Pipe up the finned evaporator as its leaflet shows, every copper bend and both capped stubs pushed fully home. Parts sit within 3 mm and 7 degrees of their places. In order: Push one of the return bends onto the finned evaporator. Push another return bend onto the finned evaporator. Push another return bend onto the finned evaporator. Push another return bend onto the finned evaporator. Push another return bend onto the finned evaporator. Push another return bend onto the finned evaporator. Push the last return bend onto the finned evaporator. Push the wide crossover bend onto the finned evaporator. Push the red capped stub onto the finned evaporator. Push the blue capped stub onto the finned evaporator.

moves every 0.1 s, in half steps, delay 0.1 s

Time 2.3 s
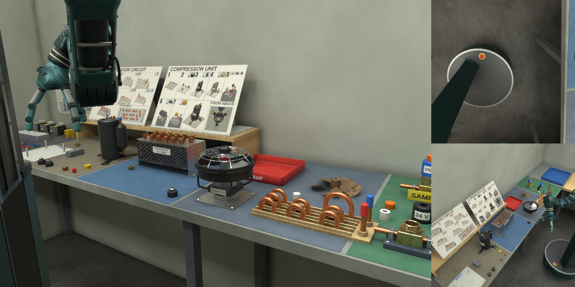C514 R397542481500600500597500526148t500416653i573542653m427542653e438514431

hold
R502502502500504500500t500506500i495497500m505497500
R506506504500510502500t500512500i490494500m510494500
R512510508502518504500i490494500m510494500
R518512512502524504500t500509500i491495500m509495500
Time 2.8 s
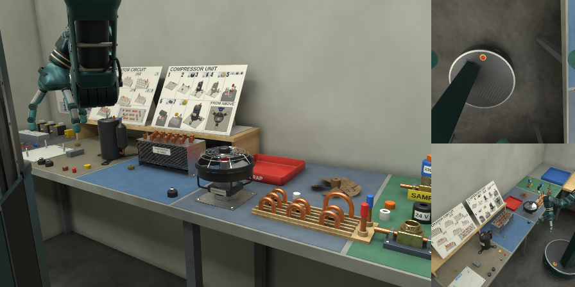C514 R398543481499600500598501521135t500424653i566538653m434538653e438514431

R522514516502530506500t500506500i491495500m509495500
R524516518502534508500t500505500i491495500m509495500
R526518520504536508500t500505500i491495500m509495500
R526516520504536508500t500507500i491495500m509495500
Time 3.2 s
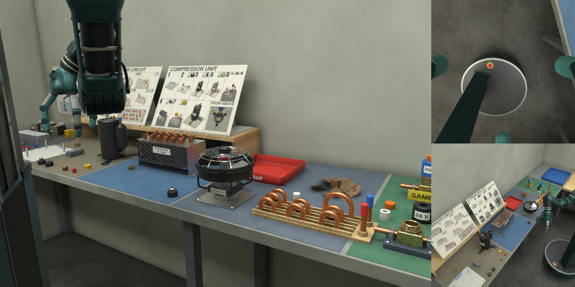C514 R402546485495600502600505499113t500433653i555532653m445532653e442517428

R528514520504536510500t500508500i490495500m510495500
R528514518504536510500t500508500i490494500m510494500
R530512518504536510500t500508500i490494500m510494500
R530512518504536512500t500508500i490494500m510494500
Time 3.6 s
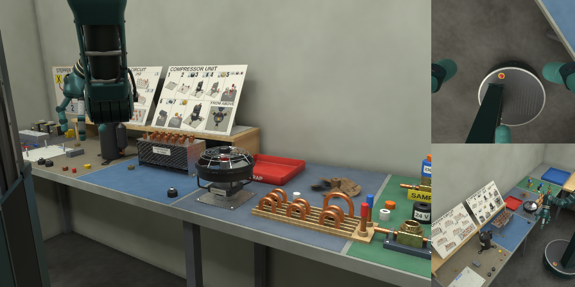C514 R408549489489599507596512474090t500442653i544526653m456526653e447521424

R532508518506536512500t500508500i490494500m510494500
R534508518506536512500t500508500i489494500m511494500
R534506518506536512500t500511500i489494500m511494500
R536504518506534512500t500512500i489494500m511494500
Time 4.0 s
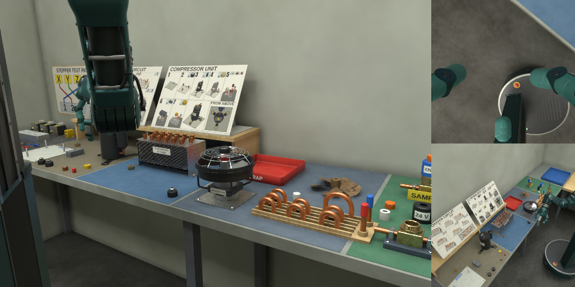C514 R414550493483598514584522450066t500451653i533519653m468519653e451525419

R534502516506532512500t500512500i495497500m505497500
R532502512506530512500t500513500i496498500m504498500
R528500510506524510500t500504499i497498499m503498499
R522500508506518508500t500508497i488493495m512493495
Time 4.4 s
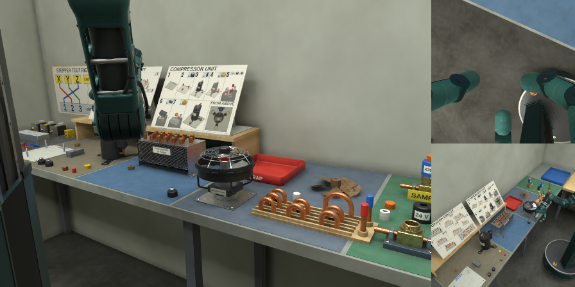C514 R421551497478595522569531434044t500467653i525514653m475514653e455528413

R514500506504512504500t500503500i499500500m501500500
Rt500505499i495497498m505497498
Rt500512497i488493495m512493495
Rt500502501i504502501m496502501
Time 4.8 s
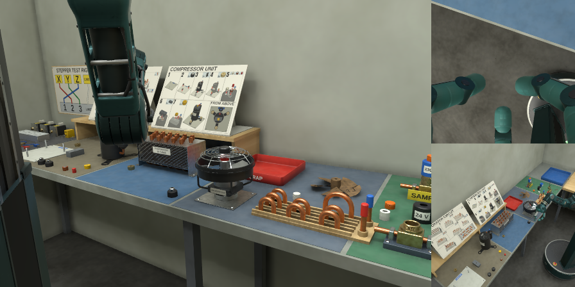C514 R424551498477594526563534430032t500471652i519511651m481511651e456529411

hold
B502500496
B507500485
Rt500499500 B515500469
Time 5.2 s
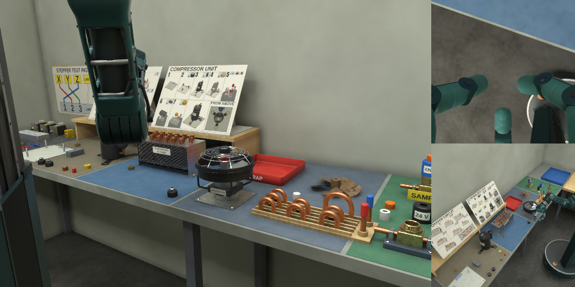C514 R424551498478594526563534430036t500473653i523513652m477513652e456529411

R506498500500500502500 B522499453
B528498440
R510500500 B532498431
B535498428
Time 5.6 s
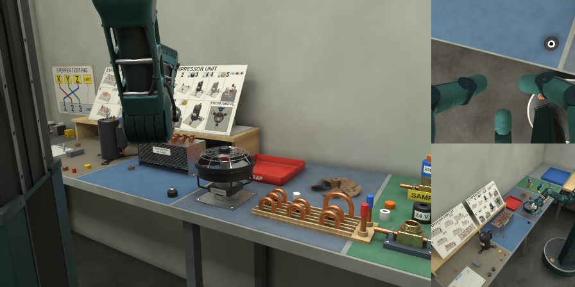C514 R452551501481594529552534422038t500473653i524514652m476514652e469529410

B536498426
B535498426
B532498431
B528498440
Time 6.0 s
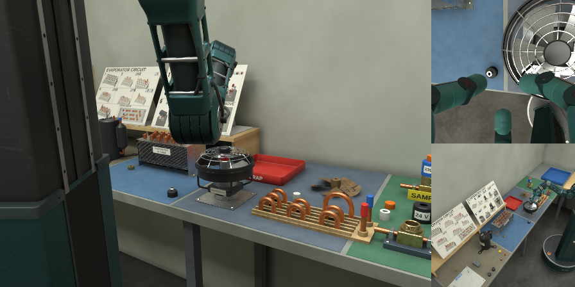C514 R494551498487594532534534412038t500473653i524514652m476514652e491529406

B522499453
B516499468
B508499483
R492500502 B500499492
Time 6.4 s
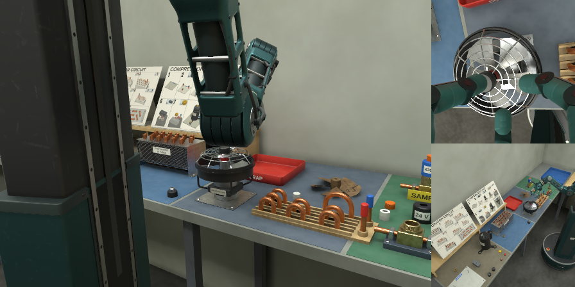C514 R518551492491594533523535409038t500473653i524514652m476514652e505529400

B493500490
B486500478
B479500465
B473501454
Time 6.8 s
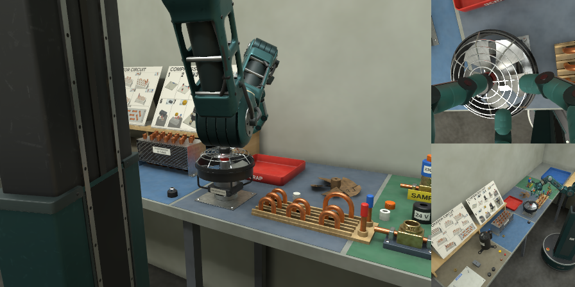C514 R519551491493594534519534408038t500473653i524514652m476514652e503529400

R500498500 B467501444
B462502436
R500500500 B457502429
B454503422
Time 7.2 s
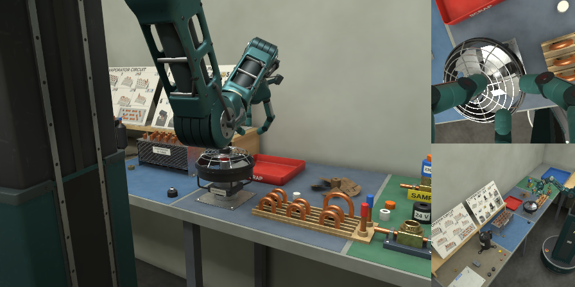C514 R524551486498594534504534406038t500473653i524514652m476514652e495529399

B451504418
B450504416
B450504416
B450504417
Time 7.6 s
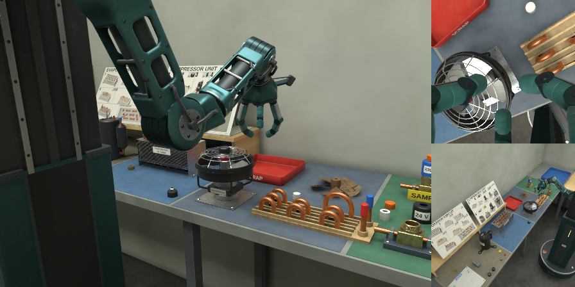C514 R529551479506594534482534408038t500473653i524514652m476514652e481529400

B451504419
B454504424
B457503430
B461503438
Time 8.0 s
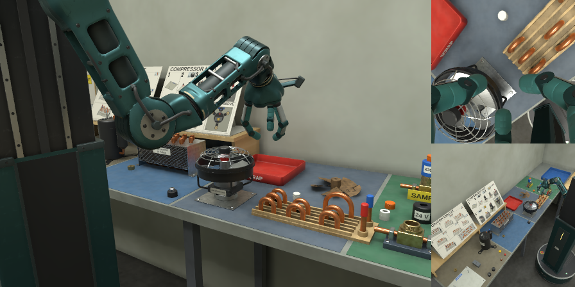C514 R533551470514594531462534414038t500473653i524514652m476514652e468529404

R502500500 B466502446
B472502455
B479502466
B486501477
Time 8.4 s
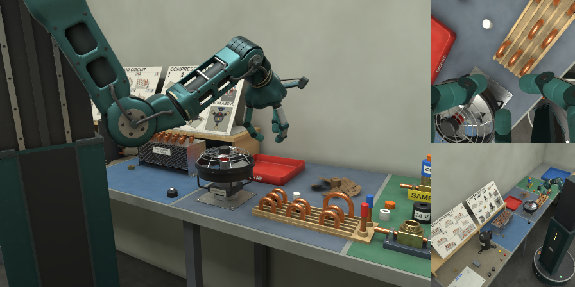C514 R534551464519594529449534421038t500473653i524514652m476514652e459529409

R502500498 B493501489
R500500500
hold
hold
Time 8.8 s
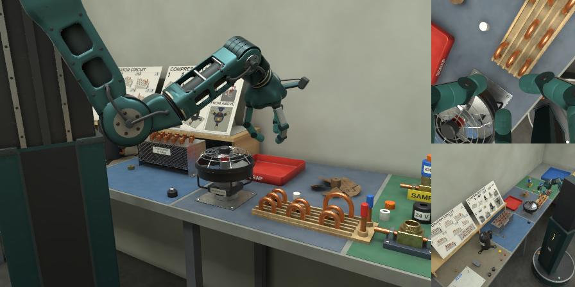C514 R534551463519594528447534423038t500473653i524514652m476514652e457529411

hold
R500500500
hold
hold
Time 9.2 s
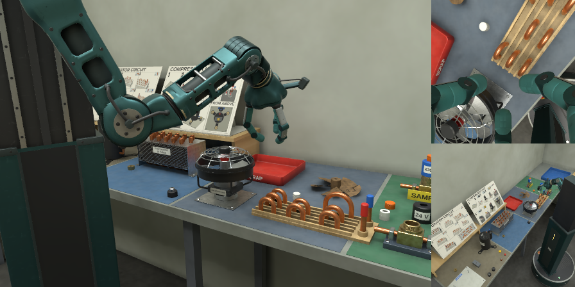C514 R534551463519594528447534423038t500473653i524514652m476514652e457529411

R498518500 B500500500
R494540500
R488568500
R486584500
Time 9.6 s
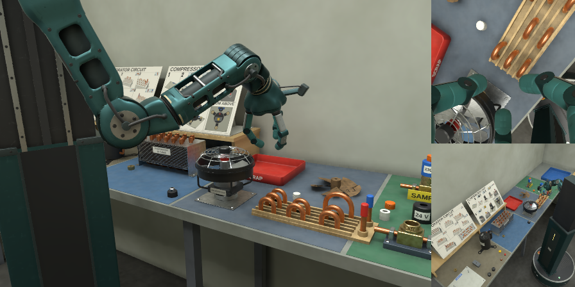C514 R534556463519594528447534423038t500472653i524514652m476514652e456530411

R484594500500502500500
R486592500
R488576500
R492554500
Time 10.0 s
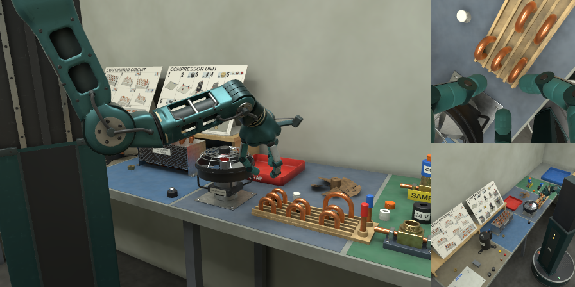C514 R531575463519594528446534423038t500472653i524514652m476514652e450532409

R494528500
hold
hold
hold
hold
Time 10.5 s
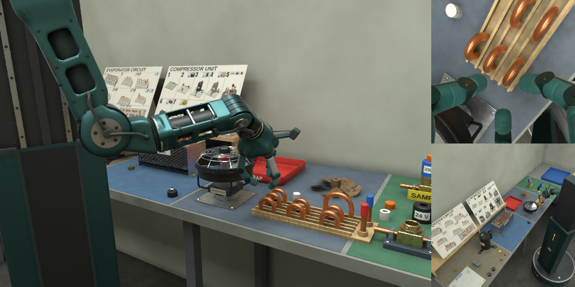C514 R530580463520594528446534423038t500472653i524514652m476514652e448533408

hold
R502518500
R502536502500502500500
R502548500
R500548500
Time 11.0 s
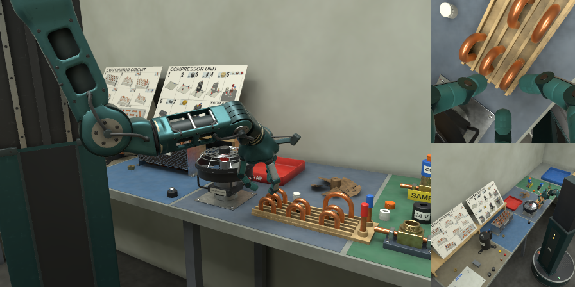C514 R530585463520594528445534423038t500472653i524514652m476514652e448533408

R500544500
R500536500
R500526500
R498516500
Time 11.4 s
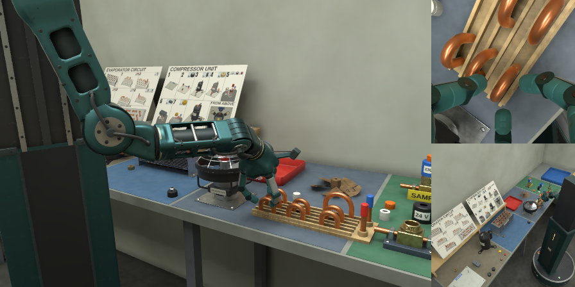C514 R530593463520594528445534423038t500472653i524514652m476514652e449532409

R500506500
hold
hold
Rt500503500i498499500m502499500
Rt500505500i496498500m504498500
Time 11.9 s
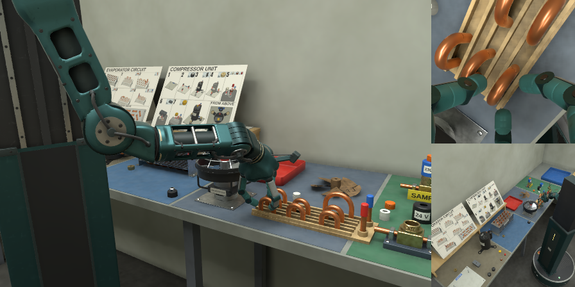C514 R530595463520594528445534423038t500473653i524514652m476514652e449532409

Rt500505500
Rt500505500i496498500m504498500
Rt500505500i496498500m504498500
Rt500505500i496498500m504498500
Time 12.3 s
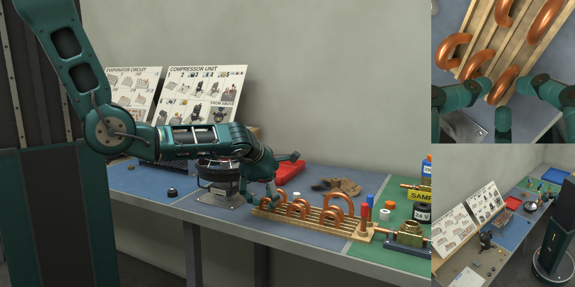C514 R530595463520594528445534423028t500479653i520511652m480511652e449532409

Rt500505500i496498500m504498500
Rt500505500i496498500m504498500
Rt500501500i499500500m501500500
Rt500511494i488493493m512493493
R500502500t500520488i476486484m524486484
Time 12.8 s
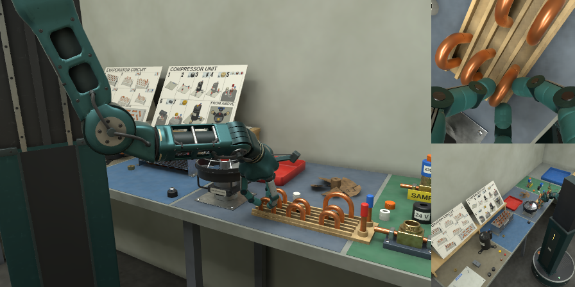C514 R530595463520594528445534423021t500482654i517510653m483510653e449532409

Rt500527483i470483477m531482476
R500498500i476486482m524486482
R500486500t500529483i484490489m516490489
R500470500t500528483i485490490m514490490
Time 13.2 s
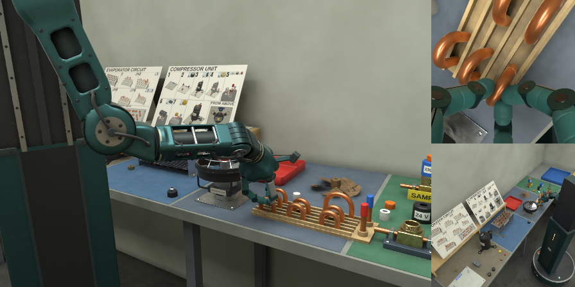C514 R530595463520594528445534423005t500482653i506504646m494504646e449532409

R500452500i486490490m514490490
R500436500i486489490m514489490
R502418498i486488490m513489490
R506406492500502500500i487488490m513488490
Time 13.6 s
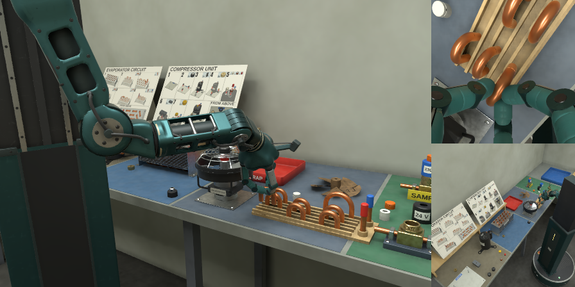C514 R530586463520594528445534424005t500482653i506504647m494504647e448533408

R516404482500510500500t500529482i487487489m513488489
R526408470500518500500i488487489m512487490
R534414458500522500500i488486490m512487490
R540422452500522500500i488486489m511486490
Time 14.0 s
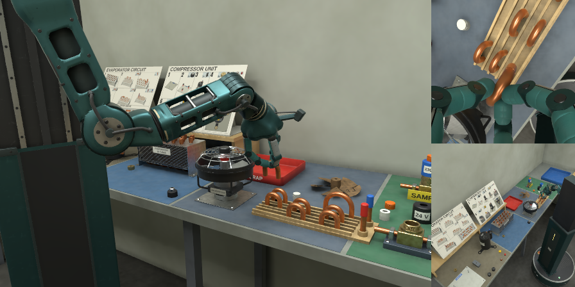C514 R533566460522594527441535427005t500482653i506504647m494504647e450532408

R540430454500520500500t500530481i489486490m511486490
R534440458500516500500i489486490m510486491
R528452466500512500500i490486490m510486491
R520466476500510500500i490485490m509486491
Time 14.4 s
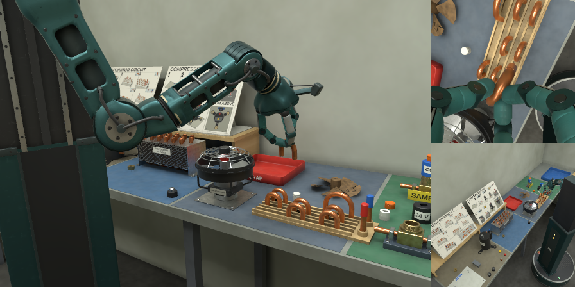C514 R541552450526594524431535437005t500482653i506504647m494504647e456530408

R510480488t500530480i491485491m509485491
R502494496i491485491m509485491
Rt500531480i492485491m508485492
Ri492485492m507485492
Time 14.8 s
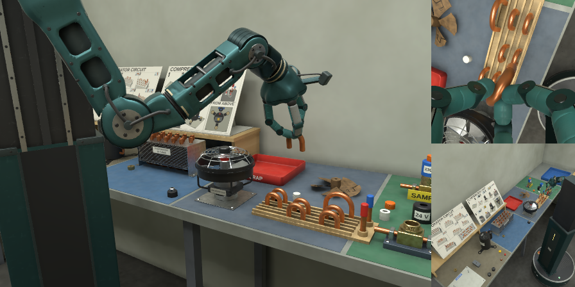C514 R543547447526594523428535440005t500482652i506504647m494504647e459529408

Ri493485492m507485493
Ri493484492m507485493 B496500502
Rt500531479i493484492m506485493 B489500505
Ri494484493m506484493 B480500510
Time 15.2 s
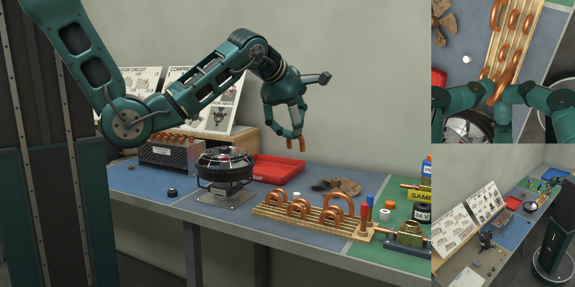C514 R543547448526594523428535440006t500482652i507504647m493504648e459529408

Ri494484493m505484493 B472500514
Ri495484493m505484493 B464499518
Rt500532479i495484493m504484494 B457499522
R498498504i496483493m504484494 B451499524
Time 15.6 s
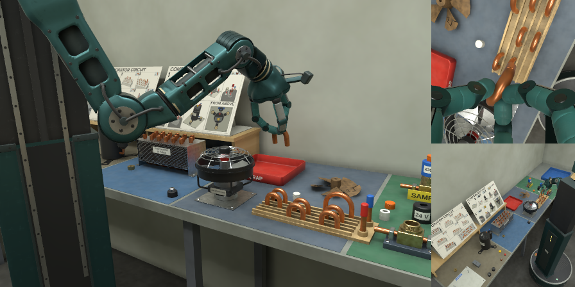C514 R536547464525594524431535437006t500482652i507504648m493504648e454529419

Rt500532478i496483493m504484493 B445499525
Ri496483493m504484493 B439498528
Ri496483493m504484493 B434498531
Ri496483493m504484494 B431498532
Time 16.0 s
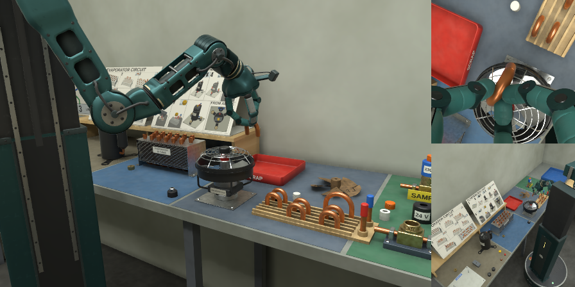C514 R520547493523594526436535432006t500482652i507504647m493504647e442529441

Ri496483493m504484494 B428498532
Ri496483493m504484494 B426497534
Ri496483493m504484494 B426497534
Ri496483493m504484494 B426497533
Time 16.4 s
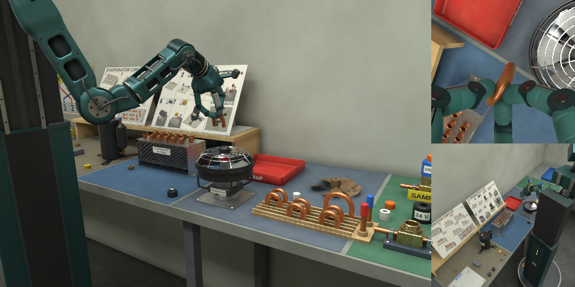C514 R496547529521594528443535425006t500482652i507504647m493504647e424529469

Ri496483493m504484494 B426498531
Ri496483494m504484494 B427498532
Ri496483494m504484494 B431498532
Ri496483494m504484494 B435498531
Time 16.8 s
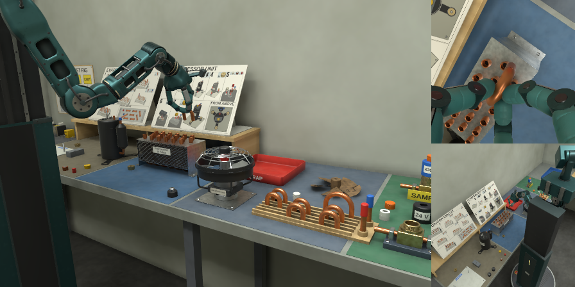C514 R469547562518594529450535420006t500482652i507504647m493504647e403529495

Ri496483493m504484494 B439498527
Ri496483493m504484494 B444498525
Ri496483493m504484494 B451499522
Ri496483493m504484494 B458499518
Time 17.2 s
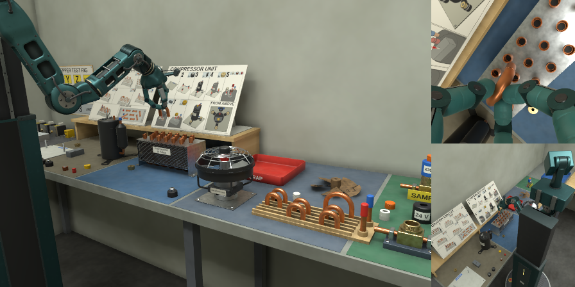C514 R445547587516594531457535417006t500482652i507504647m493504647e384529516

Ri496483493m504484494 B465499515
R504500496i496483493m504484494 B472499513
Ri496483493m504484494 B480499508
Ri496483493m504484494 B488499504
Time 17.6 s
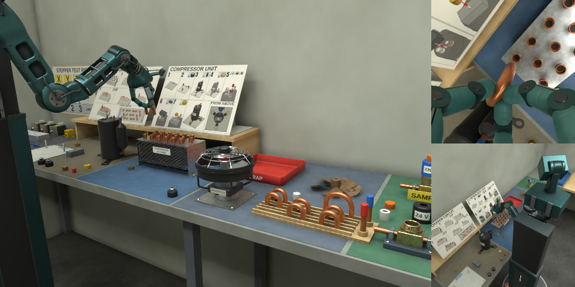C514 R430547600515594531461535415006t500482652i507504647m493504647e371529528

Ri496483493m504484494
Ri496483494m504484494
Ri496483494m504484494
Ri496483493m504484494
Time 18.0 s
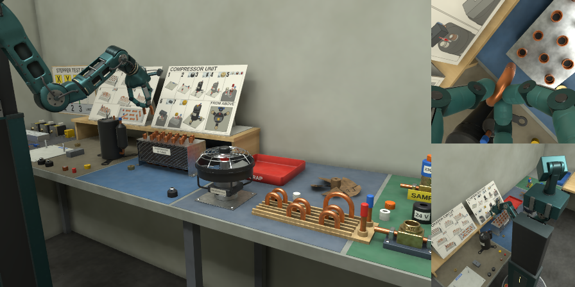C514 R429547601515594532461535415006t500482652i507504647m493504647e369529530

Ri496483493m504484494
Ri496483493m504484494
Ri496483493m504484494
Ri496483493m504484494
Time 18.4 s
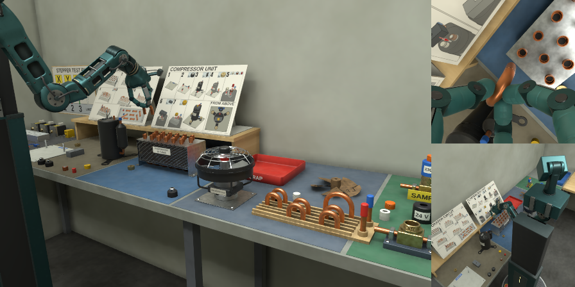C514 R429547601514594532461535415006t500482652i507504647m493504647e369529530

Ri496483494m504484494
Ri496483494m504484494
Ri496483493m504484494 B500500500
R508492496498504500500i496483493m504484494
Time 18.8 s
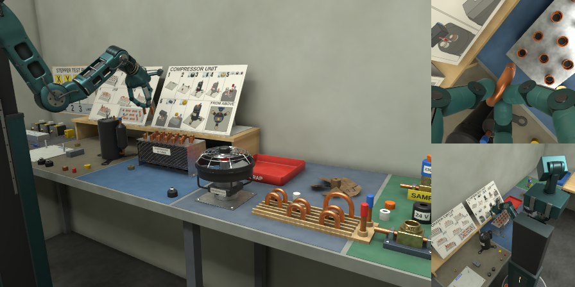C514 R429547601514594532461535415006t500482652i507504647m493504647e369529530

R520482490494508502500i496483493m504484494
R534472484490512504500i496483493m504484494
R546466478486516506500i496483493m504484494
R554468474484518506500i496483494m504484494
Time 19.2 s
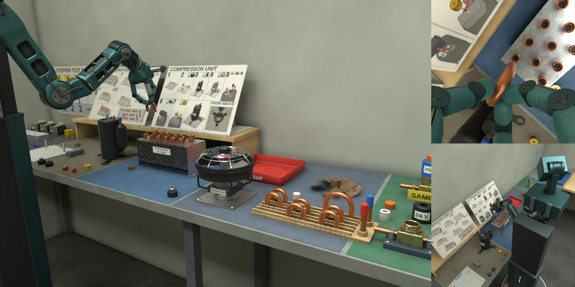C514 R434543599514595526455530416006t500482652i507504647m493504647e372527532

R552476474484518506500i496483494m504484494
R538498480488514504500i496483493m504484494
R522516488494508502500i496483493m504484494
R506518496i496483493m504484494
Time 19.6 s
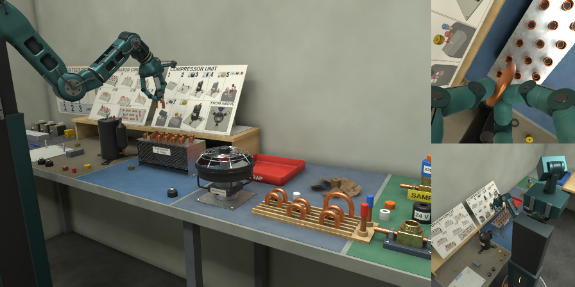C514 R443540594513598515445520419006t500482652i507504647m493504647e381522537

R500508498i496483493m504484494
Ri496483493m504484494
Ri496483494m504484494
Ri496483494m504484494
R502512500i496483494m504484494
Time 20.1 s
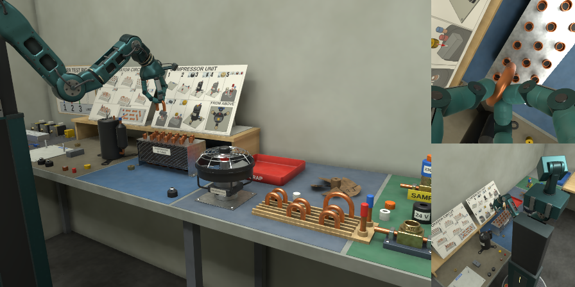C514 R443542594513598515444520419006t500482652i507504647m493504647e381522536

R506526500i496483493m504484494
R510542498i496483493m504484494
R512554498i496483493m504484494
R512562498498500500500i496483493m504484494
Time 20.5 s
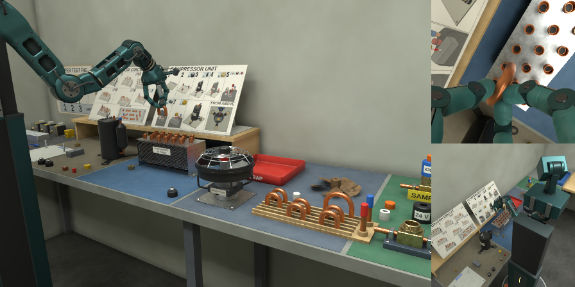C514 R445548593513598515444520419006t500482652i507504647m493504647e380523535

R512560498i496483493m504484494
R510550498i496483494m504484494
R506538498i496483494m504484494
R502520498i496483494m504484494
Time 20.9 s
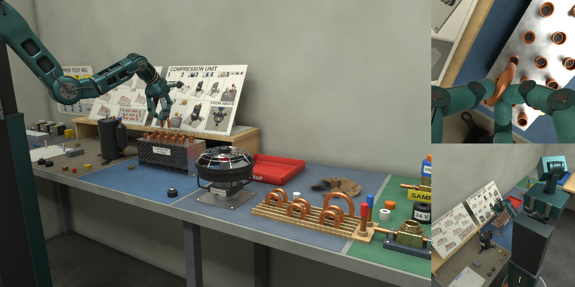C514 R447560593513598514444519419006t500482652i507504647m493504647e379524533

R500506500i496483493m504484494
Ri496483493m504484494
Ri496483493m504484494
R500500500i496483493m504484494
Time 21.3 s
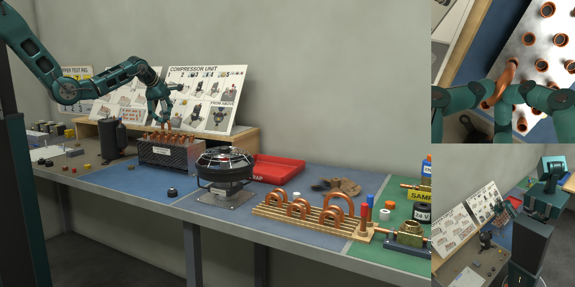C514 R447562593513598514444519419006t500482652i507504647m493504647e378524533

R500502500i496483493m504484494
R500506498i496483494m504484494
R500508498500500502500i496483494m504484494
R500510498i496483494m504484494
R502512500i496483493m504484494
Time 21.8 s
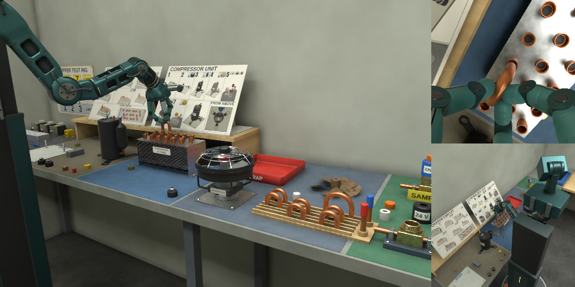C514 R447563593512598514444519419006t500482652i507504647m493504647e378524533

R500514500i496483493m504484494
R500514500i496483493m504484494
R500512500i496483493m504484494
R500508500i496483493m504484494
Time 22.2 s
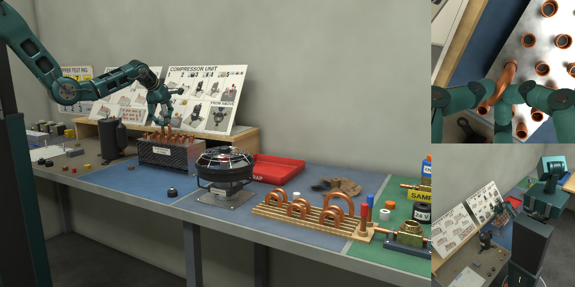C514 R448565593512598514444518419006t500482652i507504647m493504647e378525533

R500504500i496483493m504484494
Ri496483494m504484494
Ri496483494m504484494
Ri496483493m504484494
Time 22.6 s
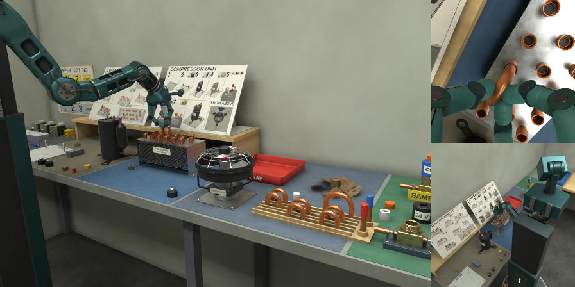C514 R448567593512598514444518419006t500482652i507504647m493504647e378525533

Ri496483493m504484494
Ri496483493m504484494
Ri496483493m504484494
Rt500528483i496486495m504486495
Rt500512494i498495498m502495498
Rt500499500i501500500m499500500
Rt500499500
Rt500499500i502501500m498501500
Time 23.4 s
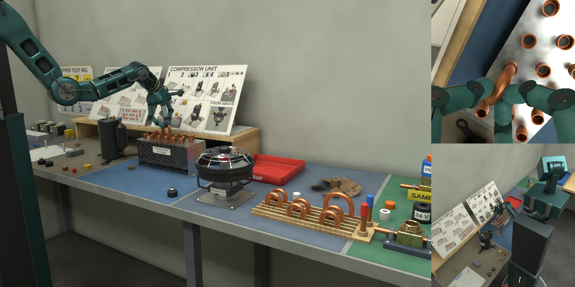C514 R448567593512598514444519419008t500480653i508504648m493504648e378525533

Rt500500499i502501500m498501500
Rt500498499i504502500m496502500
Rt500498499i504502501m496502501
hold
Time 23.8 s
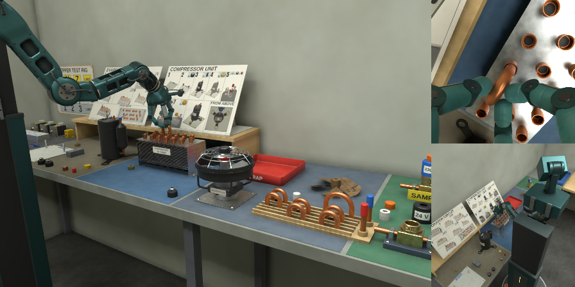C514 R448567593512598514444519419014t500478652i510506647m490506647e378525533

Ri504502502m496503502
Ri506503503m494503503
R500490500i507504503m493504503
R500480498t500498501i507504503m493504503
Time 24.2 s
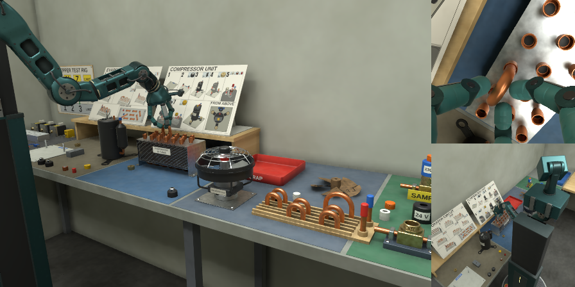C514 R448567593512598514444518419022t500476652i515509650m485509650e378525533

R500462494502498498500t500496501i507504502m493504502
R502450490502496498500
R508446478504492498500t500498500
R512446466508486498500m498501500
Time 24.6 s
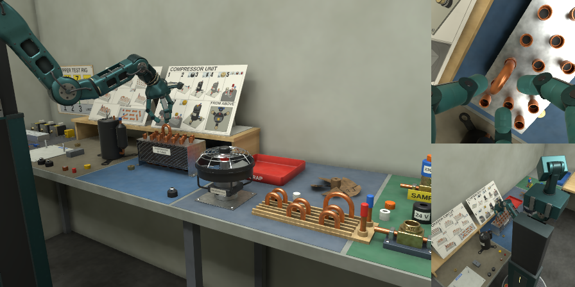C514 R448558592513598516446520418036t500473653i522513652m478513652e378524532

R514458462508486498500
R512472466506488498500
R508486478
hold
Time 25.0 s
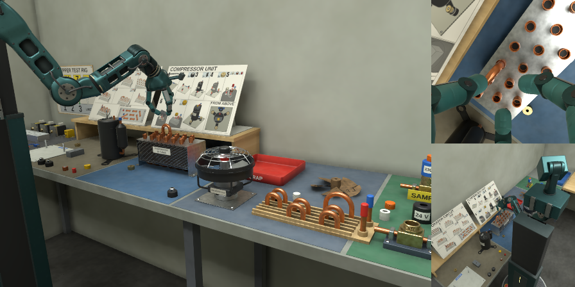C514 R450550585513597522454525415037t500473653i523513652m477514652e381524529

hold
hold
hold
B503500499
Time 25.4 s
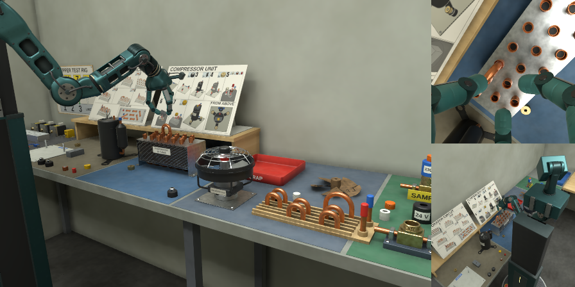C514 R451550584513597522454525415037t500473653i523513652m477514652e381524528

B511500496
B521500492
B530500489
B539500487
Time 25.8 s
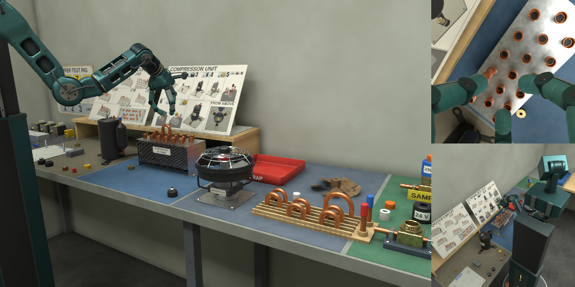C514 R455550580514597521453525415037t500473653i523513652m476514652e385524525

B547499484
B554499480
B559499478
B565499477
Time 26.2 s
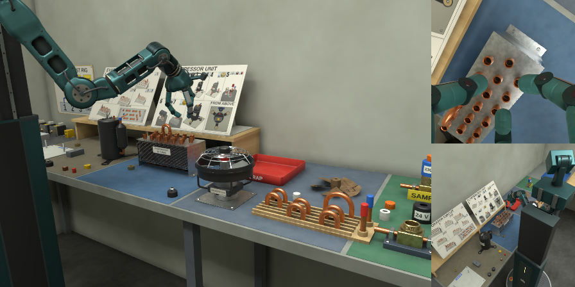C514 R475550560514597521448525418037t500473653i523513652m476514652e399524511

B569498474
B571498473
B573498473
B573498475
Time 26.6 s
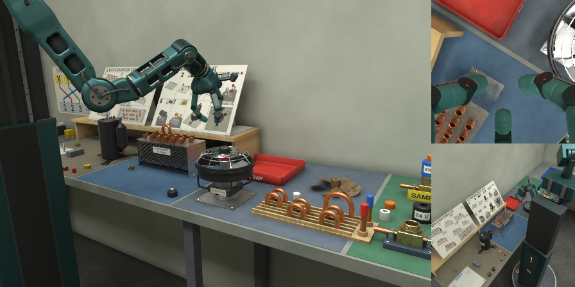C514 R500550531516597519442525422037t500473653i523513652m476514652e421524488

B573498474
B570498475
B566499476
B562499478
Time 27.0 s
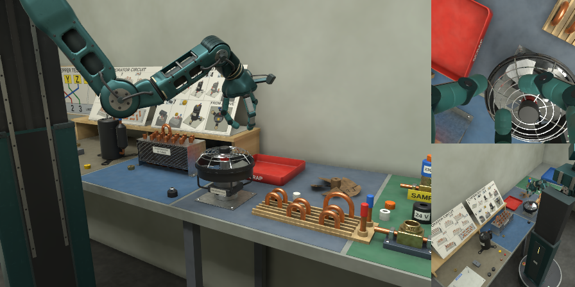C514 R524550499517597518437525427037t500473653i523513652m476514652e441524463

B556499479
B549499481
B541499485
B532499488
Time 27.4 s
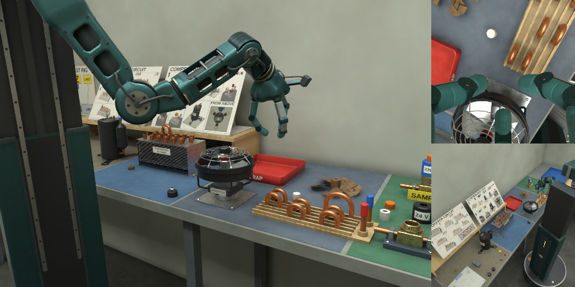C514 R540550474518597518433525431037t500473653i523513652m476514652e456524441

B523500492
B514500496
hold
hold
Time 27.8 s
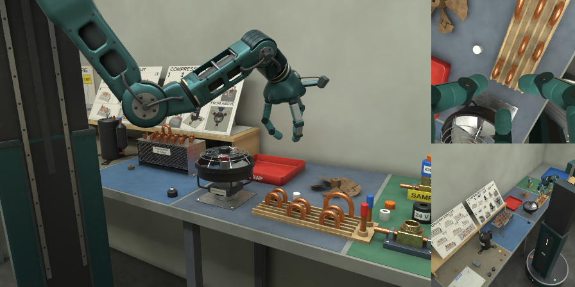C514 R546550464518597517431525432037t500473653i523513652m476514652e463524431

hold
hold
hold
hold
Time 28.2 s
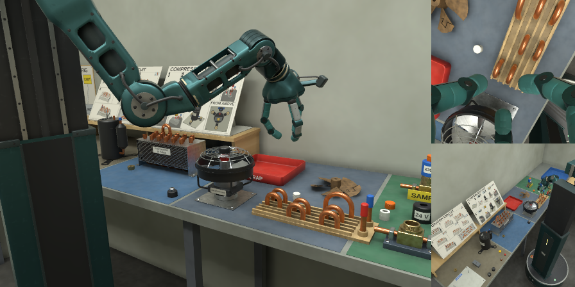C514 R545550465519597517431525432037t500473653i523513652m476514652e463524431

hold
hold
hold
R500512494500498500500
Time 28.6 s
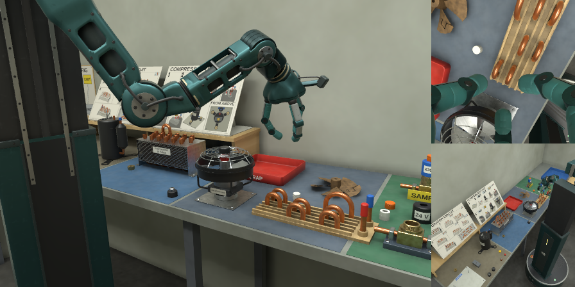C514 R545550465519597517431525432037t500473653i523513652m476514652e463524431

R500528486502496498500
R502548478504492498500
R502560474506490496500
R502572470506488496500
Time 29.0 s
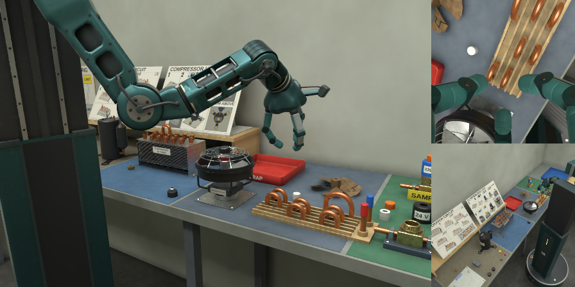C514 R546557462519596519434527430037t500473653i523513652m476514652e461525429

R500578466506486496500
R500576466506486496500
R502566470506488496500
R502552476504490496500
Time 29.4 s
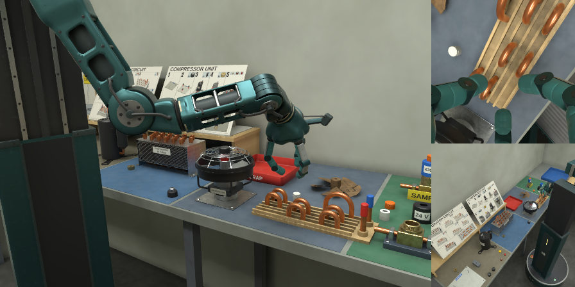C514 R546573455519595525442532425037t500473653i523513652m476514652e459527425

R502538484502494496500
R502518492502496498500
R500506498
R500500500500500500500
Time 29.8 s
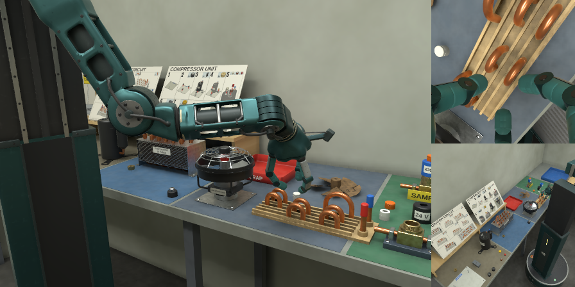C514 R546579452520594528446535423037t500473653i523513652m476514652e459527423

R498500500
hold
R500502500
R500518500
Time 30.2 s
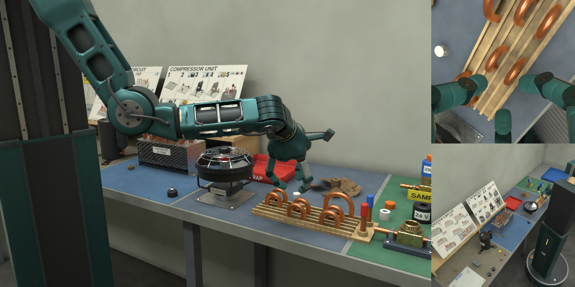C514 R546579452520594528446534423037t500473653i523513652m476514652e459527423

R500536498500502500500
R500548498
R500550498
R500544500
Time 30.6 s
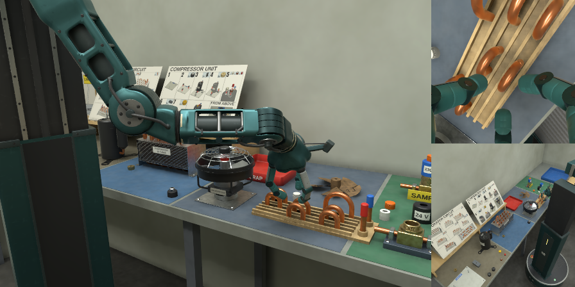C514 R546587452520594528445534424037t500473653i523513652m476514652e460526423

R500538500
R502526500
R500516500
hold
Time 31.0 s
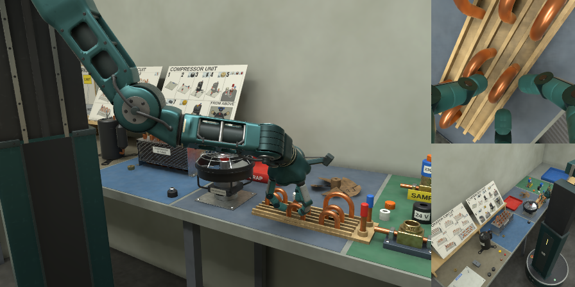C514 R547594452520594528445534424037t500473653i523513652m476514652e462525423

hold
hold
Rt500505500i496498500m504498500
hold
Rt500505500i496498500
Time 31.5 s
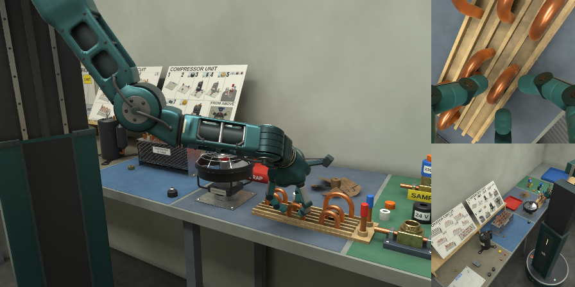C514 R546594452520594528445534424034t500475653i522513652m478513652e462525423

Rt500505500i496498500m504498500
Rt500505500i496498500m504498500
Rt500505500i496498500m504498500
Rt500505500i496497500m504498500
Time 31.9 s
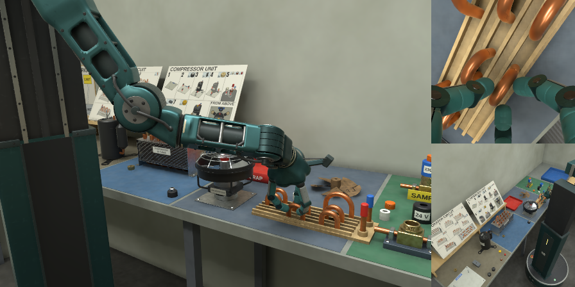C514 R546594452520594528445534424023t500481653i517510652m482510652e462525423

Rt500501500i496497500m504498500
Rt500505497i494497497m505497497
Rt500516492i482490489m517490490
Rt500525486i473484480m526485481
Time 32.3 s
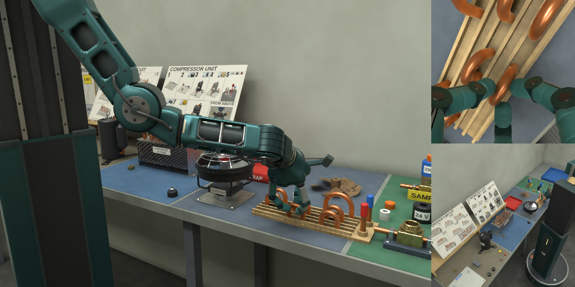C514 R546594452520594528445534424017t500482653i514508652m485508652e462525423

Rt500528483i473484479m527484480
R500490500t500529482i480488485m519488486
R500476500t500528483i483489487m516490488
R500454500t500529483i484489488m515490489
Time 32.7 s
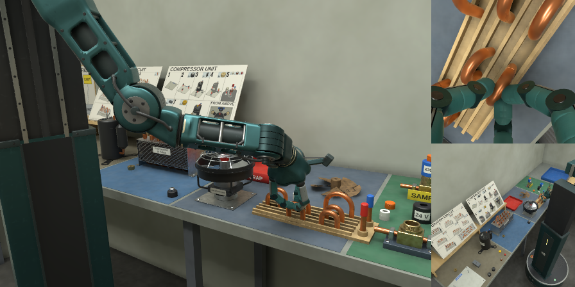C514 R546593452520594528445534424005t500482653i506504648m494504647e462525423

R500432500i484488488m514489489
R502412502500502500500t500529482i485488487m514489489
R502396506500506500500i485487487m513488489
R502388518500510500500i486487488m513488489
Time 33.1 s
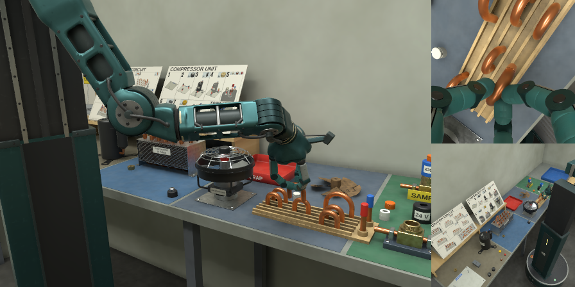C514 R547578452521594528444534424005t500482653i506504648m494504647e459527423

R504390530500516500500i486486488m512487489
R508396538500520500500i487486488m512487490
R510404540502520500500t500530482i487485488m511486490
R508420536502516500500t500530481i487485488m511486490
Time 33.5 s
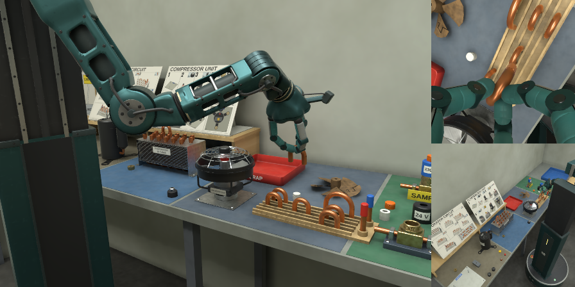C514 R548556458524594525436535431005t500482653i506504648m494504647e459527426

R506440528502512500500i488485488m511486490
R504462518500508500500i488485489m510486490
R502482508500504500500i489484489m510486491
Ri489484489m509485491
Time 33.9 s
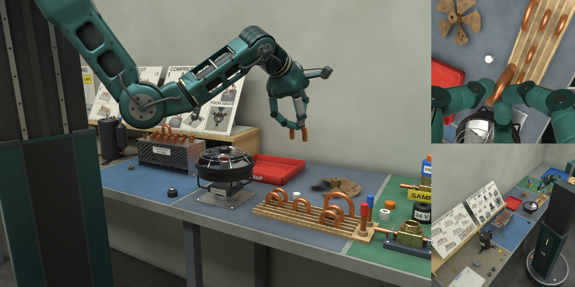C514 R549545463526594523431535437005t500482653i506504648m494504647e462525429

Rt500531480i490484489m509485491
Ri490484489m508485491
Ri491484490m508485492 B498500501
Ri491484490m507485492 B491500505
Ri492483491m507485492 B480500512
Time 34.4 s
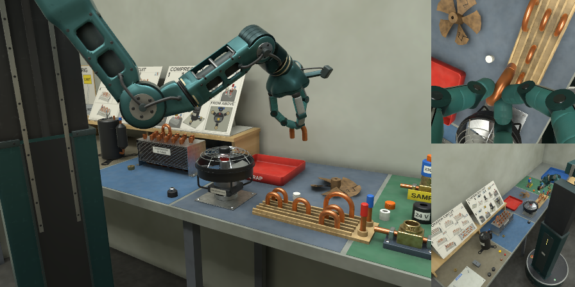C514 R549545464526594524431535437005t500482653i506504648m494504648e462525430

Ri492483490m506485492 B468499519
Rt500532479i492483491m506484492 B458499524
R492496510i493483491m505484493 B450499528
Ri493483491m505484493 B443498531
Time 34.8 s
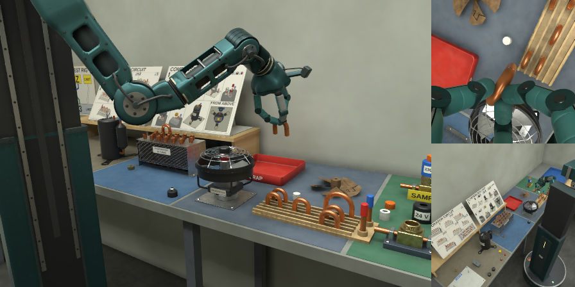C514 R539545482525594525434535433005t500482653i506504648m494504648e456525441

Ri494483491m504484493 B437498537
R500500500i494483492m504484494 B432498538
Ri494483492m504484494 B429498539
R496498504t500532478i494483492m504484493 B429497540
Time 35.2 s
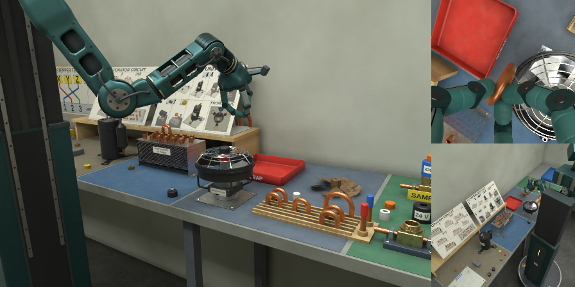C514 R517545516522594527441535427006t500482652i507504648m493504648e439525466

Ri494482492m504484493 B430497540
Ri494482492m504484493 B433497537
Ri494483492m504484494 B438498533
Ri494483492m504484494 B443498531
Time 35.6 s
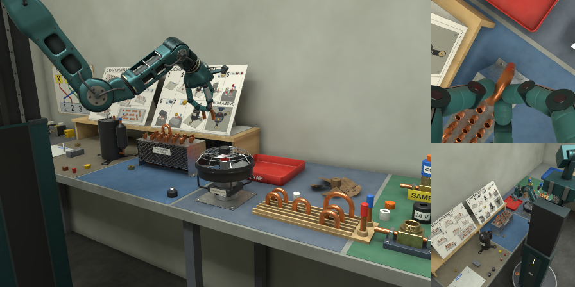C514 R488545551519594529450535420006t500482652i507504648m493504648e417525492

Ri494483492m504484494 B451499527
R502500496i494483492m504484494 B460499522
Ri494483492m504484493 B470499516
R506500494i495483492m504484493 B480499512
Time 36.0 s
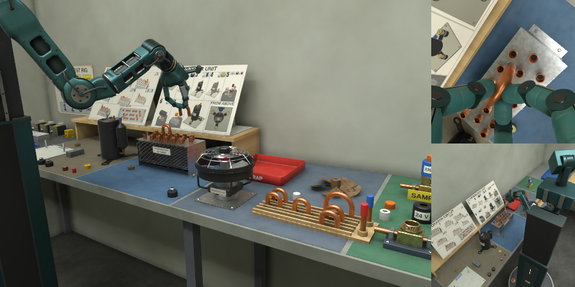C514 R467544572517594531456535417006t500482652i507504648m493504648e399525508

Ri495483492m504484493 B491500505
Ri494483492m504484494
Ri494483492m504484493
Ri494483492m504484493
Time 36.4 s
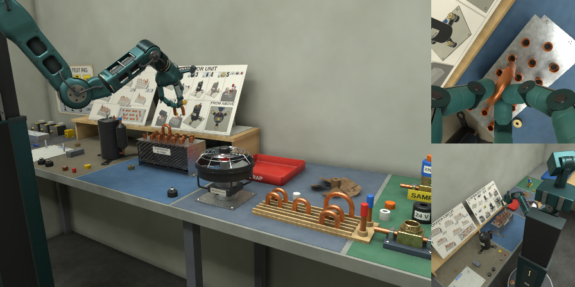C514 R463545575516594531457535417006t500482652i507504648m493504648e395525512

Ri494483492m504484493
Ri495483492m504484493
Ri495483492m504484493
Ri494483492m504484493
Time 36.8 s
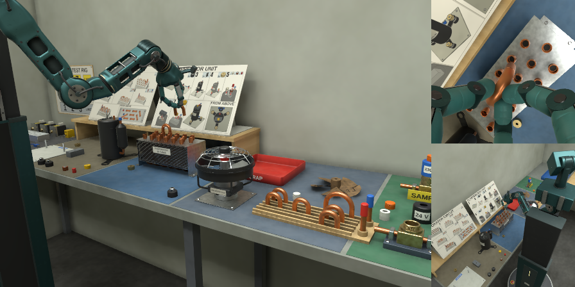C514 R463544575516594531458535417006t500482652i507504648m493504648e395525512

Ri494483493m504484494
Ri495483493m504484494
Ri494483493m504484494
R498502504498502500500i494482492m504484494
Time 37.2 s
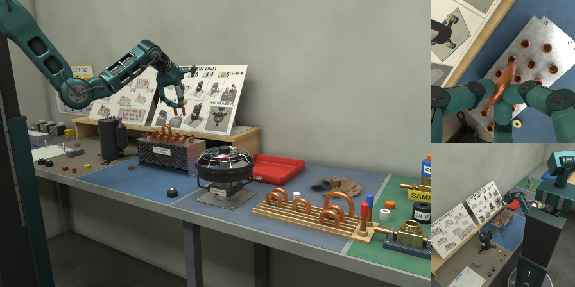C514 R464545575516594531458535417006t500482652i507504648m493504648e395525512

R498508514494506502500i494482492m504484494
R498518524490510504500i494482492m504484494
R498530530484516506500i494482492m504484494
R498542530482518506500i494482492m504484494
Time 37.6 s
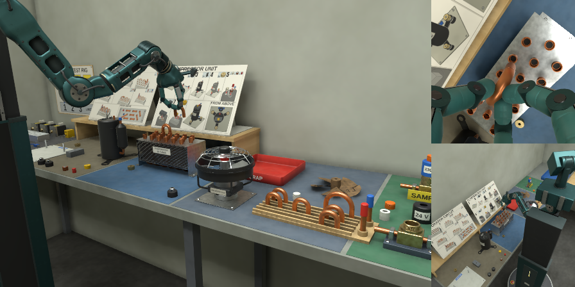C514 R463547578515595526453530417006t500482652i507504648m493504648e395524514

R498554524484514506500i494482492m504484494
R498556516490508504500i494482492m504484494
R498548506i494482492m504484494
R498532500500502500500i494482492m504484494
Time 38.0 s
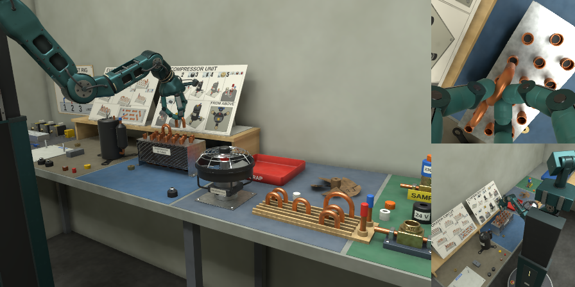C514 R463558582513598515444520419006t500482652i507504648m493504648e395522520

R500516498i494482492m504484494
Ri494482492m504484494
Ri494482492m504484494
Ri494482492m504483494
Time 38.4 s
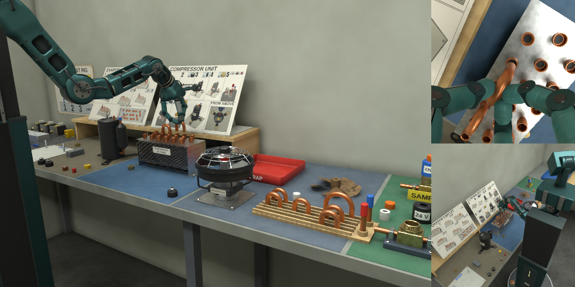C514 R463561582514598515444520420006t500482652i507504648m493504648e394522520

R500500500i494482492m504483494
R500504500i494482492m504483494
R500508500498498500500i494482492m504483493
R500510500i494482492m504483493
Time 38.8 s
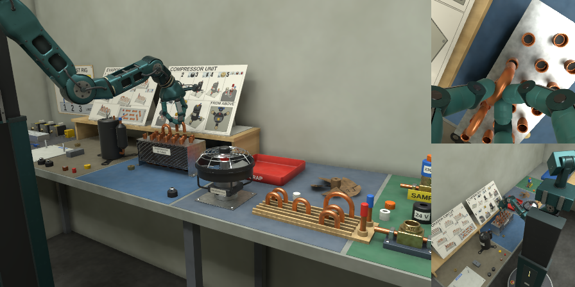C514 R463562582514598515444520420006t500482652i507504648m493504648e394522519

R502510500500500500500i494482492m504483493
R500514500i494482492m504483494
R500514498i494482492m504483494
R500512500i494482492m504483494
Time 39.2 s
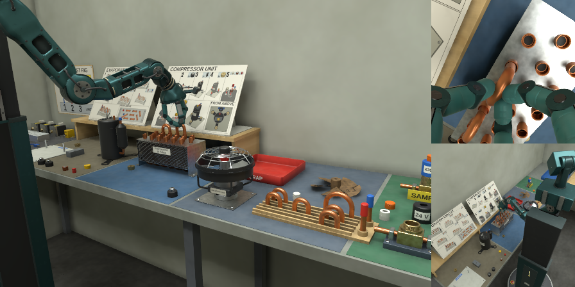C514 R463564582513598514444519419006t500482652i507504648m493504648e394522519

R500510500i494482492m504483493
R500508500i494482492m504483493
Ri494482492m504483493
Ri494482492m504483493
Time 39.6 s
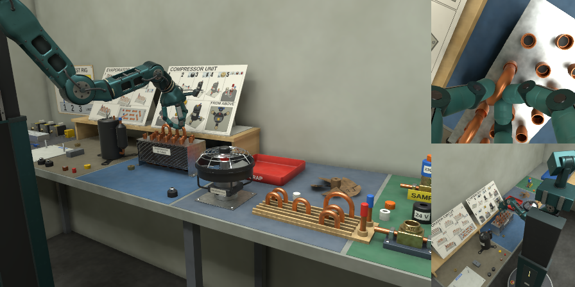C514 R463566582513598514444519419006t500482652i507504648m493504648e394523519

R500498500i494482492m504483494
Ri494482492m504483494
Ri494482491m504483493
Ri494482492m504483493
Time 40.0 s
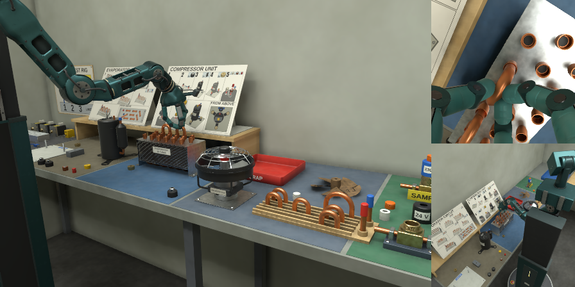C514 R463566582513598514444519419006t500482652i507504648m493504648e394523519

Ri494482492m504483493
Rt500519490i496491496m503492497
Rt500502499i500499500m500499500
Rt500499500i501500500m499500500
Rt500499500i501501500m498501500
Rt500499499i502501500m498501500
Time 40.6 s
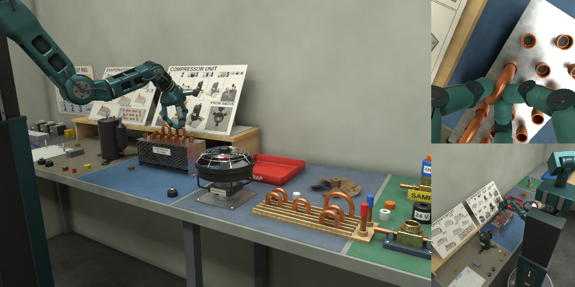C514 R463566582513598514444519419008t500479653i508504649m493504648e394523519

Rt500499499i503502500m497502500
Rt500497499i509505502m492505502
Rt500496500i511506503m490506503
Rt500498500i509505503m491505503
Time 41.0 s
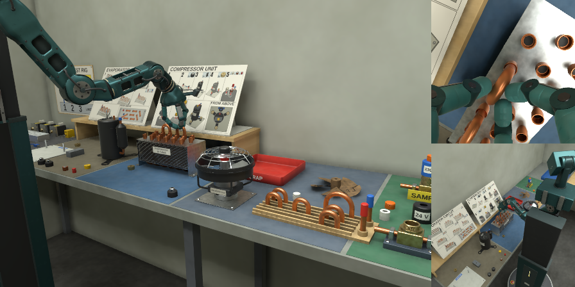C514 R463566582513598514444519419015t500477652i511506649m489506648e394523519

hold
R500496500t500501500m497502501
R500484498i501501501m498501501
R500470496500498500500t500497500i504502501m496503501
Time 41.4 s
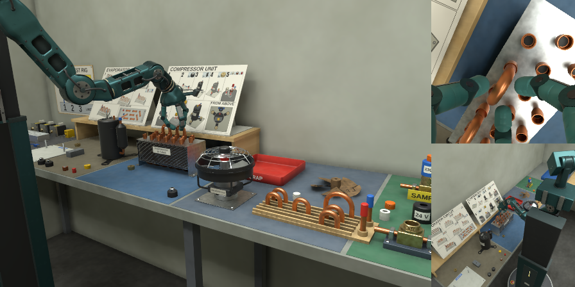C514 R463566582513598514444519419029t500475652i519511652m481511651e394523519

R502454490502496500500
R506446480504492500500
R510446466506488498500i502501500
R510456458508484498500
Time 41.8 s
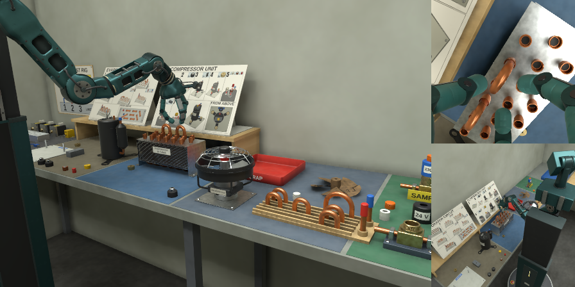C514 R464557580513598516447521418037t500473652i523513653m477513652e395522518

R508470458506486498500
R506482470504492500500
R504492486502496500500
hold
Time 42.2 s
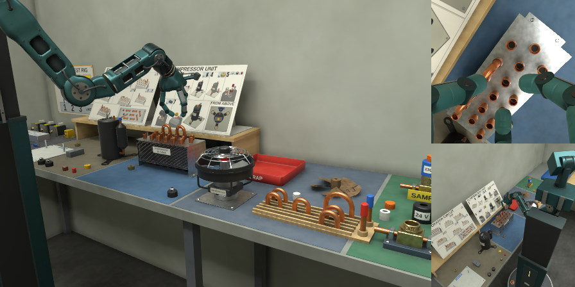C514 R465550572513597522455525415038t500472652i524514653m477513652e397523514

hold
hold
B504500498
B512500495
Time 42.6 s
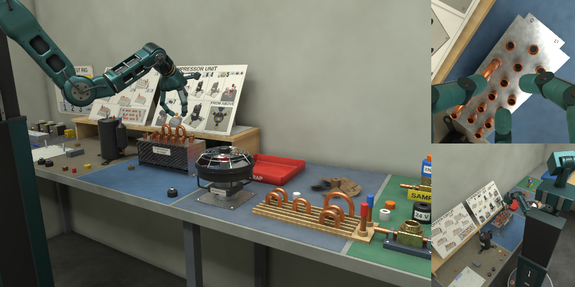C514 R466550572513597522455525414038t500472652i524514653m477513652e397523513

B522500491
B531500487
B540499483
B548499479
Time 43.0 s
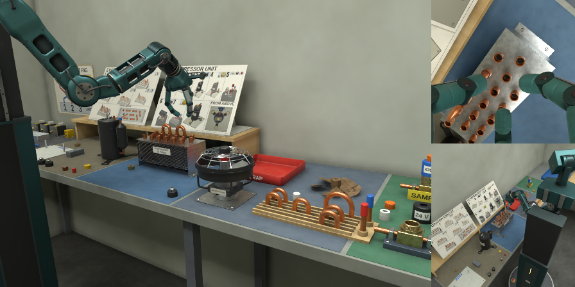C514 R473550566514597521453525415038t500472652i524514653m477513652e404523508

B555499478
B561499476
B565498473
B569498471
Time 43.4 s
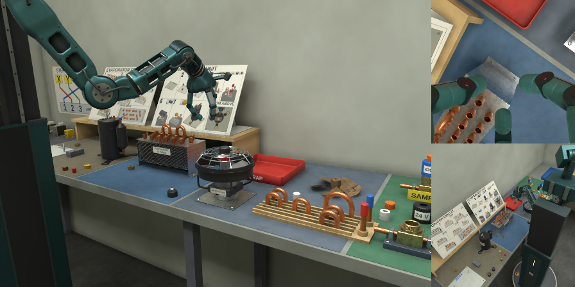C514 R495550545515597521448525418038t500472652i524514653m477513652e422523492

B572498471
B573498472
R500500498 B573498471
B571498472
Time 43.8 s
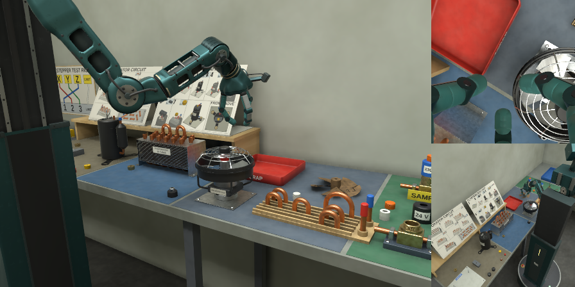C514 R523550514516597519441525423038t500472652i524514653m477513652e445523468

B568498472
B564498474
B559498477
B553499480
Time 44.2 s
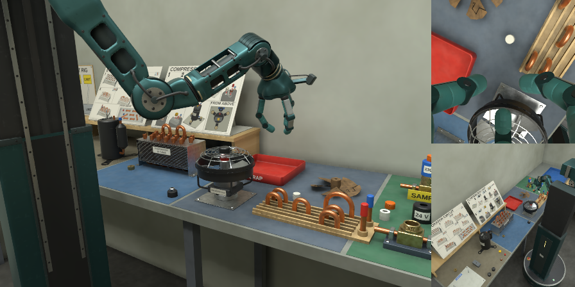C514 R547550483518597518435525428038t500472652i524514653m477513652e466523443

B545499483
R496498504 B537499485
B528499488
B519499493
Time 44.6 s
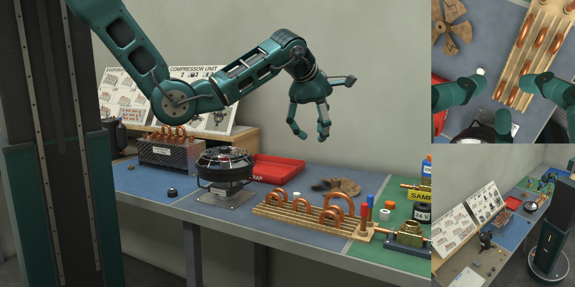C514 R562550460519597517431525432038t500472652i524514653m477513652e479523426

B509500497
hold
hold
hold
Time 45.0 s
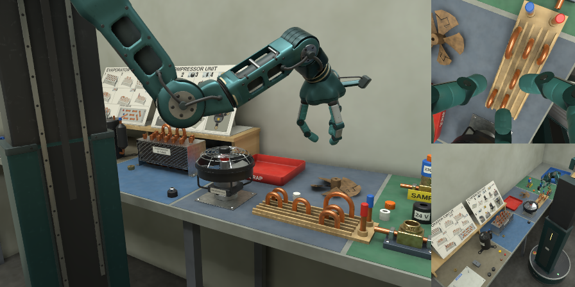C514 R565550455519597517430525433038t500472652i524514653m477513652e482523421

hold
hold
hold
hold
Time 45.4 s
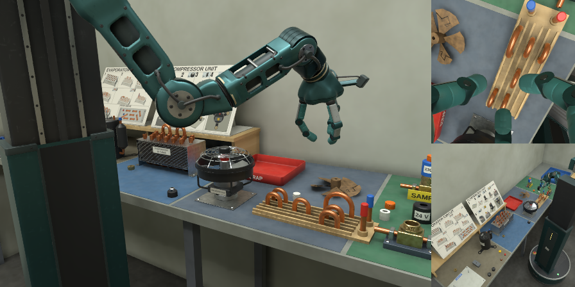C514 R565550455519597517430525433038t500472652i524514653m477513652e482523421

hold
R498512494500498500500
R498528484502494498500
R498548474504492498500
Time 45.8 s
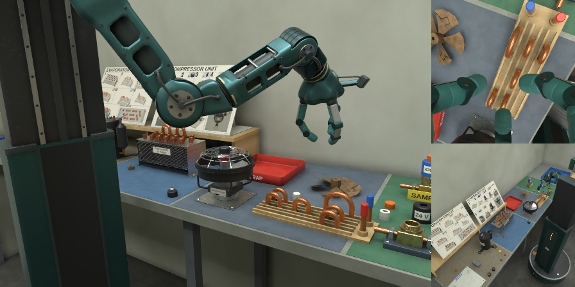C514 R565551455519597517431525432038t500472652i524514653m477513652e481523421

R498560468506490496500
R496572462506488496500
R494580458506486496500
R496574460506486496500
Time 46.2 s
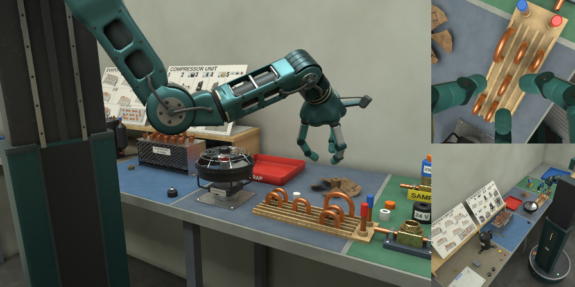C514 R564563449520596522436529429038t500472652i524514653m477513652e477526416

R498566466504488496500
R498552472504490496500
R498538480
R498520490502496498500
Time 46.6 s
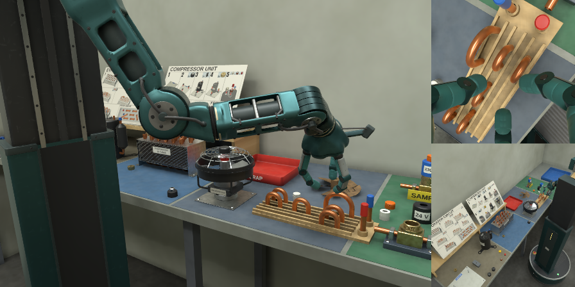C514 R564577442520594527444533424038t500472652i524514653m477513652e476527412

R500506496
hold
hold
R500518500498502502500
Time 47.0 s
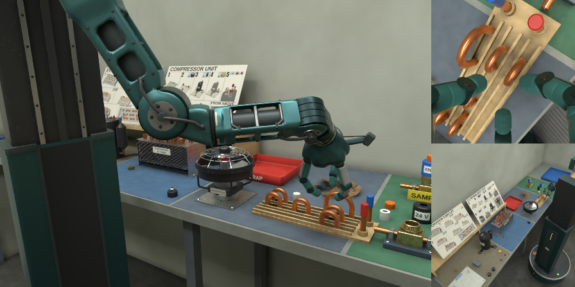C514 R564579440520594528445535424038t500472652i524514653m477513652e476527411

R500538500
R500550500
R500550500
R500544500
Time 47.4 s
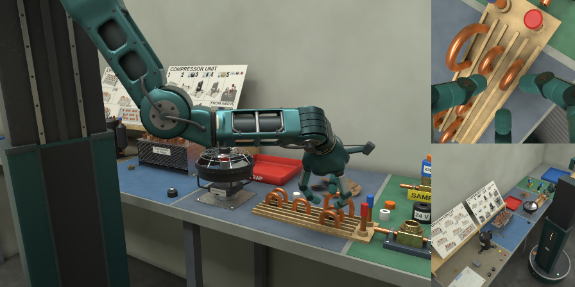C514 R564586440520594527444534424038t500472652i524514653m477513652e477526412

R502536500
R502526500
R500518500
hold
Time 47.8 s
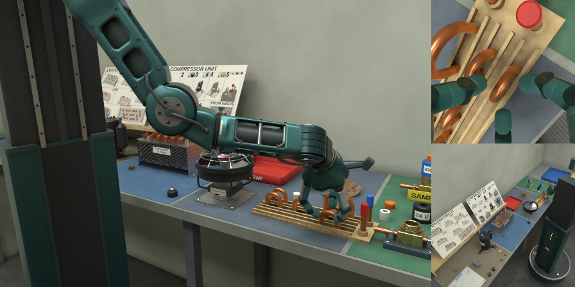C514 R564594440520594527444533424038t500472652i524514653m477513652e480525412

hold
hold
Rt500504500i495497500m504498500
hold
Rt500504500m504498500
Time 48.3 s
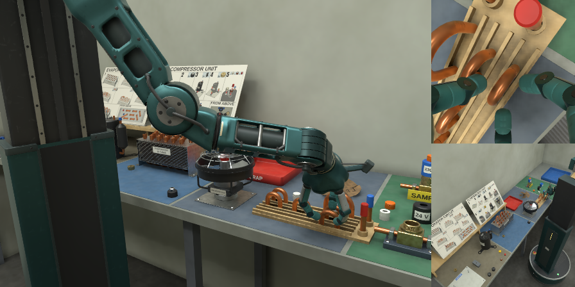C514 R564594440520594527444534424037t500473652i523513653m477513652e480525412

Rt500504500i495497500m504498500
Rt500504500i495497500m504498500
Rt500504500m504498500
Rt500504500i495497500m504498500
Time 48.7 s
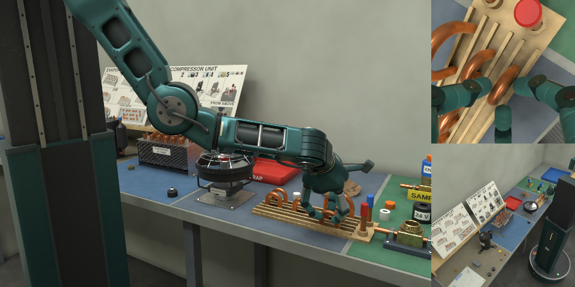C514 R564594440520594527444534424025t500479652i517510653m482510652e480525412

Rt500504500i495497500m504498500
Rt500499500i497498500m504498500
Ri500500499m505497500
Rm505497500
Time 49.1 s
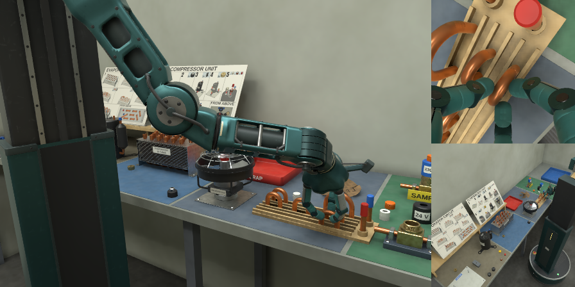C514 R564594440520594527444534424018t500480653i513508653m485508653e480525412

Rt500507497i491495495m507496496
Rt500518493i479488488m517490488
Rt500526487i470483478m526485478
R500492500t500527485i472484477m526485478
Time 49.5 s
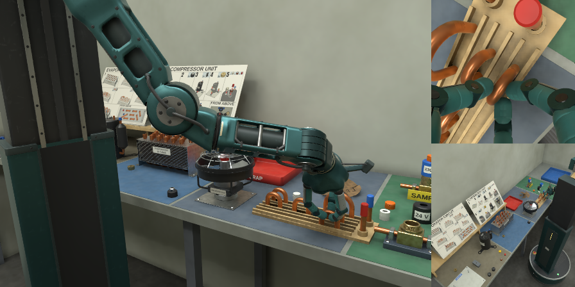C514 R564595440520594527444534424009t500480652i508505650m492505650e480525412

R498478500i475485479m523487481
R500456500t500527484
R500434500
R502414500500498500500
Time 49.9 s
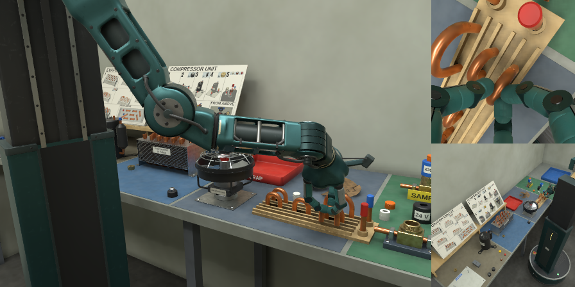C514 R564590440520594527444534424005t500481652i505503649m494503648e478526412

R504400502500492500500
R510390506502484500500
R516388508502474500500
R518392510502468500500
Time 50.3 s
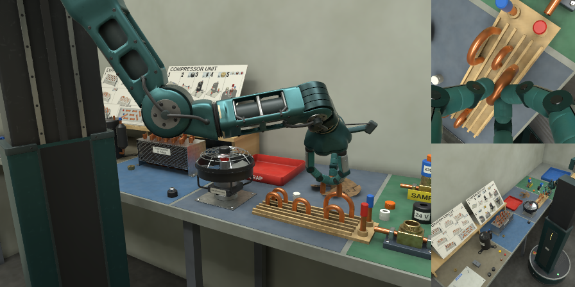C514 R565570441519594528449534421005t500481652i505503649m494503648e479525411

R518402510502468500500
R514418510502474500500
R512436508502480500500
R506460504500486500500
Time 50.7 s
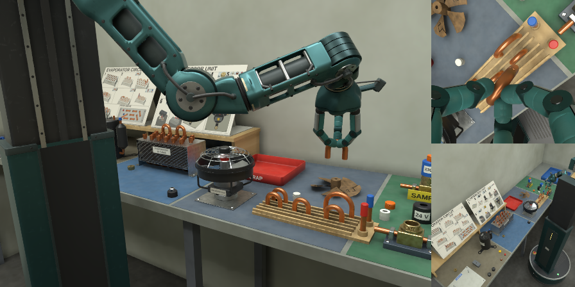C514 R568550443513594533467535413005t500481652i505503649m494503648e490518410

R504480500
R500496500
hold
hold
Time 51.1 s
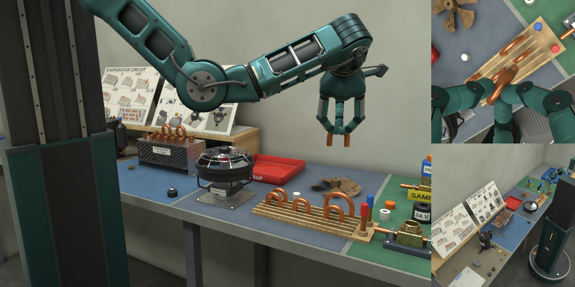C514 R569544444511594533472535411005t500481652i505503649m494503648e494514410

hold
hold
B501500503
B503500509
B506500517
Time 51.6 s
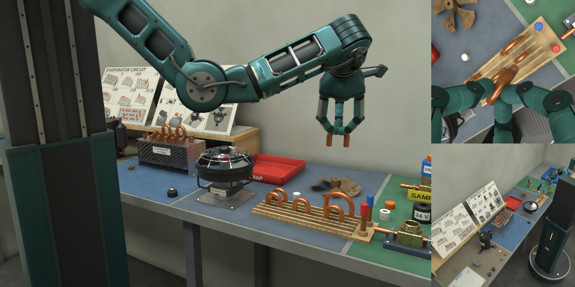C514 R569545444511594533472535410005t500481652i505503649m494503648e494515410

B509500524
R502500500 B511500530
B513500536
B515501542
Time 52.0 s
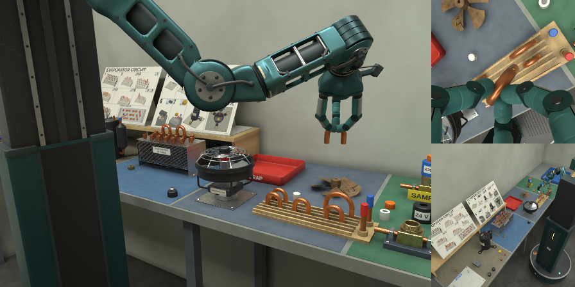C514 R570545451508594534479535409005t500481652i505503649m494503648e497515412

R500500502 B518501548
B520501553
B522501558
B523501564
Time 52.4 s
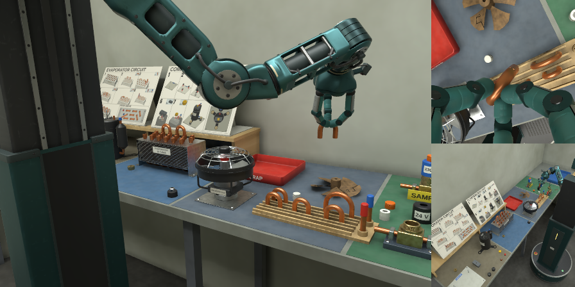C514 R570545467503594535492535407005t500481652i505503649m494503648e503515417

R500500500 B525502569
B527502573
R498500502500498500500 B528502576
B529502578
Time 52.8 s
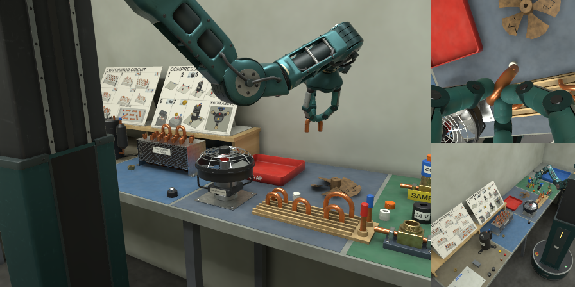C514 R567545487496594535511535407005t500481652i505503649m494503648e511515425

B530503583
B532503585
B532503586
B532503585
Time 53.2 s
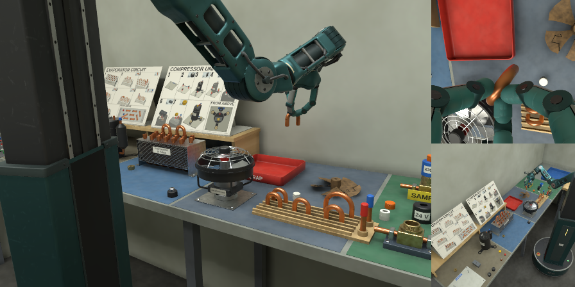C514 R557545511488594533534535413005t500481652i505503649m494503648e518514437

B533503588
B533503588
B533503589
B532503588
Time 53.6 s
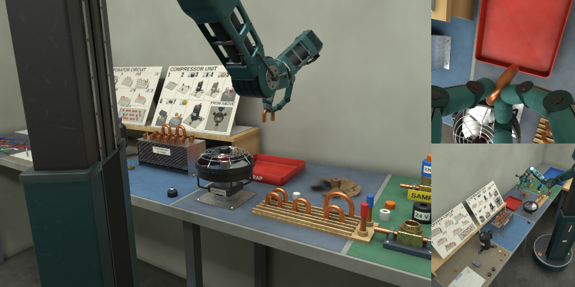C514 R542545532480594529555535424005t500481652i505503649m494503648e523514451

B532503587
B532503585
B531503582
B529503579
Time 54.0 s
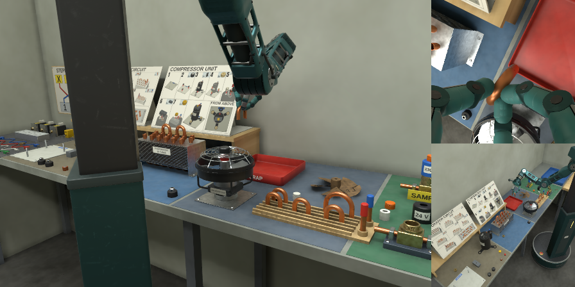C514 R521545549473594523572535440005t500481652i505503649m494503648e523514466

B528503576
B527503572
B526502568
B524502563
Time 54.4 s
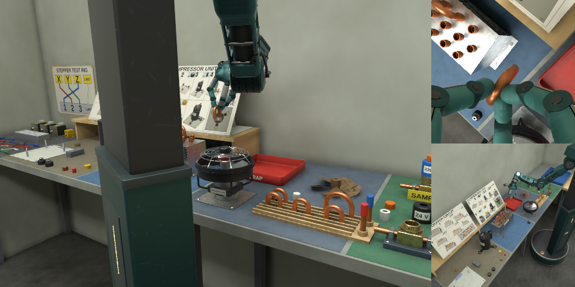C514 R500545559469594516584535458005t500481652i505503649m494503648e521514478

B522502559
B520502556
B518502549
R500498500 B516502544
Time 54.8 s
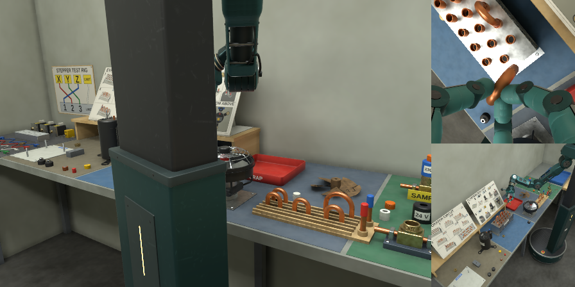C514 R483545564467594511589535472005t500481652i505503649m494503648e517514488

B514502538
B511501532
R502500498 B509501525
B506501519
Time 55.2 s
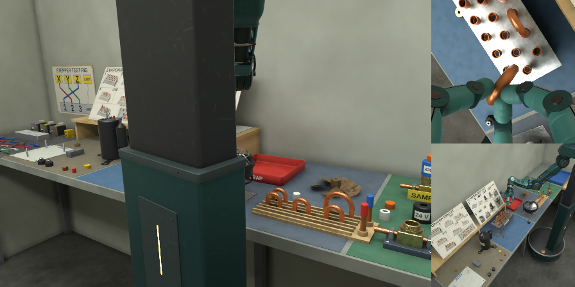C514 R473545565466594507592535482005t500481652i505503649m494503648e514514494

B504501513
R502498500500502500500 B502501507
hold
R500500500
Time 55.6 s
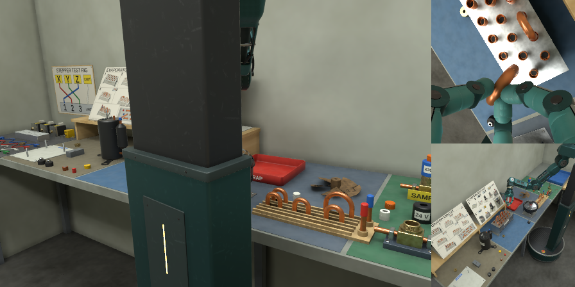C514 R470545565466594506592535484005t500481652i505503649m494503648e513514495

hold
hold
hold
hold
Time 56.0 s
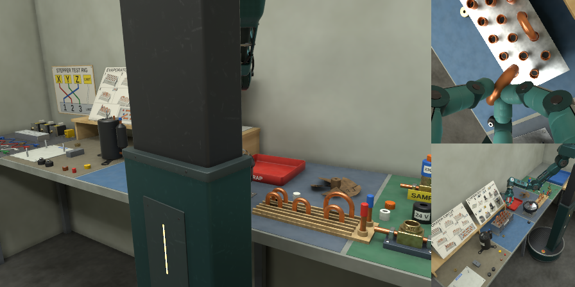C514 R470545565466594506592535484005t500481652i505503649m494503648e513515495

hold
R500518502502494498500 B500500500
R498538504502490498500
R496556506504488496500
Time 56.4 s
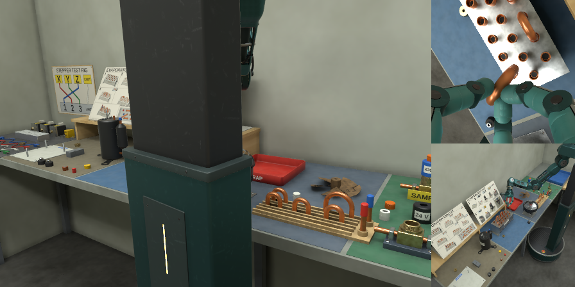C514 R470547565466594506593534486005t500481652i505503649m494503648e512514495

R496566508504488496500
R498560504
R500544502
R500524500
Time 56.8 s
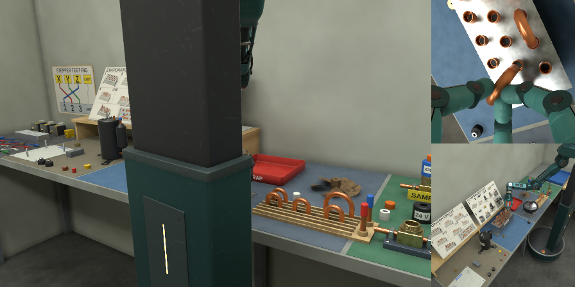C514 R469559567468594505594533493005t500481652i505503649m494503648e512513497

hold
hold
hold
R500502500
R500506500
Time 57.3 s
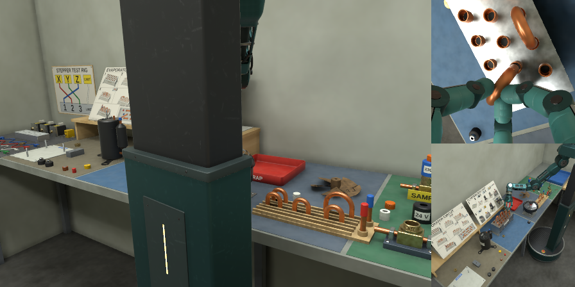C514 R469561567468594506594533493005t500481652i505503649m494503648e512513496

R502508500
R502510500
R500512500
R500514498
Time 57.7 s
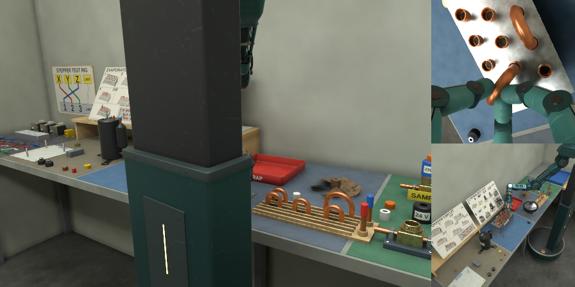C514 R469563567468594506594533493005t500481652i505503649m494503648e512513496

R500512500
R500512500
R500508500
R500506500
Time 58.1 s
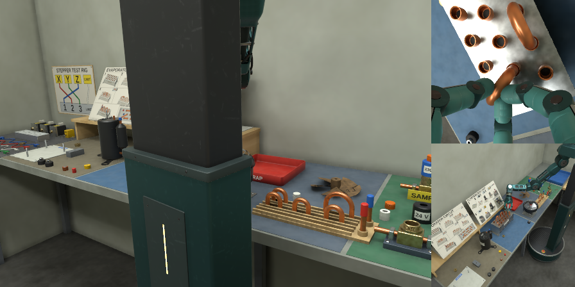C514 R469566567467594506594533493005t500481652i505503649m494503648e512513496

R500502500
R500498500
R500498500500498500500
R500498500
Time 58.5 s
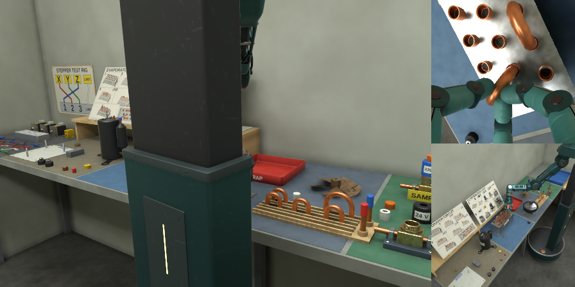C514 R469566567467594506594533493005t500481652i505503649m494503648e512513496

hold
hold
Rt500524486i478487482m519489484
Rt500513493i492496493m506496494
Rt500499499i510506502m490506503
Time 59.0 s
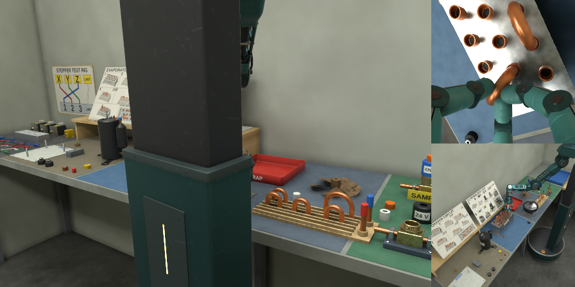C514 R469566567467594505594533494005t500481652i506503649m494503648e512513497

Rt500494500i516509503m484509504
Rt500494501i518510505m484509505
Rt500494501i514508503m488507503
Rt500498500i505503501m495503501
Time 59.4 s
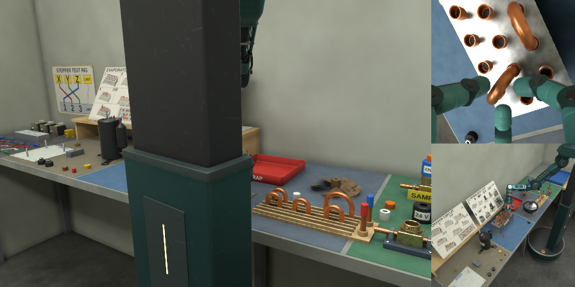C514 R469566567467594505594533494031t500475652i520512652m480511652e512513497

Rm499501500
R500494500t500501500i498499500
R502484500
R502470502500502500500t500498500i501500500m499501500
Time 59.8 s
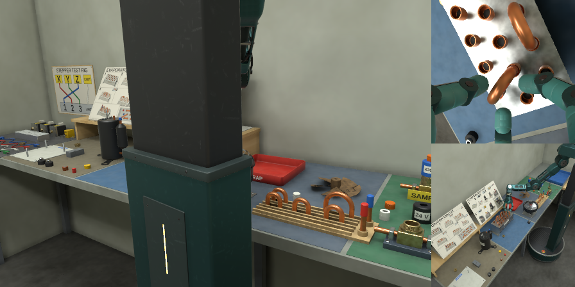C514 R469565567467594505594533494035t500474652i523513653m478513652e512513497

R504460506500508500500t500498500
R508456512500516502500
R512460518498524502500
R514466524498530500500
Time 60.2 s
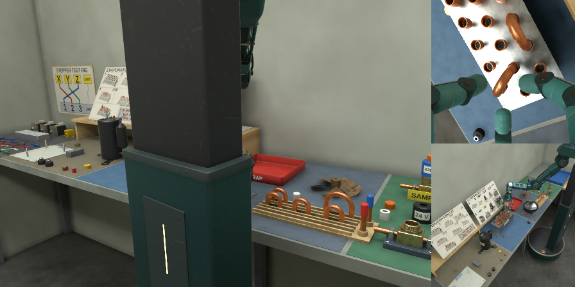C514 R470557568467594508593534486038t500473652i524514653m477514652e512514496

R516472530500532500500
R516478532500532500500
R518484530500530502500
R514488526500524502500
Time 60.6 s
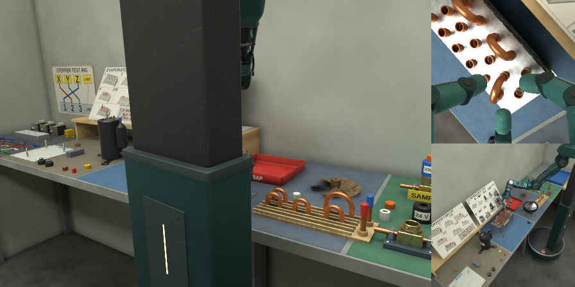C514 R474552575470594514588533465038t500473652i524514653m476514652e513514496

R512492520500518500500
R506494512500510500500
R502498504
hold
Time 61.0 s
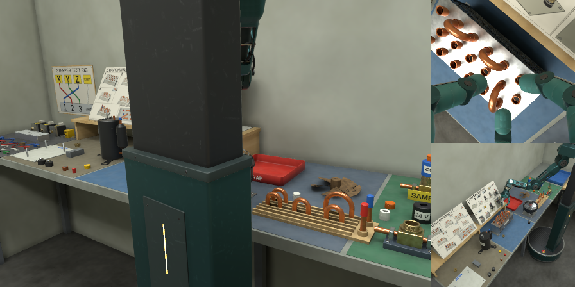C514 R476550578471594517583534456038t500473652i524514653m476514652e513514496

hold
R500500500 B499500498
B495500492
B489500482
B483500472
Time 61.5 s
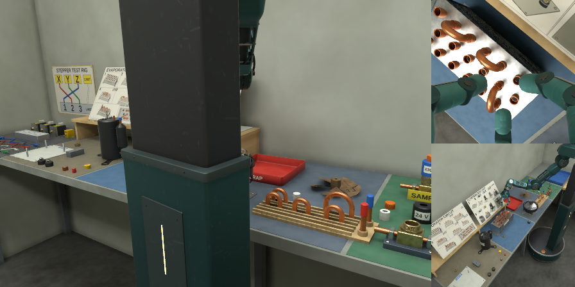C514 R478551578471594517582534455038t500473652i524514653m476514652e513514495

R500496496502502500500 B478501464
B473501456
B468501449
R500500500 B464502442
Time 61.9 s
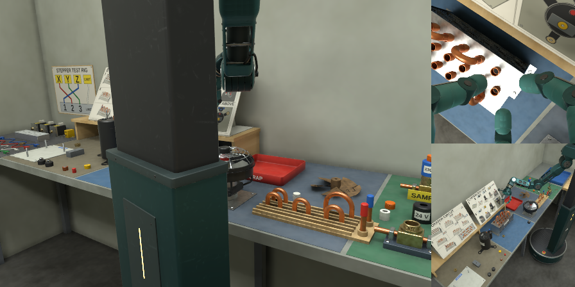C514 R489550573473594522576534445038t500473652i524514653m476514652e515514488

B460502434
B457503428
B453503423
R500498498 B451504419
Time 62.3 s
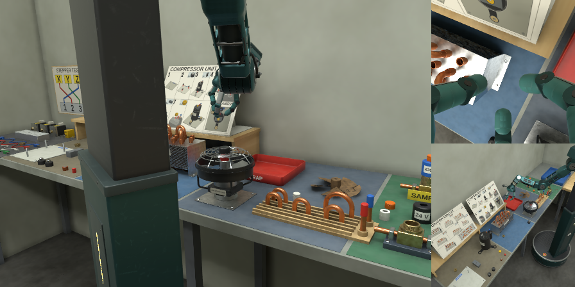C514 R506550563478594526564534431038t500473652i524514653m476514652e514514474

B450504417
B450504416
R500502502 B449504415
B450504416
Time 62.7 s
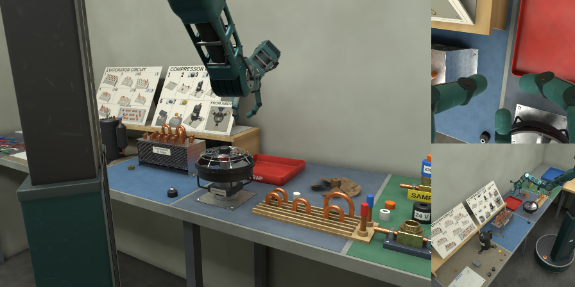C514 R523550545485594531546535418038t500473652i524514653m476514652e510514457

B451504417
B453504422
B455504425
B458503431
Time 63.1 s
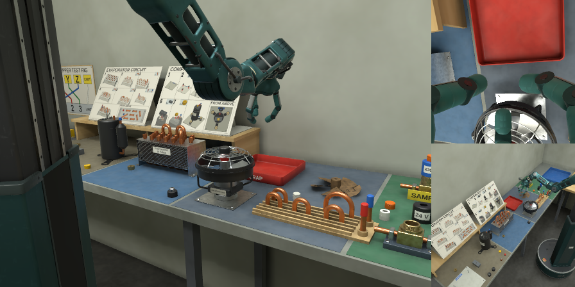C514 R535550524493594534525535409038t500473652i524514653m476514652e502514442

R500502502498500500500 B462503437
B466502445
B471502452
B476502461
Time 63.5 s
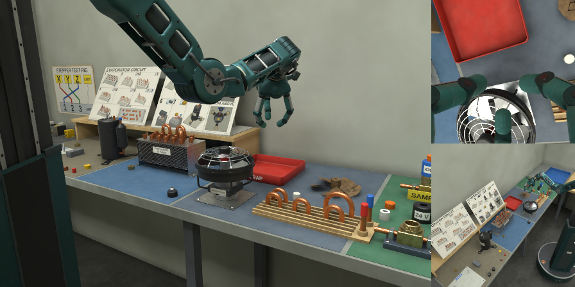C514 R540550507499594534508534406038t500473652i524514653m476514652e493514431

R502500502 B481501469
B487501478
R500502502 B492501487
R500502502
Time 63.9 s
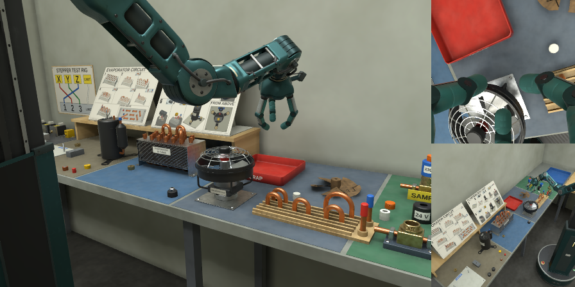C514 R542550499502594534500534406038t500473652i524514653m476514652e487514427

hold
hold
hold
hold
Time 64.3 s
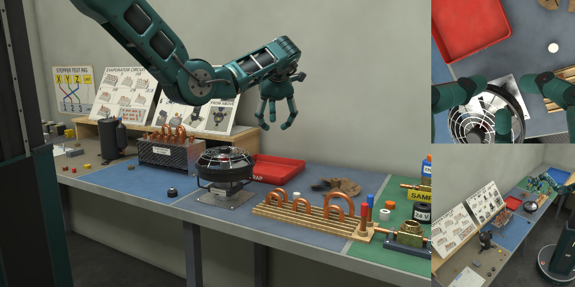C514 R542550499502594534500534406038t500473652i524514653m476514652e487514427

hold
hold
hold
R498510490500506500500 B500500500
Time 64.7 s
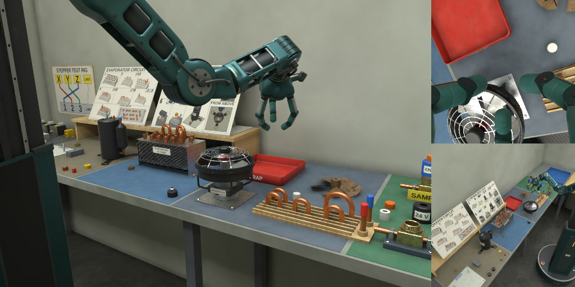C514 R542550499502594534500534406038t500473652i524514653m476514652e487514427

R494522478500514500500
R490538466500522500500
R488546456500528500500
R486556448500534502500
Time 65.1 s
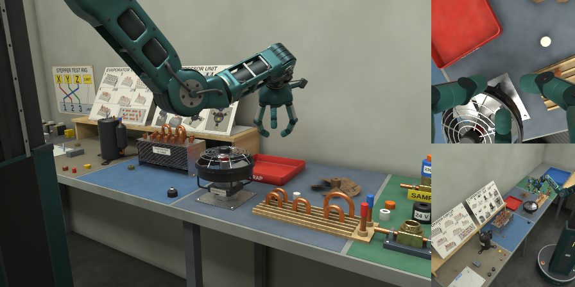C514 R541556494505594533489534406038t500473652i524514653m476514652e482519423

R486560444502538502500
R486562442502538500500
R486562442500538500500
R486558446500536500500
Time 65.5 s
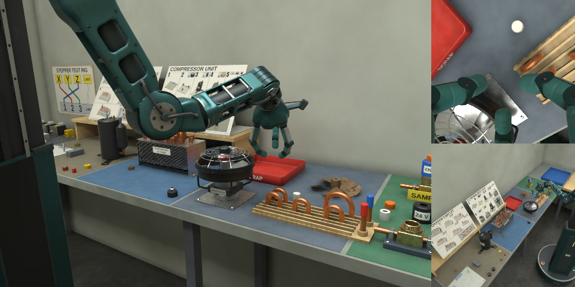C514 R538568482513594532465535413038t500473652i524514653m476514652e470528415

R488552454500532500500
R492542464500526500500
R494530474500518500500
R496516486500510500500
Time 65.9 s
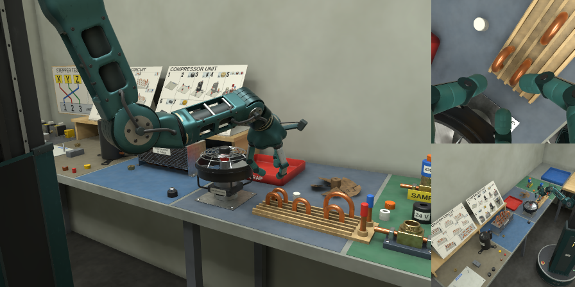C514 R536578473519594529447535423038t500473652i524514653m476514652e460532408

hold
hold
R500520500498500500500
R500538500
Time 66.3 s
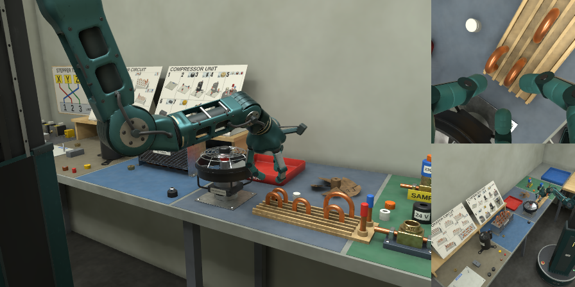C514 R536579472520594528445535424038t500473652i524514653m476514652e458533407

R500550500498500500500
R500548500
R500546500
R500538500
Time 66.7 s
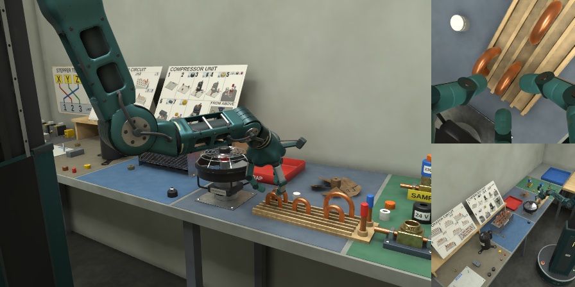C514 R536590472520594527445534424038t500473652i524514653m476514652e459533408

R500526500
R500516498
R500508498
hold
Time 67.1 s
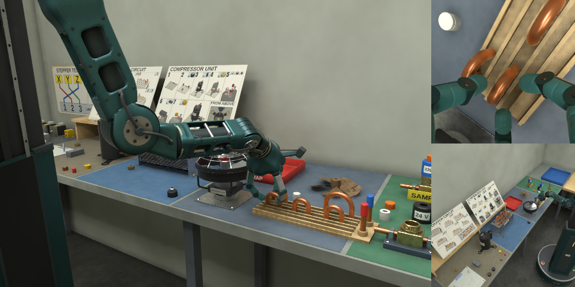C514 R536595472520594527445534424038t500473652i524514653m476514652e460532408

hold
Rt500503500i497498500m502499500
Rt500505500i495497500m504497500
hold
Rt500505500i495497500m504497500
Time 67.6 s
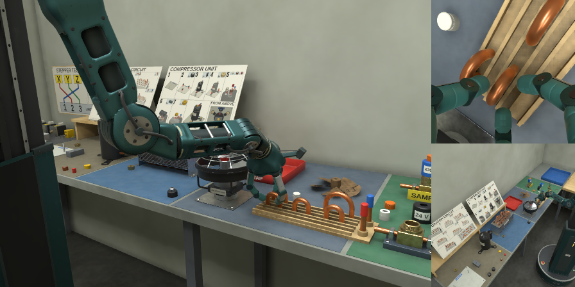C514 R536595472520594527445534424032t500476652i521512653m479512653e460532408

Rt500505500i495497500m505497500
Rt500505500i495497500
Rt500505500i495497500m505497500
Rt500501500i497498500m505497500
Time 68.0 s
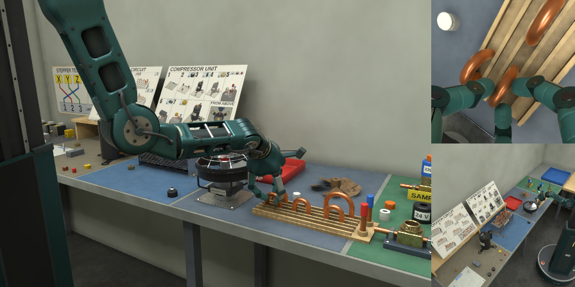C514 R536595472520594527445534424021t500481653i516509653m483510653e460532408

Rt500502499i497499499m502499499
Rt500512494i486492491m513493492
Rt500522489i475486483m523487484
Rt500528483i470482476m529483477
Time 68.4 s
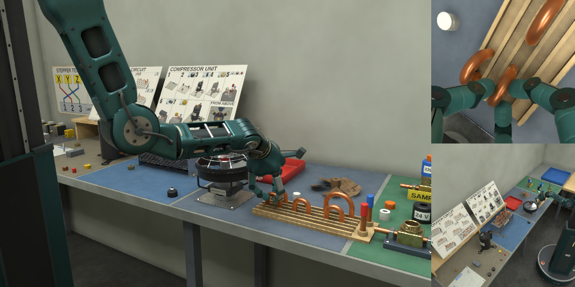C514 R536595471520594527445534424013t500482652i511506651m488507651e460532408

R500496500t500527484i475485480m524486481
R500484500i478487482m521488484
R500466500
R500442500
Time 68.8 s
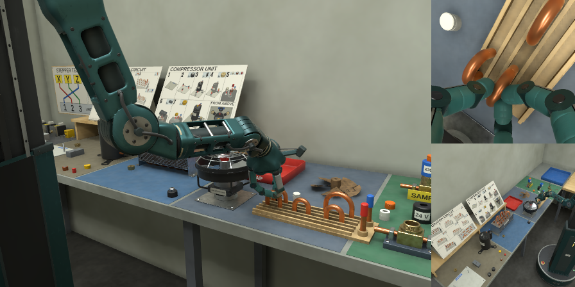C514 R536593472520594527445534424005t500481653i506503648m494503647e459532408

R500422502
R502406506500494500500
R506396512500486500500
R514394526500476500500
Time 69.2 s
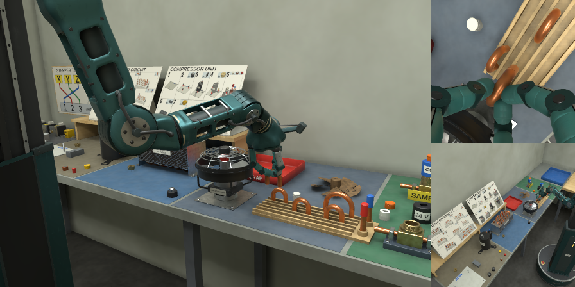C514 R536576472520594528447534422005t500481653i506503648m494503647e459533408

R518398542500466502500
R522402554500462502500
R526408558502460500500
R526410558502460500500
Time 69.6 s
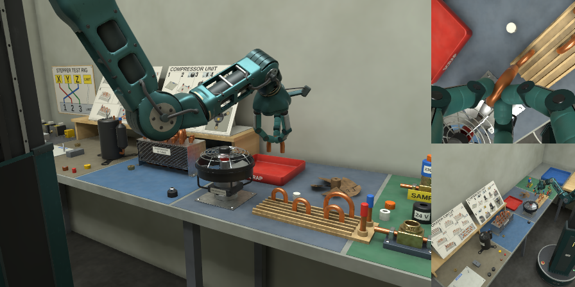C514 R539555481512594531466534412005t500481653i506503648m494503647e470528414

R526408558502460500500
R522414554500464500500
R520422550502468500500
R516438540502474502500
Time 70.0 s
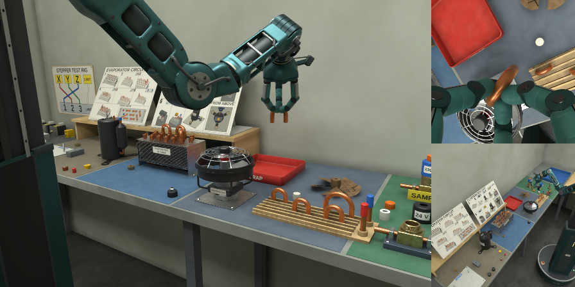C514 R544537493504594534491534406005t500481653i506503648m494503647e487515424

R512456528500482502500
R506476514500490500500
hold
hold
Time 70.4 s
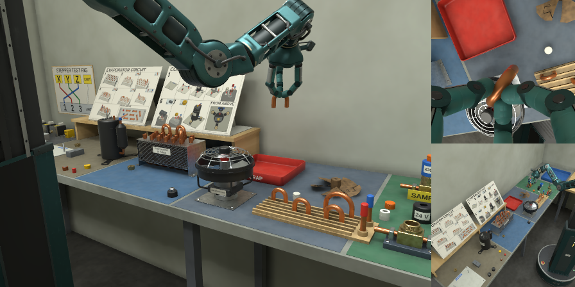C514 R546529498499594535502535406005t500481653i506503648m494503647e495506429

hold
B501500502
B505500509
B511500519
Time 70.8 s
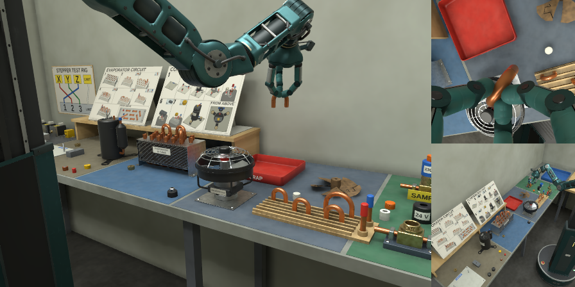C514 R546529498499594535502535406005t500481653i506503648m494503647e495506429

B518500529
R502502502 B523501537
B529501546
B533502554
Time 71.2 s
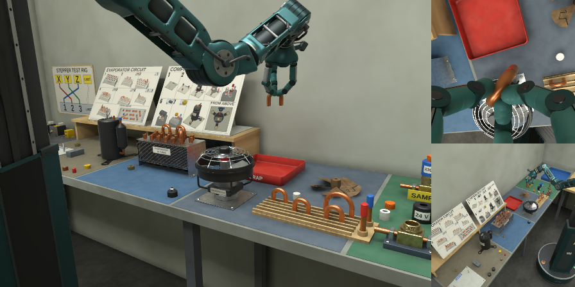C514 R543529508496594535511535407005t500481653i506503648m494503647e498506434

B538502561
B542502568
R500500502 B545503573
B547503579
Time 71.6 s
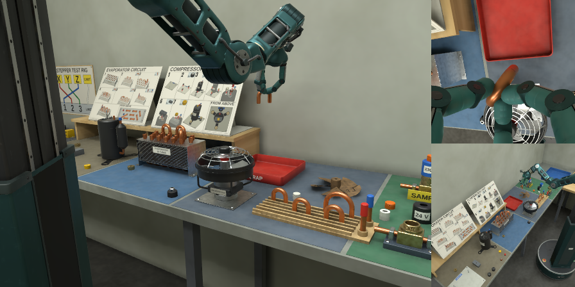C514 R538529526490594533528535410005t500481653i506503648m494503647e507506444

B549504582
B551504583
R498500502500498500500 B551504585
B551504584
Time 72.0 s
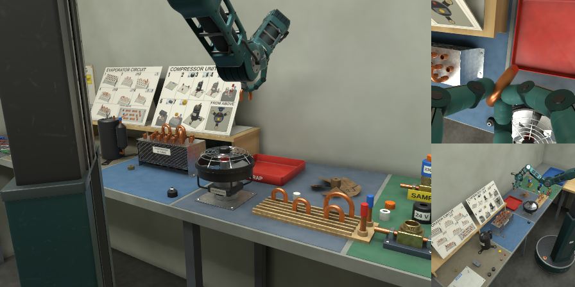C514 R525529548482594530548535420005t500481653i506503648m494503647e514506460

B550504583
B548504580
B545504576
B542503569
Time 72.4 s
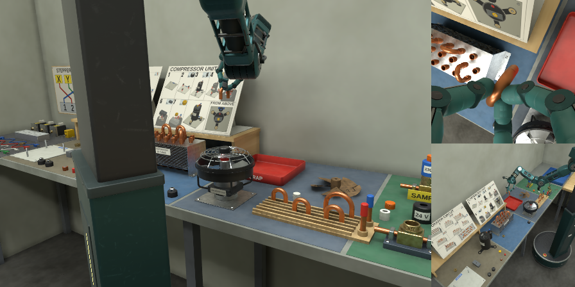C514 R507529566475594524567535434005t500481653i506503648m494503647e517506478

R498500500 B539503562
B535503556
B529502549
R500498498 B524502538
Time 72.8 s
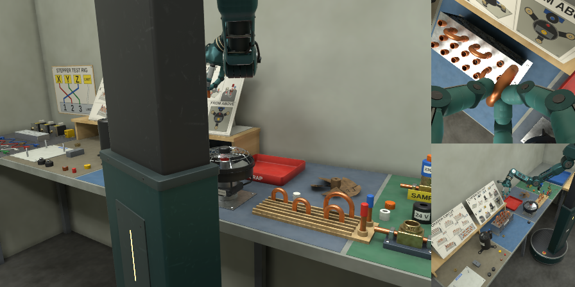C514 R491529576471594519578535447005t500481653i506503648m494503647e517505493

R500498498 B519501530
R500498496 B513501521
R502498498500502500500 B507501511
hold
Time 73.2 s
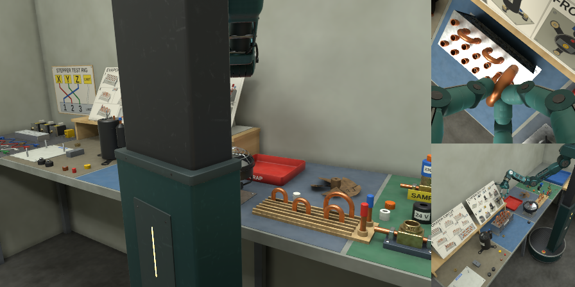C514 R485529580470594517581535453005t500481653i506503648m494503647e516505500

hold
hold
hold
hold
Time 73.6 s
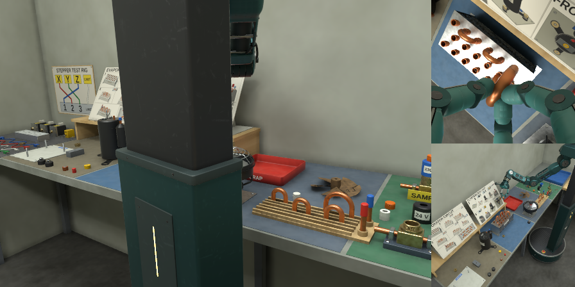C514 R485529580470594517581535453005t500481653i506503648m494503647e517506500

hold
R502500500
hold
hold
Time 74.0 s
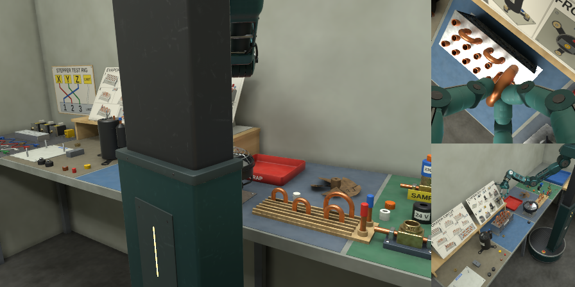C514 R484529580470594517581535453005t500481653i506503648m494503647e516506500

R500504500 B500500500
R500516500e500518500
R500534500e500536500
R500548500e500548500
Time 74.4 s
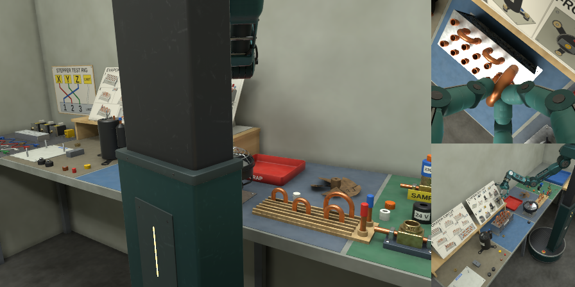C514 R484532580470594517581535453005t500481653i506503648m494503647e516507500

R500552500e500548498
R500552500e500548498
R500544500e500544500
R500528500e500536502
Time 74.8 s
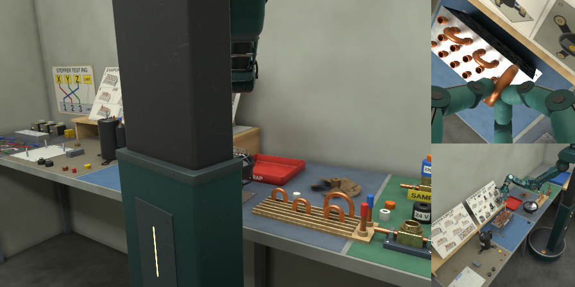C514 R484542580470594517581535453005t500481653i506503648m494503647e516517500

hold
hold
hold
hold
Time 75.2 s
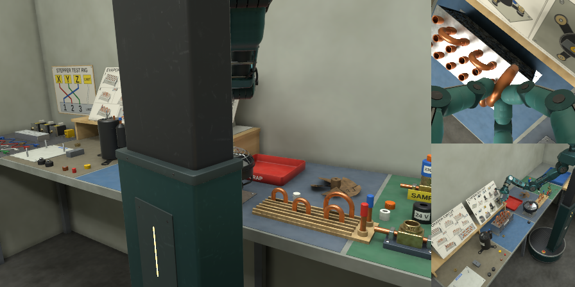C514 R484544580470594517581535453005t500481653i506503648m494503647e516521500

hold
R496504494500494500500
R492506488500488498500
R488508484500482498500
R486512480500476498500
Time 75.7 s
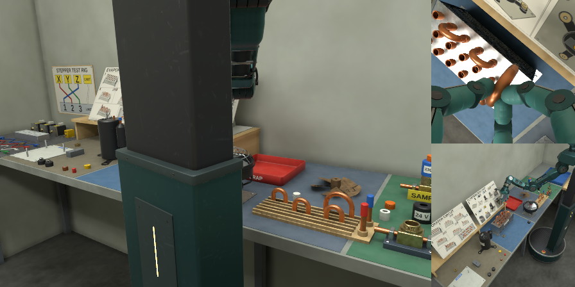C514 R483545579470594516583534456005t500481653i506503648m494503647e516521500

R484518476502470498500
R482522476502468498500
R484528478500466498500
R488532482500468496500
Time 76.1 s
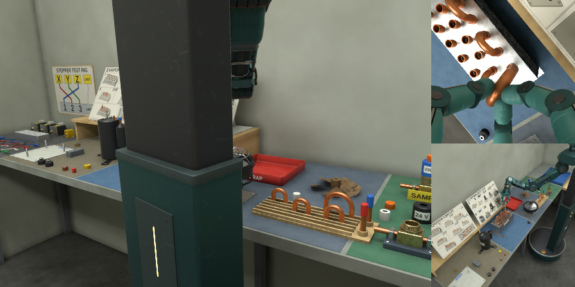C514 R480549574468594511591533474005t500481653i506503648m494503647e515521500

R490540486500476498500
R492548488500486498500
R496546492500494500500
R498536496500498500500
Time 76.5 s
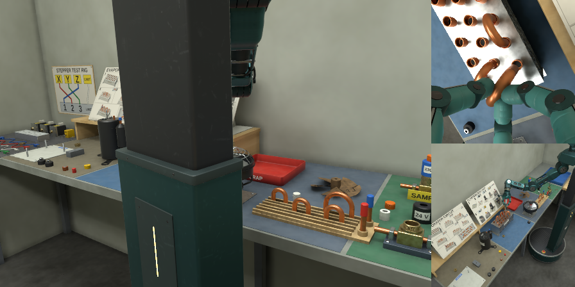C514 R478557571469595506594532490005t500481653i506503648m494503647e514520501

R500520500
hold
hold
hold
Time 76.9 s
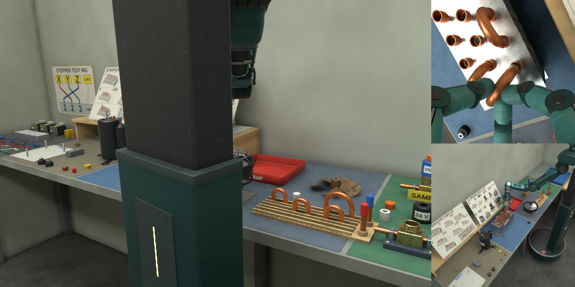C514 R478562571469595505594532491005t500481653i506503648m494503647e514521500

R502502500
R502506500
R502508500500498500500
R502510500
R502512502
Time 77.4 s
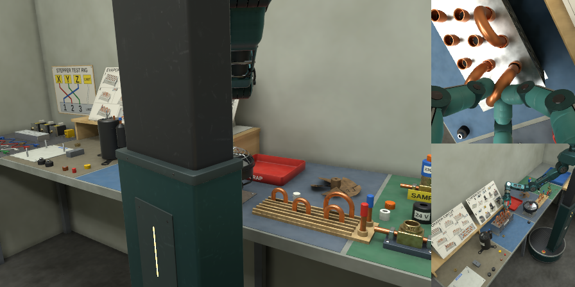C514 R478563570469595505595532492005t500481653i506503648m494503647e515521500

R500514500
R500512500
R500512500
R500508500
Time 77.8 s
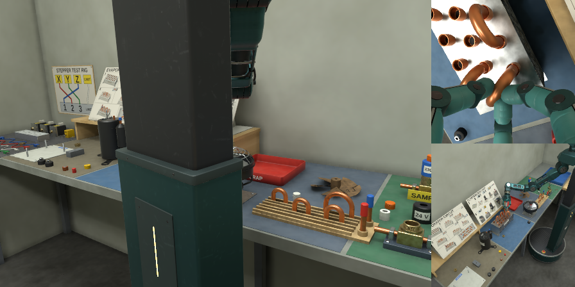C514 R478566571469595505595532492005t500481653i506503648m494503647e515521501

R500504500
hold
hold
hold
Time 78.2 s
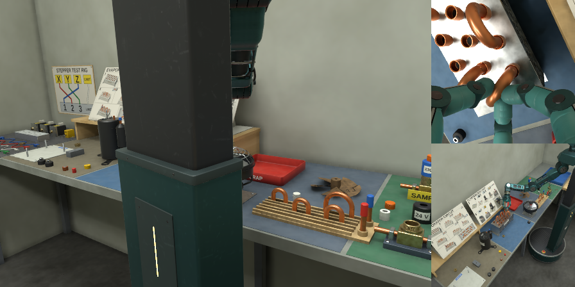C514 R478567571469595505595532492005t500481653i506503648m494503647e515521501

Rt500525486i481489486m517490487
Rt500513493i494497495m505497496
Rt500499498i510506503m490506503
Rt500494499i516509504m484509505
Rt500494500i518510505m482510506
Rt500494501i514508504m485509505
Rt500498500i505503501m495503501
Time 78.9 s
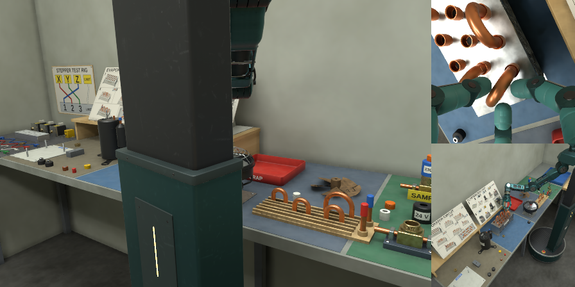C514 R478567571469595505595532492027t500476652i518511651m482511651e515521500

Ri499500500m501500500
R500492500t500501500
R500480500
R498464496500502500500t500498501i501501500m499501500
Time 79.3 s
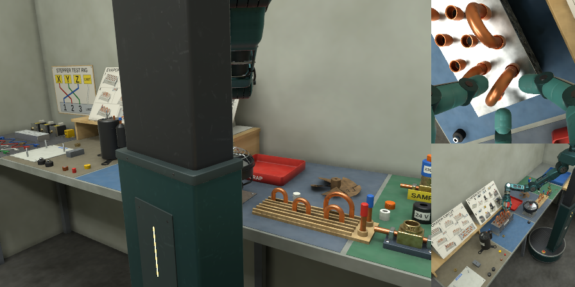C514 R478566571469595505595532492035t500474652i523513652m477513653e515521501

R492450488500506500500t500498500
R482444476500514500500
R472446462498520502500
R468458458498522502500
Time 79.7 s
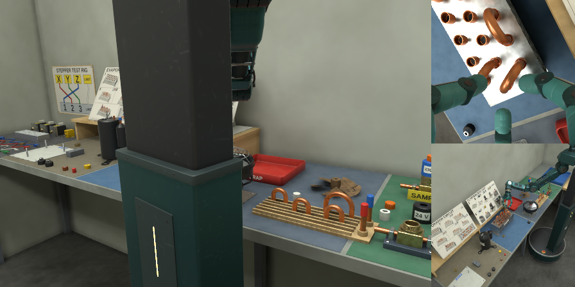C514 R476557569469595507594532488038t500473653i524514652m476514653e514523498

R470472462500518502500
R480486476500512502500
R490494490
R498500498498502500500
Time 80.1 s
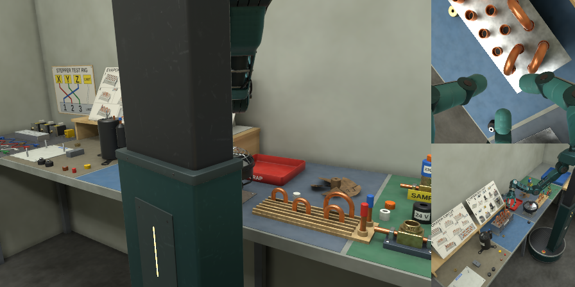C514 R470550561469594511591533475038t500473652i524514652m476514653e511530491

hold
hold
B499500498
B498500494
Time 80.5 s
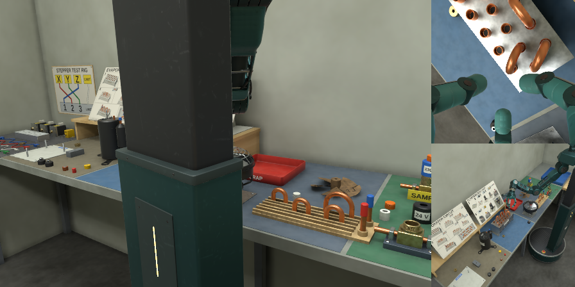C514 R470551561469595510591533474038t500473652i524514652m476514653e510530491

B495500488
R500498500 B493500480
B490500473
R502498500 B488500467
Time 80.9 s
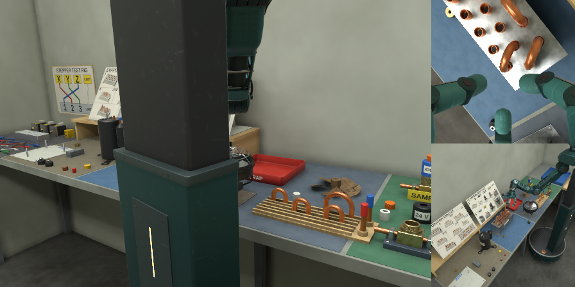C514 R473551561469595511590533471038t500473652i524514652m476514653e511530490

B485501461
B483501455
R500500498 B481501449
B479501445
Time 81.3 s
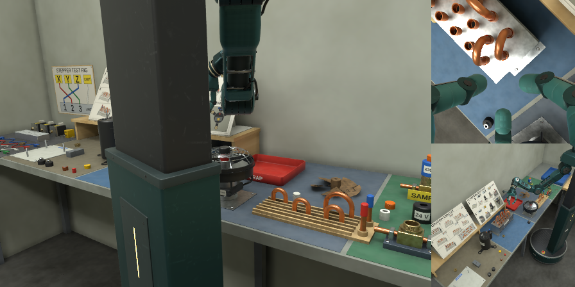C514 R485550560471595514586533461038t500473652i524514652m476514653e515530485

B477501439
R500500500 B475501434
B474502429
B472502425
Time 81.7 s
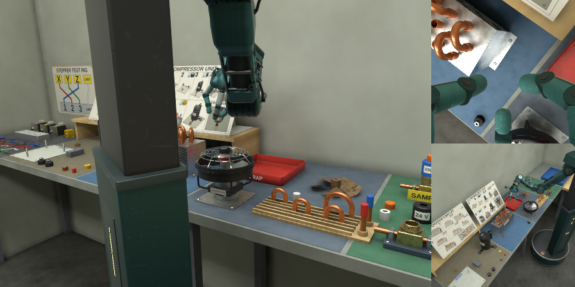C514 R502550554474595519578533447038t500473652i524514652m476514653e518530476

B471502422
B470502420
R500500500 B469503416
B468503414
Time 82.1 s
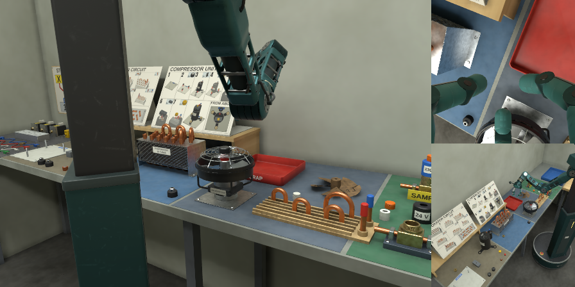C514 R522550544478594525565533431038t500473652i524514652m476514653e521530463

B467503414
B467503413
B467503411
B467503412
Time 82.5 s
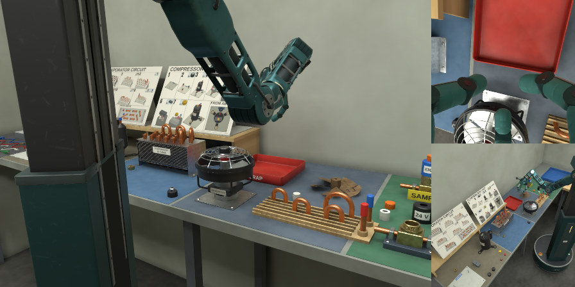C514 R542550527485594529545533417038t500473652i524514652m476514653e520530449

R500500500 B467503413
B468503414
B468503415
B469503418
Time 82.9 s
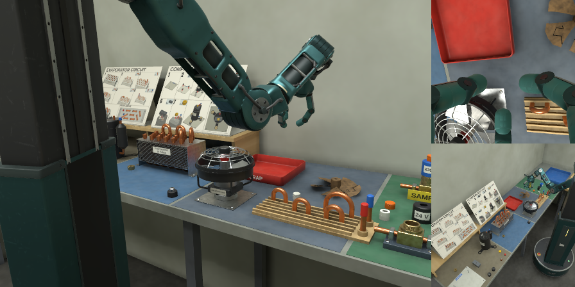C514 R556550505493594532523533408038t500473652i524514652m476514653e515530436

B470503421
B472503425
B473502429
B475502432
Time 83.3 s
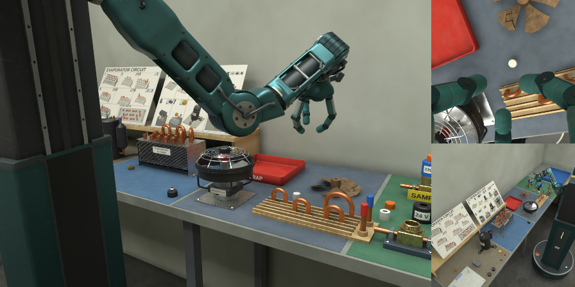C514 R564550482501594533501533406038t500473652i524514652m476514653e508530425

R500500502 B476502436
B478502441
B480502447
B483502452
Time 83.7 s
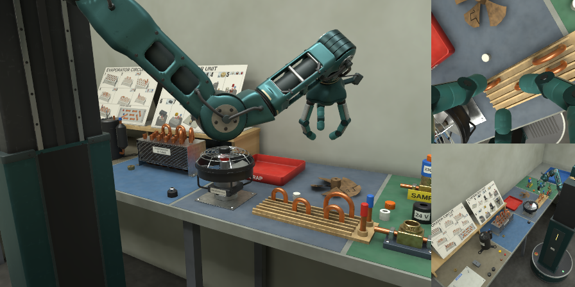C514 R566550464507594532483533407038t500473652i524514652m476514653e501530417

B485502458
B487502464
R500500500 B489501471
R500500502 B492501477
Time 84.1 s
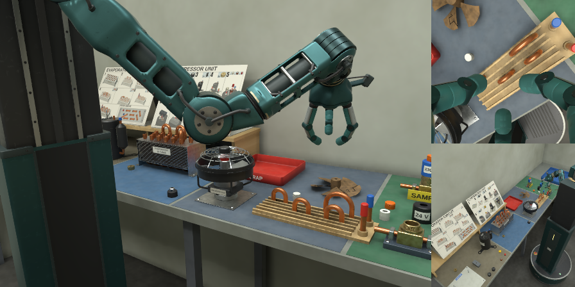C514 R566550451511594531471533410038t500473652i524514652m476514653e495530413

B494501483
R500502502 B497501489
hold
hold
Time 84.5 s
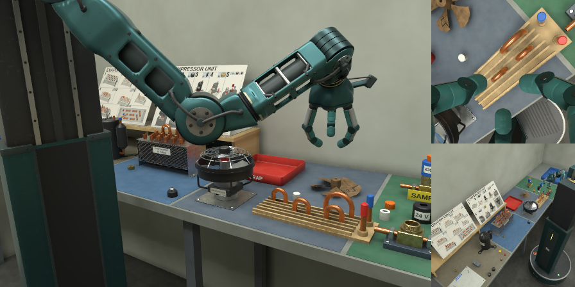C514 R565550447513595530467533411038t500473652i524514652m476514653e492530412

hold
hold
hold
hold
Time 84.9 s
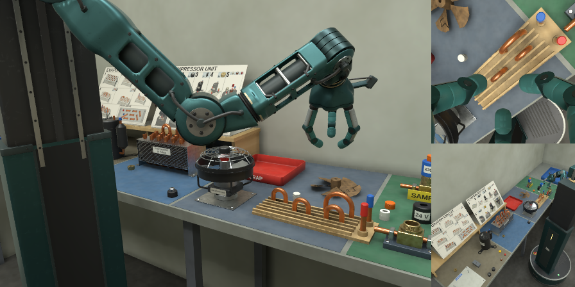C514 R565551446513595530467533411038t500473652i524514652m476514653e492530412

hold
hold
R494514506500504500500 B500500500
R486528514500508500500
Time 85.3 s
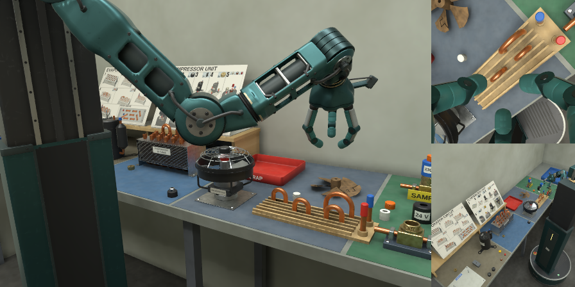C514 R565551446513595530467533412038t500473652i524514652m476514653e492530412

R476546522502512500500
R472558528502516500500
R464572534502518500500
R462578538500520500500
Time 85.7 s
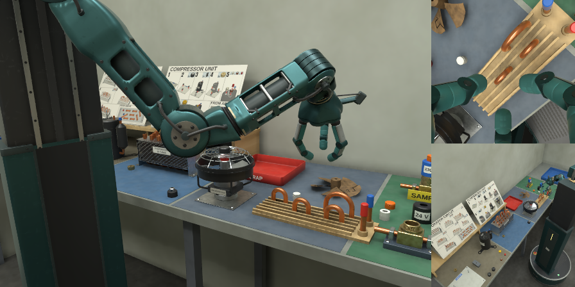C514 R561561451515594530458533416038t500473652i524514652m476514653e485536414

R464576536502520500500
R468566532502518500500
R474552524502514500500
R482536518500510498500
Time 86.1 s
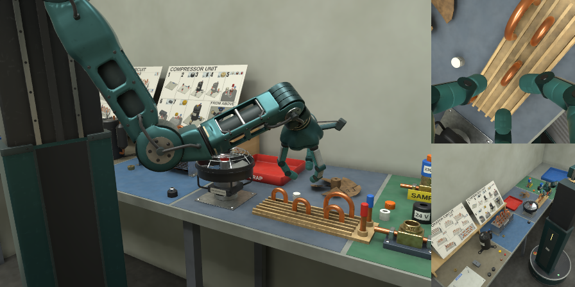C514 R553576458519594528447534422038t500473652i524514652m476514653e471543416

R490520510
R498506504500502500500
hold
hold
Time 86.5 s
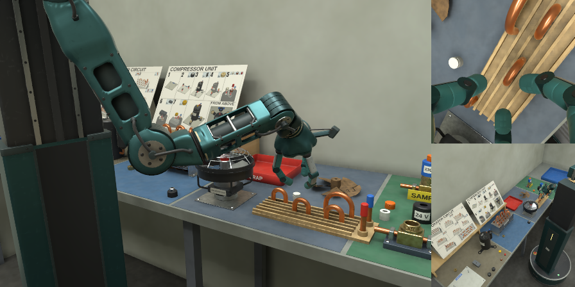C514 R552579460520594528445534424038t500473652i524514652m476514653e467545417

R500520500
R500538500
R500550500500498500500
R500548500
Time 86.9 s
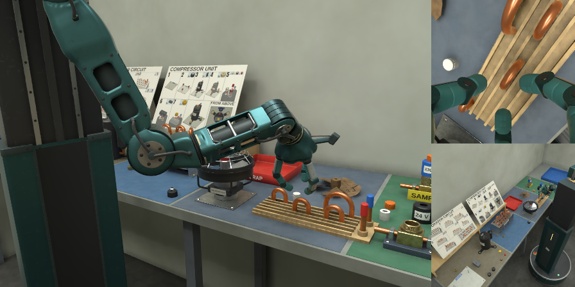C514 R552584460520594528445534424038t500473652i524514652m476514653e467545417

R500546498
R500538498
R500526500
R500516500
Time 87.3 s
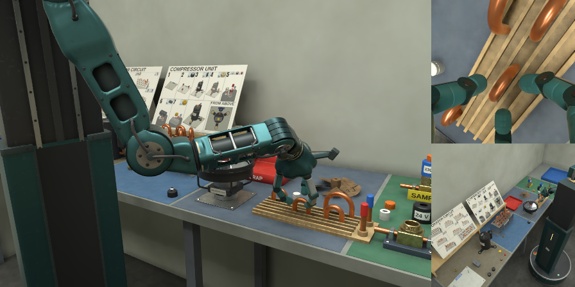C514 R552593460520594528445534424038t500473652i524514652m476514653e466546417

hold
R500502500
hold
Rt500505500i496497500m505497500
hold
Rt500505500m505497500
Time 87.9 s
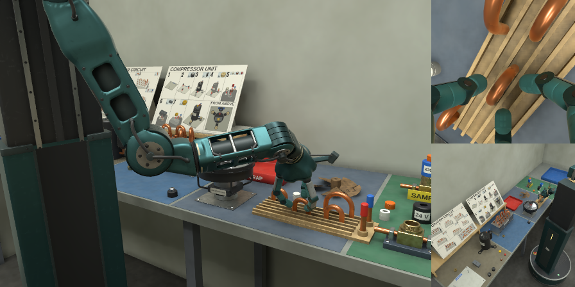C514 R552595460520594528445534424037t500473652i523513652m477513653e466546417

Rt500505500i495497500m505497500
Rt500505500m505497500
Rt500505500i496497500m505497500
Rt500505500i495497500m505497500
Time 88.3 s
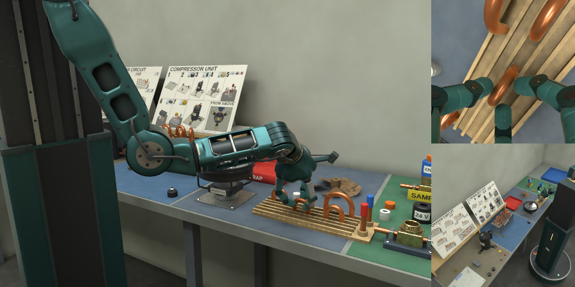C514 R552595460520594528445534424023t500480652i518510653m483510653e466546417

Rt500500499i495497500m501499499
Rt500506498i493496497m508496496
Rt500516491i482490488m520489487
Rt500526486i474485479m529483479
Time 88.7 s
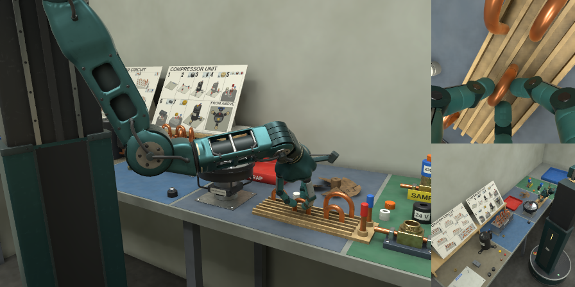C514 R552595460520594528445534424018t500481653i514508653m486508653e466546417

Rt500527484i473484478m528484477
R500490500i479488483m523487481
R500476500
R500456500i480489485
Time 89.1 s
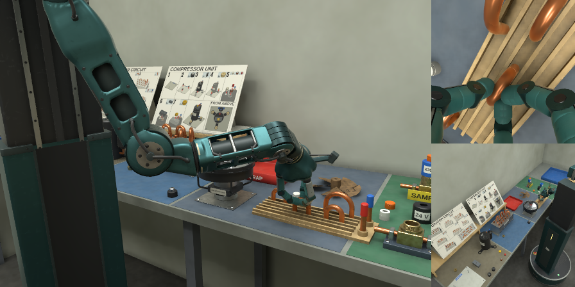C514 R552594460520594528445534424005t500481653i506503647m494503648e466546417

R500434500
R502414498500502500500
R504398498500504500500
R508390494500510500500
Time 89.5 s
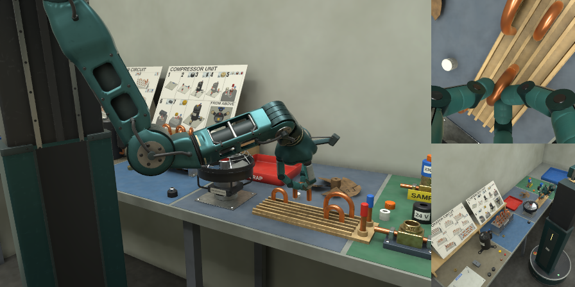C514 R552581460520594528445534424005t500481653i506503647m494503648e467545417

R514388490500516500500
R518394486500518500500
R520402484502518500500
R518418484502516500500
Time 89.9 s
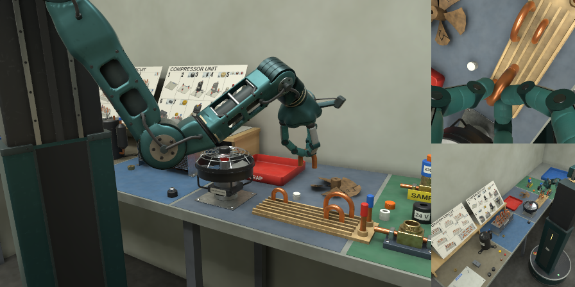C514 R555559458523594526438535430005t500481653i506503647m494503648e473542418

R514436488500512500500
R510460492
R504482498500502500500
hold
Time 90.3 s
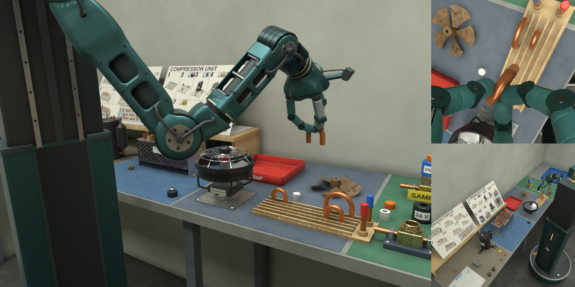C514 R558545455525594524432535435005t500481653i506503647m494503648e480538420

hold
hold
B498500501
B492500503
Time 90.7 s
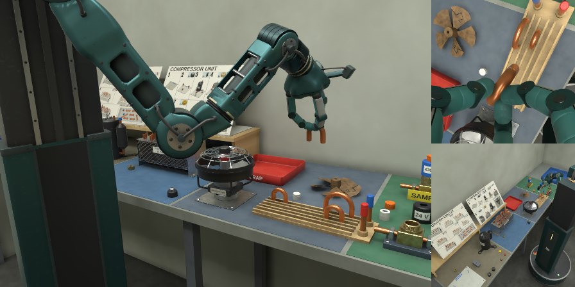C514 R558545455526594524432535436005t500481653i506503647m494503648e481538420

R500500500 B484500507
B475500511
B466499516
B458499519
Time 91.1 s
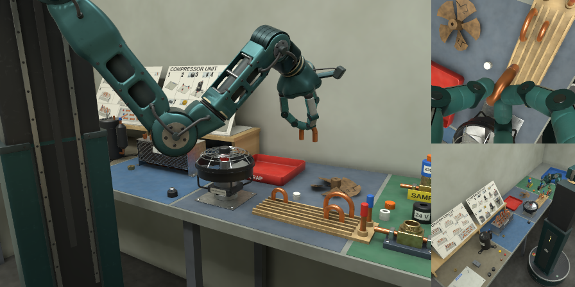C514 R553545462525594525433535435005t500481653i506503647m494503648e477538425

B450499521
B444499522
B439498525
B434498526
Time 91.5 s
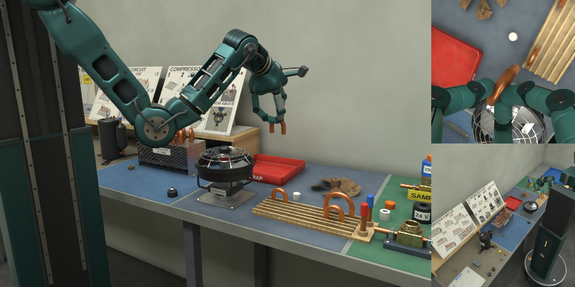C514 R537545486524594526437535431005t500481653i506503647m494503648e464538443

B430498526
B428498527
B427498528
R498500500 B426498528
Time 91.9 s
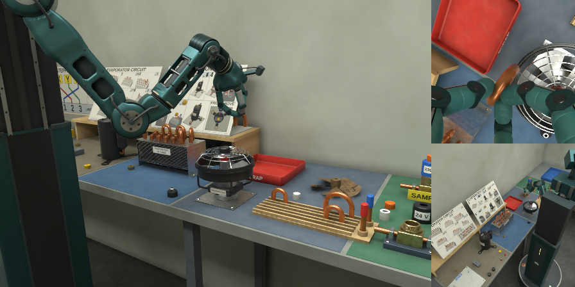C514 R513545518522594528443535426005t500481653i506503647m494503648e445538467

B426498527
B428498527
B431498525
B436498524
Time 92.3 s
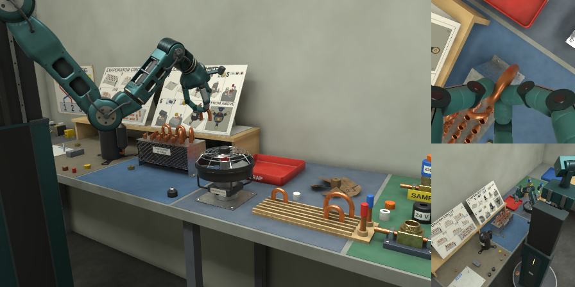C514 R485545548519594530449535422005t500481653i506503647m494503648e421538492

B441498522
B446498519
B453499515
B461499512
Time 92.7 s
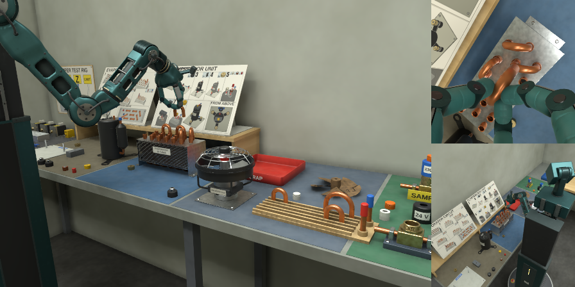C514 R462545570517594531454535419005t500481653i506503647m494503648e400538511

B469499511
B477499509
B486499504
R504500496
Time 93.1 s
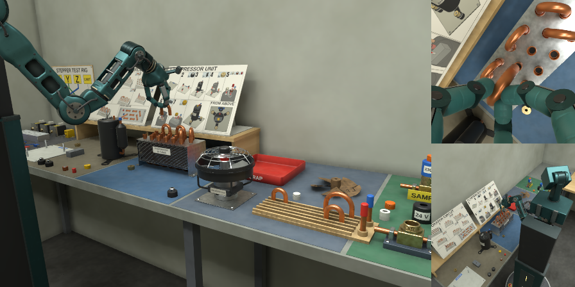C514 R449545580517594531456535417005t500481653i506503647m494503648e389538521

hold
hold
hold
hold
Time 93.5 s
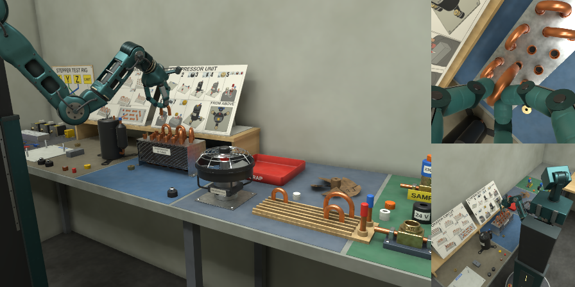C514 R450545579516594531456535417005t500481653i506503647m494503648e388538521

R498500502 B500500500
R504510498498504500500
R510522496498510500500
R514538494496514500500
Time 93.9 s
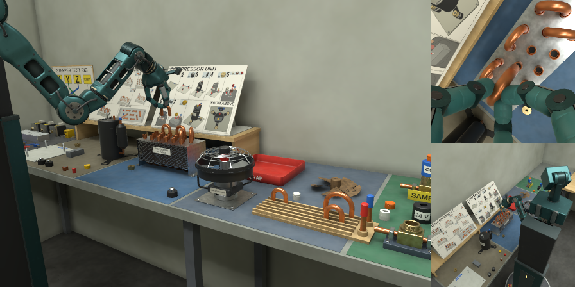C514 R450546579517594530455535418005t500481653i506503647m494503648e387538521

R514546494496518500500
R512552496496514500500
R510552498498508500500
R508546498
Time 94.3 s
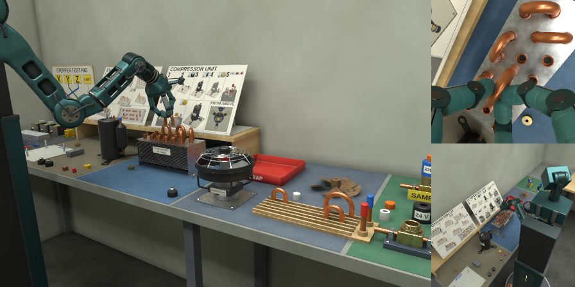C514 R453556578520595526446533422005t500481653i506503647m494503648e384540520

R504534496
R502516498
hold
R498500500
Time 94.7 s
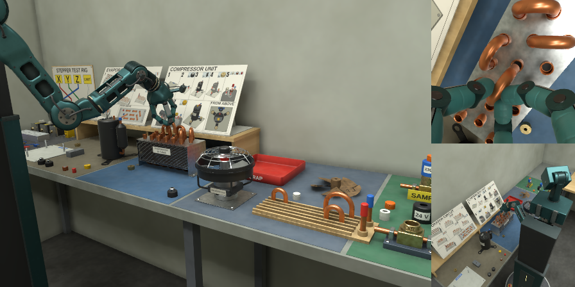C514 R454562578520595526446532422005t500481653i506503647m494503648e382542519

hold
hold
R502504500500500502500
R504508498
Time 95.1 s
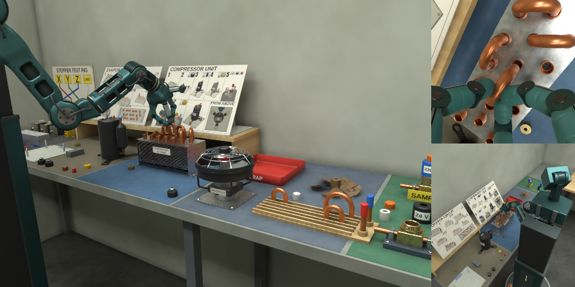C514 R454562578520595526446532422005t500481653i506503647m494503648e382542519

R502510498
R500512500
R500514500
R500514500
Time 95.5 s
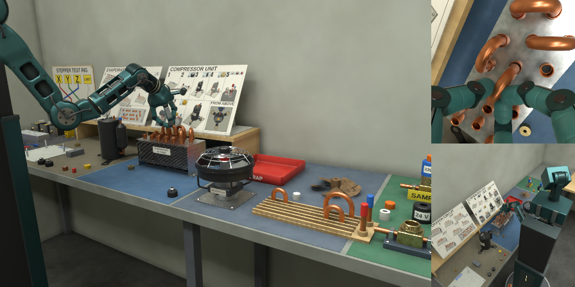C514 R454564578519595526446532422005t500481653i506503647m494503648e382542519

R500512498
R500512500
R500508500
hold
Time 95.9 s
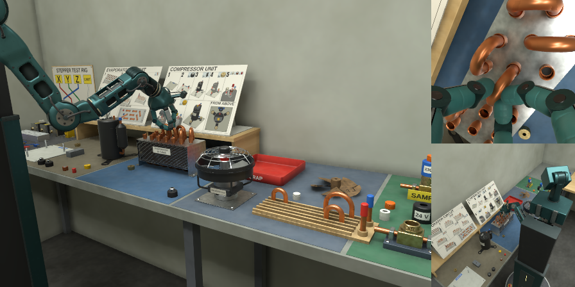C514 R454567578519595526446532422005t500481653i506503647m494503648e381542518

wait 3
Rt500525486i483490487m519489485
Rt500513492i495497496m506496495
Rt500499498i510506504m490506503
Rt500494500i516509506m484509505
Rt500494500i518510506m482510505
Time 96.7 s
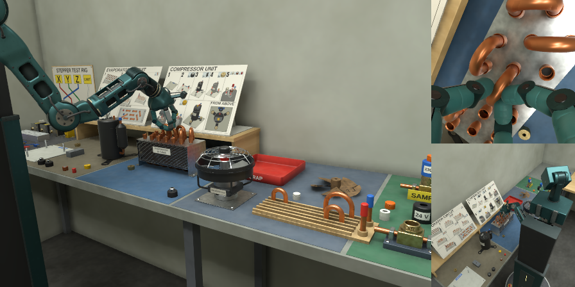C514 R454567578519595526446532422007t500480652i507504647m493504648e381542518

Rt500494501i515509504m485508504
Rt500498500i505503501m495503501
Ri500500499m501500500
R500492500i498499500
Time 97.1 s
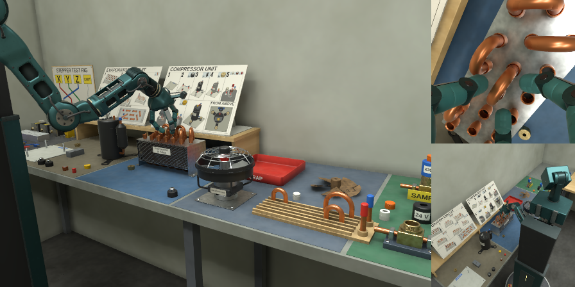C514 R454567578519595526446532422039t500474653i524514653m475514653e381542518

R500482500i498499500
R502468498500498500500t500499500i501500500m499500500
R506454494
R516444488500494500500
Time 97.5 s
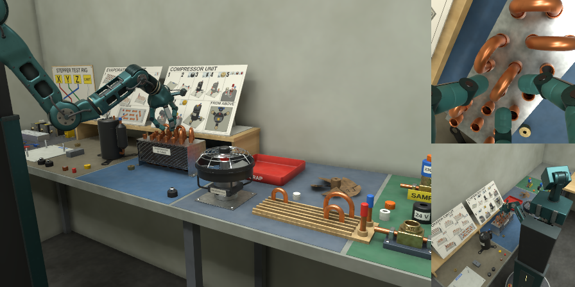C514 R454564578519595526446532422035t500474652i523513653m478513653e382542519

R526442482502488500500t500499500
R532454478502484500500
R530468480500488500500
R522480486500492500500
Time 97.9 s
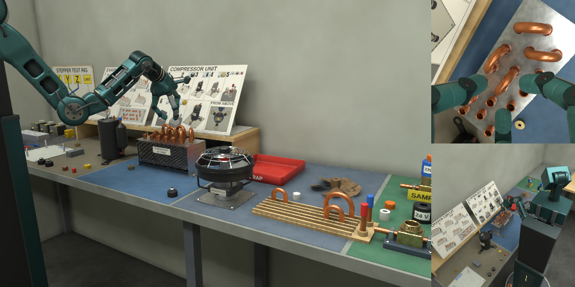C514 R459553575517594528452533419038t500473652i524514652m477514653e389538519

hold
hold
hold
hold
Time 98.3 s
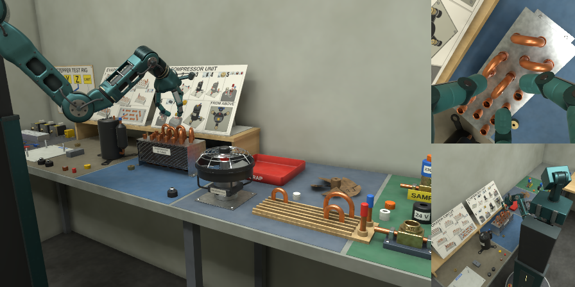C514 R462550573516594529455533417038t500473652i524514652m476514653e393536519

hold
B505500498
B513500495
B522500492
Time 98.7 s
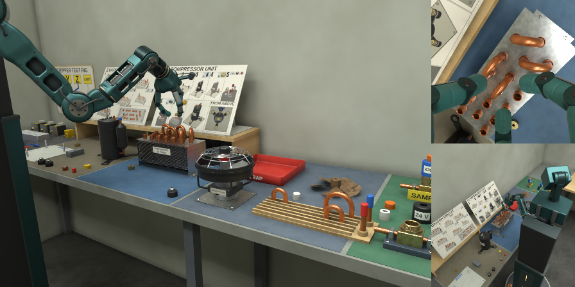C514 R462550572517594528454533417038t500473652i524514652m476514653e393536518

B531500489
B540500486
B549499483
B555499480
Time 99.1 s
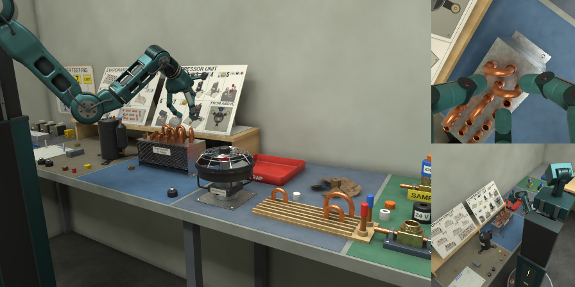C514 R476550560518594528452533419038t500473652i524514652m476514653e403536510

R502500496 B561499478
B566499477
R502500496 B569498474
B572498473
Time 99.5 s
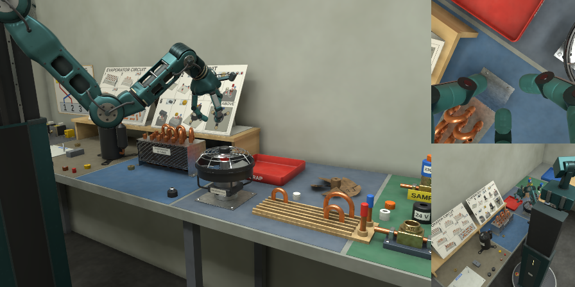C514 R500550535519594527446533422038t500473652i524514652m476514653e424536491

B573498474
B573498475
B571498474
B568498475
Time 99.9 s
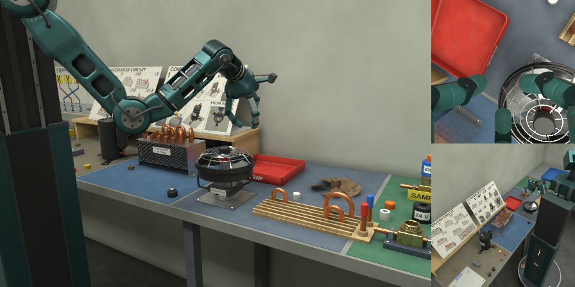C514 R527550504521594525440533427038t500473652i524514652m476514653e447536467

B565499477
B560499479
B554499481
B547499482
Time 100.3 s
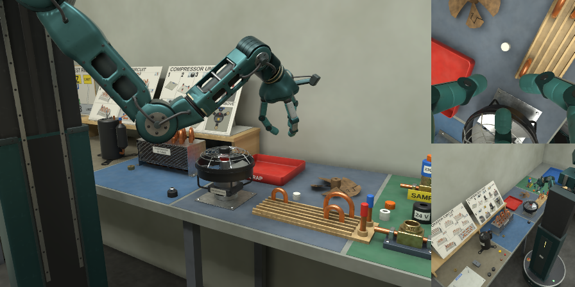C514 R548550476523594524436533431038t500473652i524514652m476514653e466536443

R498498504 B539499486
B530499489
B520500493
B511500497
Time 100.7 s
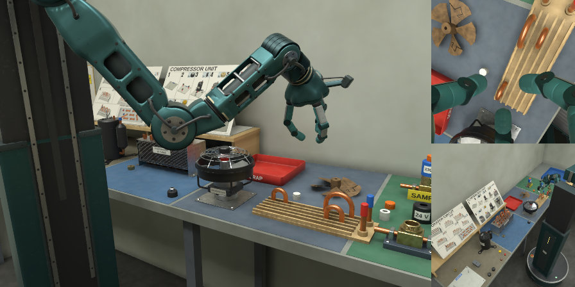C514 R560550459524594523433533434038t500473652i524514652m476514653e477536428

hold
hold
hold
hold
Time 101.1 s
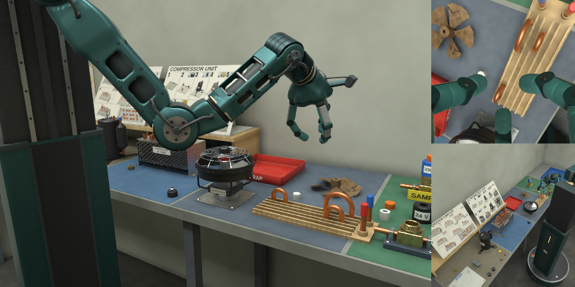C514 R560550458524594523433533434038t500473652i524514652m476514653e479536426

hold
hold
hold
hold
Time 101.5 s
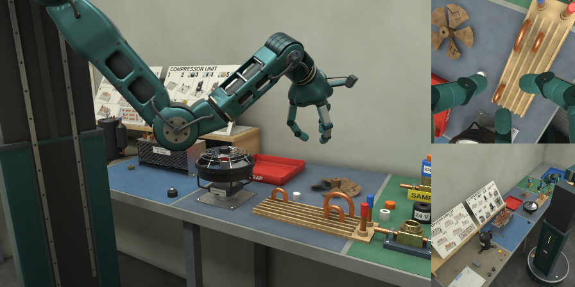C514 R560550458524594523433533434038t500473652i524514652m476514653e479536426

R504512496500498500500
R508528490500496500500
R514548482502492500500
R518560476502490500500
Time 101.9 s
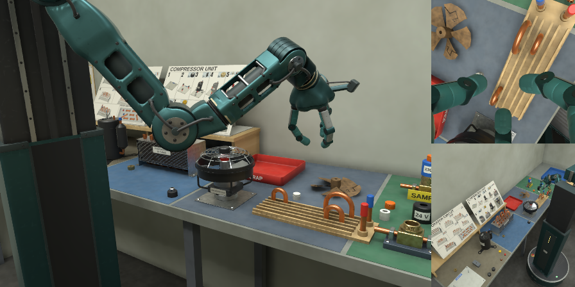C514 R561554457523594523434533432038t500473652i524514652m476514653e479536425

R522572474502488500500
R524578472500488498500
R522576472500488498500
R520568474500488498500
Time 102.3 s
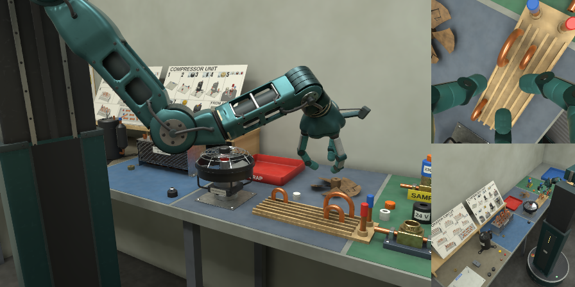C514 R566569451522594526440534427038t500473652i524514652m476514653e479536421

R516552480502492500500
R512536486502494500500
R506518492
R502506498
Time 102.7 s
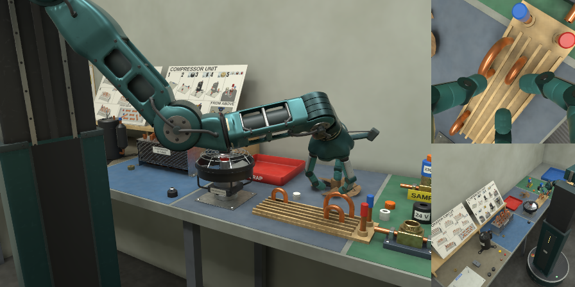C514 R569579447520594528445534424038t500473652i524514652m476514653e482534419

hold
hold
hold
R500518500t500502500i498499500m502499499
R500538500498500500500t500503499i496498499m505497498
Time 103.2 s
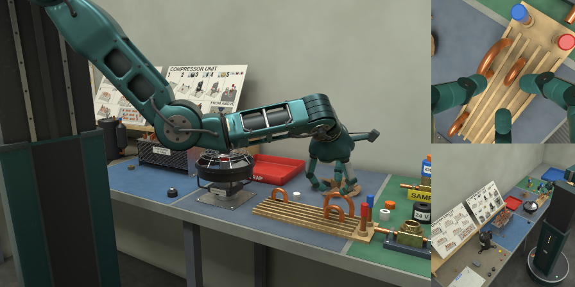C514 R569579447520594528445534424038t500473652i524514652m476514653e482534419

R500550500t500510497i487493495m514492494
R500550500t500501500i499499500m501499500
R500544500t500507498i491495497m508496497
R500538498t500496502i505503503m494504503
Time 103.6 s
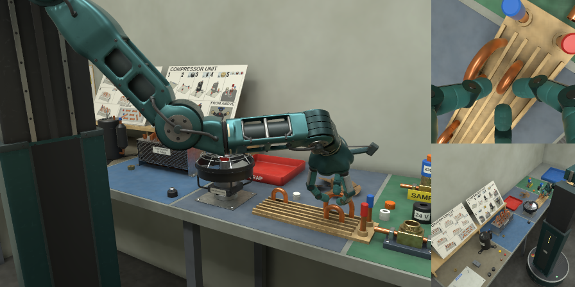C514 R569588448520594527445534424021t500479651i516509650m485509649e482534419

R500526500
R500516500t500496502
R500506500
hold
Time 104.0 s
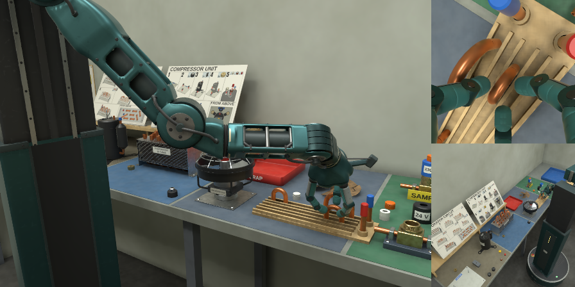C514 R569594447520594527445534424030t500476652i520512652m480511652e483533419

hold
Rt500503500i497498500m502499500
Rt500505500i495497500m504498500
Rt500505500
Rt500505500i495497500m504498500
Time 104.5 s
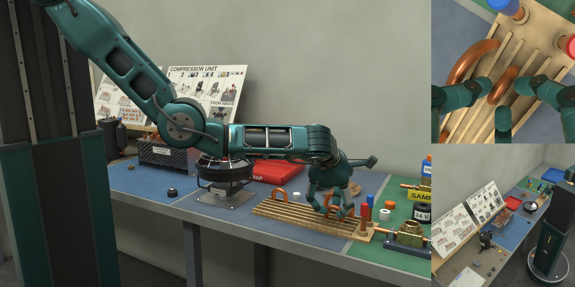C514 R569594447520594527445534424025t500479653i518510653m481511652e483533419

Rt500505500i495497500m504498500
Rt500501500i495497500m504498500
Ri500500499m504498500
Rt500503499i497498499m501499500
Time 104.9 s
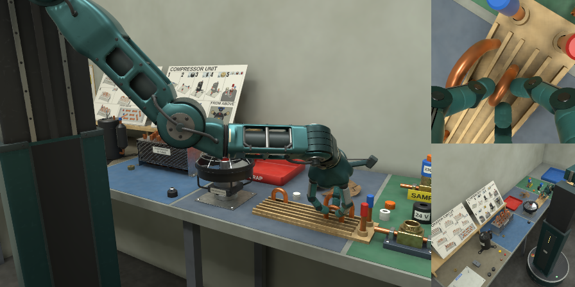C514 R569594447520594527445534424019t500481653i514508654m485509653e483533419

Rt500514494i486492492m512493493
Rt500523488i475485483m522487484
Rt500529482i469482475m530483476
R500488500t500530482i475485480m522486483
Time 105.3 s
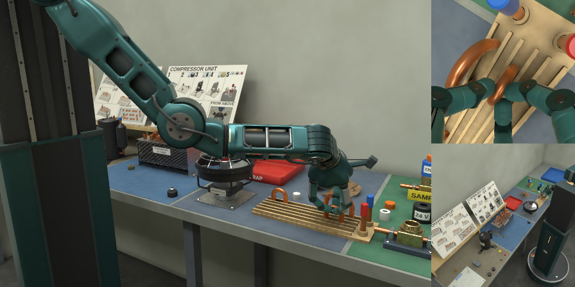C514 R569594447520594527445534424007t500481653i507504649m493504648e483533419

R500472500t500529483i479487484m517489488
R500452500i480487485m521488484
R498438500t500530482i481487485
R498420502i481486485m521488483
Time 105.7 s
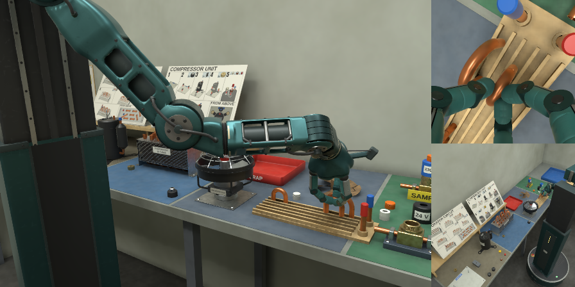C514 R569588447520594527445534424005t500481653i506503649m494503648e482534419

R496408502i481486485
R488402506500506500500i482486485
R476404512502512500500i482485485
R464408518502514500500i482485485
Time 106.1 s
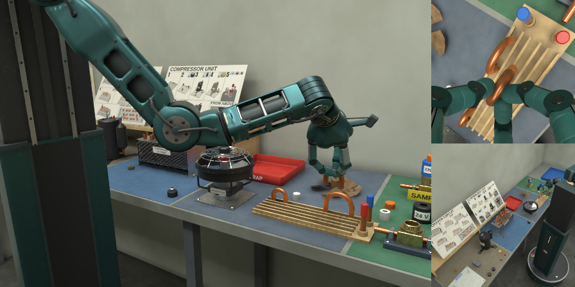C514 R567569448521594527443534425005t500481653i506504649m494503648e481535419

R458412522500514500500t499530481i483485485
R460422522500514500500t499530481i483485486
R464432520502512500500t499531481i484484486
R474448514502510500500t499531481i484484486
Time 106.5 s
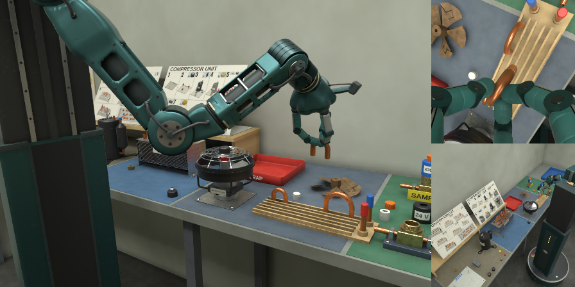C514 R559552452525594525436535432005t500481653i506504649m494503648e477537422

R480462510500508500500t499531481i484484486
R490480506t499531481i485484487
R496492502t499531481i485483487
R500498500t499531481i485483487
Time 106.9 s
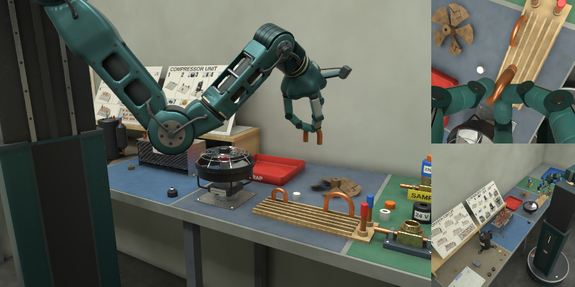C514 R556545454526594524433535435005t500481653i506504649m494503648e477537424

Rt499531480i486483487m520488483
Rt499531480i487483487
Rt499531480i487483488m520487483 B496500502
Rt499531480i487483488m520487483 B488500504
Rt499531481i488483489m520487483 B479500507
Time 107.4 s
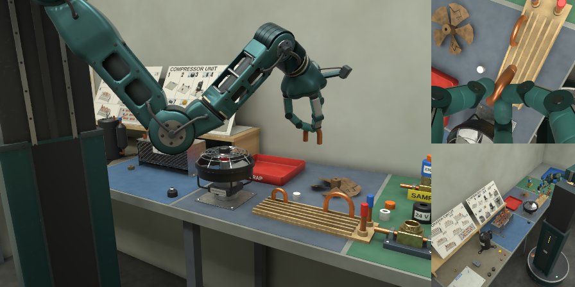C514 R556545454526594524433535435005t500481653i506504649m494503648e477537424

Rt498531480i488483489m520486482 B471500510
Rt498531480i489483489m520486482 B463500513
Rt498531480i489483490m520486482 B455499516
Rt498531480i490483490m520485482 B448499519
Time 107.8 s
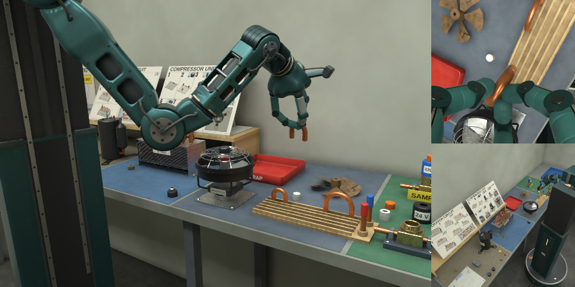C514 R548545466525594525434535433005t500481653i506504649m494503648e470537434

Rt498531480i490483491m519485482 B442499520
Rt498532480i491483491m519485482 B437499520
R496498504t498532480i491483491m519485481 B433499523
Rt498532480i491483491m519484481 B430498524
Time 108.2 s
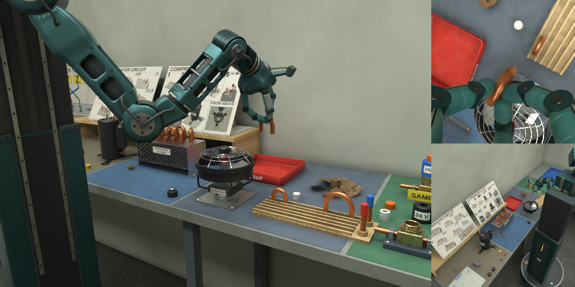C514 R530545491523594526438535430005t500482653i507504650m494503648e454537454

Rt498532480i492483492m519484481 B427498525
Rt498532479i493483492m519484481 B426498525
Rt498532479i493484492m519484481 B426498524
Rt498532479i493484492m519484481 B427498524
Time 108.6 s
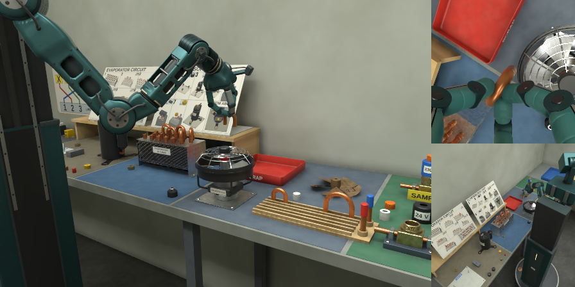C514 R506545522522594528443535425005t500482653i507504650m494503647e432537479

R500500498t498532480i493484493m519483481 B428498523
Rt498532480i493484493m519483481 B432498522
Rt498532480i493484493m519483481 B436499521
Rt498532479i493484493m519483480 B441499519
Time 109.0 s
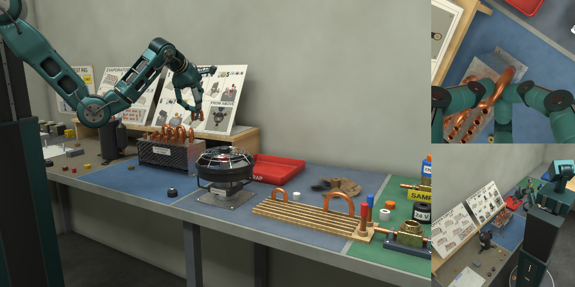C514 R479545550520594529449535422005t500482653i507504650m494503647e409537502

Rt498532479i493485493m519482480 B446499518
R502500496t498532479i493485493m519482480 B453499517
Rt498532479i494485493m519482480 B460499513
Rt498532480i494485494m519481480 B469499510
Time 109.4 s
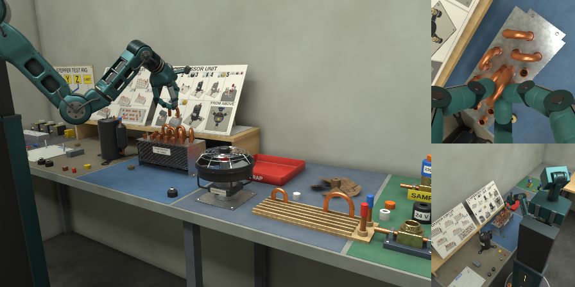C514 R457545570518594530453535419005t500482653i507504650m495503647e390537518

Rt498532480i494486494m519481480 B477500507
Rt498532479i494486494m519481479 B486500504
Rt498532479i494486494m519481479 B494500502
Rt498532479i494486494m519480479
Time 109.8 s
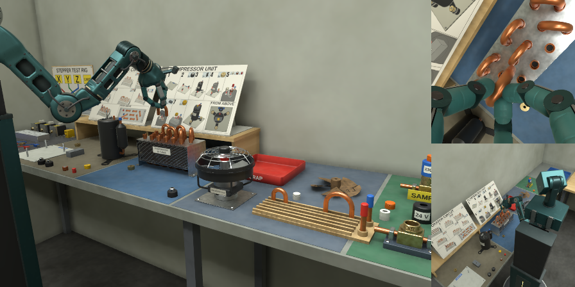C514 R447545578518594530455535418005t500482653i507504650m495503647e381537525

Rt498532479i494486494m519480479
Rt498532479i494486494m519480479
Rt498532479i494487494m518480479
Rt498532479i494487494m518479478
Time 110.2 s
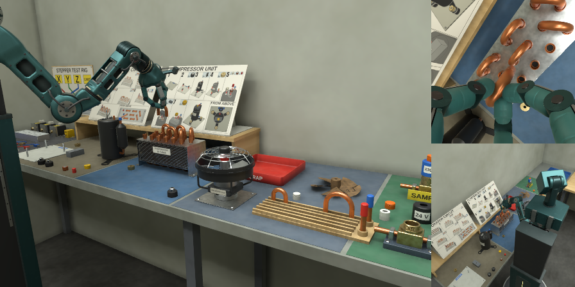C514 R448545578517594531455535418005t500482653i507504650m495503647e381537525

Rt498532479i494487494m518479478
Rt498532480i494487495m518479479
Rt498532479i494487494m518479479
Rt498532479i494487494m518479479
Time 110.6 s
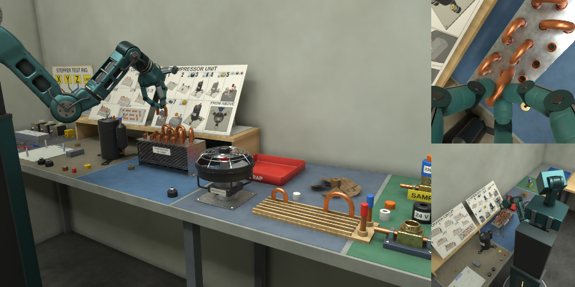C514 R447545578517594531455535418005t500482653i507504650m495503647e381537525

Rt498532479i494487494m518479479
R492502502498502500500t498532479i494487494m518479479
R482508502494506498500t498532479i494487494m518479479
R470520504490510496500t498532479i494487494m518479479
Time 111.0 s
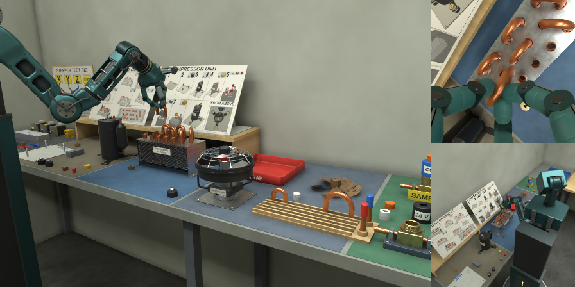C514 R446545578518594530454534418005t500481653i507504650m495503647e381537526

R462532506486516494500t498532479i494487494m518479479
R462544508486516494500t498532479i494487494m518479479
R470556506488514494500t498532479i494487494m518479479
R482556502492508496500t498532479i494487494m518479479
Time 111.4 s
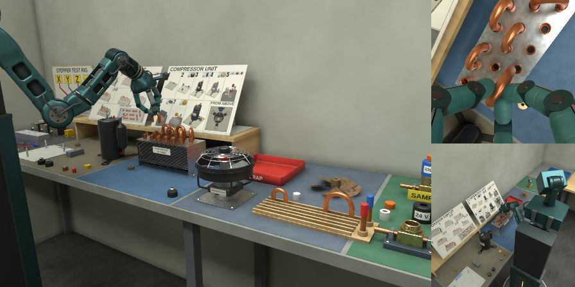C514 R439553579524595519447529420005t500482653i507504650m495503647e372541527

R492546500t498532479i494487494m518479479
R498532500t498532479i494487494m518479479
Rt498532479i494487494m518479479
Rt498532479i494487494m518479479
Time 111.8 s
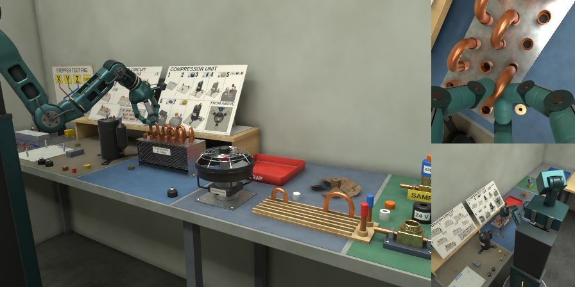C514 R438561579525595516446528421005t500482653i507504650m495503647e366544525

Rt498532479i494487494m518479479
Rt498532479i494487494m518479479
R502502500t498532479i494487494m518479479
R502504500500500502500t498532479i494487494m518479479
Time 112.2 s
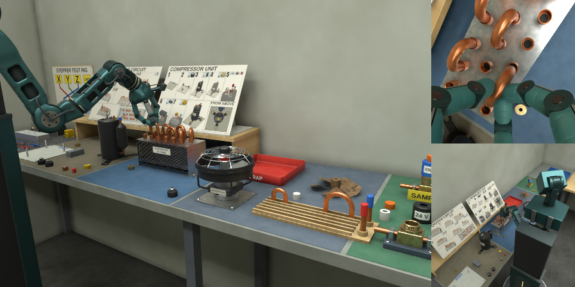C514 R438561579525595516446528421005t500482653i507504650m495503647e366545525

R502508500t498532479i494487494m518479479
R500510500t498532479i494487494m518479479
R500512500t498532479i495487494m518479479
R500512500t498532479i495487494m518479479
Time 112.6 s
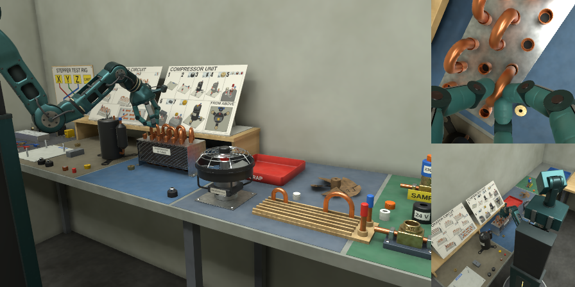C514 R438563579525596516446527421005t500482653i507504650m495503647e366545525

R500512500t498532479i495487494m518479479
R498514498t498532480i494487495m518479480
R500512500t498532480i494487495m518479480
R500508500t498532480i494487495m518479480
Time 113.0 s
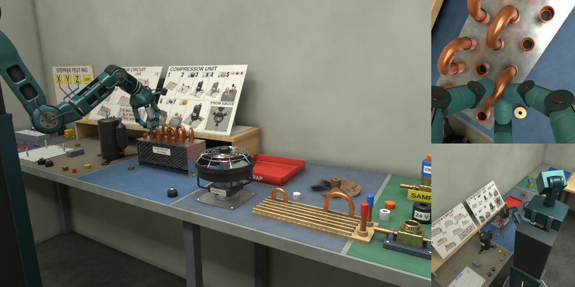C514 R438566579525596516446527421005t500482653i507504650m495503647e365545524

Rt498532479i494487494m518479479
Rt498532479i494487494m518479479
R500498500t498532479i494487494m518479479
Rt498532479i495487494m518479479
Rt498532479i495487494m518479479
Rt498532480i495487495m518479480
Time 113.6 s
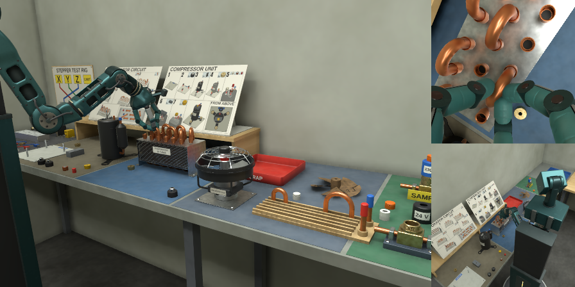C514 R438566579525596516446527421005t500482653i507504650m495503647e364545524

Rt498532480i494487495m518479480
Rt499517491i497494498m511491491
Rt500500499i499500500m501500500
Rt500499500i501500500m499500500
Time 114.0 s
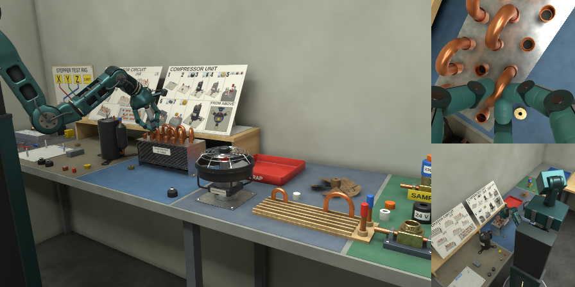C514 R438566579525596516446527421005t500481653i507504650m495503647e364545524

Rt500499500i502501500m498501500
Rt500500499m498501500
Rt500499499i502501499m498501500
Rt500494499i512507501m489506503
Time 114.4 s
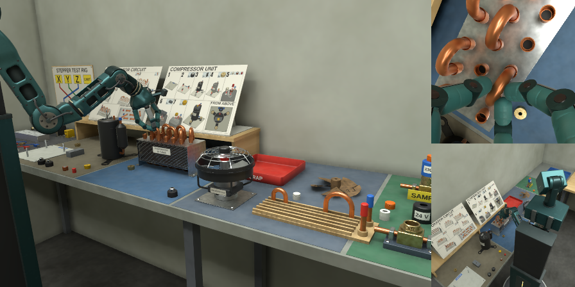C514 R438566579525596516446527421011t500478653i509505650m493504647e364545524

Rt500493499m485509504
Rt500496500i511506502m487508504
Rt500501500m493504502
R500494500m498501501
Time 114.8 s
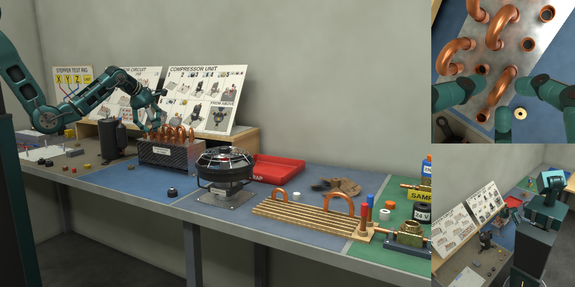C514 R438566579525596516446527421033t500472652i520512652m479512651e364545524

R500482500m499500501
R504468498500498500500t500499500i502501501m498501501
R510454498500496500500
R524446496502492502500
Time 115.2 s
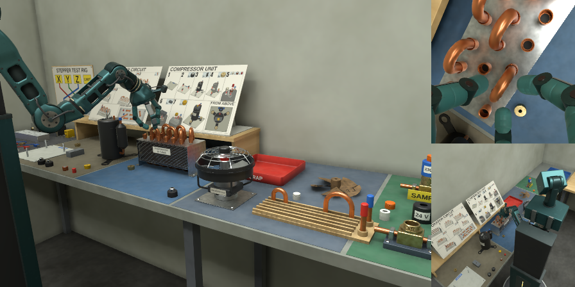C514 R438562579525596516446527420035t500474652i522513652m478513652e366545525

R536446494506488504500i501501500
R542456492506488504500
R538470492506488502500
R528482494504492502500
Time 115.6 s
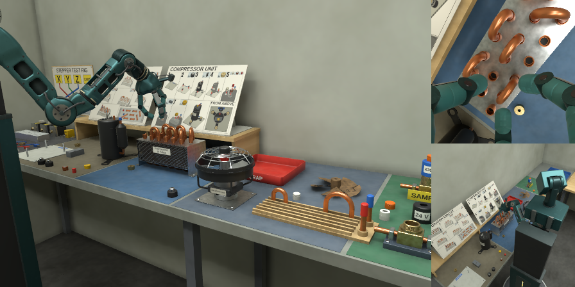C514 R446552578521595521452529417037t500473652i523513653m477513652e375540527

hold
hold
hold
hold
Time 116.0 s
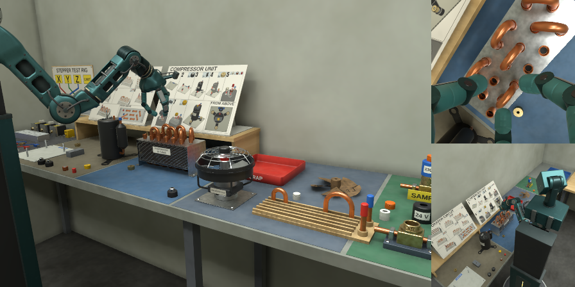C514 R448550578520595523454530416037t500473652i523514653m477513652e379538527

B502500499
B510500496
B521500491
B533500485
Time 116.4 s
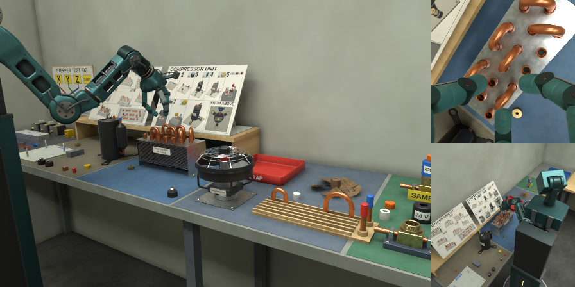C514 R450550576520595522453530417037t500473652i523514653m477513652e380538526

B543499480
B552499476
R506502496 B559499474
R502500498 B564498473
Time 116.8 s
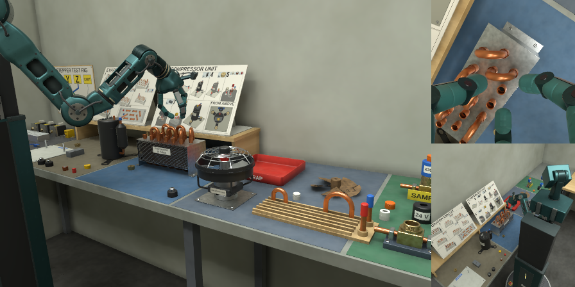C514 R469550558521595521449530420037t500473652i523514653m477513652e394538513

B568498469
B570498470
B571498470
B569498470
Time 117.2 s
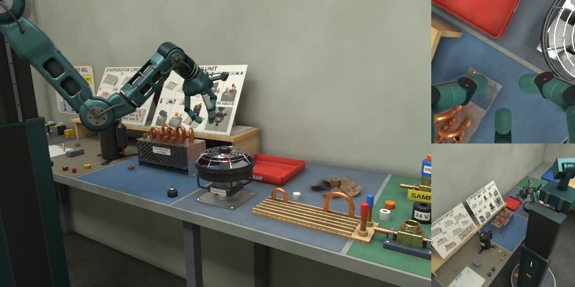C514 R495550529523595519442530424037t500473652i523514653m477513652e417538492

B564498472
B558499475
B551499478
B542499481
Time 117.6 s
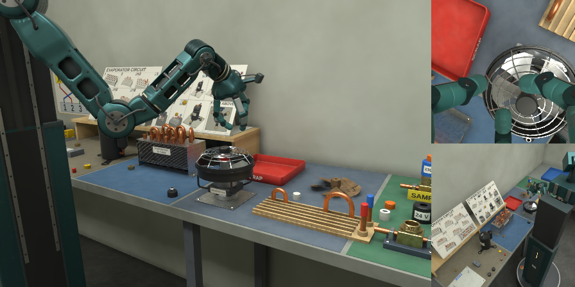C514 R518550500524595518436530429037t500473652i523514653m477513652e437538468

B533499485
R496498504 B522499491
B510500497
hold
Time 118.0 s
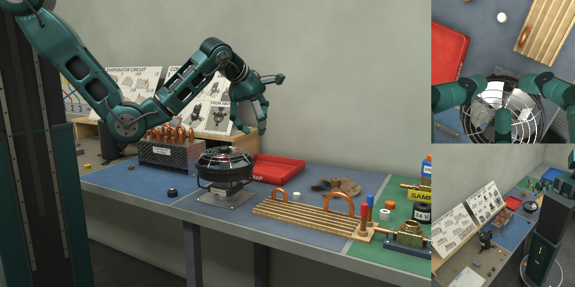C514 R527550485525595517433530432037t500473652i523514653m477513652e446538455

hold
hold
hold
hold
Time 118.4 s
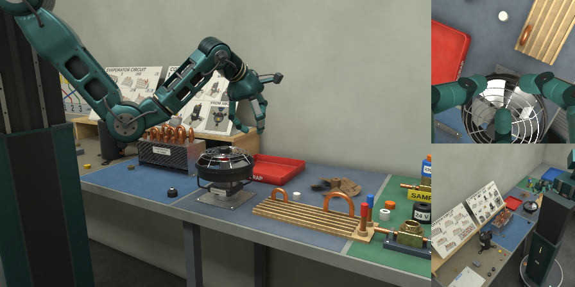C514 R526550486525595516433530432037t500473652i523514653m477513652e447538455

hold
hold
hold
R506512498500498500500
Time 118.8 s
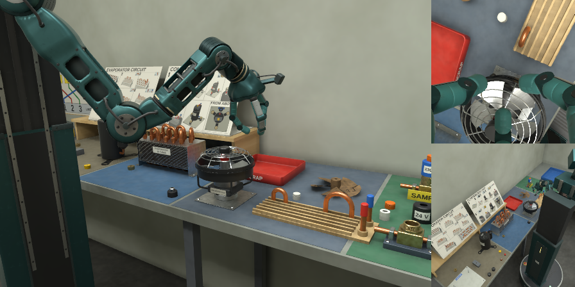C514 R527550486525595517433530432037t500473652i523514653m477513652e447538455

R514528492502496500500
R524546486504492500500
R530560484506490500500
R536572482506488500500
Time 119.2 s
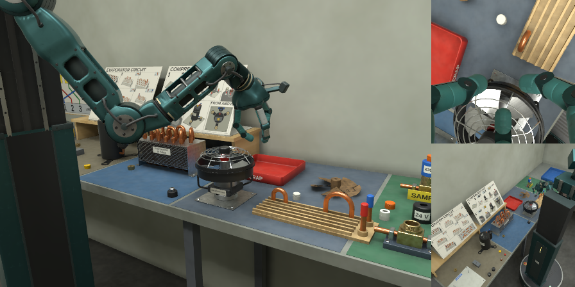C514 R530557484524595519436531430037t500473652i523514653m477513652e447538453

R538578482506488502500
R536574482506488502500
R534566484504490500500
R526552486504492498500
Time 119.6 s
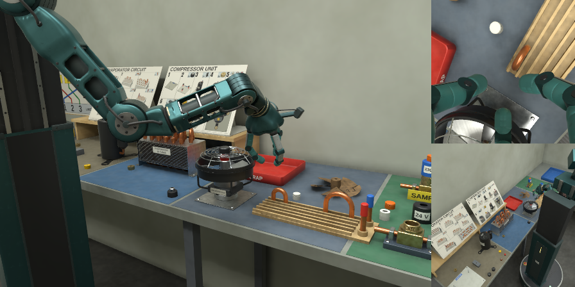C514 R537573481521594525442533426037t500473652i523514653m477513652e450536450

R518536492504494498500
R508518496502496500500
R504506498
hold
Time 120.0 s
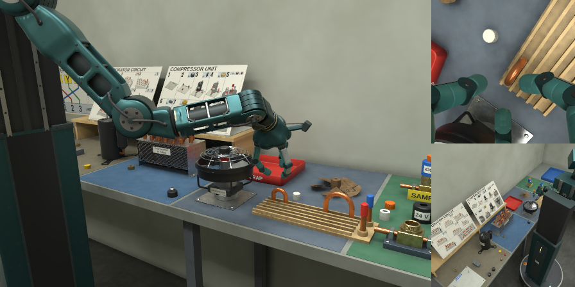C514 R541579479520594528445534424037t500473652i523514653m477513652e453534448

hold
R498518498500502500500
R498538498500504500500
R498550498500504500500
R500550500
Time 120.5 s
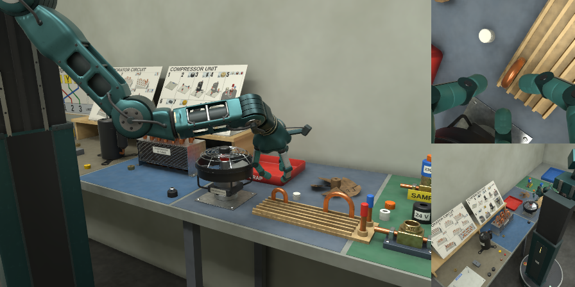C514 R541583479520594527444534425037t500473652i523514653m477513652e453534448

R500546500
R500538500
R500526500
R500516500
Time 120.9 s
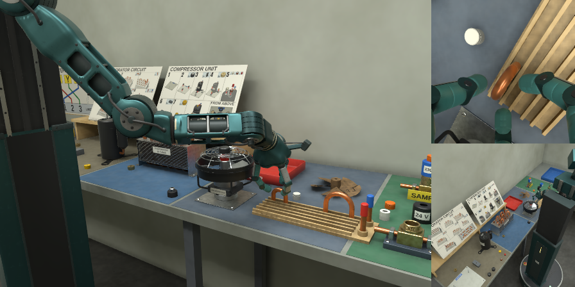C514 R541592479521594527443534425037t500473652i523514653m477513652e454533448

hold
hold
hold
Rt500505500i496497500m504498500
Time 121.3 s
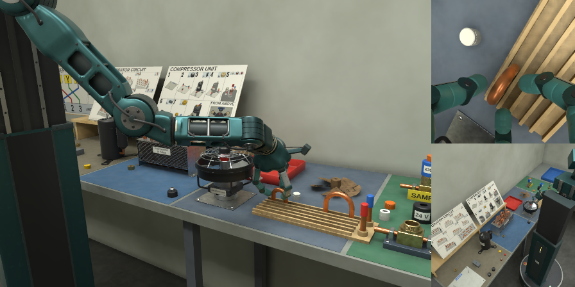C514 R541594479521594527443534425037t500473652i523514653m477513652e454533448

hold
Rt500505500i496497500m504497500
Rt500505500i495497500m504497500
Rt500505500m504497500
Rt500505500i495497500m504497500
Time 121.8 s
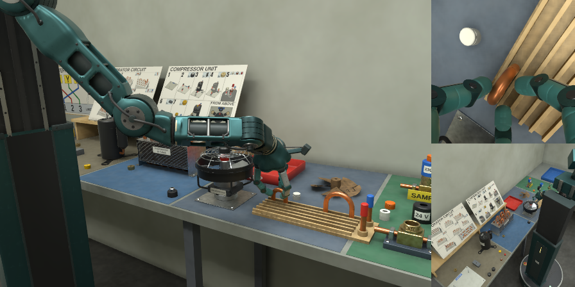C514 R541594479521594527443534425027t500479652i519511653m481511653e454533448

Rt500505500i495497500m505497500
Rt500500499i495497500m501500500
Rt500506497i493496496m507496496
Rt500516492i482490488m519489488
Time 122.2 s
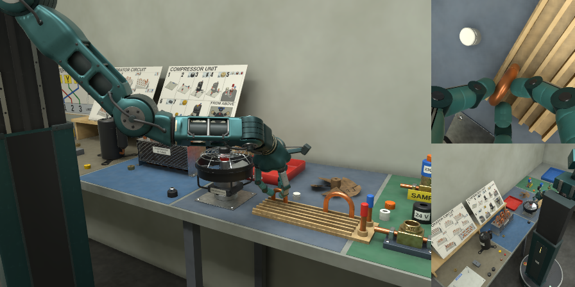C514 R541594479521594527443534425019t500482653i515509653m484509653e454533448

Rt500525486i473485479m528483479
R500500500t500528484i475485480m526484480
R500492500t500529482i481488486m519488486
R500476500t500528484i483489487m517489487
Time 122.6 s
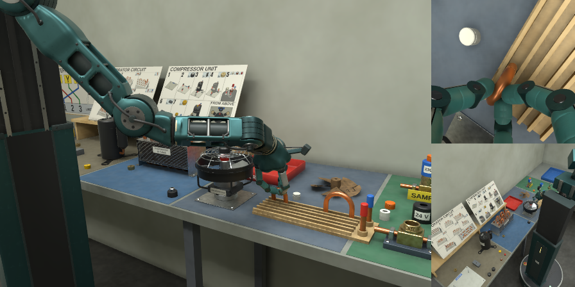C514 R541595479521594527443534425005t500481653i506504648m494504648e454533448

R500452500i483488487m516488487
R500430500t500528483i484488487m516488487
R498410500500502500500i484487487m516487487
R492394502500504500500i485487488m515487488
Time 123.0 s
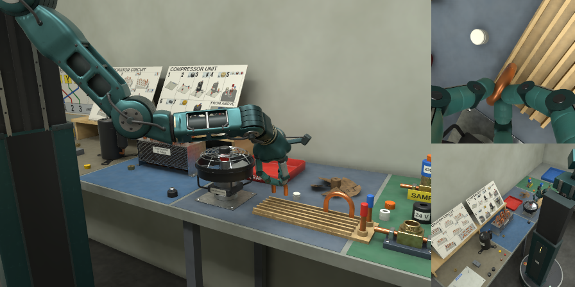C514 R541586479521594527443534425005t500481653i506504648m494504648e453534448

R480388508500508500500i485486488m515486488
R468390514500512500500i486486488m514486488
R458398518500514500500i486485488m514486488
R456404520502516500500t500529482i486485487m514485487
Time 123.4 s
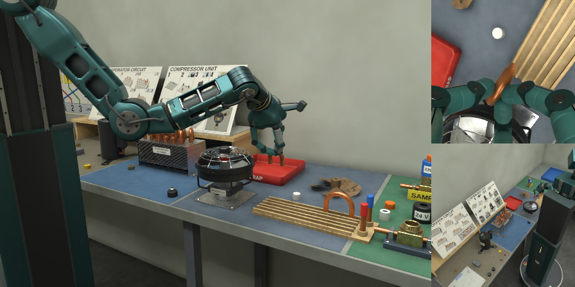C514 R537564480523594526439535428005t500481653i506504648m494504648e450536449

R460420516502514500500i487485488m513485488
R470440514500510500500i487485488m513485488
R482462508i487485488m512485488
R494482504500502500500t500530481i488484488m512485488
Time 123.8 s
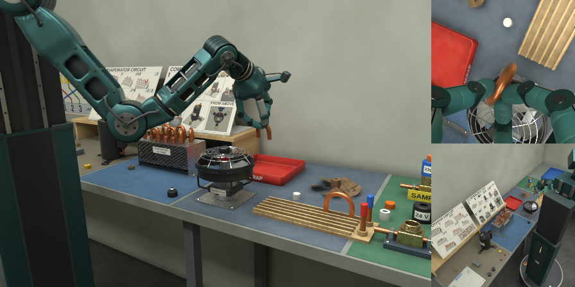C514 R529547483526594524433535435005t500482652i506504648m494504648e449537452

Ri488484489m511484489
Ri489484489m511484489
Ri489484489m511484489
Ri490484490m510484490 B497500502
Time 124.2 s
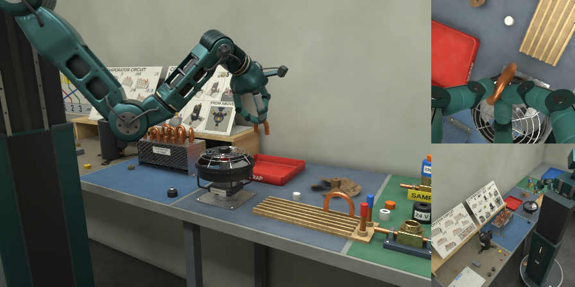C514 R528545484526594524432535435005t500482652i506504648m494504648e449537453

Ri490484490m510484490 B488500508
Rt500530480i491484490m509484490 B476500516
R496498506500500500500i491483490m509484490 B463499524
Rt500531480i491483491m508484491 B452499532
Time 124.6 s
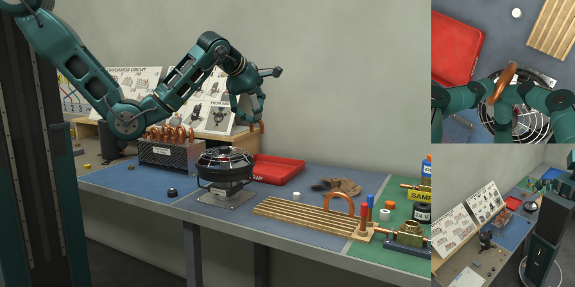C514 R524545492525594525434535434005t500482652i506504648m494504648e446537457

Ri492483491m508483491 B443498537
R494498506t500531480i492483491m507483491 B437498540
Ri493483491m507483492 B433497543
Ri493483491m506483492 B433497543
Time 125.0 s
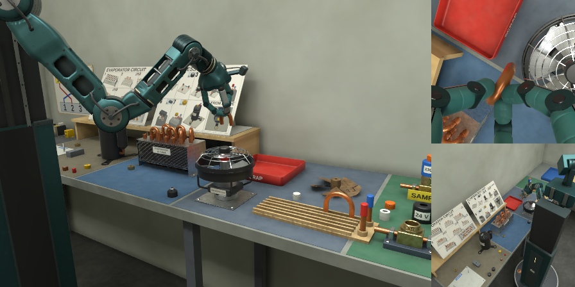C514 R502545524522594527442535427005t500482652i506504648m494504648e430537479

Rt500531479i493482491m506483492 B436497541
Ri494482491m506483492 B440498537
Ri494482491m506483492 B447498532
Ri494482491m506483492 B457499527
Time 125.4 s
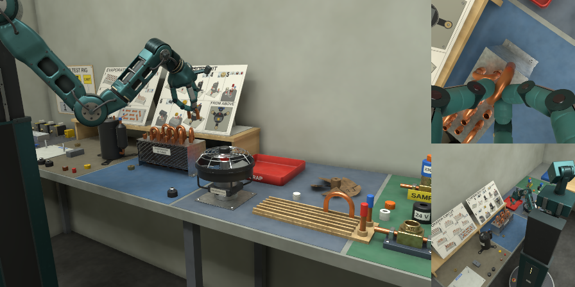C514 R475545556519594530451535420006t500482652i507504648m493504648e409537503

R504500494i494482491m506483492 B469499520
Ri494482492m506483492 B482499512
Ri494482492m506483492
R508502494i494482492m506483492
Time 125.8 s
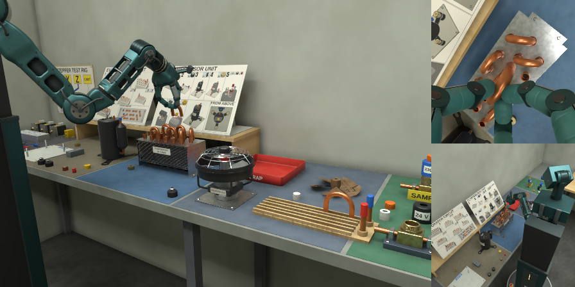C514 R461544569518594531455535418006t500482652i507504648m493504648e396537514

Ri494482492m506483492
Ri494482492m505483492
Ri494482492m505483492
Ri494482492m505483492
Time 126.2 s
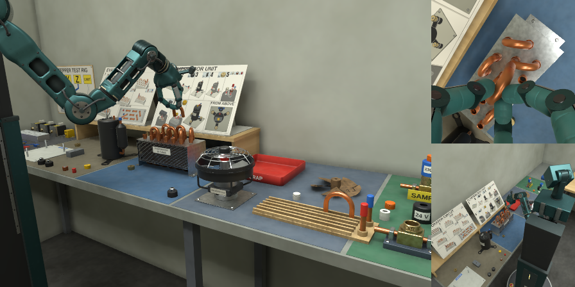C514 R463545567517594531455535418006t500482652i507504648m493504648e396537514

Rt500531479i494482492m505483492
Ri494482492m505483492
Ri494482492m505483492
Ri494482491m505483492
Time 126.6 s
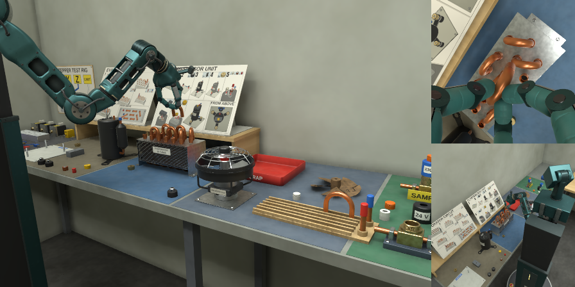C514 R462545568517594531455535418006t500482652i507504648m493504648e396537514

Ri494482491m505483492 B500500500
R490504502496502502500i494482491m505483492
R480510502492506504500i494482492m505483493
R470522504486510506500i494482492m505483493
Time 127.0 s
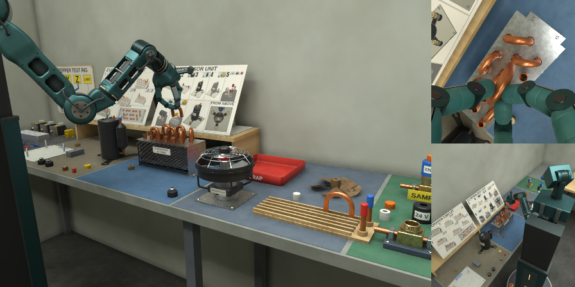C514 R461545568517594529454534418006t500482652i507504648m493504648e396537514

R462534504482514508500i494482492m505483493
R466548506482512506500i494482492m506483492
R474558504486508504500i494482492m506483492
R486556502492504504500i494482492m506483492
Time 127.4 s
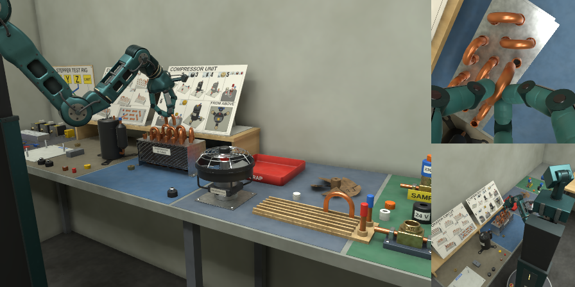C514 R454553569514598517446522419006t500482652i507504648m493504648e391539517

R494544500i494482492m505483493
R500524498i494482492m505483493
R500510498i494482492m506483493
Ri494482491m506483492
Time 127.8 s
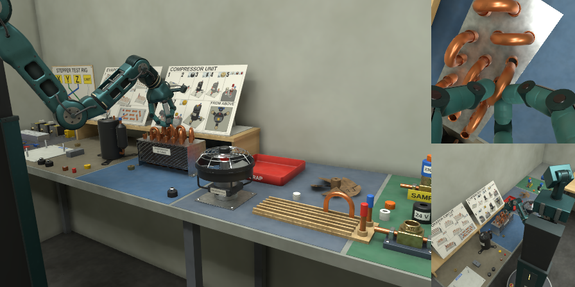C514 R453561568513598514444519419006t500482652i507504648m493504648e387541516

R500500500i494482492m506483492
Ri494482492m506483492
R502502500498502500500i494482492m506483492
R502506500i494482492m506483492
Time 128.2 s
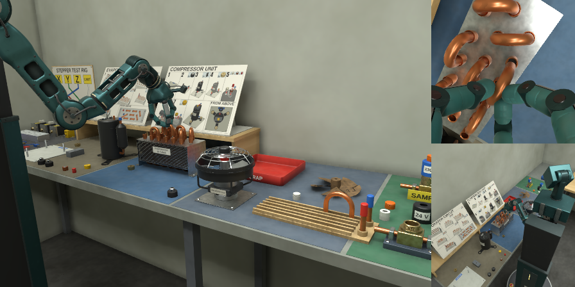C514 R453561568513598514444519419006t500482652i507504648m493504648e387541516

R502508502498500500500i494482492m506483492
R500510500i494482492m506483492
R500512500i494482492m506483492
R500514500i494482492m506483492
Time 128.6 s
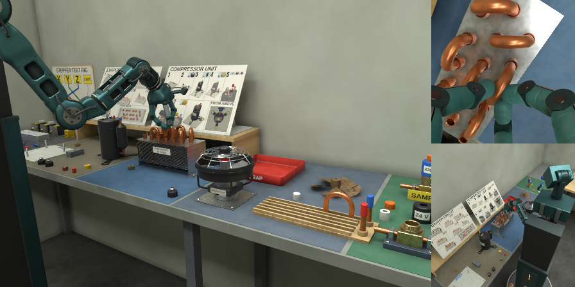C514 R454563569513598513444518419006t500482652i507504648m493504648e387541516

R500514500i494482492m506483492
R500512500i494482491m506483492
R500510500i494482491m506483492
R500508500i494482491m506483492
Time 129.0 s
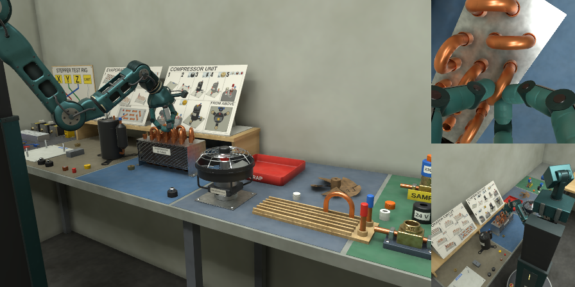C514 R454566569513598513444518419006t500482652i507504648m493504648e386542515

R500502500i494482492m506483492
Ri494482492m505483492
R500498500i494482492m505483492
Ri494482492m505483492
Ri494482492m506483492
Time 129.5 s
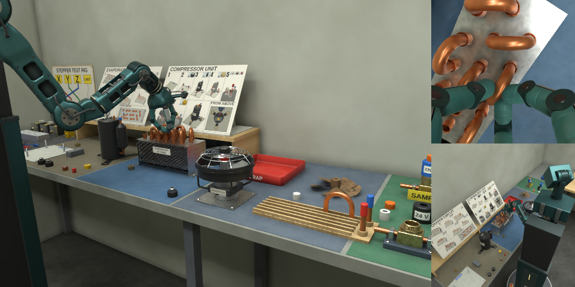C514 R453566569513598513444518419006t500482652i507504648m493504648e386542515

Ri494482492m506483493
Rt500527483i494485493m505485494
Rt500512494i497495498m503495498
Rt500499500i501500500m499500500
Rt500499500
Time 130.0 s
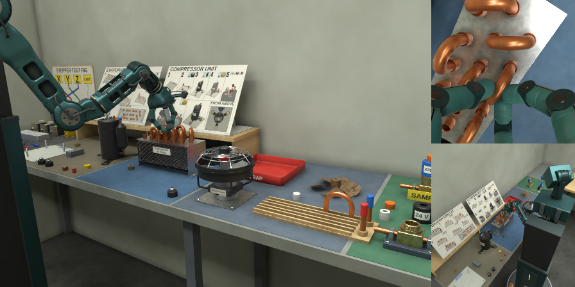C514 R453566569513598513444518419007t500481652i507504648m493504649e386542515

Rt500499500i502501500m498501500
Rt500499499i502501500m498501500
Rt500498499i504502500m496502500
Rt500498499i504502500m496502500
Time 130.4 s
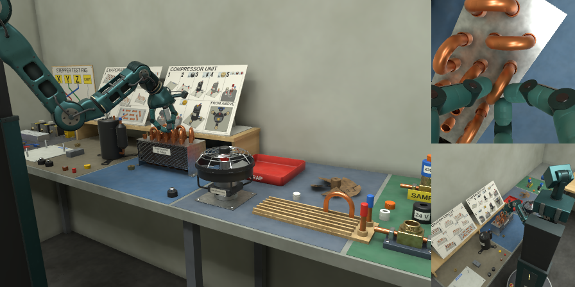C514 R454566569513598513444518419012t500478652i509505648m491505648e386542515

hold
Ri506503502m494503502
Rt500500501i507504503m493504503
R500492500i507504503m493504503
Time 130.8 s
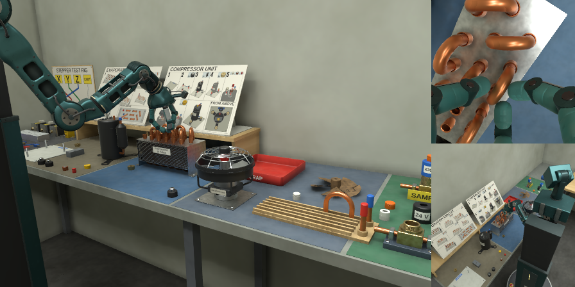C514 R454566569513598513444518419020t500476651i514508649m486508649e386542515

R500480500t500498501i507504502m493504502
R506464498t500496500i506504501m494504501
R512450498502496500500i505503501m495503501
R526444498506490498500t500498500
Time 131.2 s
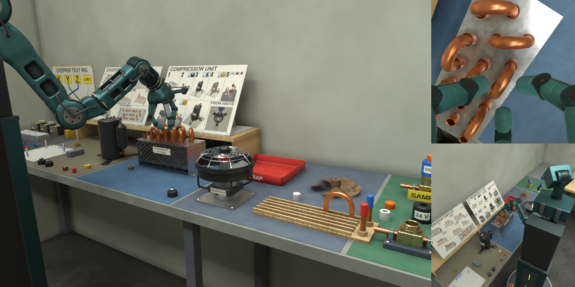C514 R454561569513598513444518419034t500474652i522512652m478512652e387541516

R536448498508486498500
R540460496508486498500
R534474498506490498500
R522486498504494500500
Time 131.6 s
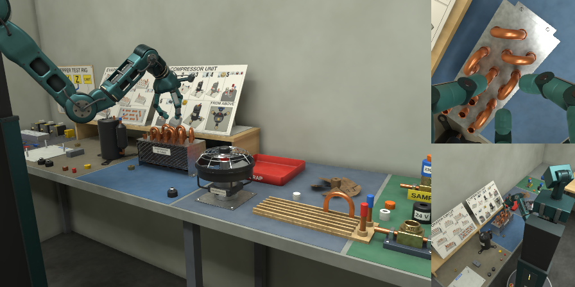C514 R461551568513597519452523416038t500473652i523514652m477514652e395536517

hold
hold
hold
hold
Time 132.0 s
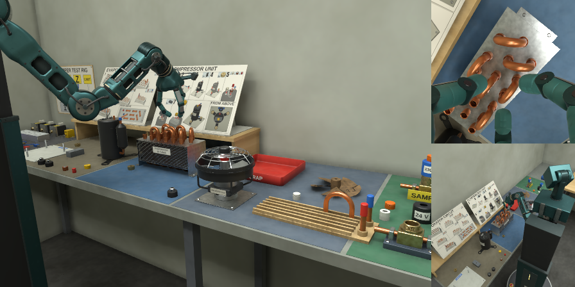C514 R463550568513597521453524415038t500473652i523514652m477514652e398535517

B504500499
B511500495
B521500491
B531500488
B540500485
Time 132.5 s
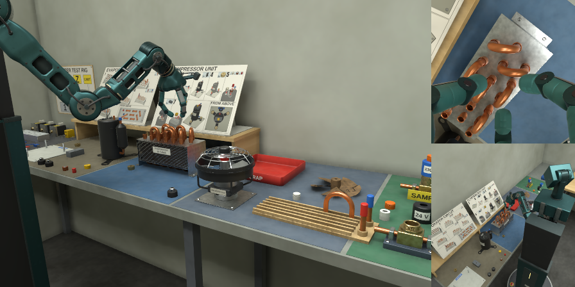C514 R467550565513597520452524416038t500473652i523514652m477514652e402535514

B548499481
B555499477
R502500498 B562499475
B566499474
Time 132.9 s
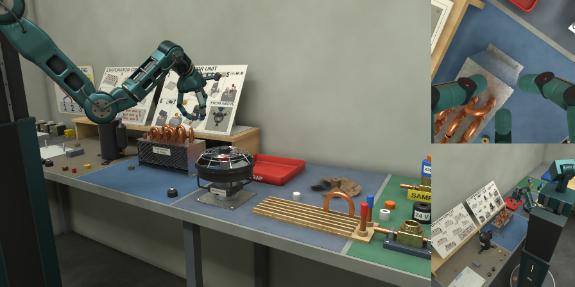C514 R487550547514597520448524418038t500473652i523514652m477514652e418535500

B570498471
B571498470
B572498470
B572498472
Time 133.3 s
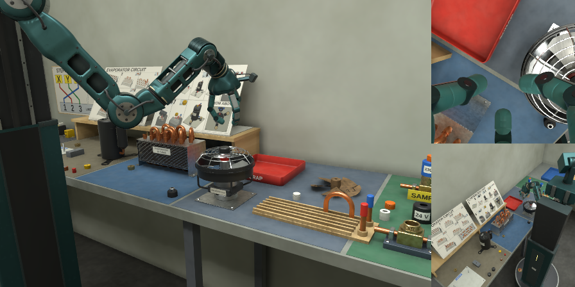C514 R514550519516597519441524423038t500473652i523514652m477514652e442535478

B570498472
B567498473
B561498475
B556499478
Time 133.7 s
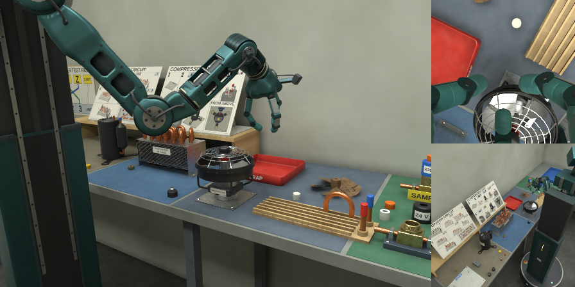C514 R539550489517597517435524428038t500473652i523514652m477514652e464535454

B549499482
R496498504 B541499484
B532499486
B522500491
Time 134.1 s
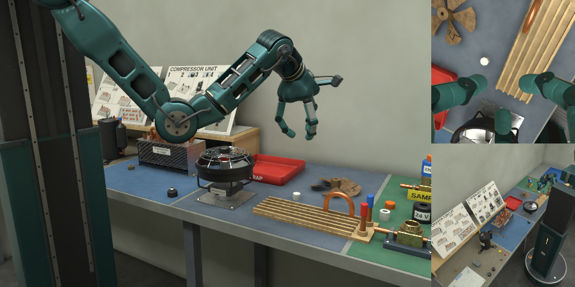C514 R556550465518597517431524432038t500473652i523514652m477514652e479535435

B513500496
hold
hold
hold
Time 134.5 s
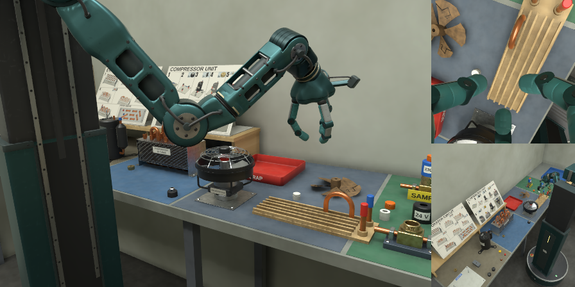C514 R561550459518597516430524433038t500473652i523514652m477514652e483535430

hold
hold
R508514494502498500500 B500500500
R514530494502496498500
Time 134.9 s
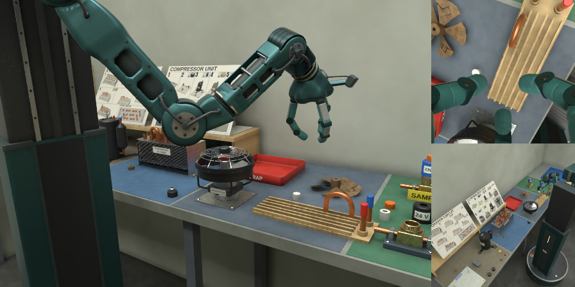C514 R560550459518597516430524433038t500473652i523514652m477514652e483535430

R520546492504492496500
R526558490506490496500
R534572484506488496500
R538580482506488494500
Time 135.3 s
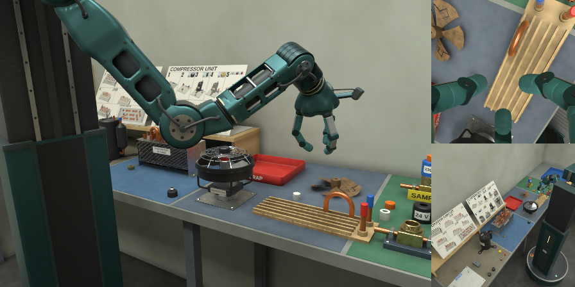C514 R564559458519596520434527430038t500473652i523514652m476514652e482535427

R536576482506488494500
R530566486506490496500
R524550490506492496500
R518536492504494496500
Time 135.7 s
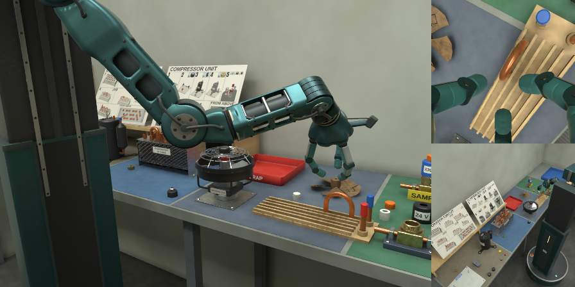C514 R572574454520595525441532426038t500473652i523514652m476514652e484534424

R510520494
hold
hold
hold
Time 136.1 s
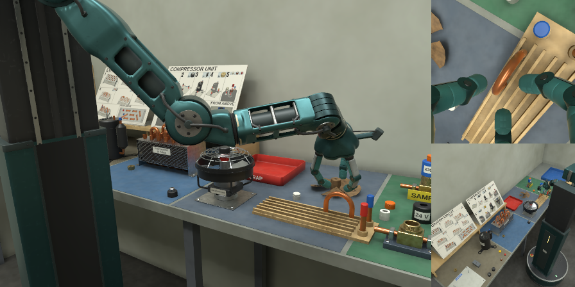C514 R574580453520594527443534425038t500473652i523514652m476514652e486532423

R500516508500498500500
R502532512500496500500
R502540510
R502538504
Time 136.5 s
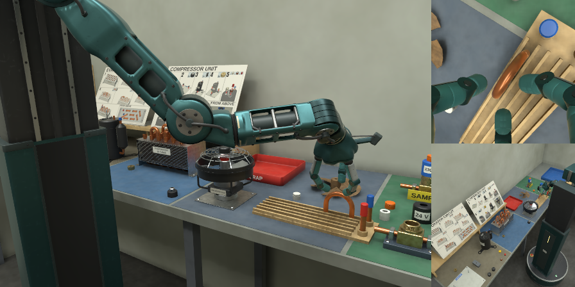C514 R574584455520594528444534424038t500473652i523514652m476514652e487532424

R498530500
R498516500
R500506498
R500502500
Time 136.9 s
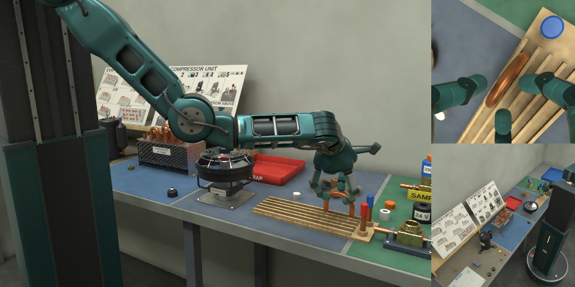C514 R574589455520594528444534424038t500473652i523514652m476514652e487531424

hold
Rt500502500i498499500m502499500
Rt500505500i496498500m504498500
hold
Rt500505500i496498500m504498500
Rt500505500i496498500m504498500
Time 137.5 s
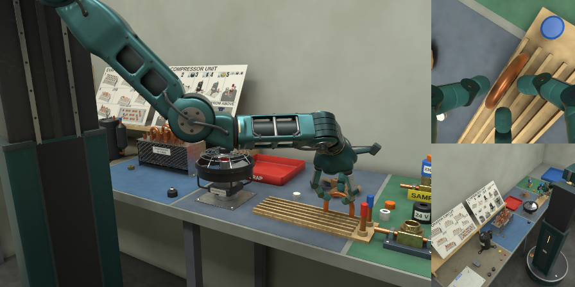C514 R574589455520594528444534424031t500477652i521512652m479512652e488531424

Rt500505500i496498500m504498500
Rt500505500i496498500m504498500
Rt500505500i496498500m504498500
Rt500499500i496498500m504497500
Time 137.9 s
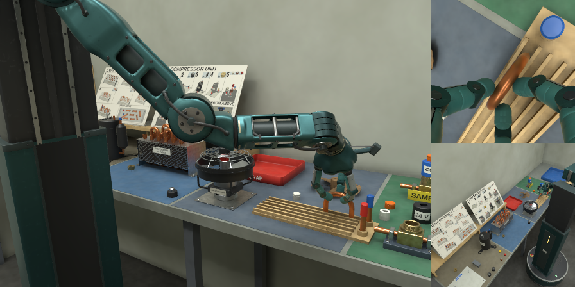C514 R574589455520594528444534424021t500482653i517510653m483510653e488531424

Ri495497500m505497500
Rt500499499i495497499m505497499
Ri495497499m505497499
Ri495497500m505497500
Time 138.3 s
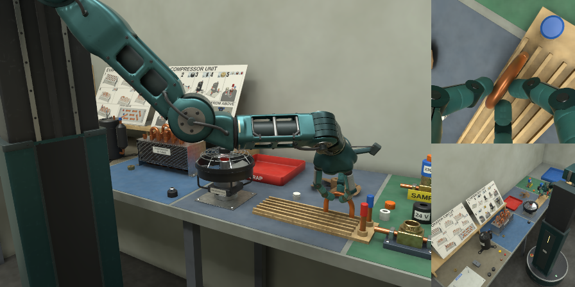C514 R574589455520594528444534424017t500479653i513507653m487507653e488531424

Rm505497500
Ri495497500m505497500
Ri494497499m506496499
Rt500506498i493496496m507496496
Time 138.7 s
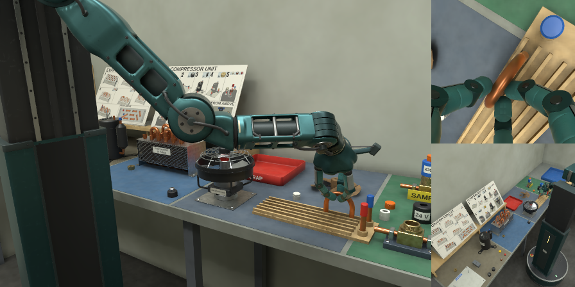C514 R574589455520594528444534424012t500478653i509505653m491505654e488531424

Rt500516492i482490487m519489486
Rt500526486i473484476m528484476
Rt500528484i470483473m530483473
R500496500
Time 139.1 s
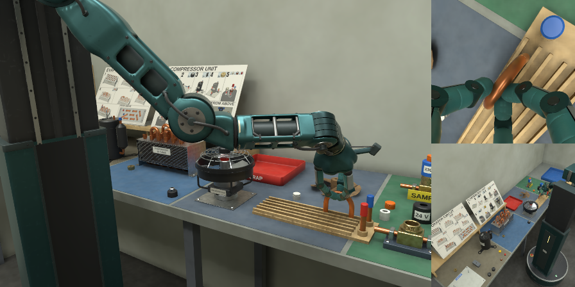C514 R574589455520594528444534424005t500480652i506503651m495503651e488531424

R500484500i472484475
R500466500
R500442498
R498422500
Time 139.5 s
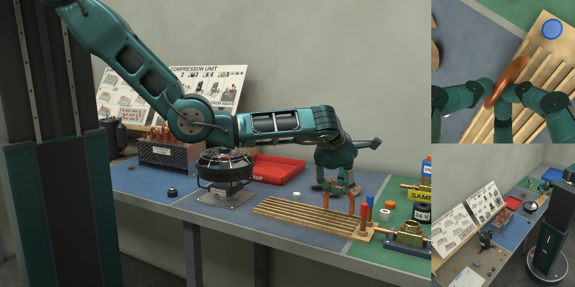C514 R574584455520594528444534424005t500480652i505503651m495503651e487532424

R496402502500502500500
R490390508500506500500
R482388516500510500500
R472392526500512500500
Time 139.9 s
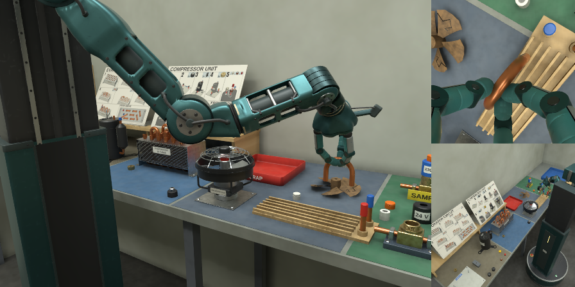C514 R573564456521594527442535426005t500480652i505503651m495503651e487532424

R468402530500514500500
R470412528502512500500
R476430522502510500500
R482450516500508500500
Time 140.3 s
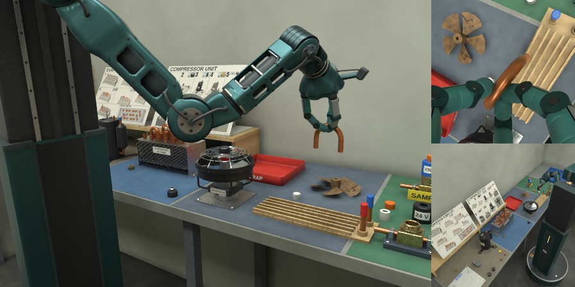C514 R567544462524594526436535432005t500480652i505503651m495503651e486532428

R490474508
hold
hold
R500500500
hold
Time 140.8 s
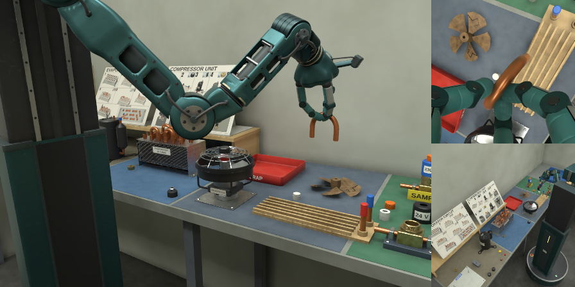C514 R565540463525594525434535433005t500480652i505503651m495503651e487531430

B496500506
B490500516
B483500530
R496498508 B476499541
B469499552
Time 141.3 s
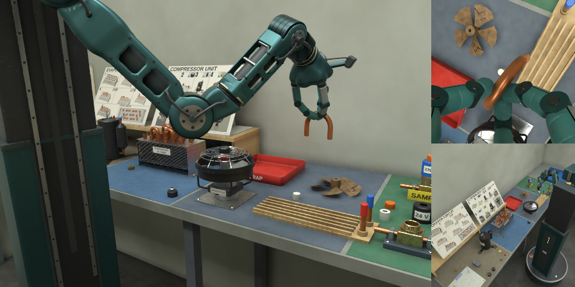C514 R562540471524594526437535431005t500480652i505503651m495503651e485531435

B463498560
R496498502 B458497568
R496498502 B455497575
B452497578
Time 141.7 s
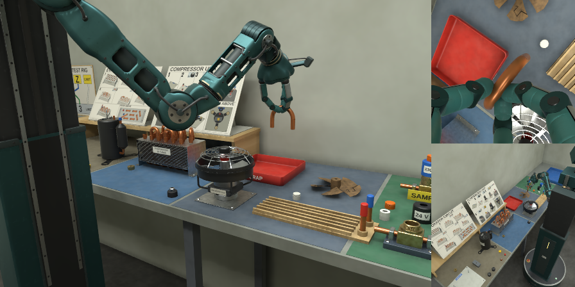C514 R543540506519594529450535421005t500480652i505503651m495503651e473531456

B451496580
B450496582
B451496581
B453496576
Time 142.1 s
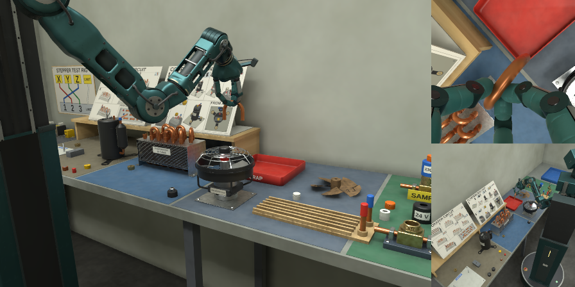C514 R508540546512594533469535411005t500480652i505503651m495503651e452531482

B456497572
B460497564
B465498556
B471498547
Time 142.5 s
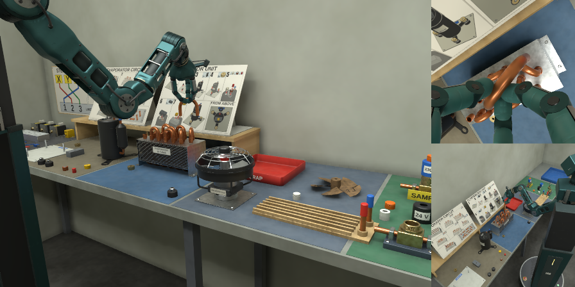C514 R469540575505594534489535407005t500480652i505503651m495503651e428531500

R504500498m528484475 B478499536
R506500496 B485499525
B492499513
R508500496502500502500
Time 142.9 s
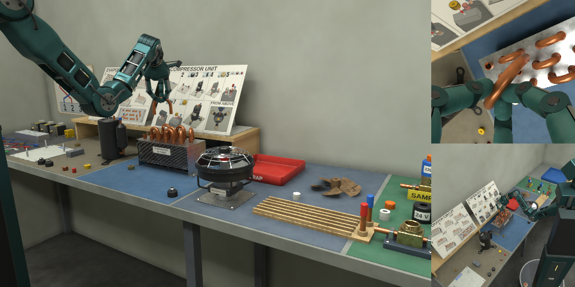C514 R446539586501594535499535406005t500480652i505503651m495503651e413531508

hold
hold
hold
hold
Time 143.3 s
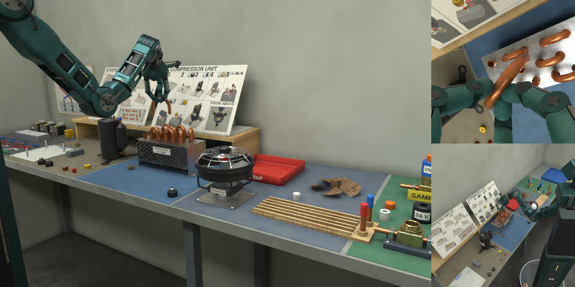C514 R446540586500593536499536407005t500480652i505503651m495503651e413531508

R484506500500502500500 B500500500
R472514498502504500500
R460530498502506500500
R458544498502508500500
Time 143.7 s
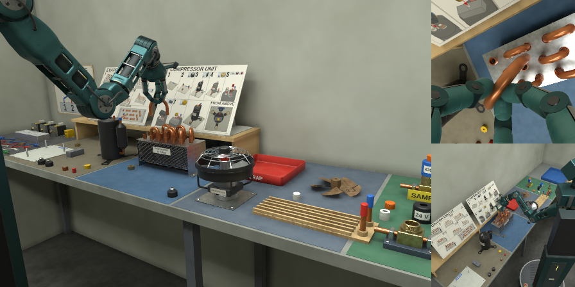C514 R442541587500593536498536407005t500480652i505503651m495503651e411533507

R462556500502506500500
R476558498502504500500
R490550498
R498538500
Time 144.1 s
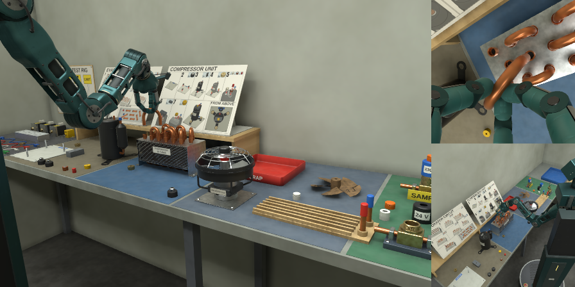C514 R435551586502593537494537407005t500480652i505503651m495503651e403539501

R500520500
hold
hold
hold
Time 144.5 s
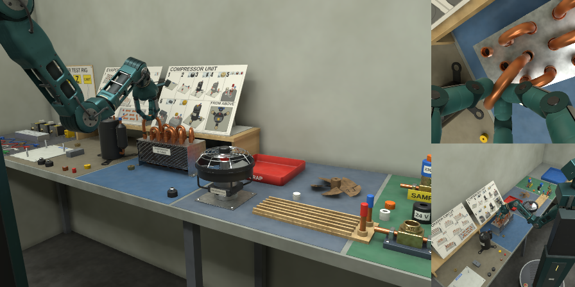C514 R435557586502593537494537407005t500480652i505503651m495503651e402541499

R500500500
R502502500
R502506500
R502508500
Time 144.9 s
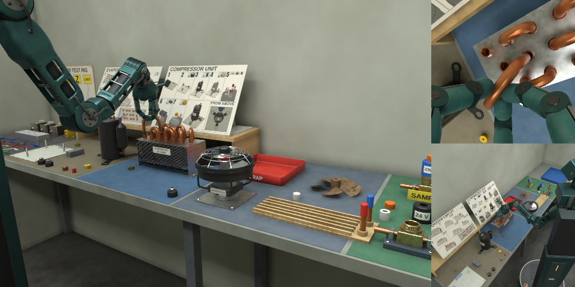C514 R435557586502593537494537407005t500480652i505503651m495503651e402541499

R500512498
R500512498
R500514500
R502512500
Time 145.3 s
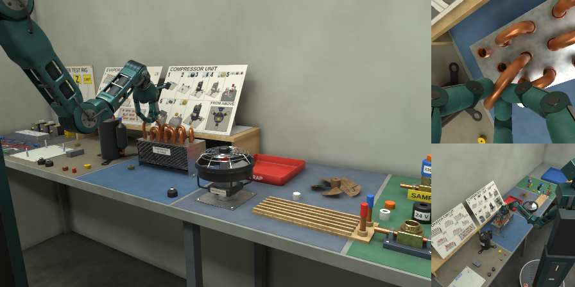C514 R435559586502593537494537407005t500480652i505503651m495503651e401541498

R500512500
R500510500
hold
hold
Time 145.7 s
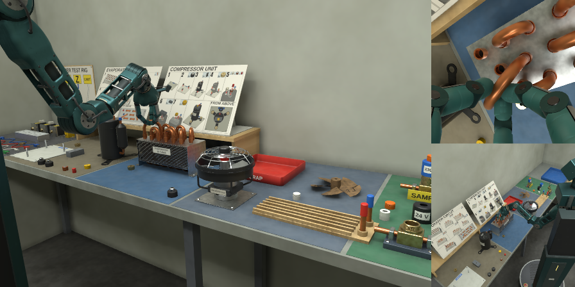C514 R435562586502593537494537407005t500480652i505503651m495503651e401542498

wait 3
Rt500514494i484491489m516491489
Rt500499500i499500500m501500500
Ri501500500m499500500
Rt500499500i501501500m499501500
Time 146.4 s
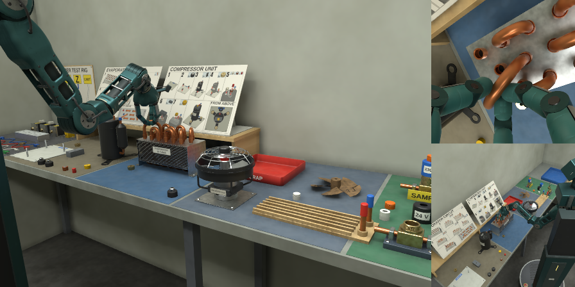C514 R435562586502593537494537407008t500478653i506504652m494504652e401542498

Rt500499499i501501499m499501499
Rt500499499i502501499m498501499
Rt500493499i510506500m488507500
Rt500492500i513507501m484509501
Rt500495500m488507501
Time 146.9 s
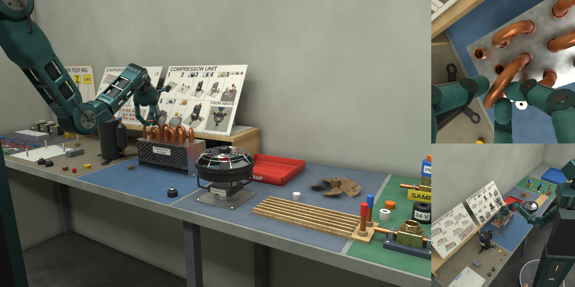C514 R435562586502593537494537407020t500473652i512507651m488507651e401542498

Rt500500501m494503501
R500494500t500504500
R502486502t500505500
R504472502t500501500i503502500m498501500
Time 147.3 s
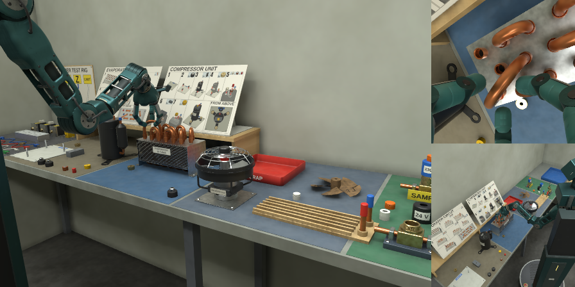C514 R435561586502593537494537407034t500472653i521512652m479512652e401542498

R508458500
R512448500498502500500t500499500m498501500
R518444500496504500500
R520448502494506500500
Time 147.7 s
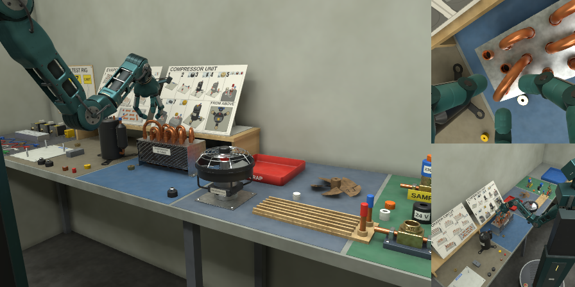C514 R437552586502593537493537407037t500473652i523513652m477513652e403539501

R518460502494506502500
R512476500
R506490498
hold
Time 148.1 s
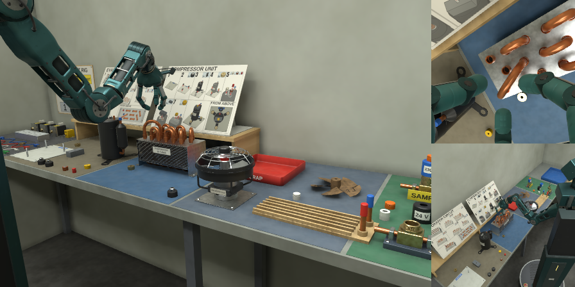C514 R441545586502594534490534406037t500473652i523514652m477513652e407535506

hold
B500500499
B503500494
B509500485
R502500500 B516500473
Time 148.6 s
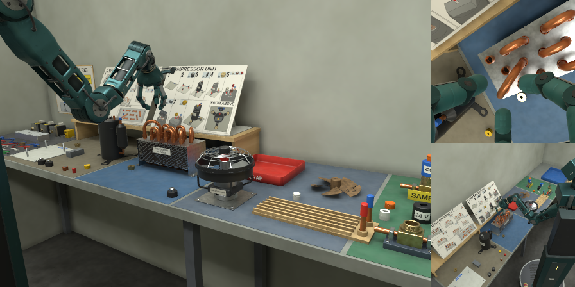C514 R441545586503594534490534406037t500473652i523514652m477513652e408535506

R506500498 B523499463
B529499452
R506500496 B535498444
R504500498 B539498437
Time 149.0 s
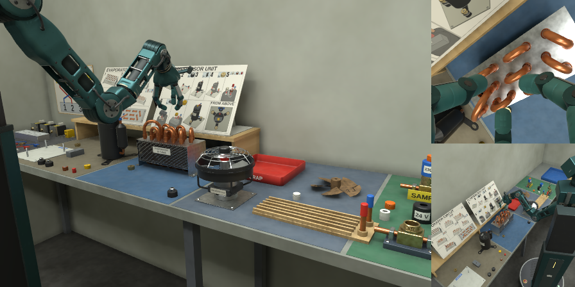C514 R462545576506594533480534408037t500473652i523514652m477513652e420535500

B543497430
R502500498 B546497424
R502500496 B548496419
R502500496500502500500 B550496418
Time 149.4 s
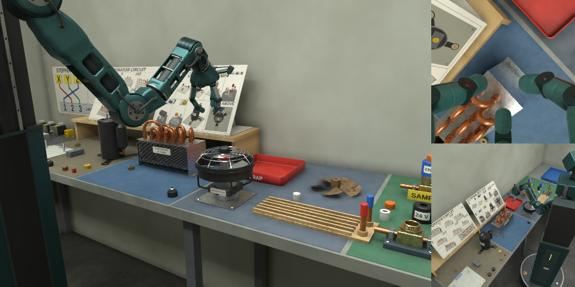C514 R499545551513594531462534414037t500473652i523514652m477513652e443535484

B550496418
B549496420
B547496421
B545497426
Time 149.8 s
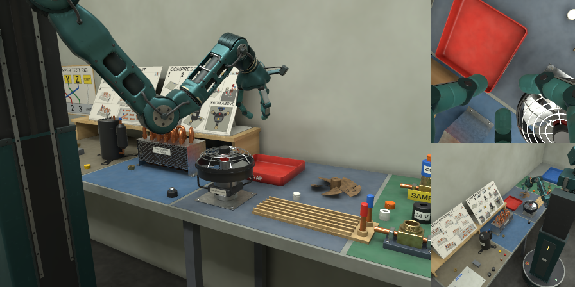C514 R537545511520594527442533426037t500473652i523514652m477513652e466535460

B542497432
B537497438
B532498447
R496498504 B527498458
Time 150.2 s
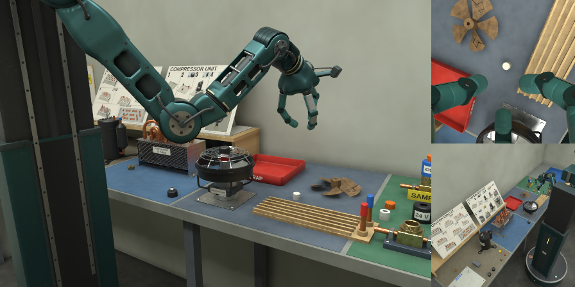C514 R560545471525594523428534439037t500473652i523514652m477513652e480535435

B521499467
B514499477
B507499488
R498498506498498500500
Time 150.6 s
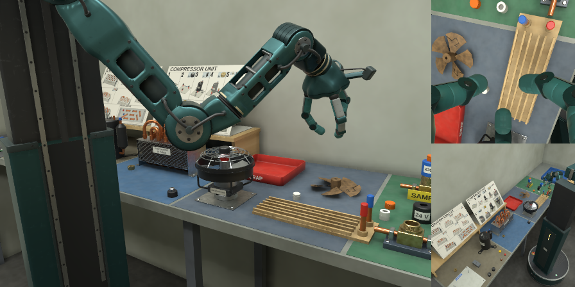C514 R568545449527594520422534447037t500473652i523514652m477513652e485535422

hold
hold
hold
hold
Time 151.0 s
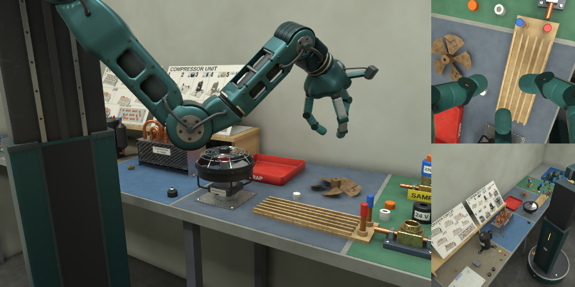C514 R568545449527594519423533446037t500473652i523514652m477513652e486535422

hold
hold
hold
R500502500 B500500500
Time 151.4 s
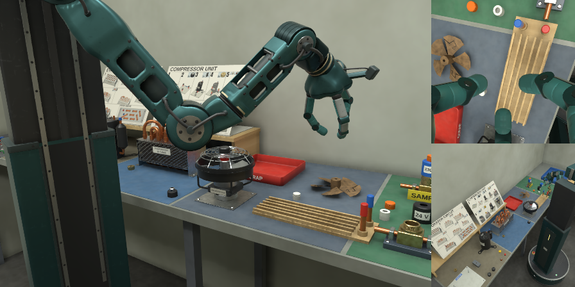C514 R568545448527594519422533446037t500473652i523514652m477513652e486535421

R506516492498502502500
R512534484498504504500
R520554476496508506500
R528570468496510508500
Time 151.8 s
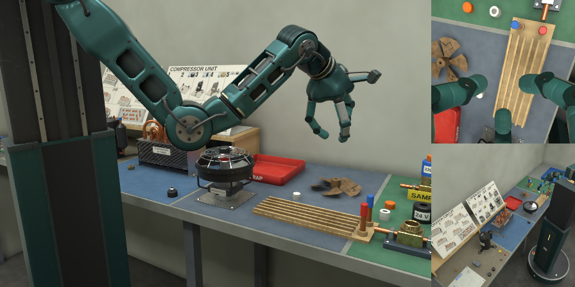C514 R570548447526595518421532447037t500473652i523514652m477513652e486535421

R534584462494512510500
R536590460494512510500
R532588462492512510500
R530578464494512508500
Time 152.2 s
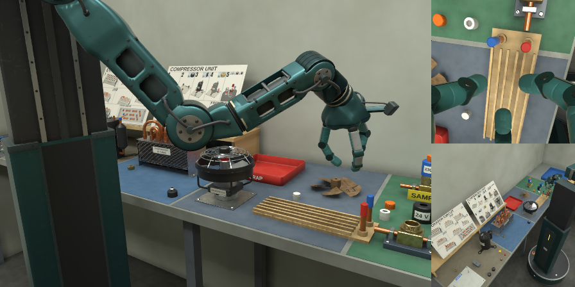C514 R576565440520597513415524453037t500473652i523514652m477513652e487534419

R524560472496510506500
R516544480496506504500
R508522490
R502508496
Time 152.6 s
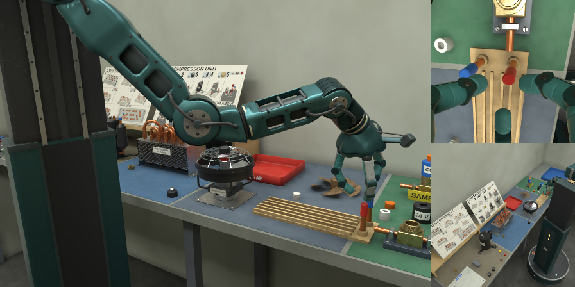C514 R581578433515598508411517458037t500473652i523514652m477513652e491531418

hold
hold
R500510500500502500500
R502522498
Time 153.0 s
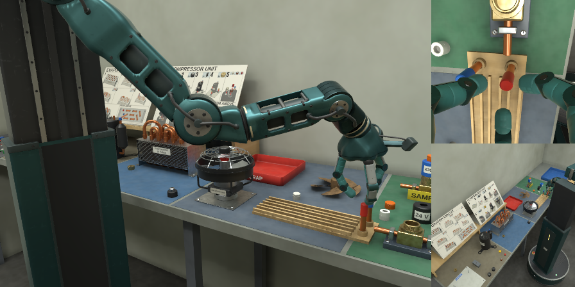C514 R581579433516598507411517458037t500473652i523514652m477513652e491531418

R502528498
R500522500
R500516500
R500514500
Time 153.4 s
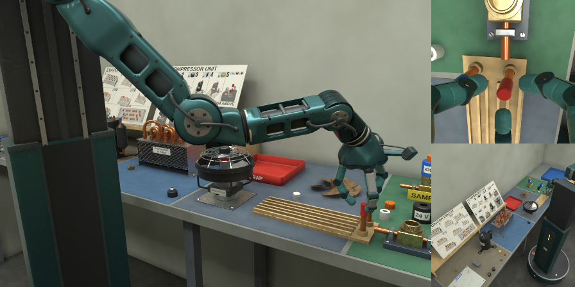C514 R581584433515599507411517459037t500473652i523514652m477513652e491531418

R500508500
hold
hold
Rt500503500i498499500m502499500
Rt500505500i496498500m504498500
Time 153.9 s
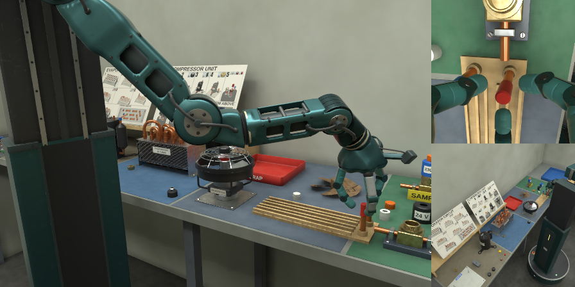C514 R581586433516599507411517459037t500473652i523514652m477513652e491531418

hold
Rt500505500i496498500m504497500
Rt500505500i496498500m504497500
Rt500505500i496498500m504497500
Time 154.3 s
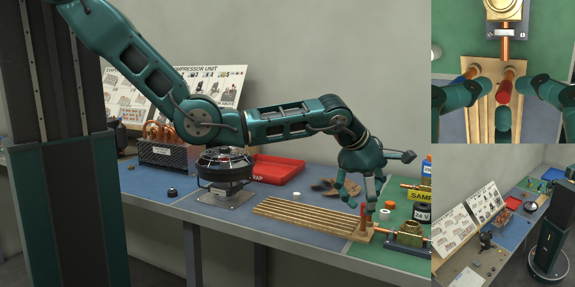C514 R581586433516599507411517459027t500479652i519511652m481511653e491531418

Rt500505500i496498500m504497500
Rt500505500i496498500m505497500
Rt500505500i496498500m505497500
Rt500505500i496498500m505497500
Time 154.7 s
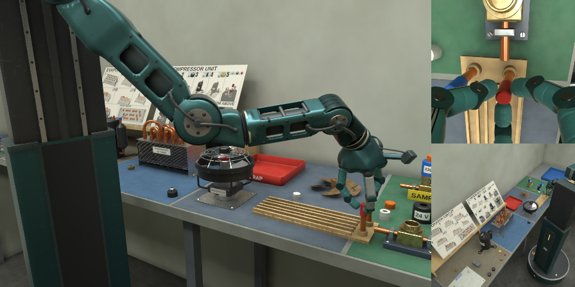C514 R581586433516599507411517459016t500485652i515509652m486508653e491531418

Rt500503500i495497500m503499500
Rt500509495i488493493m512493493
R500500500t500518489i477487484m524486483
Rt500522486i473484479m528484478
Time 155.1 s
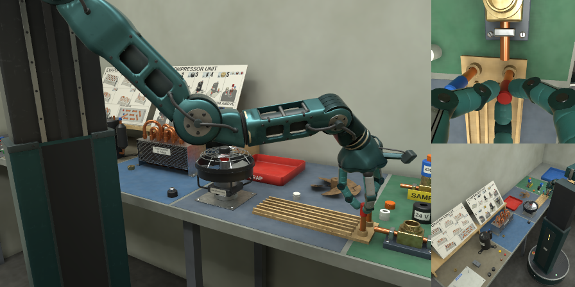C514 R581586433516599507411517459011t500488652i513508653m488507653e491531418

R500498500t500517490i478487484m523487483
R500486500m523487484
R500470500
R500450500
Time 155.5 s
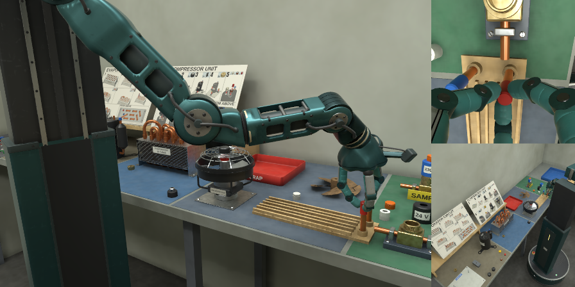C514 R581584433515599507411517458010t500489652i513507652m489507652e491531418

R500434500
R502416500
R502404502
R504398504500498500500
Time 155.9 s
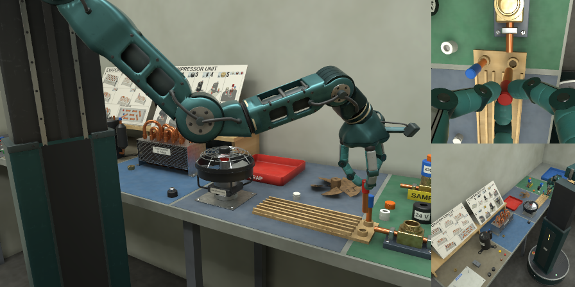C514 R582569433516598507411518459009t500489652i513507652m489507652e492530418

R506396504t500517490i477487484m524486483
R510394506500498500500t500518489i475486482m525486481
R510398506
R508406506500498500500
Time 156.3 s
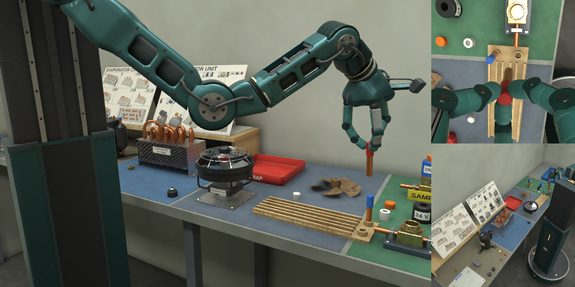C514 R583548434516598508411518457009t500489651i513507652m489507652e498525419

R506418506500498502500
R506434504
R504452502500498500500
R502476502
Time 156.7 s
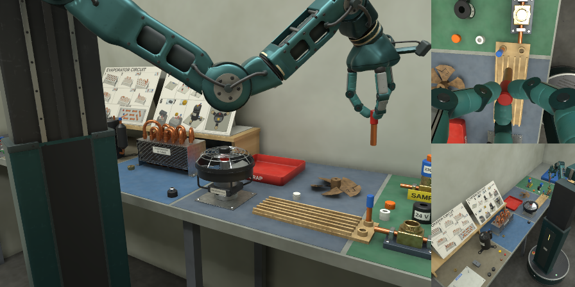C514 R584532435516598508412517456009t500489651i513507652m489507652e505516420

R500492500
hold
hold
R500500500 B499500502
B495500509
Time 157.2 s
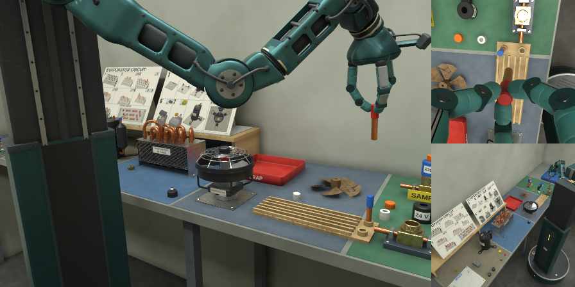C514 R584530435516598508412518456009t500489651i513507652m489507652e506515420

B490500519
B484500529
R498498508 B478499538
B473499547
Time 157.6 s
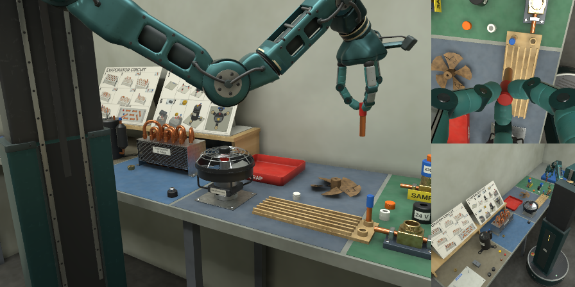C514 R581530448515598509415518451009t500489651i513507652m489507652e504515426

R496498506 B469499555
B465498562
R498498500 B461498570
R498498502 B458497575
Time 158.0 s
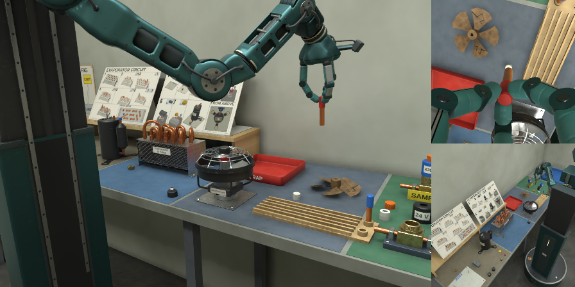C514 R567530485513598511424518437009t500489651i513507652m489507652e495514448

B457497578
R496498502 B455496582
B454496584
R498498498 B453496585
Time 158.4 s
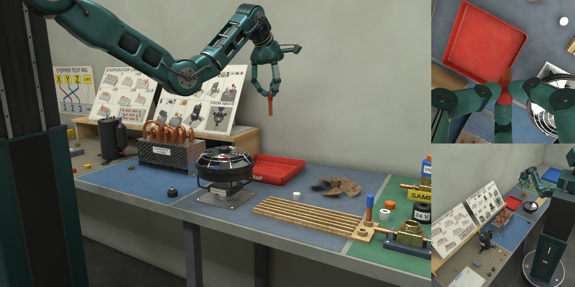C514 R538530531511598514441517421009t500489651i513507652m489507652e477514478

B453496583
B455496580
B457497577
B459497573
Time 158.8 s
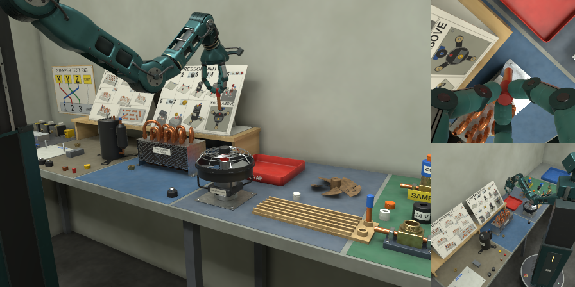C514 R497530569507598516462517409009t500489651i513507652m489507652e451514503

B462497568
R502500496 B466497563
Ri474487481m526486481 B470498554
Ri474487481m526486481 B474498545
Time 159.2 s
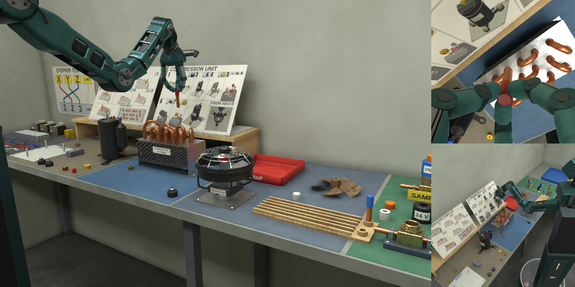C514 R458530592504598517480517404009t500489651i513507652m489507652e425514519

Ri474487482m526486481 B479499536
R506500498i474487482m526486481 B484499528
R506500498i474487482m526486481 B490499518
R506500498i474487482m526486481 B496499509
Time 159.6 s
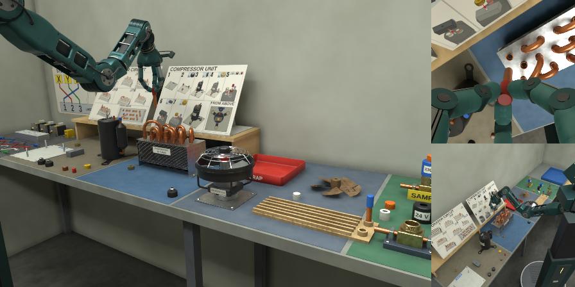C514 R437530600502598517489518402009t500489651i512507652m489507652e409514525

R506500498i474487482m526486481
Ri474487482m526486481
Ri474487482m526486481
Ri474487482m526486481
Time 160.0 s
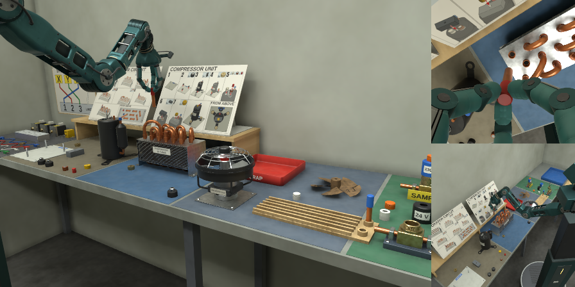C514 R437530600502598518490518402009t500489651i512507652m489507652e407514526

Ri474487482m526486481
Ri474487482m526486481
Ri474487482m526486481
Ri474487482m526486481
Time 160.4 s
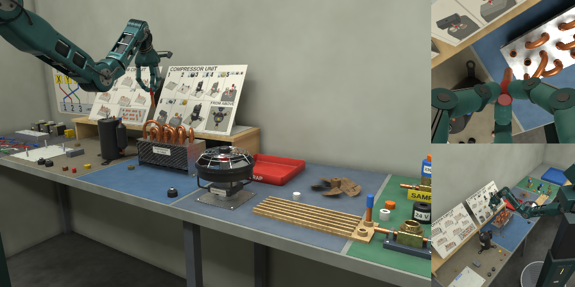C514 R436530601502598518490518402009t500489651i512507652m489507652e407514526

Ri474487482m526486481
Ri474487482m526486481
R500506502498500500500i474487482m526486481
R500522504496500500500i474487482m526486481
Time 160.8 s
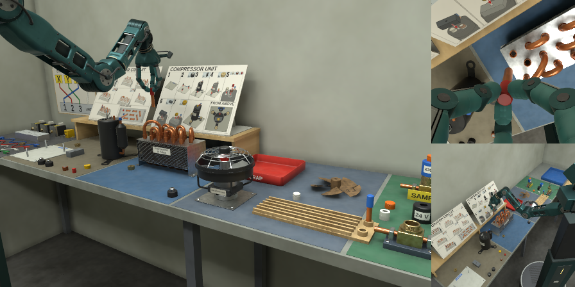C514 R436530601502598517490518402009t500489651i512507652m489507652e407514526

R502540508494498500500t500517490i474487482m526486481
R504560508490498500500i474487482m526486481
R504572508492498500500i474487482m526486481
R502576506i474487482m526486481
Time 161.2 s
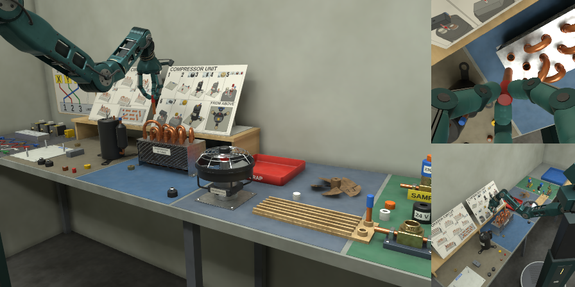C514 R436540602501599512491512401009t500489651i512507652m489507652e406515526

R500566502i474487482m526486481
R500550500500500498500i474487482m526486481
R500532500i474487482m526486481
R500516500i474487482m526486481
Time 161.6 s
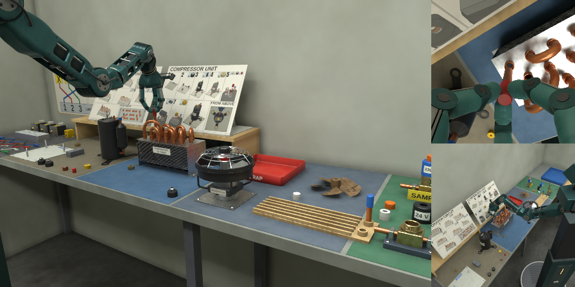C514 R437552603502599511492511401009t500489651i512507652m489507652e405518524

Ri474487482m526486481
Ri474487482m526486481
Ri474487482m526486481
Ri474487482m526486481
R500502500500500502500i474487482m526486481
R500506500i474487482m526487481
R502510500i474487482m526487481
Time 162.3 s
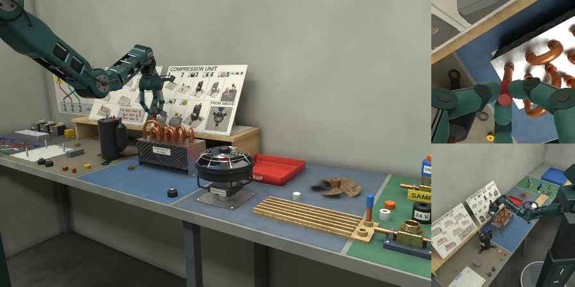C514 R437554603502599511492511401009t500489651i512507652m489507652e405519524

R500512500i474487482m526487481
R500514498i474487482m526487481
R500514498i474487482m526487481
R500514500i474487482m526487481
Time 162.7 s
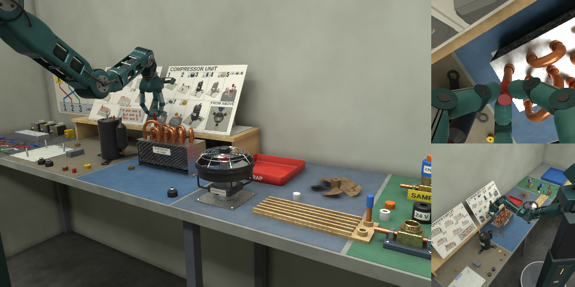C514 R437556603501599511492511401009t500489651i512507652m489507652e405519523

R500512500i474487481m526487481
R500508500i474488481m526487481
R500504500i474488482m526487481
Rt500520488i471486479m529485478
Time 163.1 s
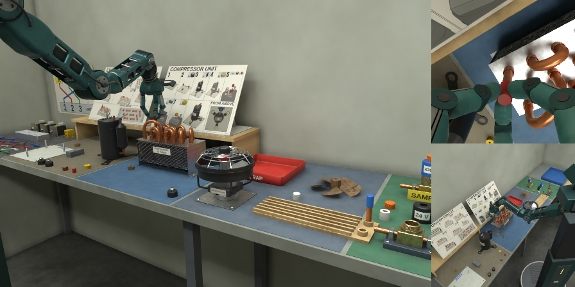C514 R437558603501599511492511401009t500489651i512507652m489507652e404520523

R500500500t500522486i469484475m531484474
Ri469484475m531484474
R500500500i469485475m531484474
Ri469485476m531484475
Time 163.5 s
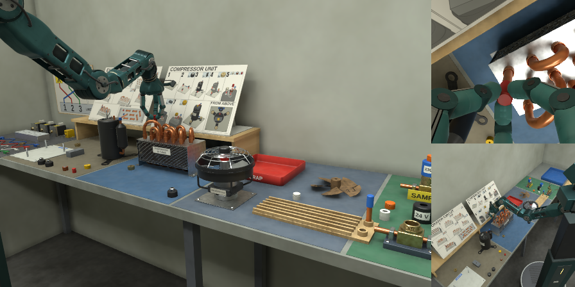C514 R437558603501599511492511401009t500489651i512507652m489506652e404520523

Ri469485476m531484475
Rt500512493i481491488m519490488
Rt500501499i498499499m502499499
Rt500499500i501500500m499500500
Rt500499500i501501500m499501500
Rt500498500i501501500m499501500
Rt500498500i502501500m499501500
Rt500497499m498501499
hold
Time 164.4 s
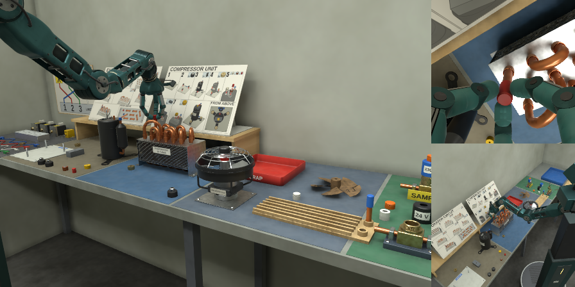C514 R437558603501599511492511401015t500486652i515509652m486508652e404520523

Rt500497500m498501500
Rt500498501
R500494500t500498501
R500480500
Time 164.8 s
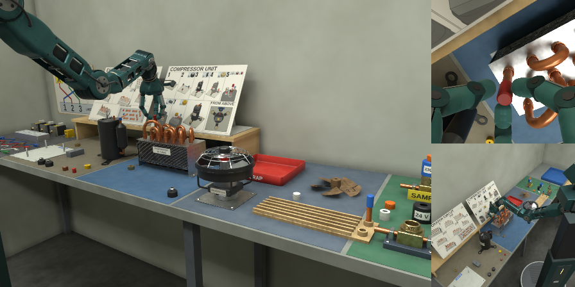C514 R437558603501599511492511401020t500482652i516509652m484509652e404520523

R504462498t500494500i505503500m495503500
R508444496502504500500t500491500i507504500m492505500
R510436496502506500500i507504500
R510442496502506500500
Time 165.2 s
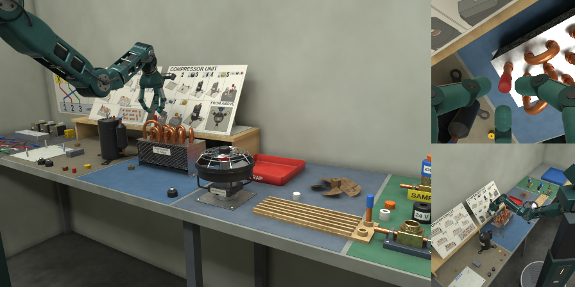C514 R438550603502599512490512401031t500475652i521512652m479512652e405518524

R508460496502506500500
hold
hold
R500500500
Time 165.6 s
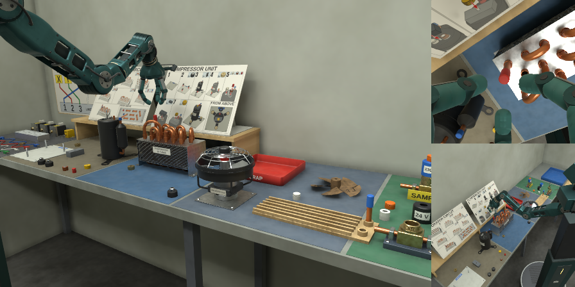C514 R439543602502599513487513402038t500473652i524514652m476514652e407516525

hold
B501500498
B505500492
B511500482
B517500473
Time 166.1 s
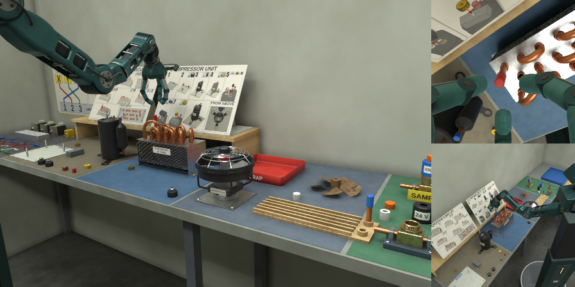C514 R443543600503599513485513402038t500473652i524514652m476514652e408516524

R508502498 B523499467
B529499459
B534499453
R502500498 B538499446
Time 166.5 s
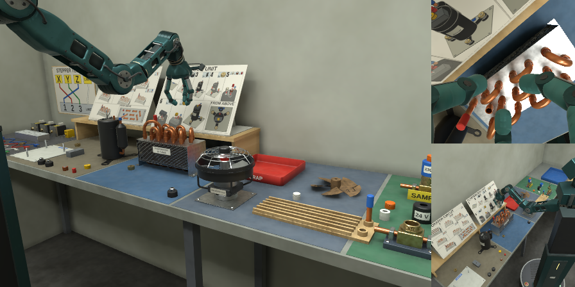C514 R471543587504599512472513405038t500473652i524514652m476514652e425516517

B542499438
B545498431
R502500496 B548498425
B549498421
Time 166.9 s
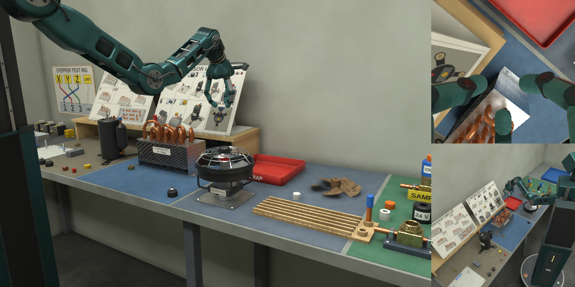C514 R512543561507599511454513412038t500473652i524514652m476514652e451516502

B549498419
R500498498 B549497418
B548497419
B546497422
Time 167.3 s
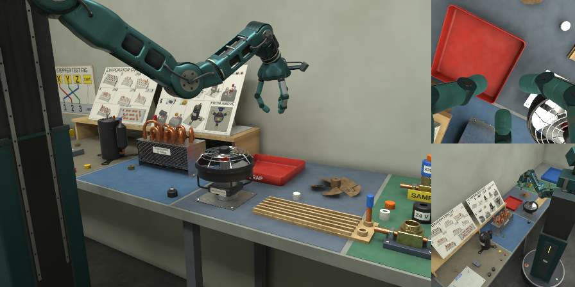C514 R552543520509599509434513426038t500473652i524514652m476514652e478516477

B543498427
B540498432
B536498439
B532499445
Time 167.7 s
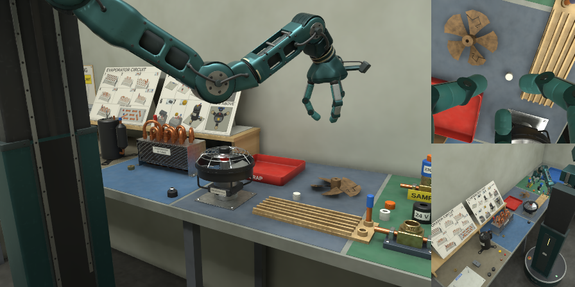C514 R577543477510599508420513441038t500473652i524514652m476514652e497516450

R496498502 B526499456
B520499465
B514500474
R496498506 B508500485
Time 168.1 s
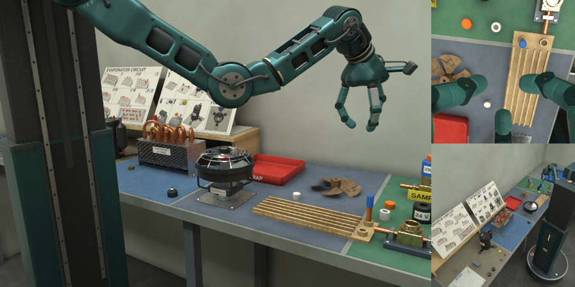C514 R588543450511599507414513451038t500473652i524514652m476514652e506516431

R498498508
R498500506
hold
hold
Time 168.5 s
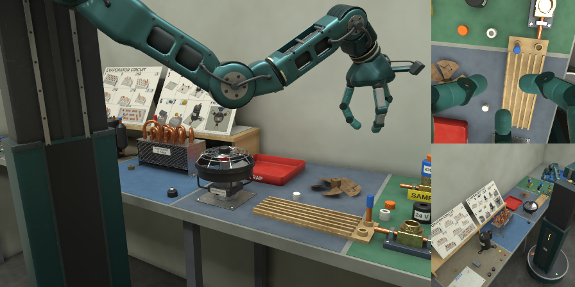C514 R588543448512599506413513452038t500473652i524514652m476514652e507516428

hold
hold
hold
hold
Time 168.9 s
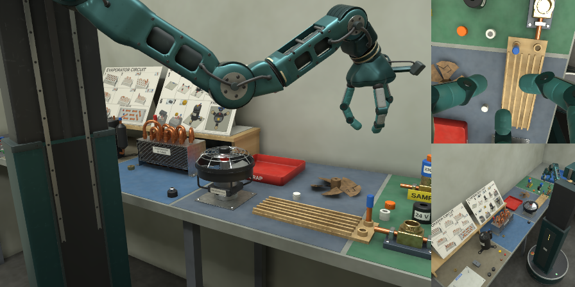C514 R588543447512599506413513452038t500473652i524514652m476514652e507516428

hold
R500516498
R500536496500502498500
R502560494502504498500
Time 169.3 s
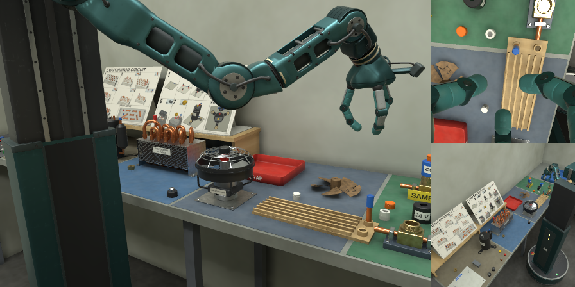C514 R588545447512599506413513452038t500473652i524514652m476514652e507516428

R502574494502504498500
R502590492502504498500
R502598492502504496500
R502594492502504496500
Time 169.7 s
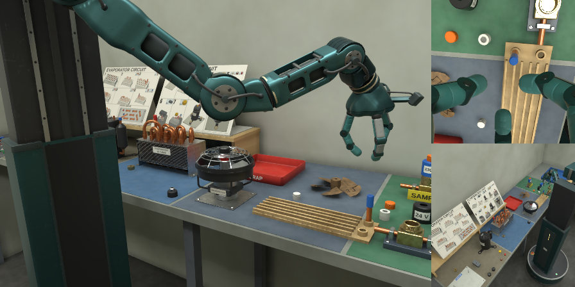C514 R589561446513599507412515455038t500473652i524514652m476514652e503522427

R502582492500504496500
R502566492500504498500
R500548496
R500524498502502498500
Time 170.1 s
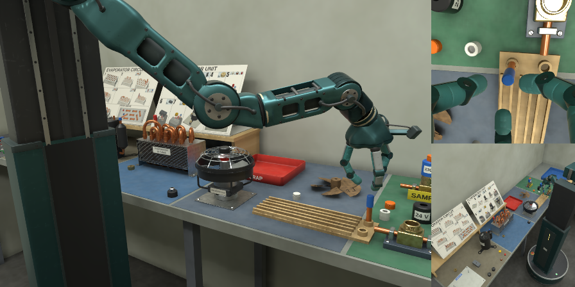C514 R589577444515599507411516458038t500473652i524514652m476514652e499525426

hold
R500500498
hold
R500502500
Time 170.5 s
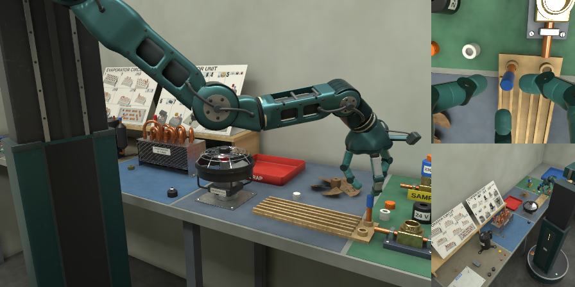C514 R589579444516598508411518458038t500473652i524514652m476514652e499526425

R500510500
R500520498498500500500
R500526498
R500524500
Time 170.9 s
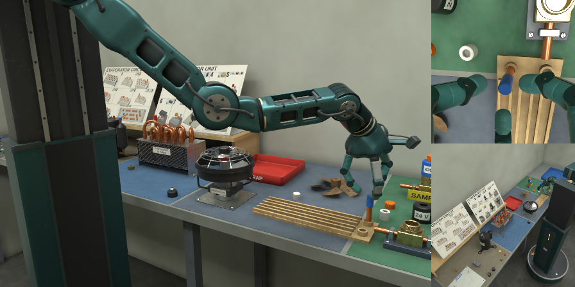C514 R589582444516599507411517458038t500473652i524514652m476514652e499526425

R500518500
R500512500
R500506500
hold
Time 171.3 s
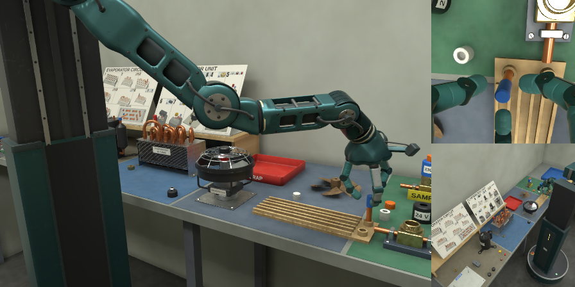C514 R589586444516599507411517458038t500473652i524514652m476514652e499526426

hold
R500500500t500501500i498499500m502499500
Rt500504500i496498500m504498500
hold
Ri496498500m504498500
Rt500504500i496498500m504498500
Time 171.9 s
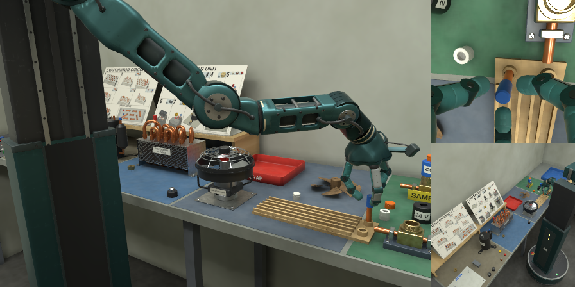C514 R590586444516599507411517458031t500476652i521512652m479512652e499525426

Ri496498500m504498500
Rt500504500i496498500m504498500
Rt500504500i496498500m504498500
Ri496498500m504498500
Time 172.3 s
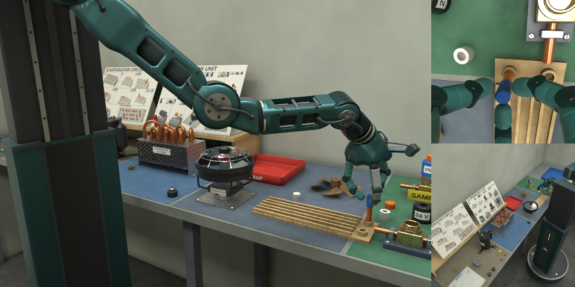C514 R590586444516599507411517458022t500480652i516509652m483510652e499525426

Rt500504500i496498500m504498500
Rt500504501i496498500m504498500
Ri496498500m504498500
Rt500500499i499499499m501499499
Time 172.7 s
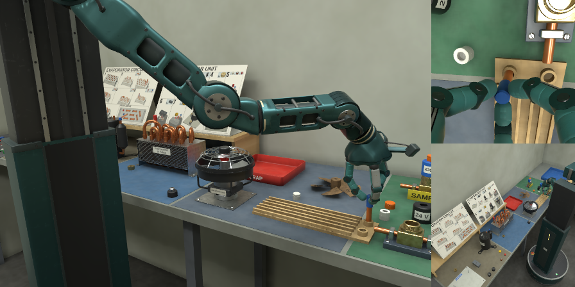C514 R590586444516599507411517458014t500484653i513507653m487508653e499525426

Rt500509494i487492492m513493492
Rt500519488i476486482m524486482
Rt500525485i470482476m530482476
R500498500
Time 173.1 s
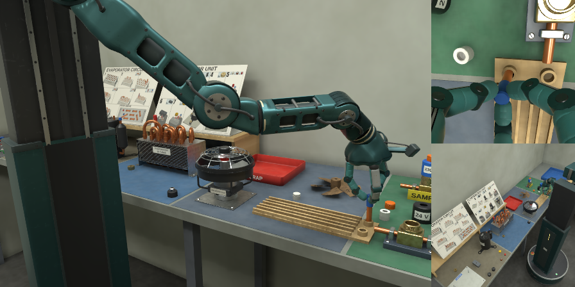C514 R590586444516599507411517458010t500486651i511506651m489507651e499525426

R500484500t500523486
R500468500
R498448500
R494432500500498500500
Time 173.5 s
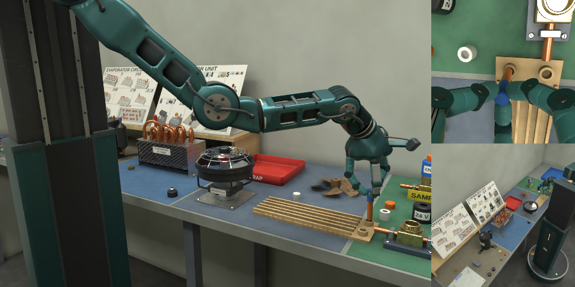C514 R590582444516599507411517458009t500486651i510506651m489506651e499526426

R492414500
R490402498500496500500
R488394498
R488392498500496502500
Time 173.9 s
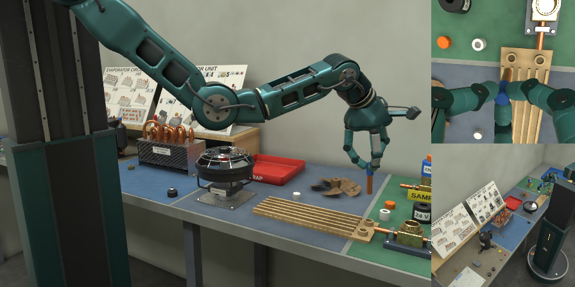C514 R588563444516598507412518456009t500486651i510506651m489506651e499526425

R488392500500496502500
R488394500500496502500
R488402500500496502500
R490412500
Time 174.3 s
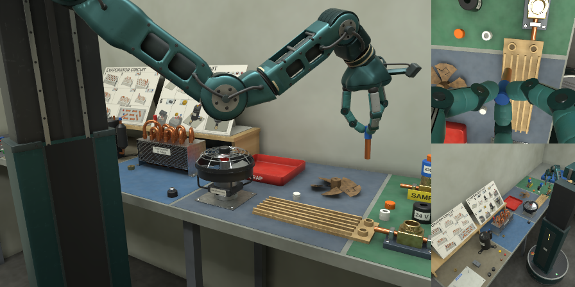C514 R585541444516598508413517454009t500486651i510506651m489506651e503521426

R492432500500498500500
R494450500500498500500
R496474500
hold
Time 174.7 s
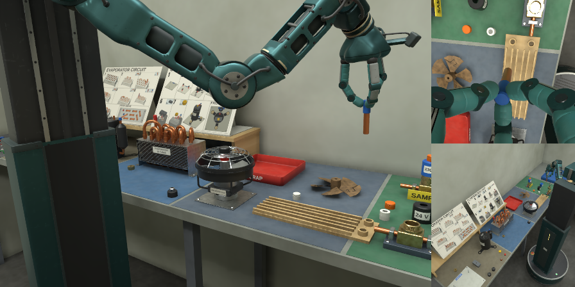C514 R584528444516598508414517453009t500486651i510506651m489506651e507516426

hold
hold
B499500502
B494500509
R500500500 B488500520
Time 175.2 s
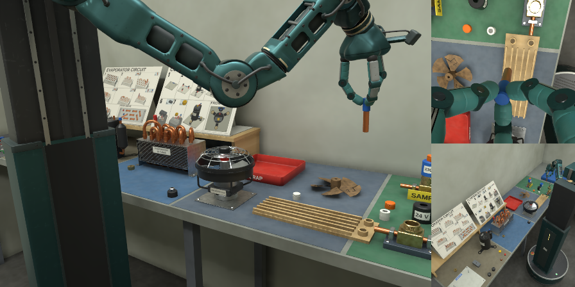C514 R583528444515599508414517452009t500486651i510506651m489506651e508515426

R498498504 B481499532
B475499542
R496498508 B469499551
B464498559
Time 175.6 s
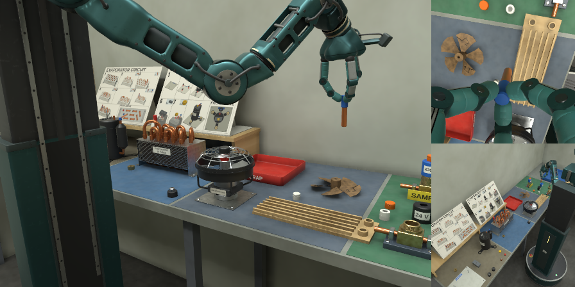C514 R576528465514599509419517444009t500486651i510506651m489506651e504515438

B460497568
R496498502500498500500 B456497573
B453497576
R496498502 B450496579
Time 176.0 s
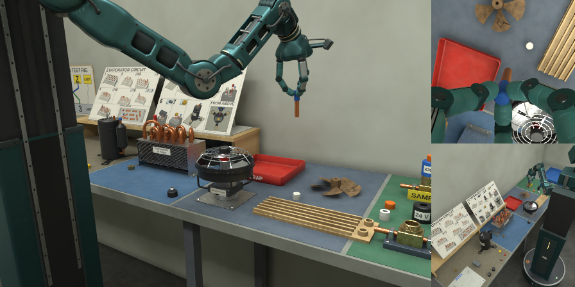C514 R554528507512599512432517429009t500486651i510506651m489506651e490515464

B449496584
B449496584
B449496582
B450496580
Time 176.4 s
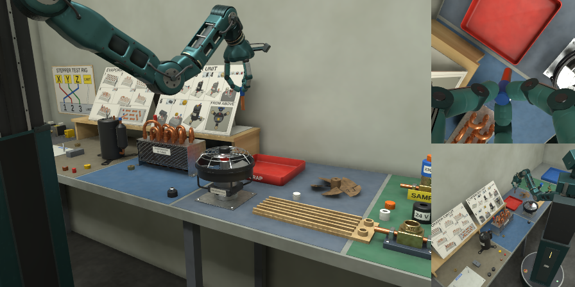C514 R517528550509599514451517415009t500486651i510506651m489506651e465515492

B452496578
B455497573
B459497566
Ri472484478m528482477 B464497559
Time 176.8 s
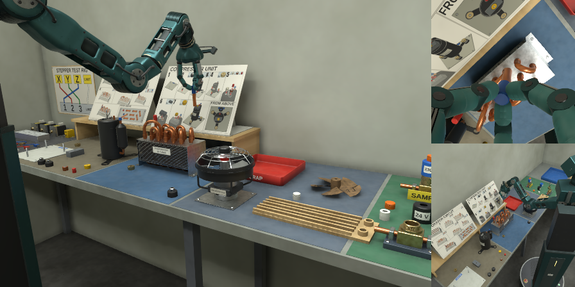C514 R474528580506599516471517406009t500486651i510506651m489506651e436515513

R504500496 B469498552
Rm528482477 B474498540
R506500496m528482477 B480499530
Rm528482477 B486499522
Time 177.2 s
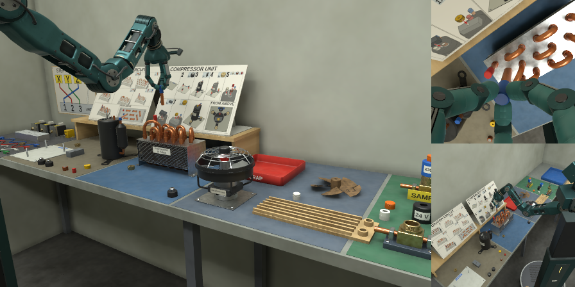C514 R444528595503599517485517403009t500486651i511506651m489506651e414515523

R506500498m528482477 B493499512
Rm528482477
Rm528482477
Rm528482477
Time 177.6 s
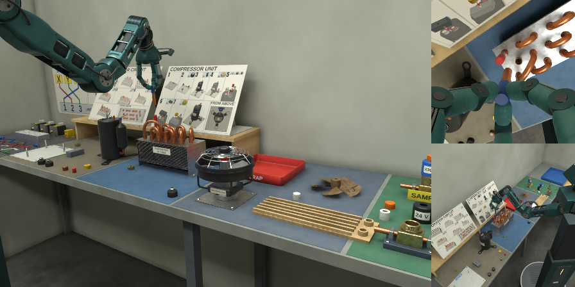C514 R438528596503599517487517402009t500486651i511506651m489506651e408515525

Rm528482477
R498498500500502500500m528482477
Rm528482477
Rm528482477
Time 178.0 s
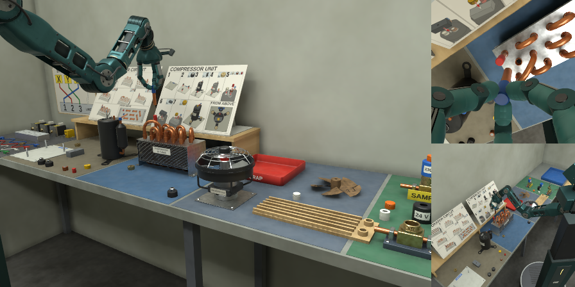C514 R438528597502599517487517402009t500486651i511506651m489506651e408515525

Rm528482477
Rm528482477
Rm528482477
R498502498m528482477
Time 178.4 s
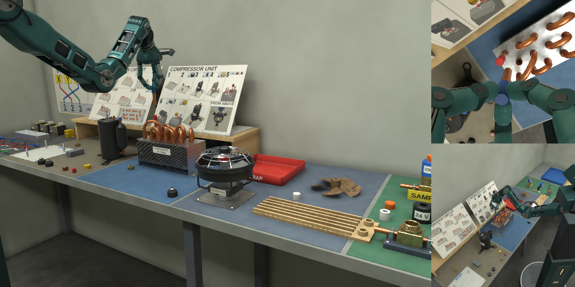C514 R438528597502599517487517402009t500486651i511506651m489506651e408515525

R496518494498498500500m528482477
R492536488496494500500m528482477
R490560484496492500500m528482477
R490576482496492500500m528482477
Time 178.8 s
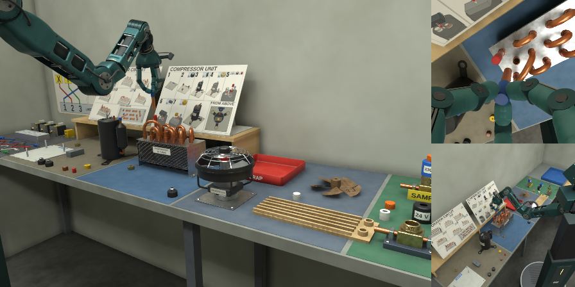C514 R437533595502599515489515402009t500486651i511506651m489506651e407517524

R492584486m528482477
R496578492m528482477
R498562498m528482477
R500544500m528482477
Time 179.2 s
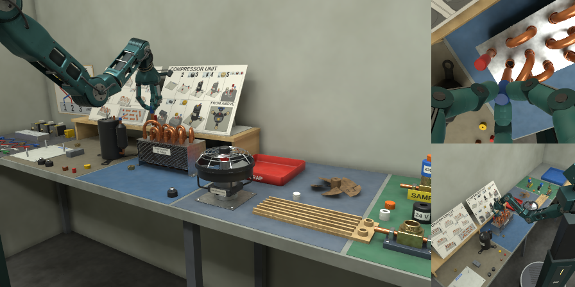C514 R436549593502599514492514401009t500486651i511506651m489506651e404525518

R500522500m528482477
Rm528482477
Rm528482477
Rm528482477
R500500500m528482477
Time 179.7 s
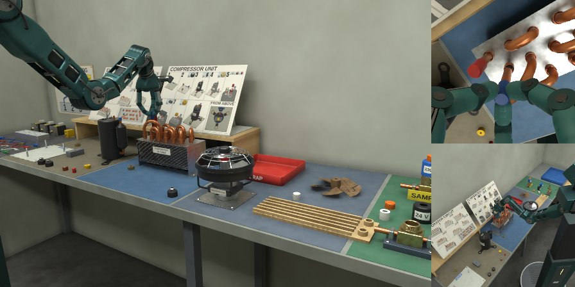C514 R436553593502599514492514401009t500486651i511506651m489506651e403527516

R502504500m528482477
R502508500498500502500m528482477
R502510500m528482477
R500512500m528482477
R500512500m528482477
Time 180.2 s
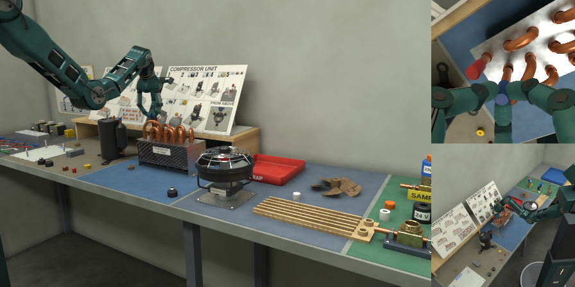C514 R436555593501599513492513401009t500486651i511506651m489506651e403527516

R498514498m528481477
R500512500m528481477
R500512500m528481477
R500510500m528481477
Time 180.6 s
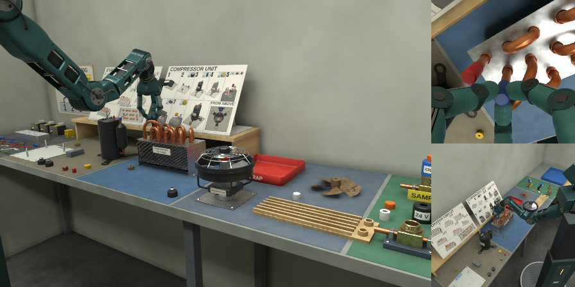C514 R436558593501599513492513401009t500486651i511506651m489506651e403528516

R500508498m528481477
R500504498m528481478
R500502500m528481478
Rm528481478
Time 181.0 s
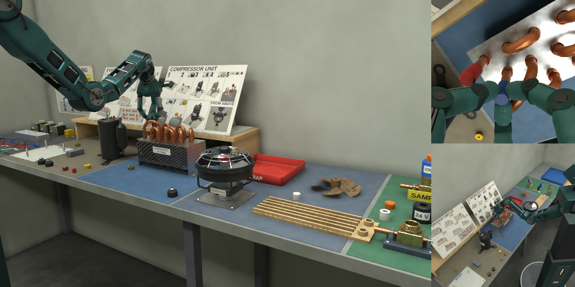C514 R436558593501599513492513401009t500486651i511506651m489506651e402528515

R500502500m528481477
Rm528481477
Rm527481477
Rt500517490i480488486m520486485
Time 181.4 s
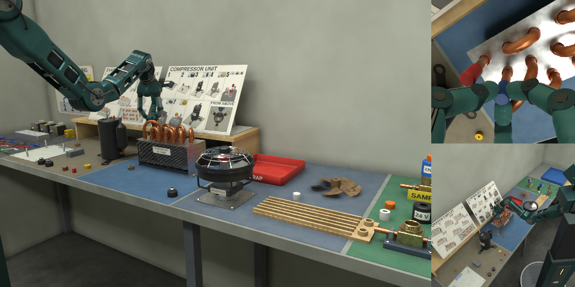C514 R436558593501599513492513401009t500486651i511506651m489506651e402528515

Rt500505498i494496497m506496497
Rt500499500i501500500m499500500
Rt500499500
R500500500t500499500i501500500
R500488500
R498470498t500498500i502501500m498501500
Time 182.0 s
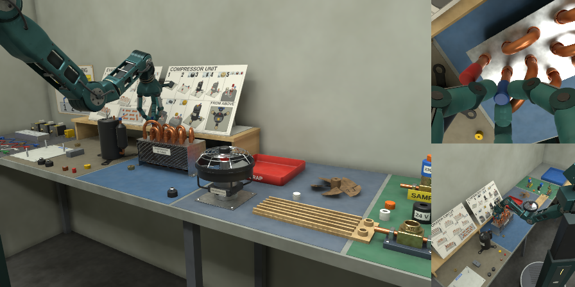C514 R436558593501599513492513401014t500484651i513507652m487507652e403528515

R494448490t500490500i510506500m490506500
R488436478t500487500i512507500m487507500
R478432456t500491501i509505501m491505501
R470436436t500497501
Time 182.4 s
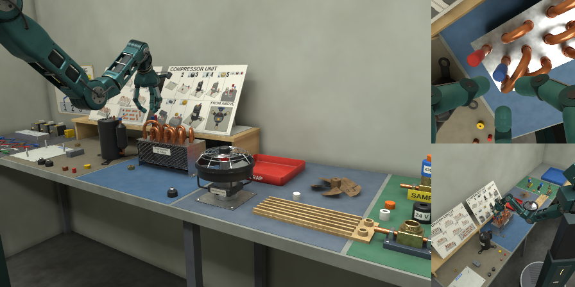C514 R435547590501599513492513401034t500473652i521512652m478513652e403527516

R467444430
R468456436
R474468448
R482478464
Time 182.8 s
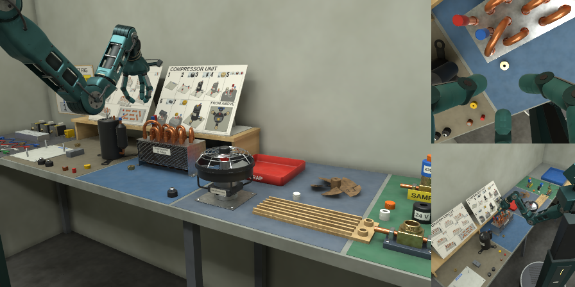C514 R428537576501599514492514401038t500473652i524514653m476514653e402530513

R492488482
R498496494
hold
R500500500
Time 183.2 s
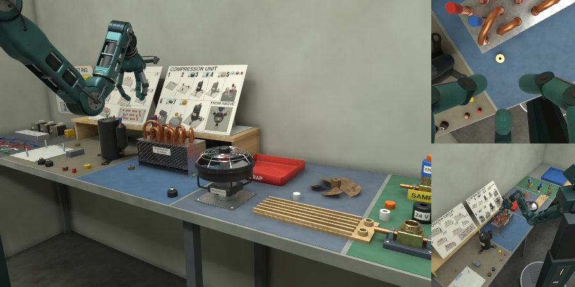C514 R426534573501599513492513401038t500473652i524514653m476514653e402531512

hold
hold
hold
hold
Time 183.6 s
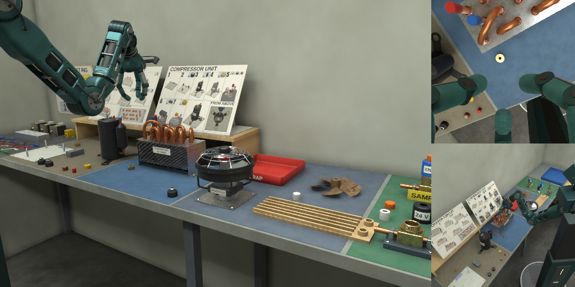C514 R426534573501599513492513401038t500473652i524514653m476514653e402531512

hold
hold
hold
hold
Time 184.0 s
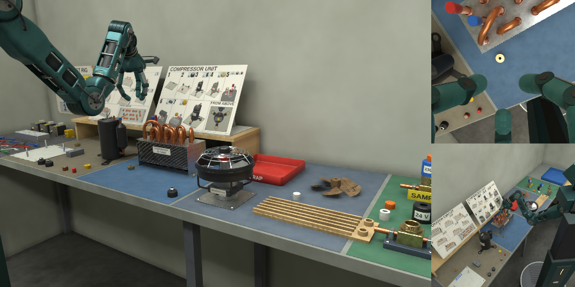C514 R426535573501599513492513401038t500473652i524514653m476514653e402531512

hold
hold
hold
hold
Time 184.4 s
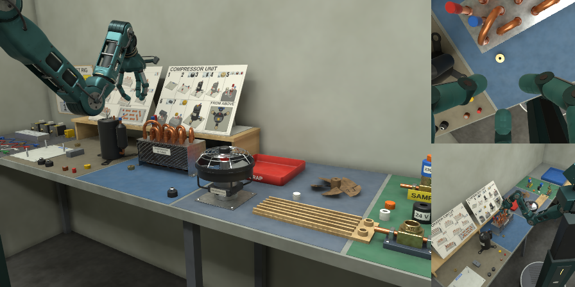C514 R426535573501599513492513401038t500473652i524514653m476514653e402531512

done
